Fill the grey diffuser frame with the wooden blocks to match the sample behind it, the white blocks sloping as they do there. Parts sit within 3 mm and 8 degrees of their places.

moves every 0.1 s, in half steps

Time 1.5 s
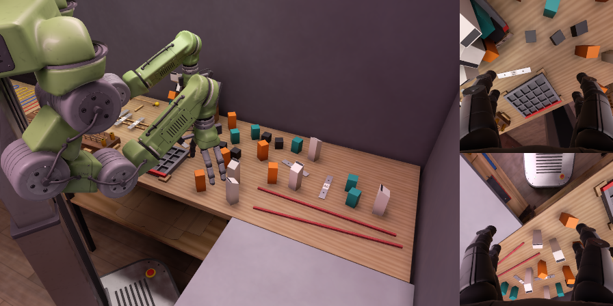C538 R480664454500600500453500588126t518426647i518574647m482574647r482426647e427629405 L462663545500600500547500412126t518574647i518426647m482426647r482574647e400625505

R499500498 L499498498
B501499504
B503498513
B507495527
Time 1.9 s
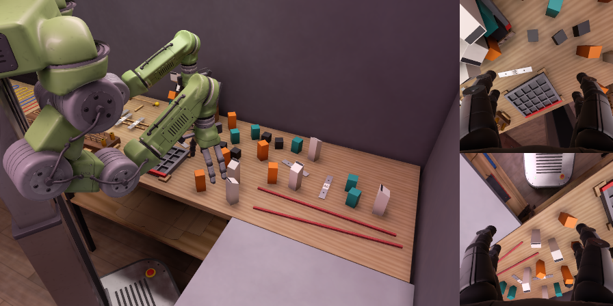C538 R480664456500600500451500587126t518426647i518574647m482574647r482426647e428629406 L460663547500600500549500413126t518574647i518426647m482426647r482574647e400625505

B511493540
B514491552
B517490561
L500500500 B519489569
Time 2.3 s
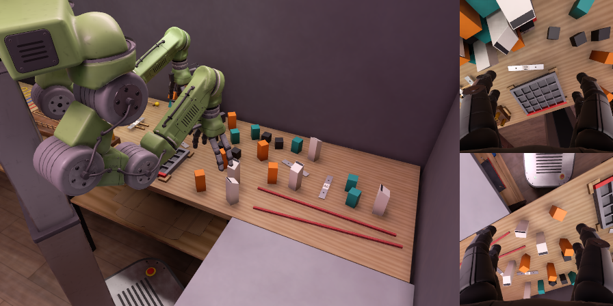C538 R484664471500600500438500578126t518426647i518574647m482574647r482426647e439629412 L449663557500600500562500422126t518574647i518426647m482426647r482574647e397625506

B520488574
R497498500 B520488577
B521488577
B520488575
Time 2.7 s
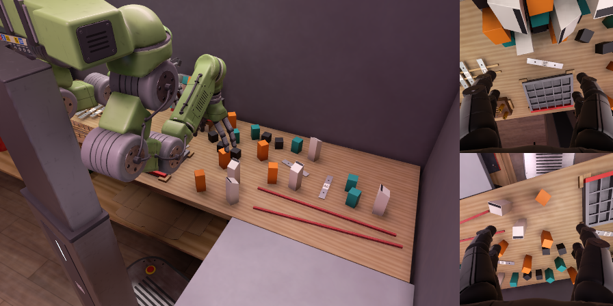C538 R484664490500600500424500564126t518426647i518574647m482574647r482426647e453629425 L433663567500600500576500435126t518574647i518426647m482426647r482574647e391625508

B518489569
B516490561
B514492551
B511494540
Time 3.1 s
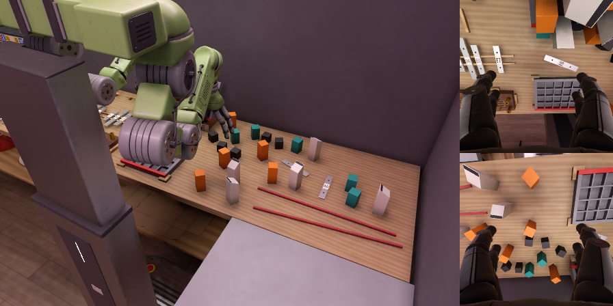C538 R481664509500600500412500548126t518426647i518574647m482574647r482426647e462629438 L416663575500600500588500452126t518574647i518426647m482426647r482574647e386625507

B507496527
B503497513
hold
hold
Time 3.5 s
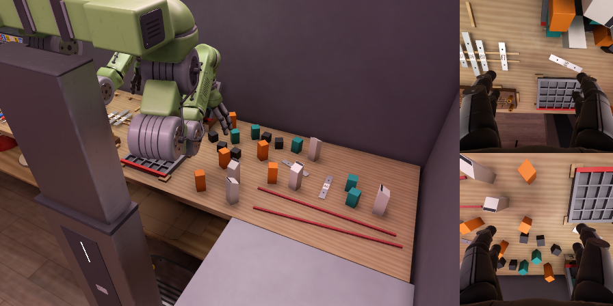C538 R479664512500600500411500545126t518426647i518574647m482574647r482426647e465629441 L412663575500600500589500455126t518574647i518426647m482426647r482574647e385625507

hold
hold
hold
L515496494504520502500t500496500i500504500m500504500r500496500
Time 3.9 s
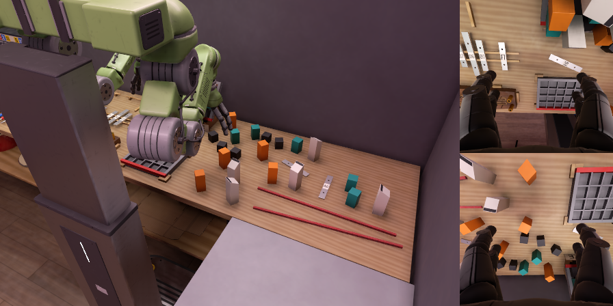C538 R479664512500600500411500545126t518426647i518574647m482574647r482426647e465629441 L412663575500600500589500454126t518574647i518426647m482426647r482574647e385625507

L534492486511542505500t500490500i500510500m500510500r500490500
L551488478516560508500t500488500i500512500m500512500r500488500
L559486475517572510500t500490500i500511500m500511500r500489500
L564484476520578510500t500493500i500504500m500504500r500496500
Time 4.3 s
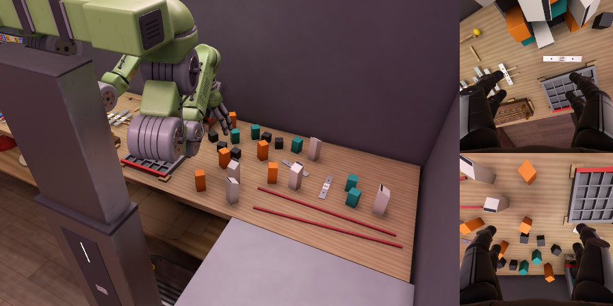C538 R479664512500600500411500545126t518426647i518574647m482574647r482426647e465629441 L422661572496599511564510424108t518562647i518438647m482438647r482562647e388629504

L562486477520576510500t500495500i500504500m500504500r500496500e513518481
L550488481516564508500t500503501i500506501m500506501r500494501e507506483
L535492487509546506500t500493502i500522501m500522501r500478501e503502488
L517496493504524502500t500500499i500501500m500501500r500499500
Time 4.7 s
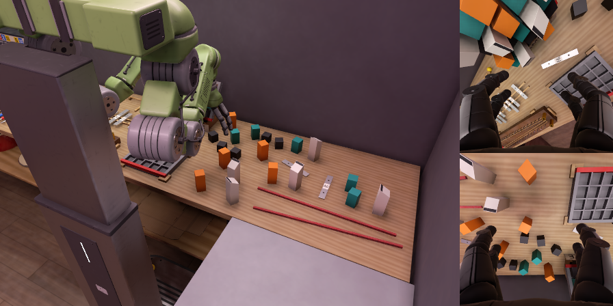C538 R479664512500600500411500545126t518426647i518574647m482574647r482426647e465629441 L433659569498597524520523405090t518557648i518451648m482451648r482549648e390631500

Lt500494500i500506500m500506500r500494500
L499498498t500502499i500490499m500490499r500510499
L499500498500500500500t500501499i500494499m500494499r500506499
R503498500500498500500t500503500i500498500m500498500r500502500 L500498497500502500500t500499499i500500499m500500499r500500499
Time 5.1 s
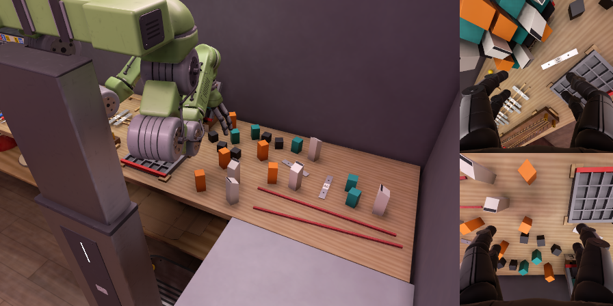C538 R479664512500600500411500545126t518426647i518574647m482574647r482426647e465629441 L433659569499597524519524405096t518557647i518445647m482445647r482555647e390632500

R520498515500492500500t500508500i500492500m500492500r500508500 L508486487498508501500t500492499i500509499m500509499r500491499
R542498531500484500500t500512500i500488500m500488500r500512500 L517476476498514504500t500487500i500511500m500511500r500489500
R567508545500472500500t500511500i500489500m500489500r500511500 L534490461495526506500t500487500i500512500m500512500r500488500
R586518551502460499500t500508500i500489500m500489500r500511500 L549512448491534509500t500492500i500512500m500512500r500488500
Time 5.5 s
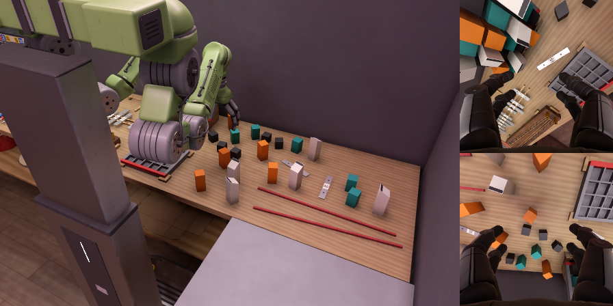C538 R490665519499600500405500530106t518439647i518561647m482561647r482439647e467629449 L438657562499598521504521402070t518543647i518457647m482457647r482543647e391629499

R597526549502454499500t500506500i500489500m500489500r500511500e537520565 L555530446491538511500t500496500i500511500m500511500r500489500
R600530544502454499500t500504500i500489500m500489500r500511500 L557538449491540511500t500496500i500505500m500505500r500495500
R603532537502454499500t500505500i500489500m500489500r500511500e545514556 L556546455494540512500t500496500i500504500m500504500r500496500e514504500
R604530531502456499500t500507500i500489500m500489500r500511500 L556550465494540512500t500495500i500502500m500502500
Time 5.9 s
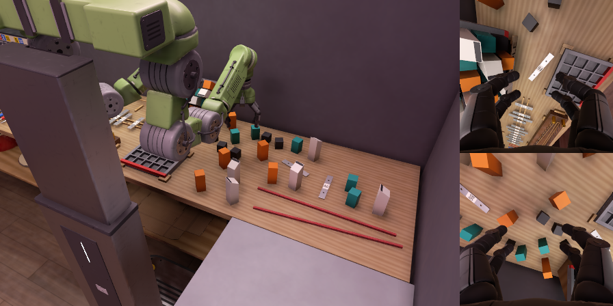C538 R512671528499600499400499497087t518445647i518548647m482548647r482452647e476633463 L451666552495598517474515405058t518538647i518465647m482465647r482535647e395630498

R603532527503456498500t500508500i500489500m500489500r500511500 L557556476494540512500t500495500
R604536524502454496500t500509500i500489500m500489500r500511500e552506542 L558558488495540511500t500497500i500505499m500505499r500495499
R605536523502454496500t500509500i500495500m500495500r500505500 L557558504498540511500t500492499i500512498m500512498r500488498
R607538522502454496500t500509500i500495500m500495500r500505500 L556558516498540511500t500499500i500499500m500499500r500501500
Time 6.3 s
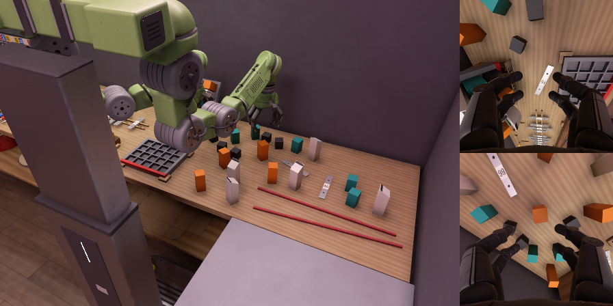C538 R534679534499600499406499465066t518456647i518538647m482538647r482462647e488634472 L463678551490598516446508416044t518532646i518472646m482472646r482528646e404634501

R604538521503456498500t500508500i500496500m500496500r500504500 L551556527499538513500
R602540523502456499500t500500499i500497499m500497499r500503499 L547556535501538512500
R601540524500454497500t500508498i500485497m500485497r500515497 L542556541503540510500i500497500m500497500
R594542524502456496500t500502500i500499500m500499500r500501500 L536554543504538509500r500501500
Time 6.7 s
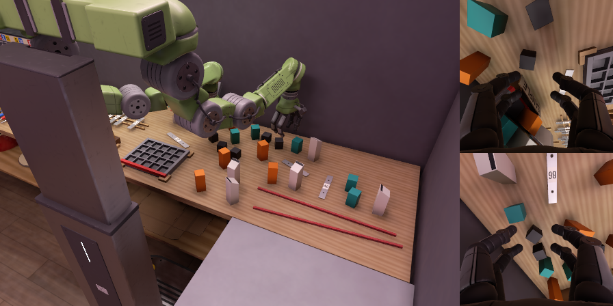C538 R556688539498600499422498437050t518463646i518529646m482529646r482471646e503632481 L473691559485597520424502435052t518534647i518466647m482466647r482534647e415636506

R571536520502464496500t500505500 L524546534503530508500
R547528513502476496500r500494501 L511534519503520505500
R521514505502486496500 L501518509503510500500
hold
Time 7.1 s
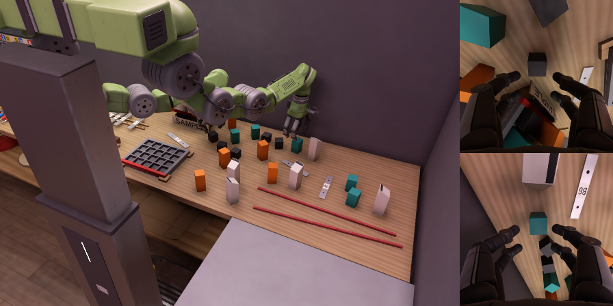C538 R565694541499600499433499426052t518466646i518534647m482534647r482466647e511627486 L477697563484596523416500445052t518534647i518466646m482466646r482534647e419637509

hold
hold
R497500500
hold
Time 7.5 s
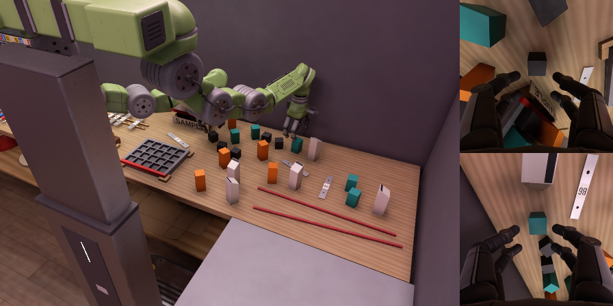C538 R565694541500600500433500426052t518466646i518534647m482534647r482466647e511627486 L476697563485596523416500445052t518534647i518466646m482466646r482534647e419637509

L497498500
L494498499
hold
L496498498
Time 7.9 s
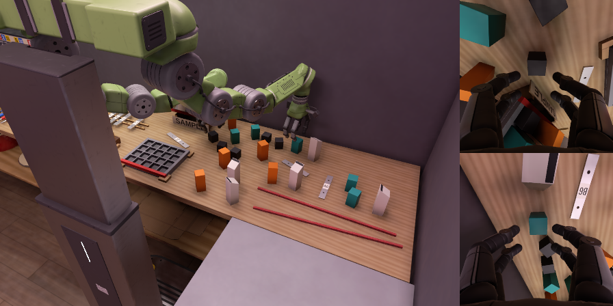C538 R565694541500600500433500426052t518466646i518534647m482534647r482466647e511627486 L476697563485596523416500445052t518534647i518466646m482466646r482534647e419637509

hold
hold
L496518498t500494500i500505500m500505500r500494500
L496536498500498500500t500489500i500511500m500511500r500489500
L496540498t500488500i500512500m500512500r500488500
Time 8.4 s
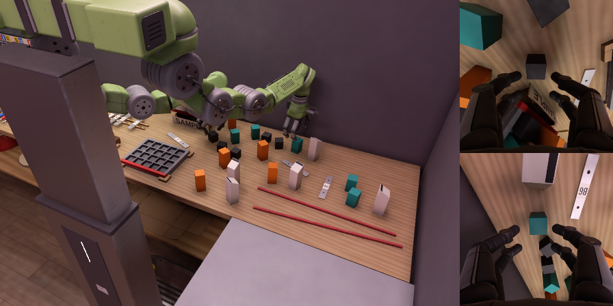C538 R565694541500600500433500426052t518466646i518534647m482534647r482466647e511627486 L476700563485596523417500445047t518531647i518468646m482468646r482532647e419638509

L499532498t500490500i500512500m500512500r500489500
L497518500t500496499i500505499m500505499r500495499
Lt500493497i500510497m500509497r500490497
L497500500t500488495i500517493m500513494r500486494
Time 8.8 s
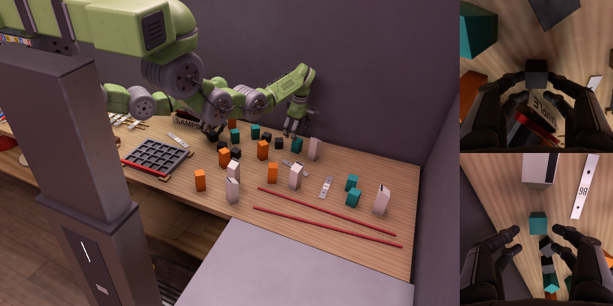C538 R565694541500600500433500426052t518466646i518534647m482534647r482466647e511627486 L476705563484596523417500444030t518523647i518476647m482481646r482519646e419639509

Li500518494m500513495r500487495
Lt500486496i500519494m500510497r500489497
Lr500495499
hold
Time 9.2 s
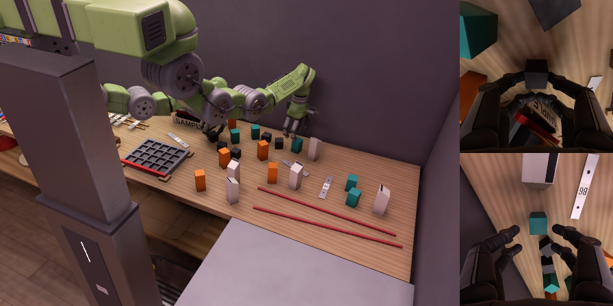C538 R565694541500600500433500426052t518466646i518534647m482534647r482466647e511627486 L476706563485596523417500444029t518521646i518477646m482493642r482506642e419639509

hold
L496498498
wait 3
L486470490500496500500
L469442478500492500500e477506485
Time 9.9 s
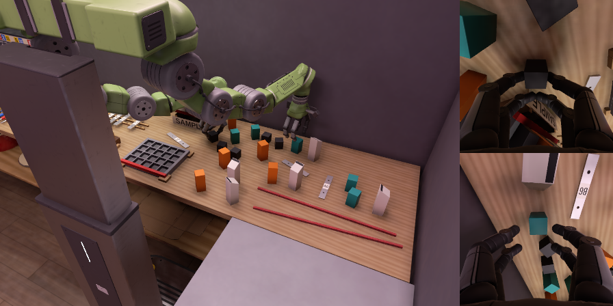C538 R565694541500600500433500426052t518466646i518534647m482534647r482466647e511627486 L475704562484596523417500444029t518521646i518477646m482493642r482506642e418639508

L436434455500486500500e449520467
Re502494503 L405446433500480500500e425520453
Re502498503 L388458420500476500500e410514444
L386470417500474503500
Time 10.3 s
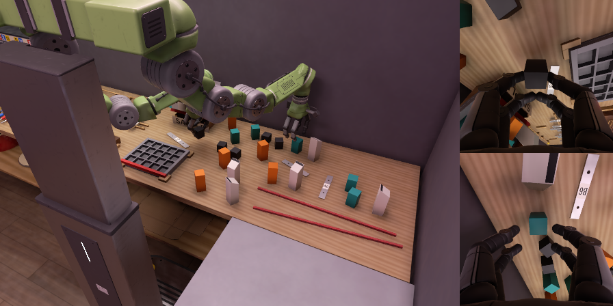C538 R565694541500600499433499426052t518466646i518534647m482534647r482466647e511627486 L458692550483596521425501433029t518521646i518477646m482493642r482506642e402643498

L386482417498474504500
L386488417498476504500
L385494415500476503500
L385500412500474503500
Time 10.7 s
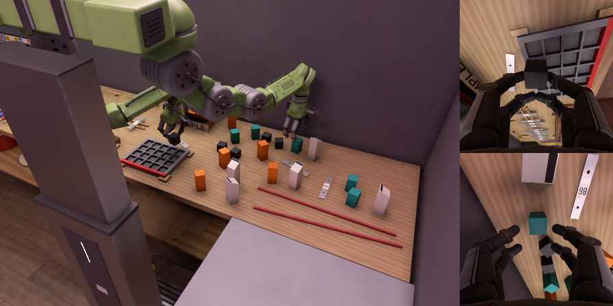C538 R565694541500600499433499426052t518466646i518534647m482534647r482466647e511627486 L434689533479596518438501422029t518521646i518477646m482493642r482506642e380642485

L384508413500474503500
L390516419497476502500e397486449
L414526439497480502500
L445532461500486503500
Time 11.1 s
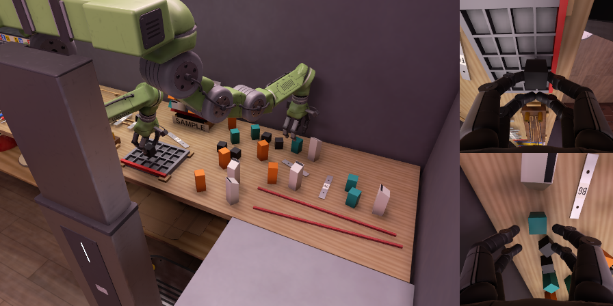C538 R565694541500600500433500426052t518466646i518534647m482534647r482466647e511628486 L413692517476596514452500413029t518521646i518477646m482493642r482506642e359639475

L473522480
hold
L497500500498498501500
hold
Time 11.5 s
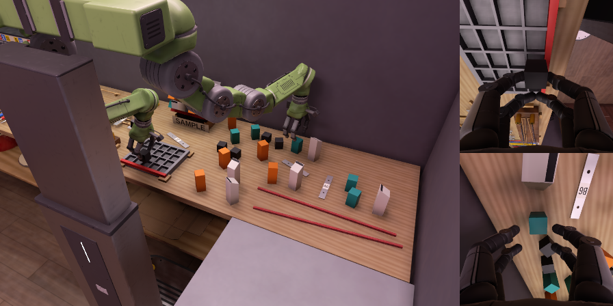C538 R565694541500600500433500426052t518466646i518534647m482534647r482466647e511627486 L409695515474596513454500411029t518521646i518477646m482493642r482506642e356639474

hold
R493518497t500502500i500497500m500497500r500503500 L497512502484500494500
R490536497t500508500i500491500m500491500r500508500 L496524508470498489500
R492542499t500512500i500488500m500488500r500512500e497504500 L497524507479498491500e522518489
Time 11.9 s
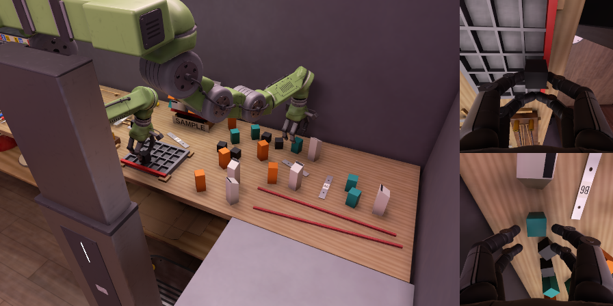C538 R564698541500600499433499426047t518468646i518531647m482531647r482468647e510629486 L409698515477597502455491411029t518521646i518477646m482493642r482506642e359640472

R498532501502500499500t500512500i500487500m500487500r500512500 L500516503492500496500
R497518500t500501500i500497499m500497499r500502499 L496508501
Rt500504499i500491498m500492498r500507498 L492502503
Rt500509497i500485495m500487495r500513496 L495500503
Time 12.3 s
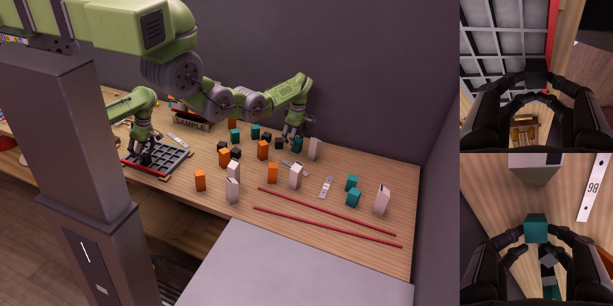C538 R564703541500600500433500426032t518476647i518524647m482522646r482477646e510629486 L409700516479598498455489411029t518521646i518477646m482493642r482506642e360642471

R499498498t500513496i500482494m500483494r500517495 L500500503503500500500
Rm500488495 L502502499510500503500
Rt500515495i500481493m500492497r500509497 L503508493518500504500
Rm500496499 L502516489519500506500
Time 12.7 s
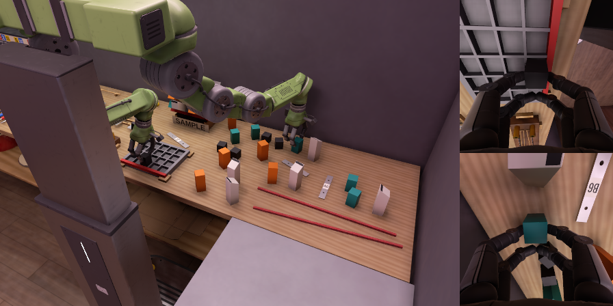C538 R564703541500600500433500426029t518477646i518522646m482506641r482493642e510629486 L409701516477597505455494411029t518521647i518477646m482493642r482506642e358642472

Rr500503499 L502518489516500506500
Ri500480493 L500512493510500503500t500488496i500518494m500501500r500499500
L499504496
hold
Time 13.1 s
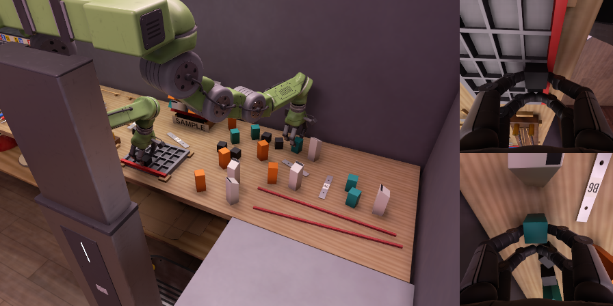C538 R564703541500600500433500426028t518477646i518522646m482506641r482493642e510629486 L410703515475596512455500411029t518521647i518477646m482492642r482507642e356643473

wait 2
Li500517494m500500499r500500499
R496496498
R495494496 Lt500489496
Lt500488496i500519494m500501500r500499500
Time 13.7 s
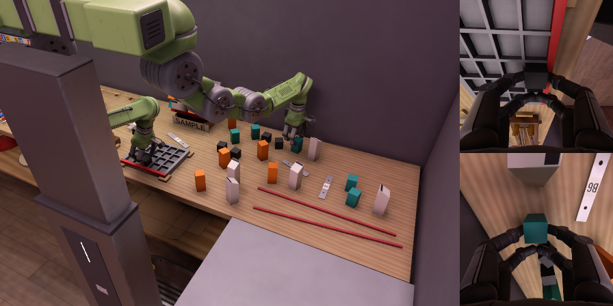C538 R564702541500600500433500426028t518477646i518522646m482506641r482493642e510629486 L410703515475596512455499411029t518521647i518477646m482492641r482507641e356643473

Lt500487495m500502499r500498499
R499498498 Li500520493
hold
R499482498 Lt500494498i500510497m500501500r500499500
R497456500 L499502498t500501500i500501500m500500501r500500501
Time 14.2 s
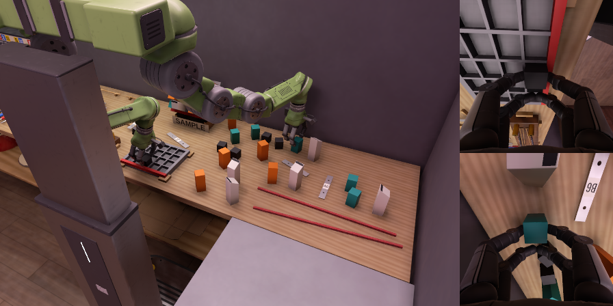C538 R564701541500600500433500426028t518477646i518522646m482506641r482493642e510629486 L410703515475596512455499411029t518521646i518477646m482493641r482507641e356643473

R478436504500506500500 Li500499500m500499500r500501500
R445430510500514500500 L496500498t500501500i500498500m500498500r500502500
R414438515500522500500 L496498498t500502500i500498500m500497500r500503500
R396452516498526501500 L497496500t500503500i500498500m500496500r500504500
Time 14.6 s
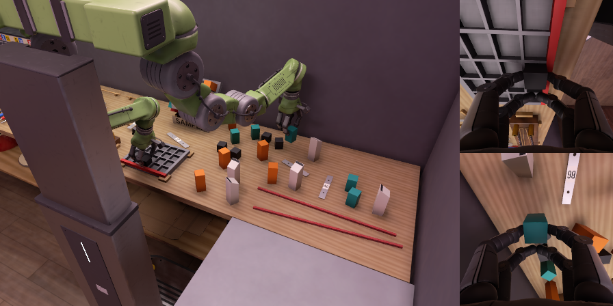C538 R554688543501600501427501432028t518477646i518522646m482506641r482493642e503632484 L410703515475596512455499411034t518523647i518474647m482491642r482508642e356643473

R389466513500528503500 L499482506t500508500i500492500m500485503r500516503
R387476510500530503500 L500456514t500510500i500489500m500480504r500521504
R385482504500530503500 L505444541499502498500i500492500m500481504r500520504
R383486498498530501500 L509450585499504496500t500504500i500498500m500487502r500513502
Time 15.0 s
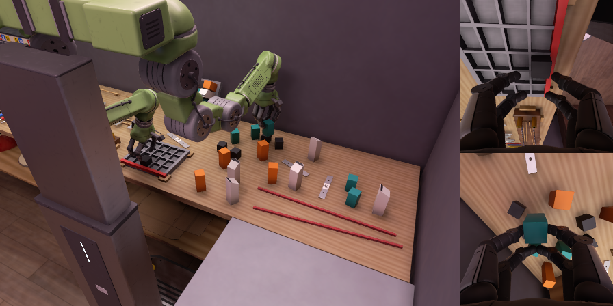C538 R531682546501600501414501449028t518477646i518522646m482506641r482493642e490635481 L410696519476596512455499411052t518533647i518465647m482473645r482527645e359641473

R384490492498528501500 L507464616498506494500m500493501
R384492490500528503500 L503472628497508492500r500503501e577522543
R385494487500530503500 L496476631497510492500e572522559
R384494482498530501500 L488478631498510494500r500501500e561516572
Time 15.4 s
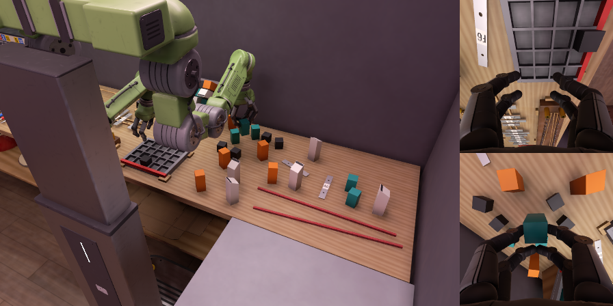C538 R510680544501600501406501465028t518477646i518522646m482506641r482493642e478636474 L411690541481598510451499413053t518534647i518466647m482467646r482533647e374645481

R383496478498528501500 L473480627498508494500
R384498475500528503500e458502461 L460480622500508493500
R383500473500530503500e463502465 L440482612500508493500
R384502472500530503500 L420482597498508494500
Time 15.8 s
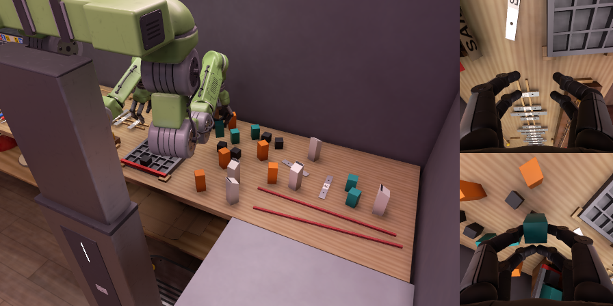C538 R483680540501600501401502489028t518477646i518522646m482506641r482493642e469637466 L403686571487599508445499416052t518534647i518466647m482467646r482533646e382646498

R386502471498528501500 L400486574497508492500
R386504471498528501500 L382488548497508492500
R386504471500530503500 L371492519498508494500
R386506468500530503500 L369494496498508494500
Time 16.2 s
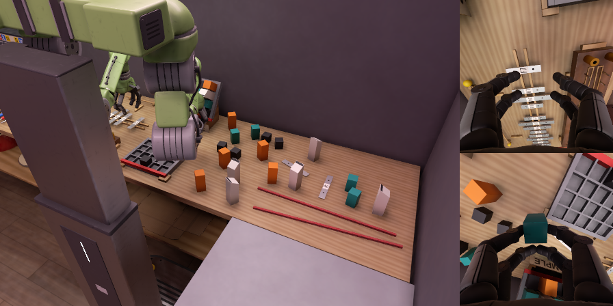C538 R459680535502600501400502510028t518477646i518522646m482506641r482493642e463635459 L380684583493600505440500420052t518534647i518466647m482467646r482533646e378644506

R386510468500530503500 L370498477497508495500
R389512472498528501500 L372500466497508495500
R388514474498528501500 L375504457497508495500
R386516476500530503500 L378508450495508496500
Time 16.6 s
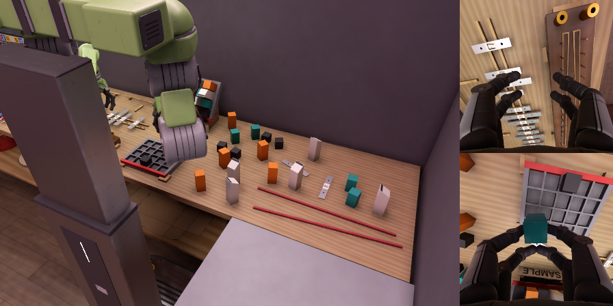C538 R438682530502600500404502528028t518477646i518522646m482506641r482493642e458633457 L356684578498600503436501423052t518534647i518466647m482467646r482533646e371645504

R404520480501526502500e476506507 L396512451495506496500e484500494
R431524486501520502500 L424516463
R461520491500512503500 L458514476498502501500
R487510495 L485506489
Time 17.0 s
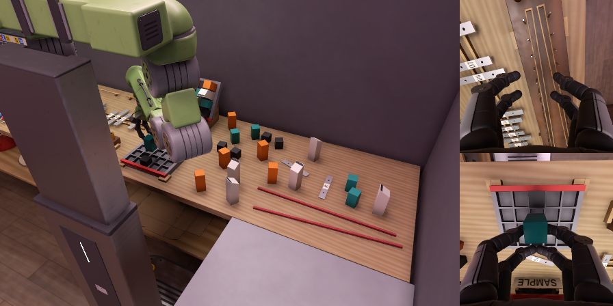C538 R420687527502600500410502544028t518477646i518522646m482506641r482493642e454634458 L335687569501600500433501426052t518534647i518466647m482467646r482533646e367646502

hold
hold
hold
L500498497
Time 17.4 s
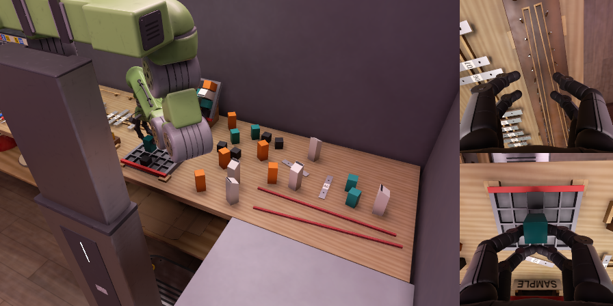C538 R420687527501600500410501544028t518477646i518522646m482506641r482493642e454634458 L335688569500600500433500426052t518534647i518466647m482467646r482533646e367646502

hold
R500500497 L502498496
hold
hold
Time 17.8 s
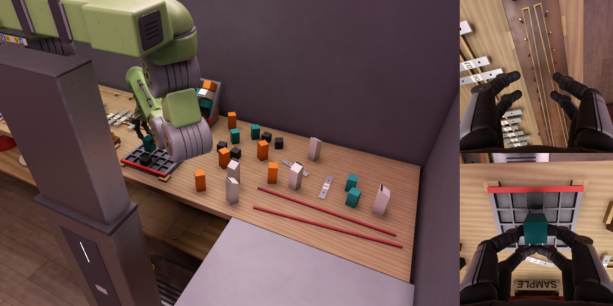C538 R419687526501600500410501544028t518477646i518522646m482506641r482493642e454635458 L335688569500600500433500426052t518534647i518466647m482467646r482533646e367646502

Ri500481494
hold
R500500497502500499500
R502506496503502493500
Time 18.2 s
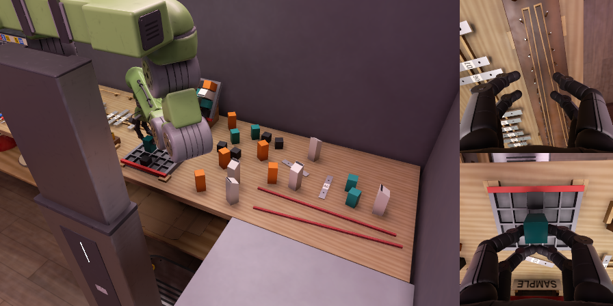C538 R420688526502600500410502544028t518478646i518522647m482506641r482493642e454635458 L335688569500600500433500426052t518534647i518466647m482467646r482533646e367646502

R502516496505502489500
R497530495507502483500
R491540494508500480500
R494534495505500487500
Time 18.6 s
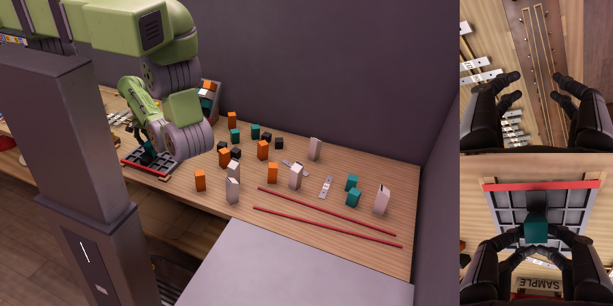C538 R419694526514599504412511545028t518478646i518522647m482506641r482493642e452637458 L335687569500600500433500426052t518534647i518466647m482467646r482533646e367646502

R498520497
R498508494
R497502492
R497500495
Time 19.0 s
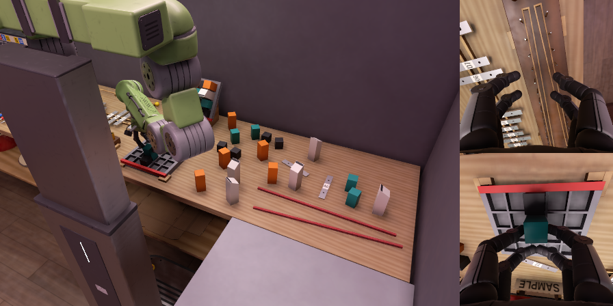C538 R418696525515599505412511546028t518478646i518522647m482506641r482493642e451638458 L335687569500600500433500426052t518534647i518466647m482467646r482533646e367646502

R496500498
R501504502497500510500
R510510503494500516500
R514516502494500519500
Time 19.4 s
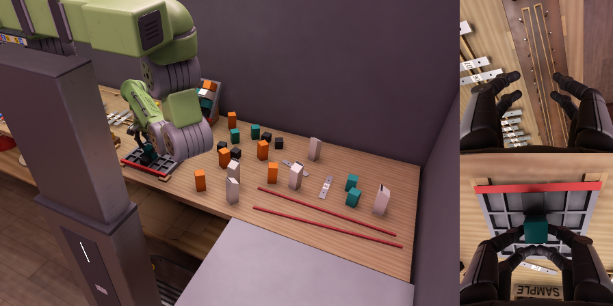C538 R419698526508600502411506545028t518478646i518522647m482506641r482493642e452638458 L335688569500600500433500426052t518534647i518466647m482467646r482533646e367646502

R514520502494500516500
R510514500497500510500
hold
R499502496501500502500 L500498497
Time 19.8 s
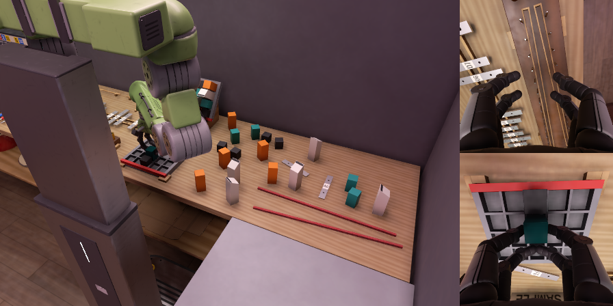C538 R420700526501600500411501545028t518478646i518522647m482506641r482493642e454640458 L335687569500600500433500426052t518534647i518466647m482467646r482533646e367646502

hold
R500500497500500500500
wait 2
R500502497t500511497i500485495m500498499r500502499
Rt500504499i500495499m500499500r500501500
Rt500499500i500501500m500501500r500499500
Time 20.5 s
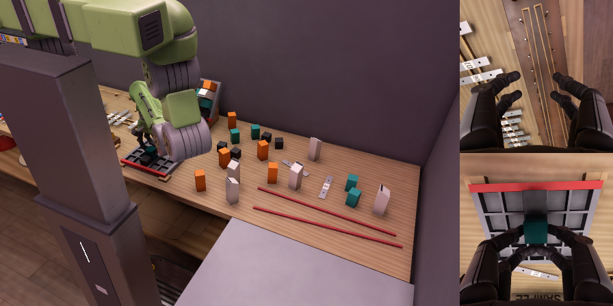C538 R420700526501600500411501545030t518477646i518523647m482506642r482493642e454640457 L335687569500600500433500426052t518534647i518466647m482467646r482533646e367646502

Rt500499500r500499500
R502498499t500498500i500502500m500502500r500498500
R503490498t500498500i500502500m500503500r500497500
R510466500500502500500t500494500i500505500m500509502r500491502
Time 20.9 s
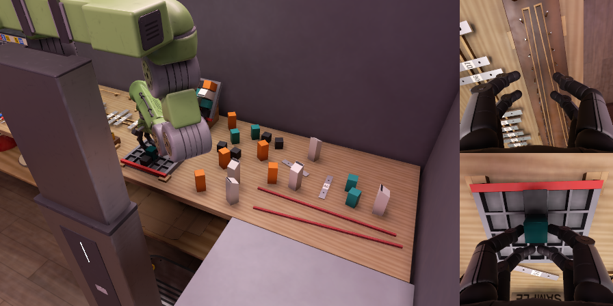C538 R420699526501600500411501545035t518474646i518525647m482509642r482490642e454639457 L335688569500600500433500426052t518534647i518466647m482467646r482533646e367646502

R524442503500508500500t500489500i500510500m500521504r500480503
R567442514500524500500t500491500m500521504r500480504
R608456524500542500500t500496500i500505500m500517503r500484503
R630474527500552500500m500510501r500491501
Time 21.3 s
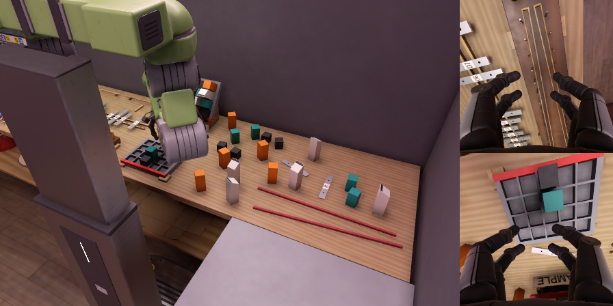C538 R436689530500600500423500564052t518465646i518534647m482530646r482470646e458635457 L335687569500600500433500426052t518534647i518466647m482467646r482533646e367646502

R637484530500554500500m500505501
R637492530499554498500r500497500
R635494531500554497500
R635498531500552497500m500501500
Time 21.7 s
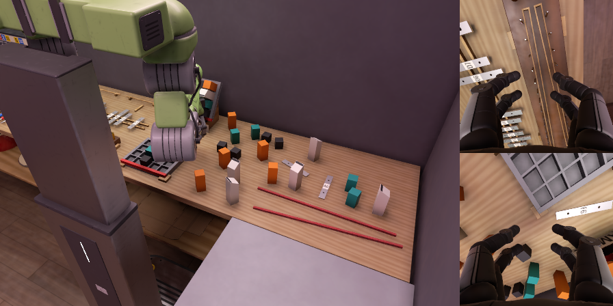C538 R465687537500600499453501588052t518466647i518534647m482533647r482467646e463633459 L335687569500600500433500426052t518534647i518466647m482467646r482533646e367646502

R637500530502554499500e533502536 Le500498500
R638502531502554499500
R638506531500552497500
R638508531500554497500
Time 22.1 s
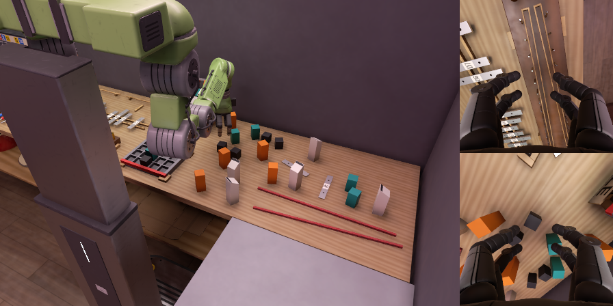C538 R494688543500600499490501599052t518466647i518534647m482534647r482466646e472632468 L335687569500600500433500426052t518534647i518466647m482467646r482533646e367646502

R637510530502554499500
R637512530503554498500
R635516531503552498500
R635522531500552497500
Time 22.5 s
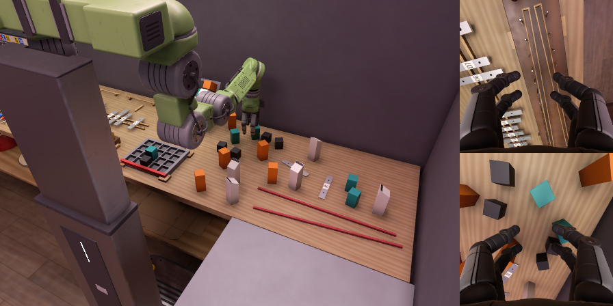C538 R522691549499600499528501596052t518466647i518534647m482534647r482466646e485628480 L335687569500600500433500426052t518534647i518466647m482467646r482533646e367646502

R629526528500552497500
R600530522503542498500
R562530515503530498500
R528520505
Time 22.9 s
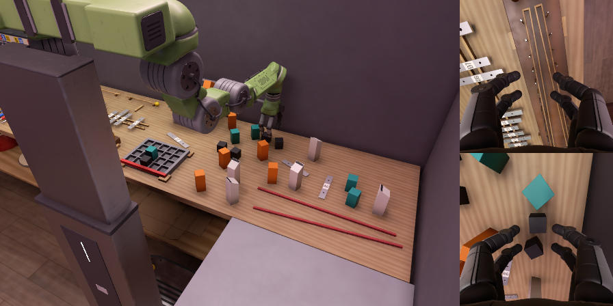C538 R541698554499600499553501585052t518466647i518534647m482534647r482466646e498623490 L336687569500600500433500426052t518534647i518466647m482467646r482533646e367646502

R507506500502504496500
hold
hold
hold
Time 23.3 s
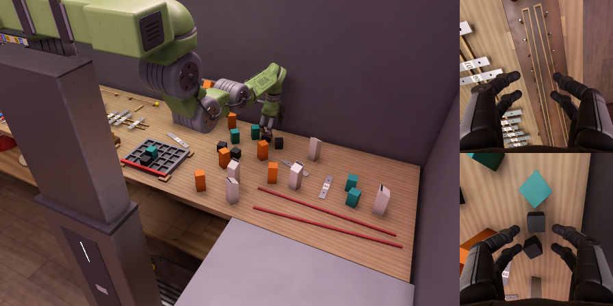C538 R541698554500600500553500585052t518466647i518534647m482534647r482466646e498623490 L335687569500600500433500426052t518534647i518466647m482467646r482533646e367646502

hold
R500500500
R500500500
hold
R500498497
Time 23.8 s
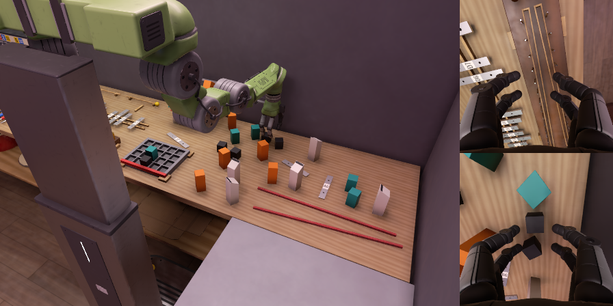C538 R541698554500600500553500585052t518466647i518534647m482534647r482466646e498623490 L335687569500600500433500426052t518534647i518466647m482467646r482533646e367646502

hold
hold
R499518496t500506500i500494499m500494500r500505500
R499536496500496500500t500511500i500488499m500489500r500511500
R499540496t500512500i500487499m500488500r500512500
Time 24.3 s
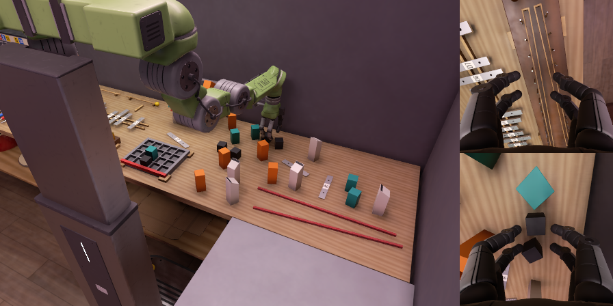C538 R541701554500600500553500585047t518469647i518531647m482532647r482468646e499624491 L335687569500600500433500426052t518534647i518466647m482467646r482533646e367646502

R500532497t500511500i500489500m500489500r500511500
R500518497t500504499i500495499m500495499r500504499
Rt500507497i500490497m500491497r500508497
Rt500511495i500482493m500486494r500513494
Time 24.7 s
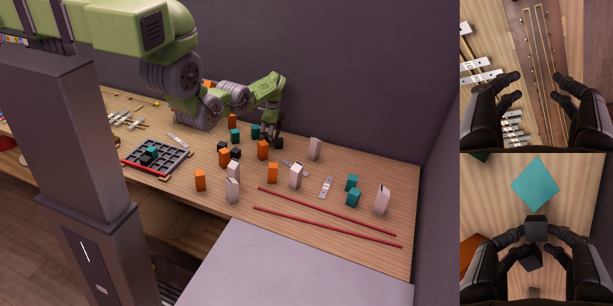C538 R541707554500600500552500586030t518477647i518523647m482519646r482480645e499626491 L335687569500600500433500426052t518534647i518466647m482467646r482533646e367646502

Rt500512496m500487495r500513496
Rt500514496i500481493m500489496r500511497
Ri500481494m500495499r500505499
hold
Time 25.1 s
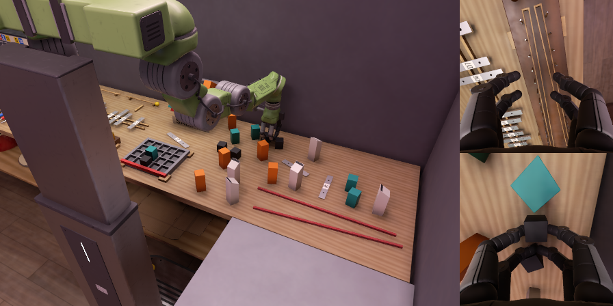C538 R541707554500600500552500586028t518478646i518522646m482507641r482493641e499626491 L335687569500600500433500426052t518534647i518466647m482467646r482533646e367646502

hold
hold
R499498496
hold
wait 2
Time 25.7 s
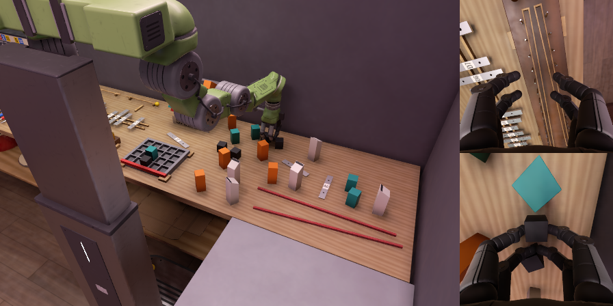C538 R541707553500600500552500586028t518478646i518523646m482506641r482493641e499626491 L335687569500600500433500426052t518534647i518466647m482467646r482533646e367646502

R499466498
R495432496
R482406488
R458400476e471488469
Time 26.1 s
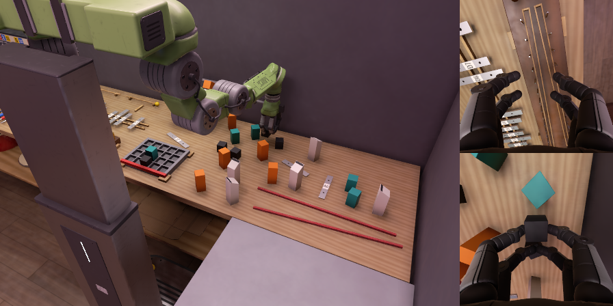C538 R540695553501600500552499586028t518478646i518523646m482506641r482493641e497623488 L335687569500600500433500426052t518534647i518466647m482467646r482533646e367646502

R429416460498498501500e452502453 Le500506503
R404442446
R390468439498498501500
R385478440498498501500
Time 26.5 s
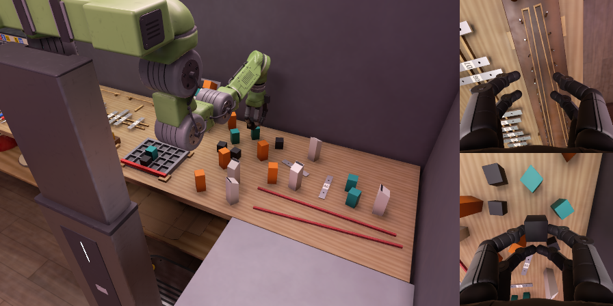C538 R521682543501600501551499586028t518478646i518523646m482506641r482493641e484625475 L335687569500600500433500426052t518534647i518466647m482467646r482533646e367646502

R384490438
R384498438498498504500e443522428 L502498499e500498500
R384504438
R384508438498496501500
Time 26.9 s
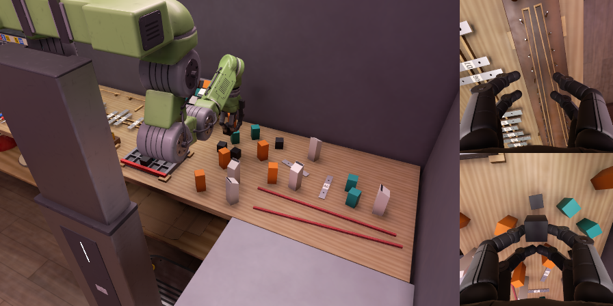C538 R500680532501600501550499587028t518478646i518523646m482506641r482493641e471629458 L335687569500600500433500426052t518534647i518466647m482467646r482533646e367646502

R385510440
R385514440
R382518439498498504500
R384520441
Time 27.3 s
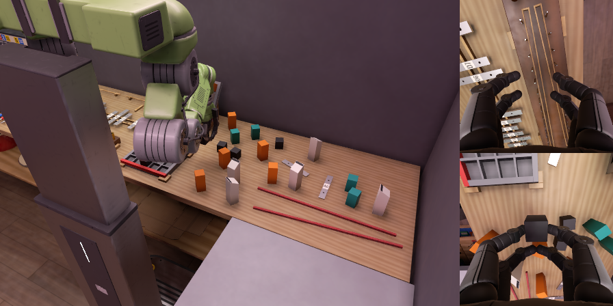C538 R472683519501600500548499588028t518478646i518523646m482506641r482493641e464629442 L335687569500600500433500426052t518534647i518466647m482467646r482533646e367646502

R386522441498498501500
R385528442498498501500
R386534444500496503500
R392538449
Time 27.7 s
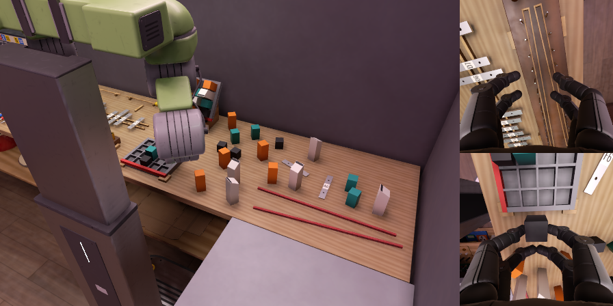C538 R451688509502600500547499588028t518478646i518523646m482506641r482493641e465629433 L335687569500600500433500426052t518534647i518466647m482467646r482533646e367646502

R416538459
R446534472
R473522487
hold
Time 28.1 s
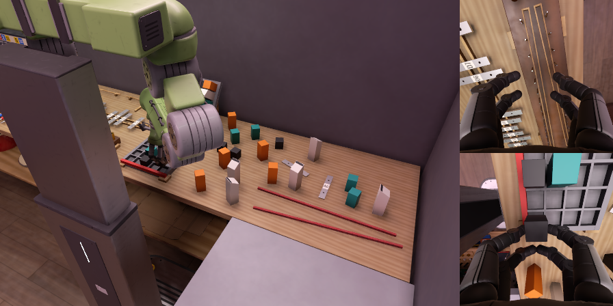C538 R435695502501600500546499589028t518478646i518523646m482506641r482493641e467630432 L335687569500600500433500426052t518534647i518466647m482467646r482533646e367646502

hold
R500500497
hold
hold
R500510500484500494500e483508534
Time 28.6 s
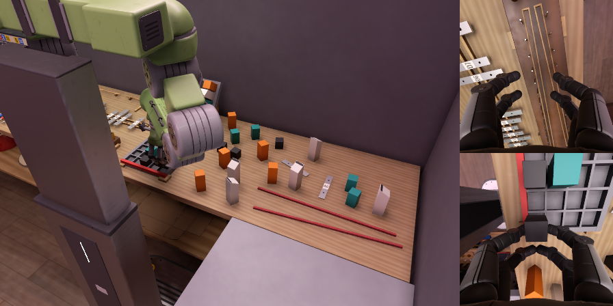C538 R435696502500600500546500589028t518478646i518523646m482506641r482493641e467631432 L335687569500600500433500426052t518534647i518466647m482467646r482533646e367646502

R498522504472500488500e469518564 Le500500500
R499520506479498491500
R500514503
R500508500
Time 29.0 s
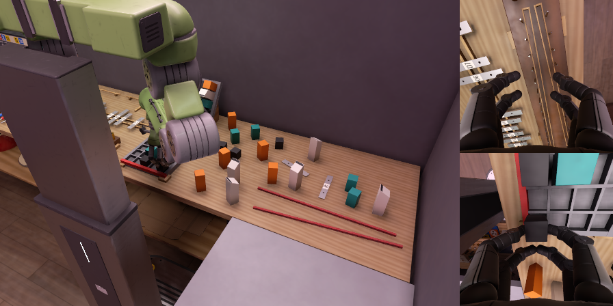C538 R435700503506599486545510589028t518478646i518523646m482506641r482493641e463633441 L335688569500600500433500426052t518534647i518466647m482467646r482533646e367646502

R496502501
R498498501
R502500503501500502500
R504506499510500503500
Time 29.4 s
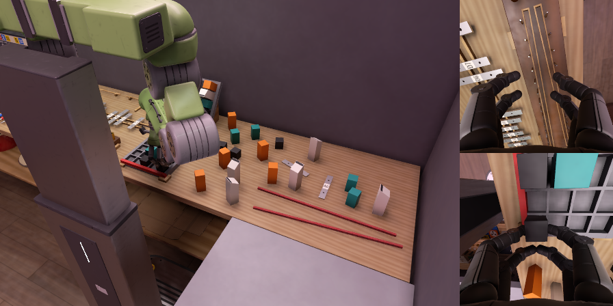C538 R435700503506599486545510589028t518478646i518523646m482506641r482493641e462633442 L335687569500600500433500426052t518534647i518466647m482467646r482533646e367646502

R504512492516500506500
R502518486519500506500
R503520488517500507500
R504514492511500505500
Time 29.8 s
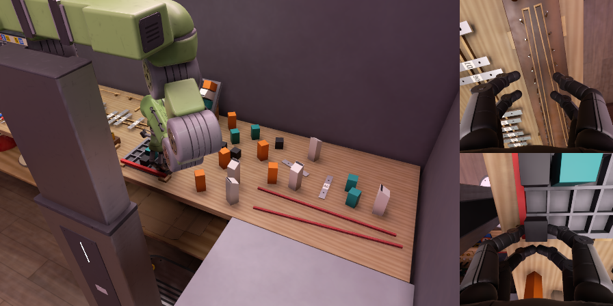C538 R435704502502600498545501589028t518478647i518522646m482506641r482493641e466636433 L335687569500600500433500426052t518534647i518466647m482467646r482533646e367646502

hold
hold
hold
hold
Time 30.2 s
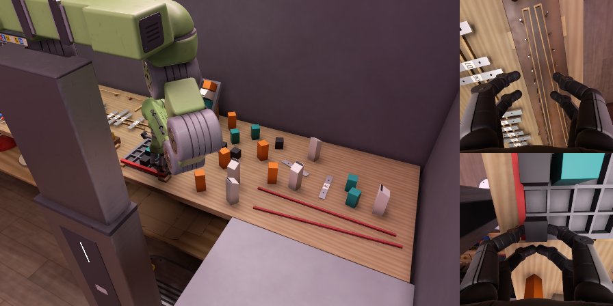C538 R435704502501600500545500589028t518478647i518522646m482506641r482493641e467636432 L335687569500600500433500426052t518534647i518466647m482467646r482533646e367646502

R500500497
hold
hold
R502502499t500507498i500490497m500499500r500501500 L519484506
Rt500499500i500499500m500499500r500501500 L542468514
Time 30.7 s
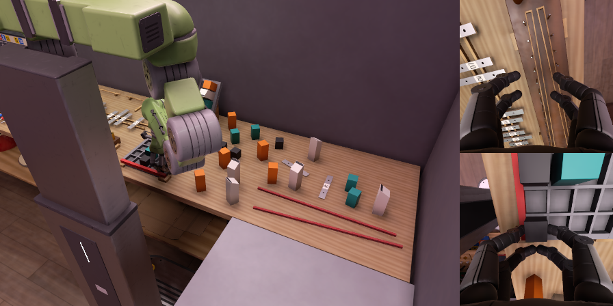C538 R435704502501600500545500589029t518478647i518523646m482507642r482493642e467636432 L337686569500600500433500426052t518534647i518466647m482467646r482533646e367645502

Ri500501500m500501500r500499500e502510496 L571466523500502500500e517464503
R502500496t500499500i500502500m500502500r500498500e502516499 L593472527500504500500e522462499
Rt500498500i500502500m500503500r500497500 L605478526500506500500
R502492499t500497500i500502500m500503500r500497500 L606482520
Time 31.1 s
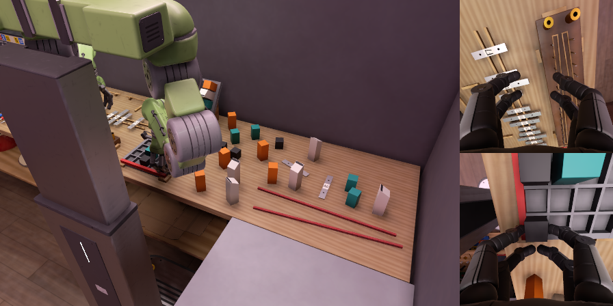C538 R435704502501600500545500589034t518475647i518525647m482509642r482490642e467638432 L357680575499600500431499428052t518534647i518466647m482467646r482533646e371639503

R507466503t500492500i500508500m500516503r500485503 L608486514502504499500
R519442509502502499500t500490500i500510500m500521504r500480504e498492501 L609490508500506497500
R554442528502512499500t500493500i500507500m500521504r500481504e492502506 L609492501500506497500
R594456546500522500500r500487502e486510518 L610492495500504497500
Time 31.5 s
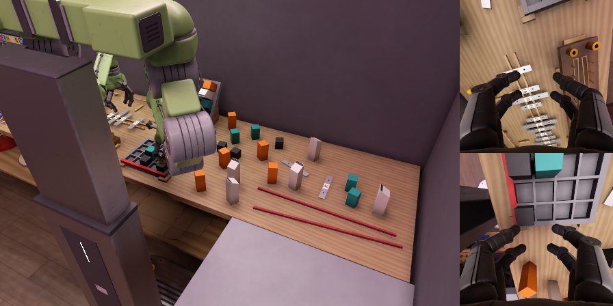C538 R443694506501600500550499586052t518466647i518534647m482529646r482472646e466637432 L380678577499600500428500430052t518534647i518466647m482467646r482533646e376636503

R616468555500528500500m500507501r500493501e484506529 L609494488500504497500
R622476553500530500500e488502538 L608496482500506500500
R624480549499530498500m500502500 L606498476500506500500
R627484544500530497500r500499500 L605498469500506497500
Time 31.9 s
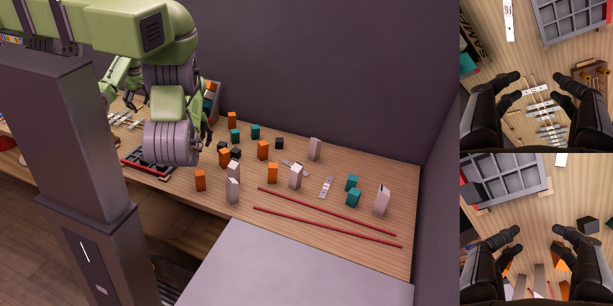C538 R469689517500600499568501574052t518466647i518534647m482533646r482467646e464638440 L403677573499600500426499433052t518534647i518466647m482467646r482533646e381635501

R628486538502532499500r500499500 L602498461500504497500
R631488532502532499500 L601500455499504498500
R632488526500530497500 L598500452499504498500
R632490519500530497500 L597502450499506498500e521500495
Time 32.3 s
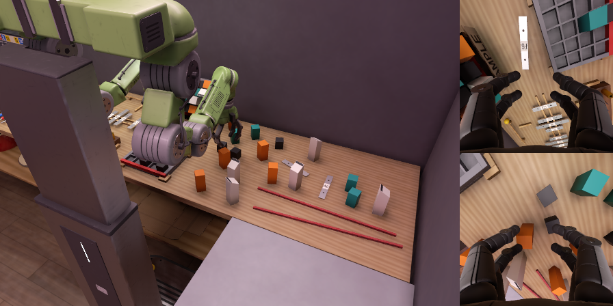C538 R497687523500600499582501557052t518466647i518534647m482534646r482466646e468637451 L425678563499600500424499435052t518534647i518466647m482467646r482533646e385633499

R633490510500530497500 L595504447499506498500e521502495
R636492504500530497500e527496527 L594504442500506497500e524502495
R636492494502530496500 L592502439e525496494
R636494486502530499500e532492521 L589504436499504498500e528496497
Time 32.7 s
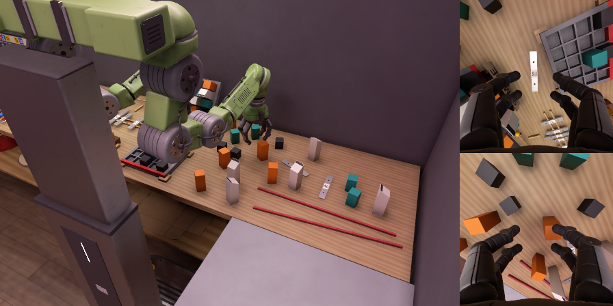C538 R525686523500600500593500537052t518466647i518534647m482534646r482466646e479635460 L444679551499600501422500438052t518534647i518466647m482467646r482533646e390633498

R633496476502530499500 L588506437499506498500
R630498468499530498500 L587508435499506498500
R628498460499532498500 L587508435499504498500
R625500452500532497500 L587510435499504498500
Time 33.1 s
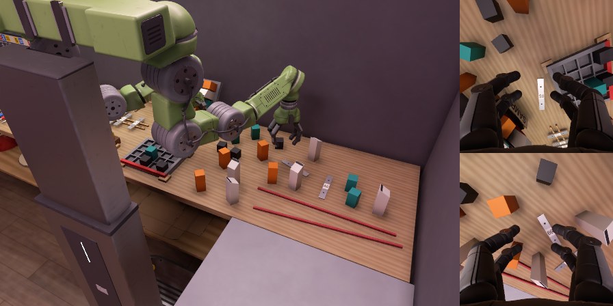C538 R553686516499600499599501516052t518466647i518534647m482534646r482466646e493631465 L463681537499600500419500441052t518534647i518466647m482467646r482533646e398632497

R621500443500530497500 L585512434499506498500
R615500434500530497500 L584512432499506498500
R612502427500530497500 L584516435500504497500
R609506422500530497500 L580522440500504497500
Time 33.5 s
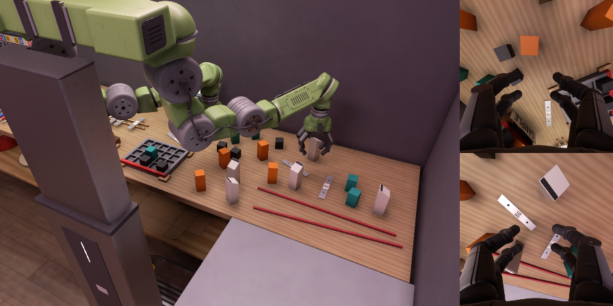C538 R578686501499600500600501494052t518466647i518534647m482534646r482466646e508627464 L482684523499600501417500444052t518534647i518466647m482467646r482533646e409630496

R603508417500530497500 L561524454499504498500
R599508412500530497500 L538524470
R594512408500530497500 L515514487
R586516407500530497500 L500504497500502497500
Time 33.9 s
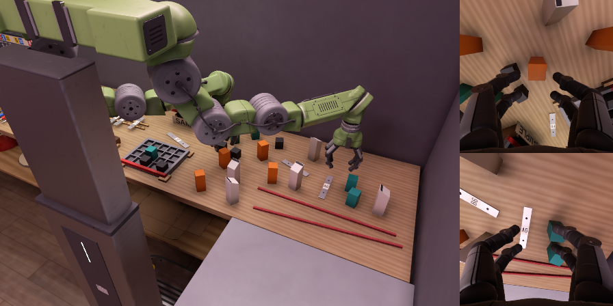C538 R599689482499600500596501472052t518466647i518534647m482534646r482466646e523621459 L490688518499600500416499445052t518534647i518466647m482467646r482533646e416630495

R562520426500524497500
R540520449500516497500
R519514474500508497500
hold
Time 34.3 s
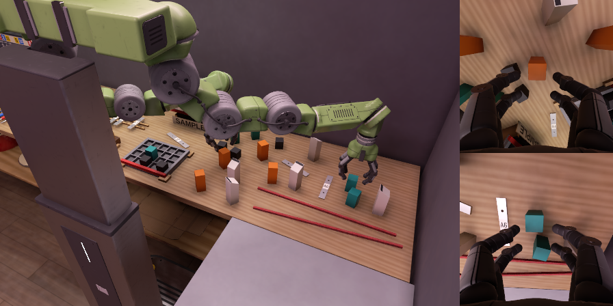C538 R606693473499600501593501462052t518466647i518534647m482534646r482466646e532618455 L489688518500600500416500446052t518534647i518466647m482467646r482533646e415630495

hold
R496496501499500498500
R497498500
R497498500
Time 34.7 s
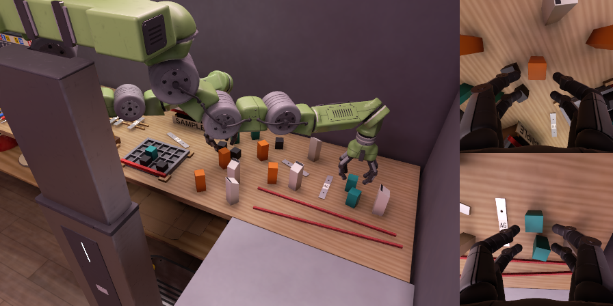C538 R606693473500600500593500462052t518466647i518534647m482534646r482466646e532618455 L489688518500600500416500446052t518534647i518466647m482467646r482533646e415630495

hold
L496500498
L494500499
hold
hold
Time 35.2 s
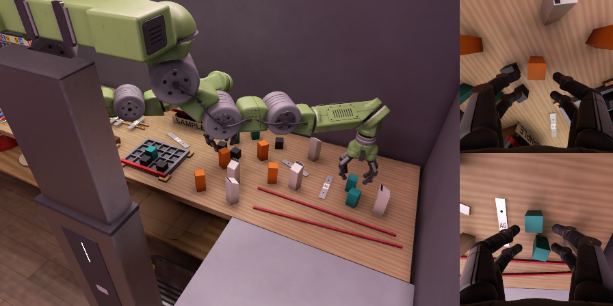C538 R606693473500600500593500462052t518466647i518534647m482534646r482466646e532618455 L489688518500600500416500446052t518534647i518466647m482467646r482533646e415631495

hold
L497518500t500494500i500506500m500505500r500495500
L497538500t500489500i500511500m500511500r500489500
L497542500t500488500i500512500m500511500r500488500
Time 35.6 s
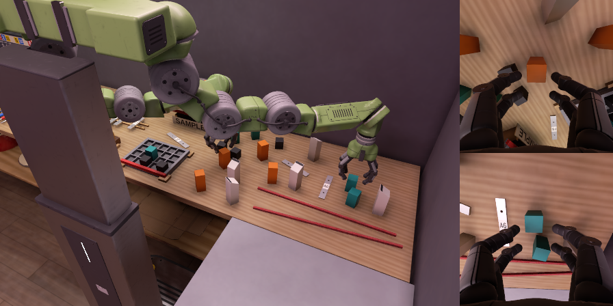C538 R606693473500600500593500462052t518466647i518534647m482534646r482466646e532618455 L489693518500600500416500446043t518529647i518470647m482471646r482530646e415632495

L497534500t500490500i500511500m500511500r500489500
L497520500t500496499i500506498m500505499r500495499
Lt500492497i500512496m500510497r500491497
Lt500488495i500518493m500514494r500486494
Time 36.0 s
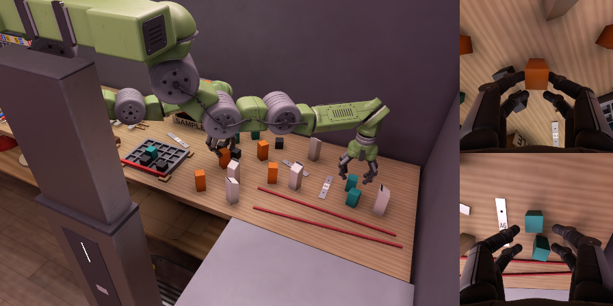C538 R606693473500600500593500462052t518466647i518534647m482534646r482466646e532618455 L489697518500600500416500446030t518523647i518477646m482481645r482519645e415634495

Lm500513495
Lt500486496i500520494m500510497r500490497
hold
L494492499m500502500
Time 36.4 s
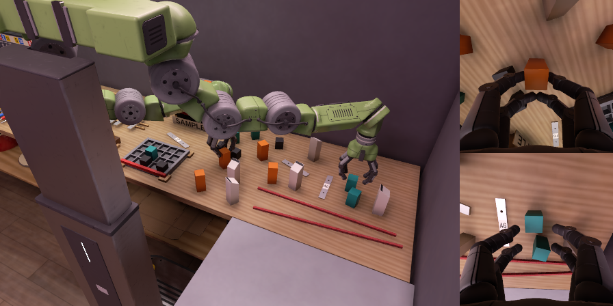C538 R606693473500600500593500462052t518466647i518534647m482534646r482466646e532618455 L489697518500600500416500446029t518522646i518477646m482493641r482507641e415634495

L482468503500508500500
Re503496500 L464440508500520500500e477496499
L428428517500536500500e449502497
Re502508499 L393430525500550500500i500519494m500501500r500499500
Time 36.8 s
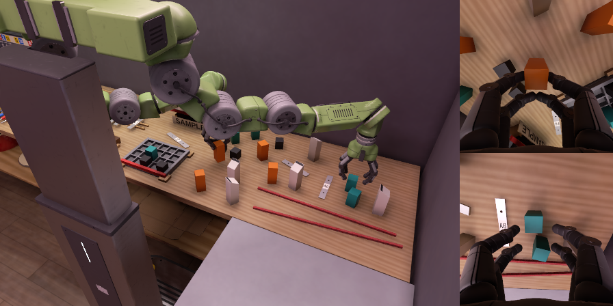C538 R607694473500600500593500462052t518466647i518534647m482534646r482466646e532618455 L481687520501600500409501458029t518522647i518477647m482493642r482507642e408634494

L370442532498558501500
L364452533500560503500t500488496i500518494m500501500r500499500
L362460535500560503500m500500499r500500499
L360470534501560502500t500489496i500517494m500499500r500501500
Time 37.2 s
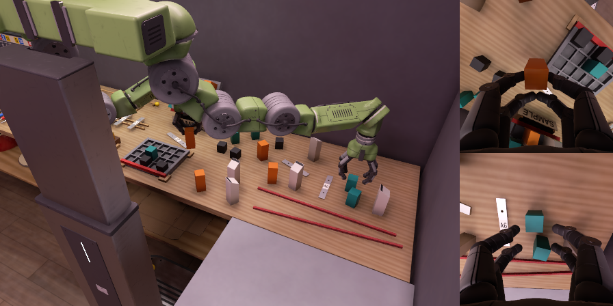C538 R606693473500600500593500462052t518466647i518534647m482534646r482466646e532619455 L454676527501600500400501500029t518522647i518477647m482493642r482507642e388634490

L360482534501560502500
L364494533500558503500t500488496i500518494m500501500r500499500
L394512524501548504500t500487495i500520493m500502499r500498499
L430524516501534504500t500486495m500503499r500497499
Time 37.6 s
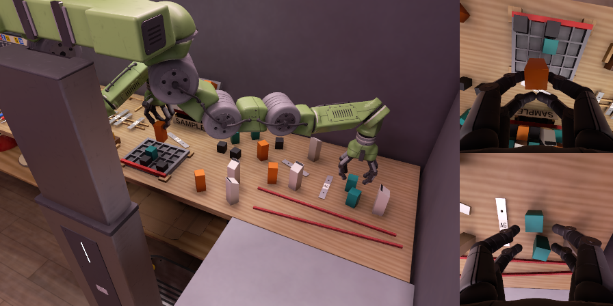C538 R606693473500600500593500462052t518466647i518534647m482534646r482466646e532619455 L428675534502600500408502539029t518522647i518477647m482493642r482507642e375637482

L464520508500518503500
hold
hold
hold
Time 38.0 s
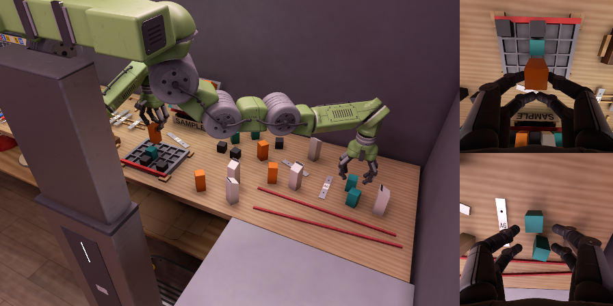C538 R606693473500600500593500462052t518466647i518534647m482534646r482466646e532619455 L424678535501600500411501546029t518522647i518477647m482493642r482507642e374639481

R493518500500506500500t500503500i500497500m500498500r500503500 L493524497504500492500t500487496i500519494m500501500r500499500
R490536503500510500500t500509500i500491500m500492500r500508500 L488550497509500481500
R491542504t500512500i500488500m500488500r500512500 L485558496509500481500
R496532501t500513500i500488500m500488500r500512500 L486550498506500484500
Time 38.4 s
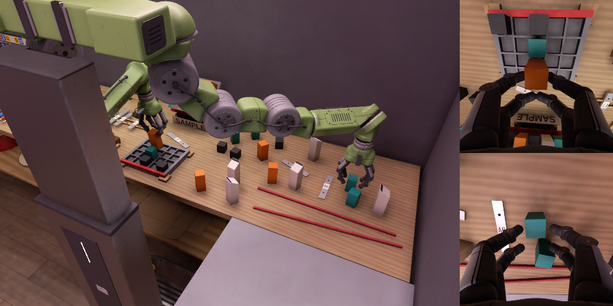C538 R605700474500600500591500458038t518473647i518527647m482528646r482472647e532621456 L423686535510599504412507546029t518522647i518477647m482493642r482507642e370647476

R497520500t500506500i500495500m500494500r500505500 L492534499505500489500t500489496i500517494m500499500r500501500
Rt500500499i500500499m500495500r500505500 L496518498i500516494
Rt500505498i500494498m500497499r500503499 L495508493t500490496i500515495m500498500r500502500
Rt500510497i500487496m500491497r500510497 L493502493t500489496i500516495m500499500r500501500
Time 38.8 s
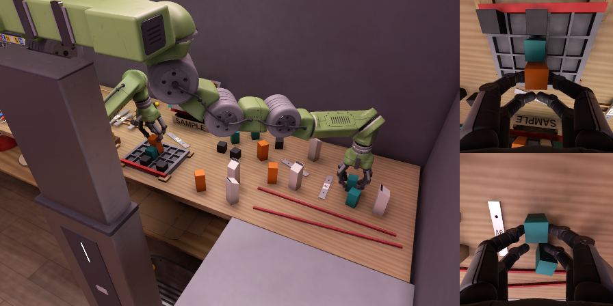C538 R605702474500600500591500458031t518477647i518524647m482520646r482480646e532621456 L422691534515599506412510546029t518522647i518477647m482492642r482508642e367649472

Rt500515496i500480494m500485495r500515494 L489500495t500487496i500518494m500502500r500498500
Rt500515495i500479493m500486494r500515494 L493500500498500501500t500486495i500519493m500503499r500497499
Ri500479493m500490496r500510496 L502506503497500510500i500520493
Rr500504499 L511512505494500516500m500502499r500498499
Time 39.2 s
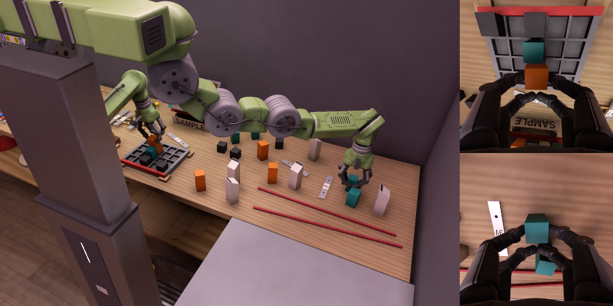C538 R605702474500600500591500458028t518479647i518523646m482507641r482494641e532621456 L422692534512599505412509546029t518522647i518477647m482493642r482507642e368649473

Rm500498500 L513516505494500519500t500487495i500519493
Ri500480494r500502500 L512520506494500516500i500519494
L507512503497500510500
Rt500513496i500481494m500499500r500501500 L500504500
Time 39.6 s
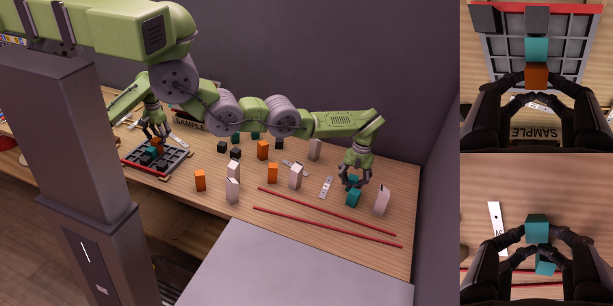C538 R606702474500600500591500458028t518479647i518523647m482507642r482494642e532621456 L424695535501600501411500546029t518522646i518477647m482493642r482507642e372649479

Rt500512496i500482494m500500499r500499500
Rt500511496i500483495m500501500
Ri500484495r500498500
hold
R496496501i500483495r500501500
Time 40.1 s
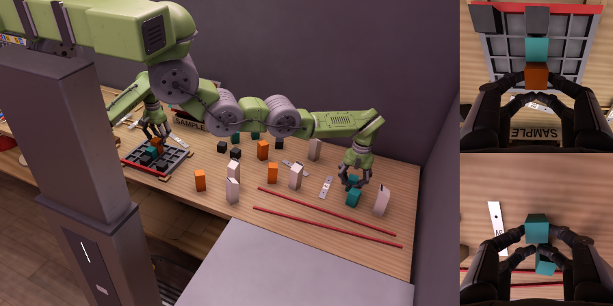C538 R605702474500600500591500458029t518479647i518523647m482508642r482492642e532621456 L424695535501600501411500546029t518522646i518477647m482493642r482507642e372649479

Rt500513496i500481494m500498500
R496496501m500498499r500503499
hold
Rt500512496i500482494m500499500r500501500
Ri500483495m500501501r500499501
R491484501t500510497i500484495m500502501r500498501 Lt500492498i500511497
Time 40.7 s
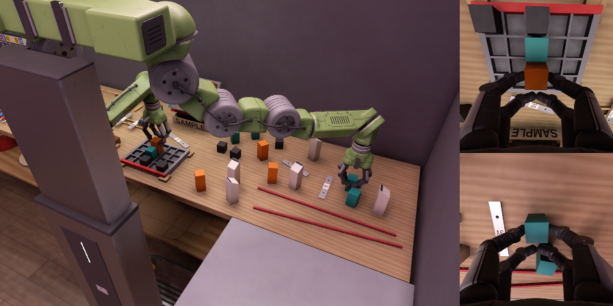C538 R605702474500600500591500458029t518479647i518523647m482508642r482493642e532621456 L424695535501600501411500546029t518522646i518477647m482493642r482507642e372649479

R479460505i500485496m500502501 L497502500t500499500i500501500m500501500r500499500
R456444517500492500500i500486496m500502501r500498501 Lt500501500i500499500m500499500r500501500
R423442533500480500500t500510497m500502501e429532504 Lt500502500i500498500m500498500r500502500
R398450546500472500500t500509497r500498500 L497498500t500502500i500498500m500497500r500503500
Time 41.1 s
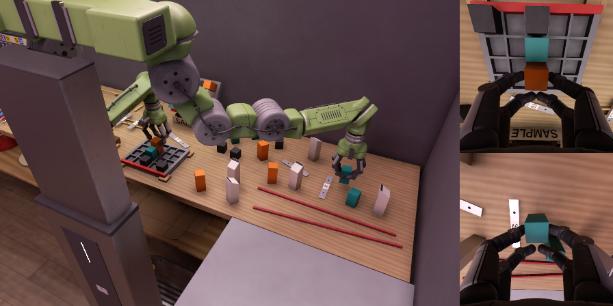C538 R597693478501600500593500464029t518479647i518524647m482510643r482491643e522625456 L424695535500600501411500546033t518524647i518475647m482492642r482508642e372649479

R387460552498470501500m500502500 Lt500502500i500498500m500497500r500503500
R384466554500468503500i500487496 L497484502t500507500i500493500m500485503r500515503
R386470557500468503500t500510497i500485496m500500499r500501500 L495458513t500511500i500490500m500479504r500521504
R386474557500470503500t500512496i500482495m500497499r500503499 L489446540500496500500t500508500m500480504r500520504
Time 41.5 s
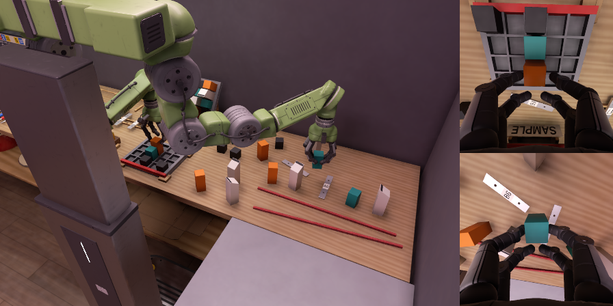C538 R573685490501600500599499486029t518479647i518524647m482511643r482490643e503630457 L424691537501600501411500546045t518530647i518469647m482481644r482520644e373647480

R386478557500470503500t500513496i500481494m500495499r500504499 L479456584500490500500i500496500m500487502r500513502
R385480560500468503500m500496499e437506501 L468470617500484500500m500493501r500507501
R385482560500470503500t500512496i500483494m500499499r500501499e441506500 L459480628500482500500i500501500
R383482560500470503500t500510496i500485495m500502500r500498500 L450486627500482500500
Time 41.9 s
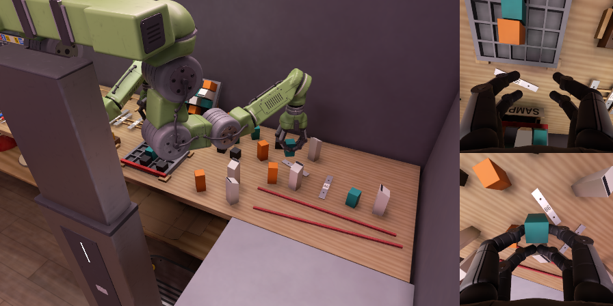C538 R550681502501600500600499508029t518479647i518523647m482508642r482493642e488632457 L418684558501600500407501537053t518534647i518465647m482467646r482533646e382643494

R382482558500468503500t500509497i500486496m500504501r500497501 L440488622503482500500
R381484553500468503500i500487496r500496502 L428488616503482500500m500499500r500501500e506494584
R380484549500470503500t500511496i500484494m500500501r500500501 L416490602503482500500e494494578
R379486547500470503500t500512496i500482494m500497499r500503499 L401492586503482500500
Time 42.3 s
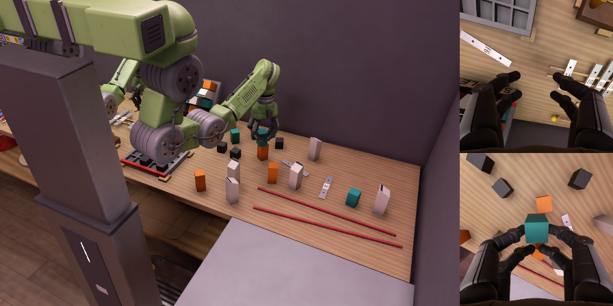C538 R526677514501600499595499530029t518478647i518523647m482511643r482490643e478631456 L404682583501600499403501525052t518534647i518466647m482467646r482533647e384641511

R379486545500468503500r500504498 L384494561503480500500
R377490541500468503500 L373498532501480502500
R375490535501470502500i500483495r500501500 L368498501502482503500
R373490529502470503500i500484495m500501500r500499500 L367502475502482503500
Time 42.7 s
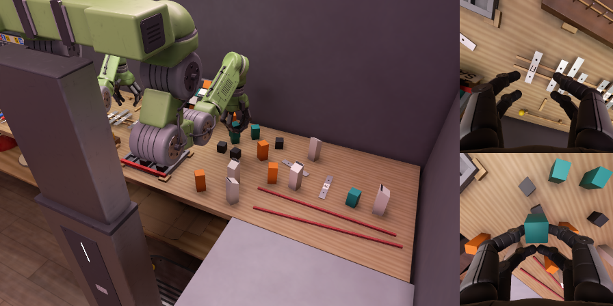C538 R501675524502600499586499551029t518478647i518523647m482508642r482493642e470629454 L379682592501600500401501511052t518534647i518466647m482466646r482534646e376639517

R374492524501468504500 L371502454501482502500e464520467
R372494518500468503500t500511496r500499500 L378504443501482502500e468512459
R372496513500470503500 L383506433501482502500
R371498506500470503500t500512496i500483494m500499500r500501500 L384506428498482501500
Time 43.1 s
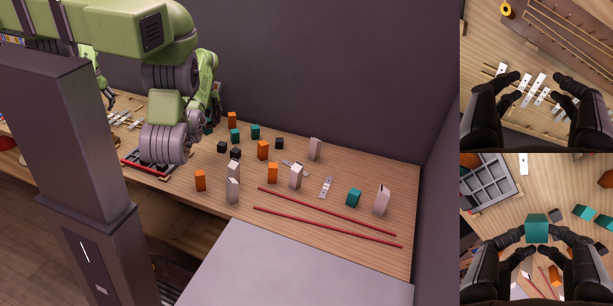C538 R474673529501600500573499569029t518479647i518523647m482509642r482492642e466627454 L352683581501600501400501498052t518534647i518466647m482466646r482534646e369642509

R370502497500468503500i500482494m500498500r500502500 L387508421498482501500
R373504490501468502500t500513496i500481494 L390508422500482503500
R372508483500470503500i500482494 L391510420500482503500
R387516480500472503500t500512496i500483494m500500499r500499500 L402514428498484501500
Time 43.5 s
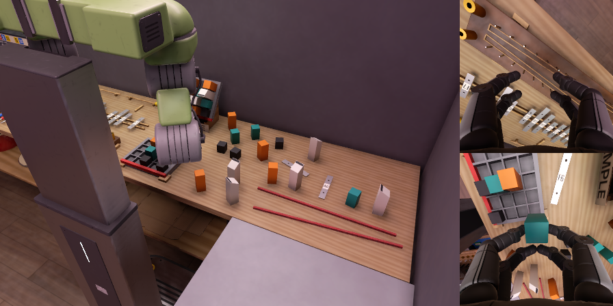C538 R447674527501600500556500583028t518479647i518523647m482508642r482493642e461627454 L328685565500600501401501485052t518534647i518466647m482466646r482534646e365644501

R418520482500478503500t500511496i500484495m500501500r500498500 L427516446498486501500
R452520488500486503500t500510497i500485496m500503501r500497501 L457512467
R480512492i500486496 L483504483500496503500
Ri500484495m500501500r500499500 L498500494
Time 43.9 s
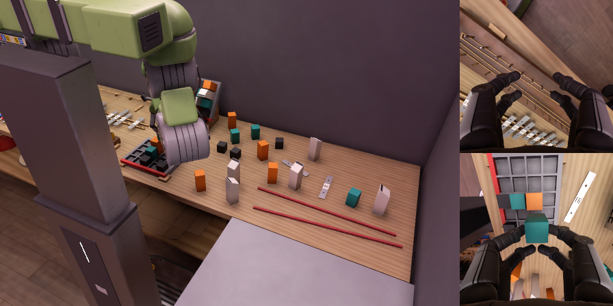C538 R435677525501600499546500589029t518479647i518523647m482510643r482491643e459629454 L317687557500600500402500478052t518534647i518466647m482466646r482534646e363645499

Rr500501500
R500500497 L502498499
Rt500511496m500499500
hold
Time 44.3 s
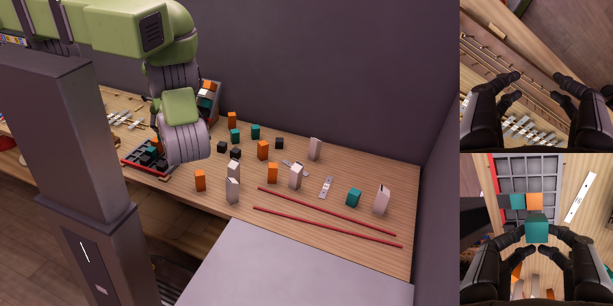C538 R435678525500600499546501589029t518479647i518523647m482509642r482491643e459629454 L317687558500600500402500478052t518534647i518466647m482466646r482534646e363645499

R500500497
R502500496 L503498498
hold
hold
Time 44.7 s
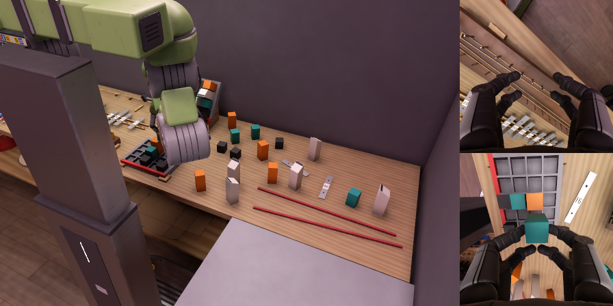C538 R435678525500600499546501589029t518479647i518523647m482509642r482492643e459629453 L317688558500600500402500478052t518534647i518466647m482466646r482534646e363645499

Rt500510497i500485495m500501500r500499500
R500504497499500498500
R500538497492498496500e494522516 Le500498500
R500578500484498492500
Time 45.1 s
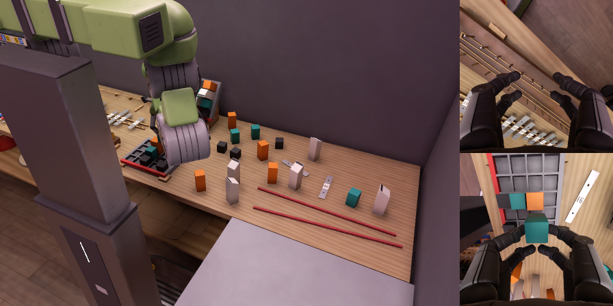C538 R435679525501600498546501589029t518479647i518523647m482509642r482491643e459630455 L317687558500600500402500478052t518534647i518466647m482466646r482534646e363645499

R500582503484500492500
R501560504488500494500i500484495m500499500r500501500
R501538502
R500520497
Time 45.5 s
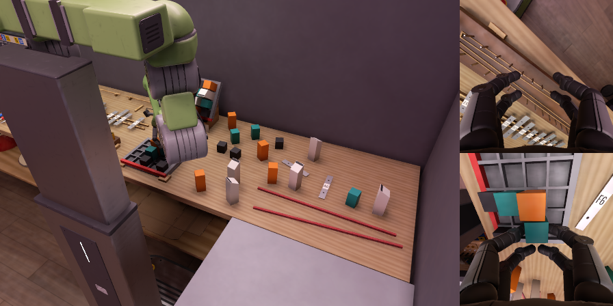C538 R435695526506599487546509589029t518478647i518523647m482509642r482491643e456634461 L317688558500600500402500478052t518534647i518466647m482466646r482534646e363645499

R499508498
R496502501
R496498505i500485495m500501500r500499500
R501498504
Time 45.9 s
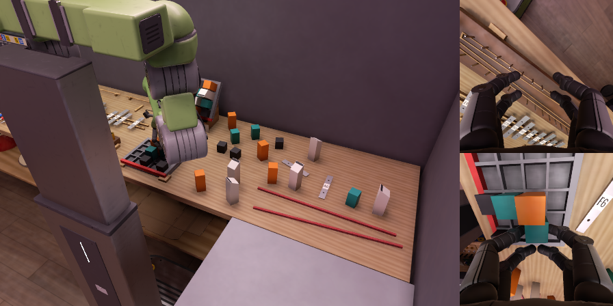C538 R434696526506599488546508589029t518478647i518523647m482509642r482492643e456635461 L317687557500600500402500478052t518534647i518466647m482466646r482534646e363645499

R505504497508500504500t500510497i500486496m500502501
R506510488516500506500i500485495
R508518484519500506500t500511497i500484495m500499500r500501500
R507522485519500506500t500511496
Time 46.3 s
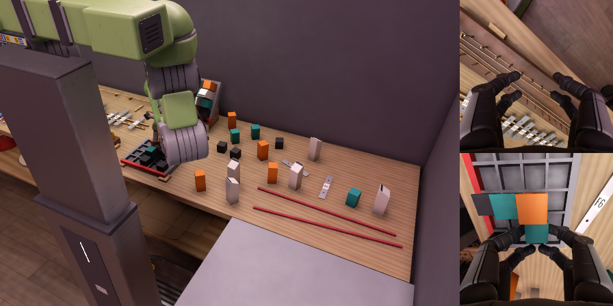C538 R435698525503600496545502589029t518478647i518523647m482510643r482491643e458638455 L317688558500600500402500478052t518534647i518466647m482466646r482534646e363645499

R505516489512500503500
Ri500485495m500500499r500499500
hold
hold
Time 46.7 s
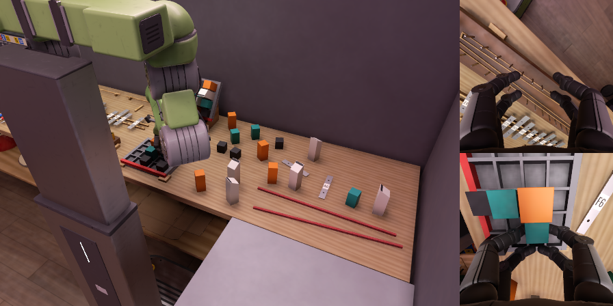C538 R435700524501600502545498589029t518479647i518524647m482509642r482491643e460640451 L317688558500600500402500478052t518534647i518466647m482466646r482534646e363645499

Rt500508497i500487496r500501499
R500502497t500503499i500495499r500501500
Rt500499500i500501500r500500501
R500500497t500499500i500501500m500501500r500498500
R500498497t500498500i500502500m500502500r500497500
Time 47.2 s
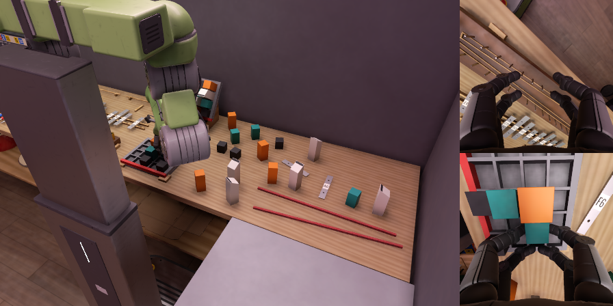C538 R435700524501600501545498589032t518478647i518526647m482510642r482491643e460640451 L317687558500600500402500478052t518534647i518466647m482466646r482534646e363645499

R502492499t500498500i500502500m500503501r500497500
R507466500500498500500t500495500i500505500m500508501r500493501
R522442504500492500500t500490500i500509500m500517503r500483503
R561442513500472500500m500519504r500480503
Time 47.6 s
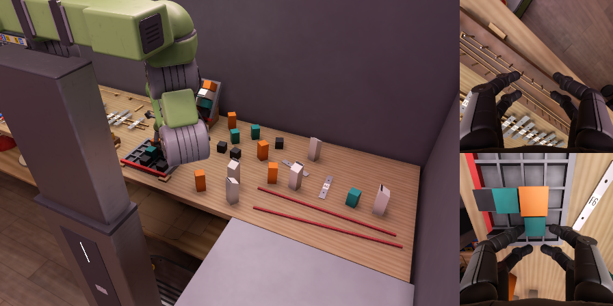C538 R437694525501600502543498590042t518472647i518530647m482517643r482484644e460638451 L317688558500600500402500478052t518534647i518466647m482466646r482534646e363645499

R601458521500450500500i500504500m500516503
R623472527498438501500r500490501
R630484530499436498500
R630492530499436498500m500502501
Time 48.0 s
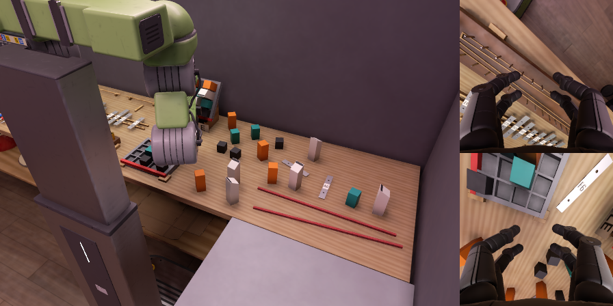C538 R461687530500600501504499600052t518466647i518534647m482532646r482467646e463638453 L317687557500600500402500478052t518534647i518466647m482466646r482534646e363645499

R630496530499436498500
R630500530499436498500m500501500
R630502530500436497500
R630504530502436499500
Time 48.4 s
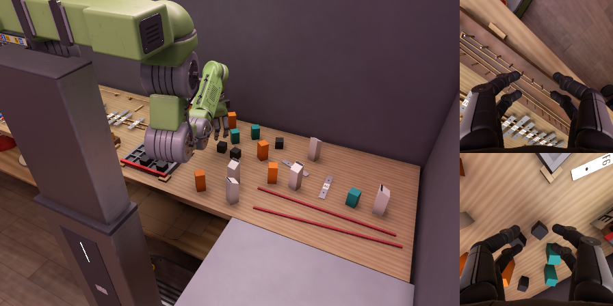C538 R485687536499600500464500593052t518466647i518534647m482533647r482467646e470639463 L317688558500600500402500478052t518534647i518466647m482466646r482534646e363645499

R630506530502436499500
R631508529500436497500
R630510527500436497500
R629512528500434497500
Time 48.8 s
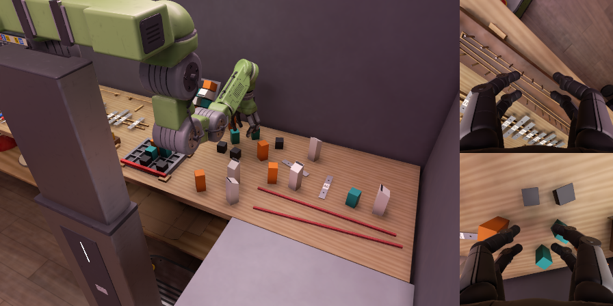C538 R515689543499600500422499562052t518466647i518534647m482534646r482467646e482639475 L317687558500600500402500478052t518534647i518466647m482466646r482534646e363645499

R629516528500436497500
R627520527502436496500
R622526523503438498500
R593528517503450498500
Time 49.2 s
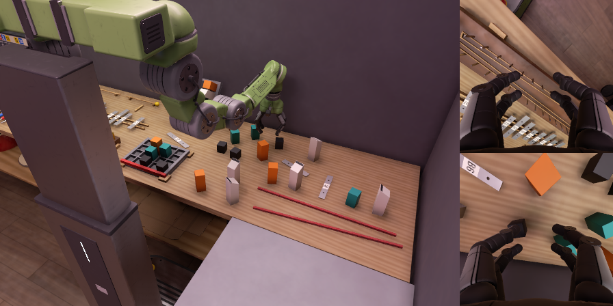C538 R542694548499600499402499520052t518466647i518534647m482534646r482467646e498634486 L317687558500600500402500478052t518534647i518466647m482466646r482534646e363645499

R561528510502464496500
R528518505502482496500
hold
hold
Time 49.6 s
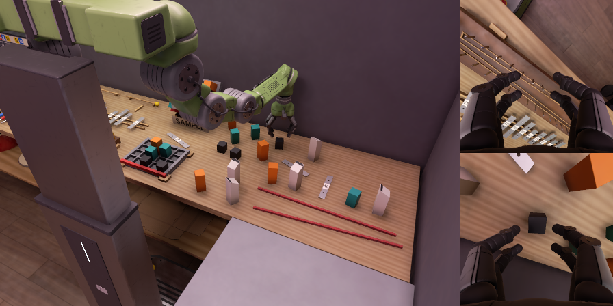C538 R551698550500600500400500504052t518466647i518534647m482534646r482467646e503631489 L317687558500600500402500478052t518534647i518466647m482466646r482534646e363645499

hold
R500500500500500500500
hold
R500510500500504500500t500506500i500494499m500495500r500505500
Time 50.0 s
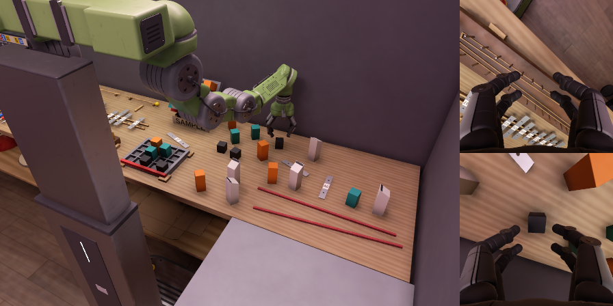C538 R550698550500600500400500504052t518466647i518534647m482534646r482467646e503631489 L317687558500600500402500478052t518534647i518466647m482466646r482534646e363645499

R500528500500512500500t500511500i500488499m500489500r500511500
R500540500500514500500t500512500i500487500m500488500r500511500
R500538500i500489500m500489500r500511500
R500526500t500504499i500495499m500495499r500505499
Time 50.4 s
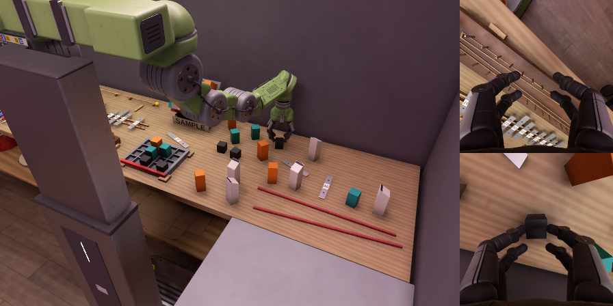C538 R551705550500600499401500511031t518477647i518524647m482523647r482477646e504631490 L317687558500600500402500478052t518534647i518466647m482466646r482534646e363645499

R499512498t500508497i500489496m500491497r500509497
Rt500513495i500482493m500486494r500514494
hold
Rt500514496i500481494m500490497r500510497
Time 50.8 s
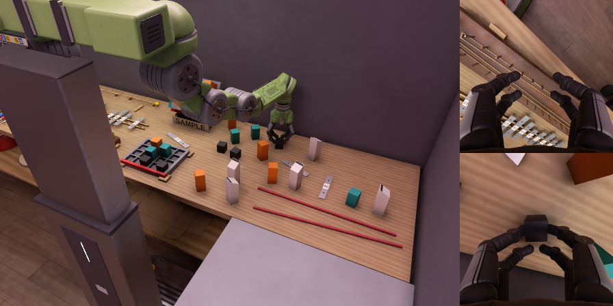C538 R551707550500600500401500511029t518478646i518523646m482510642r482490642e504631490 L317687558500600500402500478052t518534647i518466647m482466646r482534646e363645499

hold
Rr500502500
hold
R498496497
R484474494500498500500
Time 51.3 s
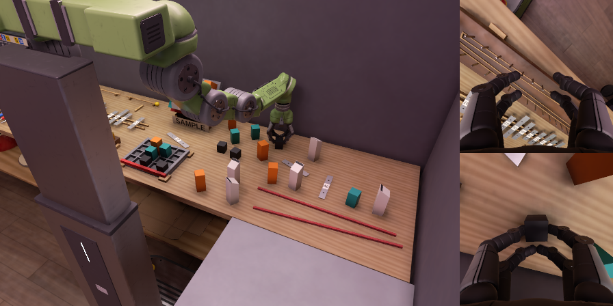C538 R550707550500600499401500511028t518478647i518523646m482507642r482493641e504632490 L317687558500600500402500478052t518534647i518466647m482466646r482534646e363645499

R465448493500494500500
R428440485500484500500
R394446480500474500500e435542461
R376454478501470502500e430542461
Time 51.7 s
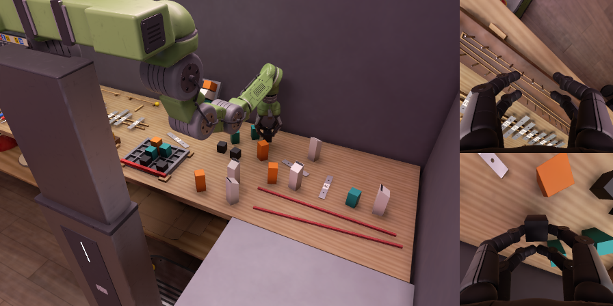C538 R533695548501600501400501498028t518479647i518523646m482507642r482493641e494638483 L317687557500600500402500478052t518534647i518466647m482466646r482534646e363645499

R372460479500468503500
R372466479498468501500
R372472479498468501500
R370474477497468502500
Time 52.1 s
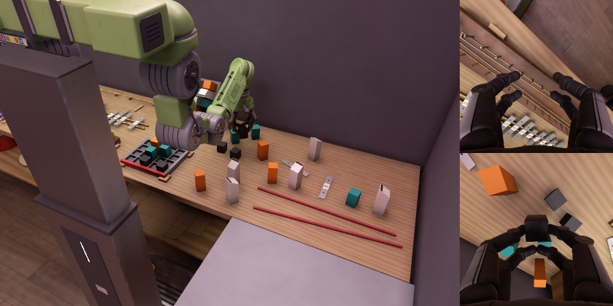C538 R506688544501600501403502475028t518479647i518523646m482507642r482493641e479644475 L317688558500600500402500478052t518534647i518466647m482466646r482534646e363645499

R370474477498468504500
R370476477500468503500
R368478477500470503500m500499500r500501500
R369482478498470501500e462478471 Le500502500
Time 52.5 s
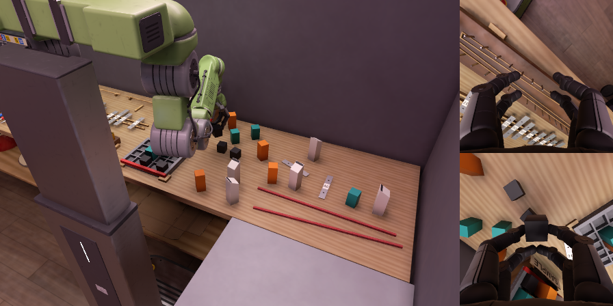C538 R479683540501600501411501454028t518479647i518523646m482507642r482493642e469643467 L317688558500600500402500478052t518534647i518466647m482466646r482534646e363645499

R369482478498468501500
R370484477500468503500
R369486476498468504500
R368486477500468503500t500512496i500482494m500500499r500501500
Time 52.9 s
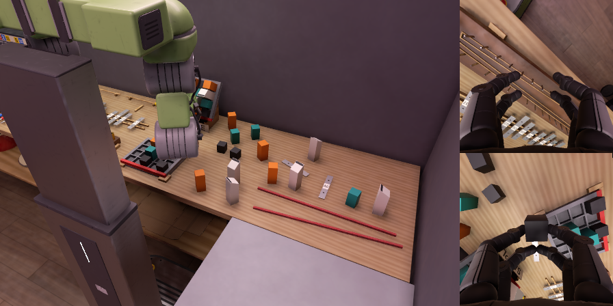C538 R451679536501600501424501435028t518479647i518523646m482507642r482493642e462640462 L317688558500600500402500478052t518534647i518466647m482466646r482534646e363645499

R368490477500468503500r500500499
R369492478498470501500r500500499
R366494478498470501500
R366500478500468503500t500513496i500480494m500498500r500502500
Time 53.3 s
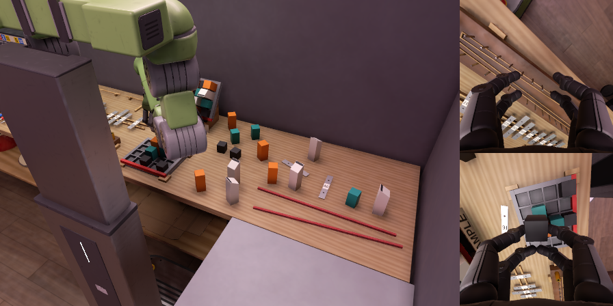C538 R423678532501600501441501420029t518478647i518523646m482507641r482492641e454637464 L317688558500600500402500478052t518534647i518466647m482466646r482534646e363645499

R373506478500470503500t500513495i500480493
R404514483500476503500
R437522488500482503500
R470518492i500481493
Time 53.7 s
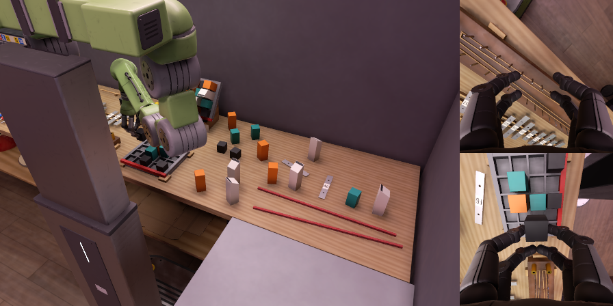C538 R405682530501600500454500411028t518478647i518523647m482507642r482493642e446637466 L317688558500600500402500478052t518534647i518466647m482466646r482534646e363645499

hold
hold
hold
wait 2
R502498499t500512496i500482494m500500499r500500499
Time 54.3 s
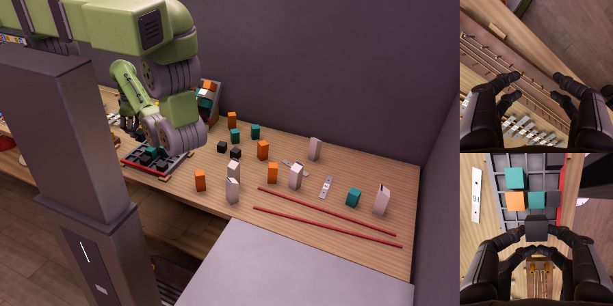C538 R405682529500600500454500411028t518478647i518523646m482507642r482493642e446638466 L317688558500600500402500478052t518534647i518466647m482466646r482534646e363645499

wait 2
Rt500513496i500481494m500498500r500501500
hold
Ri500480493r500502500
R499524498496500498500
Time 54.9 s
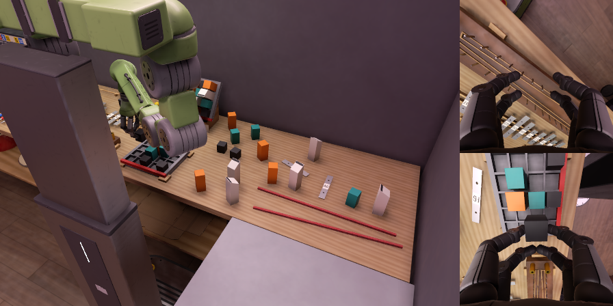C538 R405682530500600500454500411028t518478647i518523647m482507642r482492642e446638466 L317688558500600500402500478052t518534647i518466647m482466646r482534646e363645499

R500570500485500493500
R500590503480500492500t500512496i500482494m500500499r500501500
R500576503484498494500i500483494r500499500
R498550501490500497500m500501500
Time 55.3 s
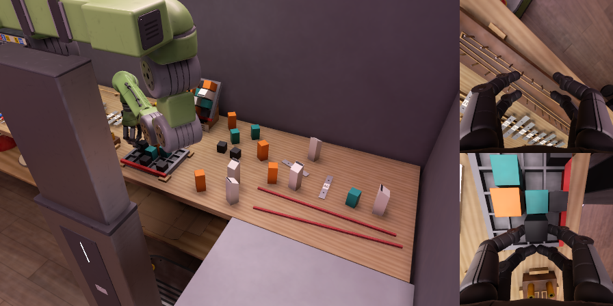C538 R405697530504599488455492411029t518478647i518523647m482507642r482493642e443640472 L317688558500600500402500478052t518534647i518466647m482466646r482534646e363645499

R500528497
R500512497500500500500i500481494m500499500r500501500
R497504500t500513495i500480493m500498499r500503499
R497500502
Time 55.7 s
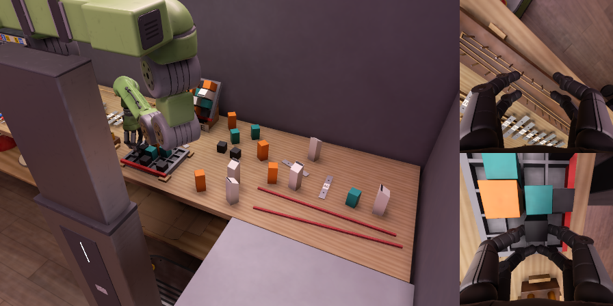C538 R404701530505599486454490412028t518478647i518523647m482507642r482492642e442640473 L317687557500600500402500478052t518534647i518466647m482466646r482534646e363645499

R501498504r500502499
R503500500507500503500i500481493
R504504495513500505500
R505510489519500506500
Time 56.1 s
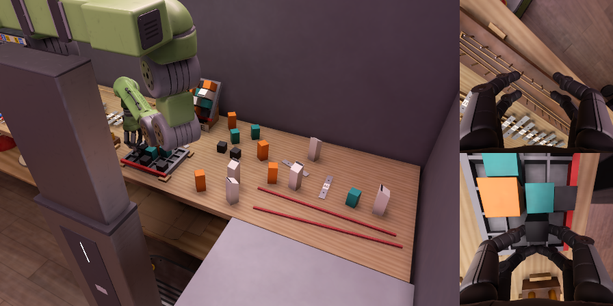C538 R404702531503599490455493411028t518479646i518524646m482507641r482493642e443642471 L317688558500600500402500478052t518534647i518466647m482466646r482534646e363645499

R506516488519500506500
R503516490515500504500
R501508494i500479493
hold
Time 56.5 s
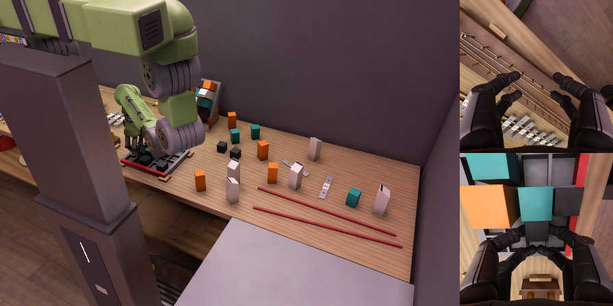C538 R405705529501600501455501411028t518479646i518523646m482507641r482493642e447646465 L317687558500600500402500478052t518534647i518466647m482466646r482534646e363645499

hold
R502500499t500506498i500489497m500499500r500501500
Rt500501500i500500501m500499500r500501500
Rt500499500i500501500m500501500r500499500
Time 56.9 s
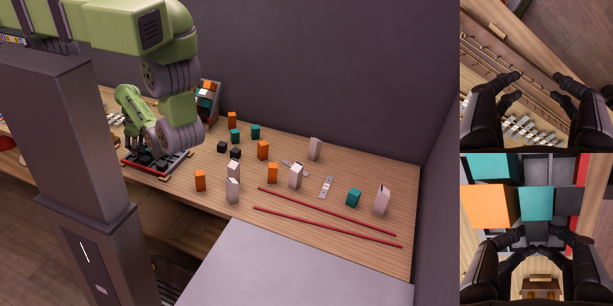C538 R405705530501600501455501411031t518478647i518525647m482507642r482493642e447646465 L317687558500600500402500478052t518534647i518466647m482466646r482534646e363645499

Rt500499500i500502500m500502500r500498500
R500498497t500498500i500502499m500503500r500497500
R500490497t500497499i500502499m500503500r500497500 L506498501
R500462497t500492500i500508500m500515503r500484503 L531492512
R506434498t500490500i500510500m500521504r500479504 L563488526
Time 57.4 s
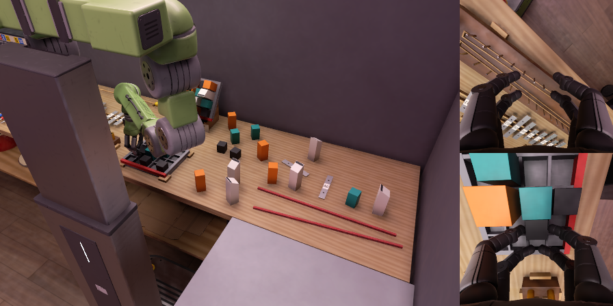C538 R405701529501600501455501411038t518474646i518528646m482512642r482488642e447646465 L319687559500600500403500478052t518534647i518466647m482466646r482534646e364645499

R532414499501508502500i500507501m500520504r500480504 L596488537
R562412505500520500500t500496500i500502500m500513502r500487502 L620492544
R596432507498536501500m500507501r500493501 L632496540
R622456509497552500500 L636500535
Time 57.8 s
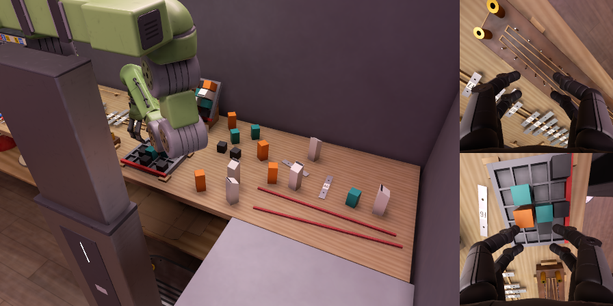C538 R416685531500600501443501418052t518466646i518534647m482532646r482468646e451640463 L343686567499600500402499478052t518534647i518466647m482466646r482534646e370643498

R632474506499558498500 L637502527500500497500
R634480505499560498500e523494488 L639502516500498497500e524500495
R635486499499560498500 L640504506500492497500
R638488497499560498500m500501500 L639504499500488497500
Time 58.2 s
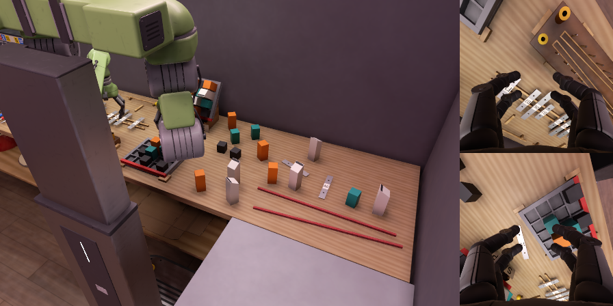C538 R441680532500600500417500445052t518466646i518534647m482533646r482467647e460639459 L368686571499600500403499477052t518534647i518466647m482466646r482534646e375642497

R637490493499560498500 L641504490500484497500
R637494488499558498500 L639506481500480497500
R636496484499558498500 L639506474500478497500
R635496482500560497500 L638506470500478497500
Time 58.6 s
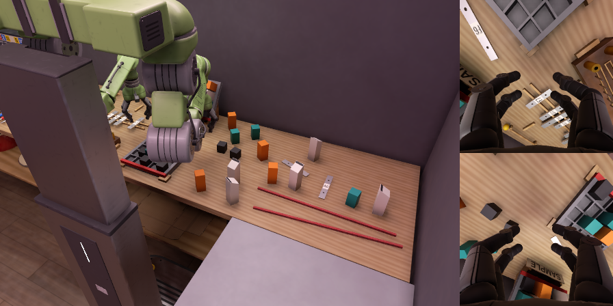C538 R473679530499600500401499489052t518466646i518534647m482534646r482467647e466636456 L401688568499600500407499463052t518534647i518466647m482466646r482534646e380640496

R634498478500560497500 L635506465500480497500
R635500475499560498500 L633508459500480497500e529498509
R634500470499560498500 L632508454500480497500e534500513
R632500464499560498500 L633508452499478496500
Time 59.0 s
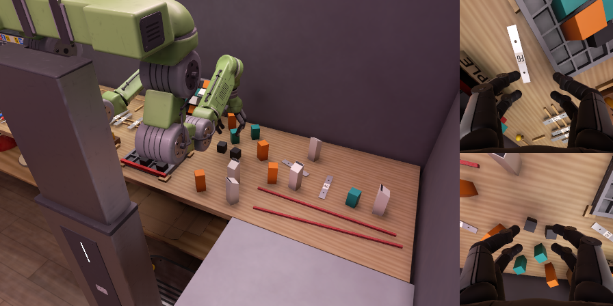C538 R501678525499600500405499533052t518466646i518534647m482534646r482467647e472635456 L429689560499600501414499449052t518534647i518466647m482466646r482534646e386639497

R631500460500558497500 L630508448498478497500
R631502456500558497500 L629510447499480498500
R627504451499560498500 L628510445500480497500
R625504447499560498500 L627510444500480497500
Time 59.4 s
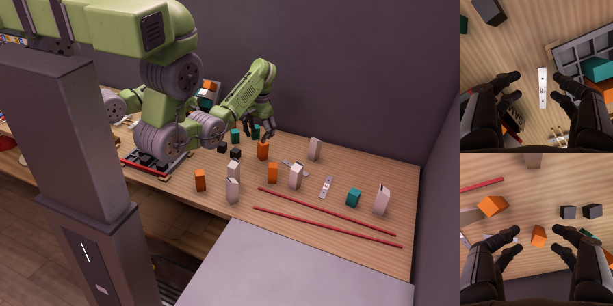C538 R528679516499600500427499569052t518466646i518534647m482534646r482467647e480633458 L456692549499600500422499437052t518534647i518466647m482466646r482534646e397636500

R624506443500560497500 L628510442500480497500
R622508437500560497500 L630510444500478497500
R619508432499560498500e533494501 L628512445499478496500e591482511
R616508429499560498500 L623514449498480497500
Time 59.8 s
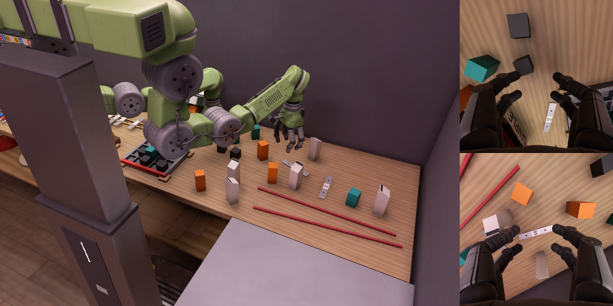C538 R553680503499600500463499593052t518466646i518534647m482534646r482467647e492631459 L484695537499600500433500426052t518534647i518466647m482466646r482534646e415632502

R614510426499560498500 L597516460499484498500
R612508422499560498500 L567512474500488497500
R605512417500558497500 L532508487
R601512415499558496500
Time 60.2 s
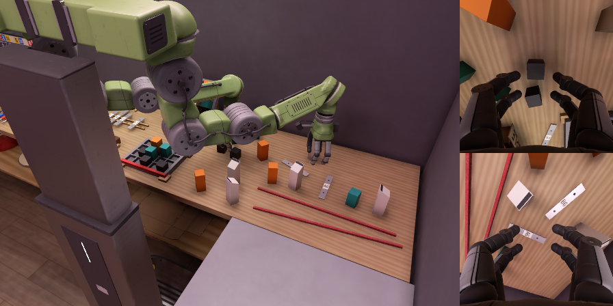C538 R577683487498600500505500600052t518466646i518534647m482534646r482467647e507627457 L499698530499600500440499420052t518534647i518466647m482466646r482534646e427628503

R599514412498560497500
R597518408499560498500
R594524405500560497500
R588530407499558496500
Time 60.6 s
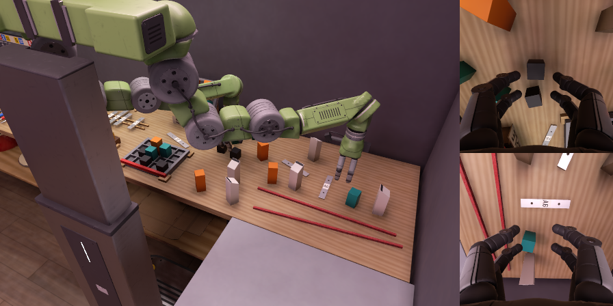C538 R598687468498600501546500589052t518466646i518534647m482534646r482467647e523622451 L499698530500600500440500420052t518534647i518466647m482466646r482534646e427628503

R565532429498546497500
R538530453498532497500
R515518477499516496500
R501506492500506497500
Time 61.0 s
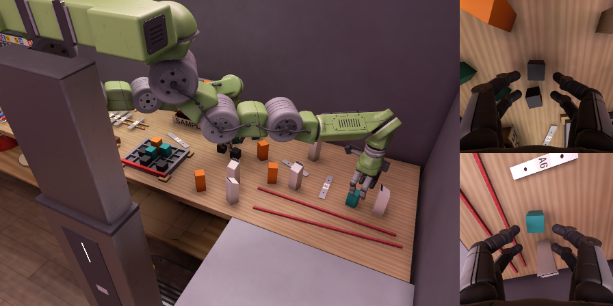C538 R608694457499600500567501575052t518466646i518534647m482534646r482467647e532618447 L499698530500600500439500420052t518534647i518466647m482466646r482534646e427628503

hold
R497498500
hold
L499502498t500497500i500503500m500503500r500497500
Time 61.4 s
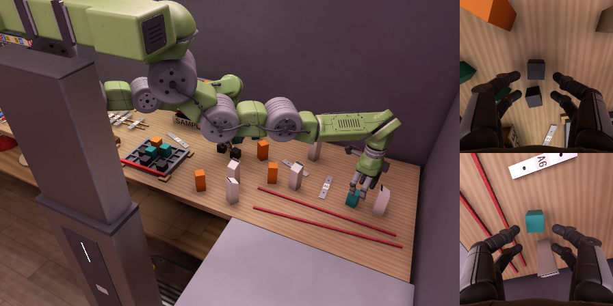C538 R608694457499600500567500574052t518466646i518534647m482534646r482467647e532619447 L499698530500600500440500420052t518534647i518466647m482466646r482534646e427628503

L497520500t500491500i500509500m500508500r500492500
L496536501t500488500i500513500m500512500r500488500
L496542501t500487500i500513500m500512500r500488500
L496534501t500497499i500504499m500503499r500497499
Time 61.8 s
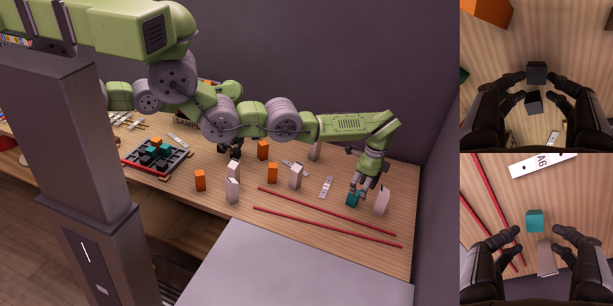C538 R608694457499600500567500574052t518466646i518534647m482534646r482467647e532619447 L499703530500600500439500420034t518525647i518475647m482475647r482526647e428630503

L497520500t500494498i500509497m500508498r500492498
Lt500489496i500516494m500513495r500487495
Lt500487495i500519493m500516494r500484494
Lt500485496i500519494m500513496r500487496
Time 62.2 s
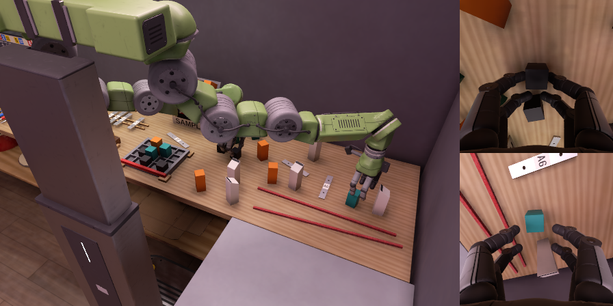C538 R608694457499600500567500574052t518466646i518534647m482534646r482467647e532619447 L499707531500600500439500420029t518522646i518478646m482488642r482512642e428630503

Li500520494
Lt500486496m500503500r500497500
Re501508502 L494494499e504496502
L486468500500508500500e489498498
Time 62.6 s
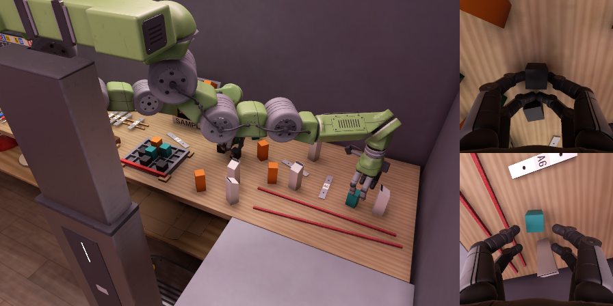C538 R608694457500600500567500574052t518466646i518534647m482534646r482467647e532619447 L499706531500600500439500420029t518522647i518477647m482493642r482507642e428630503

L471440501500522500500e474500494
L436422504500546500500t500487496i500518494m500500499r500500499
L400422508500566500500t500488496i500517494m500499500r500501500
L378430511501578502500
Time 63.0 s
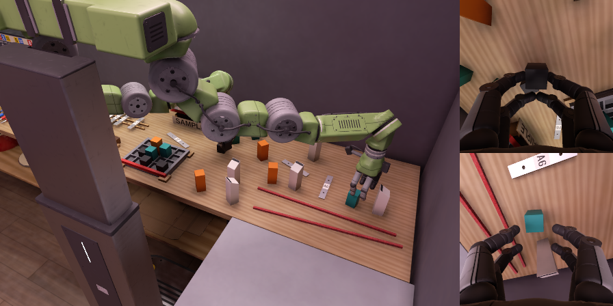C538 R608694457499600500567500574052t518466646i518534647m482534646r482467647e532619447 L490694532500600500423500437029t518522647i518477647m482493642r482507642e415632500

L370438514501582502500i500518494
L367450517500582503500t500486495i500519493m500502499r500498499
L367460517500580503500i500520493
L364470519501580504500e420514471
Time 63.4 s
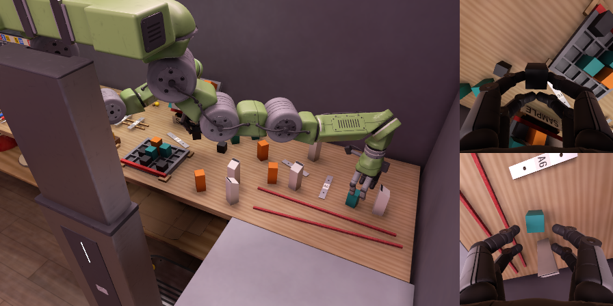C538 R608694457499600500567500574052t518466646i518534647m482534646r482467647e532619447 L460681536501600501400501497029t518522647i518477647m482493641r482507641e395634495

Re500502500 L368482518501578504500e428520468
L396502513501564504500
L430516508500546503500
L466516504500524503500
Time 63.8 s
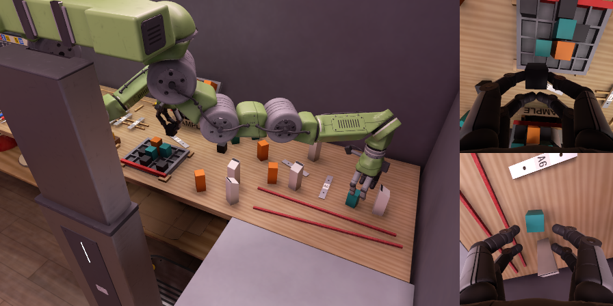C538 R608693457499600500567500574052t518466646i518534647m482534646r482467647e532619447 L439681539501600501409500542029t518522647i518477647m482493641r482507641e382639489

L487508502
hold
hold
hold
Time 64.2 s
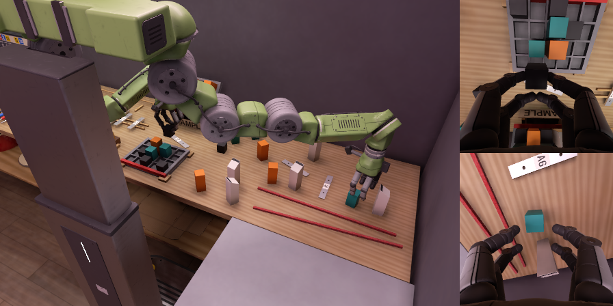C538 R608694457499600500567500574052t518466646i518534647m482534646r482467647e532619447 L437682539500600501411499545029t518522647i518477647m482493641r482507641e382640489

hold
hold
L494500499
hold
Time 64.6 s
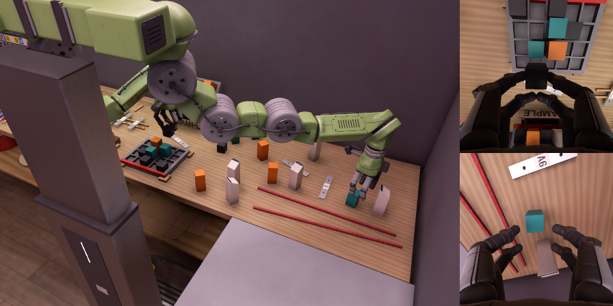C538 R608694457499600500567500574052t518466646i518534647m482534646r482467647e532619447 L437682539500600501410499545029t518522647i518477647m482493641r482507641e382640489

hold
hold
R494514499499496498500t500505500i500494500m500495500r500505500 L498544504489502495500
R494528499499492498500t500511500i500489500m500489500r500511500 L499584506479502491500
R493534500t500512500i500488500m500489500r500512500 L497586507480500492500
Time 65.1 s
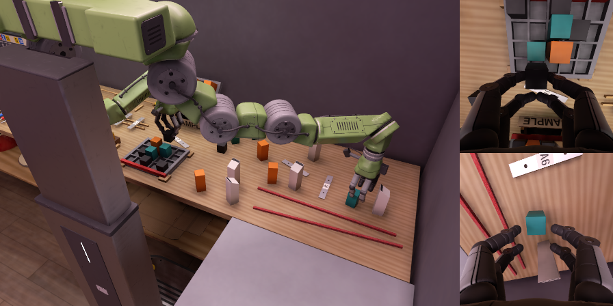C538 R607697457500600500565500576043t518470646i518529647m482530646r482470647e532621447 L437691539502600493411505545029t518522647i518477647m482493641r482507641e382643490

R497524500t500511500i500489500m500488500r500511500 L499562506487500495500
R497514500t500503499i500495499m500495499r500505499 L497540502493500497500
Rt500507497i500489496m500491497r500509496 L497520500
Rt500511495i500482493m500486494r500514494 L498508501
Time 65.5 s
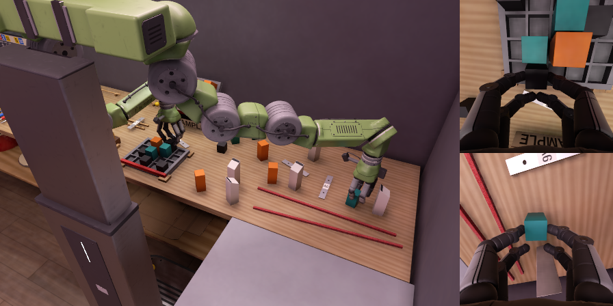C538 R607701457500600500564500577030t518477646i518523647m482519645r482481645e532622447 L437700540504599486411510545029t518522647i518477647m482493641r482507641e383646491

Rt500512496r500513495 L499500506
Rt500514496i500482494m500490497r500510497 L496498505
L492500503502500499500
Rm500498500r500502500 L495504496508500501500
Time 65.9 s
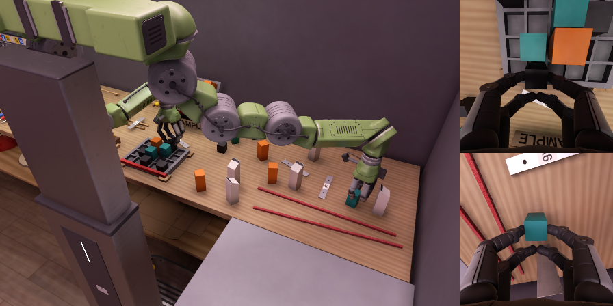C538 R607701457500600500564500577028t518478646i518522646m482507641r482493641e532622447 L437701541505599487411510545029t518522647i518477647m482493641r482507641e383646492

Ri500481494 L499508491516500506500
L499516488519500506500
L500520490518500504500
L499516496
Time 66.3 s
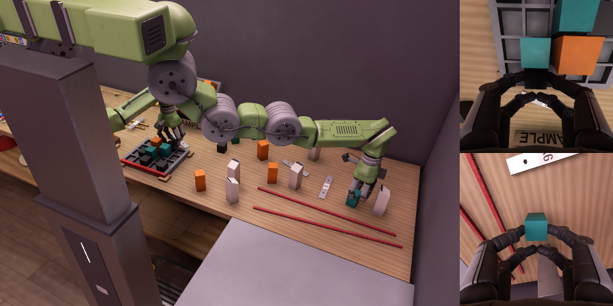C538 R607701457500600500564500577028t518478646i518522646m482507641r482493641e532622447 L437703539501600499411501545029t518521646i518477647m482493641r482507641e381649488

L500504500504500502500
L497500500
hold
hold
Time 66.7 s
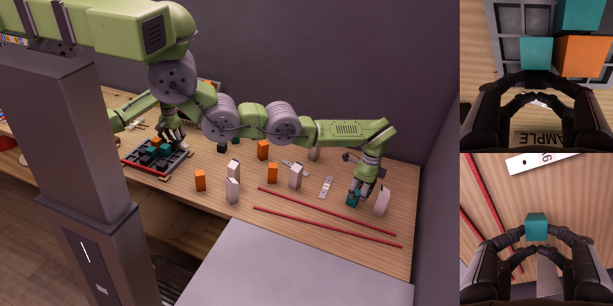C538 R607701457500600500564500577028t518478646i518522646m482507641r482493641e532622447 L437704540500600500411500545029t518521646i518477647m482493641r482507641e381649487

hold
R494496499
hold
hold
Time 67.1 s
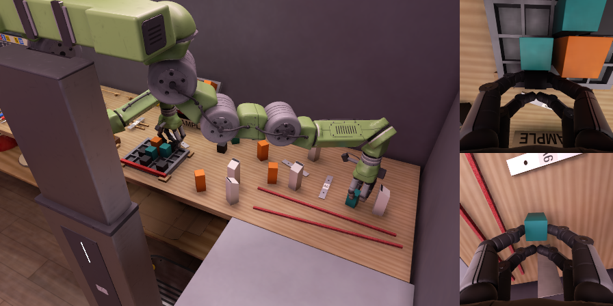C538 R607701457500600500564500577028t518478646i518522646m482507641r482493641e532622447 L437704539500600500411500545029t518521646i518477647m482493641r482507641e380649487

hold
R489468508 L497500500t500490497i500516495
R477442524 Lt500497499i500505499m500501500r500499500
R454436555500498500500e458508520 Lt500501500i500499500m500499500r500501500
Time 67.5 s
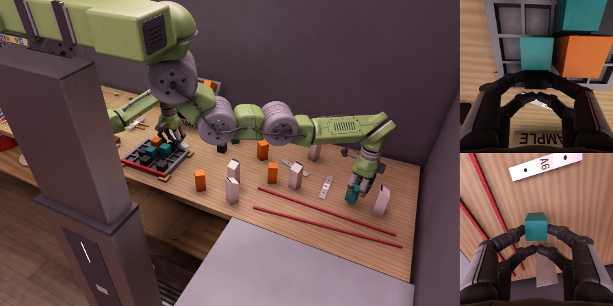C538 R605695459500600500564500577028t518478646i518522646m482507641r482493641e529622448 L437704540500600500411500545029t518522647i518477647m482493641r482507641e381649487

R429446583500496500500 Lt500501500m500498500r500502500e500504500
R414456596500496500500 L497498500t500501500i500498500m500498500r500503500
R408466598501496502500 L497492500t500502500i500498500m500497500r500503500
R404470596500494503500 L495464503t500506500i500495500m500491502r500509502
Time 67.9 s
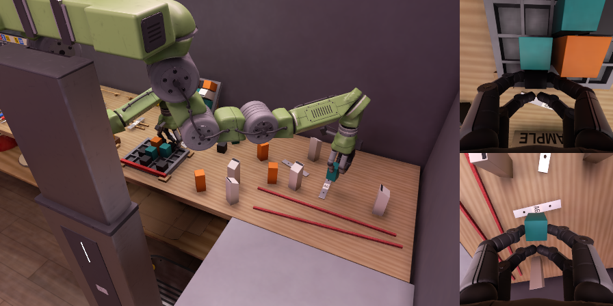C538 R590686478501600500562499578028t518478646i518522646m482507641r482493641e515625455 L437704540500600500411500545034t518524647i518474647m482491641r482510641e381649487

R402474590 L489438515502498499500t500511500i500490500m500481504r500519504
R397476586501496502500 L466432549500490500500t500509499m500480504r500520504
R392478583501496502500 L441442582500482500500t500505499i500495499m500484503r500516503
R386478577501496502500 L418456595500478500500t500501500i500499500m500490502r500509502
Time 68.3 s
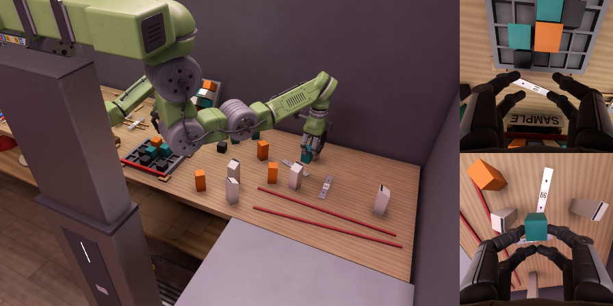C538 R572681494501600500560499580028t518478646i518522646m482507641r482493641e501626459 L433692547500600501409500541052t518533646i518466647m482474645r482527645e382644491

R380482573500494503500e437502508 L404468593500478500500i500501500r500505501
R379484565e441504503 L393478581500478500500
R377484559501496502500e440502499 L385482573500478500500e491498531
R373484549502496503500e441508493 L377492561501478502500m500499500r500501500
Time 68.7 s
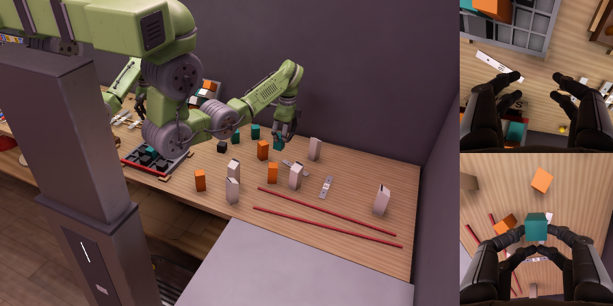C538 R545677511502600499557499582028t518478646i518522646m482507641r482493641e487626460 L410686568501600499403501524052t518534647i518466647m482467647r482533646e382642498

R368488543501496504500e447520491 L378498553501480502500e492506516
R367488534500494503500 L402506536501486502500
R367490527 L435512522501492502500
R364492519500496503500 L467510512
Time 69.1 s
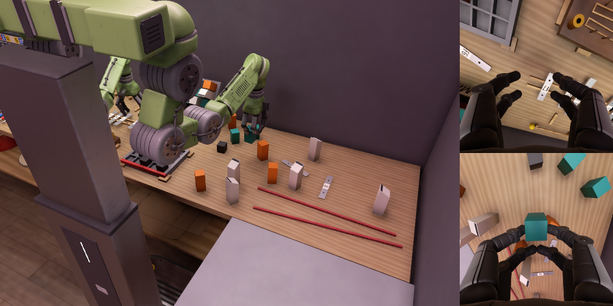C538 R517675520501600500554499584028t518478646i518522646m482507641r482493641e475628456 L389687577501600500401501513052t518534647i518466647m482466647r482534646e378643503

R365494511500496503500 L490504503501498502500
R364496502500494503500 L500498497
R363498495
R363500487500496503500
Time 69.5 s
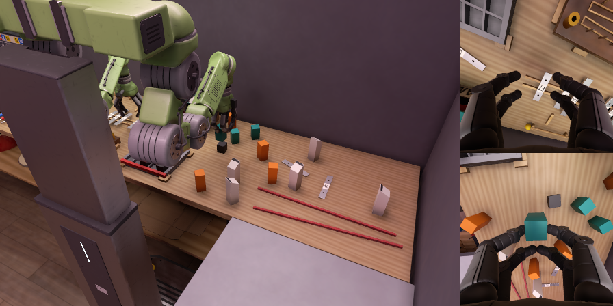C538 R489674521501600500551500586028t518478646i518522646m482507641r482493641e467629449 L388687577501600500401501512052t518534647i518466647m482466647r482534646e378643503

R364502482500496503500
R365504476500494503500
R366508471
R368514464500496503500
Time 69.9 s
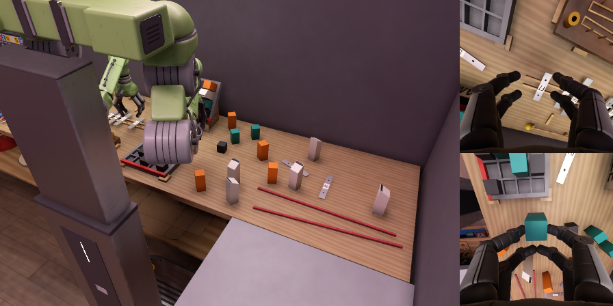C538 R461675517501600500548499588028t518478646i518522646m482507641r482493641e464630443 L388687577501600500401501512052t518534647i518466647m482466647r482534646e378643503

R374520462500496503500
R405526467500496503500
R438528475
R471520487
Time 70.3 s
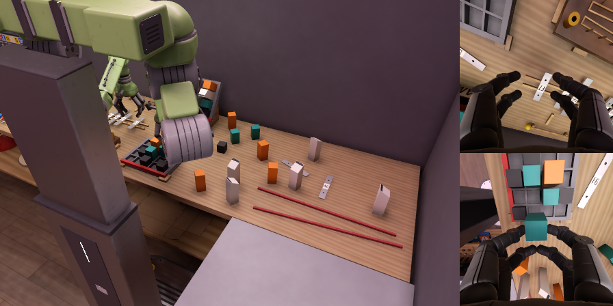C538 R440680511501600500546500589028t518478646i518522646m482507641r482493641e464631440 L388687577501600500401501512052t518534647i518466647m482466647r482534646e378643503

hold
R499500498
hold
hold
hold
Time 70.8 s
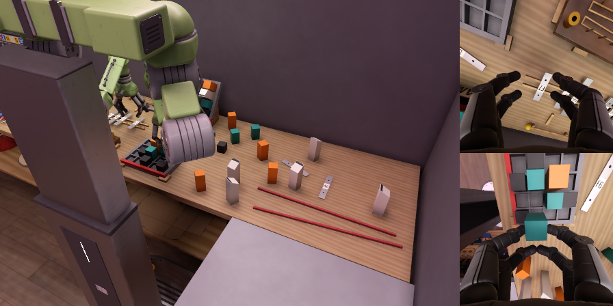C538 R439681511500600500546500589028t518478646i518522646m482507641r482493641e464632439 L388687577501600500401501512052t518534647i518466647m482466647r482534646e378643503

L502498499
R503500498 L503498498
hold
hold
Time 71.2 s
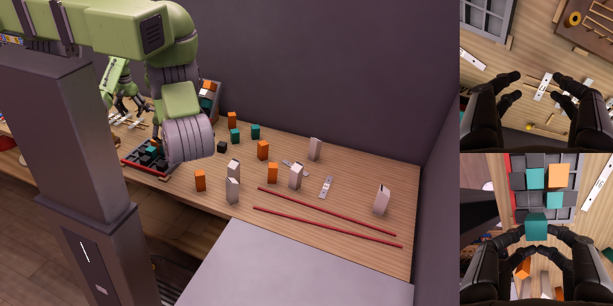C538 R440681511500600500546500589028t518478646i518522646m482507641r482493641e464632439 L388687577501600500401501512052t518534647i518466647m482466647r482534646e378643503

hold
R500524500492498496500e494514519 Le500498500
R499548506484498492500e487526537 Le500496500
R497556507483500493500
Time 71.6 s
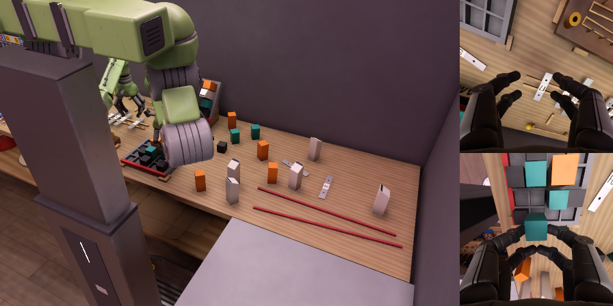C538 R440688512504600492545505589028t518478646i518522646m482507641r482493641e462635443 L388687577500600500401500512052t518534647i518466647m482466647r482534646e378643503

R497548507485500496500
R498534504490500497500
R498520501
R497508500
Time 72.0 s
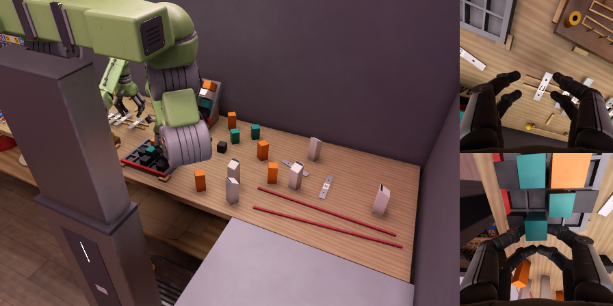C538 R439694513506599486546510588028t518478646i518522646m482507641r482493641e461636449 L388687577501600500401501512052t518534647i518466647m482466647r482534646e378643503

R496502501
R498498504
R502500503503500500500
R504504495510500503500
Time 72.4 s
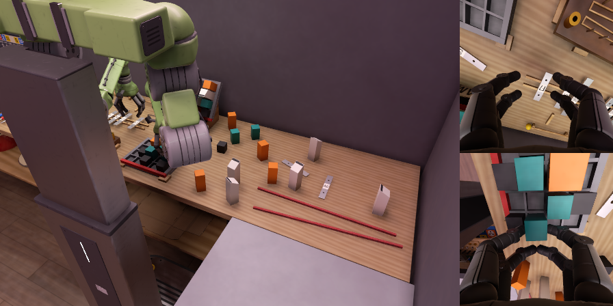C538 R439695514505599488545509589028t518478646i518522646m482507641r482493641e460637449 L388687577501600500401501512052t518534647i518466647m482466647r482534646e378643503

R505510487517500507500
R506518484520500508500
R506520484518500504500
R505514489510500503500
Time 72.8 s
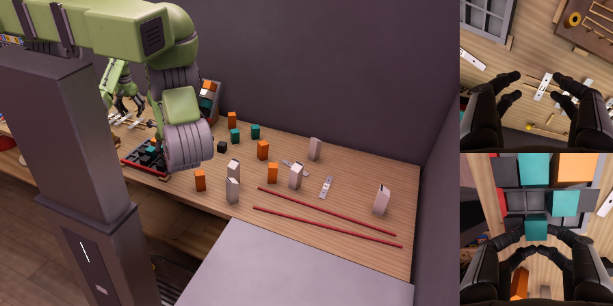C538 R440698511501600500545499589028t518478646i518522646m482507641r482493641e464641439 L388687577501600500401501512052t518534647i518466647m482466647r482534646e378643503

R501506494504500502500
R499500498
hold
Rt500510497i500486496
R500500497t500503499i500495499m500499500r500501500
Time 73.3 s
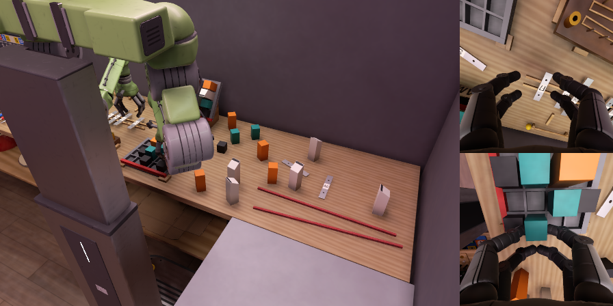C538 R440698511501600501545499589029t518478646i518523647m482507641r482493642e464642438 L388687577501600500401501512052t518534647i518466647m482466647r482534646e378643503

R500502497t500499500i500501500m500501500r500499500
Rt500499500i500501500r500498500
R500500497t500498500i500501500m500502500r500498500 L503496498
R500496497t500498500i500502500m500503500r500497500 L519484496
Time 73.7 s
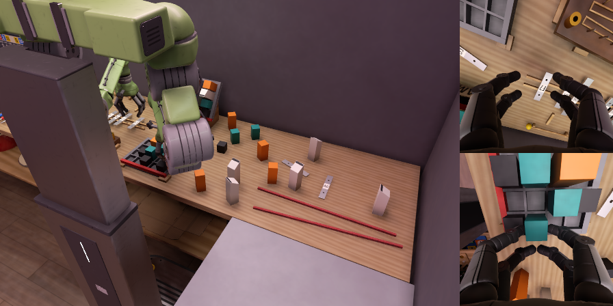C538 R440699511501600501545499589033t518476646i518525647m482509642r482492642e464642438 L389687577501600500401501512052t518534647i518466647m482466647r482534646e378643503

R502490499t500494500i500505500m500509502r500491502 L540472491500498500500
R508468504t500489500i500510500m500520504r500480504e497494507 L566470482500494500500
R521448509t500492500m500520504r500479504e495488511 L587476474500492500500e519486496
R557446528500498500500i500505500m500516503r500483503e495488521 L596482466500492500500
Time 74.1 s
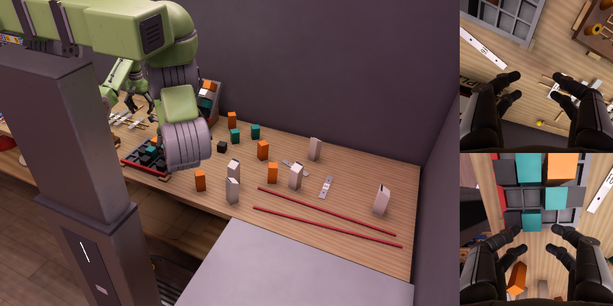C538 R442692512500600501545499589050t518467647i518532647m482524645r482476645e464640439 L401682574500600500400500509052t518534647i518466647m482466647r482534646e381639502

R593460547m500509501 L593486458500492500500
R613468554500496500500m500505501r500495501 L587490450499492498500
R619474550 L584494442499492498500
R622476543500496497500 L578494434499490498500
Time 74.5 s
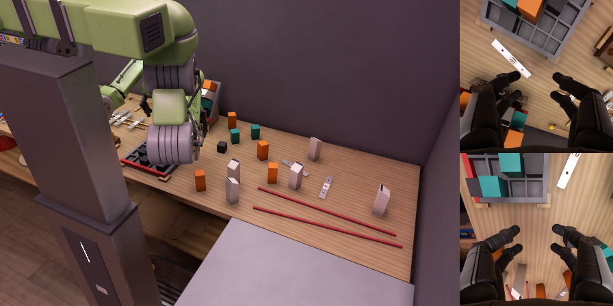C538 R467685524500600500543500590052t518466647i518534647m482533647r482467647e464638447 L422680562500600500400500502052t518534647i518466647m482466647r482534646e384636498

R625480533500496497500m500501500 L572496426499490498500
R627482522500496497500 L566498421499492498500
R629482511502496499500 L561500417499492498500e497500472
R628484497502496499500 L555502416499492498500
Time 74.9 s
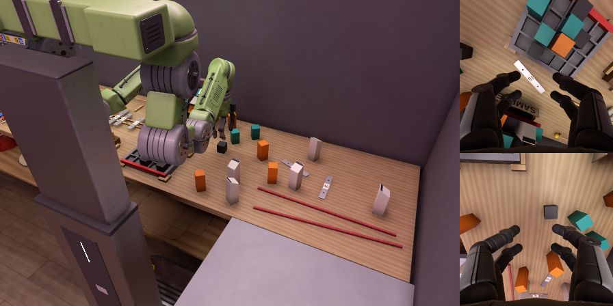C538 R494681528499600500540500592052t518466647i518534647m482534647r482466647e469637456 L436680545500600501400500495052t518534647i518466647m482466647r482534646e384635492

R628486482500496497500 L553502413499492498500e494502477
R623486466500496497500e520498510 L548502409499492498500e493506480
R622488450499496498500 L546504406499492498500e494504482
R614488433499496498500 L543504405497492500500e495496486
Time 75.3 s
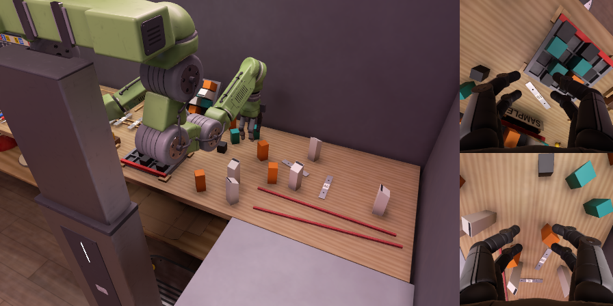C538 R520679519499600500538500593052t518466647i518534647m482534647r482466647e477636458 L446680526500600501401500489052t518534647i518466647m482466647r482534646e382636487

R604492423500496497500 L542506408497492500500e500494490
R595494410500496497500 L542508408499492498500
R587496401499496498500e519494474 L542510408500492500500e511508495
R577498395499496498500 L545510409499490498500e519508496
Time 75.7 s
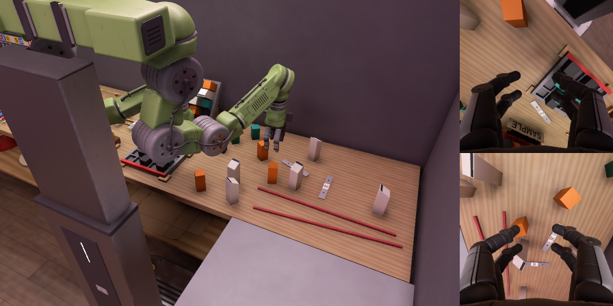C538 R540678500500600501535500594052t518466647i518534647m482534647r482466647e482636454 L455682507499600501401500483052t518534647i518466647m482466647r482534646e383636485

R572500392499496498500e508500484 L546512410497492500500e525504497
R567504388499496498500 L549516413497492500500
R562506384499496498500 L551518419499494498500
R558508382499496498500 L542522438
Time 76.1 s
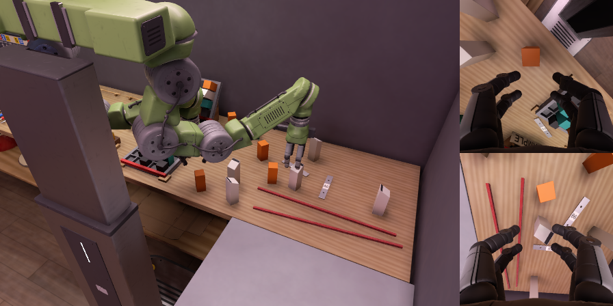C538 R554679476500600501532499595052t518466647i518534647m482534647r482466647e485637448 L466686489499600501402500478052t518534647i518466647m482466647r482534646e389636484

R554510380 L528520460
R550516381497496500500 L512512482
R544524387
R530530415498498497500
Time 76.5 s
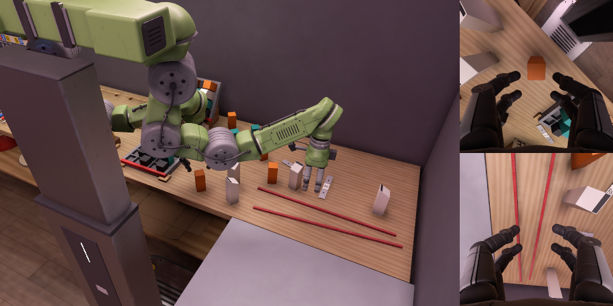C538 R565683452499600500530500595052t518466647i518534647m482534647r482466647e490639443 L469688486500600501402500478052t518534647i518466647m482466647r482534646e392637483

R516532444498498497500
R507520475
hold
R497500500
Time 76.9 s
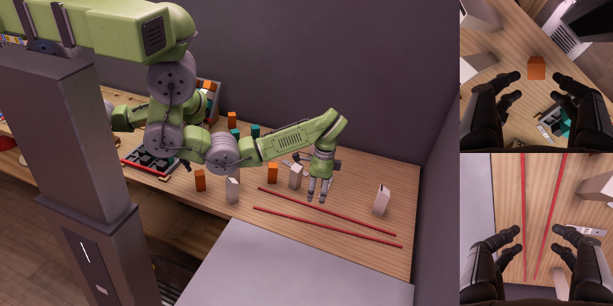C538 R566687447500600500529500596052t518466647i518534647m482534647r482466647e492642441 L469688486500600500402500478052t518534647i518466647m482466647r482534646e392637483

hold
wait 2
L497500500
R496498501
hold
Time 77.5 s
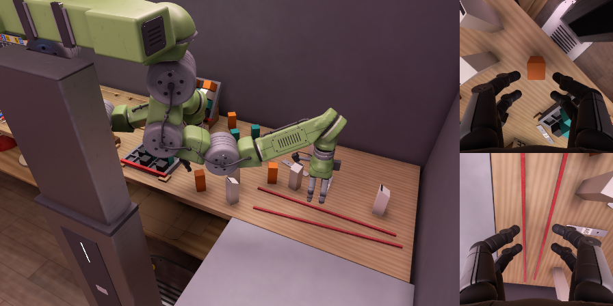C538 R566687447500600500529500596052t518466647i518534647m482534647r482466647e491642441 L468688486500600500402500478052t518534647i518466647m482466647r482534646e392637483

hold
hold
L497520500500498500500t500494500i500506500m500506500r500495500
L497538500500496500500t500489500i500512500m500511500r500489500
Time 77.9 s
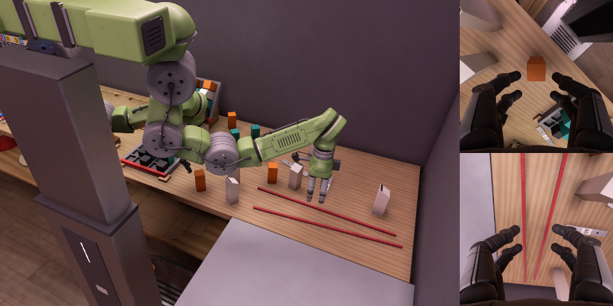C538 R566687447500600500529500596052t518466647i518534647m482534647r482466647e491642441 L468691486500600500403500477047t518531647i518468647m482468647r482532647e392638483

L496542501t500488500i500513500m500512500r500488500
L497534500t500493500i500511500m500511500r500489500
L497520500t500496499i500506498m500506499r500495499
Lt500492497i500512495m500510496r500491496
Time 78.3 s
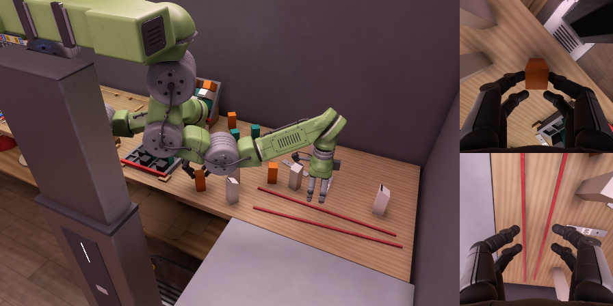C538 R566687447500600500529500596052t518466647i518534647m482534647r482466647e491642441 L468697486500600500403500476031t518523647i518477647m482480646r482520646e392640483

Lt500487495i500518493m500514494r500486494
L497500500
Lt500486495i500519493m500510496r500490497
Lm500505499
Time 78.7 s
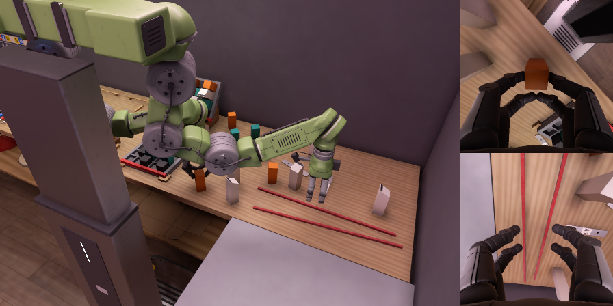C538 R566687447500600500529500596052t518466647i518534647m482534647r482466647e491642441 L468697486500600500403500476029t518522646i518477646m482493641r482507641e391640483

L496494501r500498500
L491472509500504500500
L484446522500510500500
L465432547500520500500
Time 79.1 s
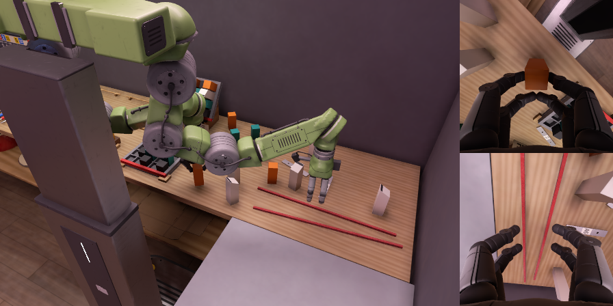C538 R566687447500600500529500596052t518466647i518534647m482534647r482466647e491642441 L466690489500600500402500481029t518522646i518477646m482494642r482507642e390638484

L446430573500528500500
L435438588500532500500
L430446595501534502500
L428454598501534502500
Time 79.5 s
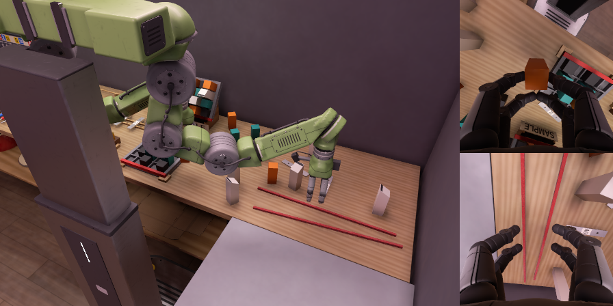C538 R566687447500600500529500596052t518466647i518534647m482534647r482466647e491642441 L453677508501600500400501505029t518522646i518477646m482494642r482507642e383634485

L429460597501532502500
L427464601502534503500
L426470602502534503500
L424478604501534502500
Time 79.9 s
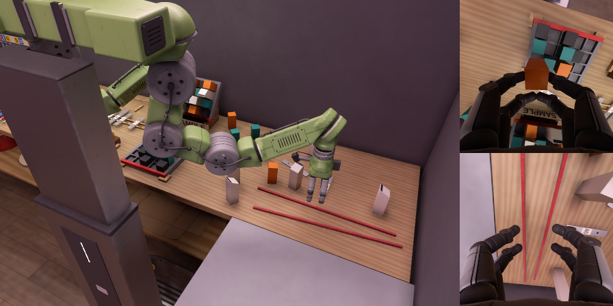C538 R566687447500600500529500596052t518466647i518534647m482534647r482466647e491642441 L439670530500600500404500529029t518522646i518477646m482494642r482507642e380632486

L428490598503532500500
L443506575503526500500
L462520550501518502500
L482516523
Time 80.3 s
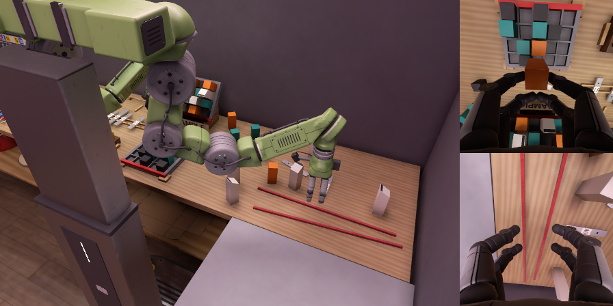C538 R566687447500600500529500596052t518466647i518534647m482534647r482466647e491642441 L429672543500600500410500544029t518522646i518477646m482494642r482507642e381635489

hold
L497498500503500500500
hold
hold
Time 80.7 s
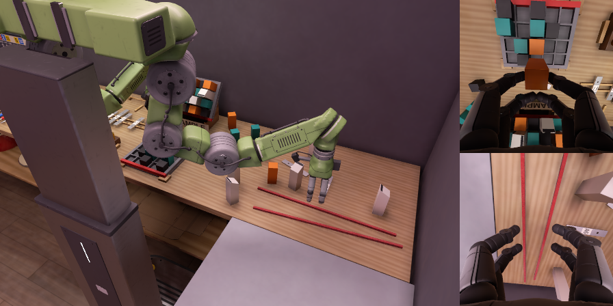C538 R566687447500600500529500596052t518466647i518534647m482534647r482466647e491642441 L429672544500600501410499544029t518522646i518477646m482494642r482507642e381636489

L496546505490502497500
L494590512481502494500e505528514
L492592513481500494500
L494564509487500495500
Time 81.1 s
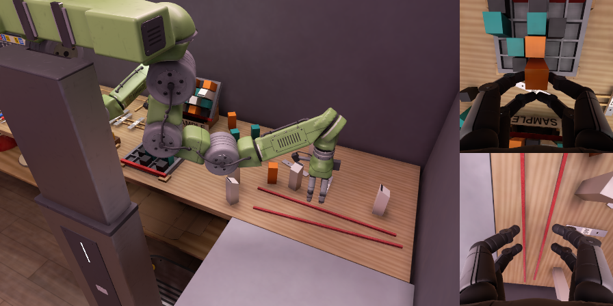C538 R566687447500600499529500596052t518466647i518534647m482534647r482466647e491642441 L428688546503599489411507545029t518522646i518477646m482494642r482507642e382640491

L497538502
L497520500499500498500
L498508501
L499500506
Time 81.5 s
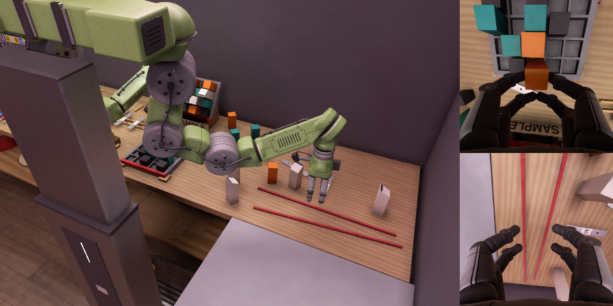C538 R566687447500600500529500596052t518466647i518534647m482534647r482466647e491642441 L428692547503599487411509545029t518522646i518477646m482494642r482507642e382643492

L497498507
L495500503
L495504493508500501500
L500508486518500504500
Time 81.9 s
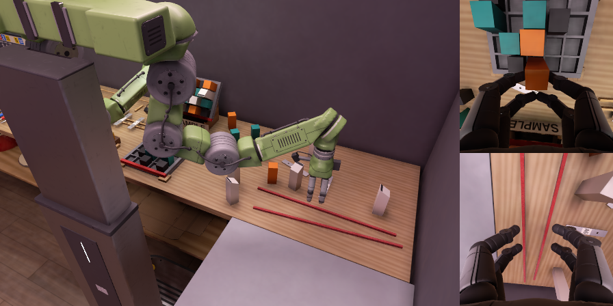C538 R566687447500600499529500596052t518466647i518534647m482534647r482466647e491642441 L428693547503600491411507545029t518522646i518478646m482494642r482507642e382643492

L502514482520500508500
L500518483517500507500
L500512490
hold
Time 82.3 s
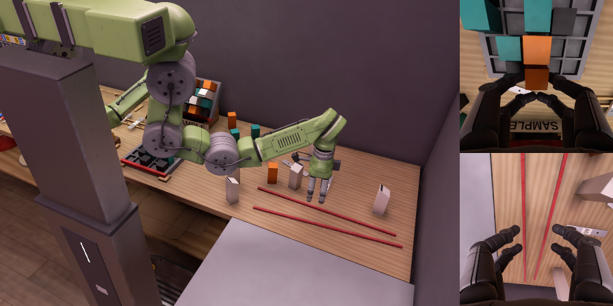C538 R566687447500600500529500596052t518466647i518534647m482534647r482466647e491642441 L429695544499600501411499545029t518522646i518478646m482494642r482507642e379646487

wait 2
L496502498t500489497i500514496m500501499
Lt500496499i500505499m500501500r500499500
Lt500501500i500499500m500499500r500501500
L497500500t500502500i500499500m500499500r500502500
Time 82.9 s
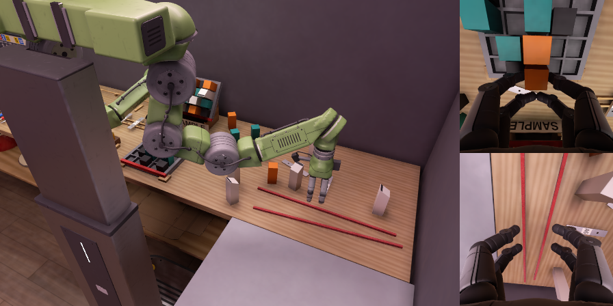C538 R566687447500600500529500596052t518466647i518534647m482534647r482466647e491642441 L429695544499600501411499545031t518523646i518476646m482493642r482508642e379646487

L497498500t500502500i500499500m500498500r500502500
L497492500t500502500i500499500m500497500r500503500
L503466500t500505500i500495500m500491502r500509502
L517440503500494500500t500511500i500489500m500479504r500520504
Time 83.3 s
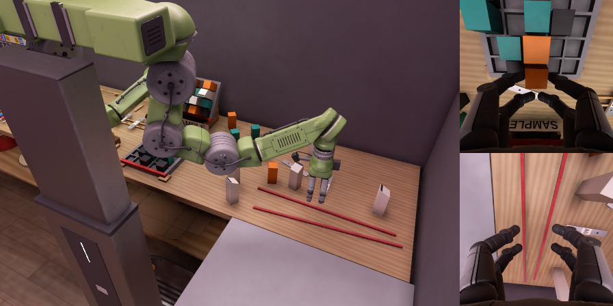C538 R566687447500600499529500596052t518466647i518534647m482534647r482466647e491642441 L429694544499600501411499545034t518525646i518475646m482491642r482510642e379645487

L555438512500482500500t500509500m500479504r500520504
L597454522500472500500t500505500i500495500m500483503r500516503
L620472527499466498500m500491501r500509501
L627486530499464498500m500495500
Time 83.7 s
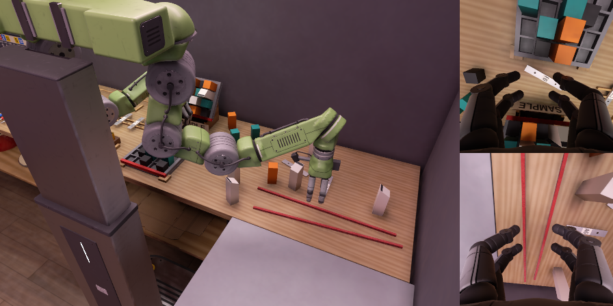C538 R566687447501600500529500596052t518466647i518534647m482534647r482466647e491642441 L447683548499600501404499529053t518534646i518466646m482469646r482531646e392637498

L627496530500466497500m500497500
L626502528500466497500
L626510528500464497500
L624516529502464496500
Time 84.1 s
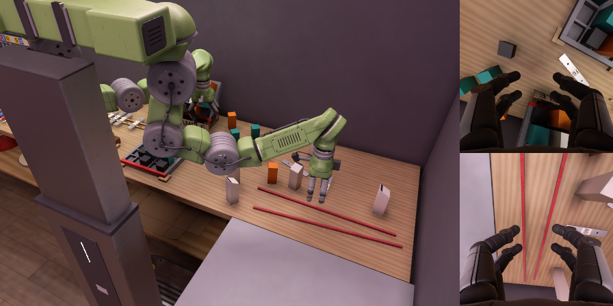C538 R566687447501600499529500596052t518466647i518534647m482534647r482466647e491642441 L474683554498600499400498503052t518534646i518466646m482466646r482533646e413630510

L620524527502466496500
L612532526502468496500
L587536521502474496500
L554538513502482496500
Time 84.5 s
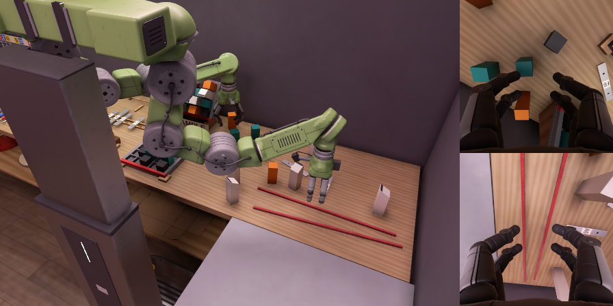C538 R566687447501600499529500596052t518466647i518534647m482534647r482466647e491642441 L495689559498600499402498482052t518534646i518466646m482466646r482533646e433620519

L525526507502490496500
hold
L497502500
hold
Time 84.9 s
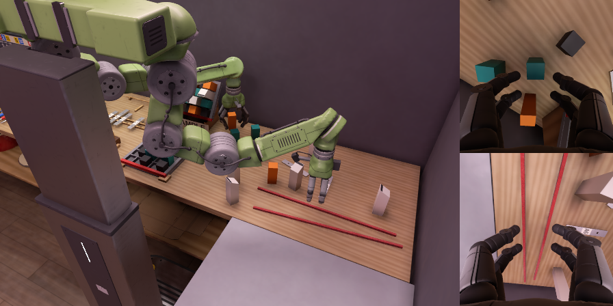C538 R566687447501600500529500596052t518466647i518534647m482534647r482466647e491642441 L501693560499600500403499476052t518534646i518466646m482466646r482533646e436618520

L497502500t501499500i500502500m500501500r500499500
L497516500502498499500t501493500i500507500m500507500r500493500
L498534501t500488500i500512500m500512500r500489500
L497542500500498497500t500488500i500512500m500511500r500489500
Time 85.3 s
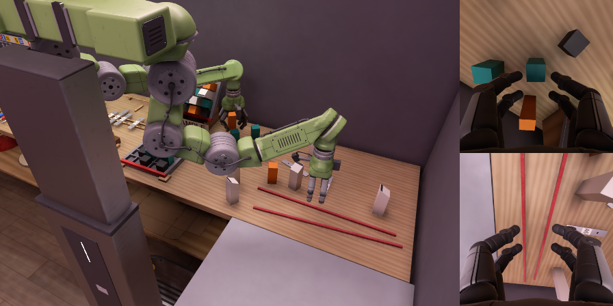C538 R566687447500600500529500596052t518466647i518534647m482534647r482466647e491642441 L501696560500600500403500475045t519531646i518469647m482469646r482530646e436620520

L499536498t500495500i500504500m500504500r500496500
L496522498t500496499i500506498m500506499r500494499
L497508500t500492497i500513495m500511496r500489496
Lt500488495i500519493m500517494r500483494
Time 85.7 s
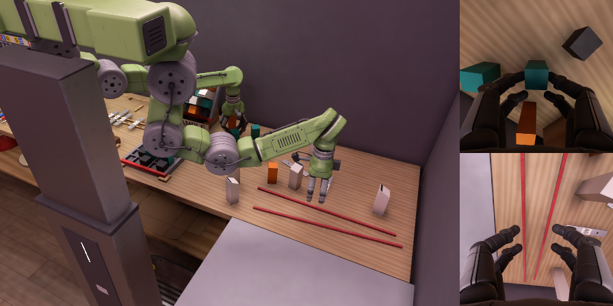C538 R566687447500600500529500596052t518466647i518534647m482534647r482466647e491642441 L501702560501600500403501475030t519523646i518477646m482480645r482519645e437621521

Lt500489496i500517494m500513495
L496498498t500487496i500519494m500509497r500491497
Lm500504499r500496499
R496496501 L496496498m500502500r500498500
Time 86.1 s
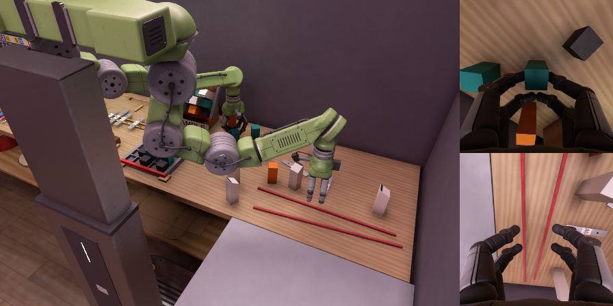C538 R566687447500600500529500596052t518466647i518534647m482534647r482466647e491642441 L501703560501600500403501475029t519522646i518477646m482493641r482507641e436621521

R489478513500498500500 L488476497500496500500e488512494
R479456530500496500500 L471450494500492500500
R461452562500492500500 L439436490500482500500
R440466592501490502500 L401436482500472500500
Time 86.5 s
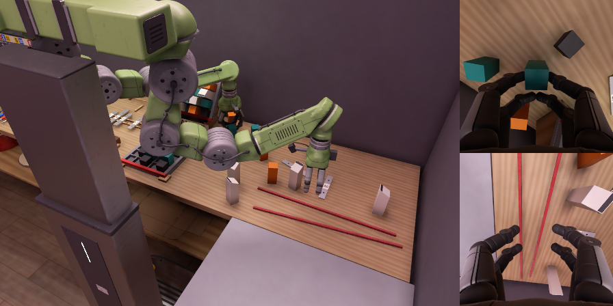C538 R562680454500600499526501597052t518466647i518534647m482534647r482466647e488639442 L495694559501600501405501468029t519522646i518478646m482493641r482507641e429626517

R430482609501490502500e482490513 L382442479500466500500e406540459
R430498612500488500500 L375450477498466501500
R433516612502488499500 L375458477500466503500
R436532607503488500500 L375464477500466503500
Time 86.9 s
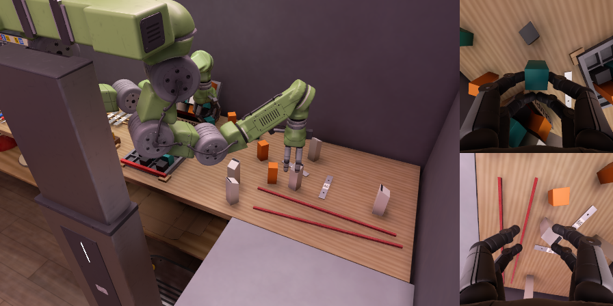C538 R548680478501600499518501598052t518466647i518534647m482534647r482466647e481638447 L470683555502600502416502447029t519522646i518478646m482493641r482507641e408633508

R451542582501490502500 L375468477498466501500
R469544549501494502500e489506505 L373470478498466501500e453498475
R484530522503496500500 L370474477498466504500
L369480478500466503500
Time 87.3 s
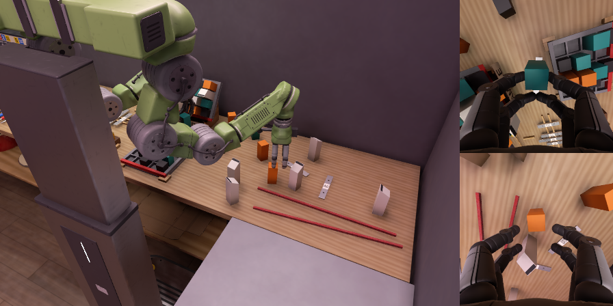C538 R541688490500600499513501599052t518466647i518534647m482534647r482466647e479640448 L444677551501600502431502428029t519522646i518478646m482493641r482507641e390634497

R497502500 L366488478498466501500e429504438
L370492480498466501500e441512442
L395506484500470503500e459514450
L429516490500478503500
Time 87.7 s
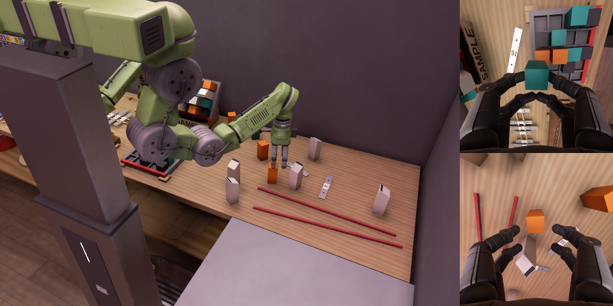C538 R541688490500600500512500599052t518466647i518534647m482534647r482466647e479641448 L418675547502600502450503414029t519522646i518478646m482493641r482507641e377636485

L462516495500488503500
L486508498
hold
L499500498
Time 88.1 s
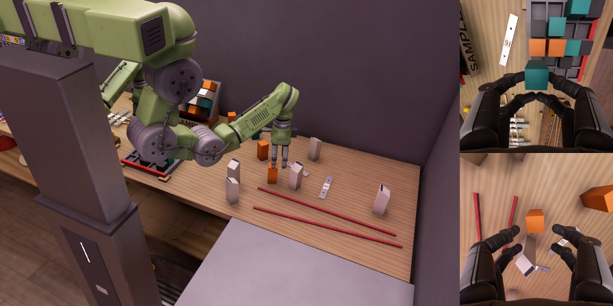C538 R541688491500600500512500599052t518466647i518534647m482534647r482466647e479641448 L414678547500600502454502411029t519522646i518478646m482493641r482507641e375637482

hold
hold
hold
R500498497
hold
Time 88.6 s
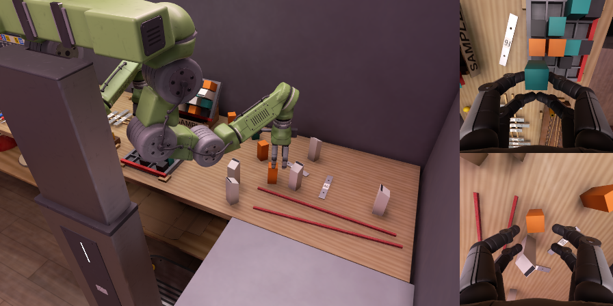C538 R541688490500600500512500599052t518466647i518534647m482534647r482466647e479641448 L414678547500600502454502411029t519522646i518478646m482493641r482507641e375637482

hold
hold
R498520497500496500500t500504500i500495500m500496500r500505500 L503544500495500511500
R498540497500494500500t500510500i500489500m500490500r500510500 L507584503491500521500
R499546498500496500500t500512500i500487500m500488500r500512500 L508584501492500520500
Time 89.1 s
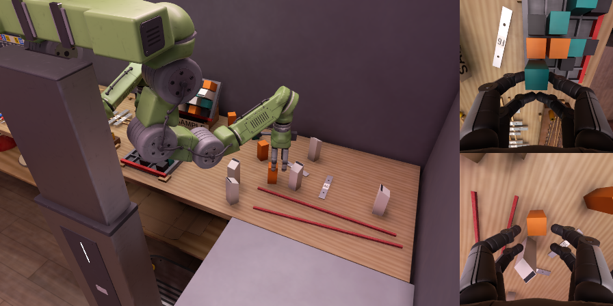C538 R541692490500600500510500599044t518470647i518530647m482531647r482470647e478643448 L414686547492600498454495411029t519522646i518478646m482493641r482507641e377640485

R500536500t500512500i500488500m500488500r500512500 L507560503495500513500
R499520498t500503499i500494498m500495499r500506498 L503536500
Rt500507498i500488496m500490497r500510497 L500518497
Rt500511495i500482493m500486494r500515494 L501506494
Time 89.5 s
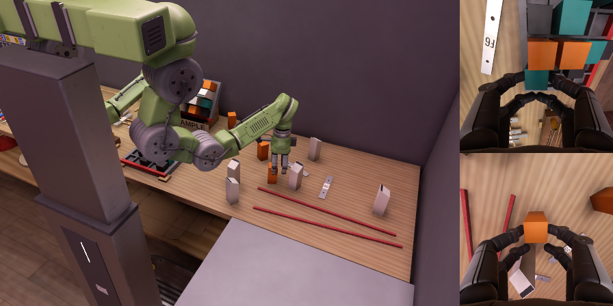C538 R542697490500600500509500600031t518476647i518523647m482521646r482480646e478645448 L415696547486599496455490411029t519522646i518478646m482493641r482507641e379642487

Rt500513496m500486495 L505502497
Rt500515495i500481493m500489496r500511496 L504500499
Rm500495499 L502500503502500499500
Ri500480493r500503499 L494504502503500490500
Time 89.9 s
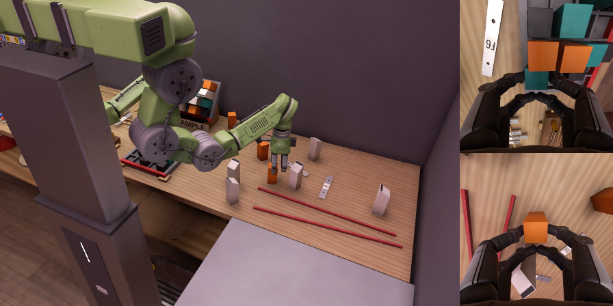C538 R541697490500600500509500600028t518478646i518522646m482507641r482494641e478645448 L416696547486599497455491411029t518522646i518478646m482493641r482507641e379643488

L488510497506500484500
L485518493506500481500
R497498500 L487522495507500483500
L490514497505500489500
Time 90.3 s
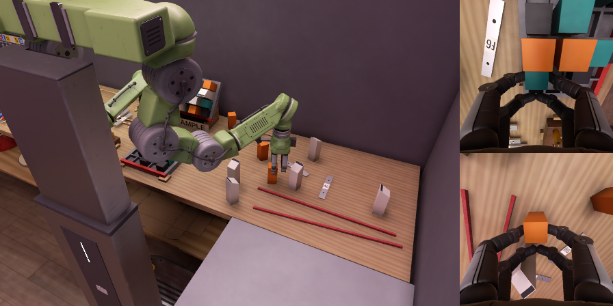C538 R541697490500600500509500600028t518478646i518522646m482507642r482494641e478645448 L414700547499600500454500411029t518522646i518478646m482493641r482507641e375646481

hold
hold
R496476505 L499502498t500490497i500514497
R488454514 Lt500497499i500505499m500501500r500499500
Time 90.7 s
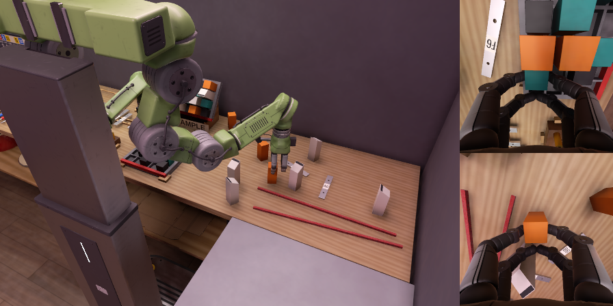C538 R541696491500600500510500600028t518478646i518522646m482507642r482494641e478645448 L414700547500600501454501411029t518522646i518478646m482493641r482507641e374647481

R472444537 Lt500501500i500499500m500499500r500501500
R454448560 L496500498t500501500
R444456570 Lt500502500i500499500m500498500r500502500
R439462573 L500492500t500503500i500498500m500497500r500503500
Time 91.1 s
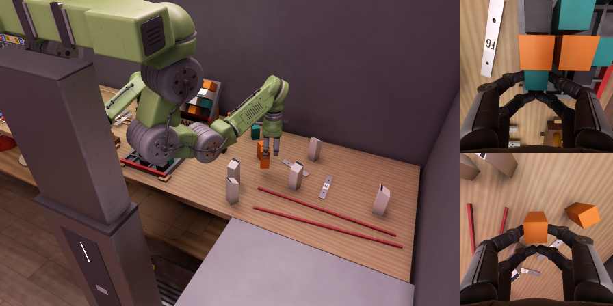C538 R533685502500600500510500600028t518478646i518522646m482507642r482494641e477639451 L414700547500600501454501411033t518524646i518475646m482492641r482508641e374647480

R435468571501504502500 L502464503t500506500i500494500m500491502r500509502e504496509
R431472569501508502500 L503438515t500511500i500489500m500480504r500520504e514490522
R427474562501510502500 L512438555t500508500i500492500m500480504r500521504
R424478559500512500500 L518454593t500504500m500484503r500517503
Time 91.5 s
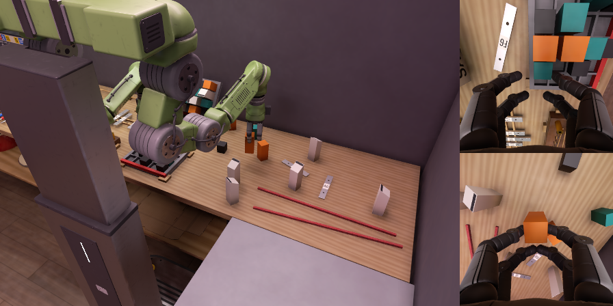C538 R519679517500600500514500599028t518478646i518522646m482507642r482494641e476633455 L415691552500600501454501411051t518534646i518467646m482476645r482524645e378644486

R420482557500512500500e487488519 L492470612m500491501
R415480553501512502500e487494519 L454482611m500495501r500505501
R410482542501512502500e483494514 L416490592
R407484535501514502500e482496513 L392492570e494500526
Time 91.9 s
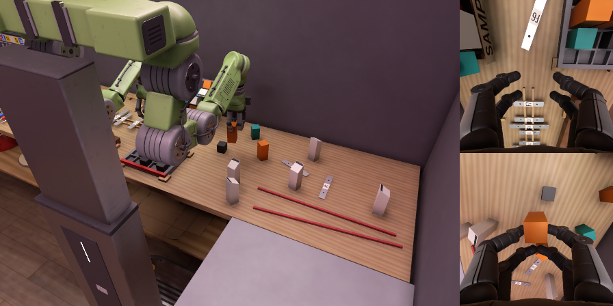C538 R504676527501600499522500598028t518478646i518522646m482507642r482494641e472631459 L411687573501600500454500411052t518534646i518466646m482467646r482533646e383642504

R404486524501514502500e480496510 L376492550m500499500e477496529
R401488517501512502500e480494507 L371494536e471500525
R401492509500512503500 L369496523e468506518
R402496504500512503500 L368500511
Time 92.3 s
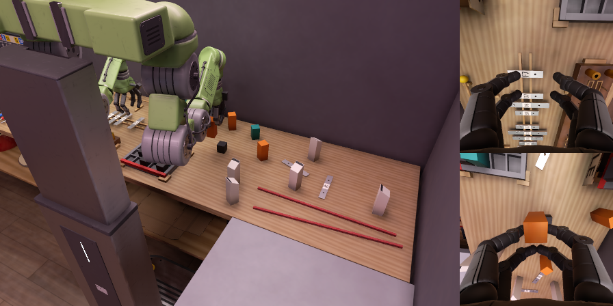C538 R481673533500600499532500595028t518478646i518522646m482507642r482494641e468630460 L382685584501600500454501411052t518534646i518466646m482466646r482533647e377642509

R402498497501512502500 L367498497
R400502488501512502500 L367498482
R403504481500512503500 L366498471
R408510478500512503500 L374498465
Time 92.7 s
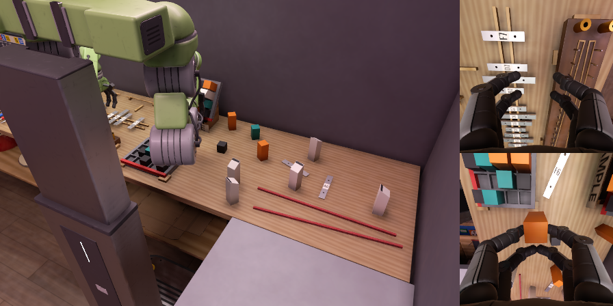C538 R462674532500600500540500592028t518478646i518522646m482507642r482494641e463628457 L357685583501600501454501411052t518534646i518466646m482466646r482533647e370642509

R432518480500510500500 L401498468
R458520486500508500500 L433498475
R481512491 L467500484
R497504495500500503500
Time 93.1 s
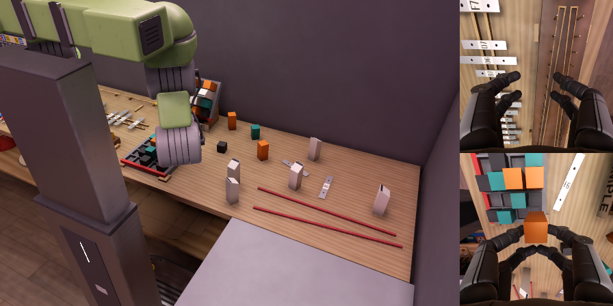C538 R449677529501600499546500589028t518478646i518522646m482507642r482494641e461629455 L338685578501600501454501411052t518534646i518466646m482466646r482533647e365643508

hold
hold
L500498497
hold
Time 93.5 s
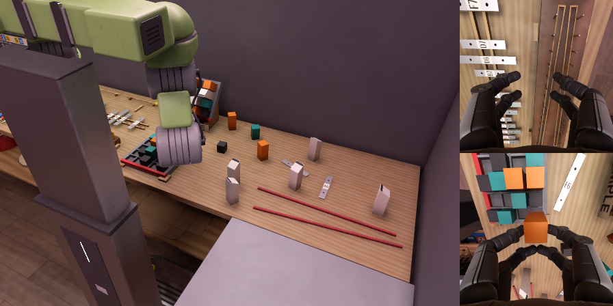C538 R449677529500600499546501589028t518478646i518522646m482507642r482494641e461629455 L338685578501600501454501411052t518534646i518466646m482466646r482533647e365643508

hold
R503500498 L503498498
hold
hold
hold
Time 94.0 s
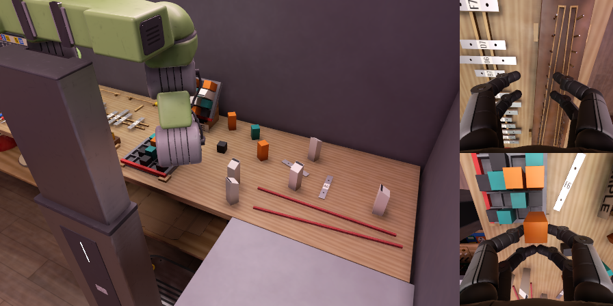C538 R449678529500600499546501589028t518478646i518522646m482507642r482494641e461629455 L338685578501600501454501411052t518534646i518466646m482466646r482533647e365643508

R498524501492500499500e495514521 Le500498500
R496548505482500496500
R495556511481500494500 L500498497
R497548510487500495500
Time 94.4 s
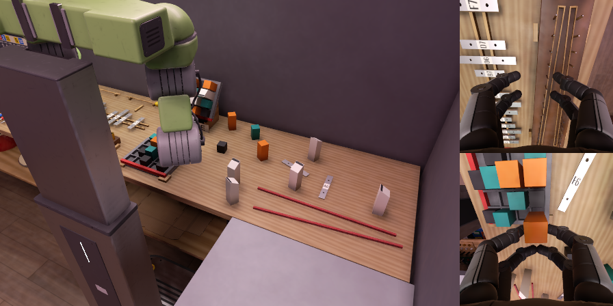C538 R449686530502599489546509589028t518478646i518522646m482507642r482494641e460631461 L338685578501600501454501411052t518534646i518466646m482466646r482533647e366643508

R498534504493500497500
R499518498
R498506497500500500500
R496502501
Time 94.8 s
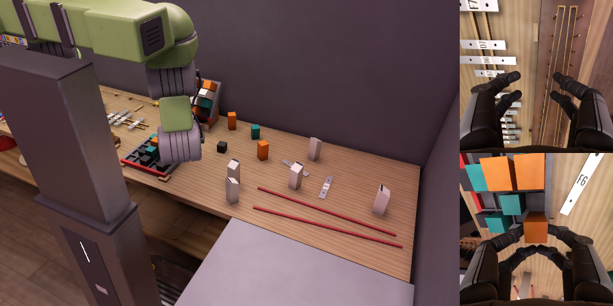C538 R448691531504599485546511588028t518478646i518522646m482507642r482494641e459632464 L338685577501600501454501411052t518534646i518466646m482466646r482533647e366643508

R498500504
R501500504503500500500
R505504497510500503500
R507510485517500507500
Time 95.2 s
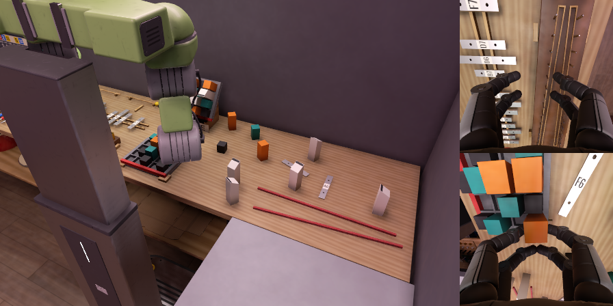C538 R448692532503599488546510588028t518478646i518522646m482507642r482494641e460633463 L338685578501600501454501411052t518534646i518466646m482466646r482533647e366643508

R509516479520500508500
R508518480518500504500
R503514488511500502500
hold
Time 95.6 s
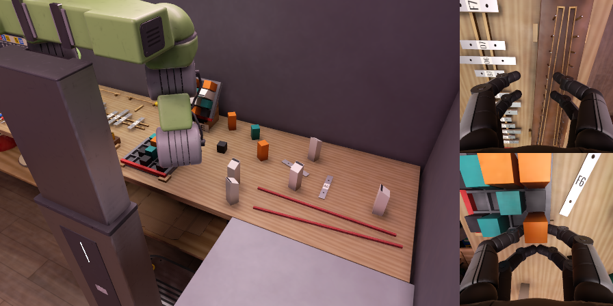C538 R449695529499600500546501589028t518478646i518522646m482507642r482494641e462638453 L338685577501600501454501411052t518534646i518466646m482466646r482533647e366643508

hold
hold
R500500497t500511497i500485496
Rt500504499i500495499m500499500r500501500
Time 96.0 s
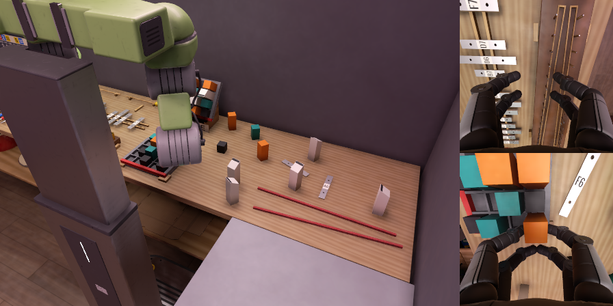C538 R449695529499600500545501589028t518478646i518522646m482507642r482494641e462638453 L338685578501600501454501411052t518534646i518466646m482466646r482533647e366643508

Rt500499500i500501500m500501500r500499500
Rt500498500
R500498497t500498500i500501500m500502500r500498500
R500492497t500498500i500502500m500503500r500497500
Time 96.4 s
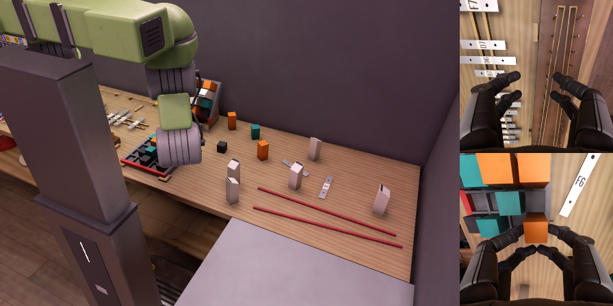C538 R449695529499600500546501589032t518476646i518524647m482508642r482493642e462638453 L338685577501600501454501411052t518534646i518466646m482466646r482533647e366643508

R506466498t500494500i500505500m500509502r500491502
R519440499499496498500t500489500i500511500m500520504r500479504
R557438501497482495500t500491500i500509500m500521504r500479504
R597450504496470491500t500496500i500505500m500517503r500483503
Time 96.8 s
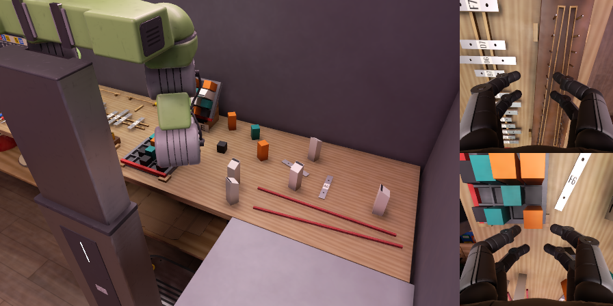C538 R454686529501600499541501591050t518466646i518532647m482524645r482476645e462634454 L338685577501600501454501411052t518534646i518466646m482466646r482533647e366643508

R619466511497464490500r500491501
R625478513496462488500r500495501
R628486514498462487500m500502500
R628492514500462486500
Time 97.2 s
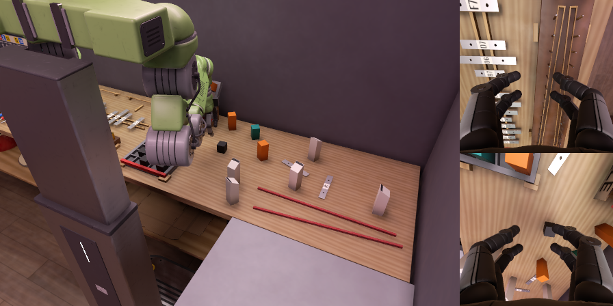C538 R480680532509600498515501599052t518466647i518534647m482533647r482467647e466634458 L338685578501600501454501411052t518534646i518466646m482466646r482533647e366643508

R627496510501462487500m500501500
R630500506501462487500
R631504497502462486500
R631510490504462485500
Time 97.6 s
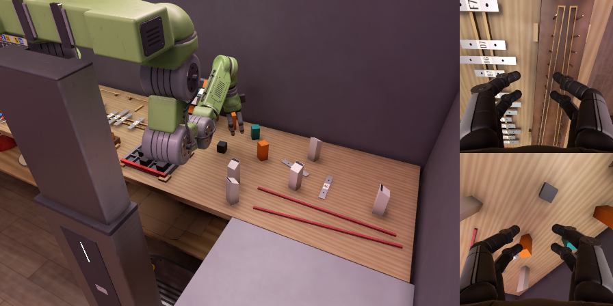C538 R507680533517599502487500599052t518466647i518534647m482533647r482467647e472639462 L338685577501600501454501411052t518534646i518466646m482466646r482533647e366643508

R625516479504462485500
R618522472505464487500
R591528472505472489500
R558530478503480490500
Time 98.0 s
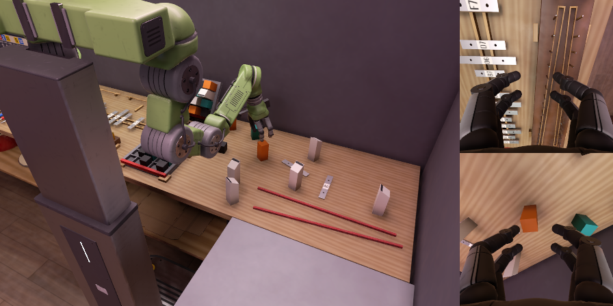C538 R531685529523597509463500593052t518466647i518534647m482533647r482467647e477645460 L338685577501600501454501411052t518534646i518466646m482466646r482533647e366643508

R528520487
R508506494500496497500
hold
hold
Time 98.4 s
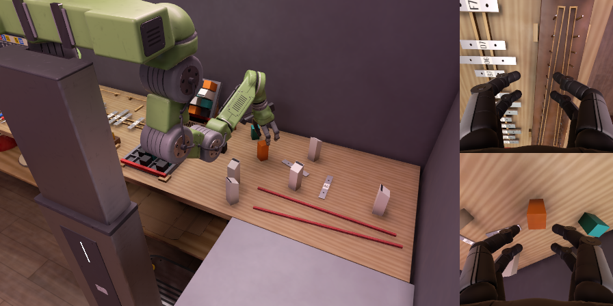C538 R534687527525596511459500591052t518466647i518534647m482533647r482467647e477646458 L338685577501600501454501411052t518534646i518466646m482466646r482533647e366643508

hold
hold
R500520500502498499500t500505500i500494500m500494500r500506500
R500538500t500511500i500488500m500489500r500511500
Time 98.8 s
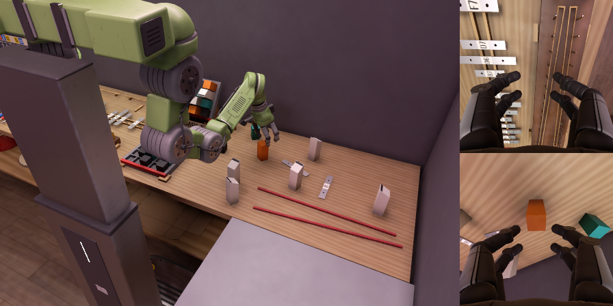C538 R534690528525596511458500591047t518468647i518531647m482531647r482469647e477647458 L338685577501600501454501411052t518534646i518466646m482466646r482533647e366643508

R499544498t500512500i500488500m500488500r500512500
R499534498i500492500m500492500r500508500
R499520498t500504499i500493498m500493498r500507498
Rt500508497i500487495m500489496r500511496
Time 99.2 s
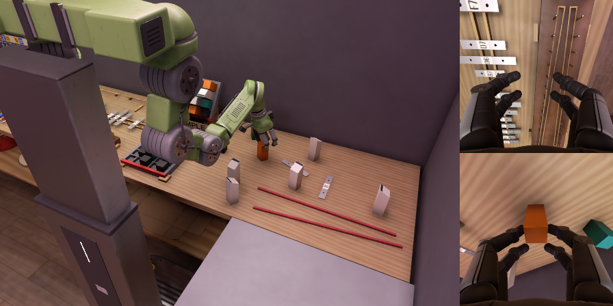C538 R534696528525596512458500591030t518476647i518523647m482520646r482480646e476649457 L338685577501600501454501411052t518534646i518466646m482466646r482533647e366643508

Rt500512496i500481493m500484494r500517494
Rt500512496r500513495
Rt500514496i500481494m500490497r500510497
Rm500496499
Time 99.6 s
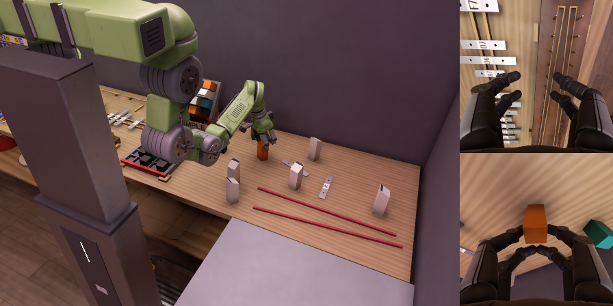C538 R534696528525596512458500591029t518477646i518522646m482507641r482493641e476649457 L338685577501600501454501411052t518534646i518466646m482466646r482533647e366643508

R499494498
R488472501
R470448507500496500500
R434438511500478500500
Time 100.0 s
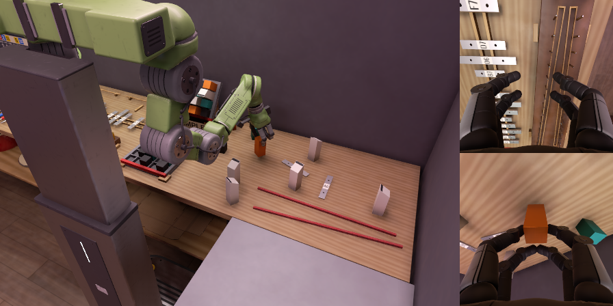C538 R530689529525596513455500589028t518478647i518522646m482507642r482494642e476648457 L338685577500600501454501411052t518534646i518466646m482466646r482533647e366643508

R398442516500458500500
R379452510500440500500
R375460504501430502500
R374470492500426503500
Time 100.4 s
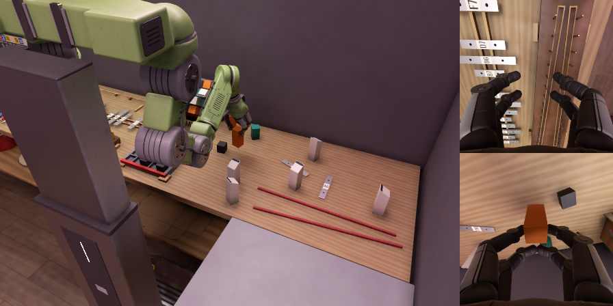C538 R508680532519596521426500567028t518478647i518522646m482507642r482494642e469646451 L338685577501600501454501411052t518534646i518466646m482466646r482533647e366643508

R372474483498424501500
R374478475500424500500
R375480469500424500500
R376484464500424503500e491502457
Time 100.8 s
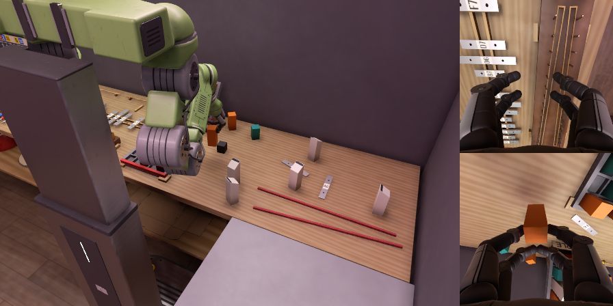C538 R477675527505596529401501513028t518478647i518522646m482507642r482494642e464646440 L338685577501600501454501411052t518534646i518466646m482466646r482533647e366643508

R376486461500424503500e497502465
R375490457498422501500e502500469
R375490457498424501500e505496477
R375494457500424503500e507498485
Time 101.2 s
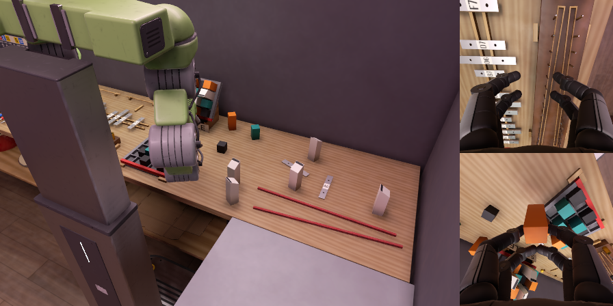C538 R451673519490596527409502459028t518478647i518522646m482507642r482494642e464646433 L338685577501600501454501411052t518534646i518466646m482466646r482533647e365643508

R376498458500424503500e508500497
R375502459500424503500e504502512
R378508464500426503500
R405516474500440503500
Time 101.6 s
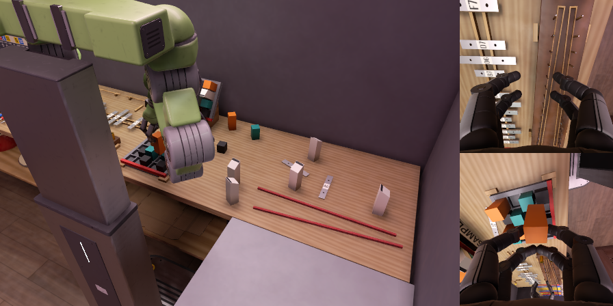C538 R425674512477596518442501419028t518478647i518522646m482507642r482494642e465647435 L338685577501600501454501411052t518534646i518466646m482466646r482533647e366643508

R437520484500458500500
R467514492501476502500
hold
hold
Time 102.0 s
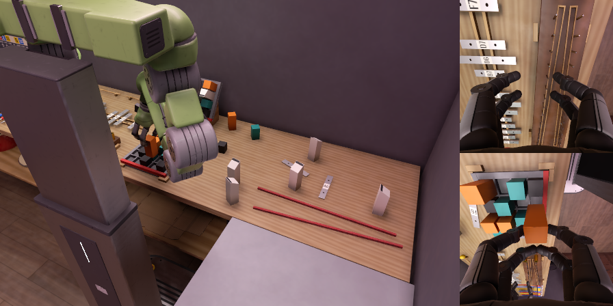C538 R419676510475596515454501411028t518478647i518522646m482507642r482494642e464648438 L338685578501600501454501411052t518534646i518466646m482466646r482533647e365643508

hold
R503526493507502503500
R503552490513502505500
R503560488516500506500
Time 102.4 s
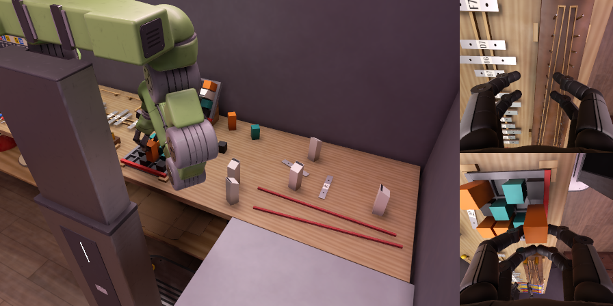C538 R419683510473594520454506412028t518478647i518522646m482507642r482494642e466652433 L338685578501600501454501411052t518534646i518466646m482466646r482533647e365643508

R503550488515500504500
R503534490511500502500
R503520493
R505508494
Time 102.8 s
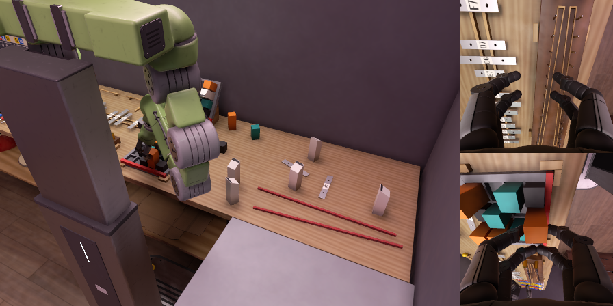C538 R419690509472592526454511412028t518478647i518522646m482507642r482494642e470655426 L338685577501600501454501411052t518534646i518466646m482466646r482533647e365643508

R507502493
R504500492
R500500493
R497504502490500497500
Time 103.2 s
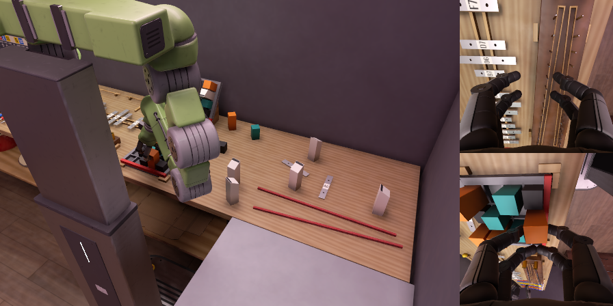C538 R420690507472592526454510412028t518478647i518522647m482507642r482494642e471655425 L338685577501600501454501411052t518534646i518466646m482466646r482533647e365643508

R495510511482500496500
R494516516481500494500
R493520515484500494500
R496512508489500495500
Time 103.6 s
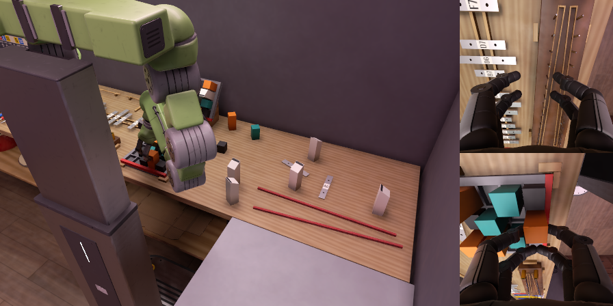C538 R419694511475596513454501411028t518478647i518522647m482507642r482494642e466654434 L338685578501600501454501411052t518534646i518466646m482466646r482533647e365643508

hold
R502500496
hold
hold
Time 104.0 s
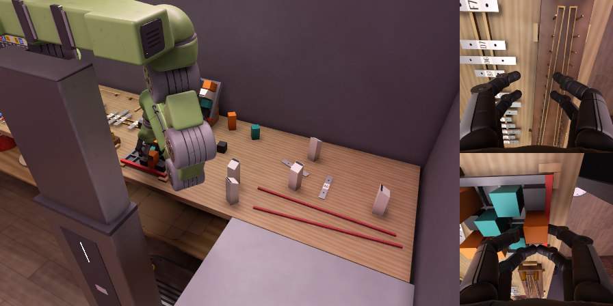C538 R419694511476596513454500411028t518478647i518522647m482507642r482494642e465654435 L338685577501600501454501411052t518534646i518466646m482466646r482533647e366643508

hold
R500502497t500507498i500490498m500499500r500501500
Rt500499500i500499500m500499500r500501500
R500502497i500501500m500501500r500499500
R500500497t500498500i500502500m500502500r500498500
Rt500498500i500502500m500503500r500497500
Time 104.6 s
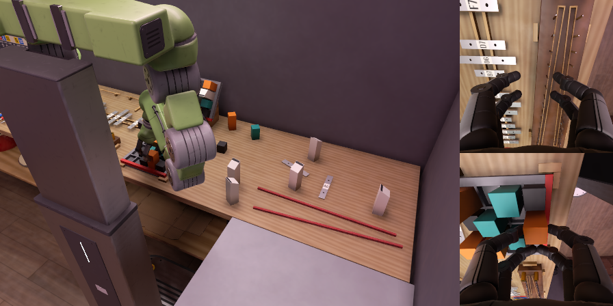C538 R419694511476596513454500411032t518476647i518524647m482508642r482493642e465654435 L338685577501600501454501411052t518534646i518466646m482466646r482533647e365643508

R502490499t500498500i500503500m500503500r500497500
R506466501t500493500i500508500m500515503r500484503
R518442504499500498500t500490500i500510500m500521504r500478504
R554444523498498494500t500493500i500507500m500520504r500479504
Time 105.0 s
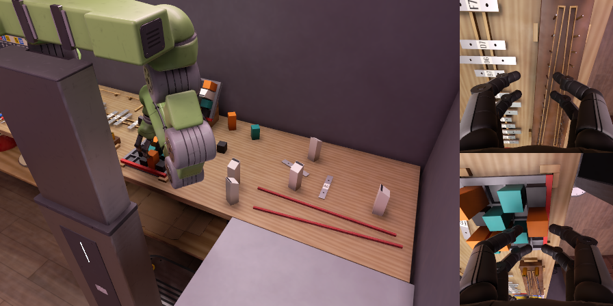C538 R420688511476596512454500411045t518469647i518531647m482520644r482480645e465652437 L338685577501600501454501411052t518534646i518466646m482466646r482533647e365643508

R592462542496496491500m500513502
R612482553495496489500m500507501r500493501
R617498557493496487500
R618510555495496486500
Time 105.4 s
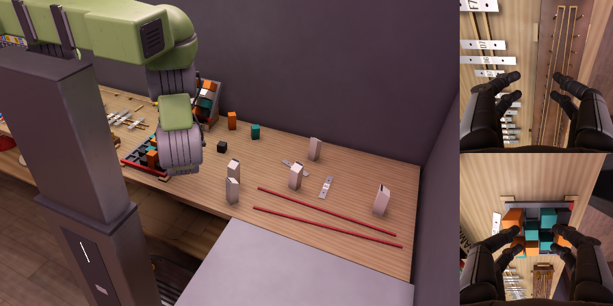C538 R442683521483598508456499410052t518466647i518534647m482533647r482467647e463648445 L338685577501600501454501411052t518534646i518466646m482466646r482533647e365643508

R618516555495496486500
R617522554495496486500
R617528554497496485500
R612536553497496485500
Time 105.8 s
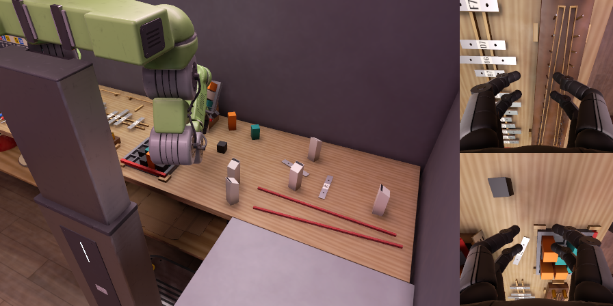C538 R467688533491600503459499409052t518466647i518534647m482533647r482467647e466648458 L338685577501600501454501411052t518534646i518466646m482466646r482533647e365643508

R604544549497496485500
R577546536496496488500
R547542521499496491500
R520526508501498494500
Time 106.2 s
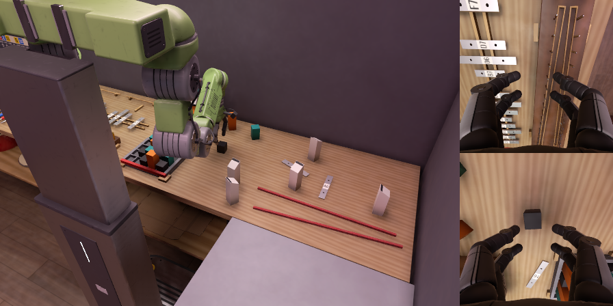C538 R483696540498600499462498408052t518466647i518534647m482533647r482467647e470651467 L338685578501600501454501411052t518534646i518466646m482466646r482533647e366643508

R507508500502500496500
hold
hold
hold
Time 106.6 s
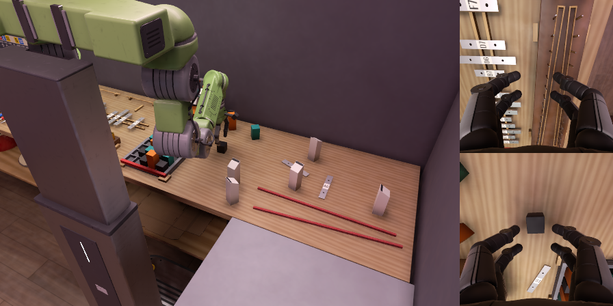C538 R485698541500600500462500407052t518466647i518534647m482533647r482467647e470651467 L338685577501600501454501411052t518534646i518466646m482466646r482533647e366643508

hold
hold
R500500500
hold
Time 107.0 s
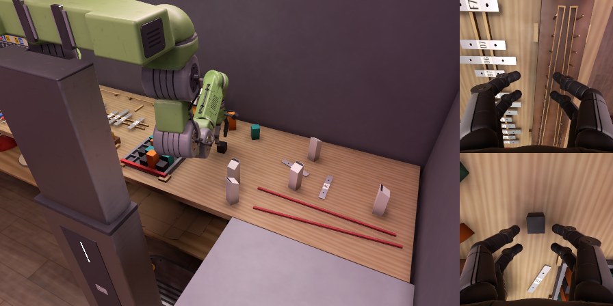C538 R485698541500600500462500407052t518466647i518534647m482533647r482467647e470651467 L338685578501600501454501411052t518534646i518466646m482466646r482533647e366643508

R500500497
hold
hold
R500518497t500506500i500494500m500494500r500506500
R500536497500498500500t500512500i500488500m500489500r500511500
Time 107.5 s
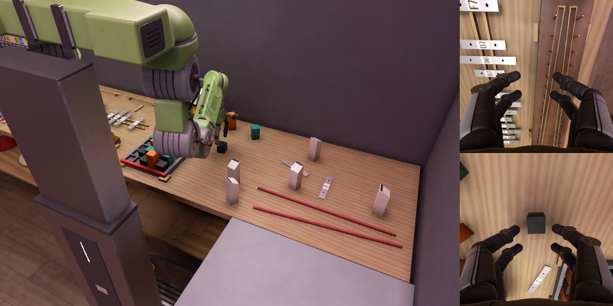C538 R485700541500600500462500407050t518467647i518533647m482533647r482467647e470652467 L338685577501600501454501411052t518534646i518466646m482466646r482533647e365643508

R500538497t500512500i500487500m500488500r500512500
R500530497t500503499i500497499m500498499r500502499
R499518498t500505498i500492497m500492498r500508498
Rt500510497i500486495m500487496r500513496
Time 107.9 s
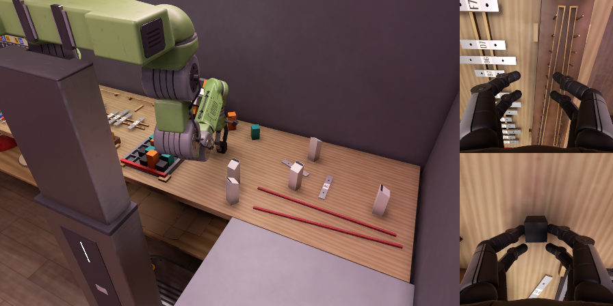C538 R484707541500600499463499407032t518476646i518524646m482524646r482476646e470654466 L338685577501600501454501411052t518534646i518466646m482466646r482533647e365643508

Rt500514496i500480494m500481494r500519494
Ri500482494m500486495r500514495
Rt500514496i500481494m500491497r500509497
Rm500497500
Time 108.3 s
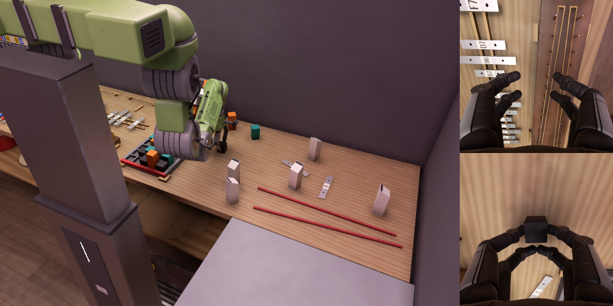C538 R484707541500600500463500407029t518478646i518522646m482507641r482493641e470654466 L338685577501600501454501411052t518534646i518466646m482466646r482533647e365643508

R500494497m500498500r500502500
R492470499
R477442502e495490511 Le500498500
R444426508500502500500
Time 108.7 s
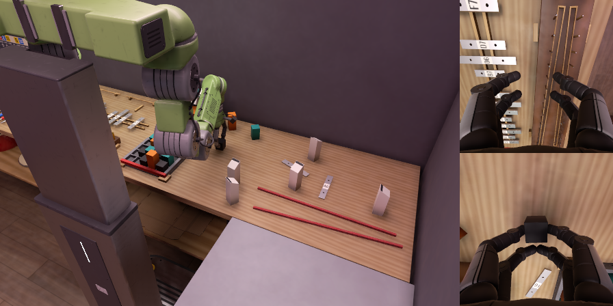C538 R482701542500600500463500407028t518478646i518523646m482507642r482493642e469653467 L338685577501600501454501411052t518534646i518466646m482466646r482533647e366643508

R412426511500504500500
R391436512
R381446509498504501500
R375456508500504503500
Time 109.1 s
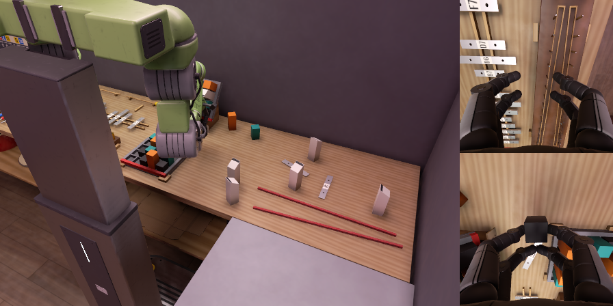C538 R461687545500600500460500408028t518478646i518523646m482507642r482493642e463646470 L338685577501600501454501411052t518534646i518466646m482466646r482533647e366643508

R375462504500504503500
R374470499500504503500
R373474495
R373482490501504502500
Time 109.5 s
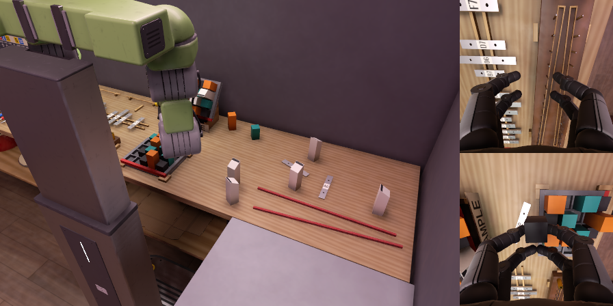C538 R434681545500600500458500409028t518478646i518523646m482507642r482493642e454640474 L338685577501600501454501411052t518534646i518466646m482466646r482533647e366643508

R371490489
R373504485500504503500
R381518482
R417532483501502502500
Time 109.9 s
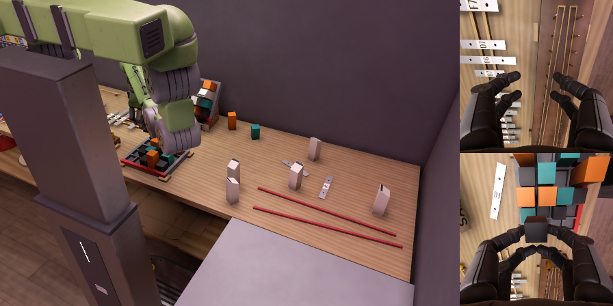C538 R407682543500600500456500410028t518478646i518523646m482507642r482493642e443637477 L338685577501600501454501411052t518534646i518466646m482466646r482533647e366643508

R456538490501502502500
R484526494
hold
hold
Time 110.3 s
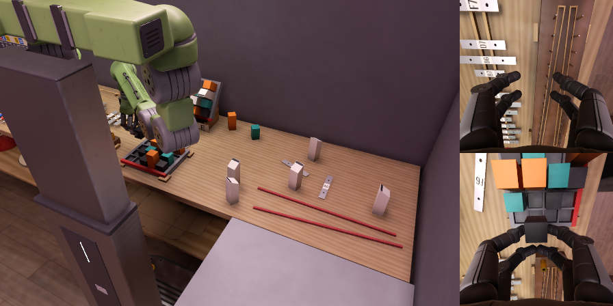C538 R401687542499600500455500411028t518478646i518523646m482507642r482493642e441639477 L338685577501600501454501411052t518534646i518466646m482466646r482533647e366643508

R502500499501500502500
hold
hold
R502522496510500503500
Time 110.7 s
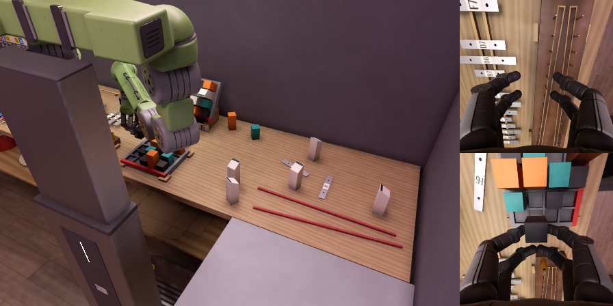C538 R401687542499600500455500411028t518478646i518523646m482507642r482493642e441639477 L338685577501600501454501411052t518534646i518466646m482466646r482533647e366643508

R502546496518500504500
R504556492519500506500
R504548492517500507500
R503536493512500503500
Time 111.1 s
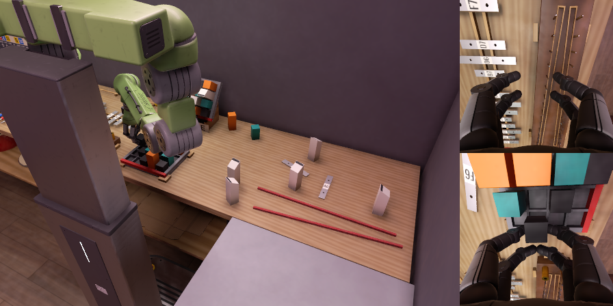C538 R401697542495599512454509411028t518478646i518523646m482507642r482493642e445648469 L338685577501600501454501411052t518534646i518466646m482466646r482533647e366643508

R500520497
R502508496
R505502494
R504498492
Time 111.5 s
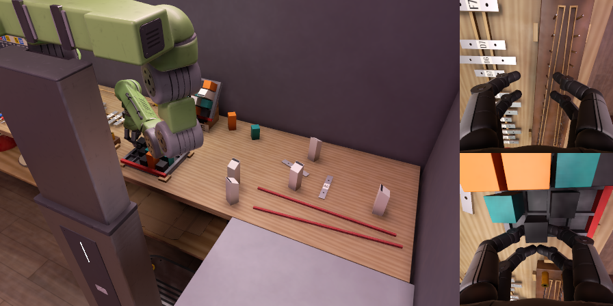C538 R401701542495599515454511412028t518478646i518523646m482507642r482493642e446650467 L338685578501600501454501411052t518534646i518466646m482466646r482533647e366643508

R500498493497500500500
R498506497490500497500
R496512505484500494500
R497518507481500494500
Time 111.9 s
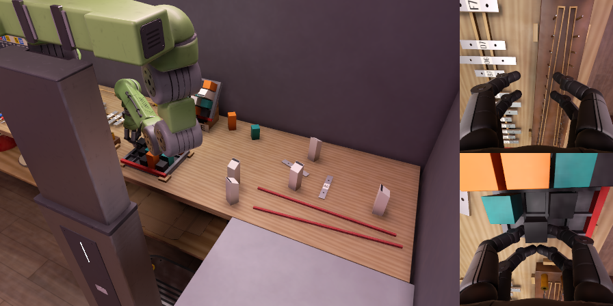C538 R401702542497600509455506411028t518478647i518522646m482507642r482493642e444648471 L338685577501600501454501411052t518534646i518466646m482466646r482533647e366643508

R497520507484500494500
R500512503490500497500
hold
hold
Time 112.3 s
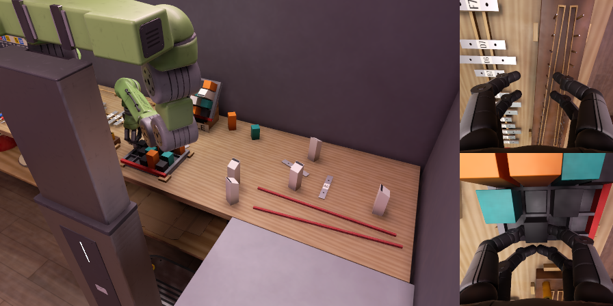C538 R401705543499600500455500411028t518478647i518522646m482507642r482493642e441645476 L338685578501600501454501411052t518534646i518466646m482466646r482533647e366643508

hold
R502502499t500510496i500486496
Rt500504499i500495499m500499500r500501500
Rt500499500i500501500m500501500r500499500
R500500497t500498500i500501500m500502500
R500498497t500498500i500501500m500502500r500498500
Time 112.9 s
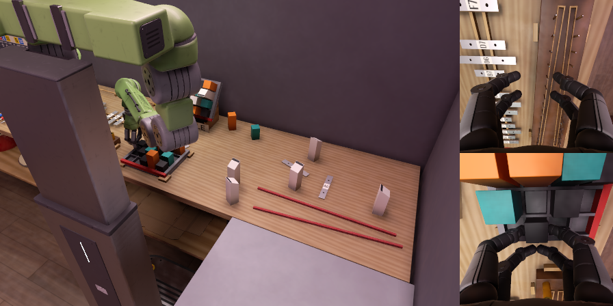C538 R401705543499600500455500411032t518477647i518525647m482508642r482492642e441645476 L338685577501600501454501411052t518534646i518466646m482466646r482533647e366643508

R502490499t500498500i500502500m500503500r500497500
R503462498t500495500i500505500m500509502r500491502
R512436499500502500500t500490500i500510500m500520503r500480503
R543422506501512502500i500509500m500521504r500479504
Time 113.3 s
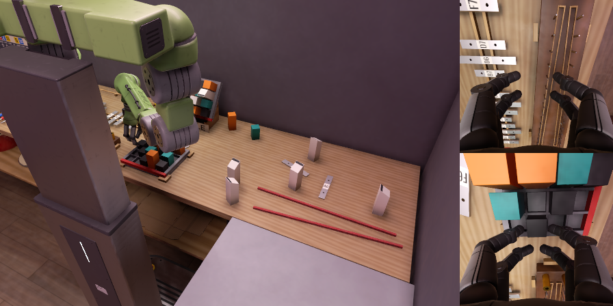C538 R402698543499600501454500411042t518471647i518529647m482516643r482484643e442643476 L338685578501600501454501411052t518534646i518466646m482466646r482533647e366643508

R583424512502522506500t500495500i500505500m500516503r500483503
R612440518503526508500m500509502r500490502
R626458521503528505500
R630474523503528505500m500503500
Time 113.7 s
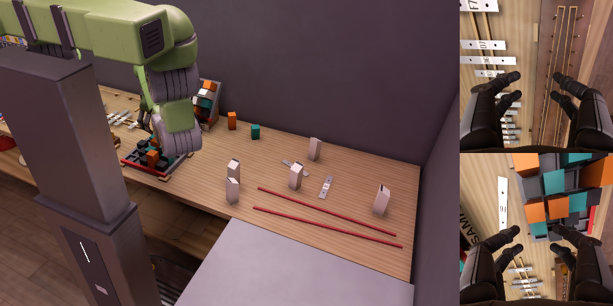C538 R422685546495600504439500420052t518466647i518534647m482532647r482467647e451641473 L338685577501600501454501411052t518534646i518466646m482466646r482533647e366643508

R630480523503528505500
R630486523505528504500r500499500
R630492523505528504500
R631496524507528503500
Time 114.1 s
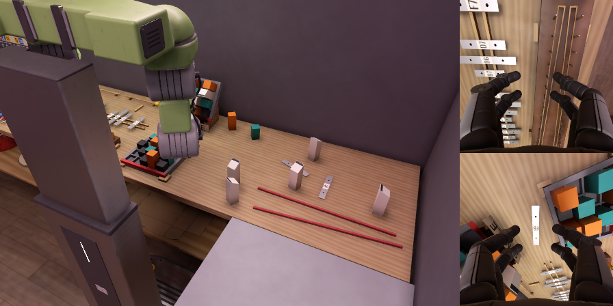C538 R450682552492599508424499435052t518466647i518534647m482534646r482466647e461641472 L338685577501600501454501411052t518534646i518466646m482466646r482533647e366643508

R631498524507528503500
R630500523507528503500
R630504523507528503500
R629506526507528503500
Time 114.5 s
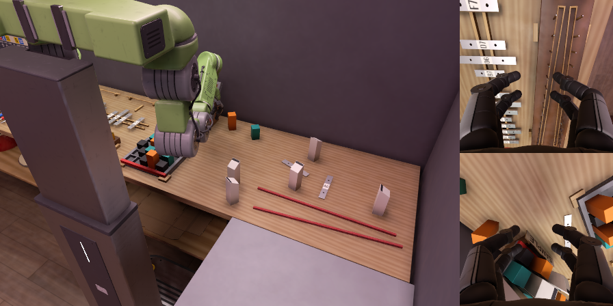C538 R477682557491599514413499451052t518466647i518534647m482534646r482466647e470642475 L338685577501600501454501411052t518534646i518466646m482466646r482533647e366643508

R627508527508528501500
R629512526508528501500
R628516524508528501500
R626522525510528500500
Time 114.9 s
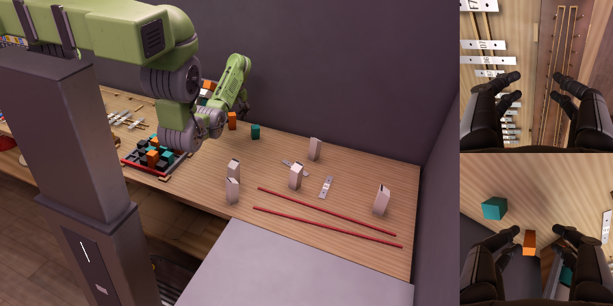C538 R504685563492597521405499470052t518466647i518534647m482534646r482466647e481640480 L338685577501600501454501411052t518534646i518466646m482466646r482533647e366643508

R618526524510526500500
R592530518507522500500
R558530512506516498500
R525520504
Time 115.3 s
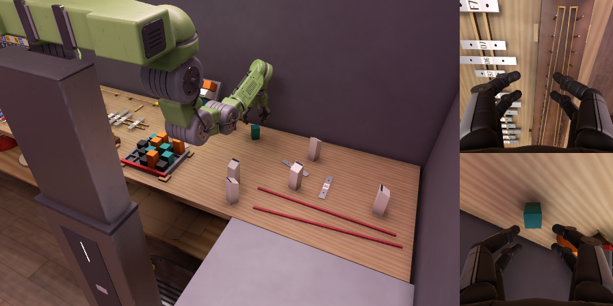C538 R524691567495596526401499485052t518466647i518534647m482534646r482466647e490639484 L338685577501600501454501411052t518534646i518466646m482466646r482533647e366643508

R506506501
hold
hold
hold
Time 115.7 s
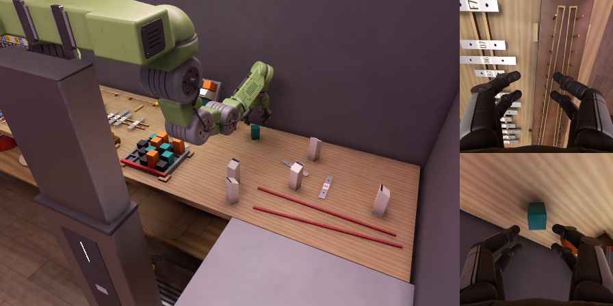C538 R525692567496596527401500486052t518466647i518534647m482534646r482466647e490640483 L338685577501600501454501411052t518534646i518466646m482466646r482533647e366643508

hold
R497518500t500506500i500494500m500495500r500506500
R496538498t500511500i500489500m500489500r500511500
R496542498t500512500i500488500m500488500r500512500
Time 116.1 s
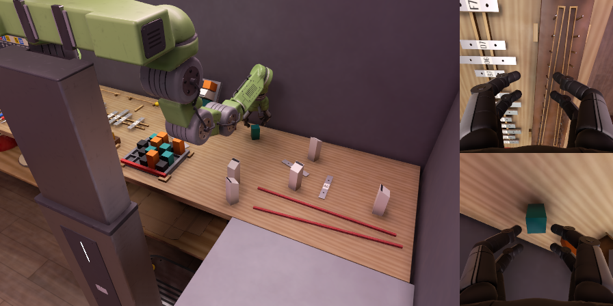C538 R525696568496596527401500486043t518471647i518530647m482530646r482470647e489641483 L338685577501600501454501411052t518534646i518466646m482466646r482533647e366643508

R499534498t500511500i500489500m500488500r500511500
R499520498t500504499i500494499m500495499r500506499
Rt500507497i500489496m500491497r500510496
Rt500512495i500482493m500487494r500515494
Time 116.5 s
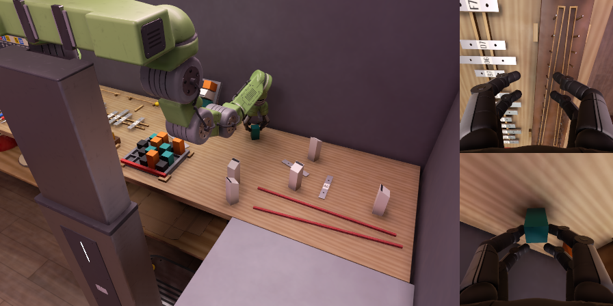C538 R525701568496596527401500486030t518477647i518523647m482519645r482481646e489642483 L338685577501600501454501411052t518534646i518466646m482466646r482533647e366643508

R500500497i500482493m500487495
Rt500514496i500481494m500490497r500510497
hold
Rm500498500
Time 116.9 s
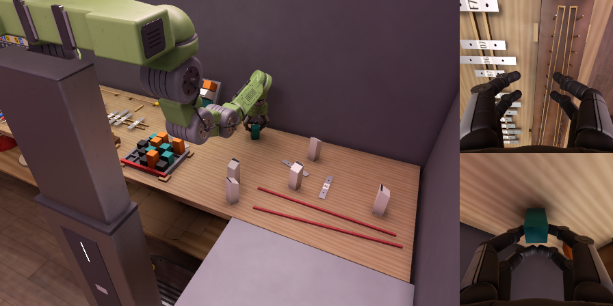C538 R525701568496596527401500486028t518478646i518523646m482507641r482494641e489642483 L338685577501600501454501411052t518534646i518466646m482466646r482533647e366643508

hold
R495484496
R484456494501498502500
R457434489501490502500
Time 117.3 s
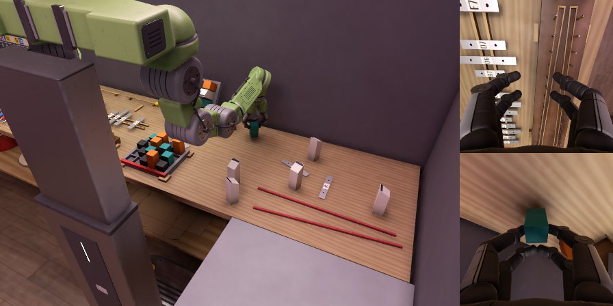C538 R522696567495596528401500485028t518478647i518523646m482508642r482494642e488642482 L338685578501600501454501411052t518534646i518466646m482466646r482533647e366643508

R422432477500482500500
R396438469500478500500
R384448462500476500500
R382458459500474500500
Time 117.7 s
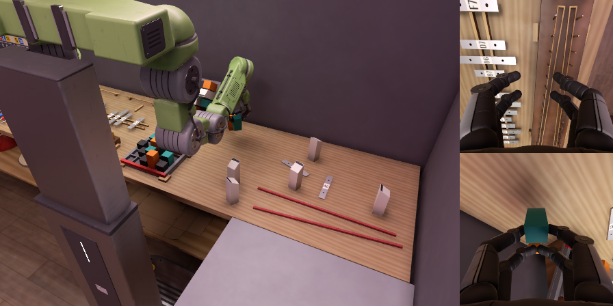C538 R500684561492596527405501470028t518478647i518523646m482508642r482494642e479643475 L338685577501600501454501411052t518534646i518466646m482466646r482533647e366643508

R380464456498474501500
R380470453498474501500
R381474450498474501500
R379478449500474503500
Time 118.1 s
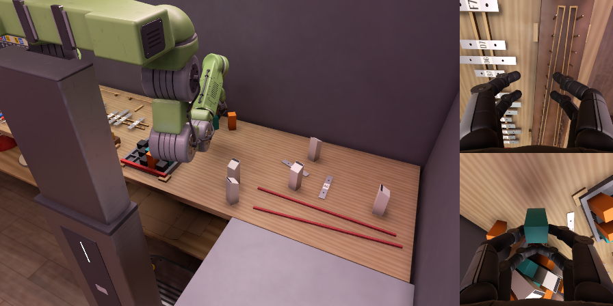C538 R475678552488596525412501453028t518478647i518523646m482508642r482494642e470644466 L338685577501600501454501411052t518534646i518466646m482466646r482533647e366643508

R379480449500474503500
R379484449498474501500
R379486449498474501500
R379490449500476503500
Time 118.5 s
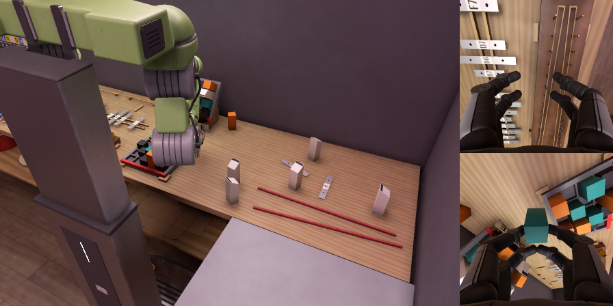C538 R453675543484596523420502439028t518478647i518523646m482508642r482494642e464644457 L338685577501600501454501411052t518534646i518466646m482466646r482533647e366643508

R378492450500476503500
R376496451498474501500
R376500454498474501500
R375506459500474503500
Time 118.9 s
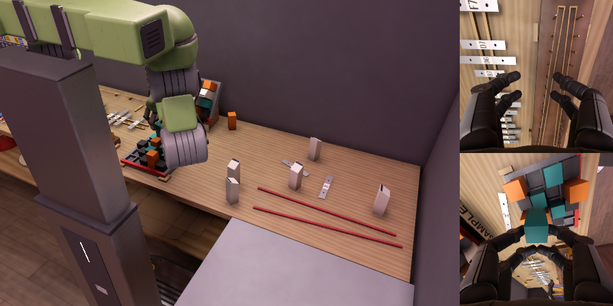C538 R423674532480596519434501425028t518478647i518523646m482508642r482494642e460644453 L338685577501600501454501411052t518534646i518466646m482466646r482533647e366643508

R374510462500476503500
R377520465500476503500
R377534470500474503500
R399546476500478503500
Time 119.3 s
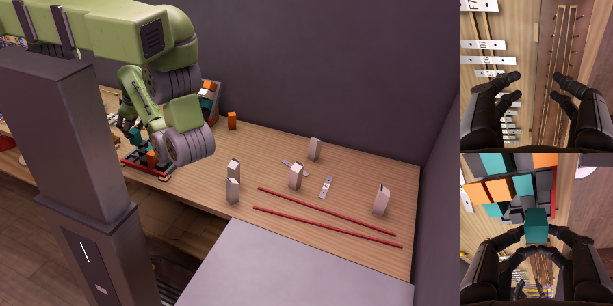C538 R398680526477596515448501414028t518478647i518523646m482508642r482494642e453645455 L338685577501600501454501411052t518534646i518466646m482466646r482533647e366643508

R436548487500484503500
R470538492501490502500
R492518496501494502500
hold
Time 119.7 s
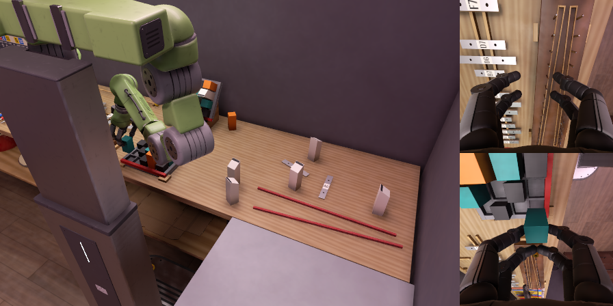C538 R392686525475596513454500411028t518478647i518523646m482508642r482494642e451647456 L338685577501600501454501411052t518534646i518466646m482466646r482533647e366643508

R500498497
hold
hold
R500506497498500504500
R502514496496502508500
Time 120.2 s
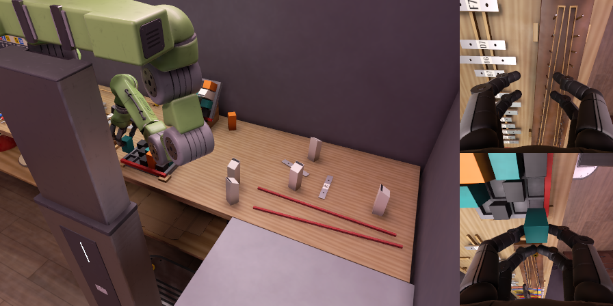C538 R392687525474596513454499411028t518478647i518523646m482508642r482494642e451647456 L338685577501600501454501411052t518534646i518466646m482466646r482533647e366643508

R509530499494502516500
R513540501494500522500
R512536499494500516500
R506520498
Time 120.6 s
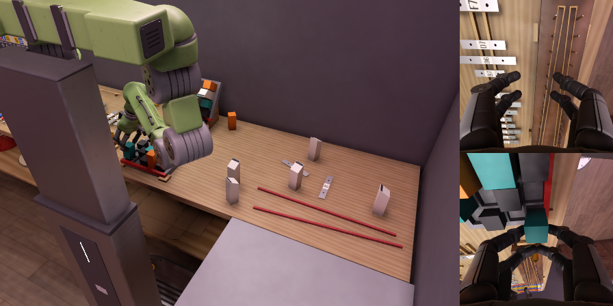C538 R393694525463592509454490412028t518478647i518523646m482508642r482494642e455650454 L338685577501600501454501411052t518534646i518466646m482466646r482533647e366643508

R505506497
R507502495
R506498498
R504500502502500499500
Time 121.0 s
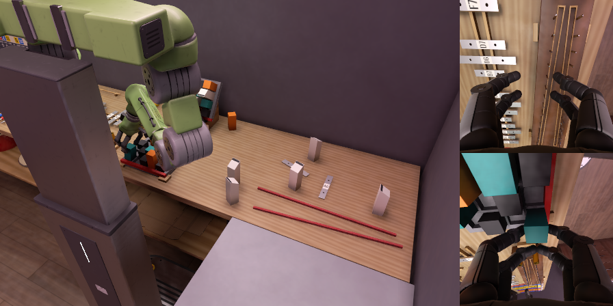C538 R394695525463592509454490412028t518478647i518523646m482508642r482494642e455651454 L338685577501600501454501411052t518534646i518466646m482466646r482533647e366643508

R497504500503500490500
R489510495506500484500
R487518495508500480500r500501500
R488520494507500483500
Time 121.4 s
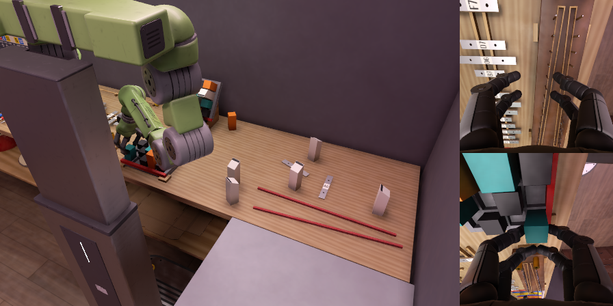C538 R393697525472595512453497412028t518479647i518523647m482508642r482494642e453651455 L338685577501600501454501411052t518534646i518466646m482466646r482533647e366643508

R494512495
R499504496t501512496i499482494m500499500r500501499
R500500497500500500500
hold
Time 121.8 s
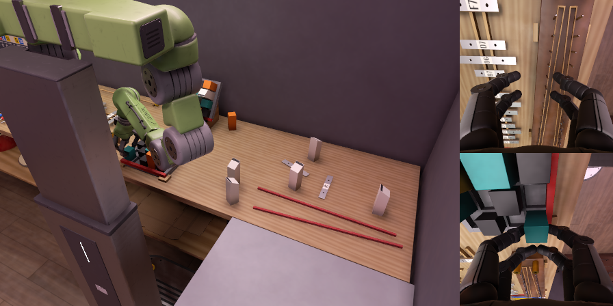C538 R392699525476596513453501412028t519478647i518523647m482508642r482494642e452651455 L338685577501600501454501411052t518534646i518466646m482466646r482533647e366643508

R500502497t500509497i500486496m500499500
Rt500503499i500495499m500500499r500501500
R500502497t500499500i500501500m500501500r500499500
Rt500499500m500502500
R500500497t500498500i500502500m500502500r500498500
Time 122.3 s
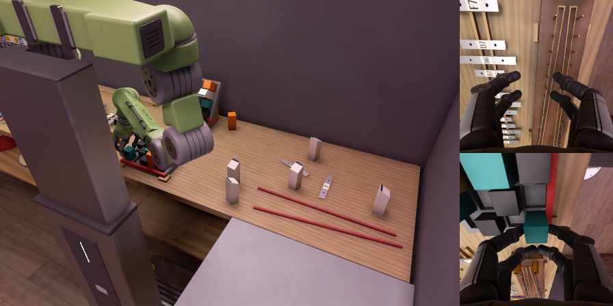C538 R392699525476596513453500412032t519477647i518525647m482509642r482493642e452651455 L338685577501600501454501411052t518534646i518466646m482466646r482533647e366643508

R500496497t500498500i500502500m500503501r500497501
R500490497t500495500i500506500m500509502r500491502
R503464498500502500500t500490500i500510500m500519504r500480504
R511436495500508500500m500520504r500479504
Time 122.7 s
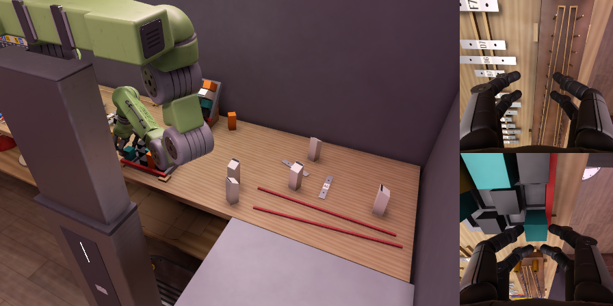C538 R392696525476596513453500412042t519471647i518530647m482517644r482485644e452650455 L338685577501600501454501411052t518534646i518466646m482466646r482533647e366643508

R531424488499534498500t500495500i500504500m500516503r500483503
R552430480498560497500i500501500m500509501r500490501
R571442476497574495500
R583454475495576496500r500497500
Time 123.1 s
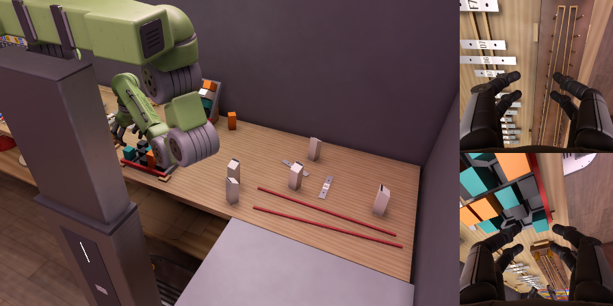C538 R402682522484597520425500434052t519466647i518534647m482533647r482468646e456645450 L338685577501600501454501411052t518534646i518466646m482466646r482533647e366643508

R588464479495576496500m500501500
R590472482495576496500m500501500
R593476485493578497500
R595480488493578497500
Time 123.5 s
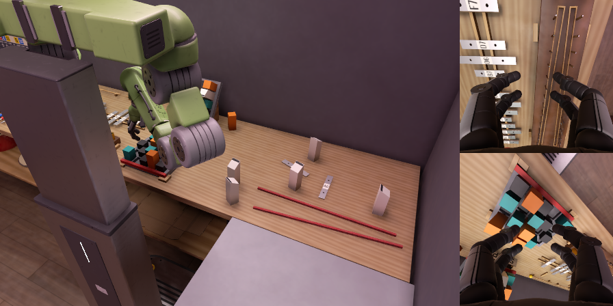C538 R421675518496598521401500484052t519466647i518534647m482534647r482467646e461640443 L338685577501600501454501411052t518534646i518466646m482466646r482533647e365643508

R595484496494578499500e512488486
R596486500494578499500e505498494
R596490507494576499500e501498504
R598492513496576501500e499494513
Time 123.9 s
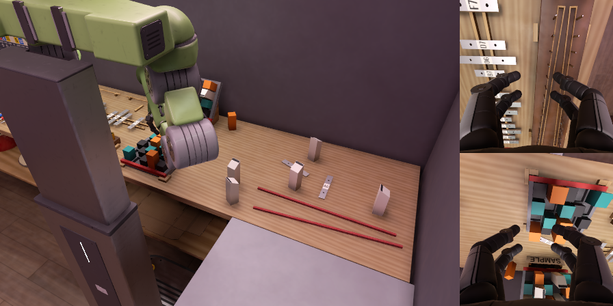C538 R441672518507598516408500539052t519466647i518534647m482534647r482467646e463638441 L338685577501600501454501411052t518534646i518466646m482466646r482533647e365643508

R597494522496578501500e498494521
R594496528497578502500e497494534
R590500536497576502500e500492544
R587502543497576502500e504488554
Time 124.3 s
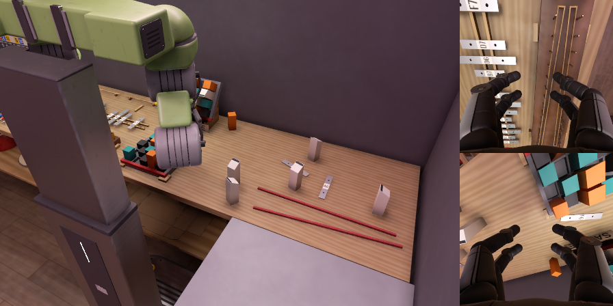C538 R461672524511599507442500582052t519466647i518534647m482534647r482467646e463637447 L338685577501600501454501411052t518534646i518466646m482466646r482533647e366643508

R582502552498576504500e508490566
R576504558500576503500
R571506565501576504500
R567508570502576503500
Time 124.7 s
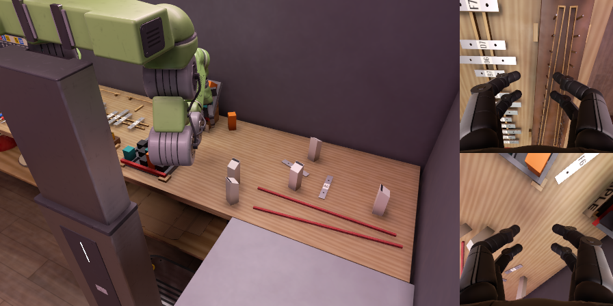C538 R475673534510599500488501599052t519466647i518534647m482534647r482467646e466633462 L338685578501600501454501411052t518534646i518466646m482466646r482533647e366643508

R562510573502576503500
R556512578505576504500
R550514580505576504500
R545516583505574504500
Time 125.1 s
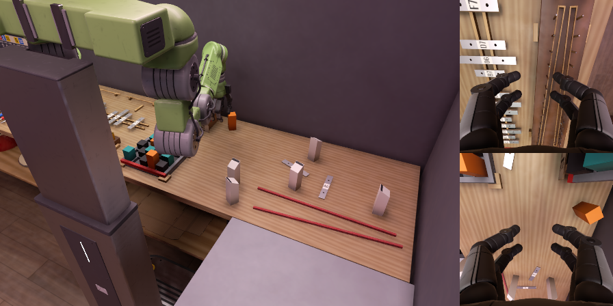C538 R489676552505600495549502587052t519466647i518534647m482534647r482467646e472627480 L338685577501600501454501411052t518534646i518466646m482466646r482533647e366643508

R541518584507574503500
R537522586508576501500
R532530586508576501500e528482576 Le500498503
R527534579508572501500
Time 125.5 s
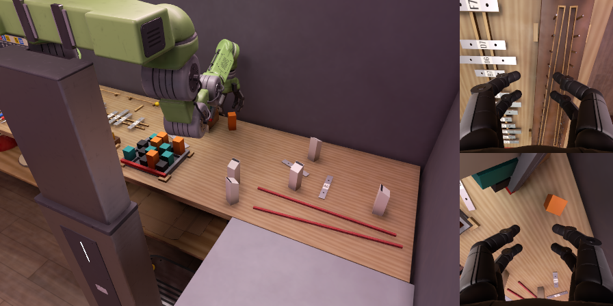C538 R497681570501600496587501549052t519466647i518534647m482534647r482467646e478620497 L338685578501600501454501411052t518534646i518466646m482466646r482533647e366642508

R519536558507558500500
R510528535507540500500
R502520513504522499500
hold
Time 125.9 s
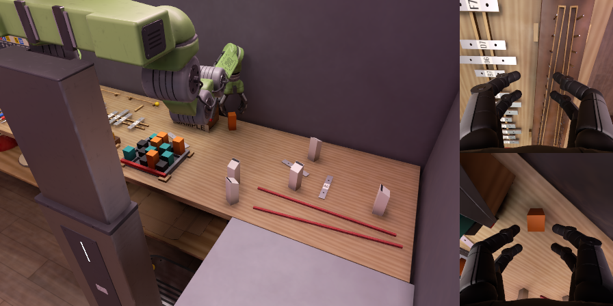C538 R500688579500600499598501519052t519466647i518534647m482534647r482467646e481618505 L338685578501600501454501411052t518534646i518466646m482466646r482533647e366642508

hold
hold
R499516498503498500500t500503500i500497500m500497500r500502500
R499534498t500509500i500491500m500492500r500508500
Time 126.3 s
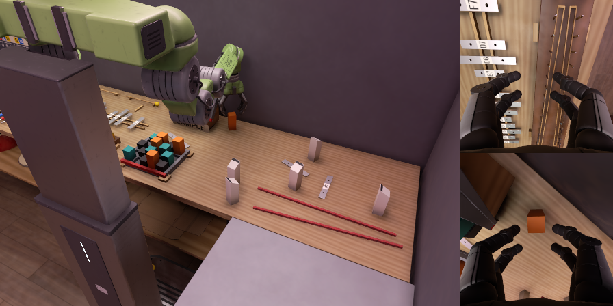C538 R500689579500600500598500519051t519467647i518534647m482534647r482467646e481618504 L338685577501600501454501411052t518534646i518466646m482466646r482533647e366642508

R499540496503500500500t500513500i500488500m500488500r500512500
R500530497t500512500i500488500m500488500r500512500
R501518494t500506500i500495500m500495500r500505500
Rt500501499i500500499m500495500r500505500
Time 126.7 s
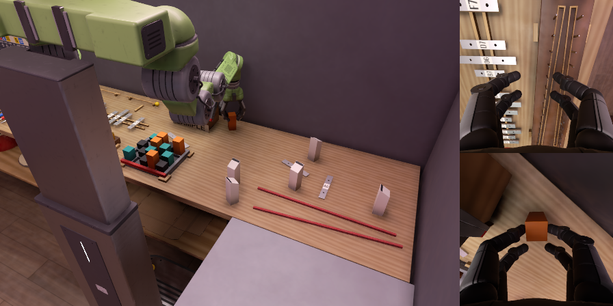C538 R500695579500600501598500519031t519478647i518524647m482522647r482478646e481621504 L338685577501600501454501411052t518534646i518466646m482466646r482533647e366642508

Rt500505498i500494498m500496499r500503499
Rt500510497i500486496m500489497r500510497
Rt500514495i500479493m500484493r500515494
Rt500514495i500479493m500486494r500514494
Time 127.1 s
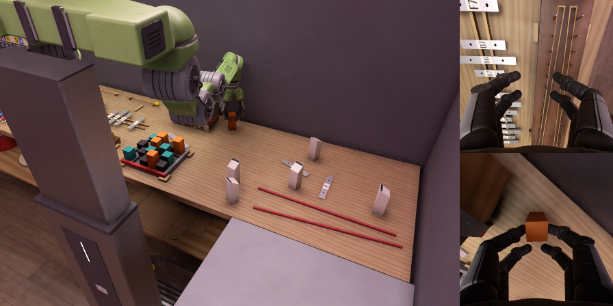C538 R500696579500600501598500519029t519479647i518524647m482512644r482487644e481622504 L338685577501600501454501411052t518534646i518466646m482466646r482533647e366642508

R500498497t500515495i500479493r500510496
Rm500497499r500504499
R498482494500498500500
R496452491500496500500
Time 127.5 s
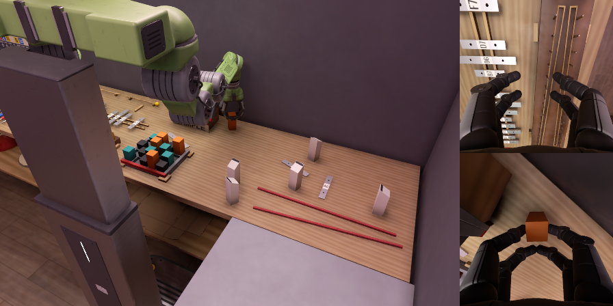C538 R500695579500600501598500519028t519479647i518524646m482507641r482493641e481621504 L338685578501600501454501411052t518534646i518466646m482466646r482533647e366642508

R481426474500488500500e486496473
R460414448500478500500t500513496i500481494m500499500r500501500
R438420427500474500500
R423434417497472500500i500482494r500500501
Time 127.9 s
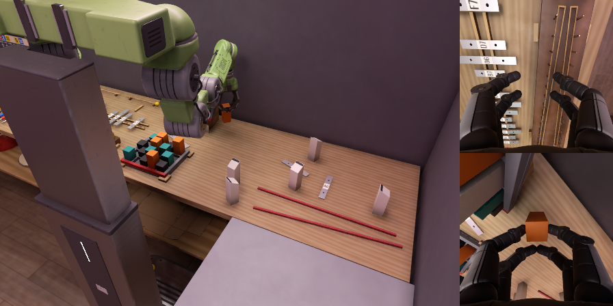C538 R492679570500600502595499532028t519479647i518524647m482507642r482493642e476622493 L338685578501600501454501411052t518534646i518466646m482466646r482533647e366642508

R411450416497470500500t500512496i500483495m500500501r500499500
R402464422497472500500t500511496i500484495m500501500r500499500
R394474428497472502500t500510497i500485496m500502501r500498501e460504440
R388480433497470502500i500486496m500503501r500498501e461512449
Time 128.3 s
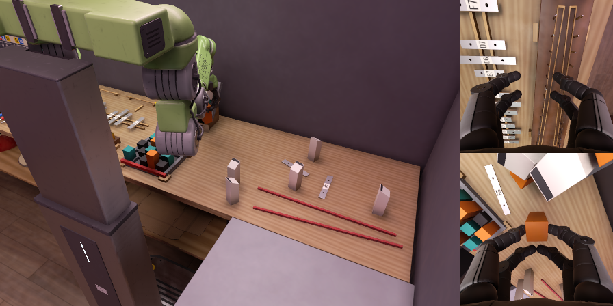C538 R471670554501600502586499551029t519479647i518524647m482508642r482492642e466623477 L338685577501600501454501411052t518534646i518466646m482466646r482533647e366642508

R385486440496470501500r500498501e462520458 Le500500500
R383490443497472500500e465522468 Le500496500
R379494449498472501500t500509497
R377498453497472502500
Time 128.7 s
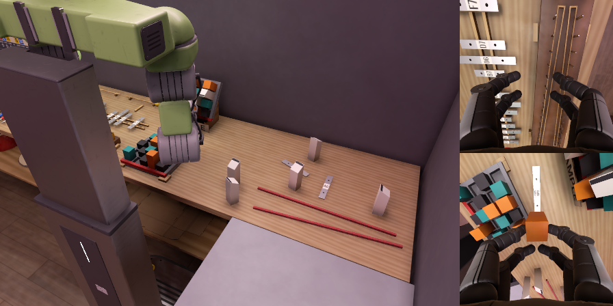C538 R447668543501600502574498568029t519479647i518524647m482510643r482490643e459627469 L338685577501600501454501411052t518534646i518466646m482466646r482533647e366642508

R375504457497470502500
R374508458498470501500
R376516458498472501500t500510497i500485496m500499500
R379522459500472503500
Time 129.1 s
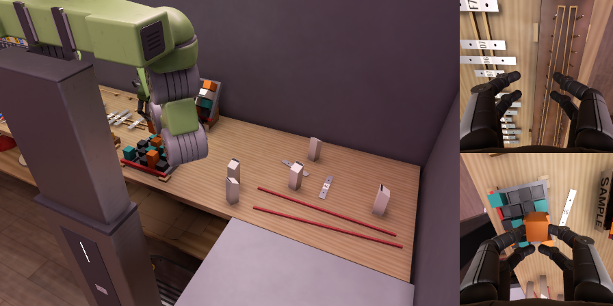C538 R424669536501600501560499580029t519479647i518524647m482510643r482490643e451627467 L338685577501600501454501411052t518534646i518466646m482466646r482533647e366642508

R396528464500474503500
R427532474500480503500
R461526484500488503500
R486512490i500486496m500501500r500499500
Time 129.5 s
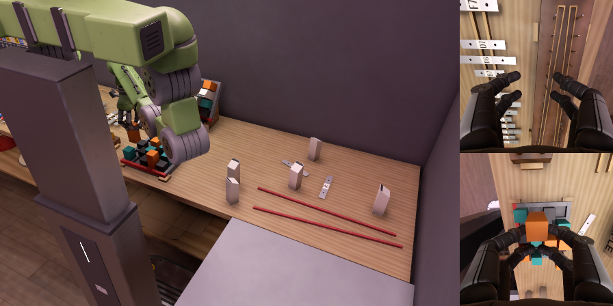C538 R404676530500600500545500589029t519479647i518524647m482509643r482490643e445629467 L338685577501600501454501411052t518534646i518466646m482466646r482533647e366642508

hold
Rt500509497i500487496m500502500
hold
Rt500510497i500485496m500499500r500501500
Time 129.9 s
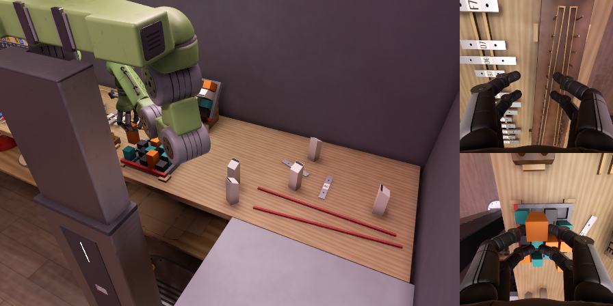C538 R403676529500600500545500589029t519479647i518524647m482511643r482489643e446630466 L338685577501600501454501411052t518534646i518466646m482466646r482533647e366642508

R500504500499500498500t500511496i500483495m500497499r500503499
R500524503492500496500t500512496
R500544507484500494500
R498552511483500493500t500511496i500484495r500500499
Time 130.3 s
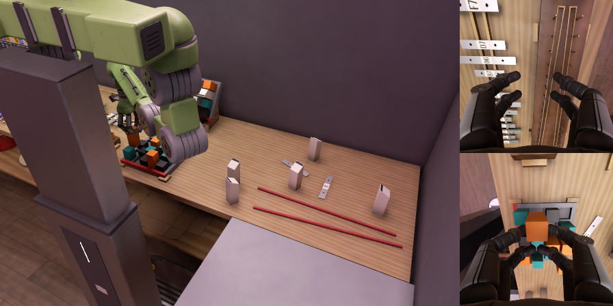C538 R403681530502600494545505589029t519479647i518524647m482508642r482492643e444629470 L338685577501600501454501411052t518534646i518466646m482466646r482533647e366642508

R497548510485500493500t500510497i500485496m500501501r500499501
R498534504490500497500i500486496m500502501r500498501
R500518500r500498501
R499506498t500509497
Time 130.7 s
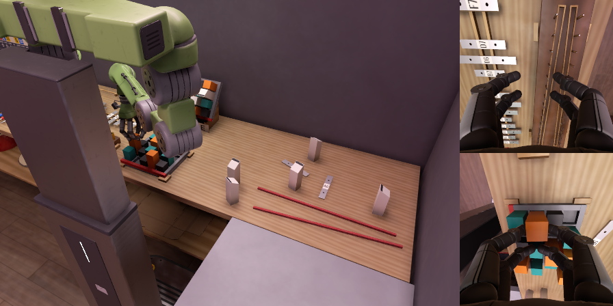C538 R403689532505599485545511589029t519479647i518524647m482509643r482490643e441630475 L338685578501600501454501411052t518534646i518466646m482466646r482533647e366642508

R496500501i500487496m500502500r500498500
R497498502
R500500503503500500500i500486496m500501500r500499500
R504506495510500503500t500511496i500484495m500498499r500502499
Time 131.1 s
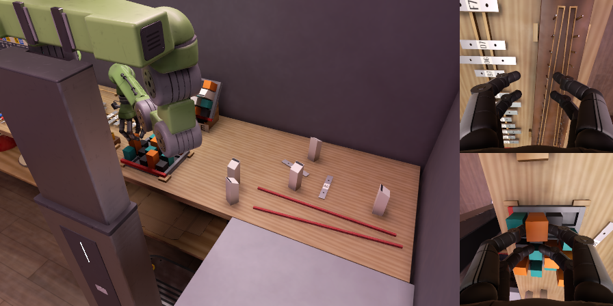C538 R402689532505599486545510589029t519479647i518524647m482511643r482489643e440630476 L338685577501600501454501411052t518534646i518466646m482466646r482533647e366642508

R508512484519500506500t500512496i500482494m500496499r500504499
R509516479520500508500
R509518479516500506500i500481494m500497499r500503499
R506512488510500503500i500482494m500499500r500501500
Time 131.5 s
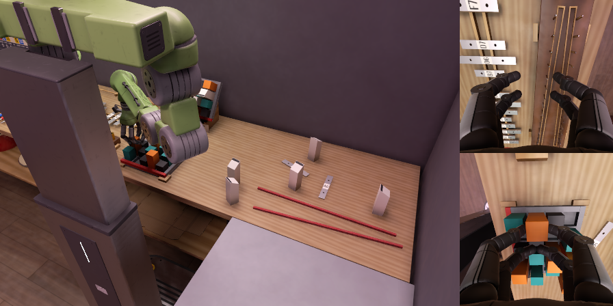C538 R403692530501600497545502589029t519479647i518524647m482508642r482492642e446637466 L338685577501600501454501411052t518534646i518466646m482466646r482533647e366642508

Rt500511497i500484495m500501501r500499501
R499502498t500510497m500502501r500498501
Rt500509497i500486496m500503501r500497501
Rt500507498i500490497m500502500r500498500
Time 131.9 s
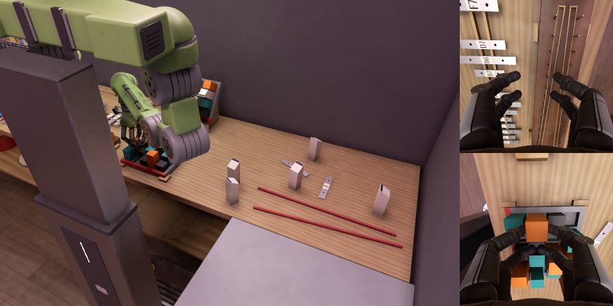C538 R403693530500600500545500589029t519479647i518524647m482508643r482491643e446637465 L338685578501600501454501411052t518534646i518466646m482466646r482533647e366642508

R502502496t500502499i500497499m500499500r500501500
R502504496t500499500i500501500m500499500r500501500
Rt500499500i500501500m500500499r500500499
R500500497t500498500i500502500m500502500r500498500
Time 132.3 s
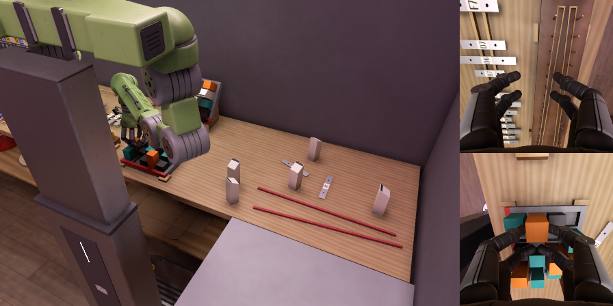C538 R404694529500600500545500589032t519477647i518525647m482509643r482491643e446638465 L338685577501600501454501411052t518534646i518466646m482466646r482533647e366642508

R500496497t500498500i500502500m500503500r500497500
R502490499t500494500i500505500m500509502r500491502
R512468499t500490500i500510500m500518503r500482503
R528448502m500520503r500480503
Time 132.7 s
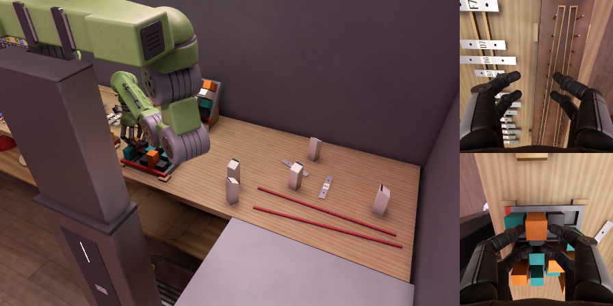C538 R404691530500600500545500589042t519472647i518530647m482517644r482483644e446636465 L338685578501600501454501411052t518534646i518466646m482466646r482533647e366642508

R567446508500500497500i500505499m500516502
R607460515i500501500r500491501
R628472517498498497500i500499500m500505501
R634478515497498495500
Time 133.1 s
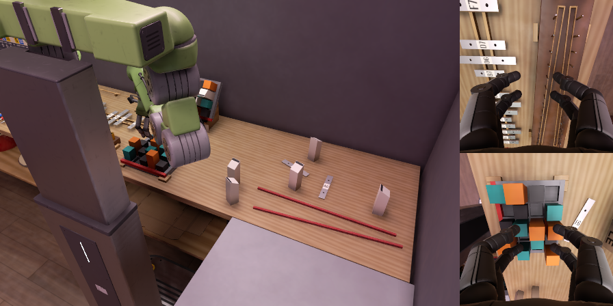C538 R424682532501600500544500590052t519466647i518535647m482532646r482468646e453633463 L338685577501600501454501411052t518534646i518466646m482466646r482533647e366642508

R635482509
R634484505498500494500r500499500
R634488502498498494500
R635488499498498494500
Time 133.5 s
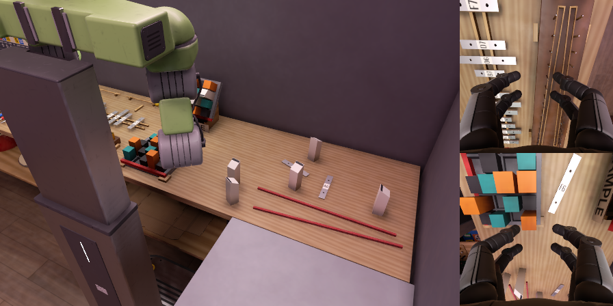C538 R452679534504600498544500590052t519466647i518534647m482534647r482467646e461632460 L338685577501600501454501411052t518534646i518466646m482466646r482533647e366642508

R636490494498498494500
R636488491498498494500
R636492486498500494500
R635492482498500494500
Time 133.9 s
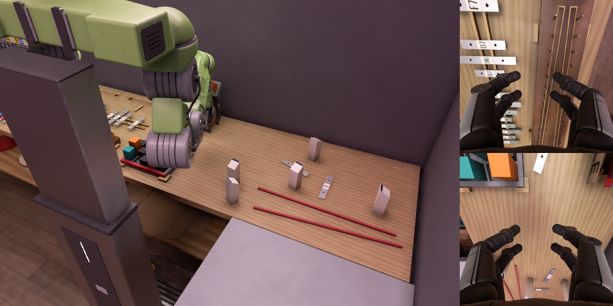C538 R477677532506600497543500590052t519466647i518534647m482534647r482466646e467632460 L338685577501600501454501411052t518534646i518466646m482466646r482533647e366642508

R634492478498498494500
R635492475498498494500
R633494469498498494500
R633494466500498493500
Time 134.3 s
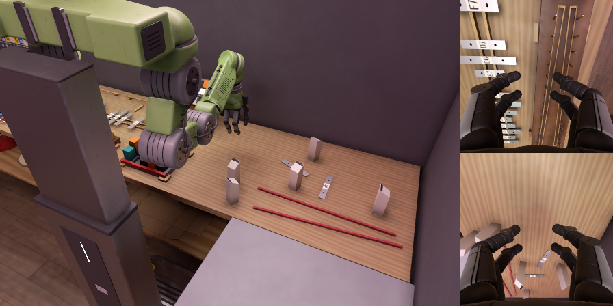C538 R508675527509599495542500591052t519466647i518534647m482534647r482466646e473633461 L338685577501600501454501411052t518534646i518466646m482466646r482533647e366642508

R631494460499498491500
R629494454
R629496450498500494500
R626496446498500494500
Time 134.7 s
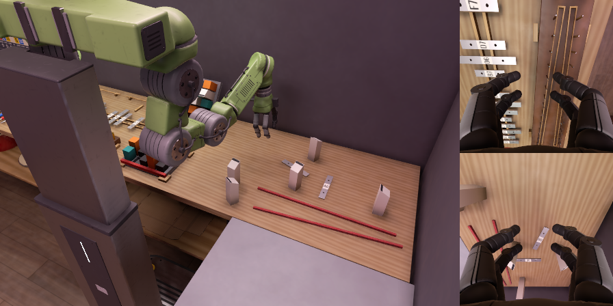C538 R535675518513599494541500591052t519466647i518534647m482534647r482466646e482634462 L338685577501600501454501411052t518534646i518466646m482466646r482533647e366642508

R624496443498498494500
R622498440498498494500
R620498434497498492500
R619498429
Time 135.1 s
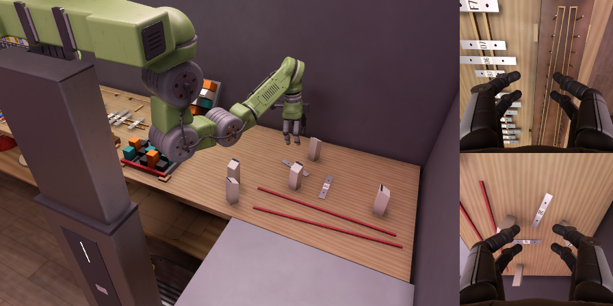C538 R561674505516598493540500592052t519466647i518534647m482534647r482466646e494635463 L338685577501600501454501411052t518534646i518466646m482466646r482533647e366642508

R615500427498498494500
R613500424500498493500
R609500419500500493500
R609500415498500494500
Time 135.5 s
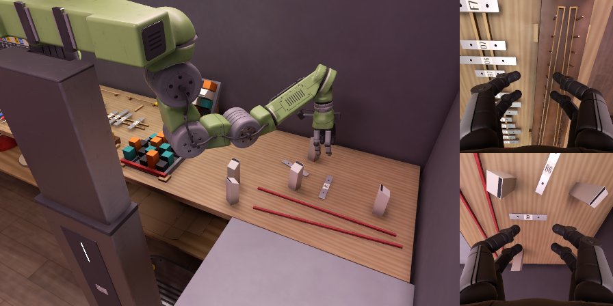C538 R582674491518598492539500592052t519466647i518534647m482534647r482466646e506633460 L338685577501600501454501411052t518534646i518466646m482466646r482533647e366642508

R605502413497498492500
R604502411
R600504409498498494500
R599506404497498492500
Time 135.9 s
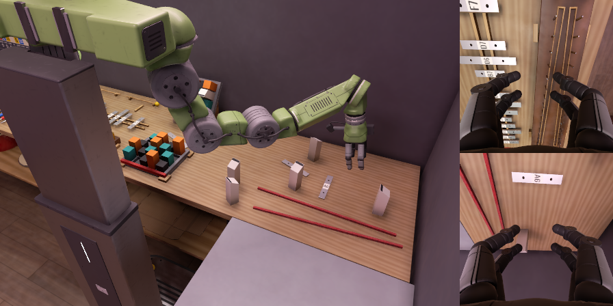C538 R606675470521597491539500592052t519466647i518534647m482534647r482466646e520629455 L338685577501600501454501411052t518534646i518466646m482466646r482533647e366642508

R595510402497498492500
R589512404
R567516422500500493500
R544516449
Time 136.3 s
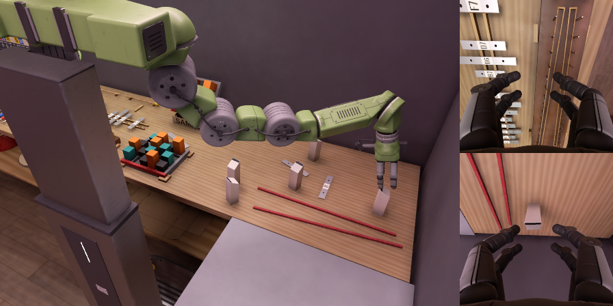C538 R624679451524597490538500592052t519466647i518534647m482534647r482466646e532623447 L338685577501600501454501411052t518534646i518466646m482466646r482533647e366642508

R521510475
R506500491498498497500
hold
hold
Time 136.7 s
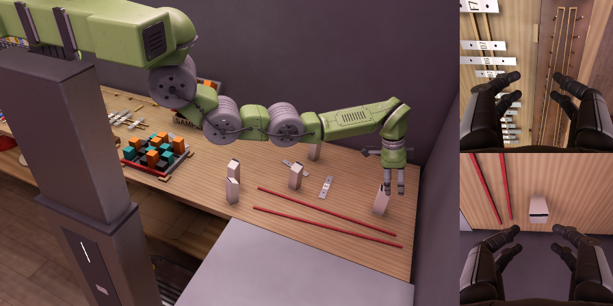C538 R627680448525596490538500593052t519466647i518534647m482534647r482466646e534622446 L338685577500600501454501411052t518534646i518466646m482466646r482533647e366642508

hold
hold
R497498500
R496498501
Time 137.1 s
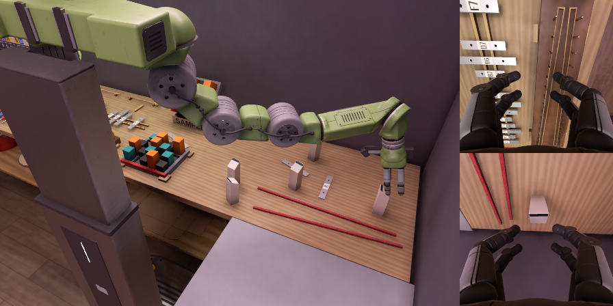C538 R627680448526596489537500593052t519466647i518534647m482534647r482466646e534622446 L338685577500600501454501411052t518534646i518466646m482466646r482533647e366642508

hold
hold
hold
R500520503500502500500t500504500i500497500m500497500r500502501
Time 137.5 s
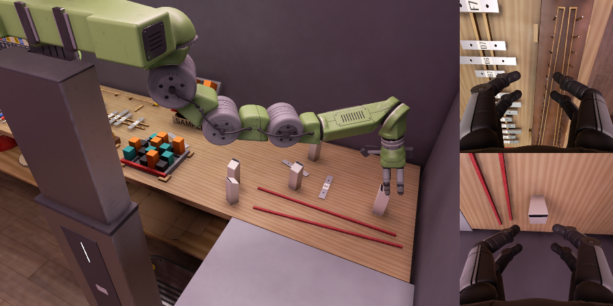C538 R627681448526596489538500593052t519466647i518534647m482534647r482466646e534622446 L338685577500600501454501411052t518534646i518466646m482466646r482533647e366642508

R499544506502504499500t500509500i500491500m500491500r500508501
R498552504t500513500i500488500m500488500r500512500
R498540501500500500500t500512500i500488500m500487500r500513500
R497522500t500506500i500494500m500494500r500506500
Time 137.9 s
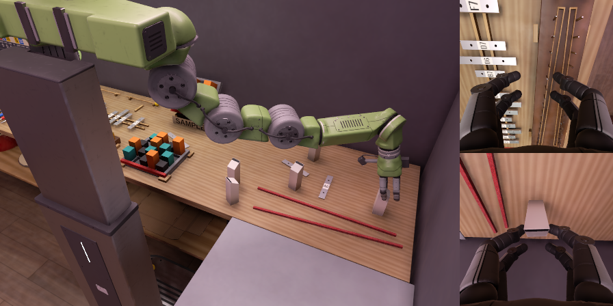C538 R627690449525596489539500592031t519477647i518525647m482523647r482476647e534624447 L338685577500600501454501411052t518534646i518466646m482466646r482533647e366642508

Rt500502499i500498499
Rt500507497i500491497m500494497r500506497
Rt500512496i500484495m500488495r500513495
Rt500515495i500479493m500483493r500517493
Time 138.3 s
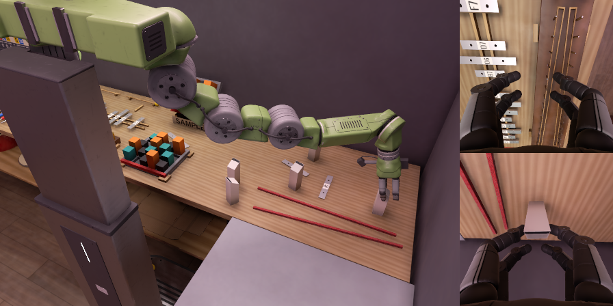C538 R627691449525596489539500592029t519479647i518524647m482516645r482484645e534624447 L338685577500600501454501411052t518534646i518466646m482466646r482533647e366642508

Rm500488495
Rt500514495i500478493m500493498
Ri500480493m500498500r500502500
Rt500513495m500499500r500501500
R497494500t500512496i500482494r500500501
Ri500483495m500501501r500499501
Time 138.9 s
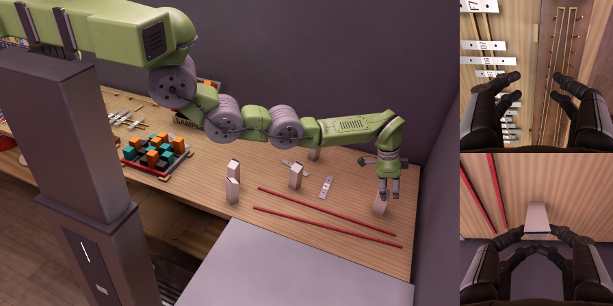C538 R627691449525596489539500592028t519479647i518524647m482507642r482493642e534624447 L338685577500600501454501411052t518534646i518466646m482466646r482533647e366642508

Rt500511497i500484495
Rt500510497i500485496m500502501r500499501
Ri500486496m500502501r500498501
R492484503t500509497i500488496m500504501r500497501
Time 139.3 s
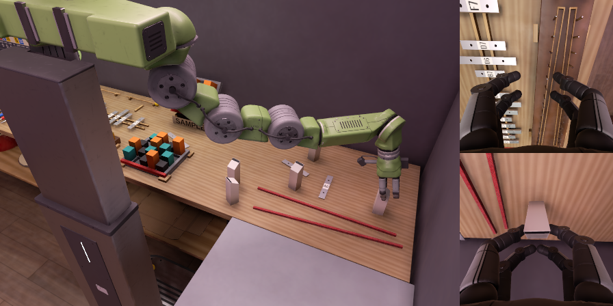C538 R627691449525596489539500592029t519479647i518524647m482508643r482491643e534624447 L338685577500600501454501411052t518534646i518466646m482466646r482533647e366642508

R480456514t500508498i500488497r500496501 Le500508503
R458440538500496500500t500507498i500489497m500504501r500496501
R431440565500486500500t500508498m500502501
R410450584500472500500t500509497i500487496m500499500r500500499
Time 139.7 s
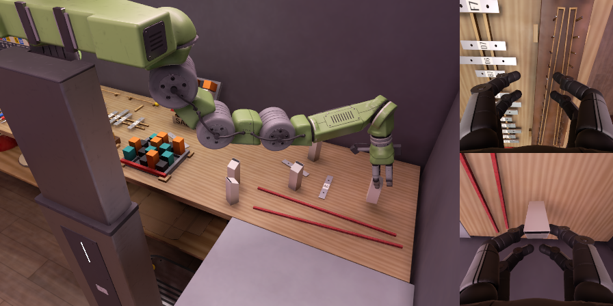C538 R619681457526596491535500594029t519479647i518524647m482512644r482487644e526628449 L338685577500600501454501411052t518534646i518466646m482466646r482533647e366643508

R405458590500460500500t500510497i500486496m500497499r500503499
R403466592501454502500i500485496
R402470593500450503500
R403474592500450503500i500486496
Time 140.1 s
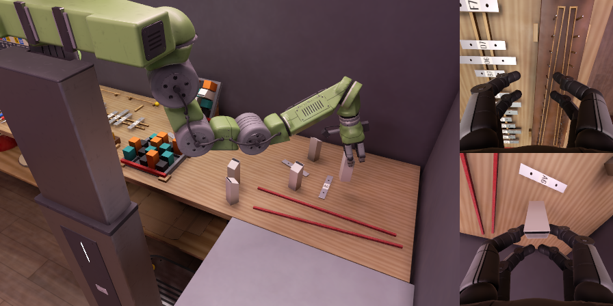C538 R599673476529596499504500600029t519479647i518524647m482510643r482490643e511635454 L338685577500600501454501411052t518534646i518466646m482466646r482533647e366643508

R400478591501450502500t500509497i500487496m500501500r500499500
R399480592501450502500i500488497m500502501r500498501
R398480591501450502500t500508497m500503501r500497501
R398480588500450503500
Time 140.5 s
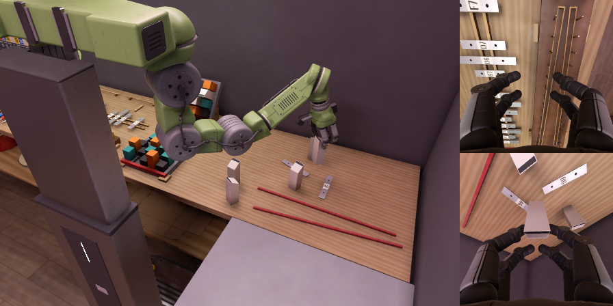C538 R579669496527596509469500595029t519479647i518524647m482511644r482489644e498638457 L338685577500600501454501411052t518534646i518466646m482466646r482533647e366643508

R395484587500450503500r500499500
R396484585501450502500t500509497i500486495m500499499r500501499
R393486584501450502500t500511497i500484495m500496499r500504499
R391486581501450502500t500512496i500482494m500495498r500505498
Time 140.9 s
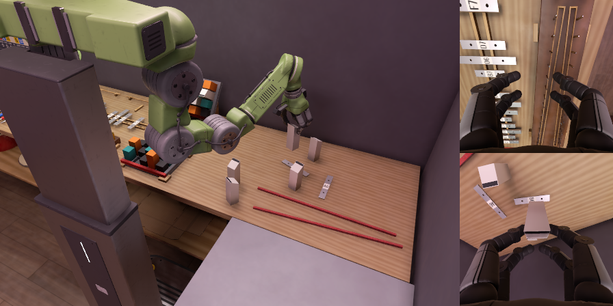C538 R557666515523596517437501578029t519479647i518524647m482511643r482489643e489638459 L338685577500600501454501411052t518534646i518466646m482466646r482533647e366643508

R387486576501450502500
R386488572500448503500i500483495r500502499
R382488569500448503500t500510497i500485496m500501501r500499501
R379490565501450502500i500486496m500502501r500497501
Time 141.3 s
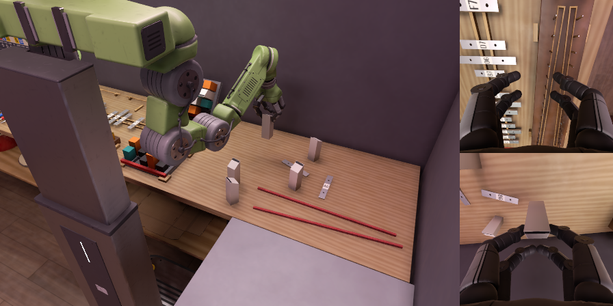C538 R533663531515596524414501550029t519479647i518524647m482508642r482492642e482638461 L338685577500600501454501411052t518534646i518466646m482466646r482533647e366643508

R377490559501450502500t500509497i500487496m500503501
R375490553501450502500t500508497i500488496m500503501r500497501
R372492548500450503500i500488497m500503501r500497501
R369492540500448503500t500509497i500487496m500501500r500499500
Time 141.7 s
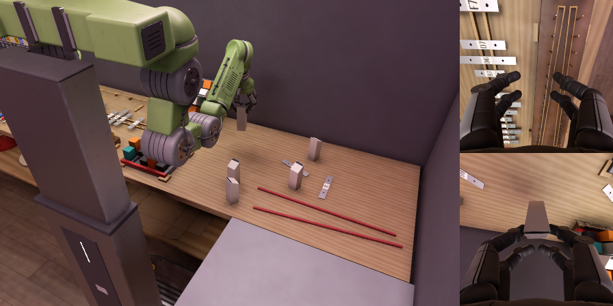C538 R507662543506596527401501517029t519479647i518524647m482511643r482489643e475637463 L338685577500600501454501411052t518534646i518466646m482466646r482533647e366643508

R368494533501448502500t500511496i500485495m500498499r500502499
R367496524501450502500t500512496i500482494m500495498r500505498
R366496515501450502500r500505498
R364496509500450503500t500513496i500481494m500496499
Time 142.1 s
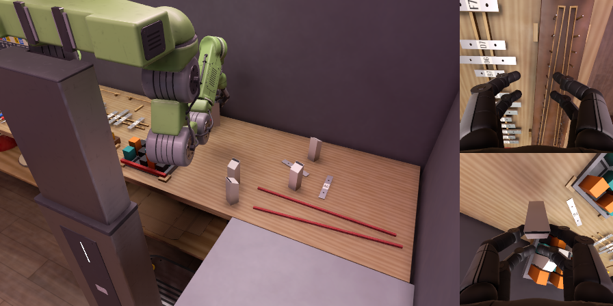C538 R482661549497596528401501485029t519479647i518524647m482508642r482491642e469636465 L338685577501600501454501411052t518534646i518466646m482466646r482533647e366643508

R365498501500450503500t500512496i500482494m500499500
R365498494500450503500i500483494r500500501
R366500485501450502500t500510497i500484495m500501501r500499501
R366502478501450502500i500485496m500502501r500498501
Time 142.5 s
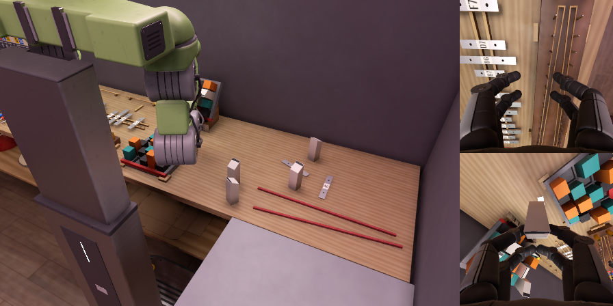C538 R450660549486596524415501447029t519479647i518524647m482507642r482492643e463636465 L338685577501600501454501411052t518534646i518466646m482466646r482533647e366643508

R367504472500450503500t500509497i500486496m500503501r500498501
R368508467500450503500i500487496m500503501r500497501
R370512460498450501500t500508498i500488497m500503501r500497501
R390516460500456500500
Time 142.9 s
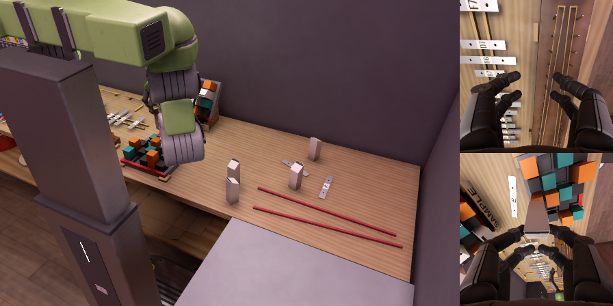C538 R422662543479596517439500421029t519479647i518524647m482510644r482489643e456636466 L338685577501600501454501411052t518534646i518466646m482466646r482533647e366643508

R421520468501466502500t500509497
R454518481500480503500i500487496
hold
R498500497
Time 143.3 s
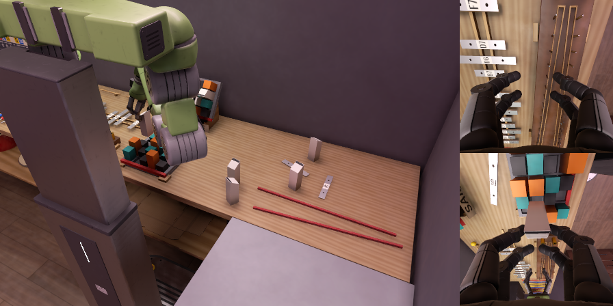C538 R410666538476596513453500412029t519479647i518524647m482511644r482488644e453637466 L338685577501600501454501411052t518534646i518466646m482466646r482533647e366643508

hold
Rm500499499r500501499
Ri500486496
hold
R505500497t500509497r500501500
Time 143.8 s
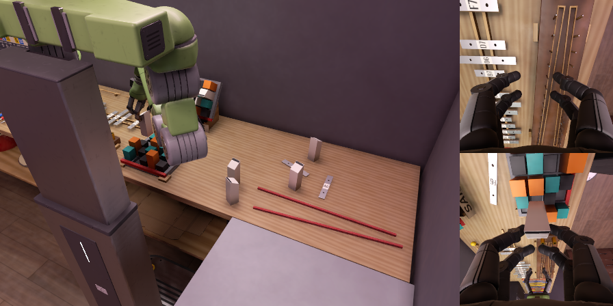C538 R410666539475596513453500412029t519479647i518524647m482510643r482489643e453637466 L338685577501600501454501411052t518534646i518466646m482466646r482533647e366643508

Rt500510497i500485495m500499500
Ri500484495r500501500
hold
Ri500485496
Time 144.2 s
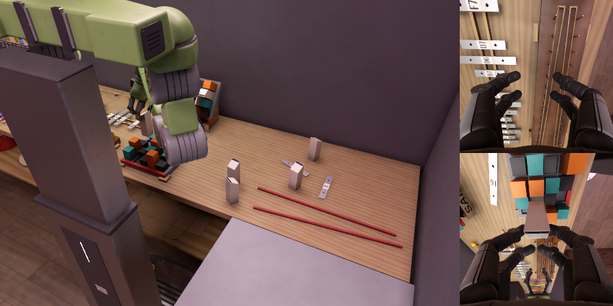C538 R410666538475596513453500412029t519479647i518524647m482509643r482490643e453637465 L338685577501600501454501411052t518534646i518466646m482466646r482533647e366643508

R499506496502498499500
R493546493503498488500t500509497i500487496m500501500r500499500
R485584489506498478500m500502501
R483586490506498478500t500508497r500498501
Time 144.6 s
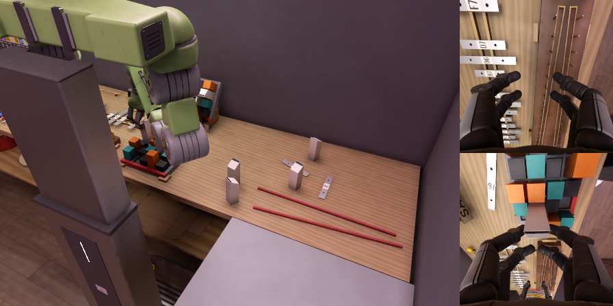C538 R409678537485598515454507411029t519479647i518524647m482510643r482489643e452642464 L338685577501600501454501411052t518534646i518466646m482466646r482533647e366643508

R488562494507498485500t500509497
R495538496504500492500i500486496m500499500r500500501
R499520496t500510497i500485495r500501499
R498506497m500498499r500502499
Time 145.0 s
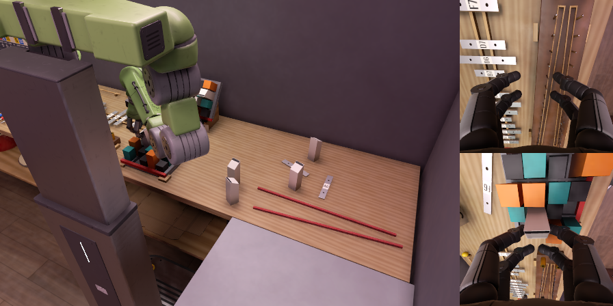C538 R407685537490598517455511411029t519479647i518524647m482510644r482489643e450646462 L338685577501600501454501411052t518534646i518466646m482466646r482533647e366643508

R494500499m500499499r500501499
R493498497i500486496
R497498495500500503500
R508502497497500510500
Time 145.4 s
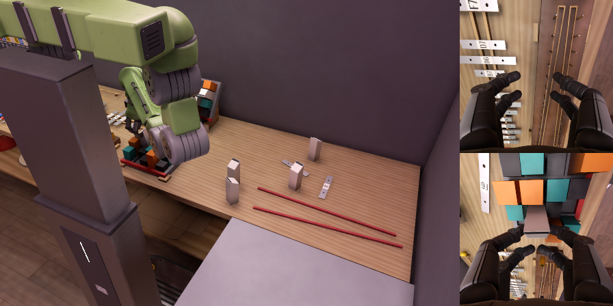C538 R406685537489598516455510411029t519479647i518524647m482509643r482490643e450646462 L338685577501600501454501411052t518534646i518466646m482466646r482533647e366643508

R518506502494500516500
R524514503494500519500
R522518504496500518500
R513512501
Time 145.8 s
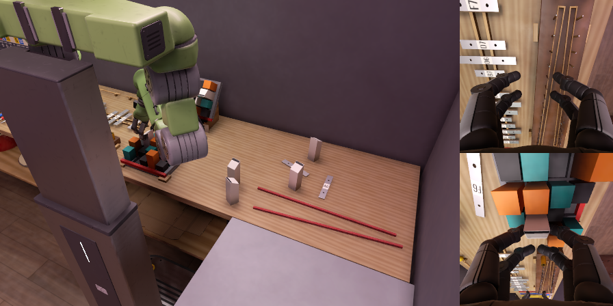C538 R410689538477596513454501411029t519479647i518524647m482509643r482490643e454647461 L338685577501600501454501411052t518534646i518466646m482466646r482533647e366643508

R504502499500500503500
hold
hold
R500500497t500508498i500489497
Rt500503499i500496499
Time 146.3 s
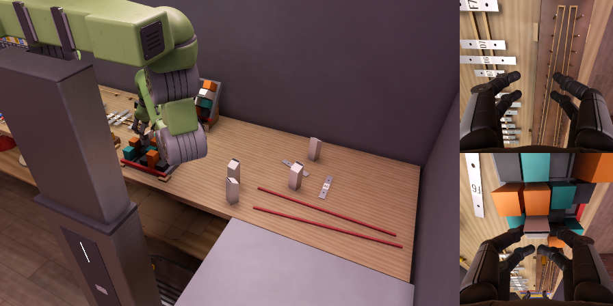C538 R410689538476596513454500411029t519479647i518524647m482509643r482490643e454648461 L338685577501600501454501411052t518534646i518466646m482466646r482533647e366643508

Rt500499500i500501500
Rt500499500i500501500m500502500r500498500
R500498497t500498500i500502500m500503500r500497500
R500490497t500498500i500502500m500504500r500496500
R503462498t500494499i500505499m500509501r500491501
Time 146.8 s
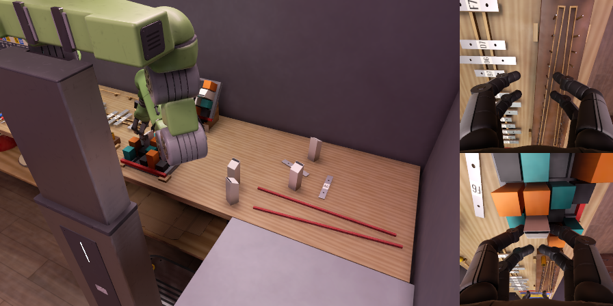C538 R410688538476596513454500411034t519476647i518526647m482511643r482488643e454647461 L338685577501600501454501411052t518534646i518466646m482466646r482533647e366643508

R512436496500504500500t500490500i500510500m500517503r500484503
R551430493499526498500t500491500i500509500m500519503r500482503
R597444487498552497500t500494500i500505500
R624460485495570496500i500500499m500509501r500492501
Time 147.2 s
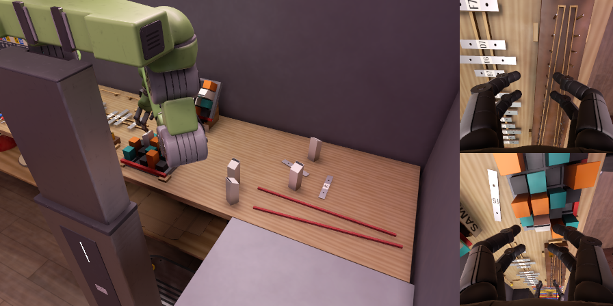C538 R421675537480597516439501421053t519467647i518535647m482529646r482471646e457643459 L338685578501600501454501411052t518534646i518466646m482466646r482533647e366643508

R634474485494578495500i500499500r500496501
R636486486494580495500
R634490488495580496500
R634494488493580497500r500499500
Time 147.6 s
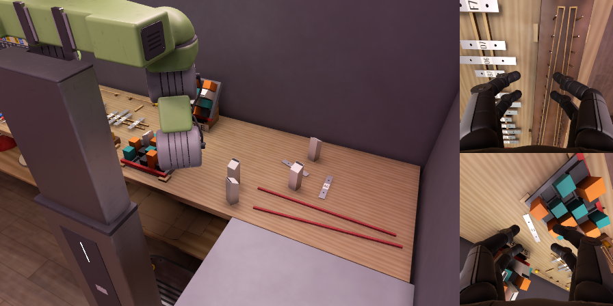C538 R449671534492598521406499467053t519466647i518534647m482533646r482467647e462640451 L338685577501600501454501411052t518534646i518466646m482466646r482533647e366643508

R636496486493580497500e514492492
R636498486493580497500e513494501
R637500485493580497500e515498511
R637502485493580500500e520496520
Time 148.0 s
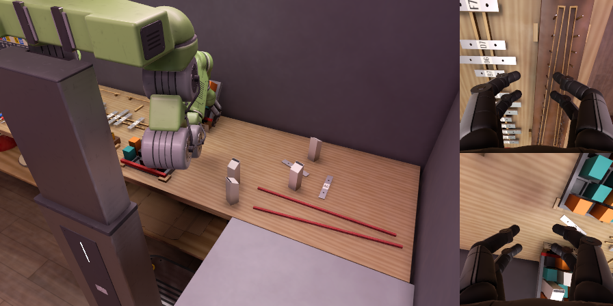C538 R477671532504599517403499524053t519466647i518534647m482533646r482466647e466638451 L338685577501600501454501411052t518534646i518466646m482466646r482533647e365643508

R637504485494582502500
R637504488494582502500
R637506488496580501500
R638506487496580501500
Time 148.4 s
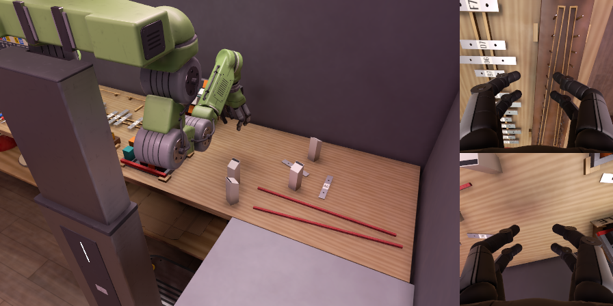C538 R506672529508599508432499574053t519466647i518534647m482533646r482466647e472635457 L338685577501600501454501411052t518534646i518466646m482466646r482533647e366643508

R638506487497580502500
R638508487498580504500
R638510487498580504500
R638512487500580503500
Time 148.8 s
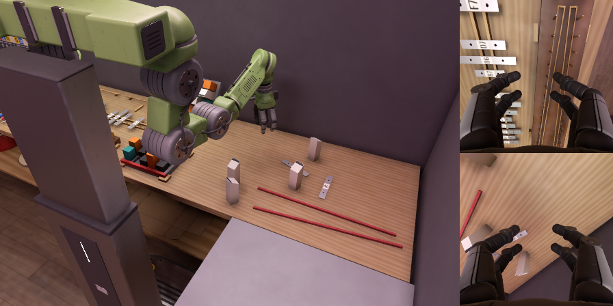C538 R535674526507600501484500599053t519466647i518534647m482533646r482466647e485629466 L338685577501600501454501411052t518534646i518466646m482466646r482533647e366643508

R638512487500580503500
R637514485502580503500
R637518485504580502500
R637522485504580502500e600474529 Le501498502
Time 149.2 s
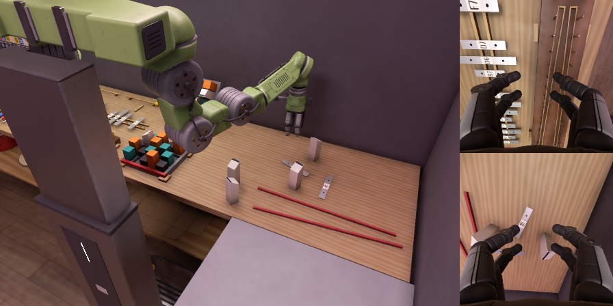C538 R563677523502600498541501591053t519466647i518534647m482533646r482466647e504622474 L338685577501600501454501411052t518534646i518466646m482466646r482533647e366643508

R628526487504576502500
R601530489506562501500
R566526492504544499500
R531518495503524498500
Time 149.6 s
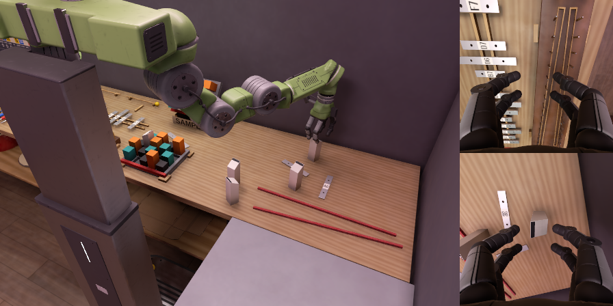C538 R584683521499600500576501565053t519466647i518534647m482533646r482466647e521616478 L338685577500600501454501411052t518534646i518466646m482466646r482533647e366642508

hold
R499500498500502497500
R497498500
hold
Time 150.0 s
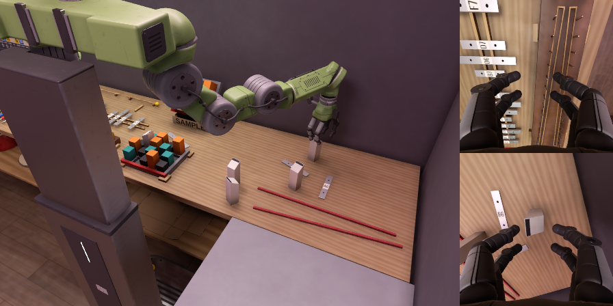C538 R586684521500600500579500561053t519466647i518534647m482533646r482466647e522616478 L338685577501600501454501411052t518534646i518466646m482466646r482533647e366642508

R499502498t500503500i500497500m500498501r500503500
R498522497500498500500t500509500i500491500m500492501r500509500
R497544495500496500500t500513500i500488500m500489500r500512500
R497548495t500513500i500488500m500488500r500512500
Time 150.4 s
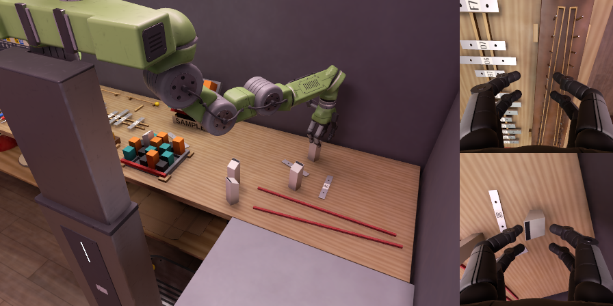C538 R585689521500600500578500562038t519473647i518528647m482528647r482473647e522618478 L338685577501600501454501411052t518534646i518466646m482466646r482533647e366642508

R498540497t500503499i500495499m500495499r500504499
R500522497t500506498i500490497m500490497r500509497
Rt500511496i500483494m500486495r500514495
Rt500513495i500482493m500484494r500516494
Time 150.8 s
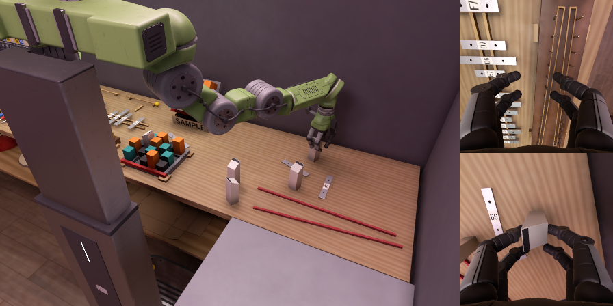C538 R586695521500600500578500563029t519477647i518523646m482516644r482484644e522620478 L338685577501600501454501411052t518534646i518466646m482466646r482533647e366642508

Rt500514495i500481494m500488496r500512496
Rt500514495i500481494r500507498
Rr500503500
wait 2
R496498498
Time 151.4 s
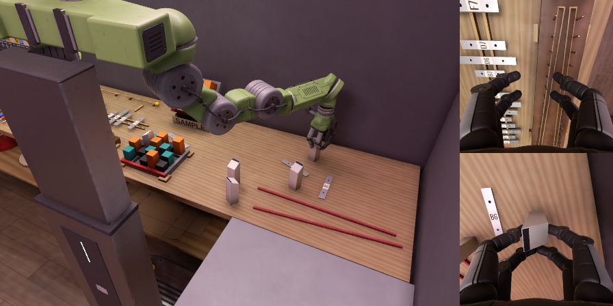C538 R586695521500600500578500563028t519478646i518523646m482507641r482493642e522620478 L338685577500600501454501411052t518534646i518466646m482466646r482533647e366642508

hold
R497498500
R497498500
hold
hold
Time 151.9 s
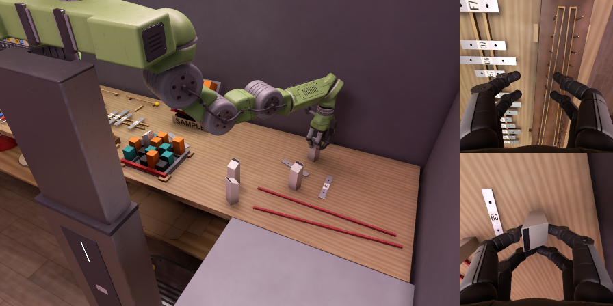C538 R585695521500600500578500563028t519478646i518523646m482507641r482493642e522620478 L338685577500600501454501411052t518534646i518466646m482466646r482533647e366642508

R486470500
R466442504500496500500
R428436512500478500500
R391444519500458500500e423524489
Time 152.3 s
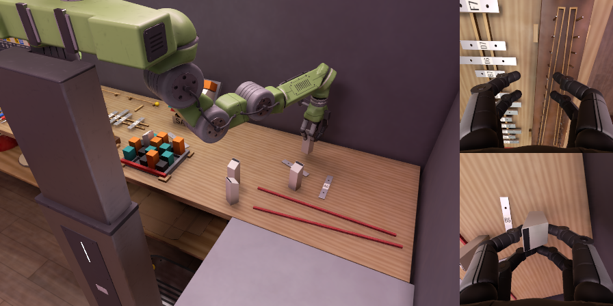C538 R575685523500600500571500571028t519478646i518523646m482507641r482493642e515620476 L338685577500600501454501411052t518534646i518466646m482466646r482533647e366642508

R370452524500438500500
R365460525498426501500
R365468525498420501500
R365470525498418501500
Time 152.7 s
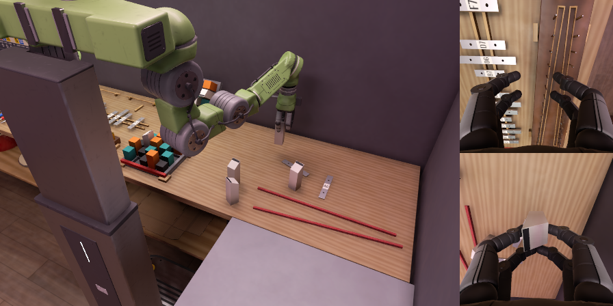C538 R551677528502600501532499595028t519478646i518523646m482507641r482493642e497626473 L338685577501600501454501411052t518534646i518466646m482466646r482533647e366642508

R364472523497418502500
R365474521498420504500
R363474522500418503500
R363476522500418503500
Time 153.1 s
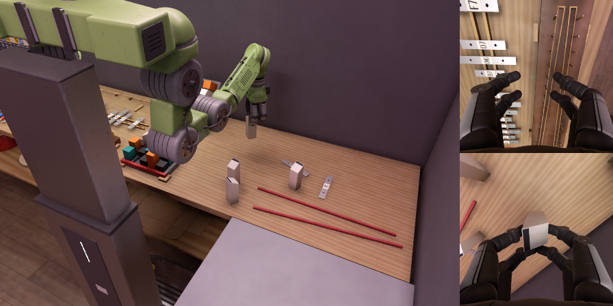C538 R519671535501600501467500594028t519478646i518523646m482507641r482493642e483627469 L338685577500600501454501411052t518534646i518466646m482466646r482533647e366642508

R363478522500420503500
R362478520500418503500
R362480520498418501500
R364480519497418502500
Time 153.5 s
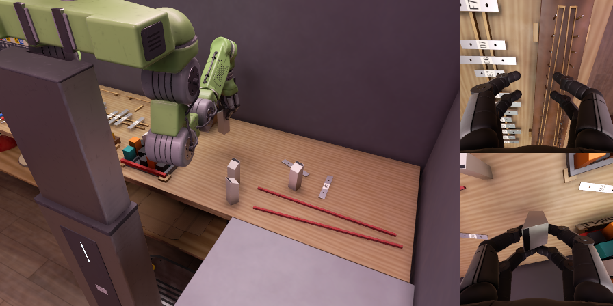C538 R490667540501600501420501560028t519478646i518523646m482507641r482493642e472626467 L338685577501600501454501411052t518534646i518466646m482466646r482533647e366642508

R362482517498418504500
R362482517500420503500
R361484516500420503500
R363484515500420503500
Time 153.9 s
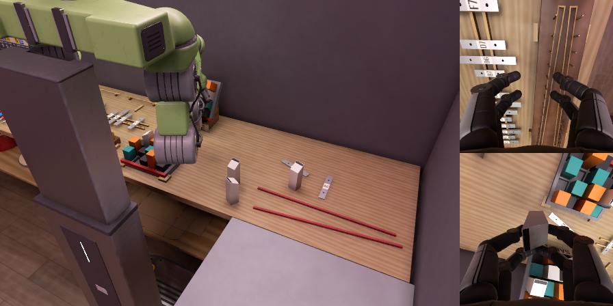C538 R465664544500600500401500513028t519478646i518523646m482507641r482493642e464624470 L338685577501600501454501411052t518534646i518466646m482466646r482533647e366642508

R363484515500420503500
R363486515501418502500
R363488515501418502500
R363492512498420501500
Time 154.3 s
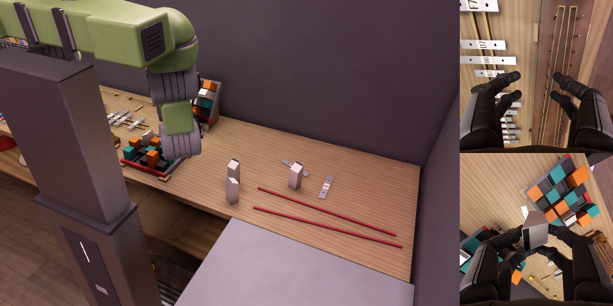C538 R432661548501600499414500449028t519478646i518523646m482507641r482493642e454623477 L338685577500600501454501411052t518534646i518466646m482466646r482533647e366642508

R362494510500422503500e440474536
R367500510500422503500e439472531 Le500504503
R397508507501438502500
R431516503501456502500
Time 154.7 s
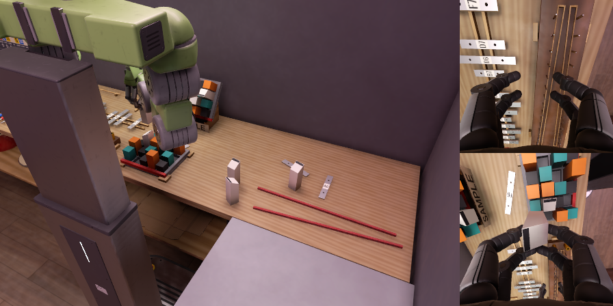C538 R407662550501600498449499414028t519478646i518523646m482507641r482493642e442618484 L338685578501600501454501411052t518534646i518466646m482466646r482533647e366643508

R468508501502478503500
hold
R503498498
hold
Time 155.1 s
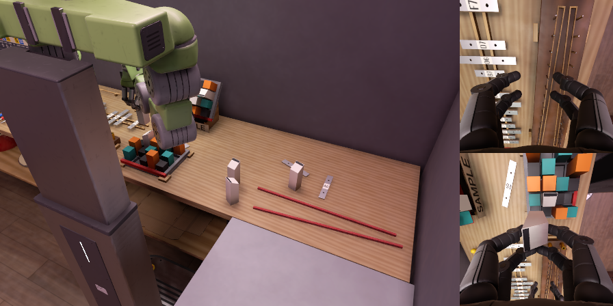C538 R405663551500600499454499411028t519478646i518523646m482507641r482493642e440619485 L338685577501600501454501411052t518534646i518466646m482466646r482533647e366643508

hold
R503500500501498502500
R505506504503498500500
R503532500504500495500
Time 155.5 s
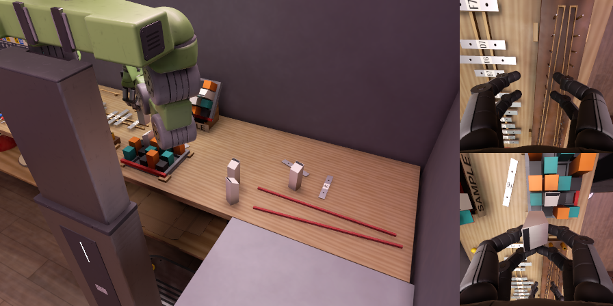C538 R405664552500600500455500411028t519478646i518523646m482507641r482493642e440620485 L338685578501600501454501411052t518534646i518466646m482466646r482533647e366643508

R498560497505500489500
R493584493505500487500
R491590494507500485500
R491580494505500487500
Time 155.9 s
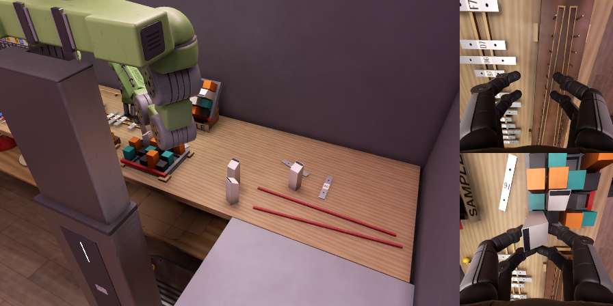C538 R404682551510599503455507411028t519478646i518523646m482507641r482493642e438629483 L338685577501600501454501411052t518534646i518466646m482466646r482533647e366643508

R494560495504500492500
R497536495502500496500
R499520496502500499500
R496506498
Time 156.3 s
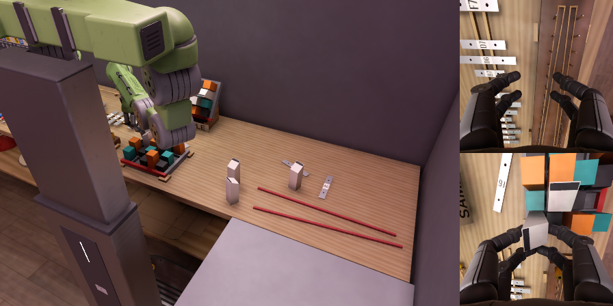C538 R403689551513599504456510411028t519478646i518523646m482507641r482493642e436633483 L338685577501600501454501411052t518534646i518466646m482466646r482533647e366643508

R494500499
R493496497
R498498494t500513496i500480493
R507502495497500510500
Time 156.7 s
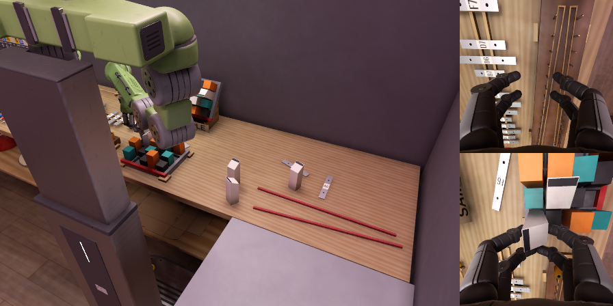C538 R402689551512599504456509411028t519478646i518523646m482507641r482493642e436633483 L338685578501600501454501411052t518534646i518466646m482466646r482533647e366643508

R516506501496500518500
R521512505494500519500
R520516503494500516500
R513512501495500511500
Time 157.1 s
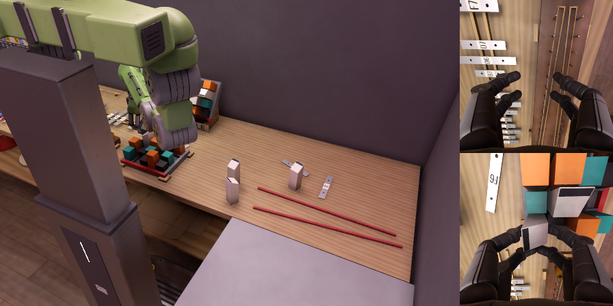C538 R406692552500600500455500411028t519478646i518523646m482507641r482493642e441635483 L338685577501600501454501411052t518534646i518466646m482466646r482533647e366643508

hold
hold
hold
Rt500510497i500485495m500498499r500502499
R502502496t500503499i500495499m500499500r500501500
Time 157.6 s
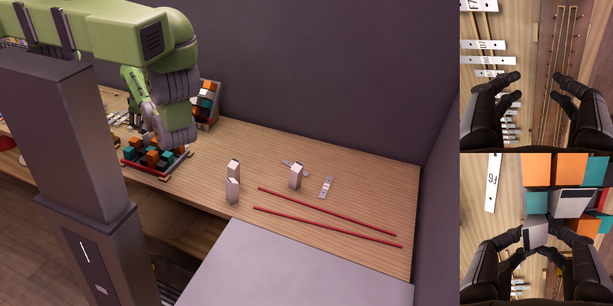C538 R406692552499600500455499411029t519478646i518523646m482507642r482493642e441635483 L338685577501600501454501411052t518534646i518466646m482466646r482533647e366643508

Rt500499500i500501500m500501500r500499500
R500500497t500498500i500501500r500498500
R500498497t500498500i500501500m500502500r500498500
R500490497t500498500i500502500m500503500r500497500
R500462497502502499500t500495500i500505500m500509502r500491502
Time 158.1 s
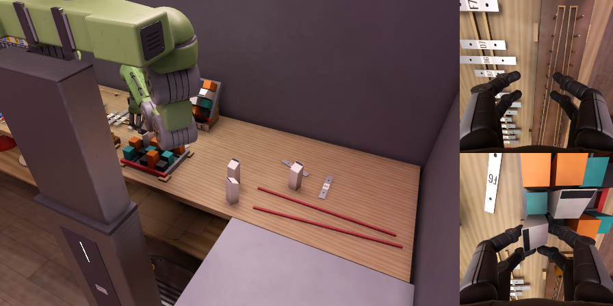C538 R406692552499600499455499411034t519475647i518525647m482509642r482491642e441635483 L338685578501600501454501411052t518534646i518466646m482466646r482533647e366643508

R500432497502510499500t500490500i500511500m500520504r500480504
R503414498500536500500m500521504r500479504
R508412497500564500500t500495500i500505500m500517503r500483503
R518424497500578500500
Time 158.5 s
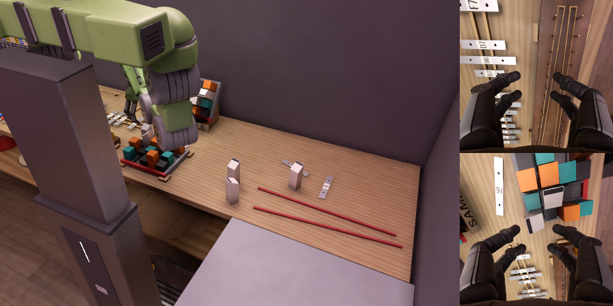C538 R406676552499600501434500425053t519466647i518535647m482529646r482471646e441627483 L338685577501600501454501411052t518534646i518466646m482466646r482533647e366643508

R528444497499576498500i500499500r500495500
R523484498499562498500m500502500
R510516497499544498500m500502500
R503522498500522500500r500499500
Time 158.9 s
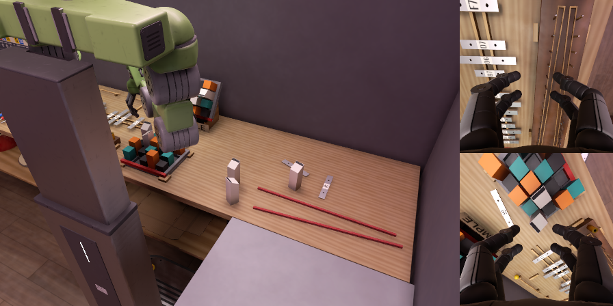C538 R410671551500600500408500461052t519466647i518534647m482533646r482467646e443622483 L338685577501600501454501411052t518534646i518466646m482466646r482533647e366643508

hold
hold
R500498497500500500500
hold
B499500499
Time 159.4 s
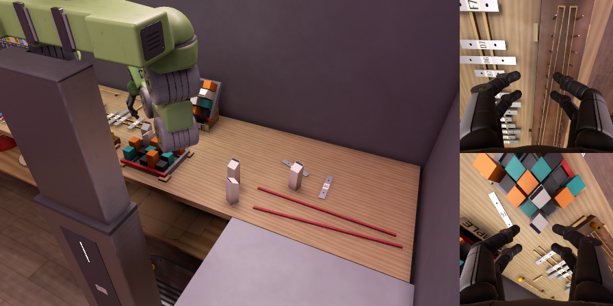C538 R410672552500600500407500464052t519466647i518534647m482534646r482466646e443623482 L338685577501600501454501411052t518534646i518466646m482466646r482533647e366643508

B493501491
B481503475
B467505458
L497494490 B456507444
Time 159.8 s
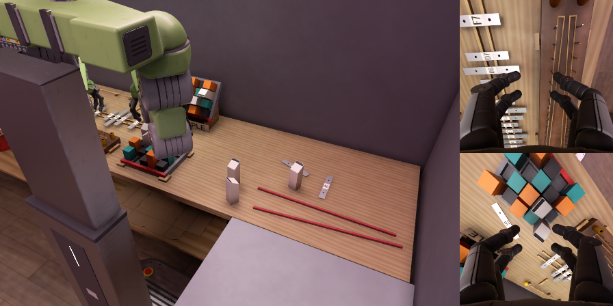C538 R415673545500600500404500473052t519466647i518534647m482534646r482466646e441623474 L345686576500600500447500415052t518534646i518466646m482466646r482533647e366643504

B448508436
B446509433
B448509435
B455508441
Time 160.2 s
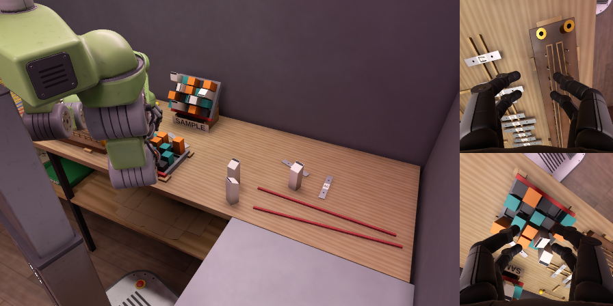C538 R419672522500600501400500492052t519466647i518534647m482534646r482466646e433623450 L356685567501600501431501427052t518534646i518466646m482466646r482533647e364643495

B465506454
B477504469
B490502486
hold
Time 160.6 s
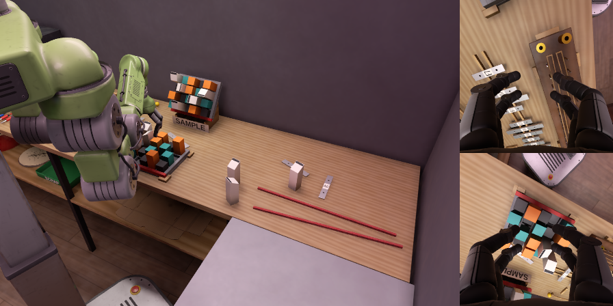C538 R420672515501600501400501499052t519466647i518534647m482534646r482466646e427623439 L361685565501600501426501433052t518534646i518466646m482466646r482533647e363643490

hold
hold
hold
hold
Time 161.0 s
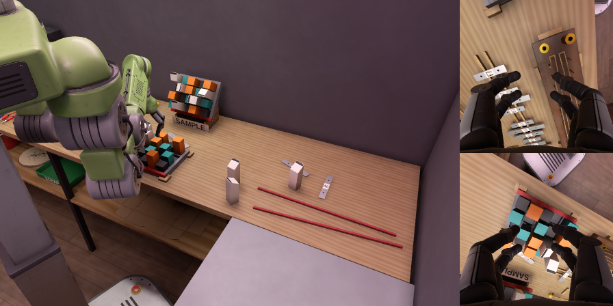C538 R421673516500600500400500499052t519466647i518534647m482534646r482466646e427623440 L362685566501600500426501433052t518534646i518466646m482466646r482533647e364643490

hold
hold
hold
hold
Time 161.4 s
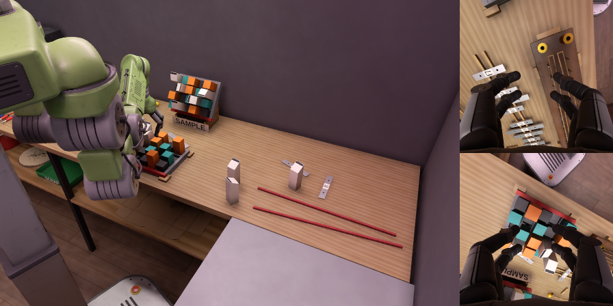C538 R420672516500600500400500499052t519466647i518534647m482534646r482466646e427623440 L362685565501600501426501433052t518534646i518466646m482466646r482533647e363643490

R521480492503506500500
R546464482504512499500
R578464471507520500500
R604478463509526499500
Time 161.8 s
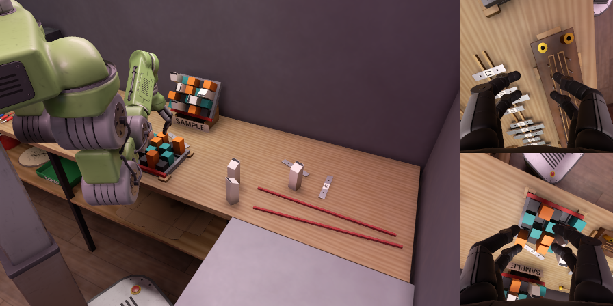C538 R433667512501600505401500510052t519466647i518534647m482534646r482466646e431622435 L362685565501600500426501433052t518534646i518466646m482466646r482533647e363643490

R617490460510528497500
R620498461510528497500
R619504464510530497500
R618510462509530496500
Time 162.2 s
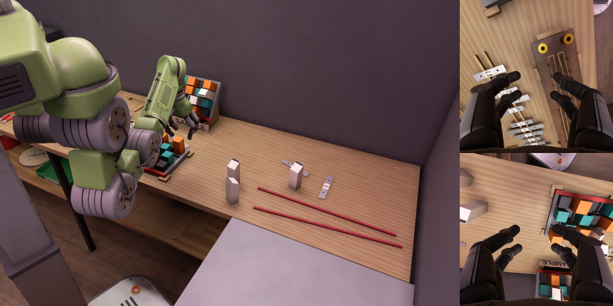C538 R458667504503599512405499531052t519466647i518534647m482534646r482466646e438625425 L362685565501600501426501433052t518534646i518466646m482466646r482533647e363643490

R615514462509530496500
R615516462509528496500
R615518462510528493500
R615524462510530493500
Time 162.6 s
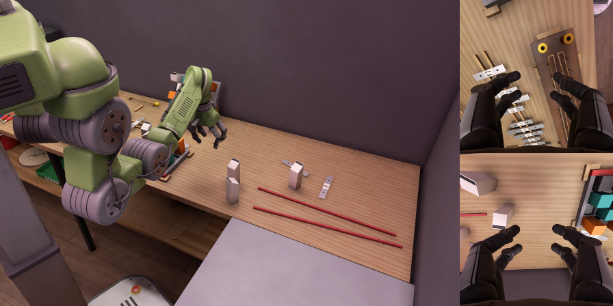C538 R483671497510598518413500550052t519466647i518534647m482534646r482466646e444630419 L362685565501600501426501433052t518534646i518466646m482466646r482533647e363643490

R614532463510530493500
R606538466509528491500
R577540474507522493500
R547536483504516495500
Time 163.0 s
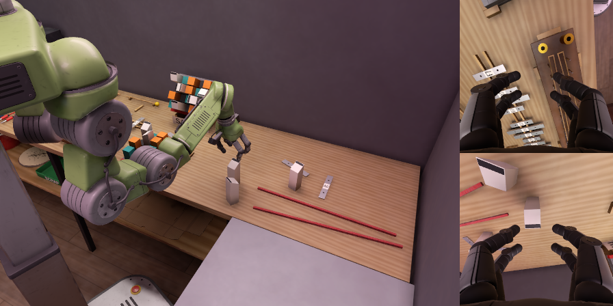C538 R502679491517597520424499565052t519466647i518534647m482534646r482466646e449635416 L362685565501600501426501433052t518534646i518466646m482466646r482533647e363643490

R521522492502508496500
R505508497
hold
hold
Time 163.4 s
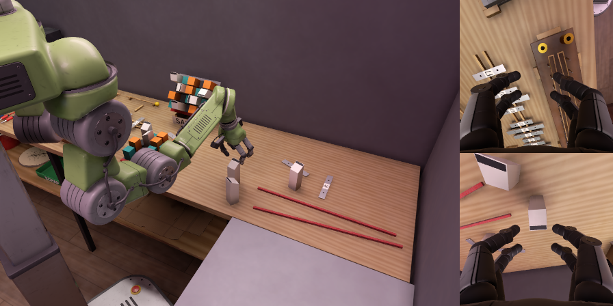C538 R504681490518596520426500567052t519466647i518534647m482534646r482466646e449636416 L362685565501600501426501433052t518534646i518466646m482466646r482533647e363643490

R496522501500492500500t500503500i500497500m500498500r500502500
R491544501502486499500t500508500i500491500m500492500r500508500
R493550500502488499500t500512500i500488500m500488500r500512500
R496540498t500512500i500488500m500488500r500512500
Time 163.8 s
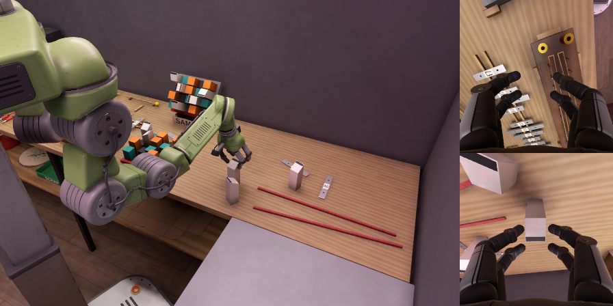C538 R503689491517596522421500561034t519475647i518525647m482526646r482474646e448639414 L362685565501600501426501433052t518534646i518466646m482466646r482533647e363643490

R500524497t500502500i500497500m500498500r500502500
R500508497t500505498i500492497m500493498r500507498
Rt500510497i500485495m500488496r500512496
Rt500514495i500482493m500483494r500517494
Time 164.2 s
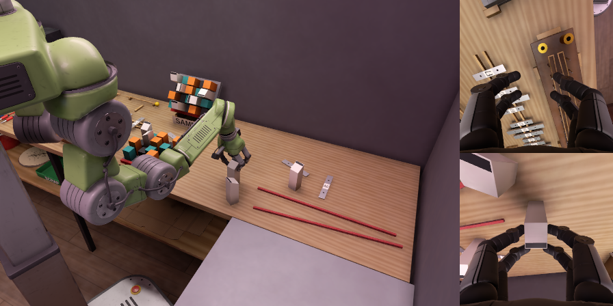C538 R503691491517596522421500561029t519477646i518523646m482516644r482484644e448641414 L362685565501600501426501433052t518534646i518466646m482466646r482533647e363643490

Ri500483494m500488496r500512496
Rt500514495i500480493m500491497r500509497
Rm500496499r500504499
Ri500480494r500502500
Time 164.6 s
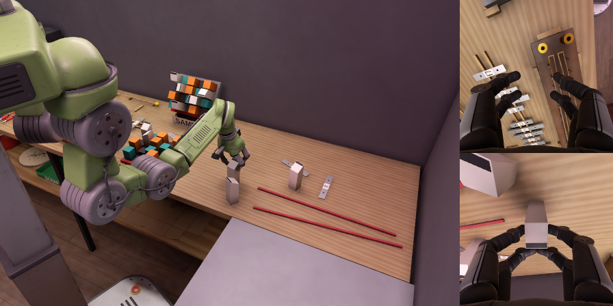C538 R503691491517596522421500561028t519478646i518523646m482507641r482493641e448641414 L362685565501600501426501433052t518534646i518466646m482466646r482533647e363643490

hold
R502498496
hold
hold
hold
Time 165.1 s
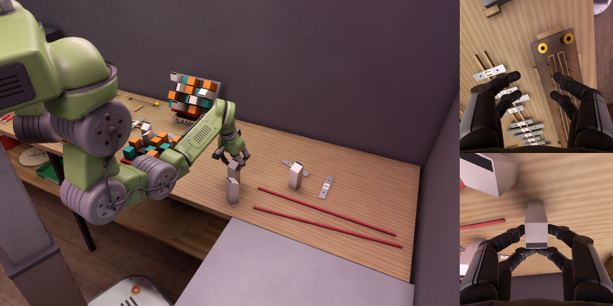C538 R503691491517596522421500561028t519478646i518523647m482507641r482493642e448641414 L362685565501600501426501433052t518534646i518466646m482466646r482533647e363643490

R486472500 L479474488
R466446507500498500500e496506508 L452452478e489466488
R434434518500496500500 L412456462e481460477
R405440526500494500500e477492509 L382478449498500501500
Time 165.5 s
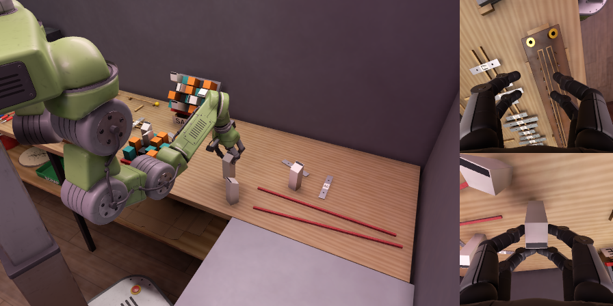C538 R496683493517596522420500560028t519478646i518523647m482507641r482493642e446640415 L352678561501600501426501433052t518534646i518466646m482466646r482533647e361638487

R387446532500494500500 L369506444
R381458533500492503500 L378532447
R381460536500492503500 L412542462
R381466536500492503500 L449546477
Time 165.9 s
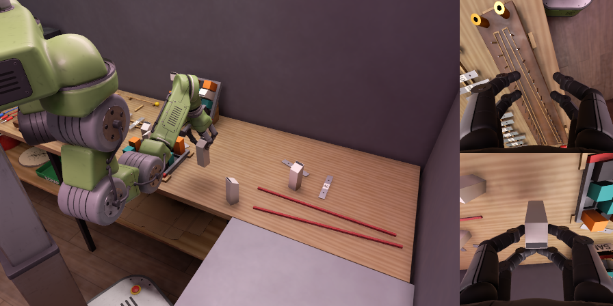C538 R472673501516596523417500556028t519478646i518523647m482507641r482493642e440637416 L328683552501600500426501433052t518534646i518466646m482466646r482533647e356641483

R381468536501492502500 L479530488500500503500
R381470536501492502500 L494510495
R380472535501494502500
R378474533500494503500
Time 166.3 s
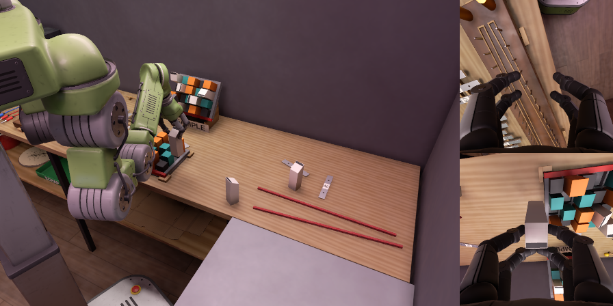C538 R446666509515596525415500552028t519478646i518523647m482507641r482493642e433633421 L325687551500600500426500433052t518534646i518466646m482466646r482533647e356644482

R377478534500492503500
R378484536501492502500
R378490536501492502500
R381496533501492502500
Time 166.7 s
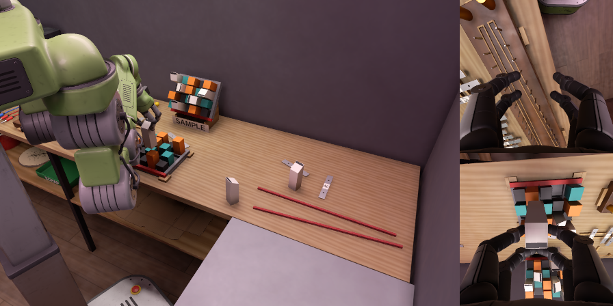C538 R420663517513596525412500547028t519478646i518523647m482507641r482493642e425628430 L325687551500600500426500433052t518534646i518466646m482466646r482533647e356644482

R409508524501494502500
R443518514501496502500
R475516506
hold
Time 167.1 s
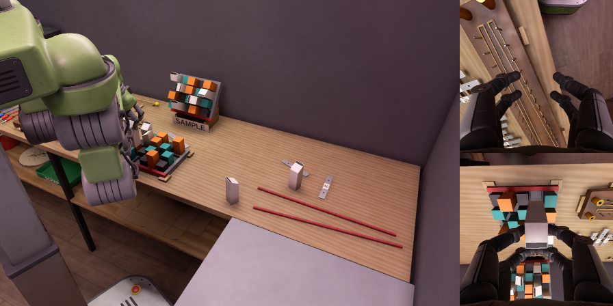C538 R407666522512596525411500545028t519478646i518523647m482507641r482493642e419626434 L325687551500600500426500433052t518534646i518466646m482466646r482533647e356644482

R500498497
hold
R500506497501500502500
R507546500498500511500
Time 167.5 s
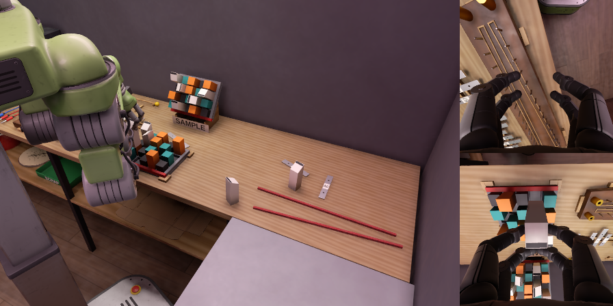C538 R406667522511596526411499545028t519478646i518523647m482507641r482493642e419627434 L325687551500600500426500433052t518534646i518466646m482466646r482533647e356644482

R514586500497498520500
R517586500497498520500
R513562501498500514500
R506536498497500507500
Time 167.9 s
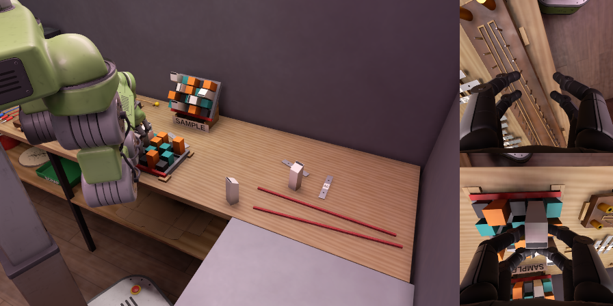C538 R409683523499597523411489544028t519478646i518523647m482507641r482493642e423633433 L325687551500600500426500433052t518534646i518466646m482466646r482533647e356644482

R503520498500500503500
R501506502
R504502502
R506498501
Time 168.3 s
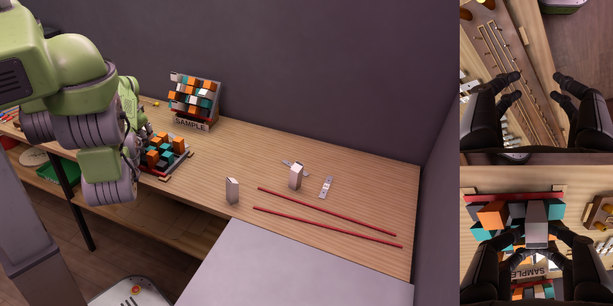C538 R409685523498597523411488544028t519478646i518523647m482507641r482493642e424634433 L325687551500600500426500433052t518534646i518466646m482466646r482533647e356644482

R505498497500500497500
R495500493503500490500
R483506490506500484500
R479514488506500481500
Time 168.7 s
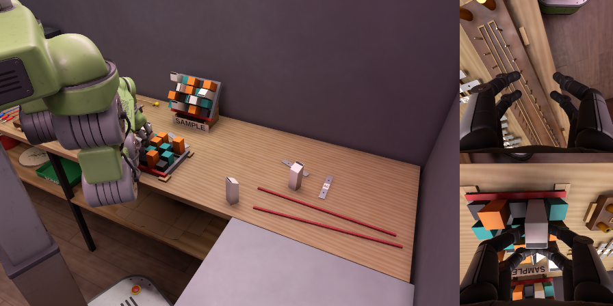C538 R409686523504597525411493544028t519478646i518523647m482507641r482493642e422635432 L325687551500600500426500433052t518534646i518466646m482466646r482533647e356644482

R480518490506500484500
R488510494505500489500
hold
hold
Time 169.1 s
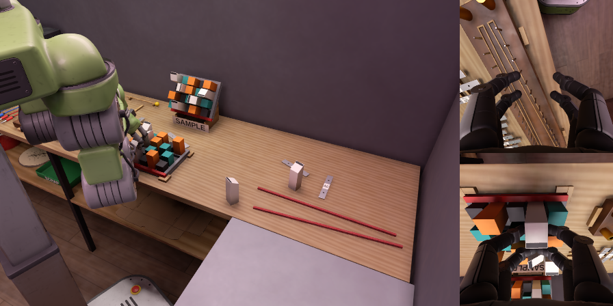C538 R406689522512595527410499544028t519478646i518523647m482507641r482493642e420636431 L325687550500600500426500433052t518534646i518466646m482466646r482533647e356644482

R500500497
Rt500510497i500484495m500499500
Rt500503499i500494499r500501500
R500500497t500499500i500501500m500501500r500499500
Rt500499500i500501500m500501500r500498500
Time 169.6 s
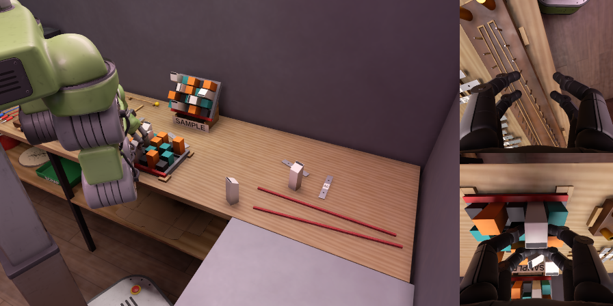C538 R406689522512595527410499544032t519476646i518524647m482508642r482492642e420636431 L325687551500600500426500433052t518534646i518466646m482466646r482533647e356644482

R500498497t500498500i500502500m500502500r500498500
Rt500498500i500502500m500503500r500497500
R500490497t500494500i500505500m500509502r500491502
R500464497t500489500i500510500m500520504r500480504
R507438493500502500500t500492500i500508500m500520504r500479504
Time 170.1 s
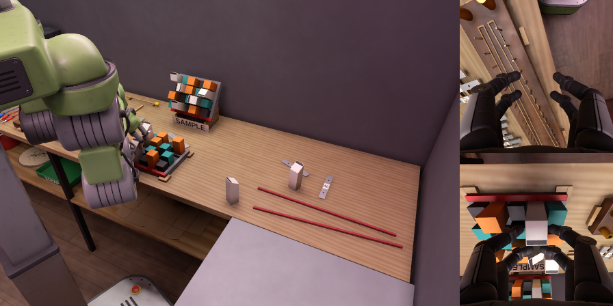C538 R406686522512595527410499544043t519470647i518529647m482516643r482484644e420635431 L325687551500600500426500433052t518534646i518466646m482466646r482533647e356644482

R540432474500508500500m500517503r500484503
R576442455498514501500r500491501
R601460442498518501500m500505501r500495501
R611474438499520498500
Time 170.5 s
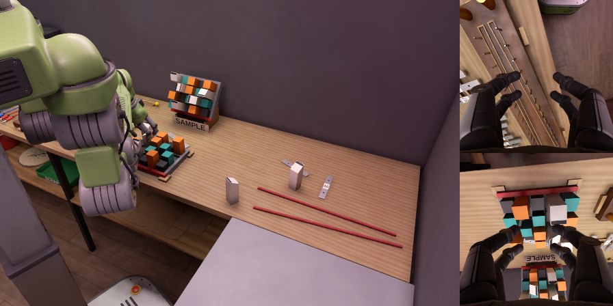C538 R420674514513596526414498551052t519466646i518534647m482532646r482468646e425633424 L325687551500600500426500433052t518534646i518466646m482466646r482533647e356644482

R613486434499522498500
R611490435497522500500m500501500r500499500
R612494437497522500500
R614498436497522500500e521514458
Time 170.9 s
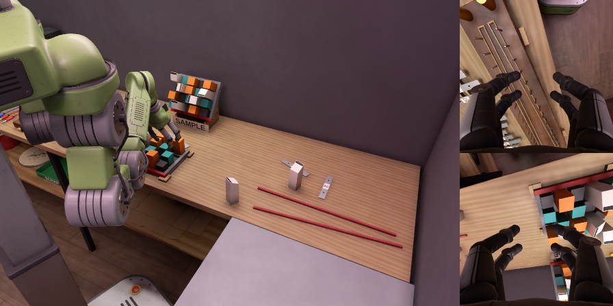C538 R443671501517596523423498564052t519466646i518534647m482534647r482466647e432634412 L325687550500600500426500433052t518534646i518466646m482466646r482533647e356644482

R614500436499522498500
R614502433499522498500
R613504434499522498500
R613508434497520500500
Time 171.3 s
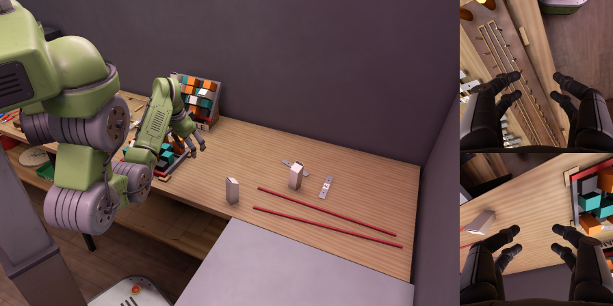C538 R467672487520596520434498575052t519466646i518534647m482534647r482466647e435637404 L325687550500600500426500433052t518534646i518466646m482466646r482533647e356644483

R612512437497520500500
R612514437499522498500
R612520437499522498500
R606526439499520498500
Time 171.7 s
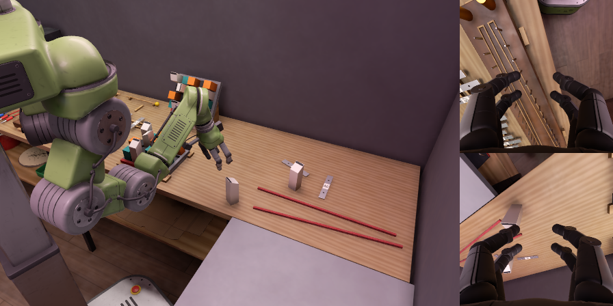C538 R490675474522596516445499584052t519466646i518534647m482534647r482466647e438638401 L325687551500600500426500433052t518534646i518466646m482466646r482533647e356644483

R581532452499516498500
R551532468499512498500
R524522483
R507508493
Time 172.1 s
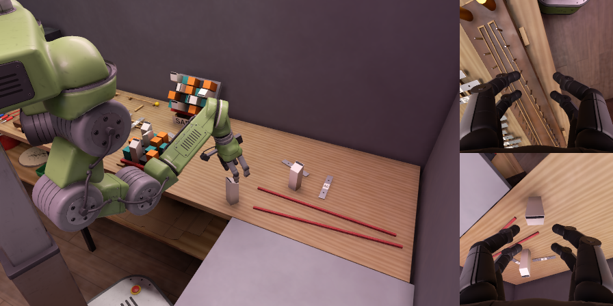C538 R502681467523596513453499588052t519466646i518534647m482534647r482466647e440640401 L325687550500600500426500433052t518534646i518466646m482466646r482533647e356644483

hold
hold
R500522497499498498500t500505500i500494500m500494500r500506500
R500544497499496498500t500511500i500488500m500489500r500511500
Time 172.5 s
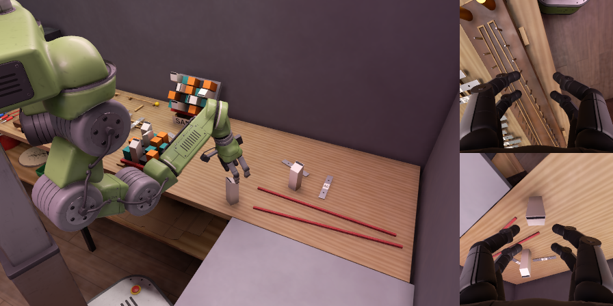C538 R502683467524596513452500588051t519467647i518533647m482533647r482467647e440641401 L325687550500600500426500433052t518534646i518466646m482466646r482533647e356644483

R500548497t500512500i500487500m500488500r500512500
R500540497i500492500
R500522497t500504499i500493498m500493498r500507498
R500508497t500507497i500487495m500489496r500511496
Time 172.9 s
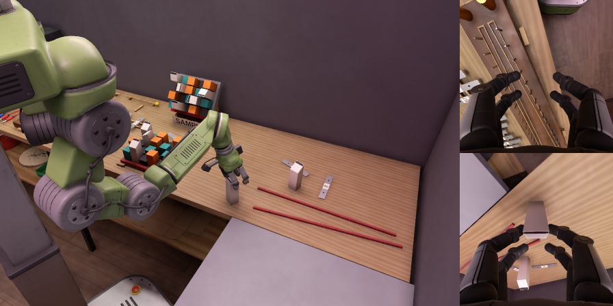C538 R503691467524596513451500587031t519477647i518524647m482521646r482478647e439644400 L325687551500600500426500433052t518534646i518466646m482466646r482533647e356644483

Rt500512496i500480493m500484494r500517494
R499500498i500482494r500513495
Rt500514496i500481494m500490497r500510497
Rr500504499
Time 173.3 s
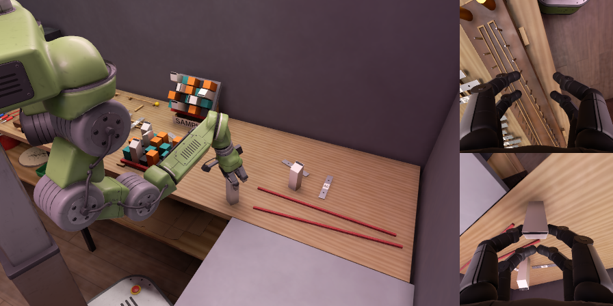C538 R503691467524596513451501587029t519477646i518522646m482507641r482493641e439644400 L325687550500600500426500433052t518534646i518466646m482466646r482533647e356644483

R499494498m500497500
R492472506502498499500i500480493
R478448518502492499500
R455434540500486500500
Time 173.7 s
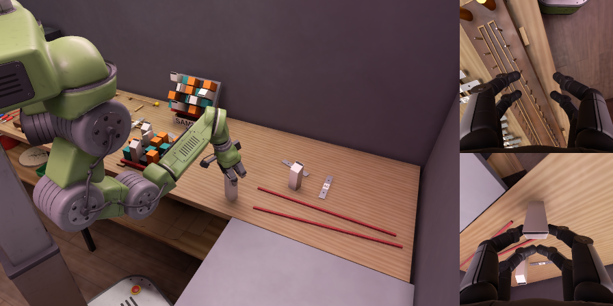C538 R501686469524596514449500586028t519478646i518522647m482506642r482493642e439642401 L325687551500600500426500433052t518534646i518466646m482466646r482533647e356644483

R431436562500480500500
R420442574499476498500
R414450579500476500500
R412456580498476501500
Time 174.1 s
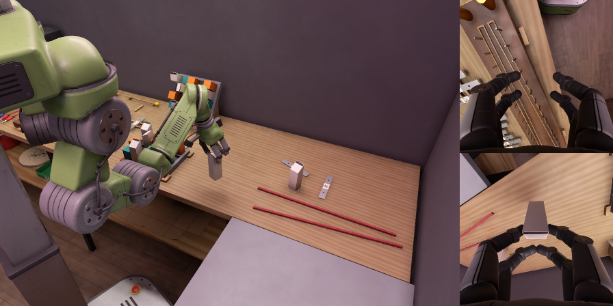C538 R487675482523596517438502578028t519478646i518522647m482506642r482493642e439637407 L325687550500600500426500433052t518534646i518466646m482466646r482533647e356644483

R412462580498476501500
R412466580501476502500
R412470580501476502500
R412474580500476500500
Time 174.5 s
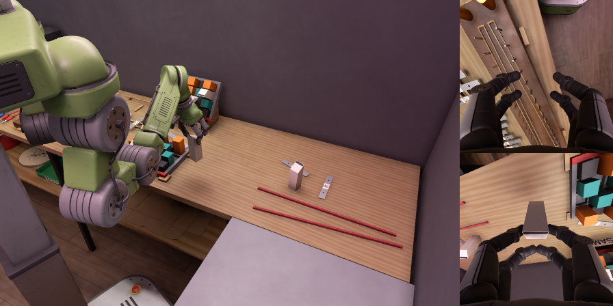C538 R466667502519596520424502565028t519478646i518522647m482506642r482493642e438632419 L325687551500600500426500433052t518534646i518466646m482466646r482533647e356644483

R411478581502476499500
R411484581503476500500
R414492579501476502500
R434508562501482502500
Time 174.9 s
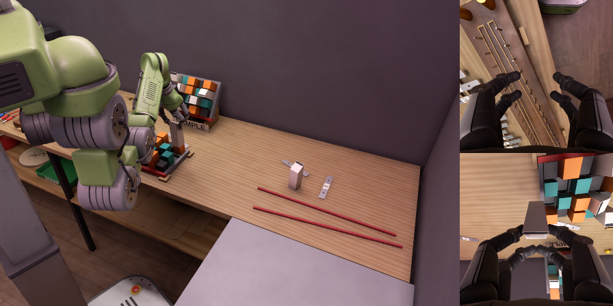C538 R447664520516596522414503551028t519478646i518522647m482506642r482493642e433626432 L325687551500600500426500433052t518534646i518466646m482466646r482533647e356644482

R459518539503488500500
R482516516503494500500
hold
hold
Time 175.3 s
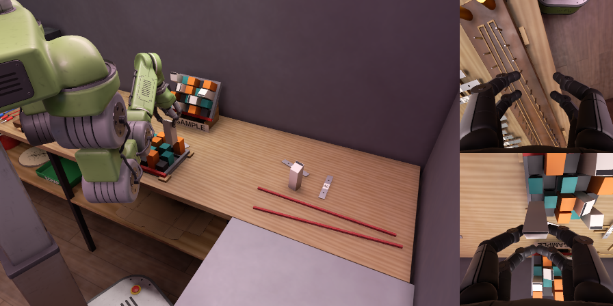C538 R442666526515596524411503546028t519478646i518522647m482506642r482493642e432626436 L325687551500600500426500433052t518534646i518466646m482466646r482533647e356644482

hold
hold
hold
R494542495505498489500
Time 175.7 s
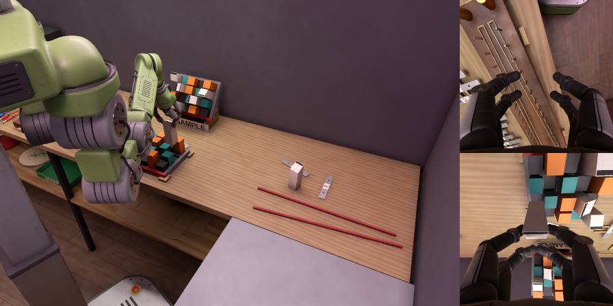C538 R442667526516596525411503546028t519478646i518522647m482506642r482493642e432627436 L325687551500600500426500433052t518534646i518466646m482466646r482533647e356644482

R486584490508498480500
R485586489506498481500
R487560492505498487500
R494538495
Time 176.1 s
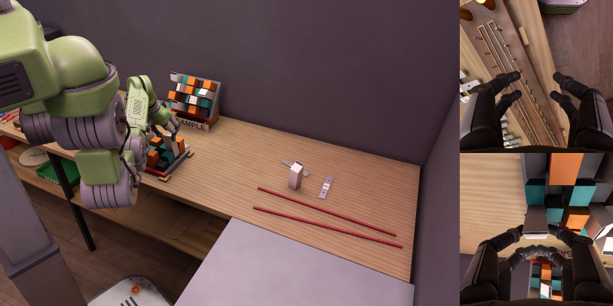C538 R439683525527592528411512545028t519478646i518522647m482506642r482493642e428636431 L325687550500600500426500433052t518534646i518466646m482466646r482533647e356644482

R499520496
R498506494502500499500
R494502492
R493498493
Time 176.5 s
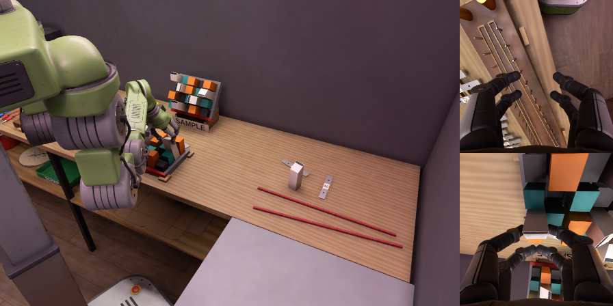C538 R438685524527592529412512545028t519478646i518522647m482506642r482493642e428637430 L325687551500600500426500433052t518534646i518466646m482466646r482533647e356644482

R496498498500500503500
R506502501497500510500
R516508506494500516500
R521516505494500519500
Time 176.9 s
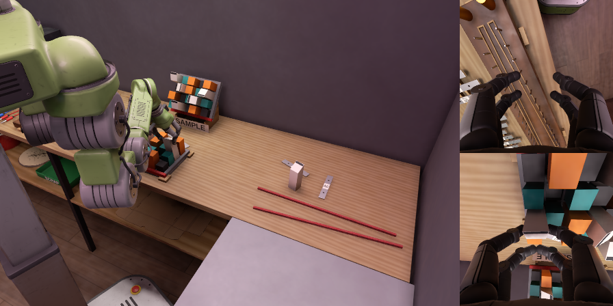C538 R440686525520594526411507545028t519478646i518522647m482506642r482493642e430636432 L325687550500600500426500433052t518534646i518466646m482466646r482533647e356644482

R520520503496500518500
R511512502498500511500
hold
hold
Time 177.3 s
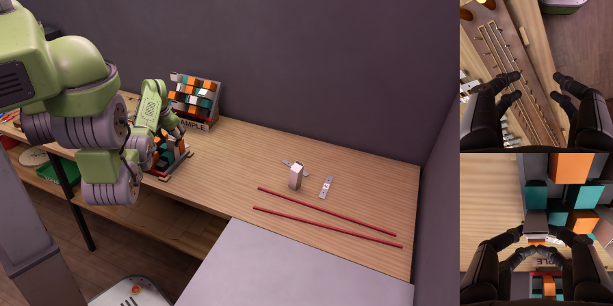C538 R442689526514596524411501545028t519478646i518522647m482506642r482493642e432636433 L325687551500600500426500433052t518534646i518466646m482466646r482533647e356644482

hold
R500502497t500510497i500485496m500498499r500502499
Rt500503499i500495499m500499500r500501500
Rt500499500i500501500m500501500r500499500
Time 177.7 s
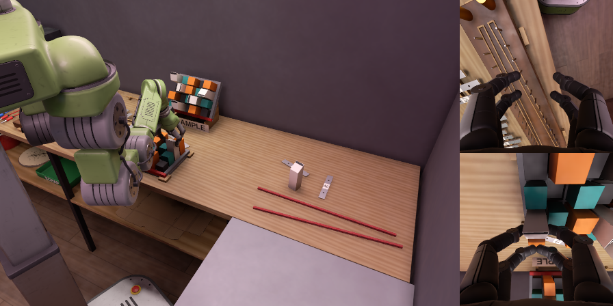C538 R442689526514596525410501545030t519477646i518523647m482507642r482493642e432636433 L325687551500600500426500433052t518534646i518466646m482466646r482533647e356644482

R500500497t500499500i500501500m500502500
R500498497t500498500i500502500m500502500r500498500
R500490497t500498500i500502500m500503500r500497500
R500462497t500494500i500505500m500509502r500491502
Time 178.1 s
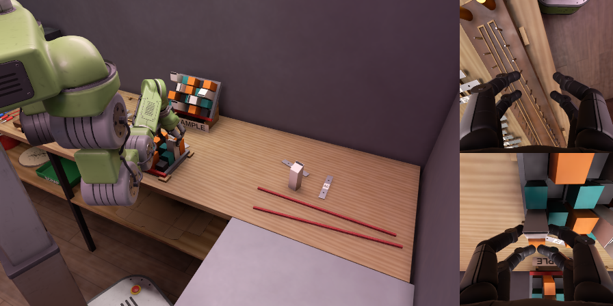C538 R442688526514596524410501545035t519475647i518525647m482509642r482490642e432636433 L325687551500600500426500433052t518534646i518466646m482466646r482533647e356644482

R511434495t500489500i500510499m500520503r500480503
R552428480500504500500t500491500i500508500m500521504r500479504
R599442463500510500500t500496500m500517503r500483503
R625462455498512501500i500502500m500510501
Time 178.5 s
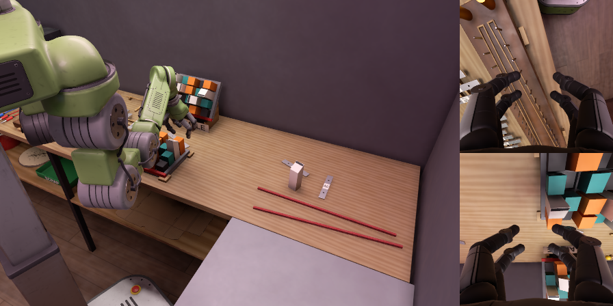C538 R456675521515596524413501548052t519465647i518534647m482530646r482469646e436632431 L325687551500600500426500433052t518534646i518466646m482466646r482533647e356644482

R634476453500512500500
R634484453499512498500r500498500
R631488453499512498500m500501500
R631490453500512500500
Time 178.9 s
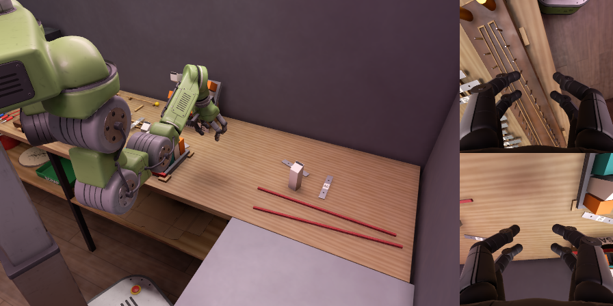C538 R484671511516596523417501556052t519466647i518534647m482533646r482467646e445631428 L325687551500600500426500433052t518534646i518466646m482466646r482533647e356644482

R633494452500512500500r500499500
R633498452499512498500
R634500453499512498500
R634502453502512499500
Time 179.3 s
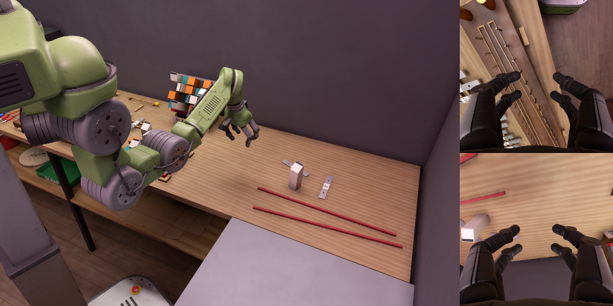C538 R513671501517596521422500563052t519466647i518534647m482533646r482466646e456629427 L325687550500600500426500433052t518534646i518466646m482466646r482533647e356644482

R632504454502512499500
R631506453500512497500
R631510453500512497500
R631516453502512499500
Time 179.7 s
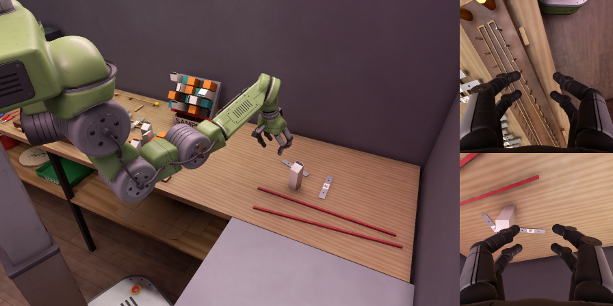C538 R541673491519596520428500569052t519466647i518534647m482533646r482466646e470626428 L325687551500600500426500433052t518534646i518466646m482466646r482533647e356644483

R626522456502512499500
R596528466500510497500
R561530478500506497500
R527520490
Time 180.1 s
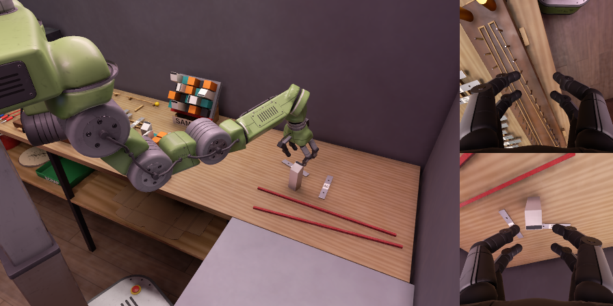C538 R559679485520596519432500573052t519466647i518534647m482533646r482466646e483622428 L325687550500600500426500433052t518534646i518466646m482466646r482533647e356644482

hold
R497498500
hold
hold
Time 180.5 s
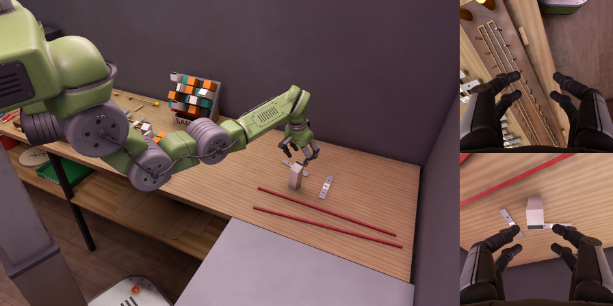C538 R559679485521596519432500573052t519466647i518534647m482533646r482466646e483623428 L325687550500600500426500433052t518534646i518466646m482466646r482533647e356644482

R499500498
R499500498
R499500498
R497500500
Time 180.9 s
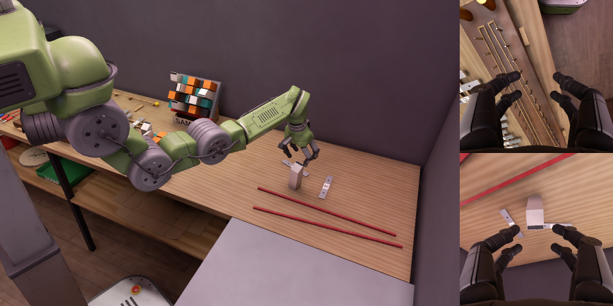C538 R559680485521596519432500573052t519466647i518534647m482533646r482466646e483623428 L325687550500600500426500433052t518534646i518466646m482466646r482533647e356644482

hold
hold
hold
R502520496500498500500t500506500i500494500m500495500r500505500
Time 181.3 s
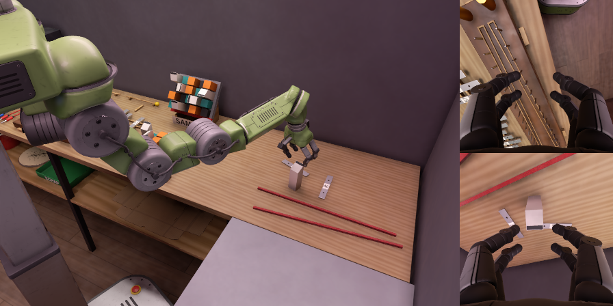C538 R559680485521596519432500573052t519466647i518534647m482533646r482466646e483623428 L325687550500600500426500433052t518534646i518466646m482466646r482533647e356644482

R505540497501496502500t500511500i500489500m500489500r500511500
R503544498501496502500t500512500i500488500m500489500r500512500
R500536497500498500500t500511500i500489500m500489500r500512500
R498522497t500504499i500495499m500495499r500505499
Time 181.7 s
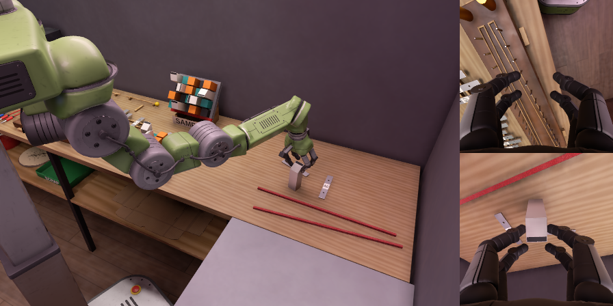C538 R560689485519596519430500571031t519477647i518524647m482521646r482479646e484625428 L325687550500600500426500433052t518534646i518466646m482466646r482533647e356644482

Rt500507497i500489496m500491497r500509497
Rt500511495i500482493m500486494r500513494
Rt500512495r500513495
Rt500514496i500481494m500490497r500510497
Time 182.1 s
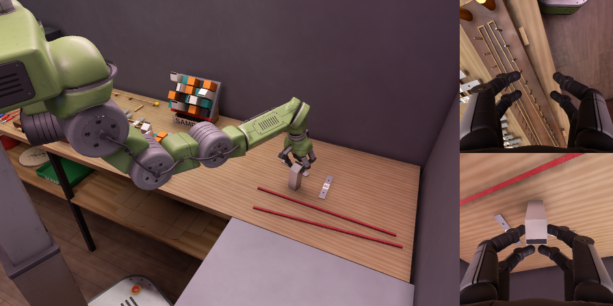C538 R559689485520596519430500571029t519478646i518523646m482509641r482491641e484625428 L325687550500600500426500433052t518534646i518466646m482466646r482533647e356644482

hold
Rm500498500r500502500
hold
R499498498
hold
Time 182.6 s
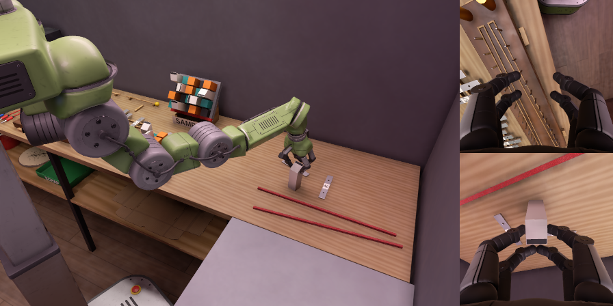C538 R559689485520596519430500571028t519478646i518523646m482507641r482493642e484625428 L325687550500600500426500433052t518534646i518466646m482466646r482533647e356644482

R500496497
hold
hold
hold
R481472501500494500500
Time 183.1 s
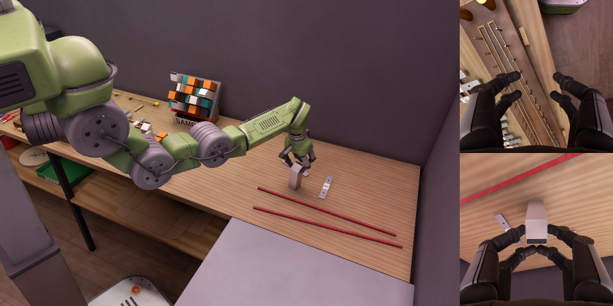C538 R560689485520596519430500571028t519478647i518523646m482507641r482493642e484625428 L325687550500600500426500433052t518534646i518466646m482466646r482533647e356644482

R459446508500486500500
R421436517500470500500e457514491
R391440524500456500500
R374448527498448501500
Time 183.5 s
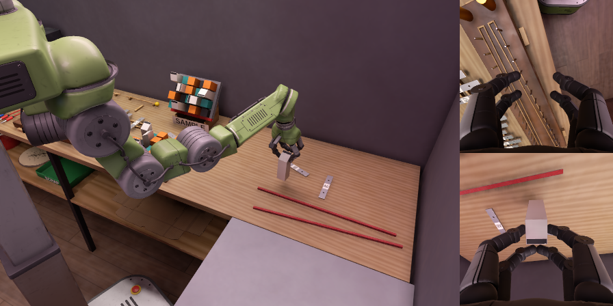C538 R545678489516596523417500556028t519478647i518523646m482507641r482493642e475628426 L325687550500600500426500433052t518534646i518466646m482466646r482533647e356644482

R371454529498446501500
R367460531500444503500
R367462531500444503500
R367464531500446503500
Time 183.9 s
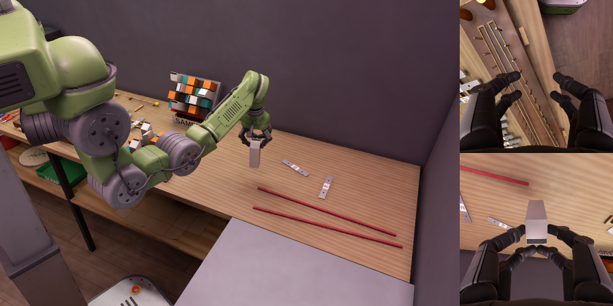C538 R517669496506596527402501520028t519478647i518523646m482507641r482493642e463629424 L325687550500600500426500433052t518534646i518466646m482466646r482533647e356644483

R366466530498446501500
R366468530498446501500
R365470531500444503500
R365472531500444503500
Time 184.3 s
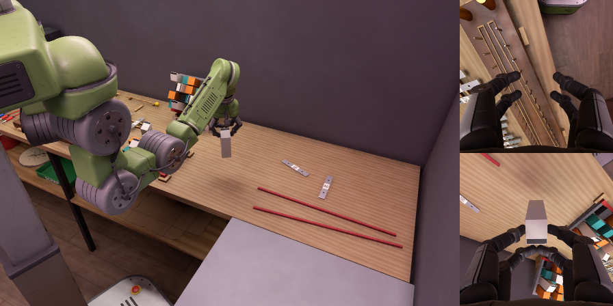C538 R489662503496596527402501482028t519478647i518523646m482507641r482493642e453628425 L325687551500600500426500433052t518534646i518466646m482466646r482533647e356644483

R365474531500444503500
R363474532498446501500
R363476532498446501500
R366478532500446503500
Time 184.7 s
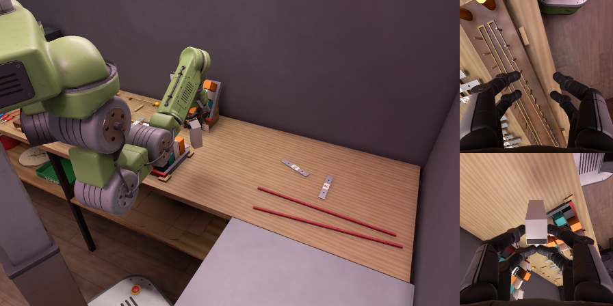C538 R461657510486596522416501445028t519478647i518523646m482507641r482493642e445625429 L325687551500600500426500433052t518534646i518466646m482466646r482533647e356644483

R365482531500446503500
R365488531501446502500
R369494530501448502500
R398504522501458502500
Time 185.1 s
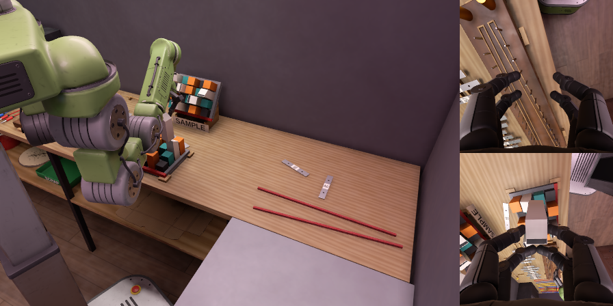C538 R435655517479596516440500420028t519478647i518523646m482507641r482493642e437621436 L325687551500600500426500433052t518534646i518466646m482466646r482533647e356644482

R433514513500470500500
R469512505
R490504500501496502500
hold
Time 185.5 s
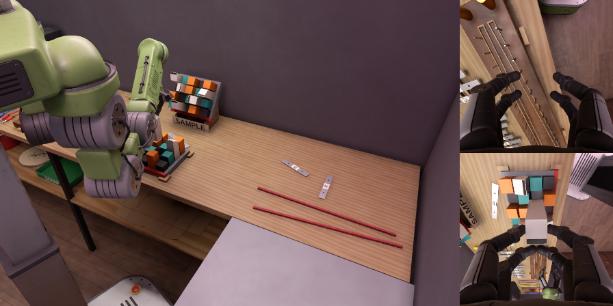C538 R423657520477597512455500411028t519478647i518523646m482507641r482493642e434621439 L325687551500600500426500433052t518534646i518466646m482466646r482533647e356644482

hold
hold
hold
R500532500494500499500
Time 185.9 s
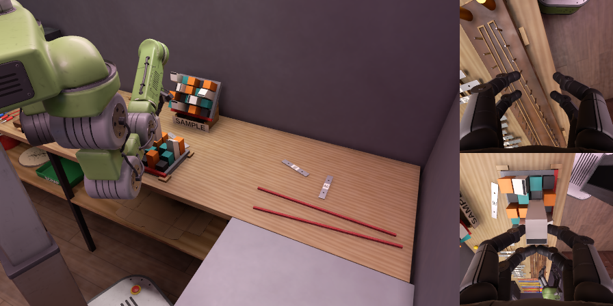C538 R423657520476596512455500411028t519478647i518523646m482507641r482493642e434622439 L325687550500600500426500433052t518534646i518466646m482466646r482533647e356644482

R499568506488500497500
R497590510487500495500
R497592512487500495500
R496580508489500495500
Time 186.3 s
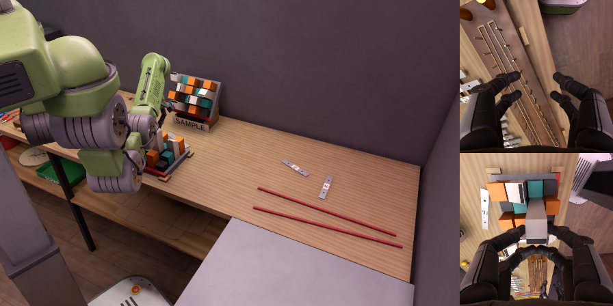C538 R423671522478598504455493411028t519478647i518523646m482507641r482493642e433626444 L325687551500600500426500433052t518534646i518466646m482466646r482533647e356644482

R496560505492500496500e496524518 Le498498501
R497536500e497518507
R499518498
R497506500
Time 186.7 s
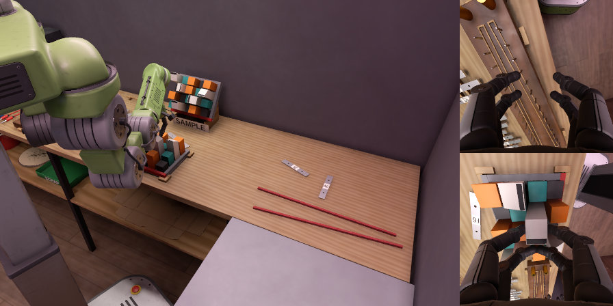C538 R422683523480598498455489411028t519478647i518523646m482507641r482493642e433629447 L325687551500600500426500433052t518534646i518466646m482466646r482533647e356644482

R494502502
R498498504
R501498502503500500500
R504502492510500503500
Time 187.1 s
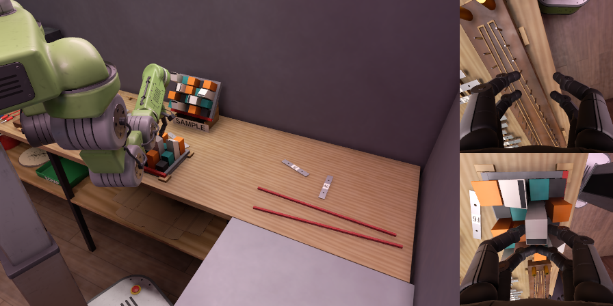C538 R422684524480598499455490411028t519478647i518523646m482507641r482493642e433629447 L325687551500600500426500433052t518534646i518466646m482466646r482533647e356644482

R508506480516500506500
R507514473519500506500
R507516475519500506500
R504512485
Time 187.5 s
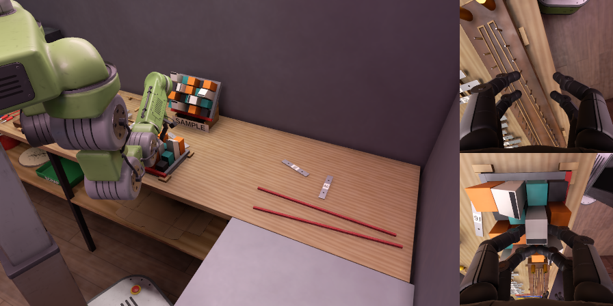C538 R423686520476597511455499411028t519478647i518523646m482507641r482493642e434637437 L325687550500600500426500433052t518534646i518466646m482466646r482533647e356644482

R503504493
hold
hold
Rt500510497i500485496
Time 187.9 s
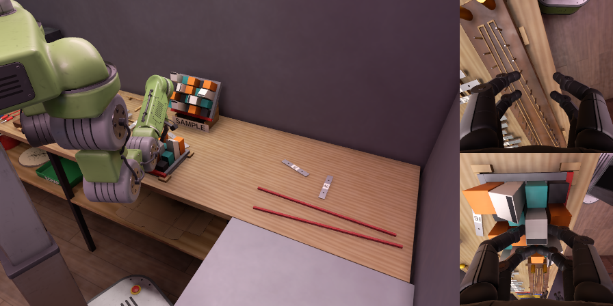C538 R423687520476596512455500411028t519478647i518523646m482507641r482493642e434638436 L325687551500600500426500433052t518534646i518466646m482466646r482533647e356644482

R500500497t500503499i500495499m500499500r500501500
Rt500499500i500501500m500501500r500499500
R500498497t500499500i500501500m500502500r500498500
Rt500498500i500502500m500502500r500498500
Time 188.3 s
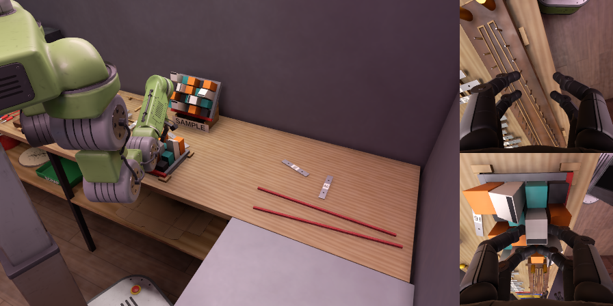C538 R423687520476596512455500411031t519477647i518524647m482508642r482492642e434638436 L325687550500600500426500433052t518534646i518466646m482466646r482533647e356644482

R500490497t500498500i500502500m500503500r500497500
R500466497t500494500i500505500m500509502r500491502
R505440494t500490500i500510500m500519504r500481504
R535434473498500497500m500520504r500480504
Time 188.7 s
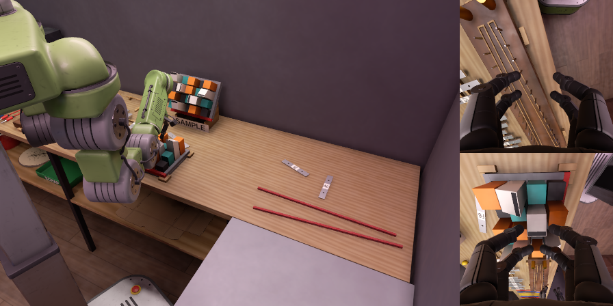C538 R423682520476596512455500411039t519473647i518528647m482513642r482487643e434636436 L325687551500600500426500433052t518534646i518466646m482466646r482533647e356644482

R567444452495500493500i500505500m500516503r500484503
R591466438496500491500i500501500m500510502r500490502
R599484432495500489500r500495501
R602498429492500489500r500497500
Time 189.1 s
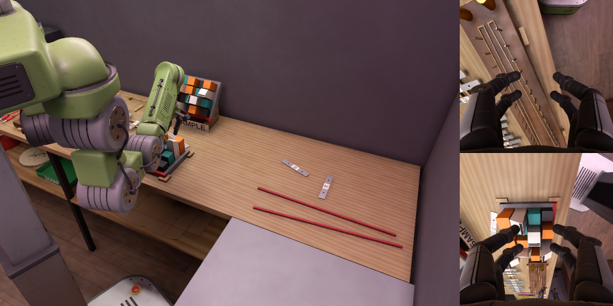C538 R441673508482598510455501411052t519466647i518534647m482532647r482468647e439633429 L325687550500600500426500433052t518534646i518466646m482466646r482533647e356644482

R603506431492500489500
R603512431493500490500m500501500
R602518429493500487500
R602522429493500487500
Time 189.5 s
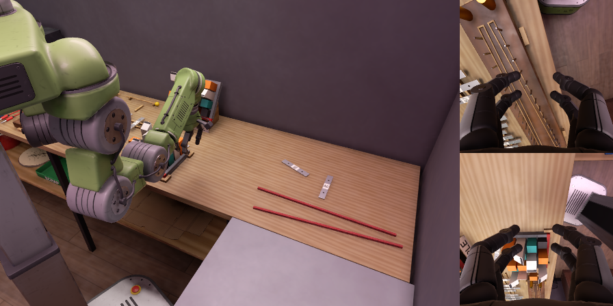C538 R462675494489599506455501411052t519466647i518534647m482533647r482466646e443635421 L325687551500600500426500433052t518534646i518466646m482466646r482533647e356644482

R602526429493500487500
R599534432493500487500
R592540436495500489500
R567544452494500492500
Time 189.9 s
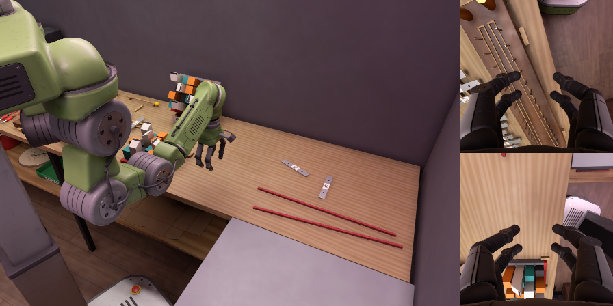C538 R483682480497600502455500411052t519466647i518534647m482534647r482466646e446640415 L325687550500600500426500433052t518534646i518466646m482466646r482533647e356644482

R539540469495500493500
R518524484
hold
hold
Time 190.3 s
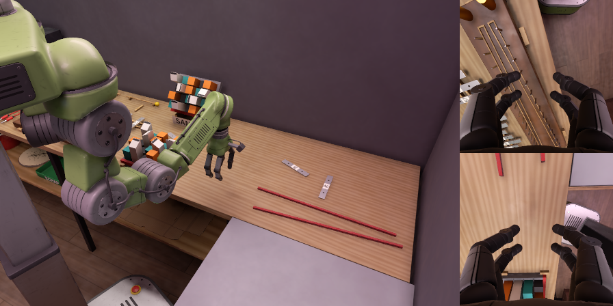C538 R489687476499600500455500411052t519466647i518534647m482534647r482466646e447643414 L325687551500600500426500433052t518534646i518466646m482466646r482533647e356644482

hold
hold
hold
hold
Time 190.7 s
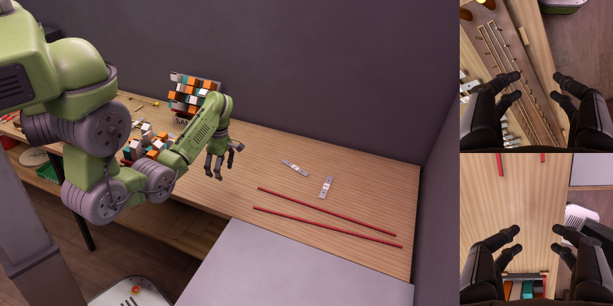C538 R489687476500600500455500411052t519466647i518534647m482534647r482466646e447643414 L325687551500600500426500433052t518534646i518466646m482466646r482533647e356644482

hold
hold
hold
hold
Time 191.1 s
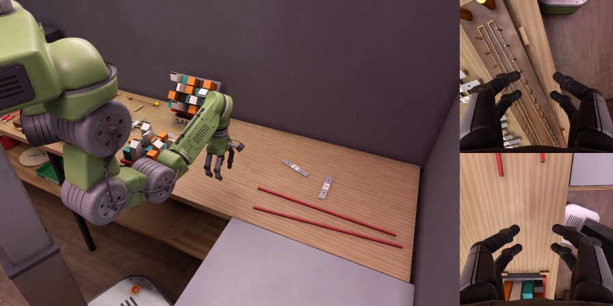C538 R489687476500600500455500411052t519466647i518534647m482534647r482466646e447643414 L325687551500600500426500433052t518534646i518466646m482466646r482533647e356644482

done
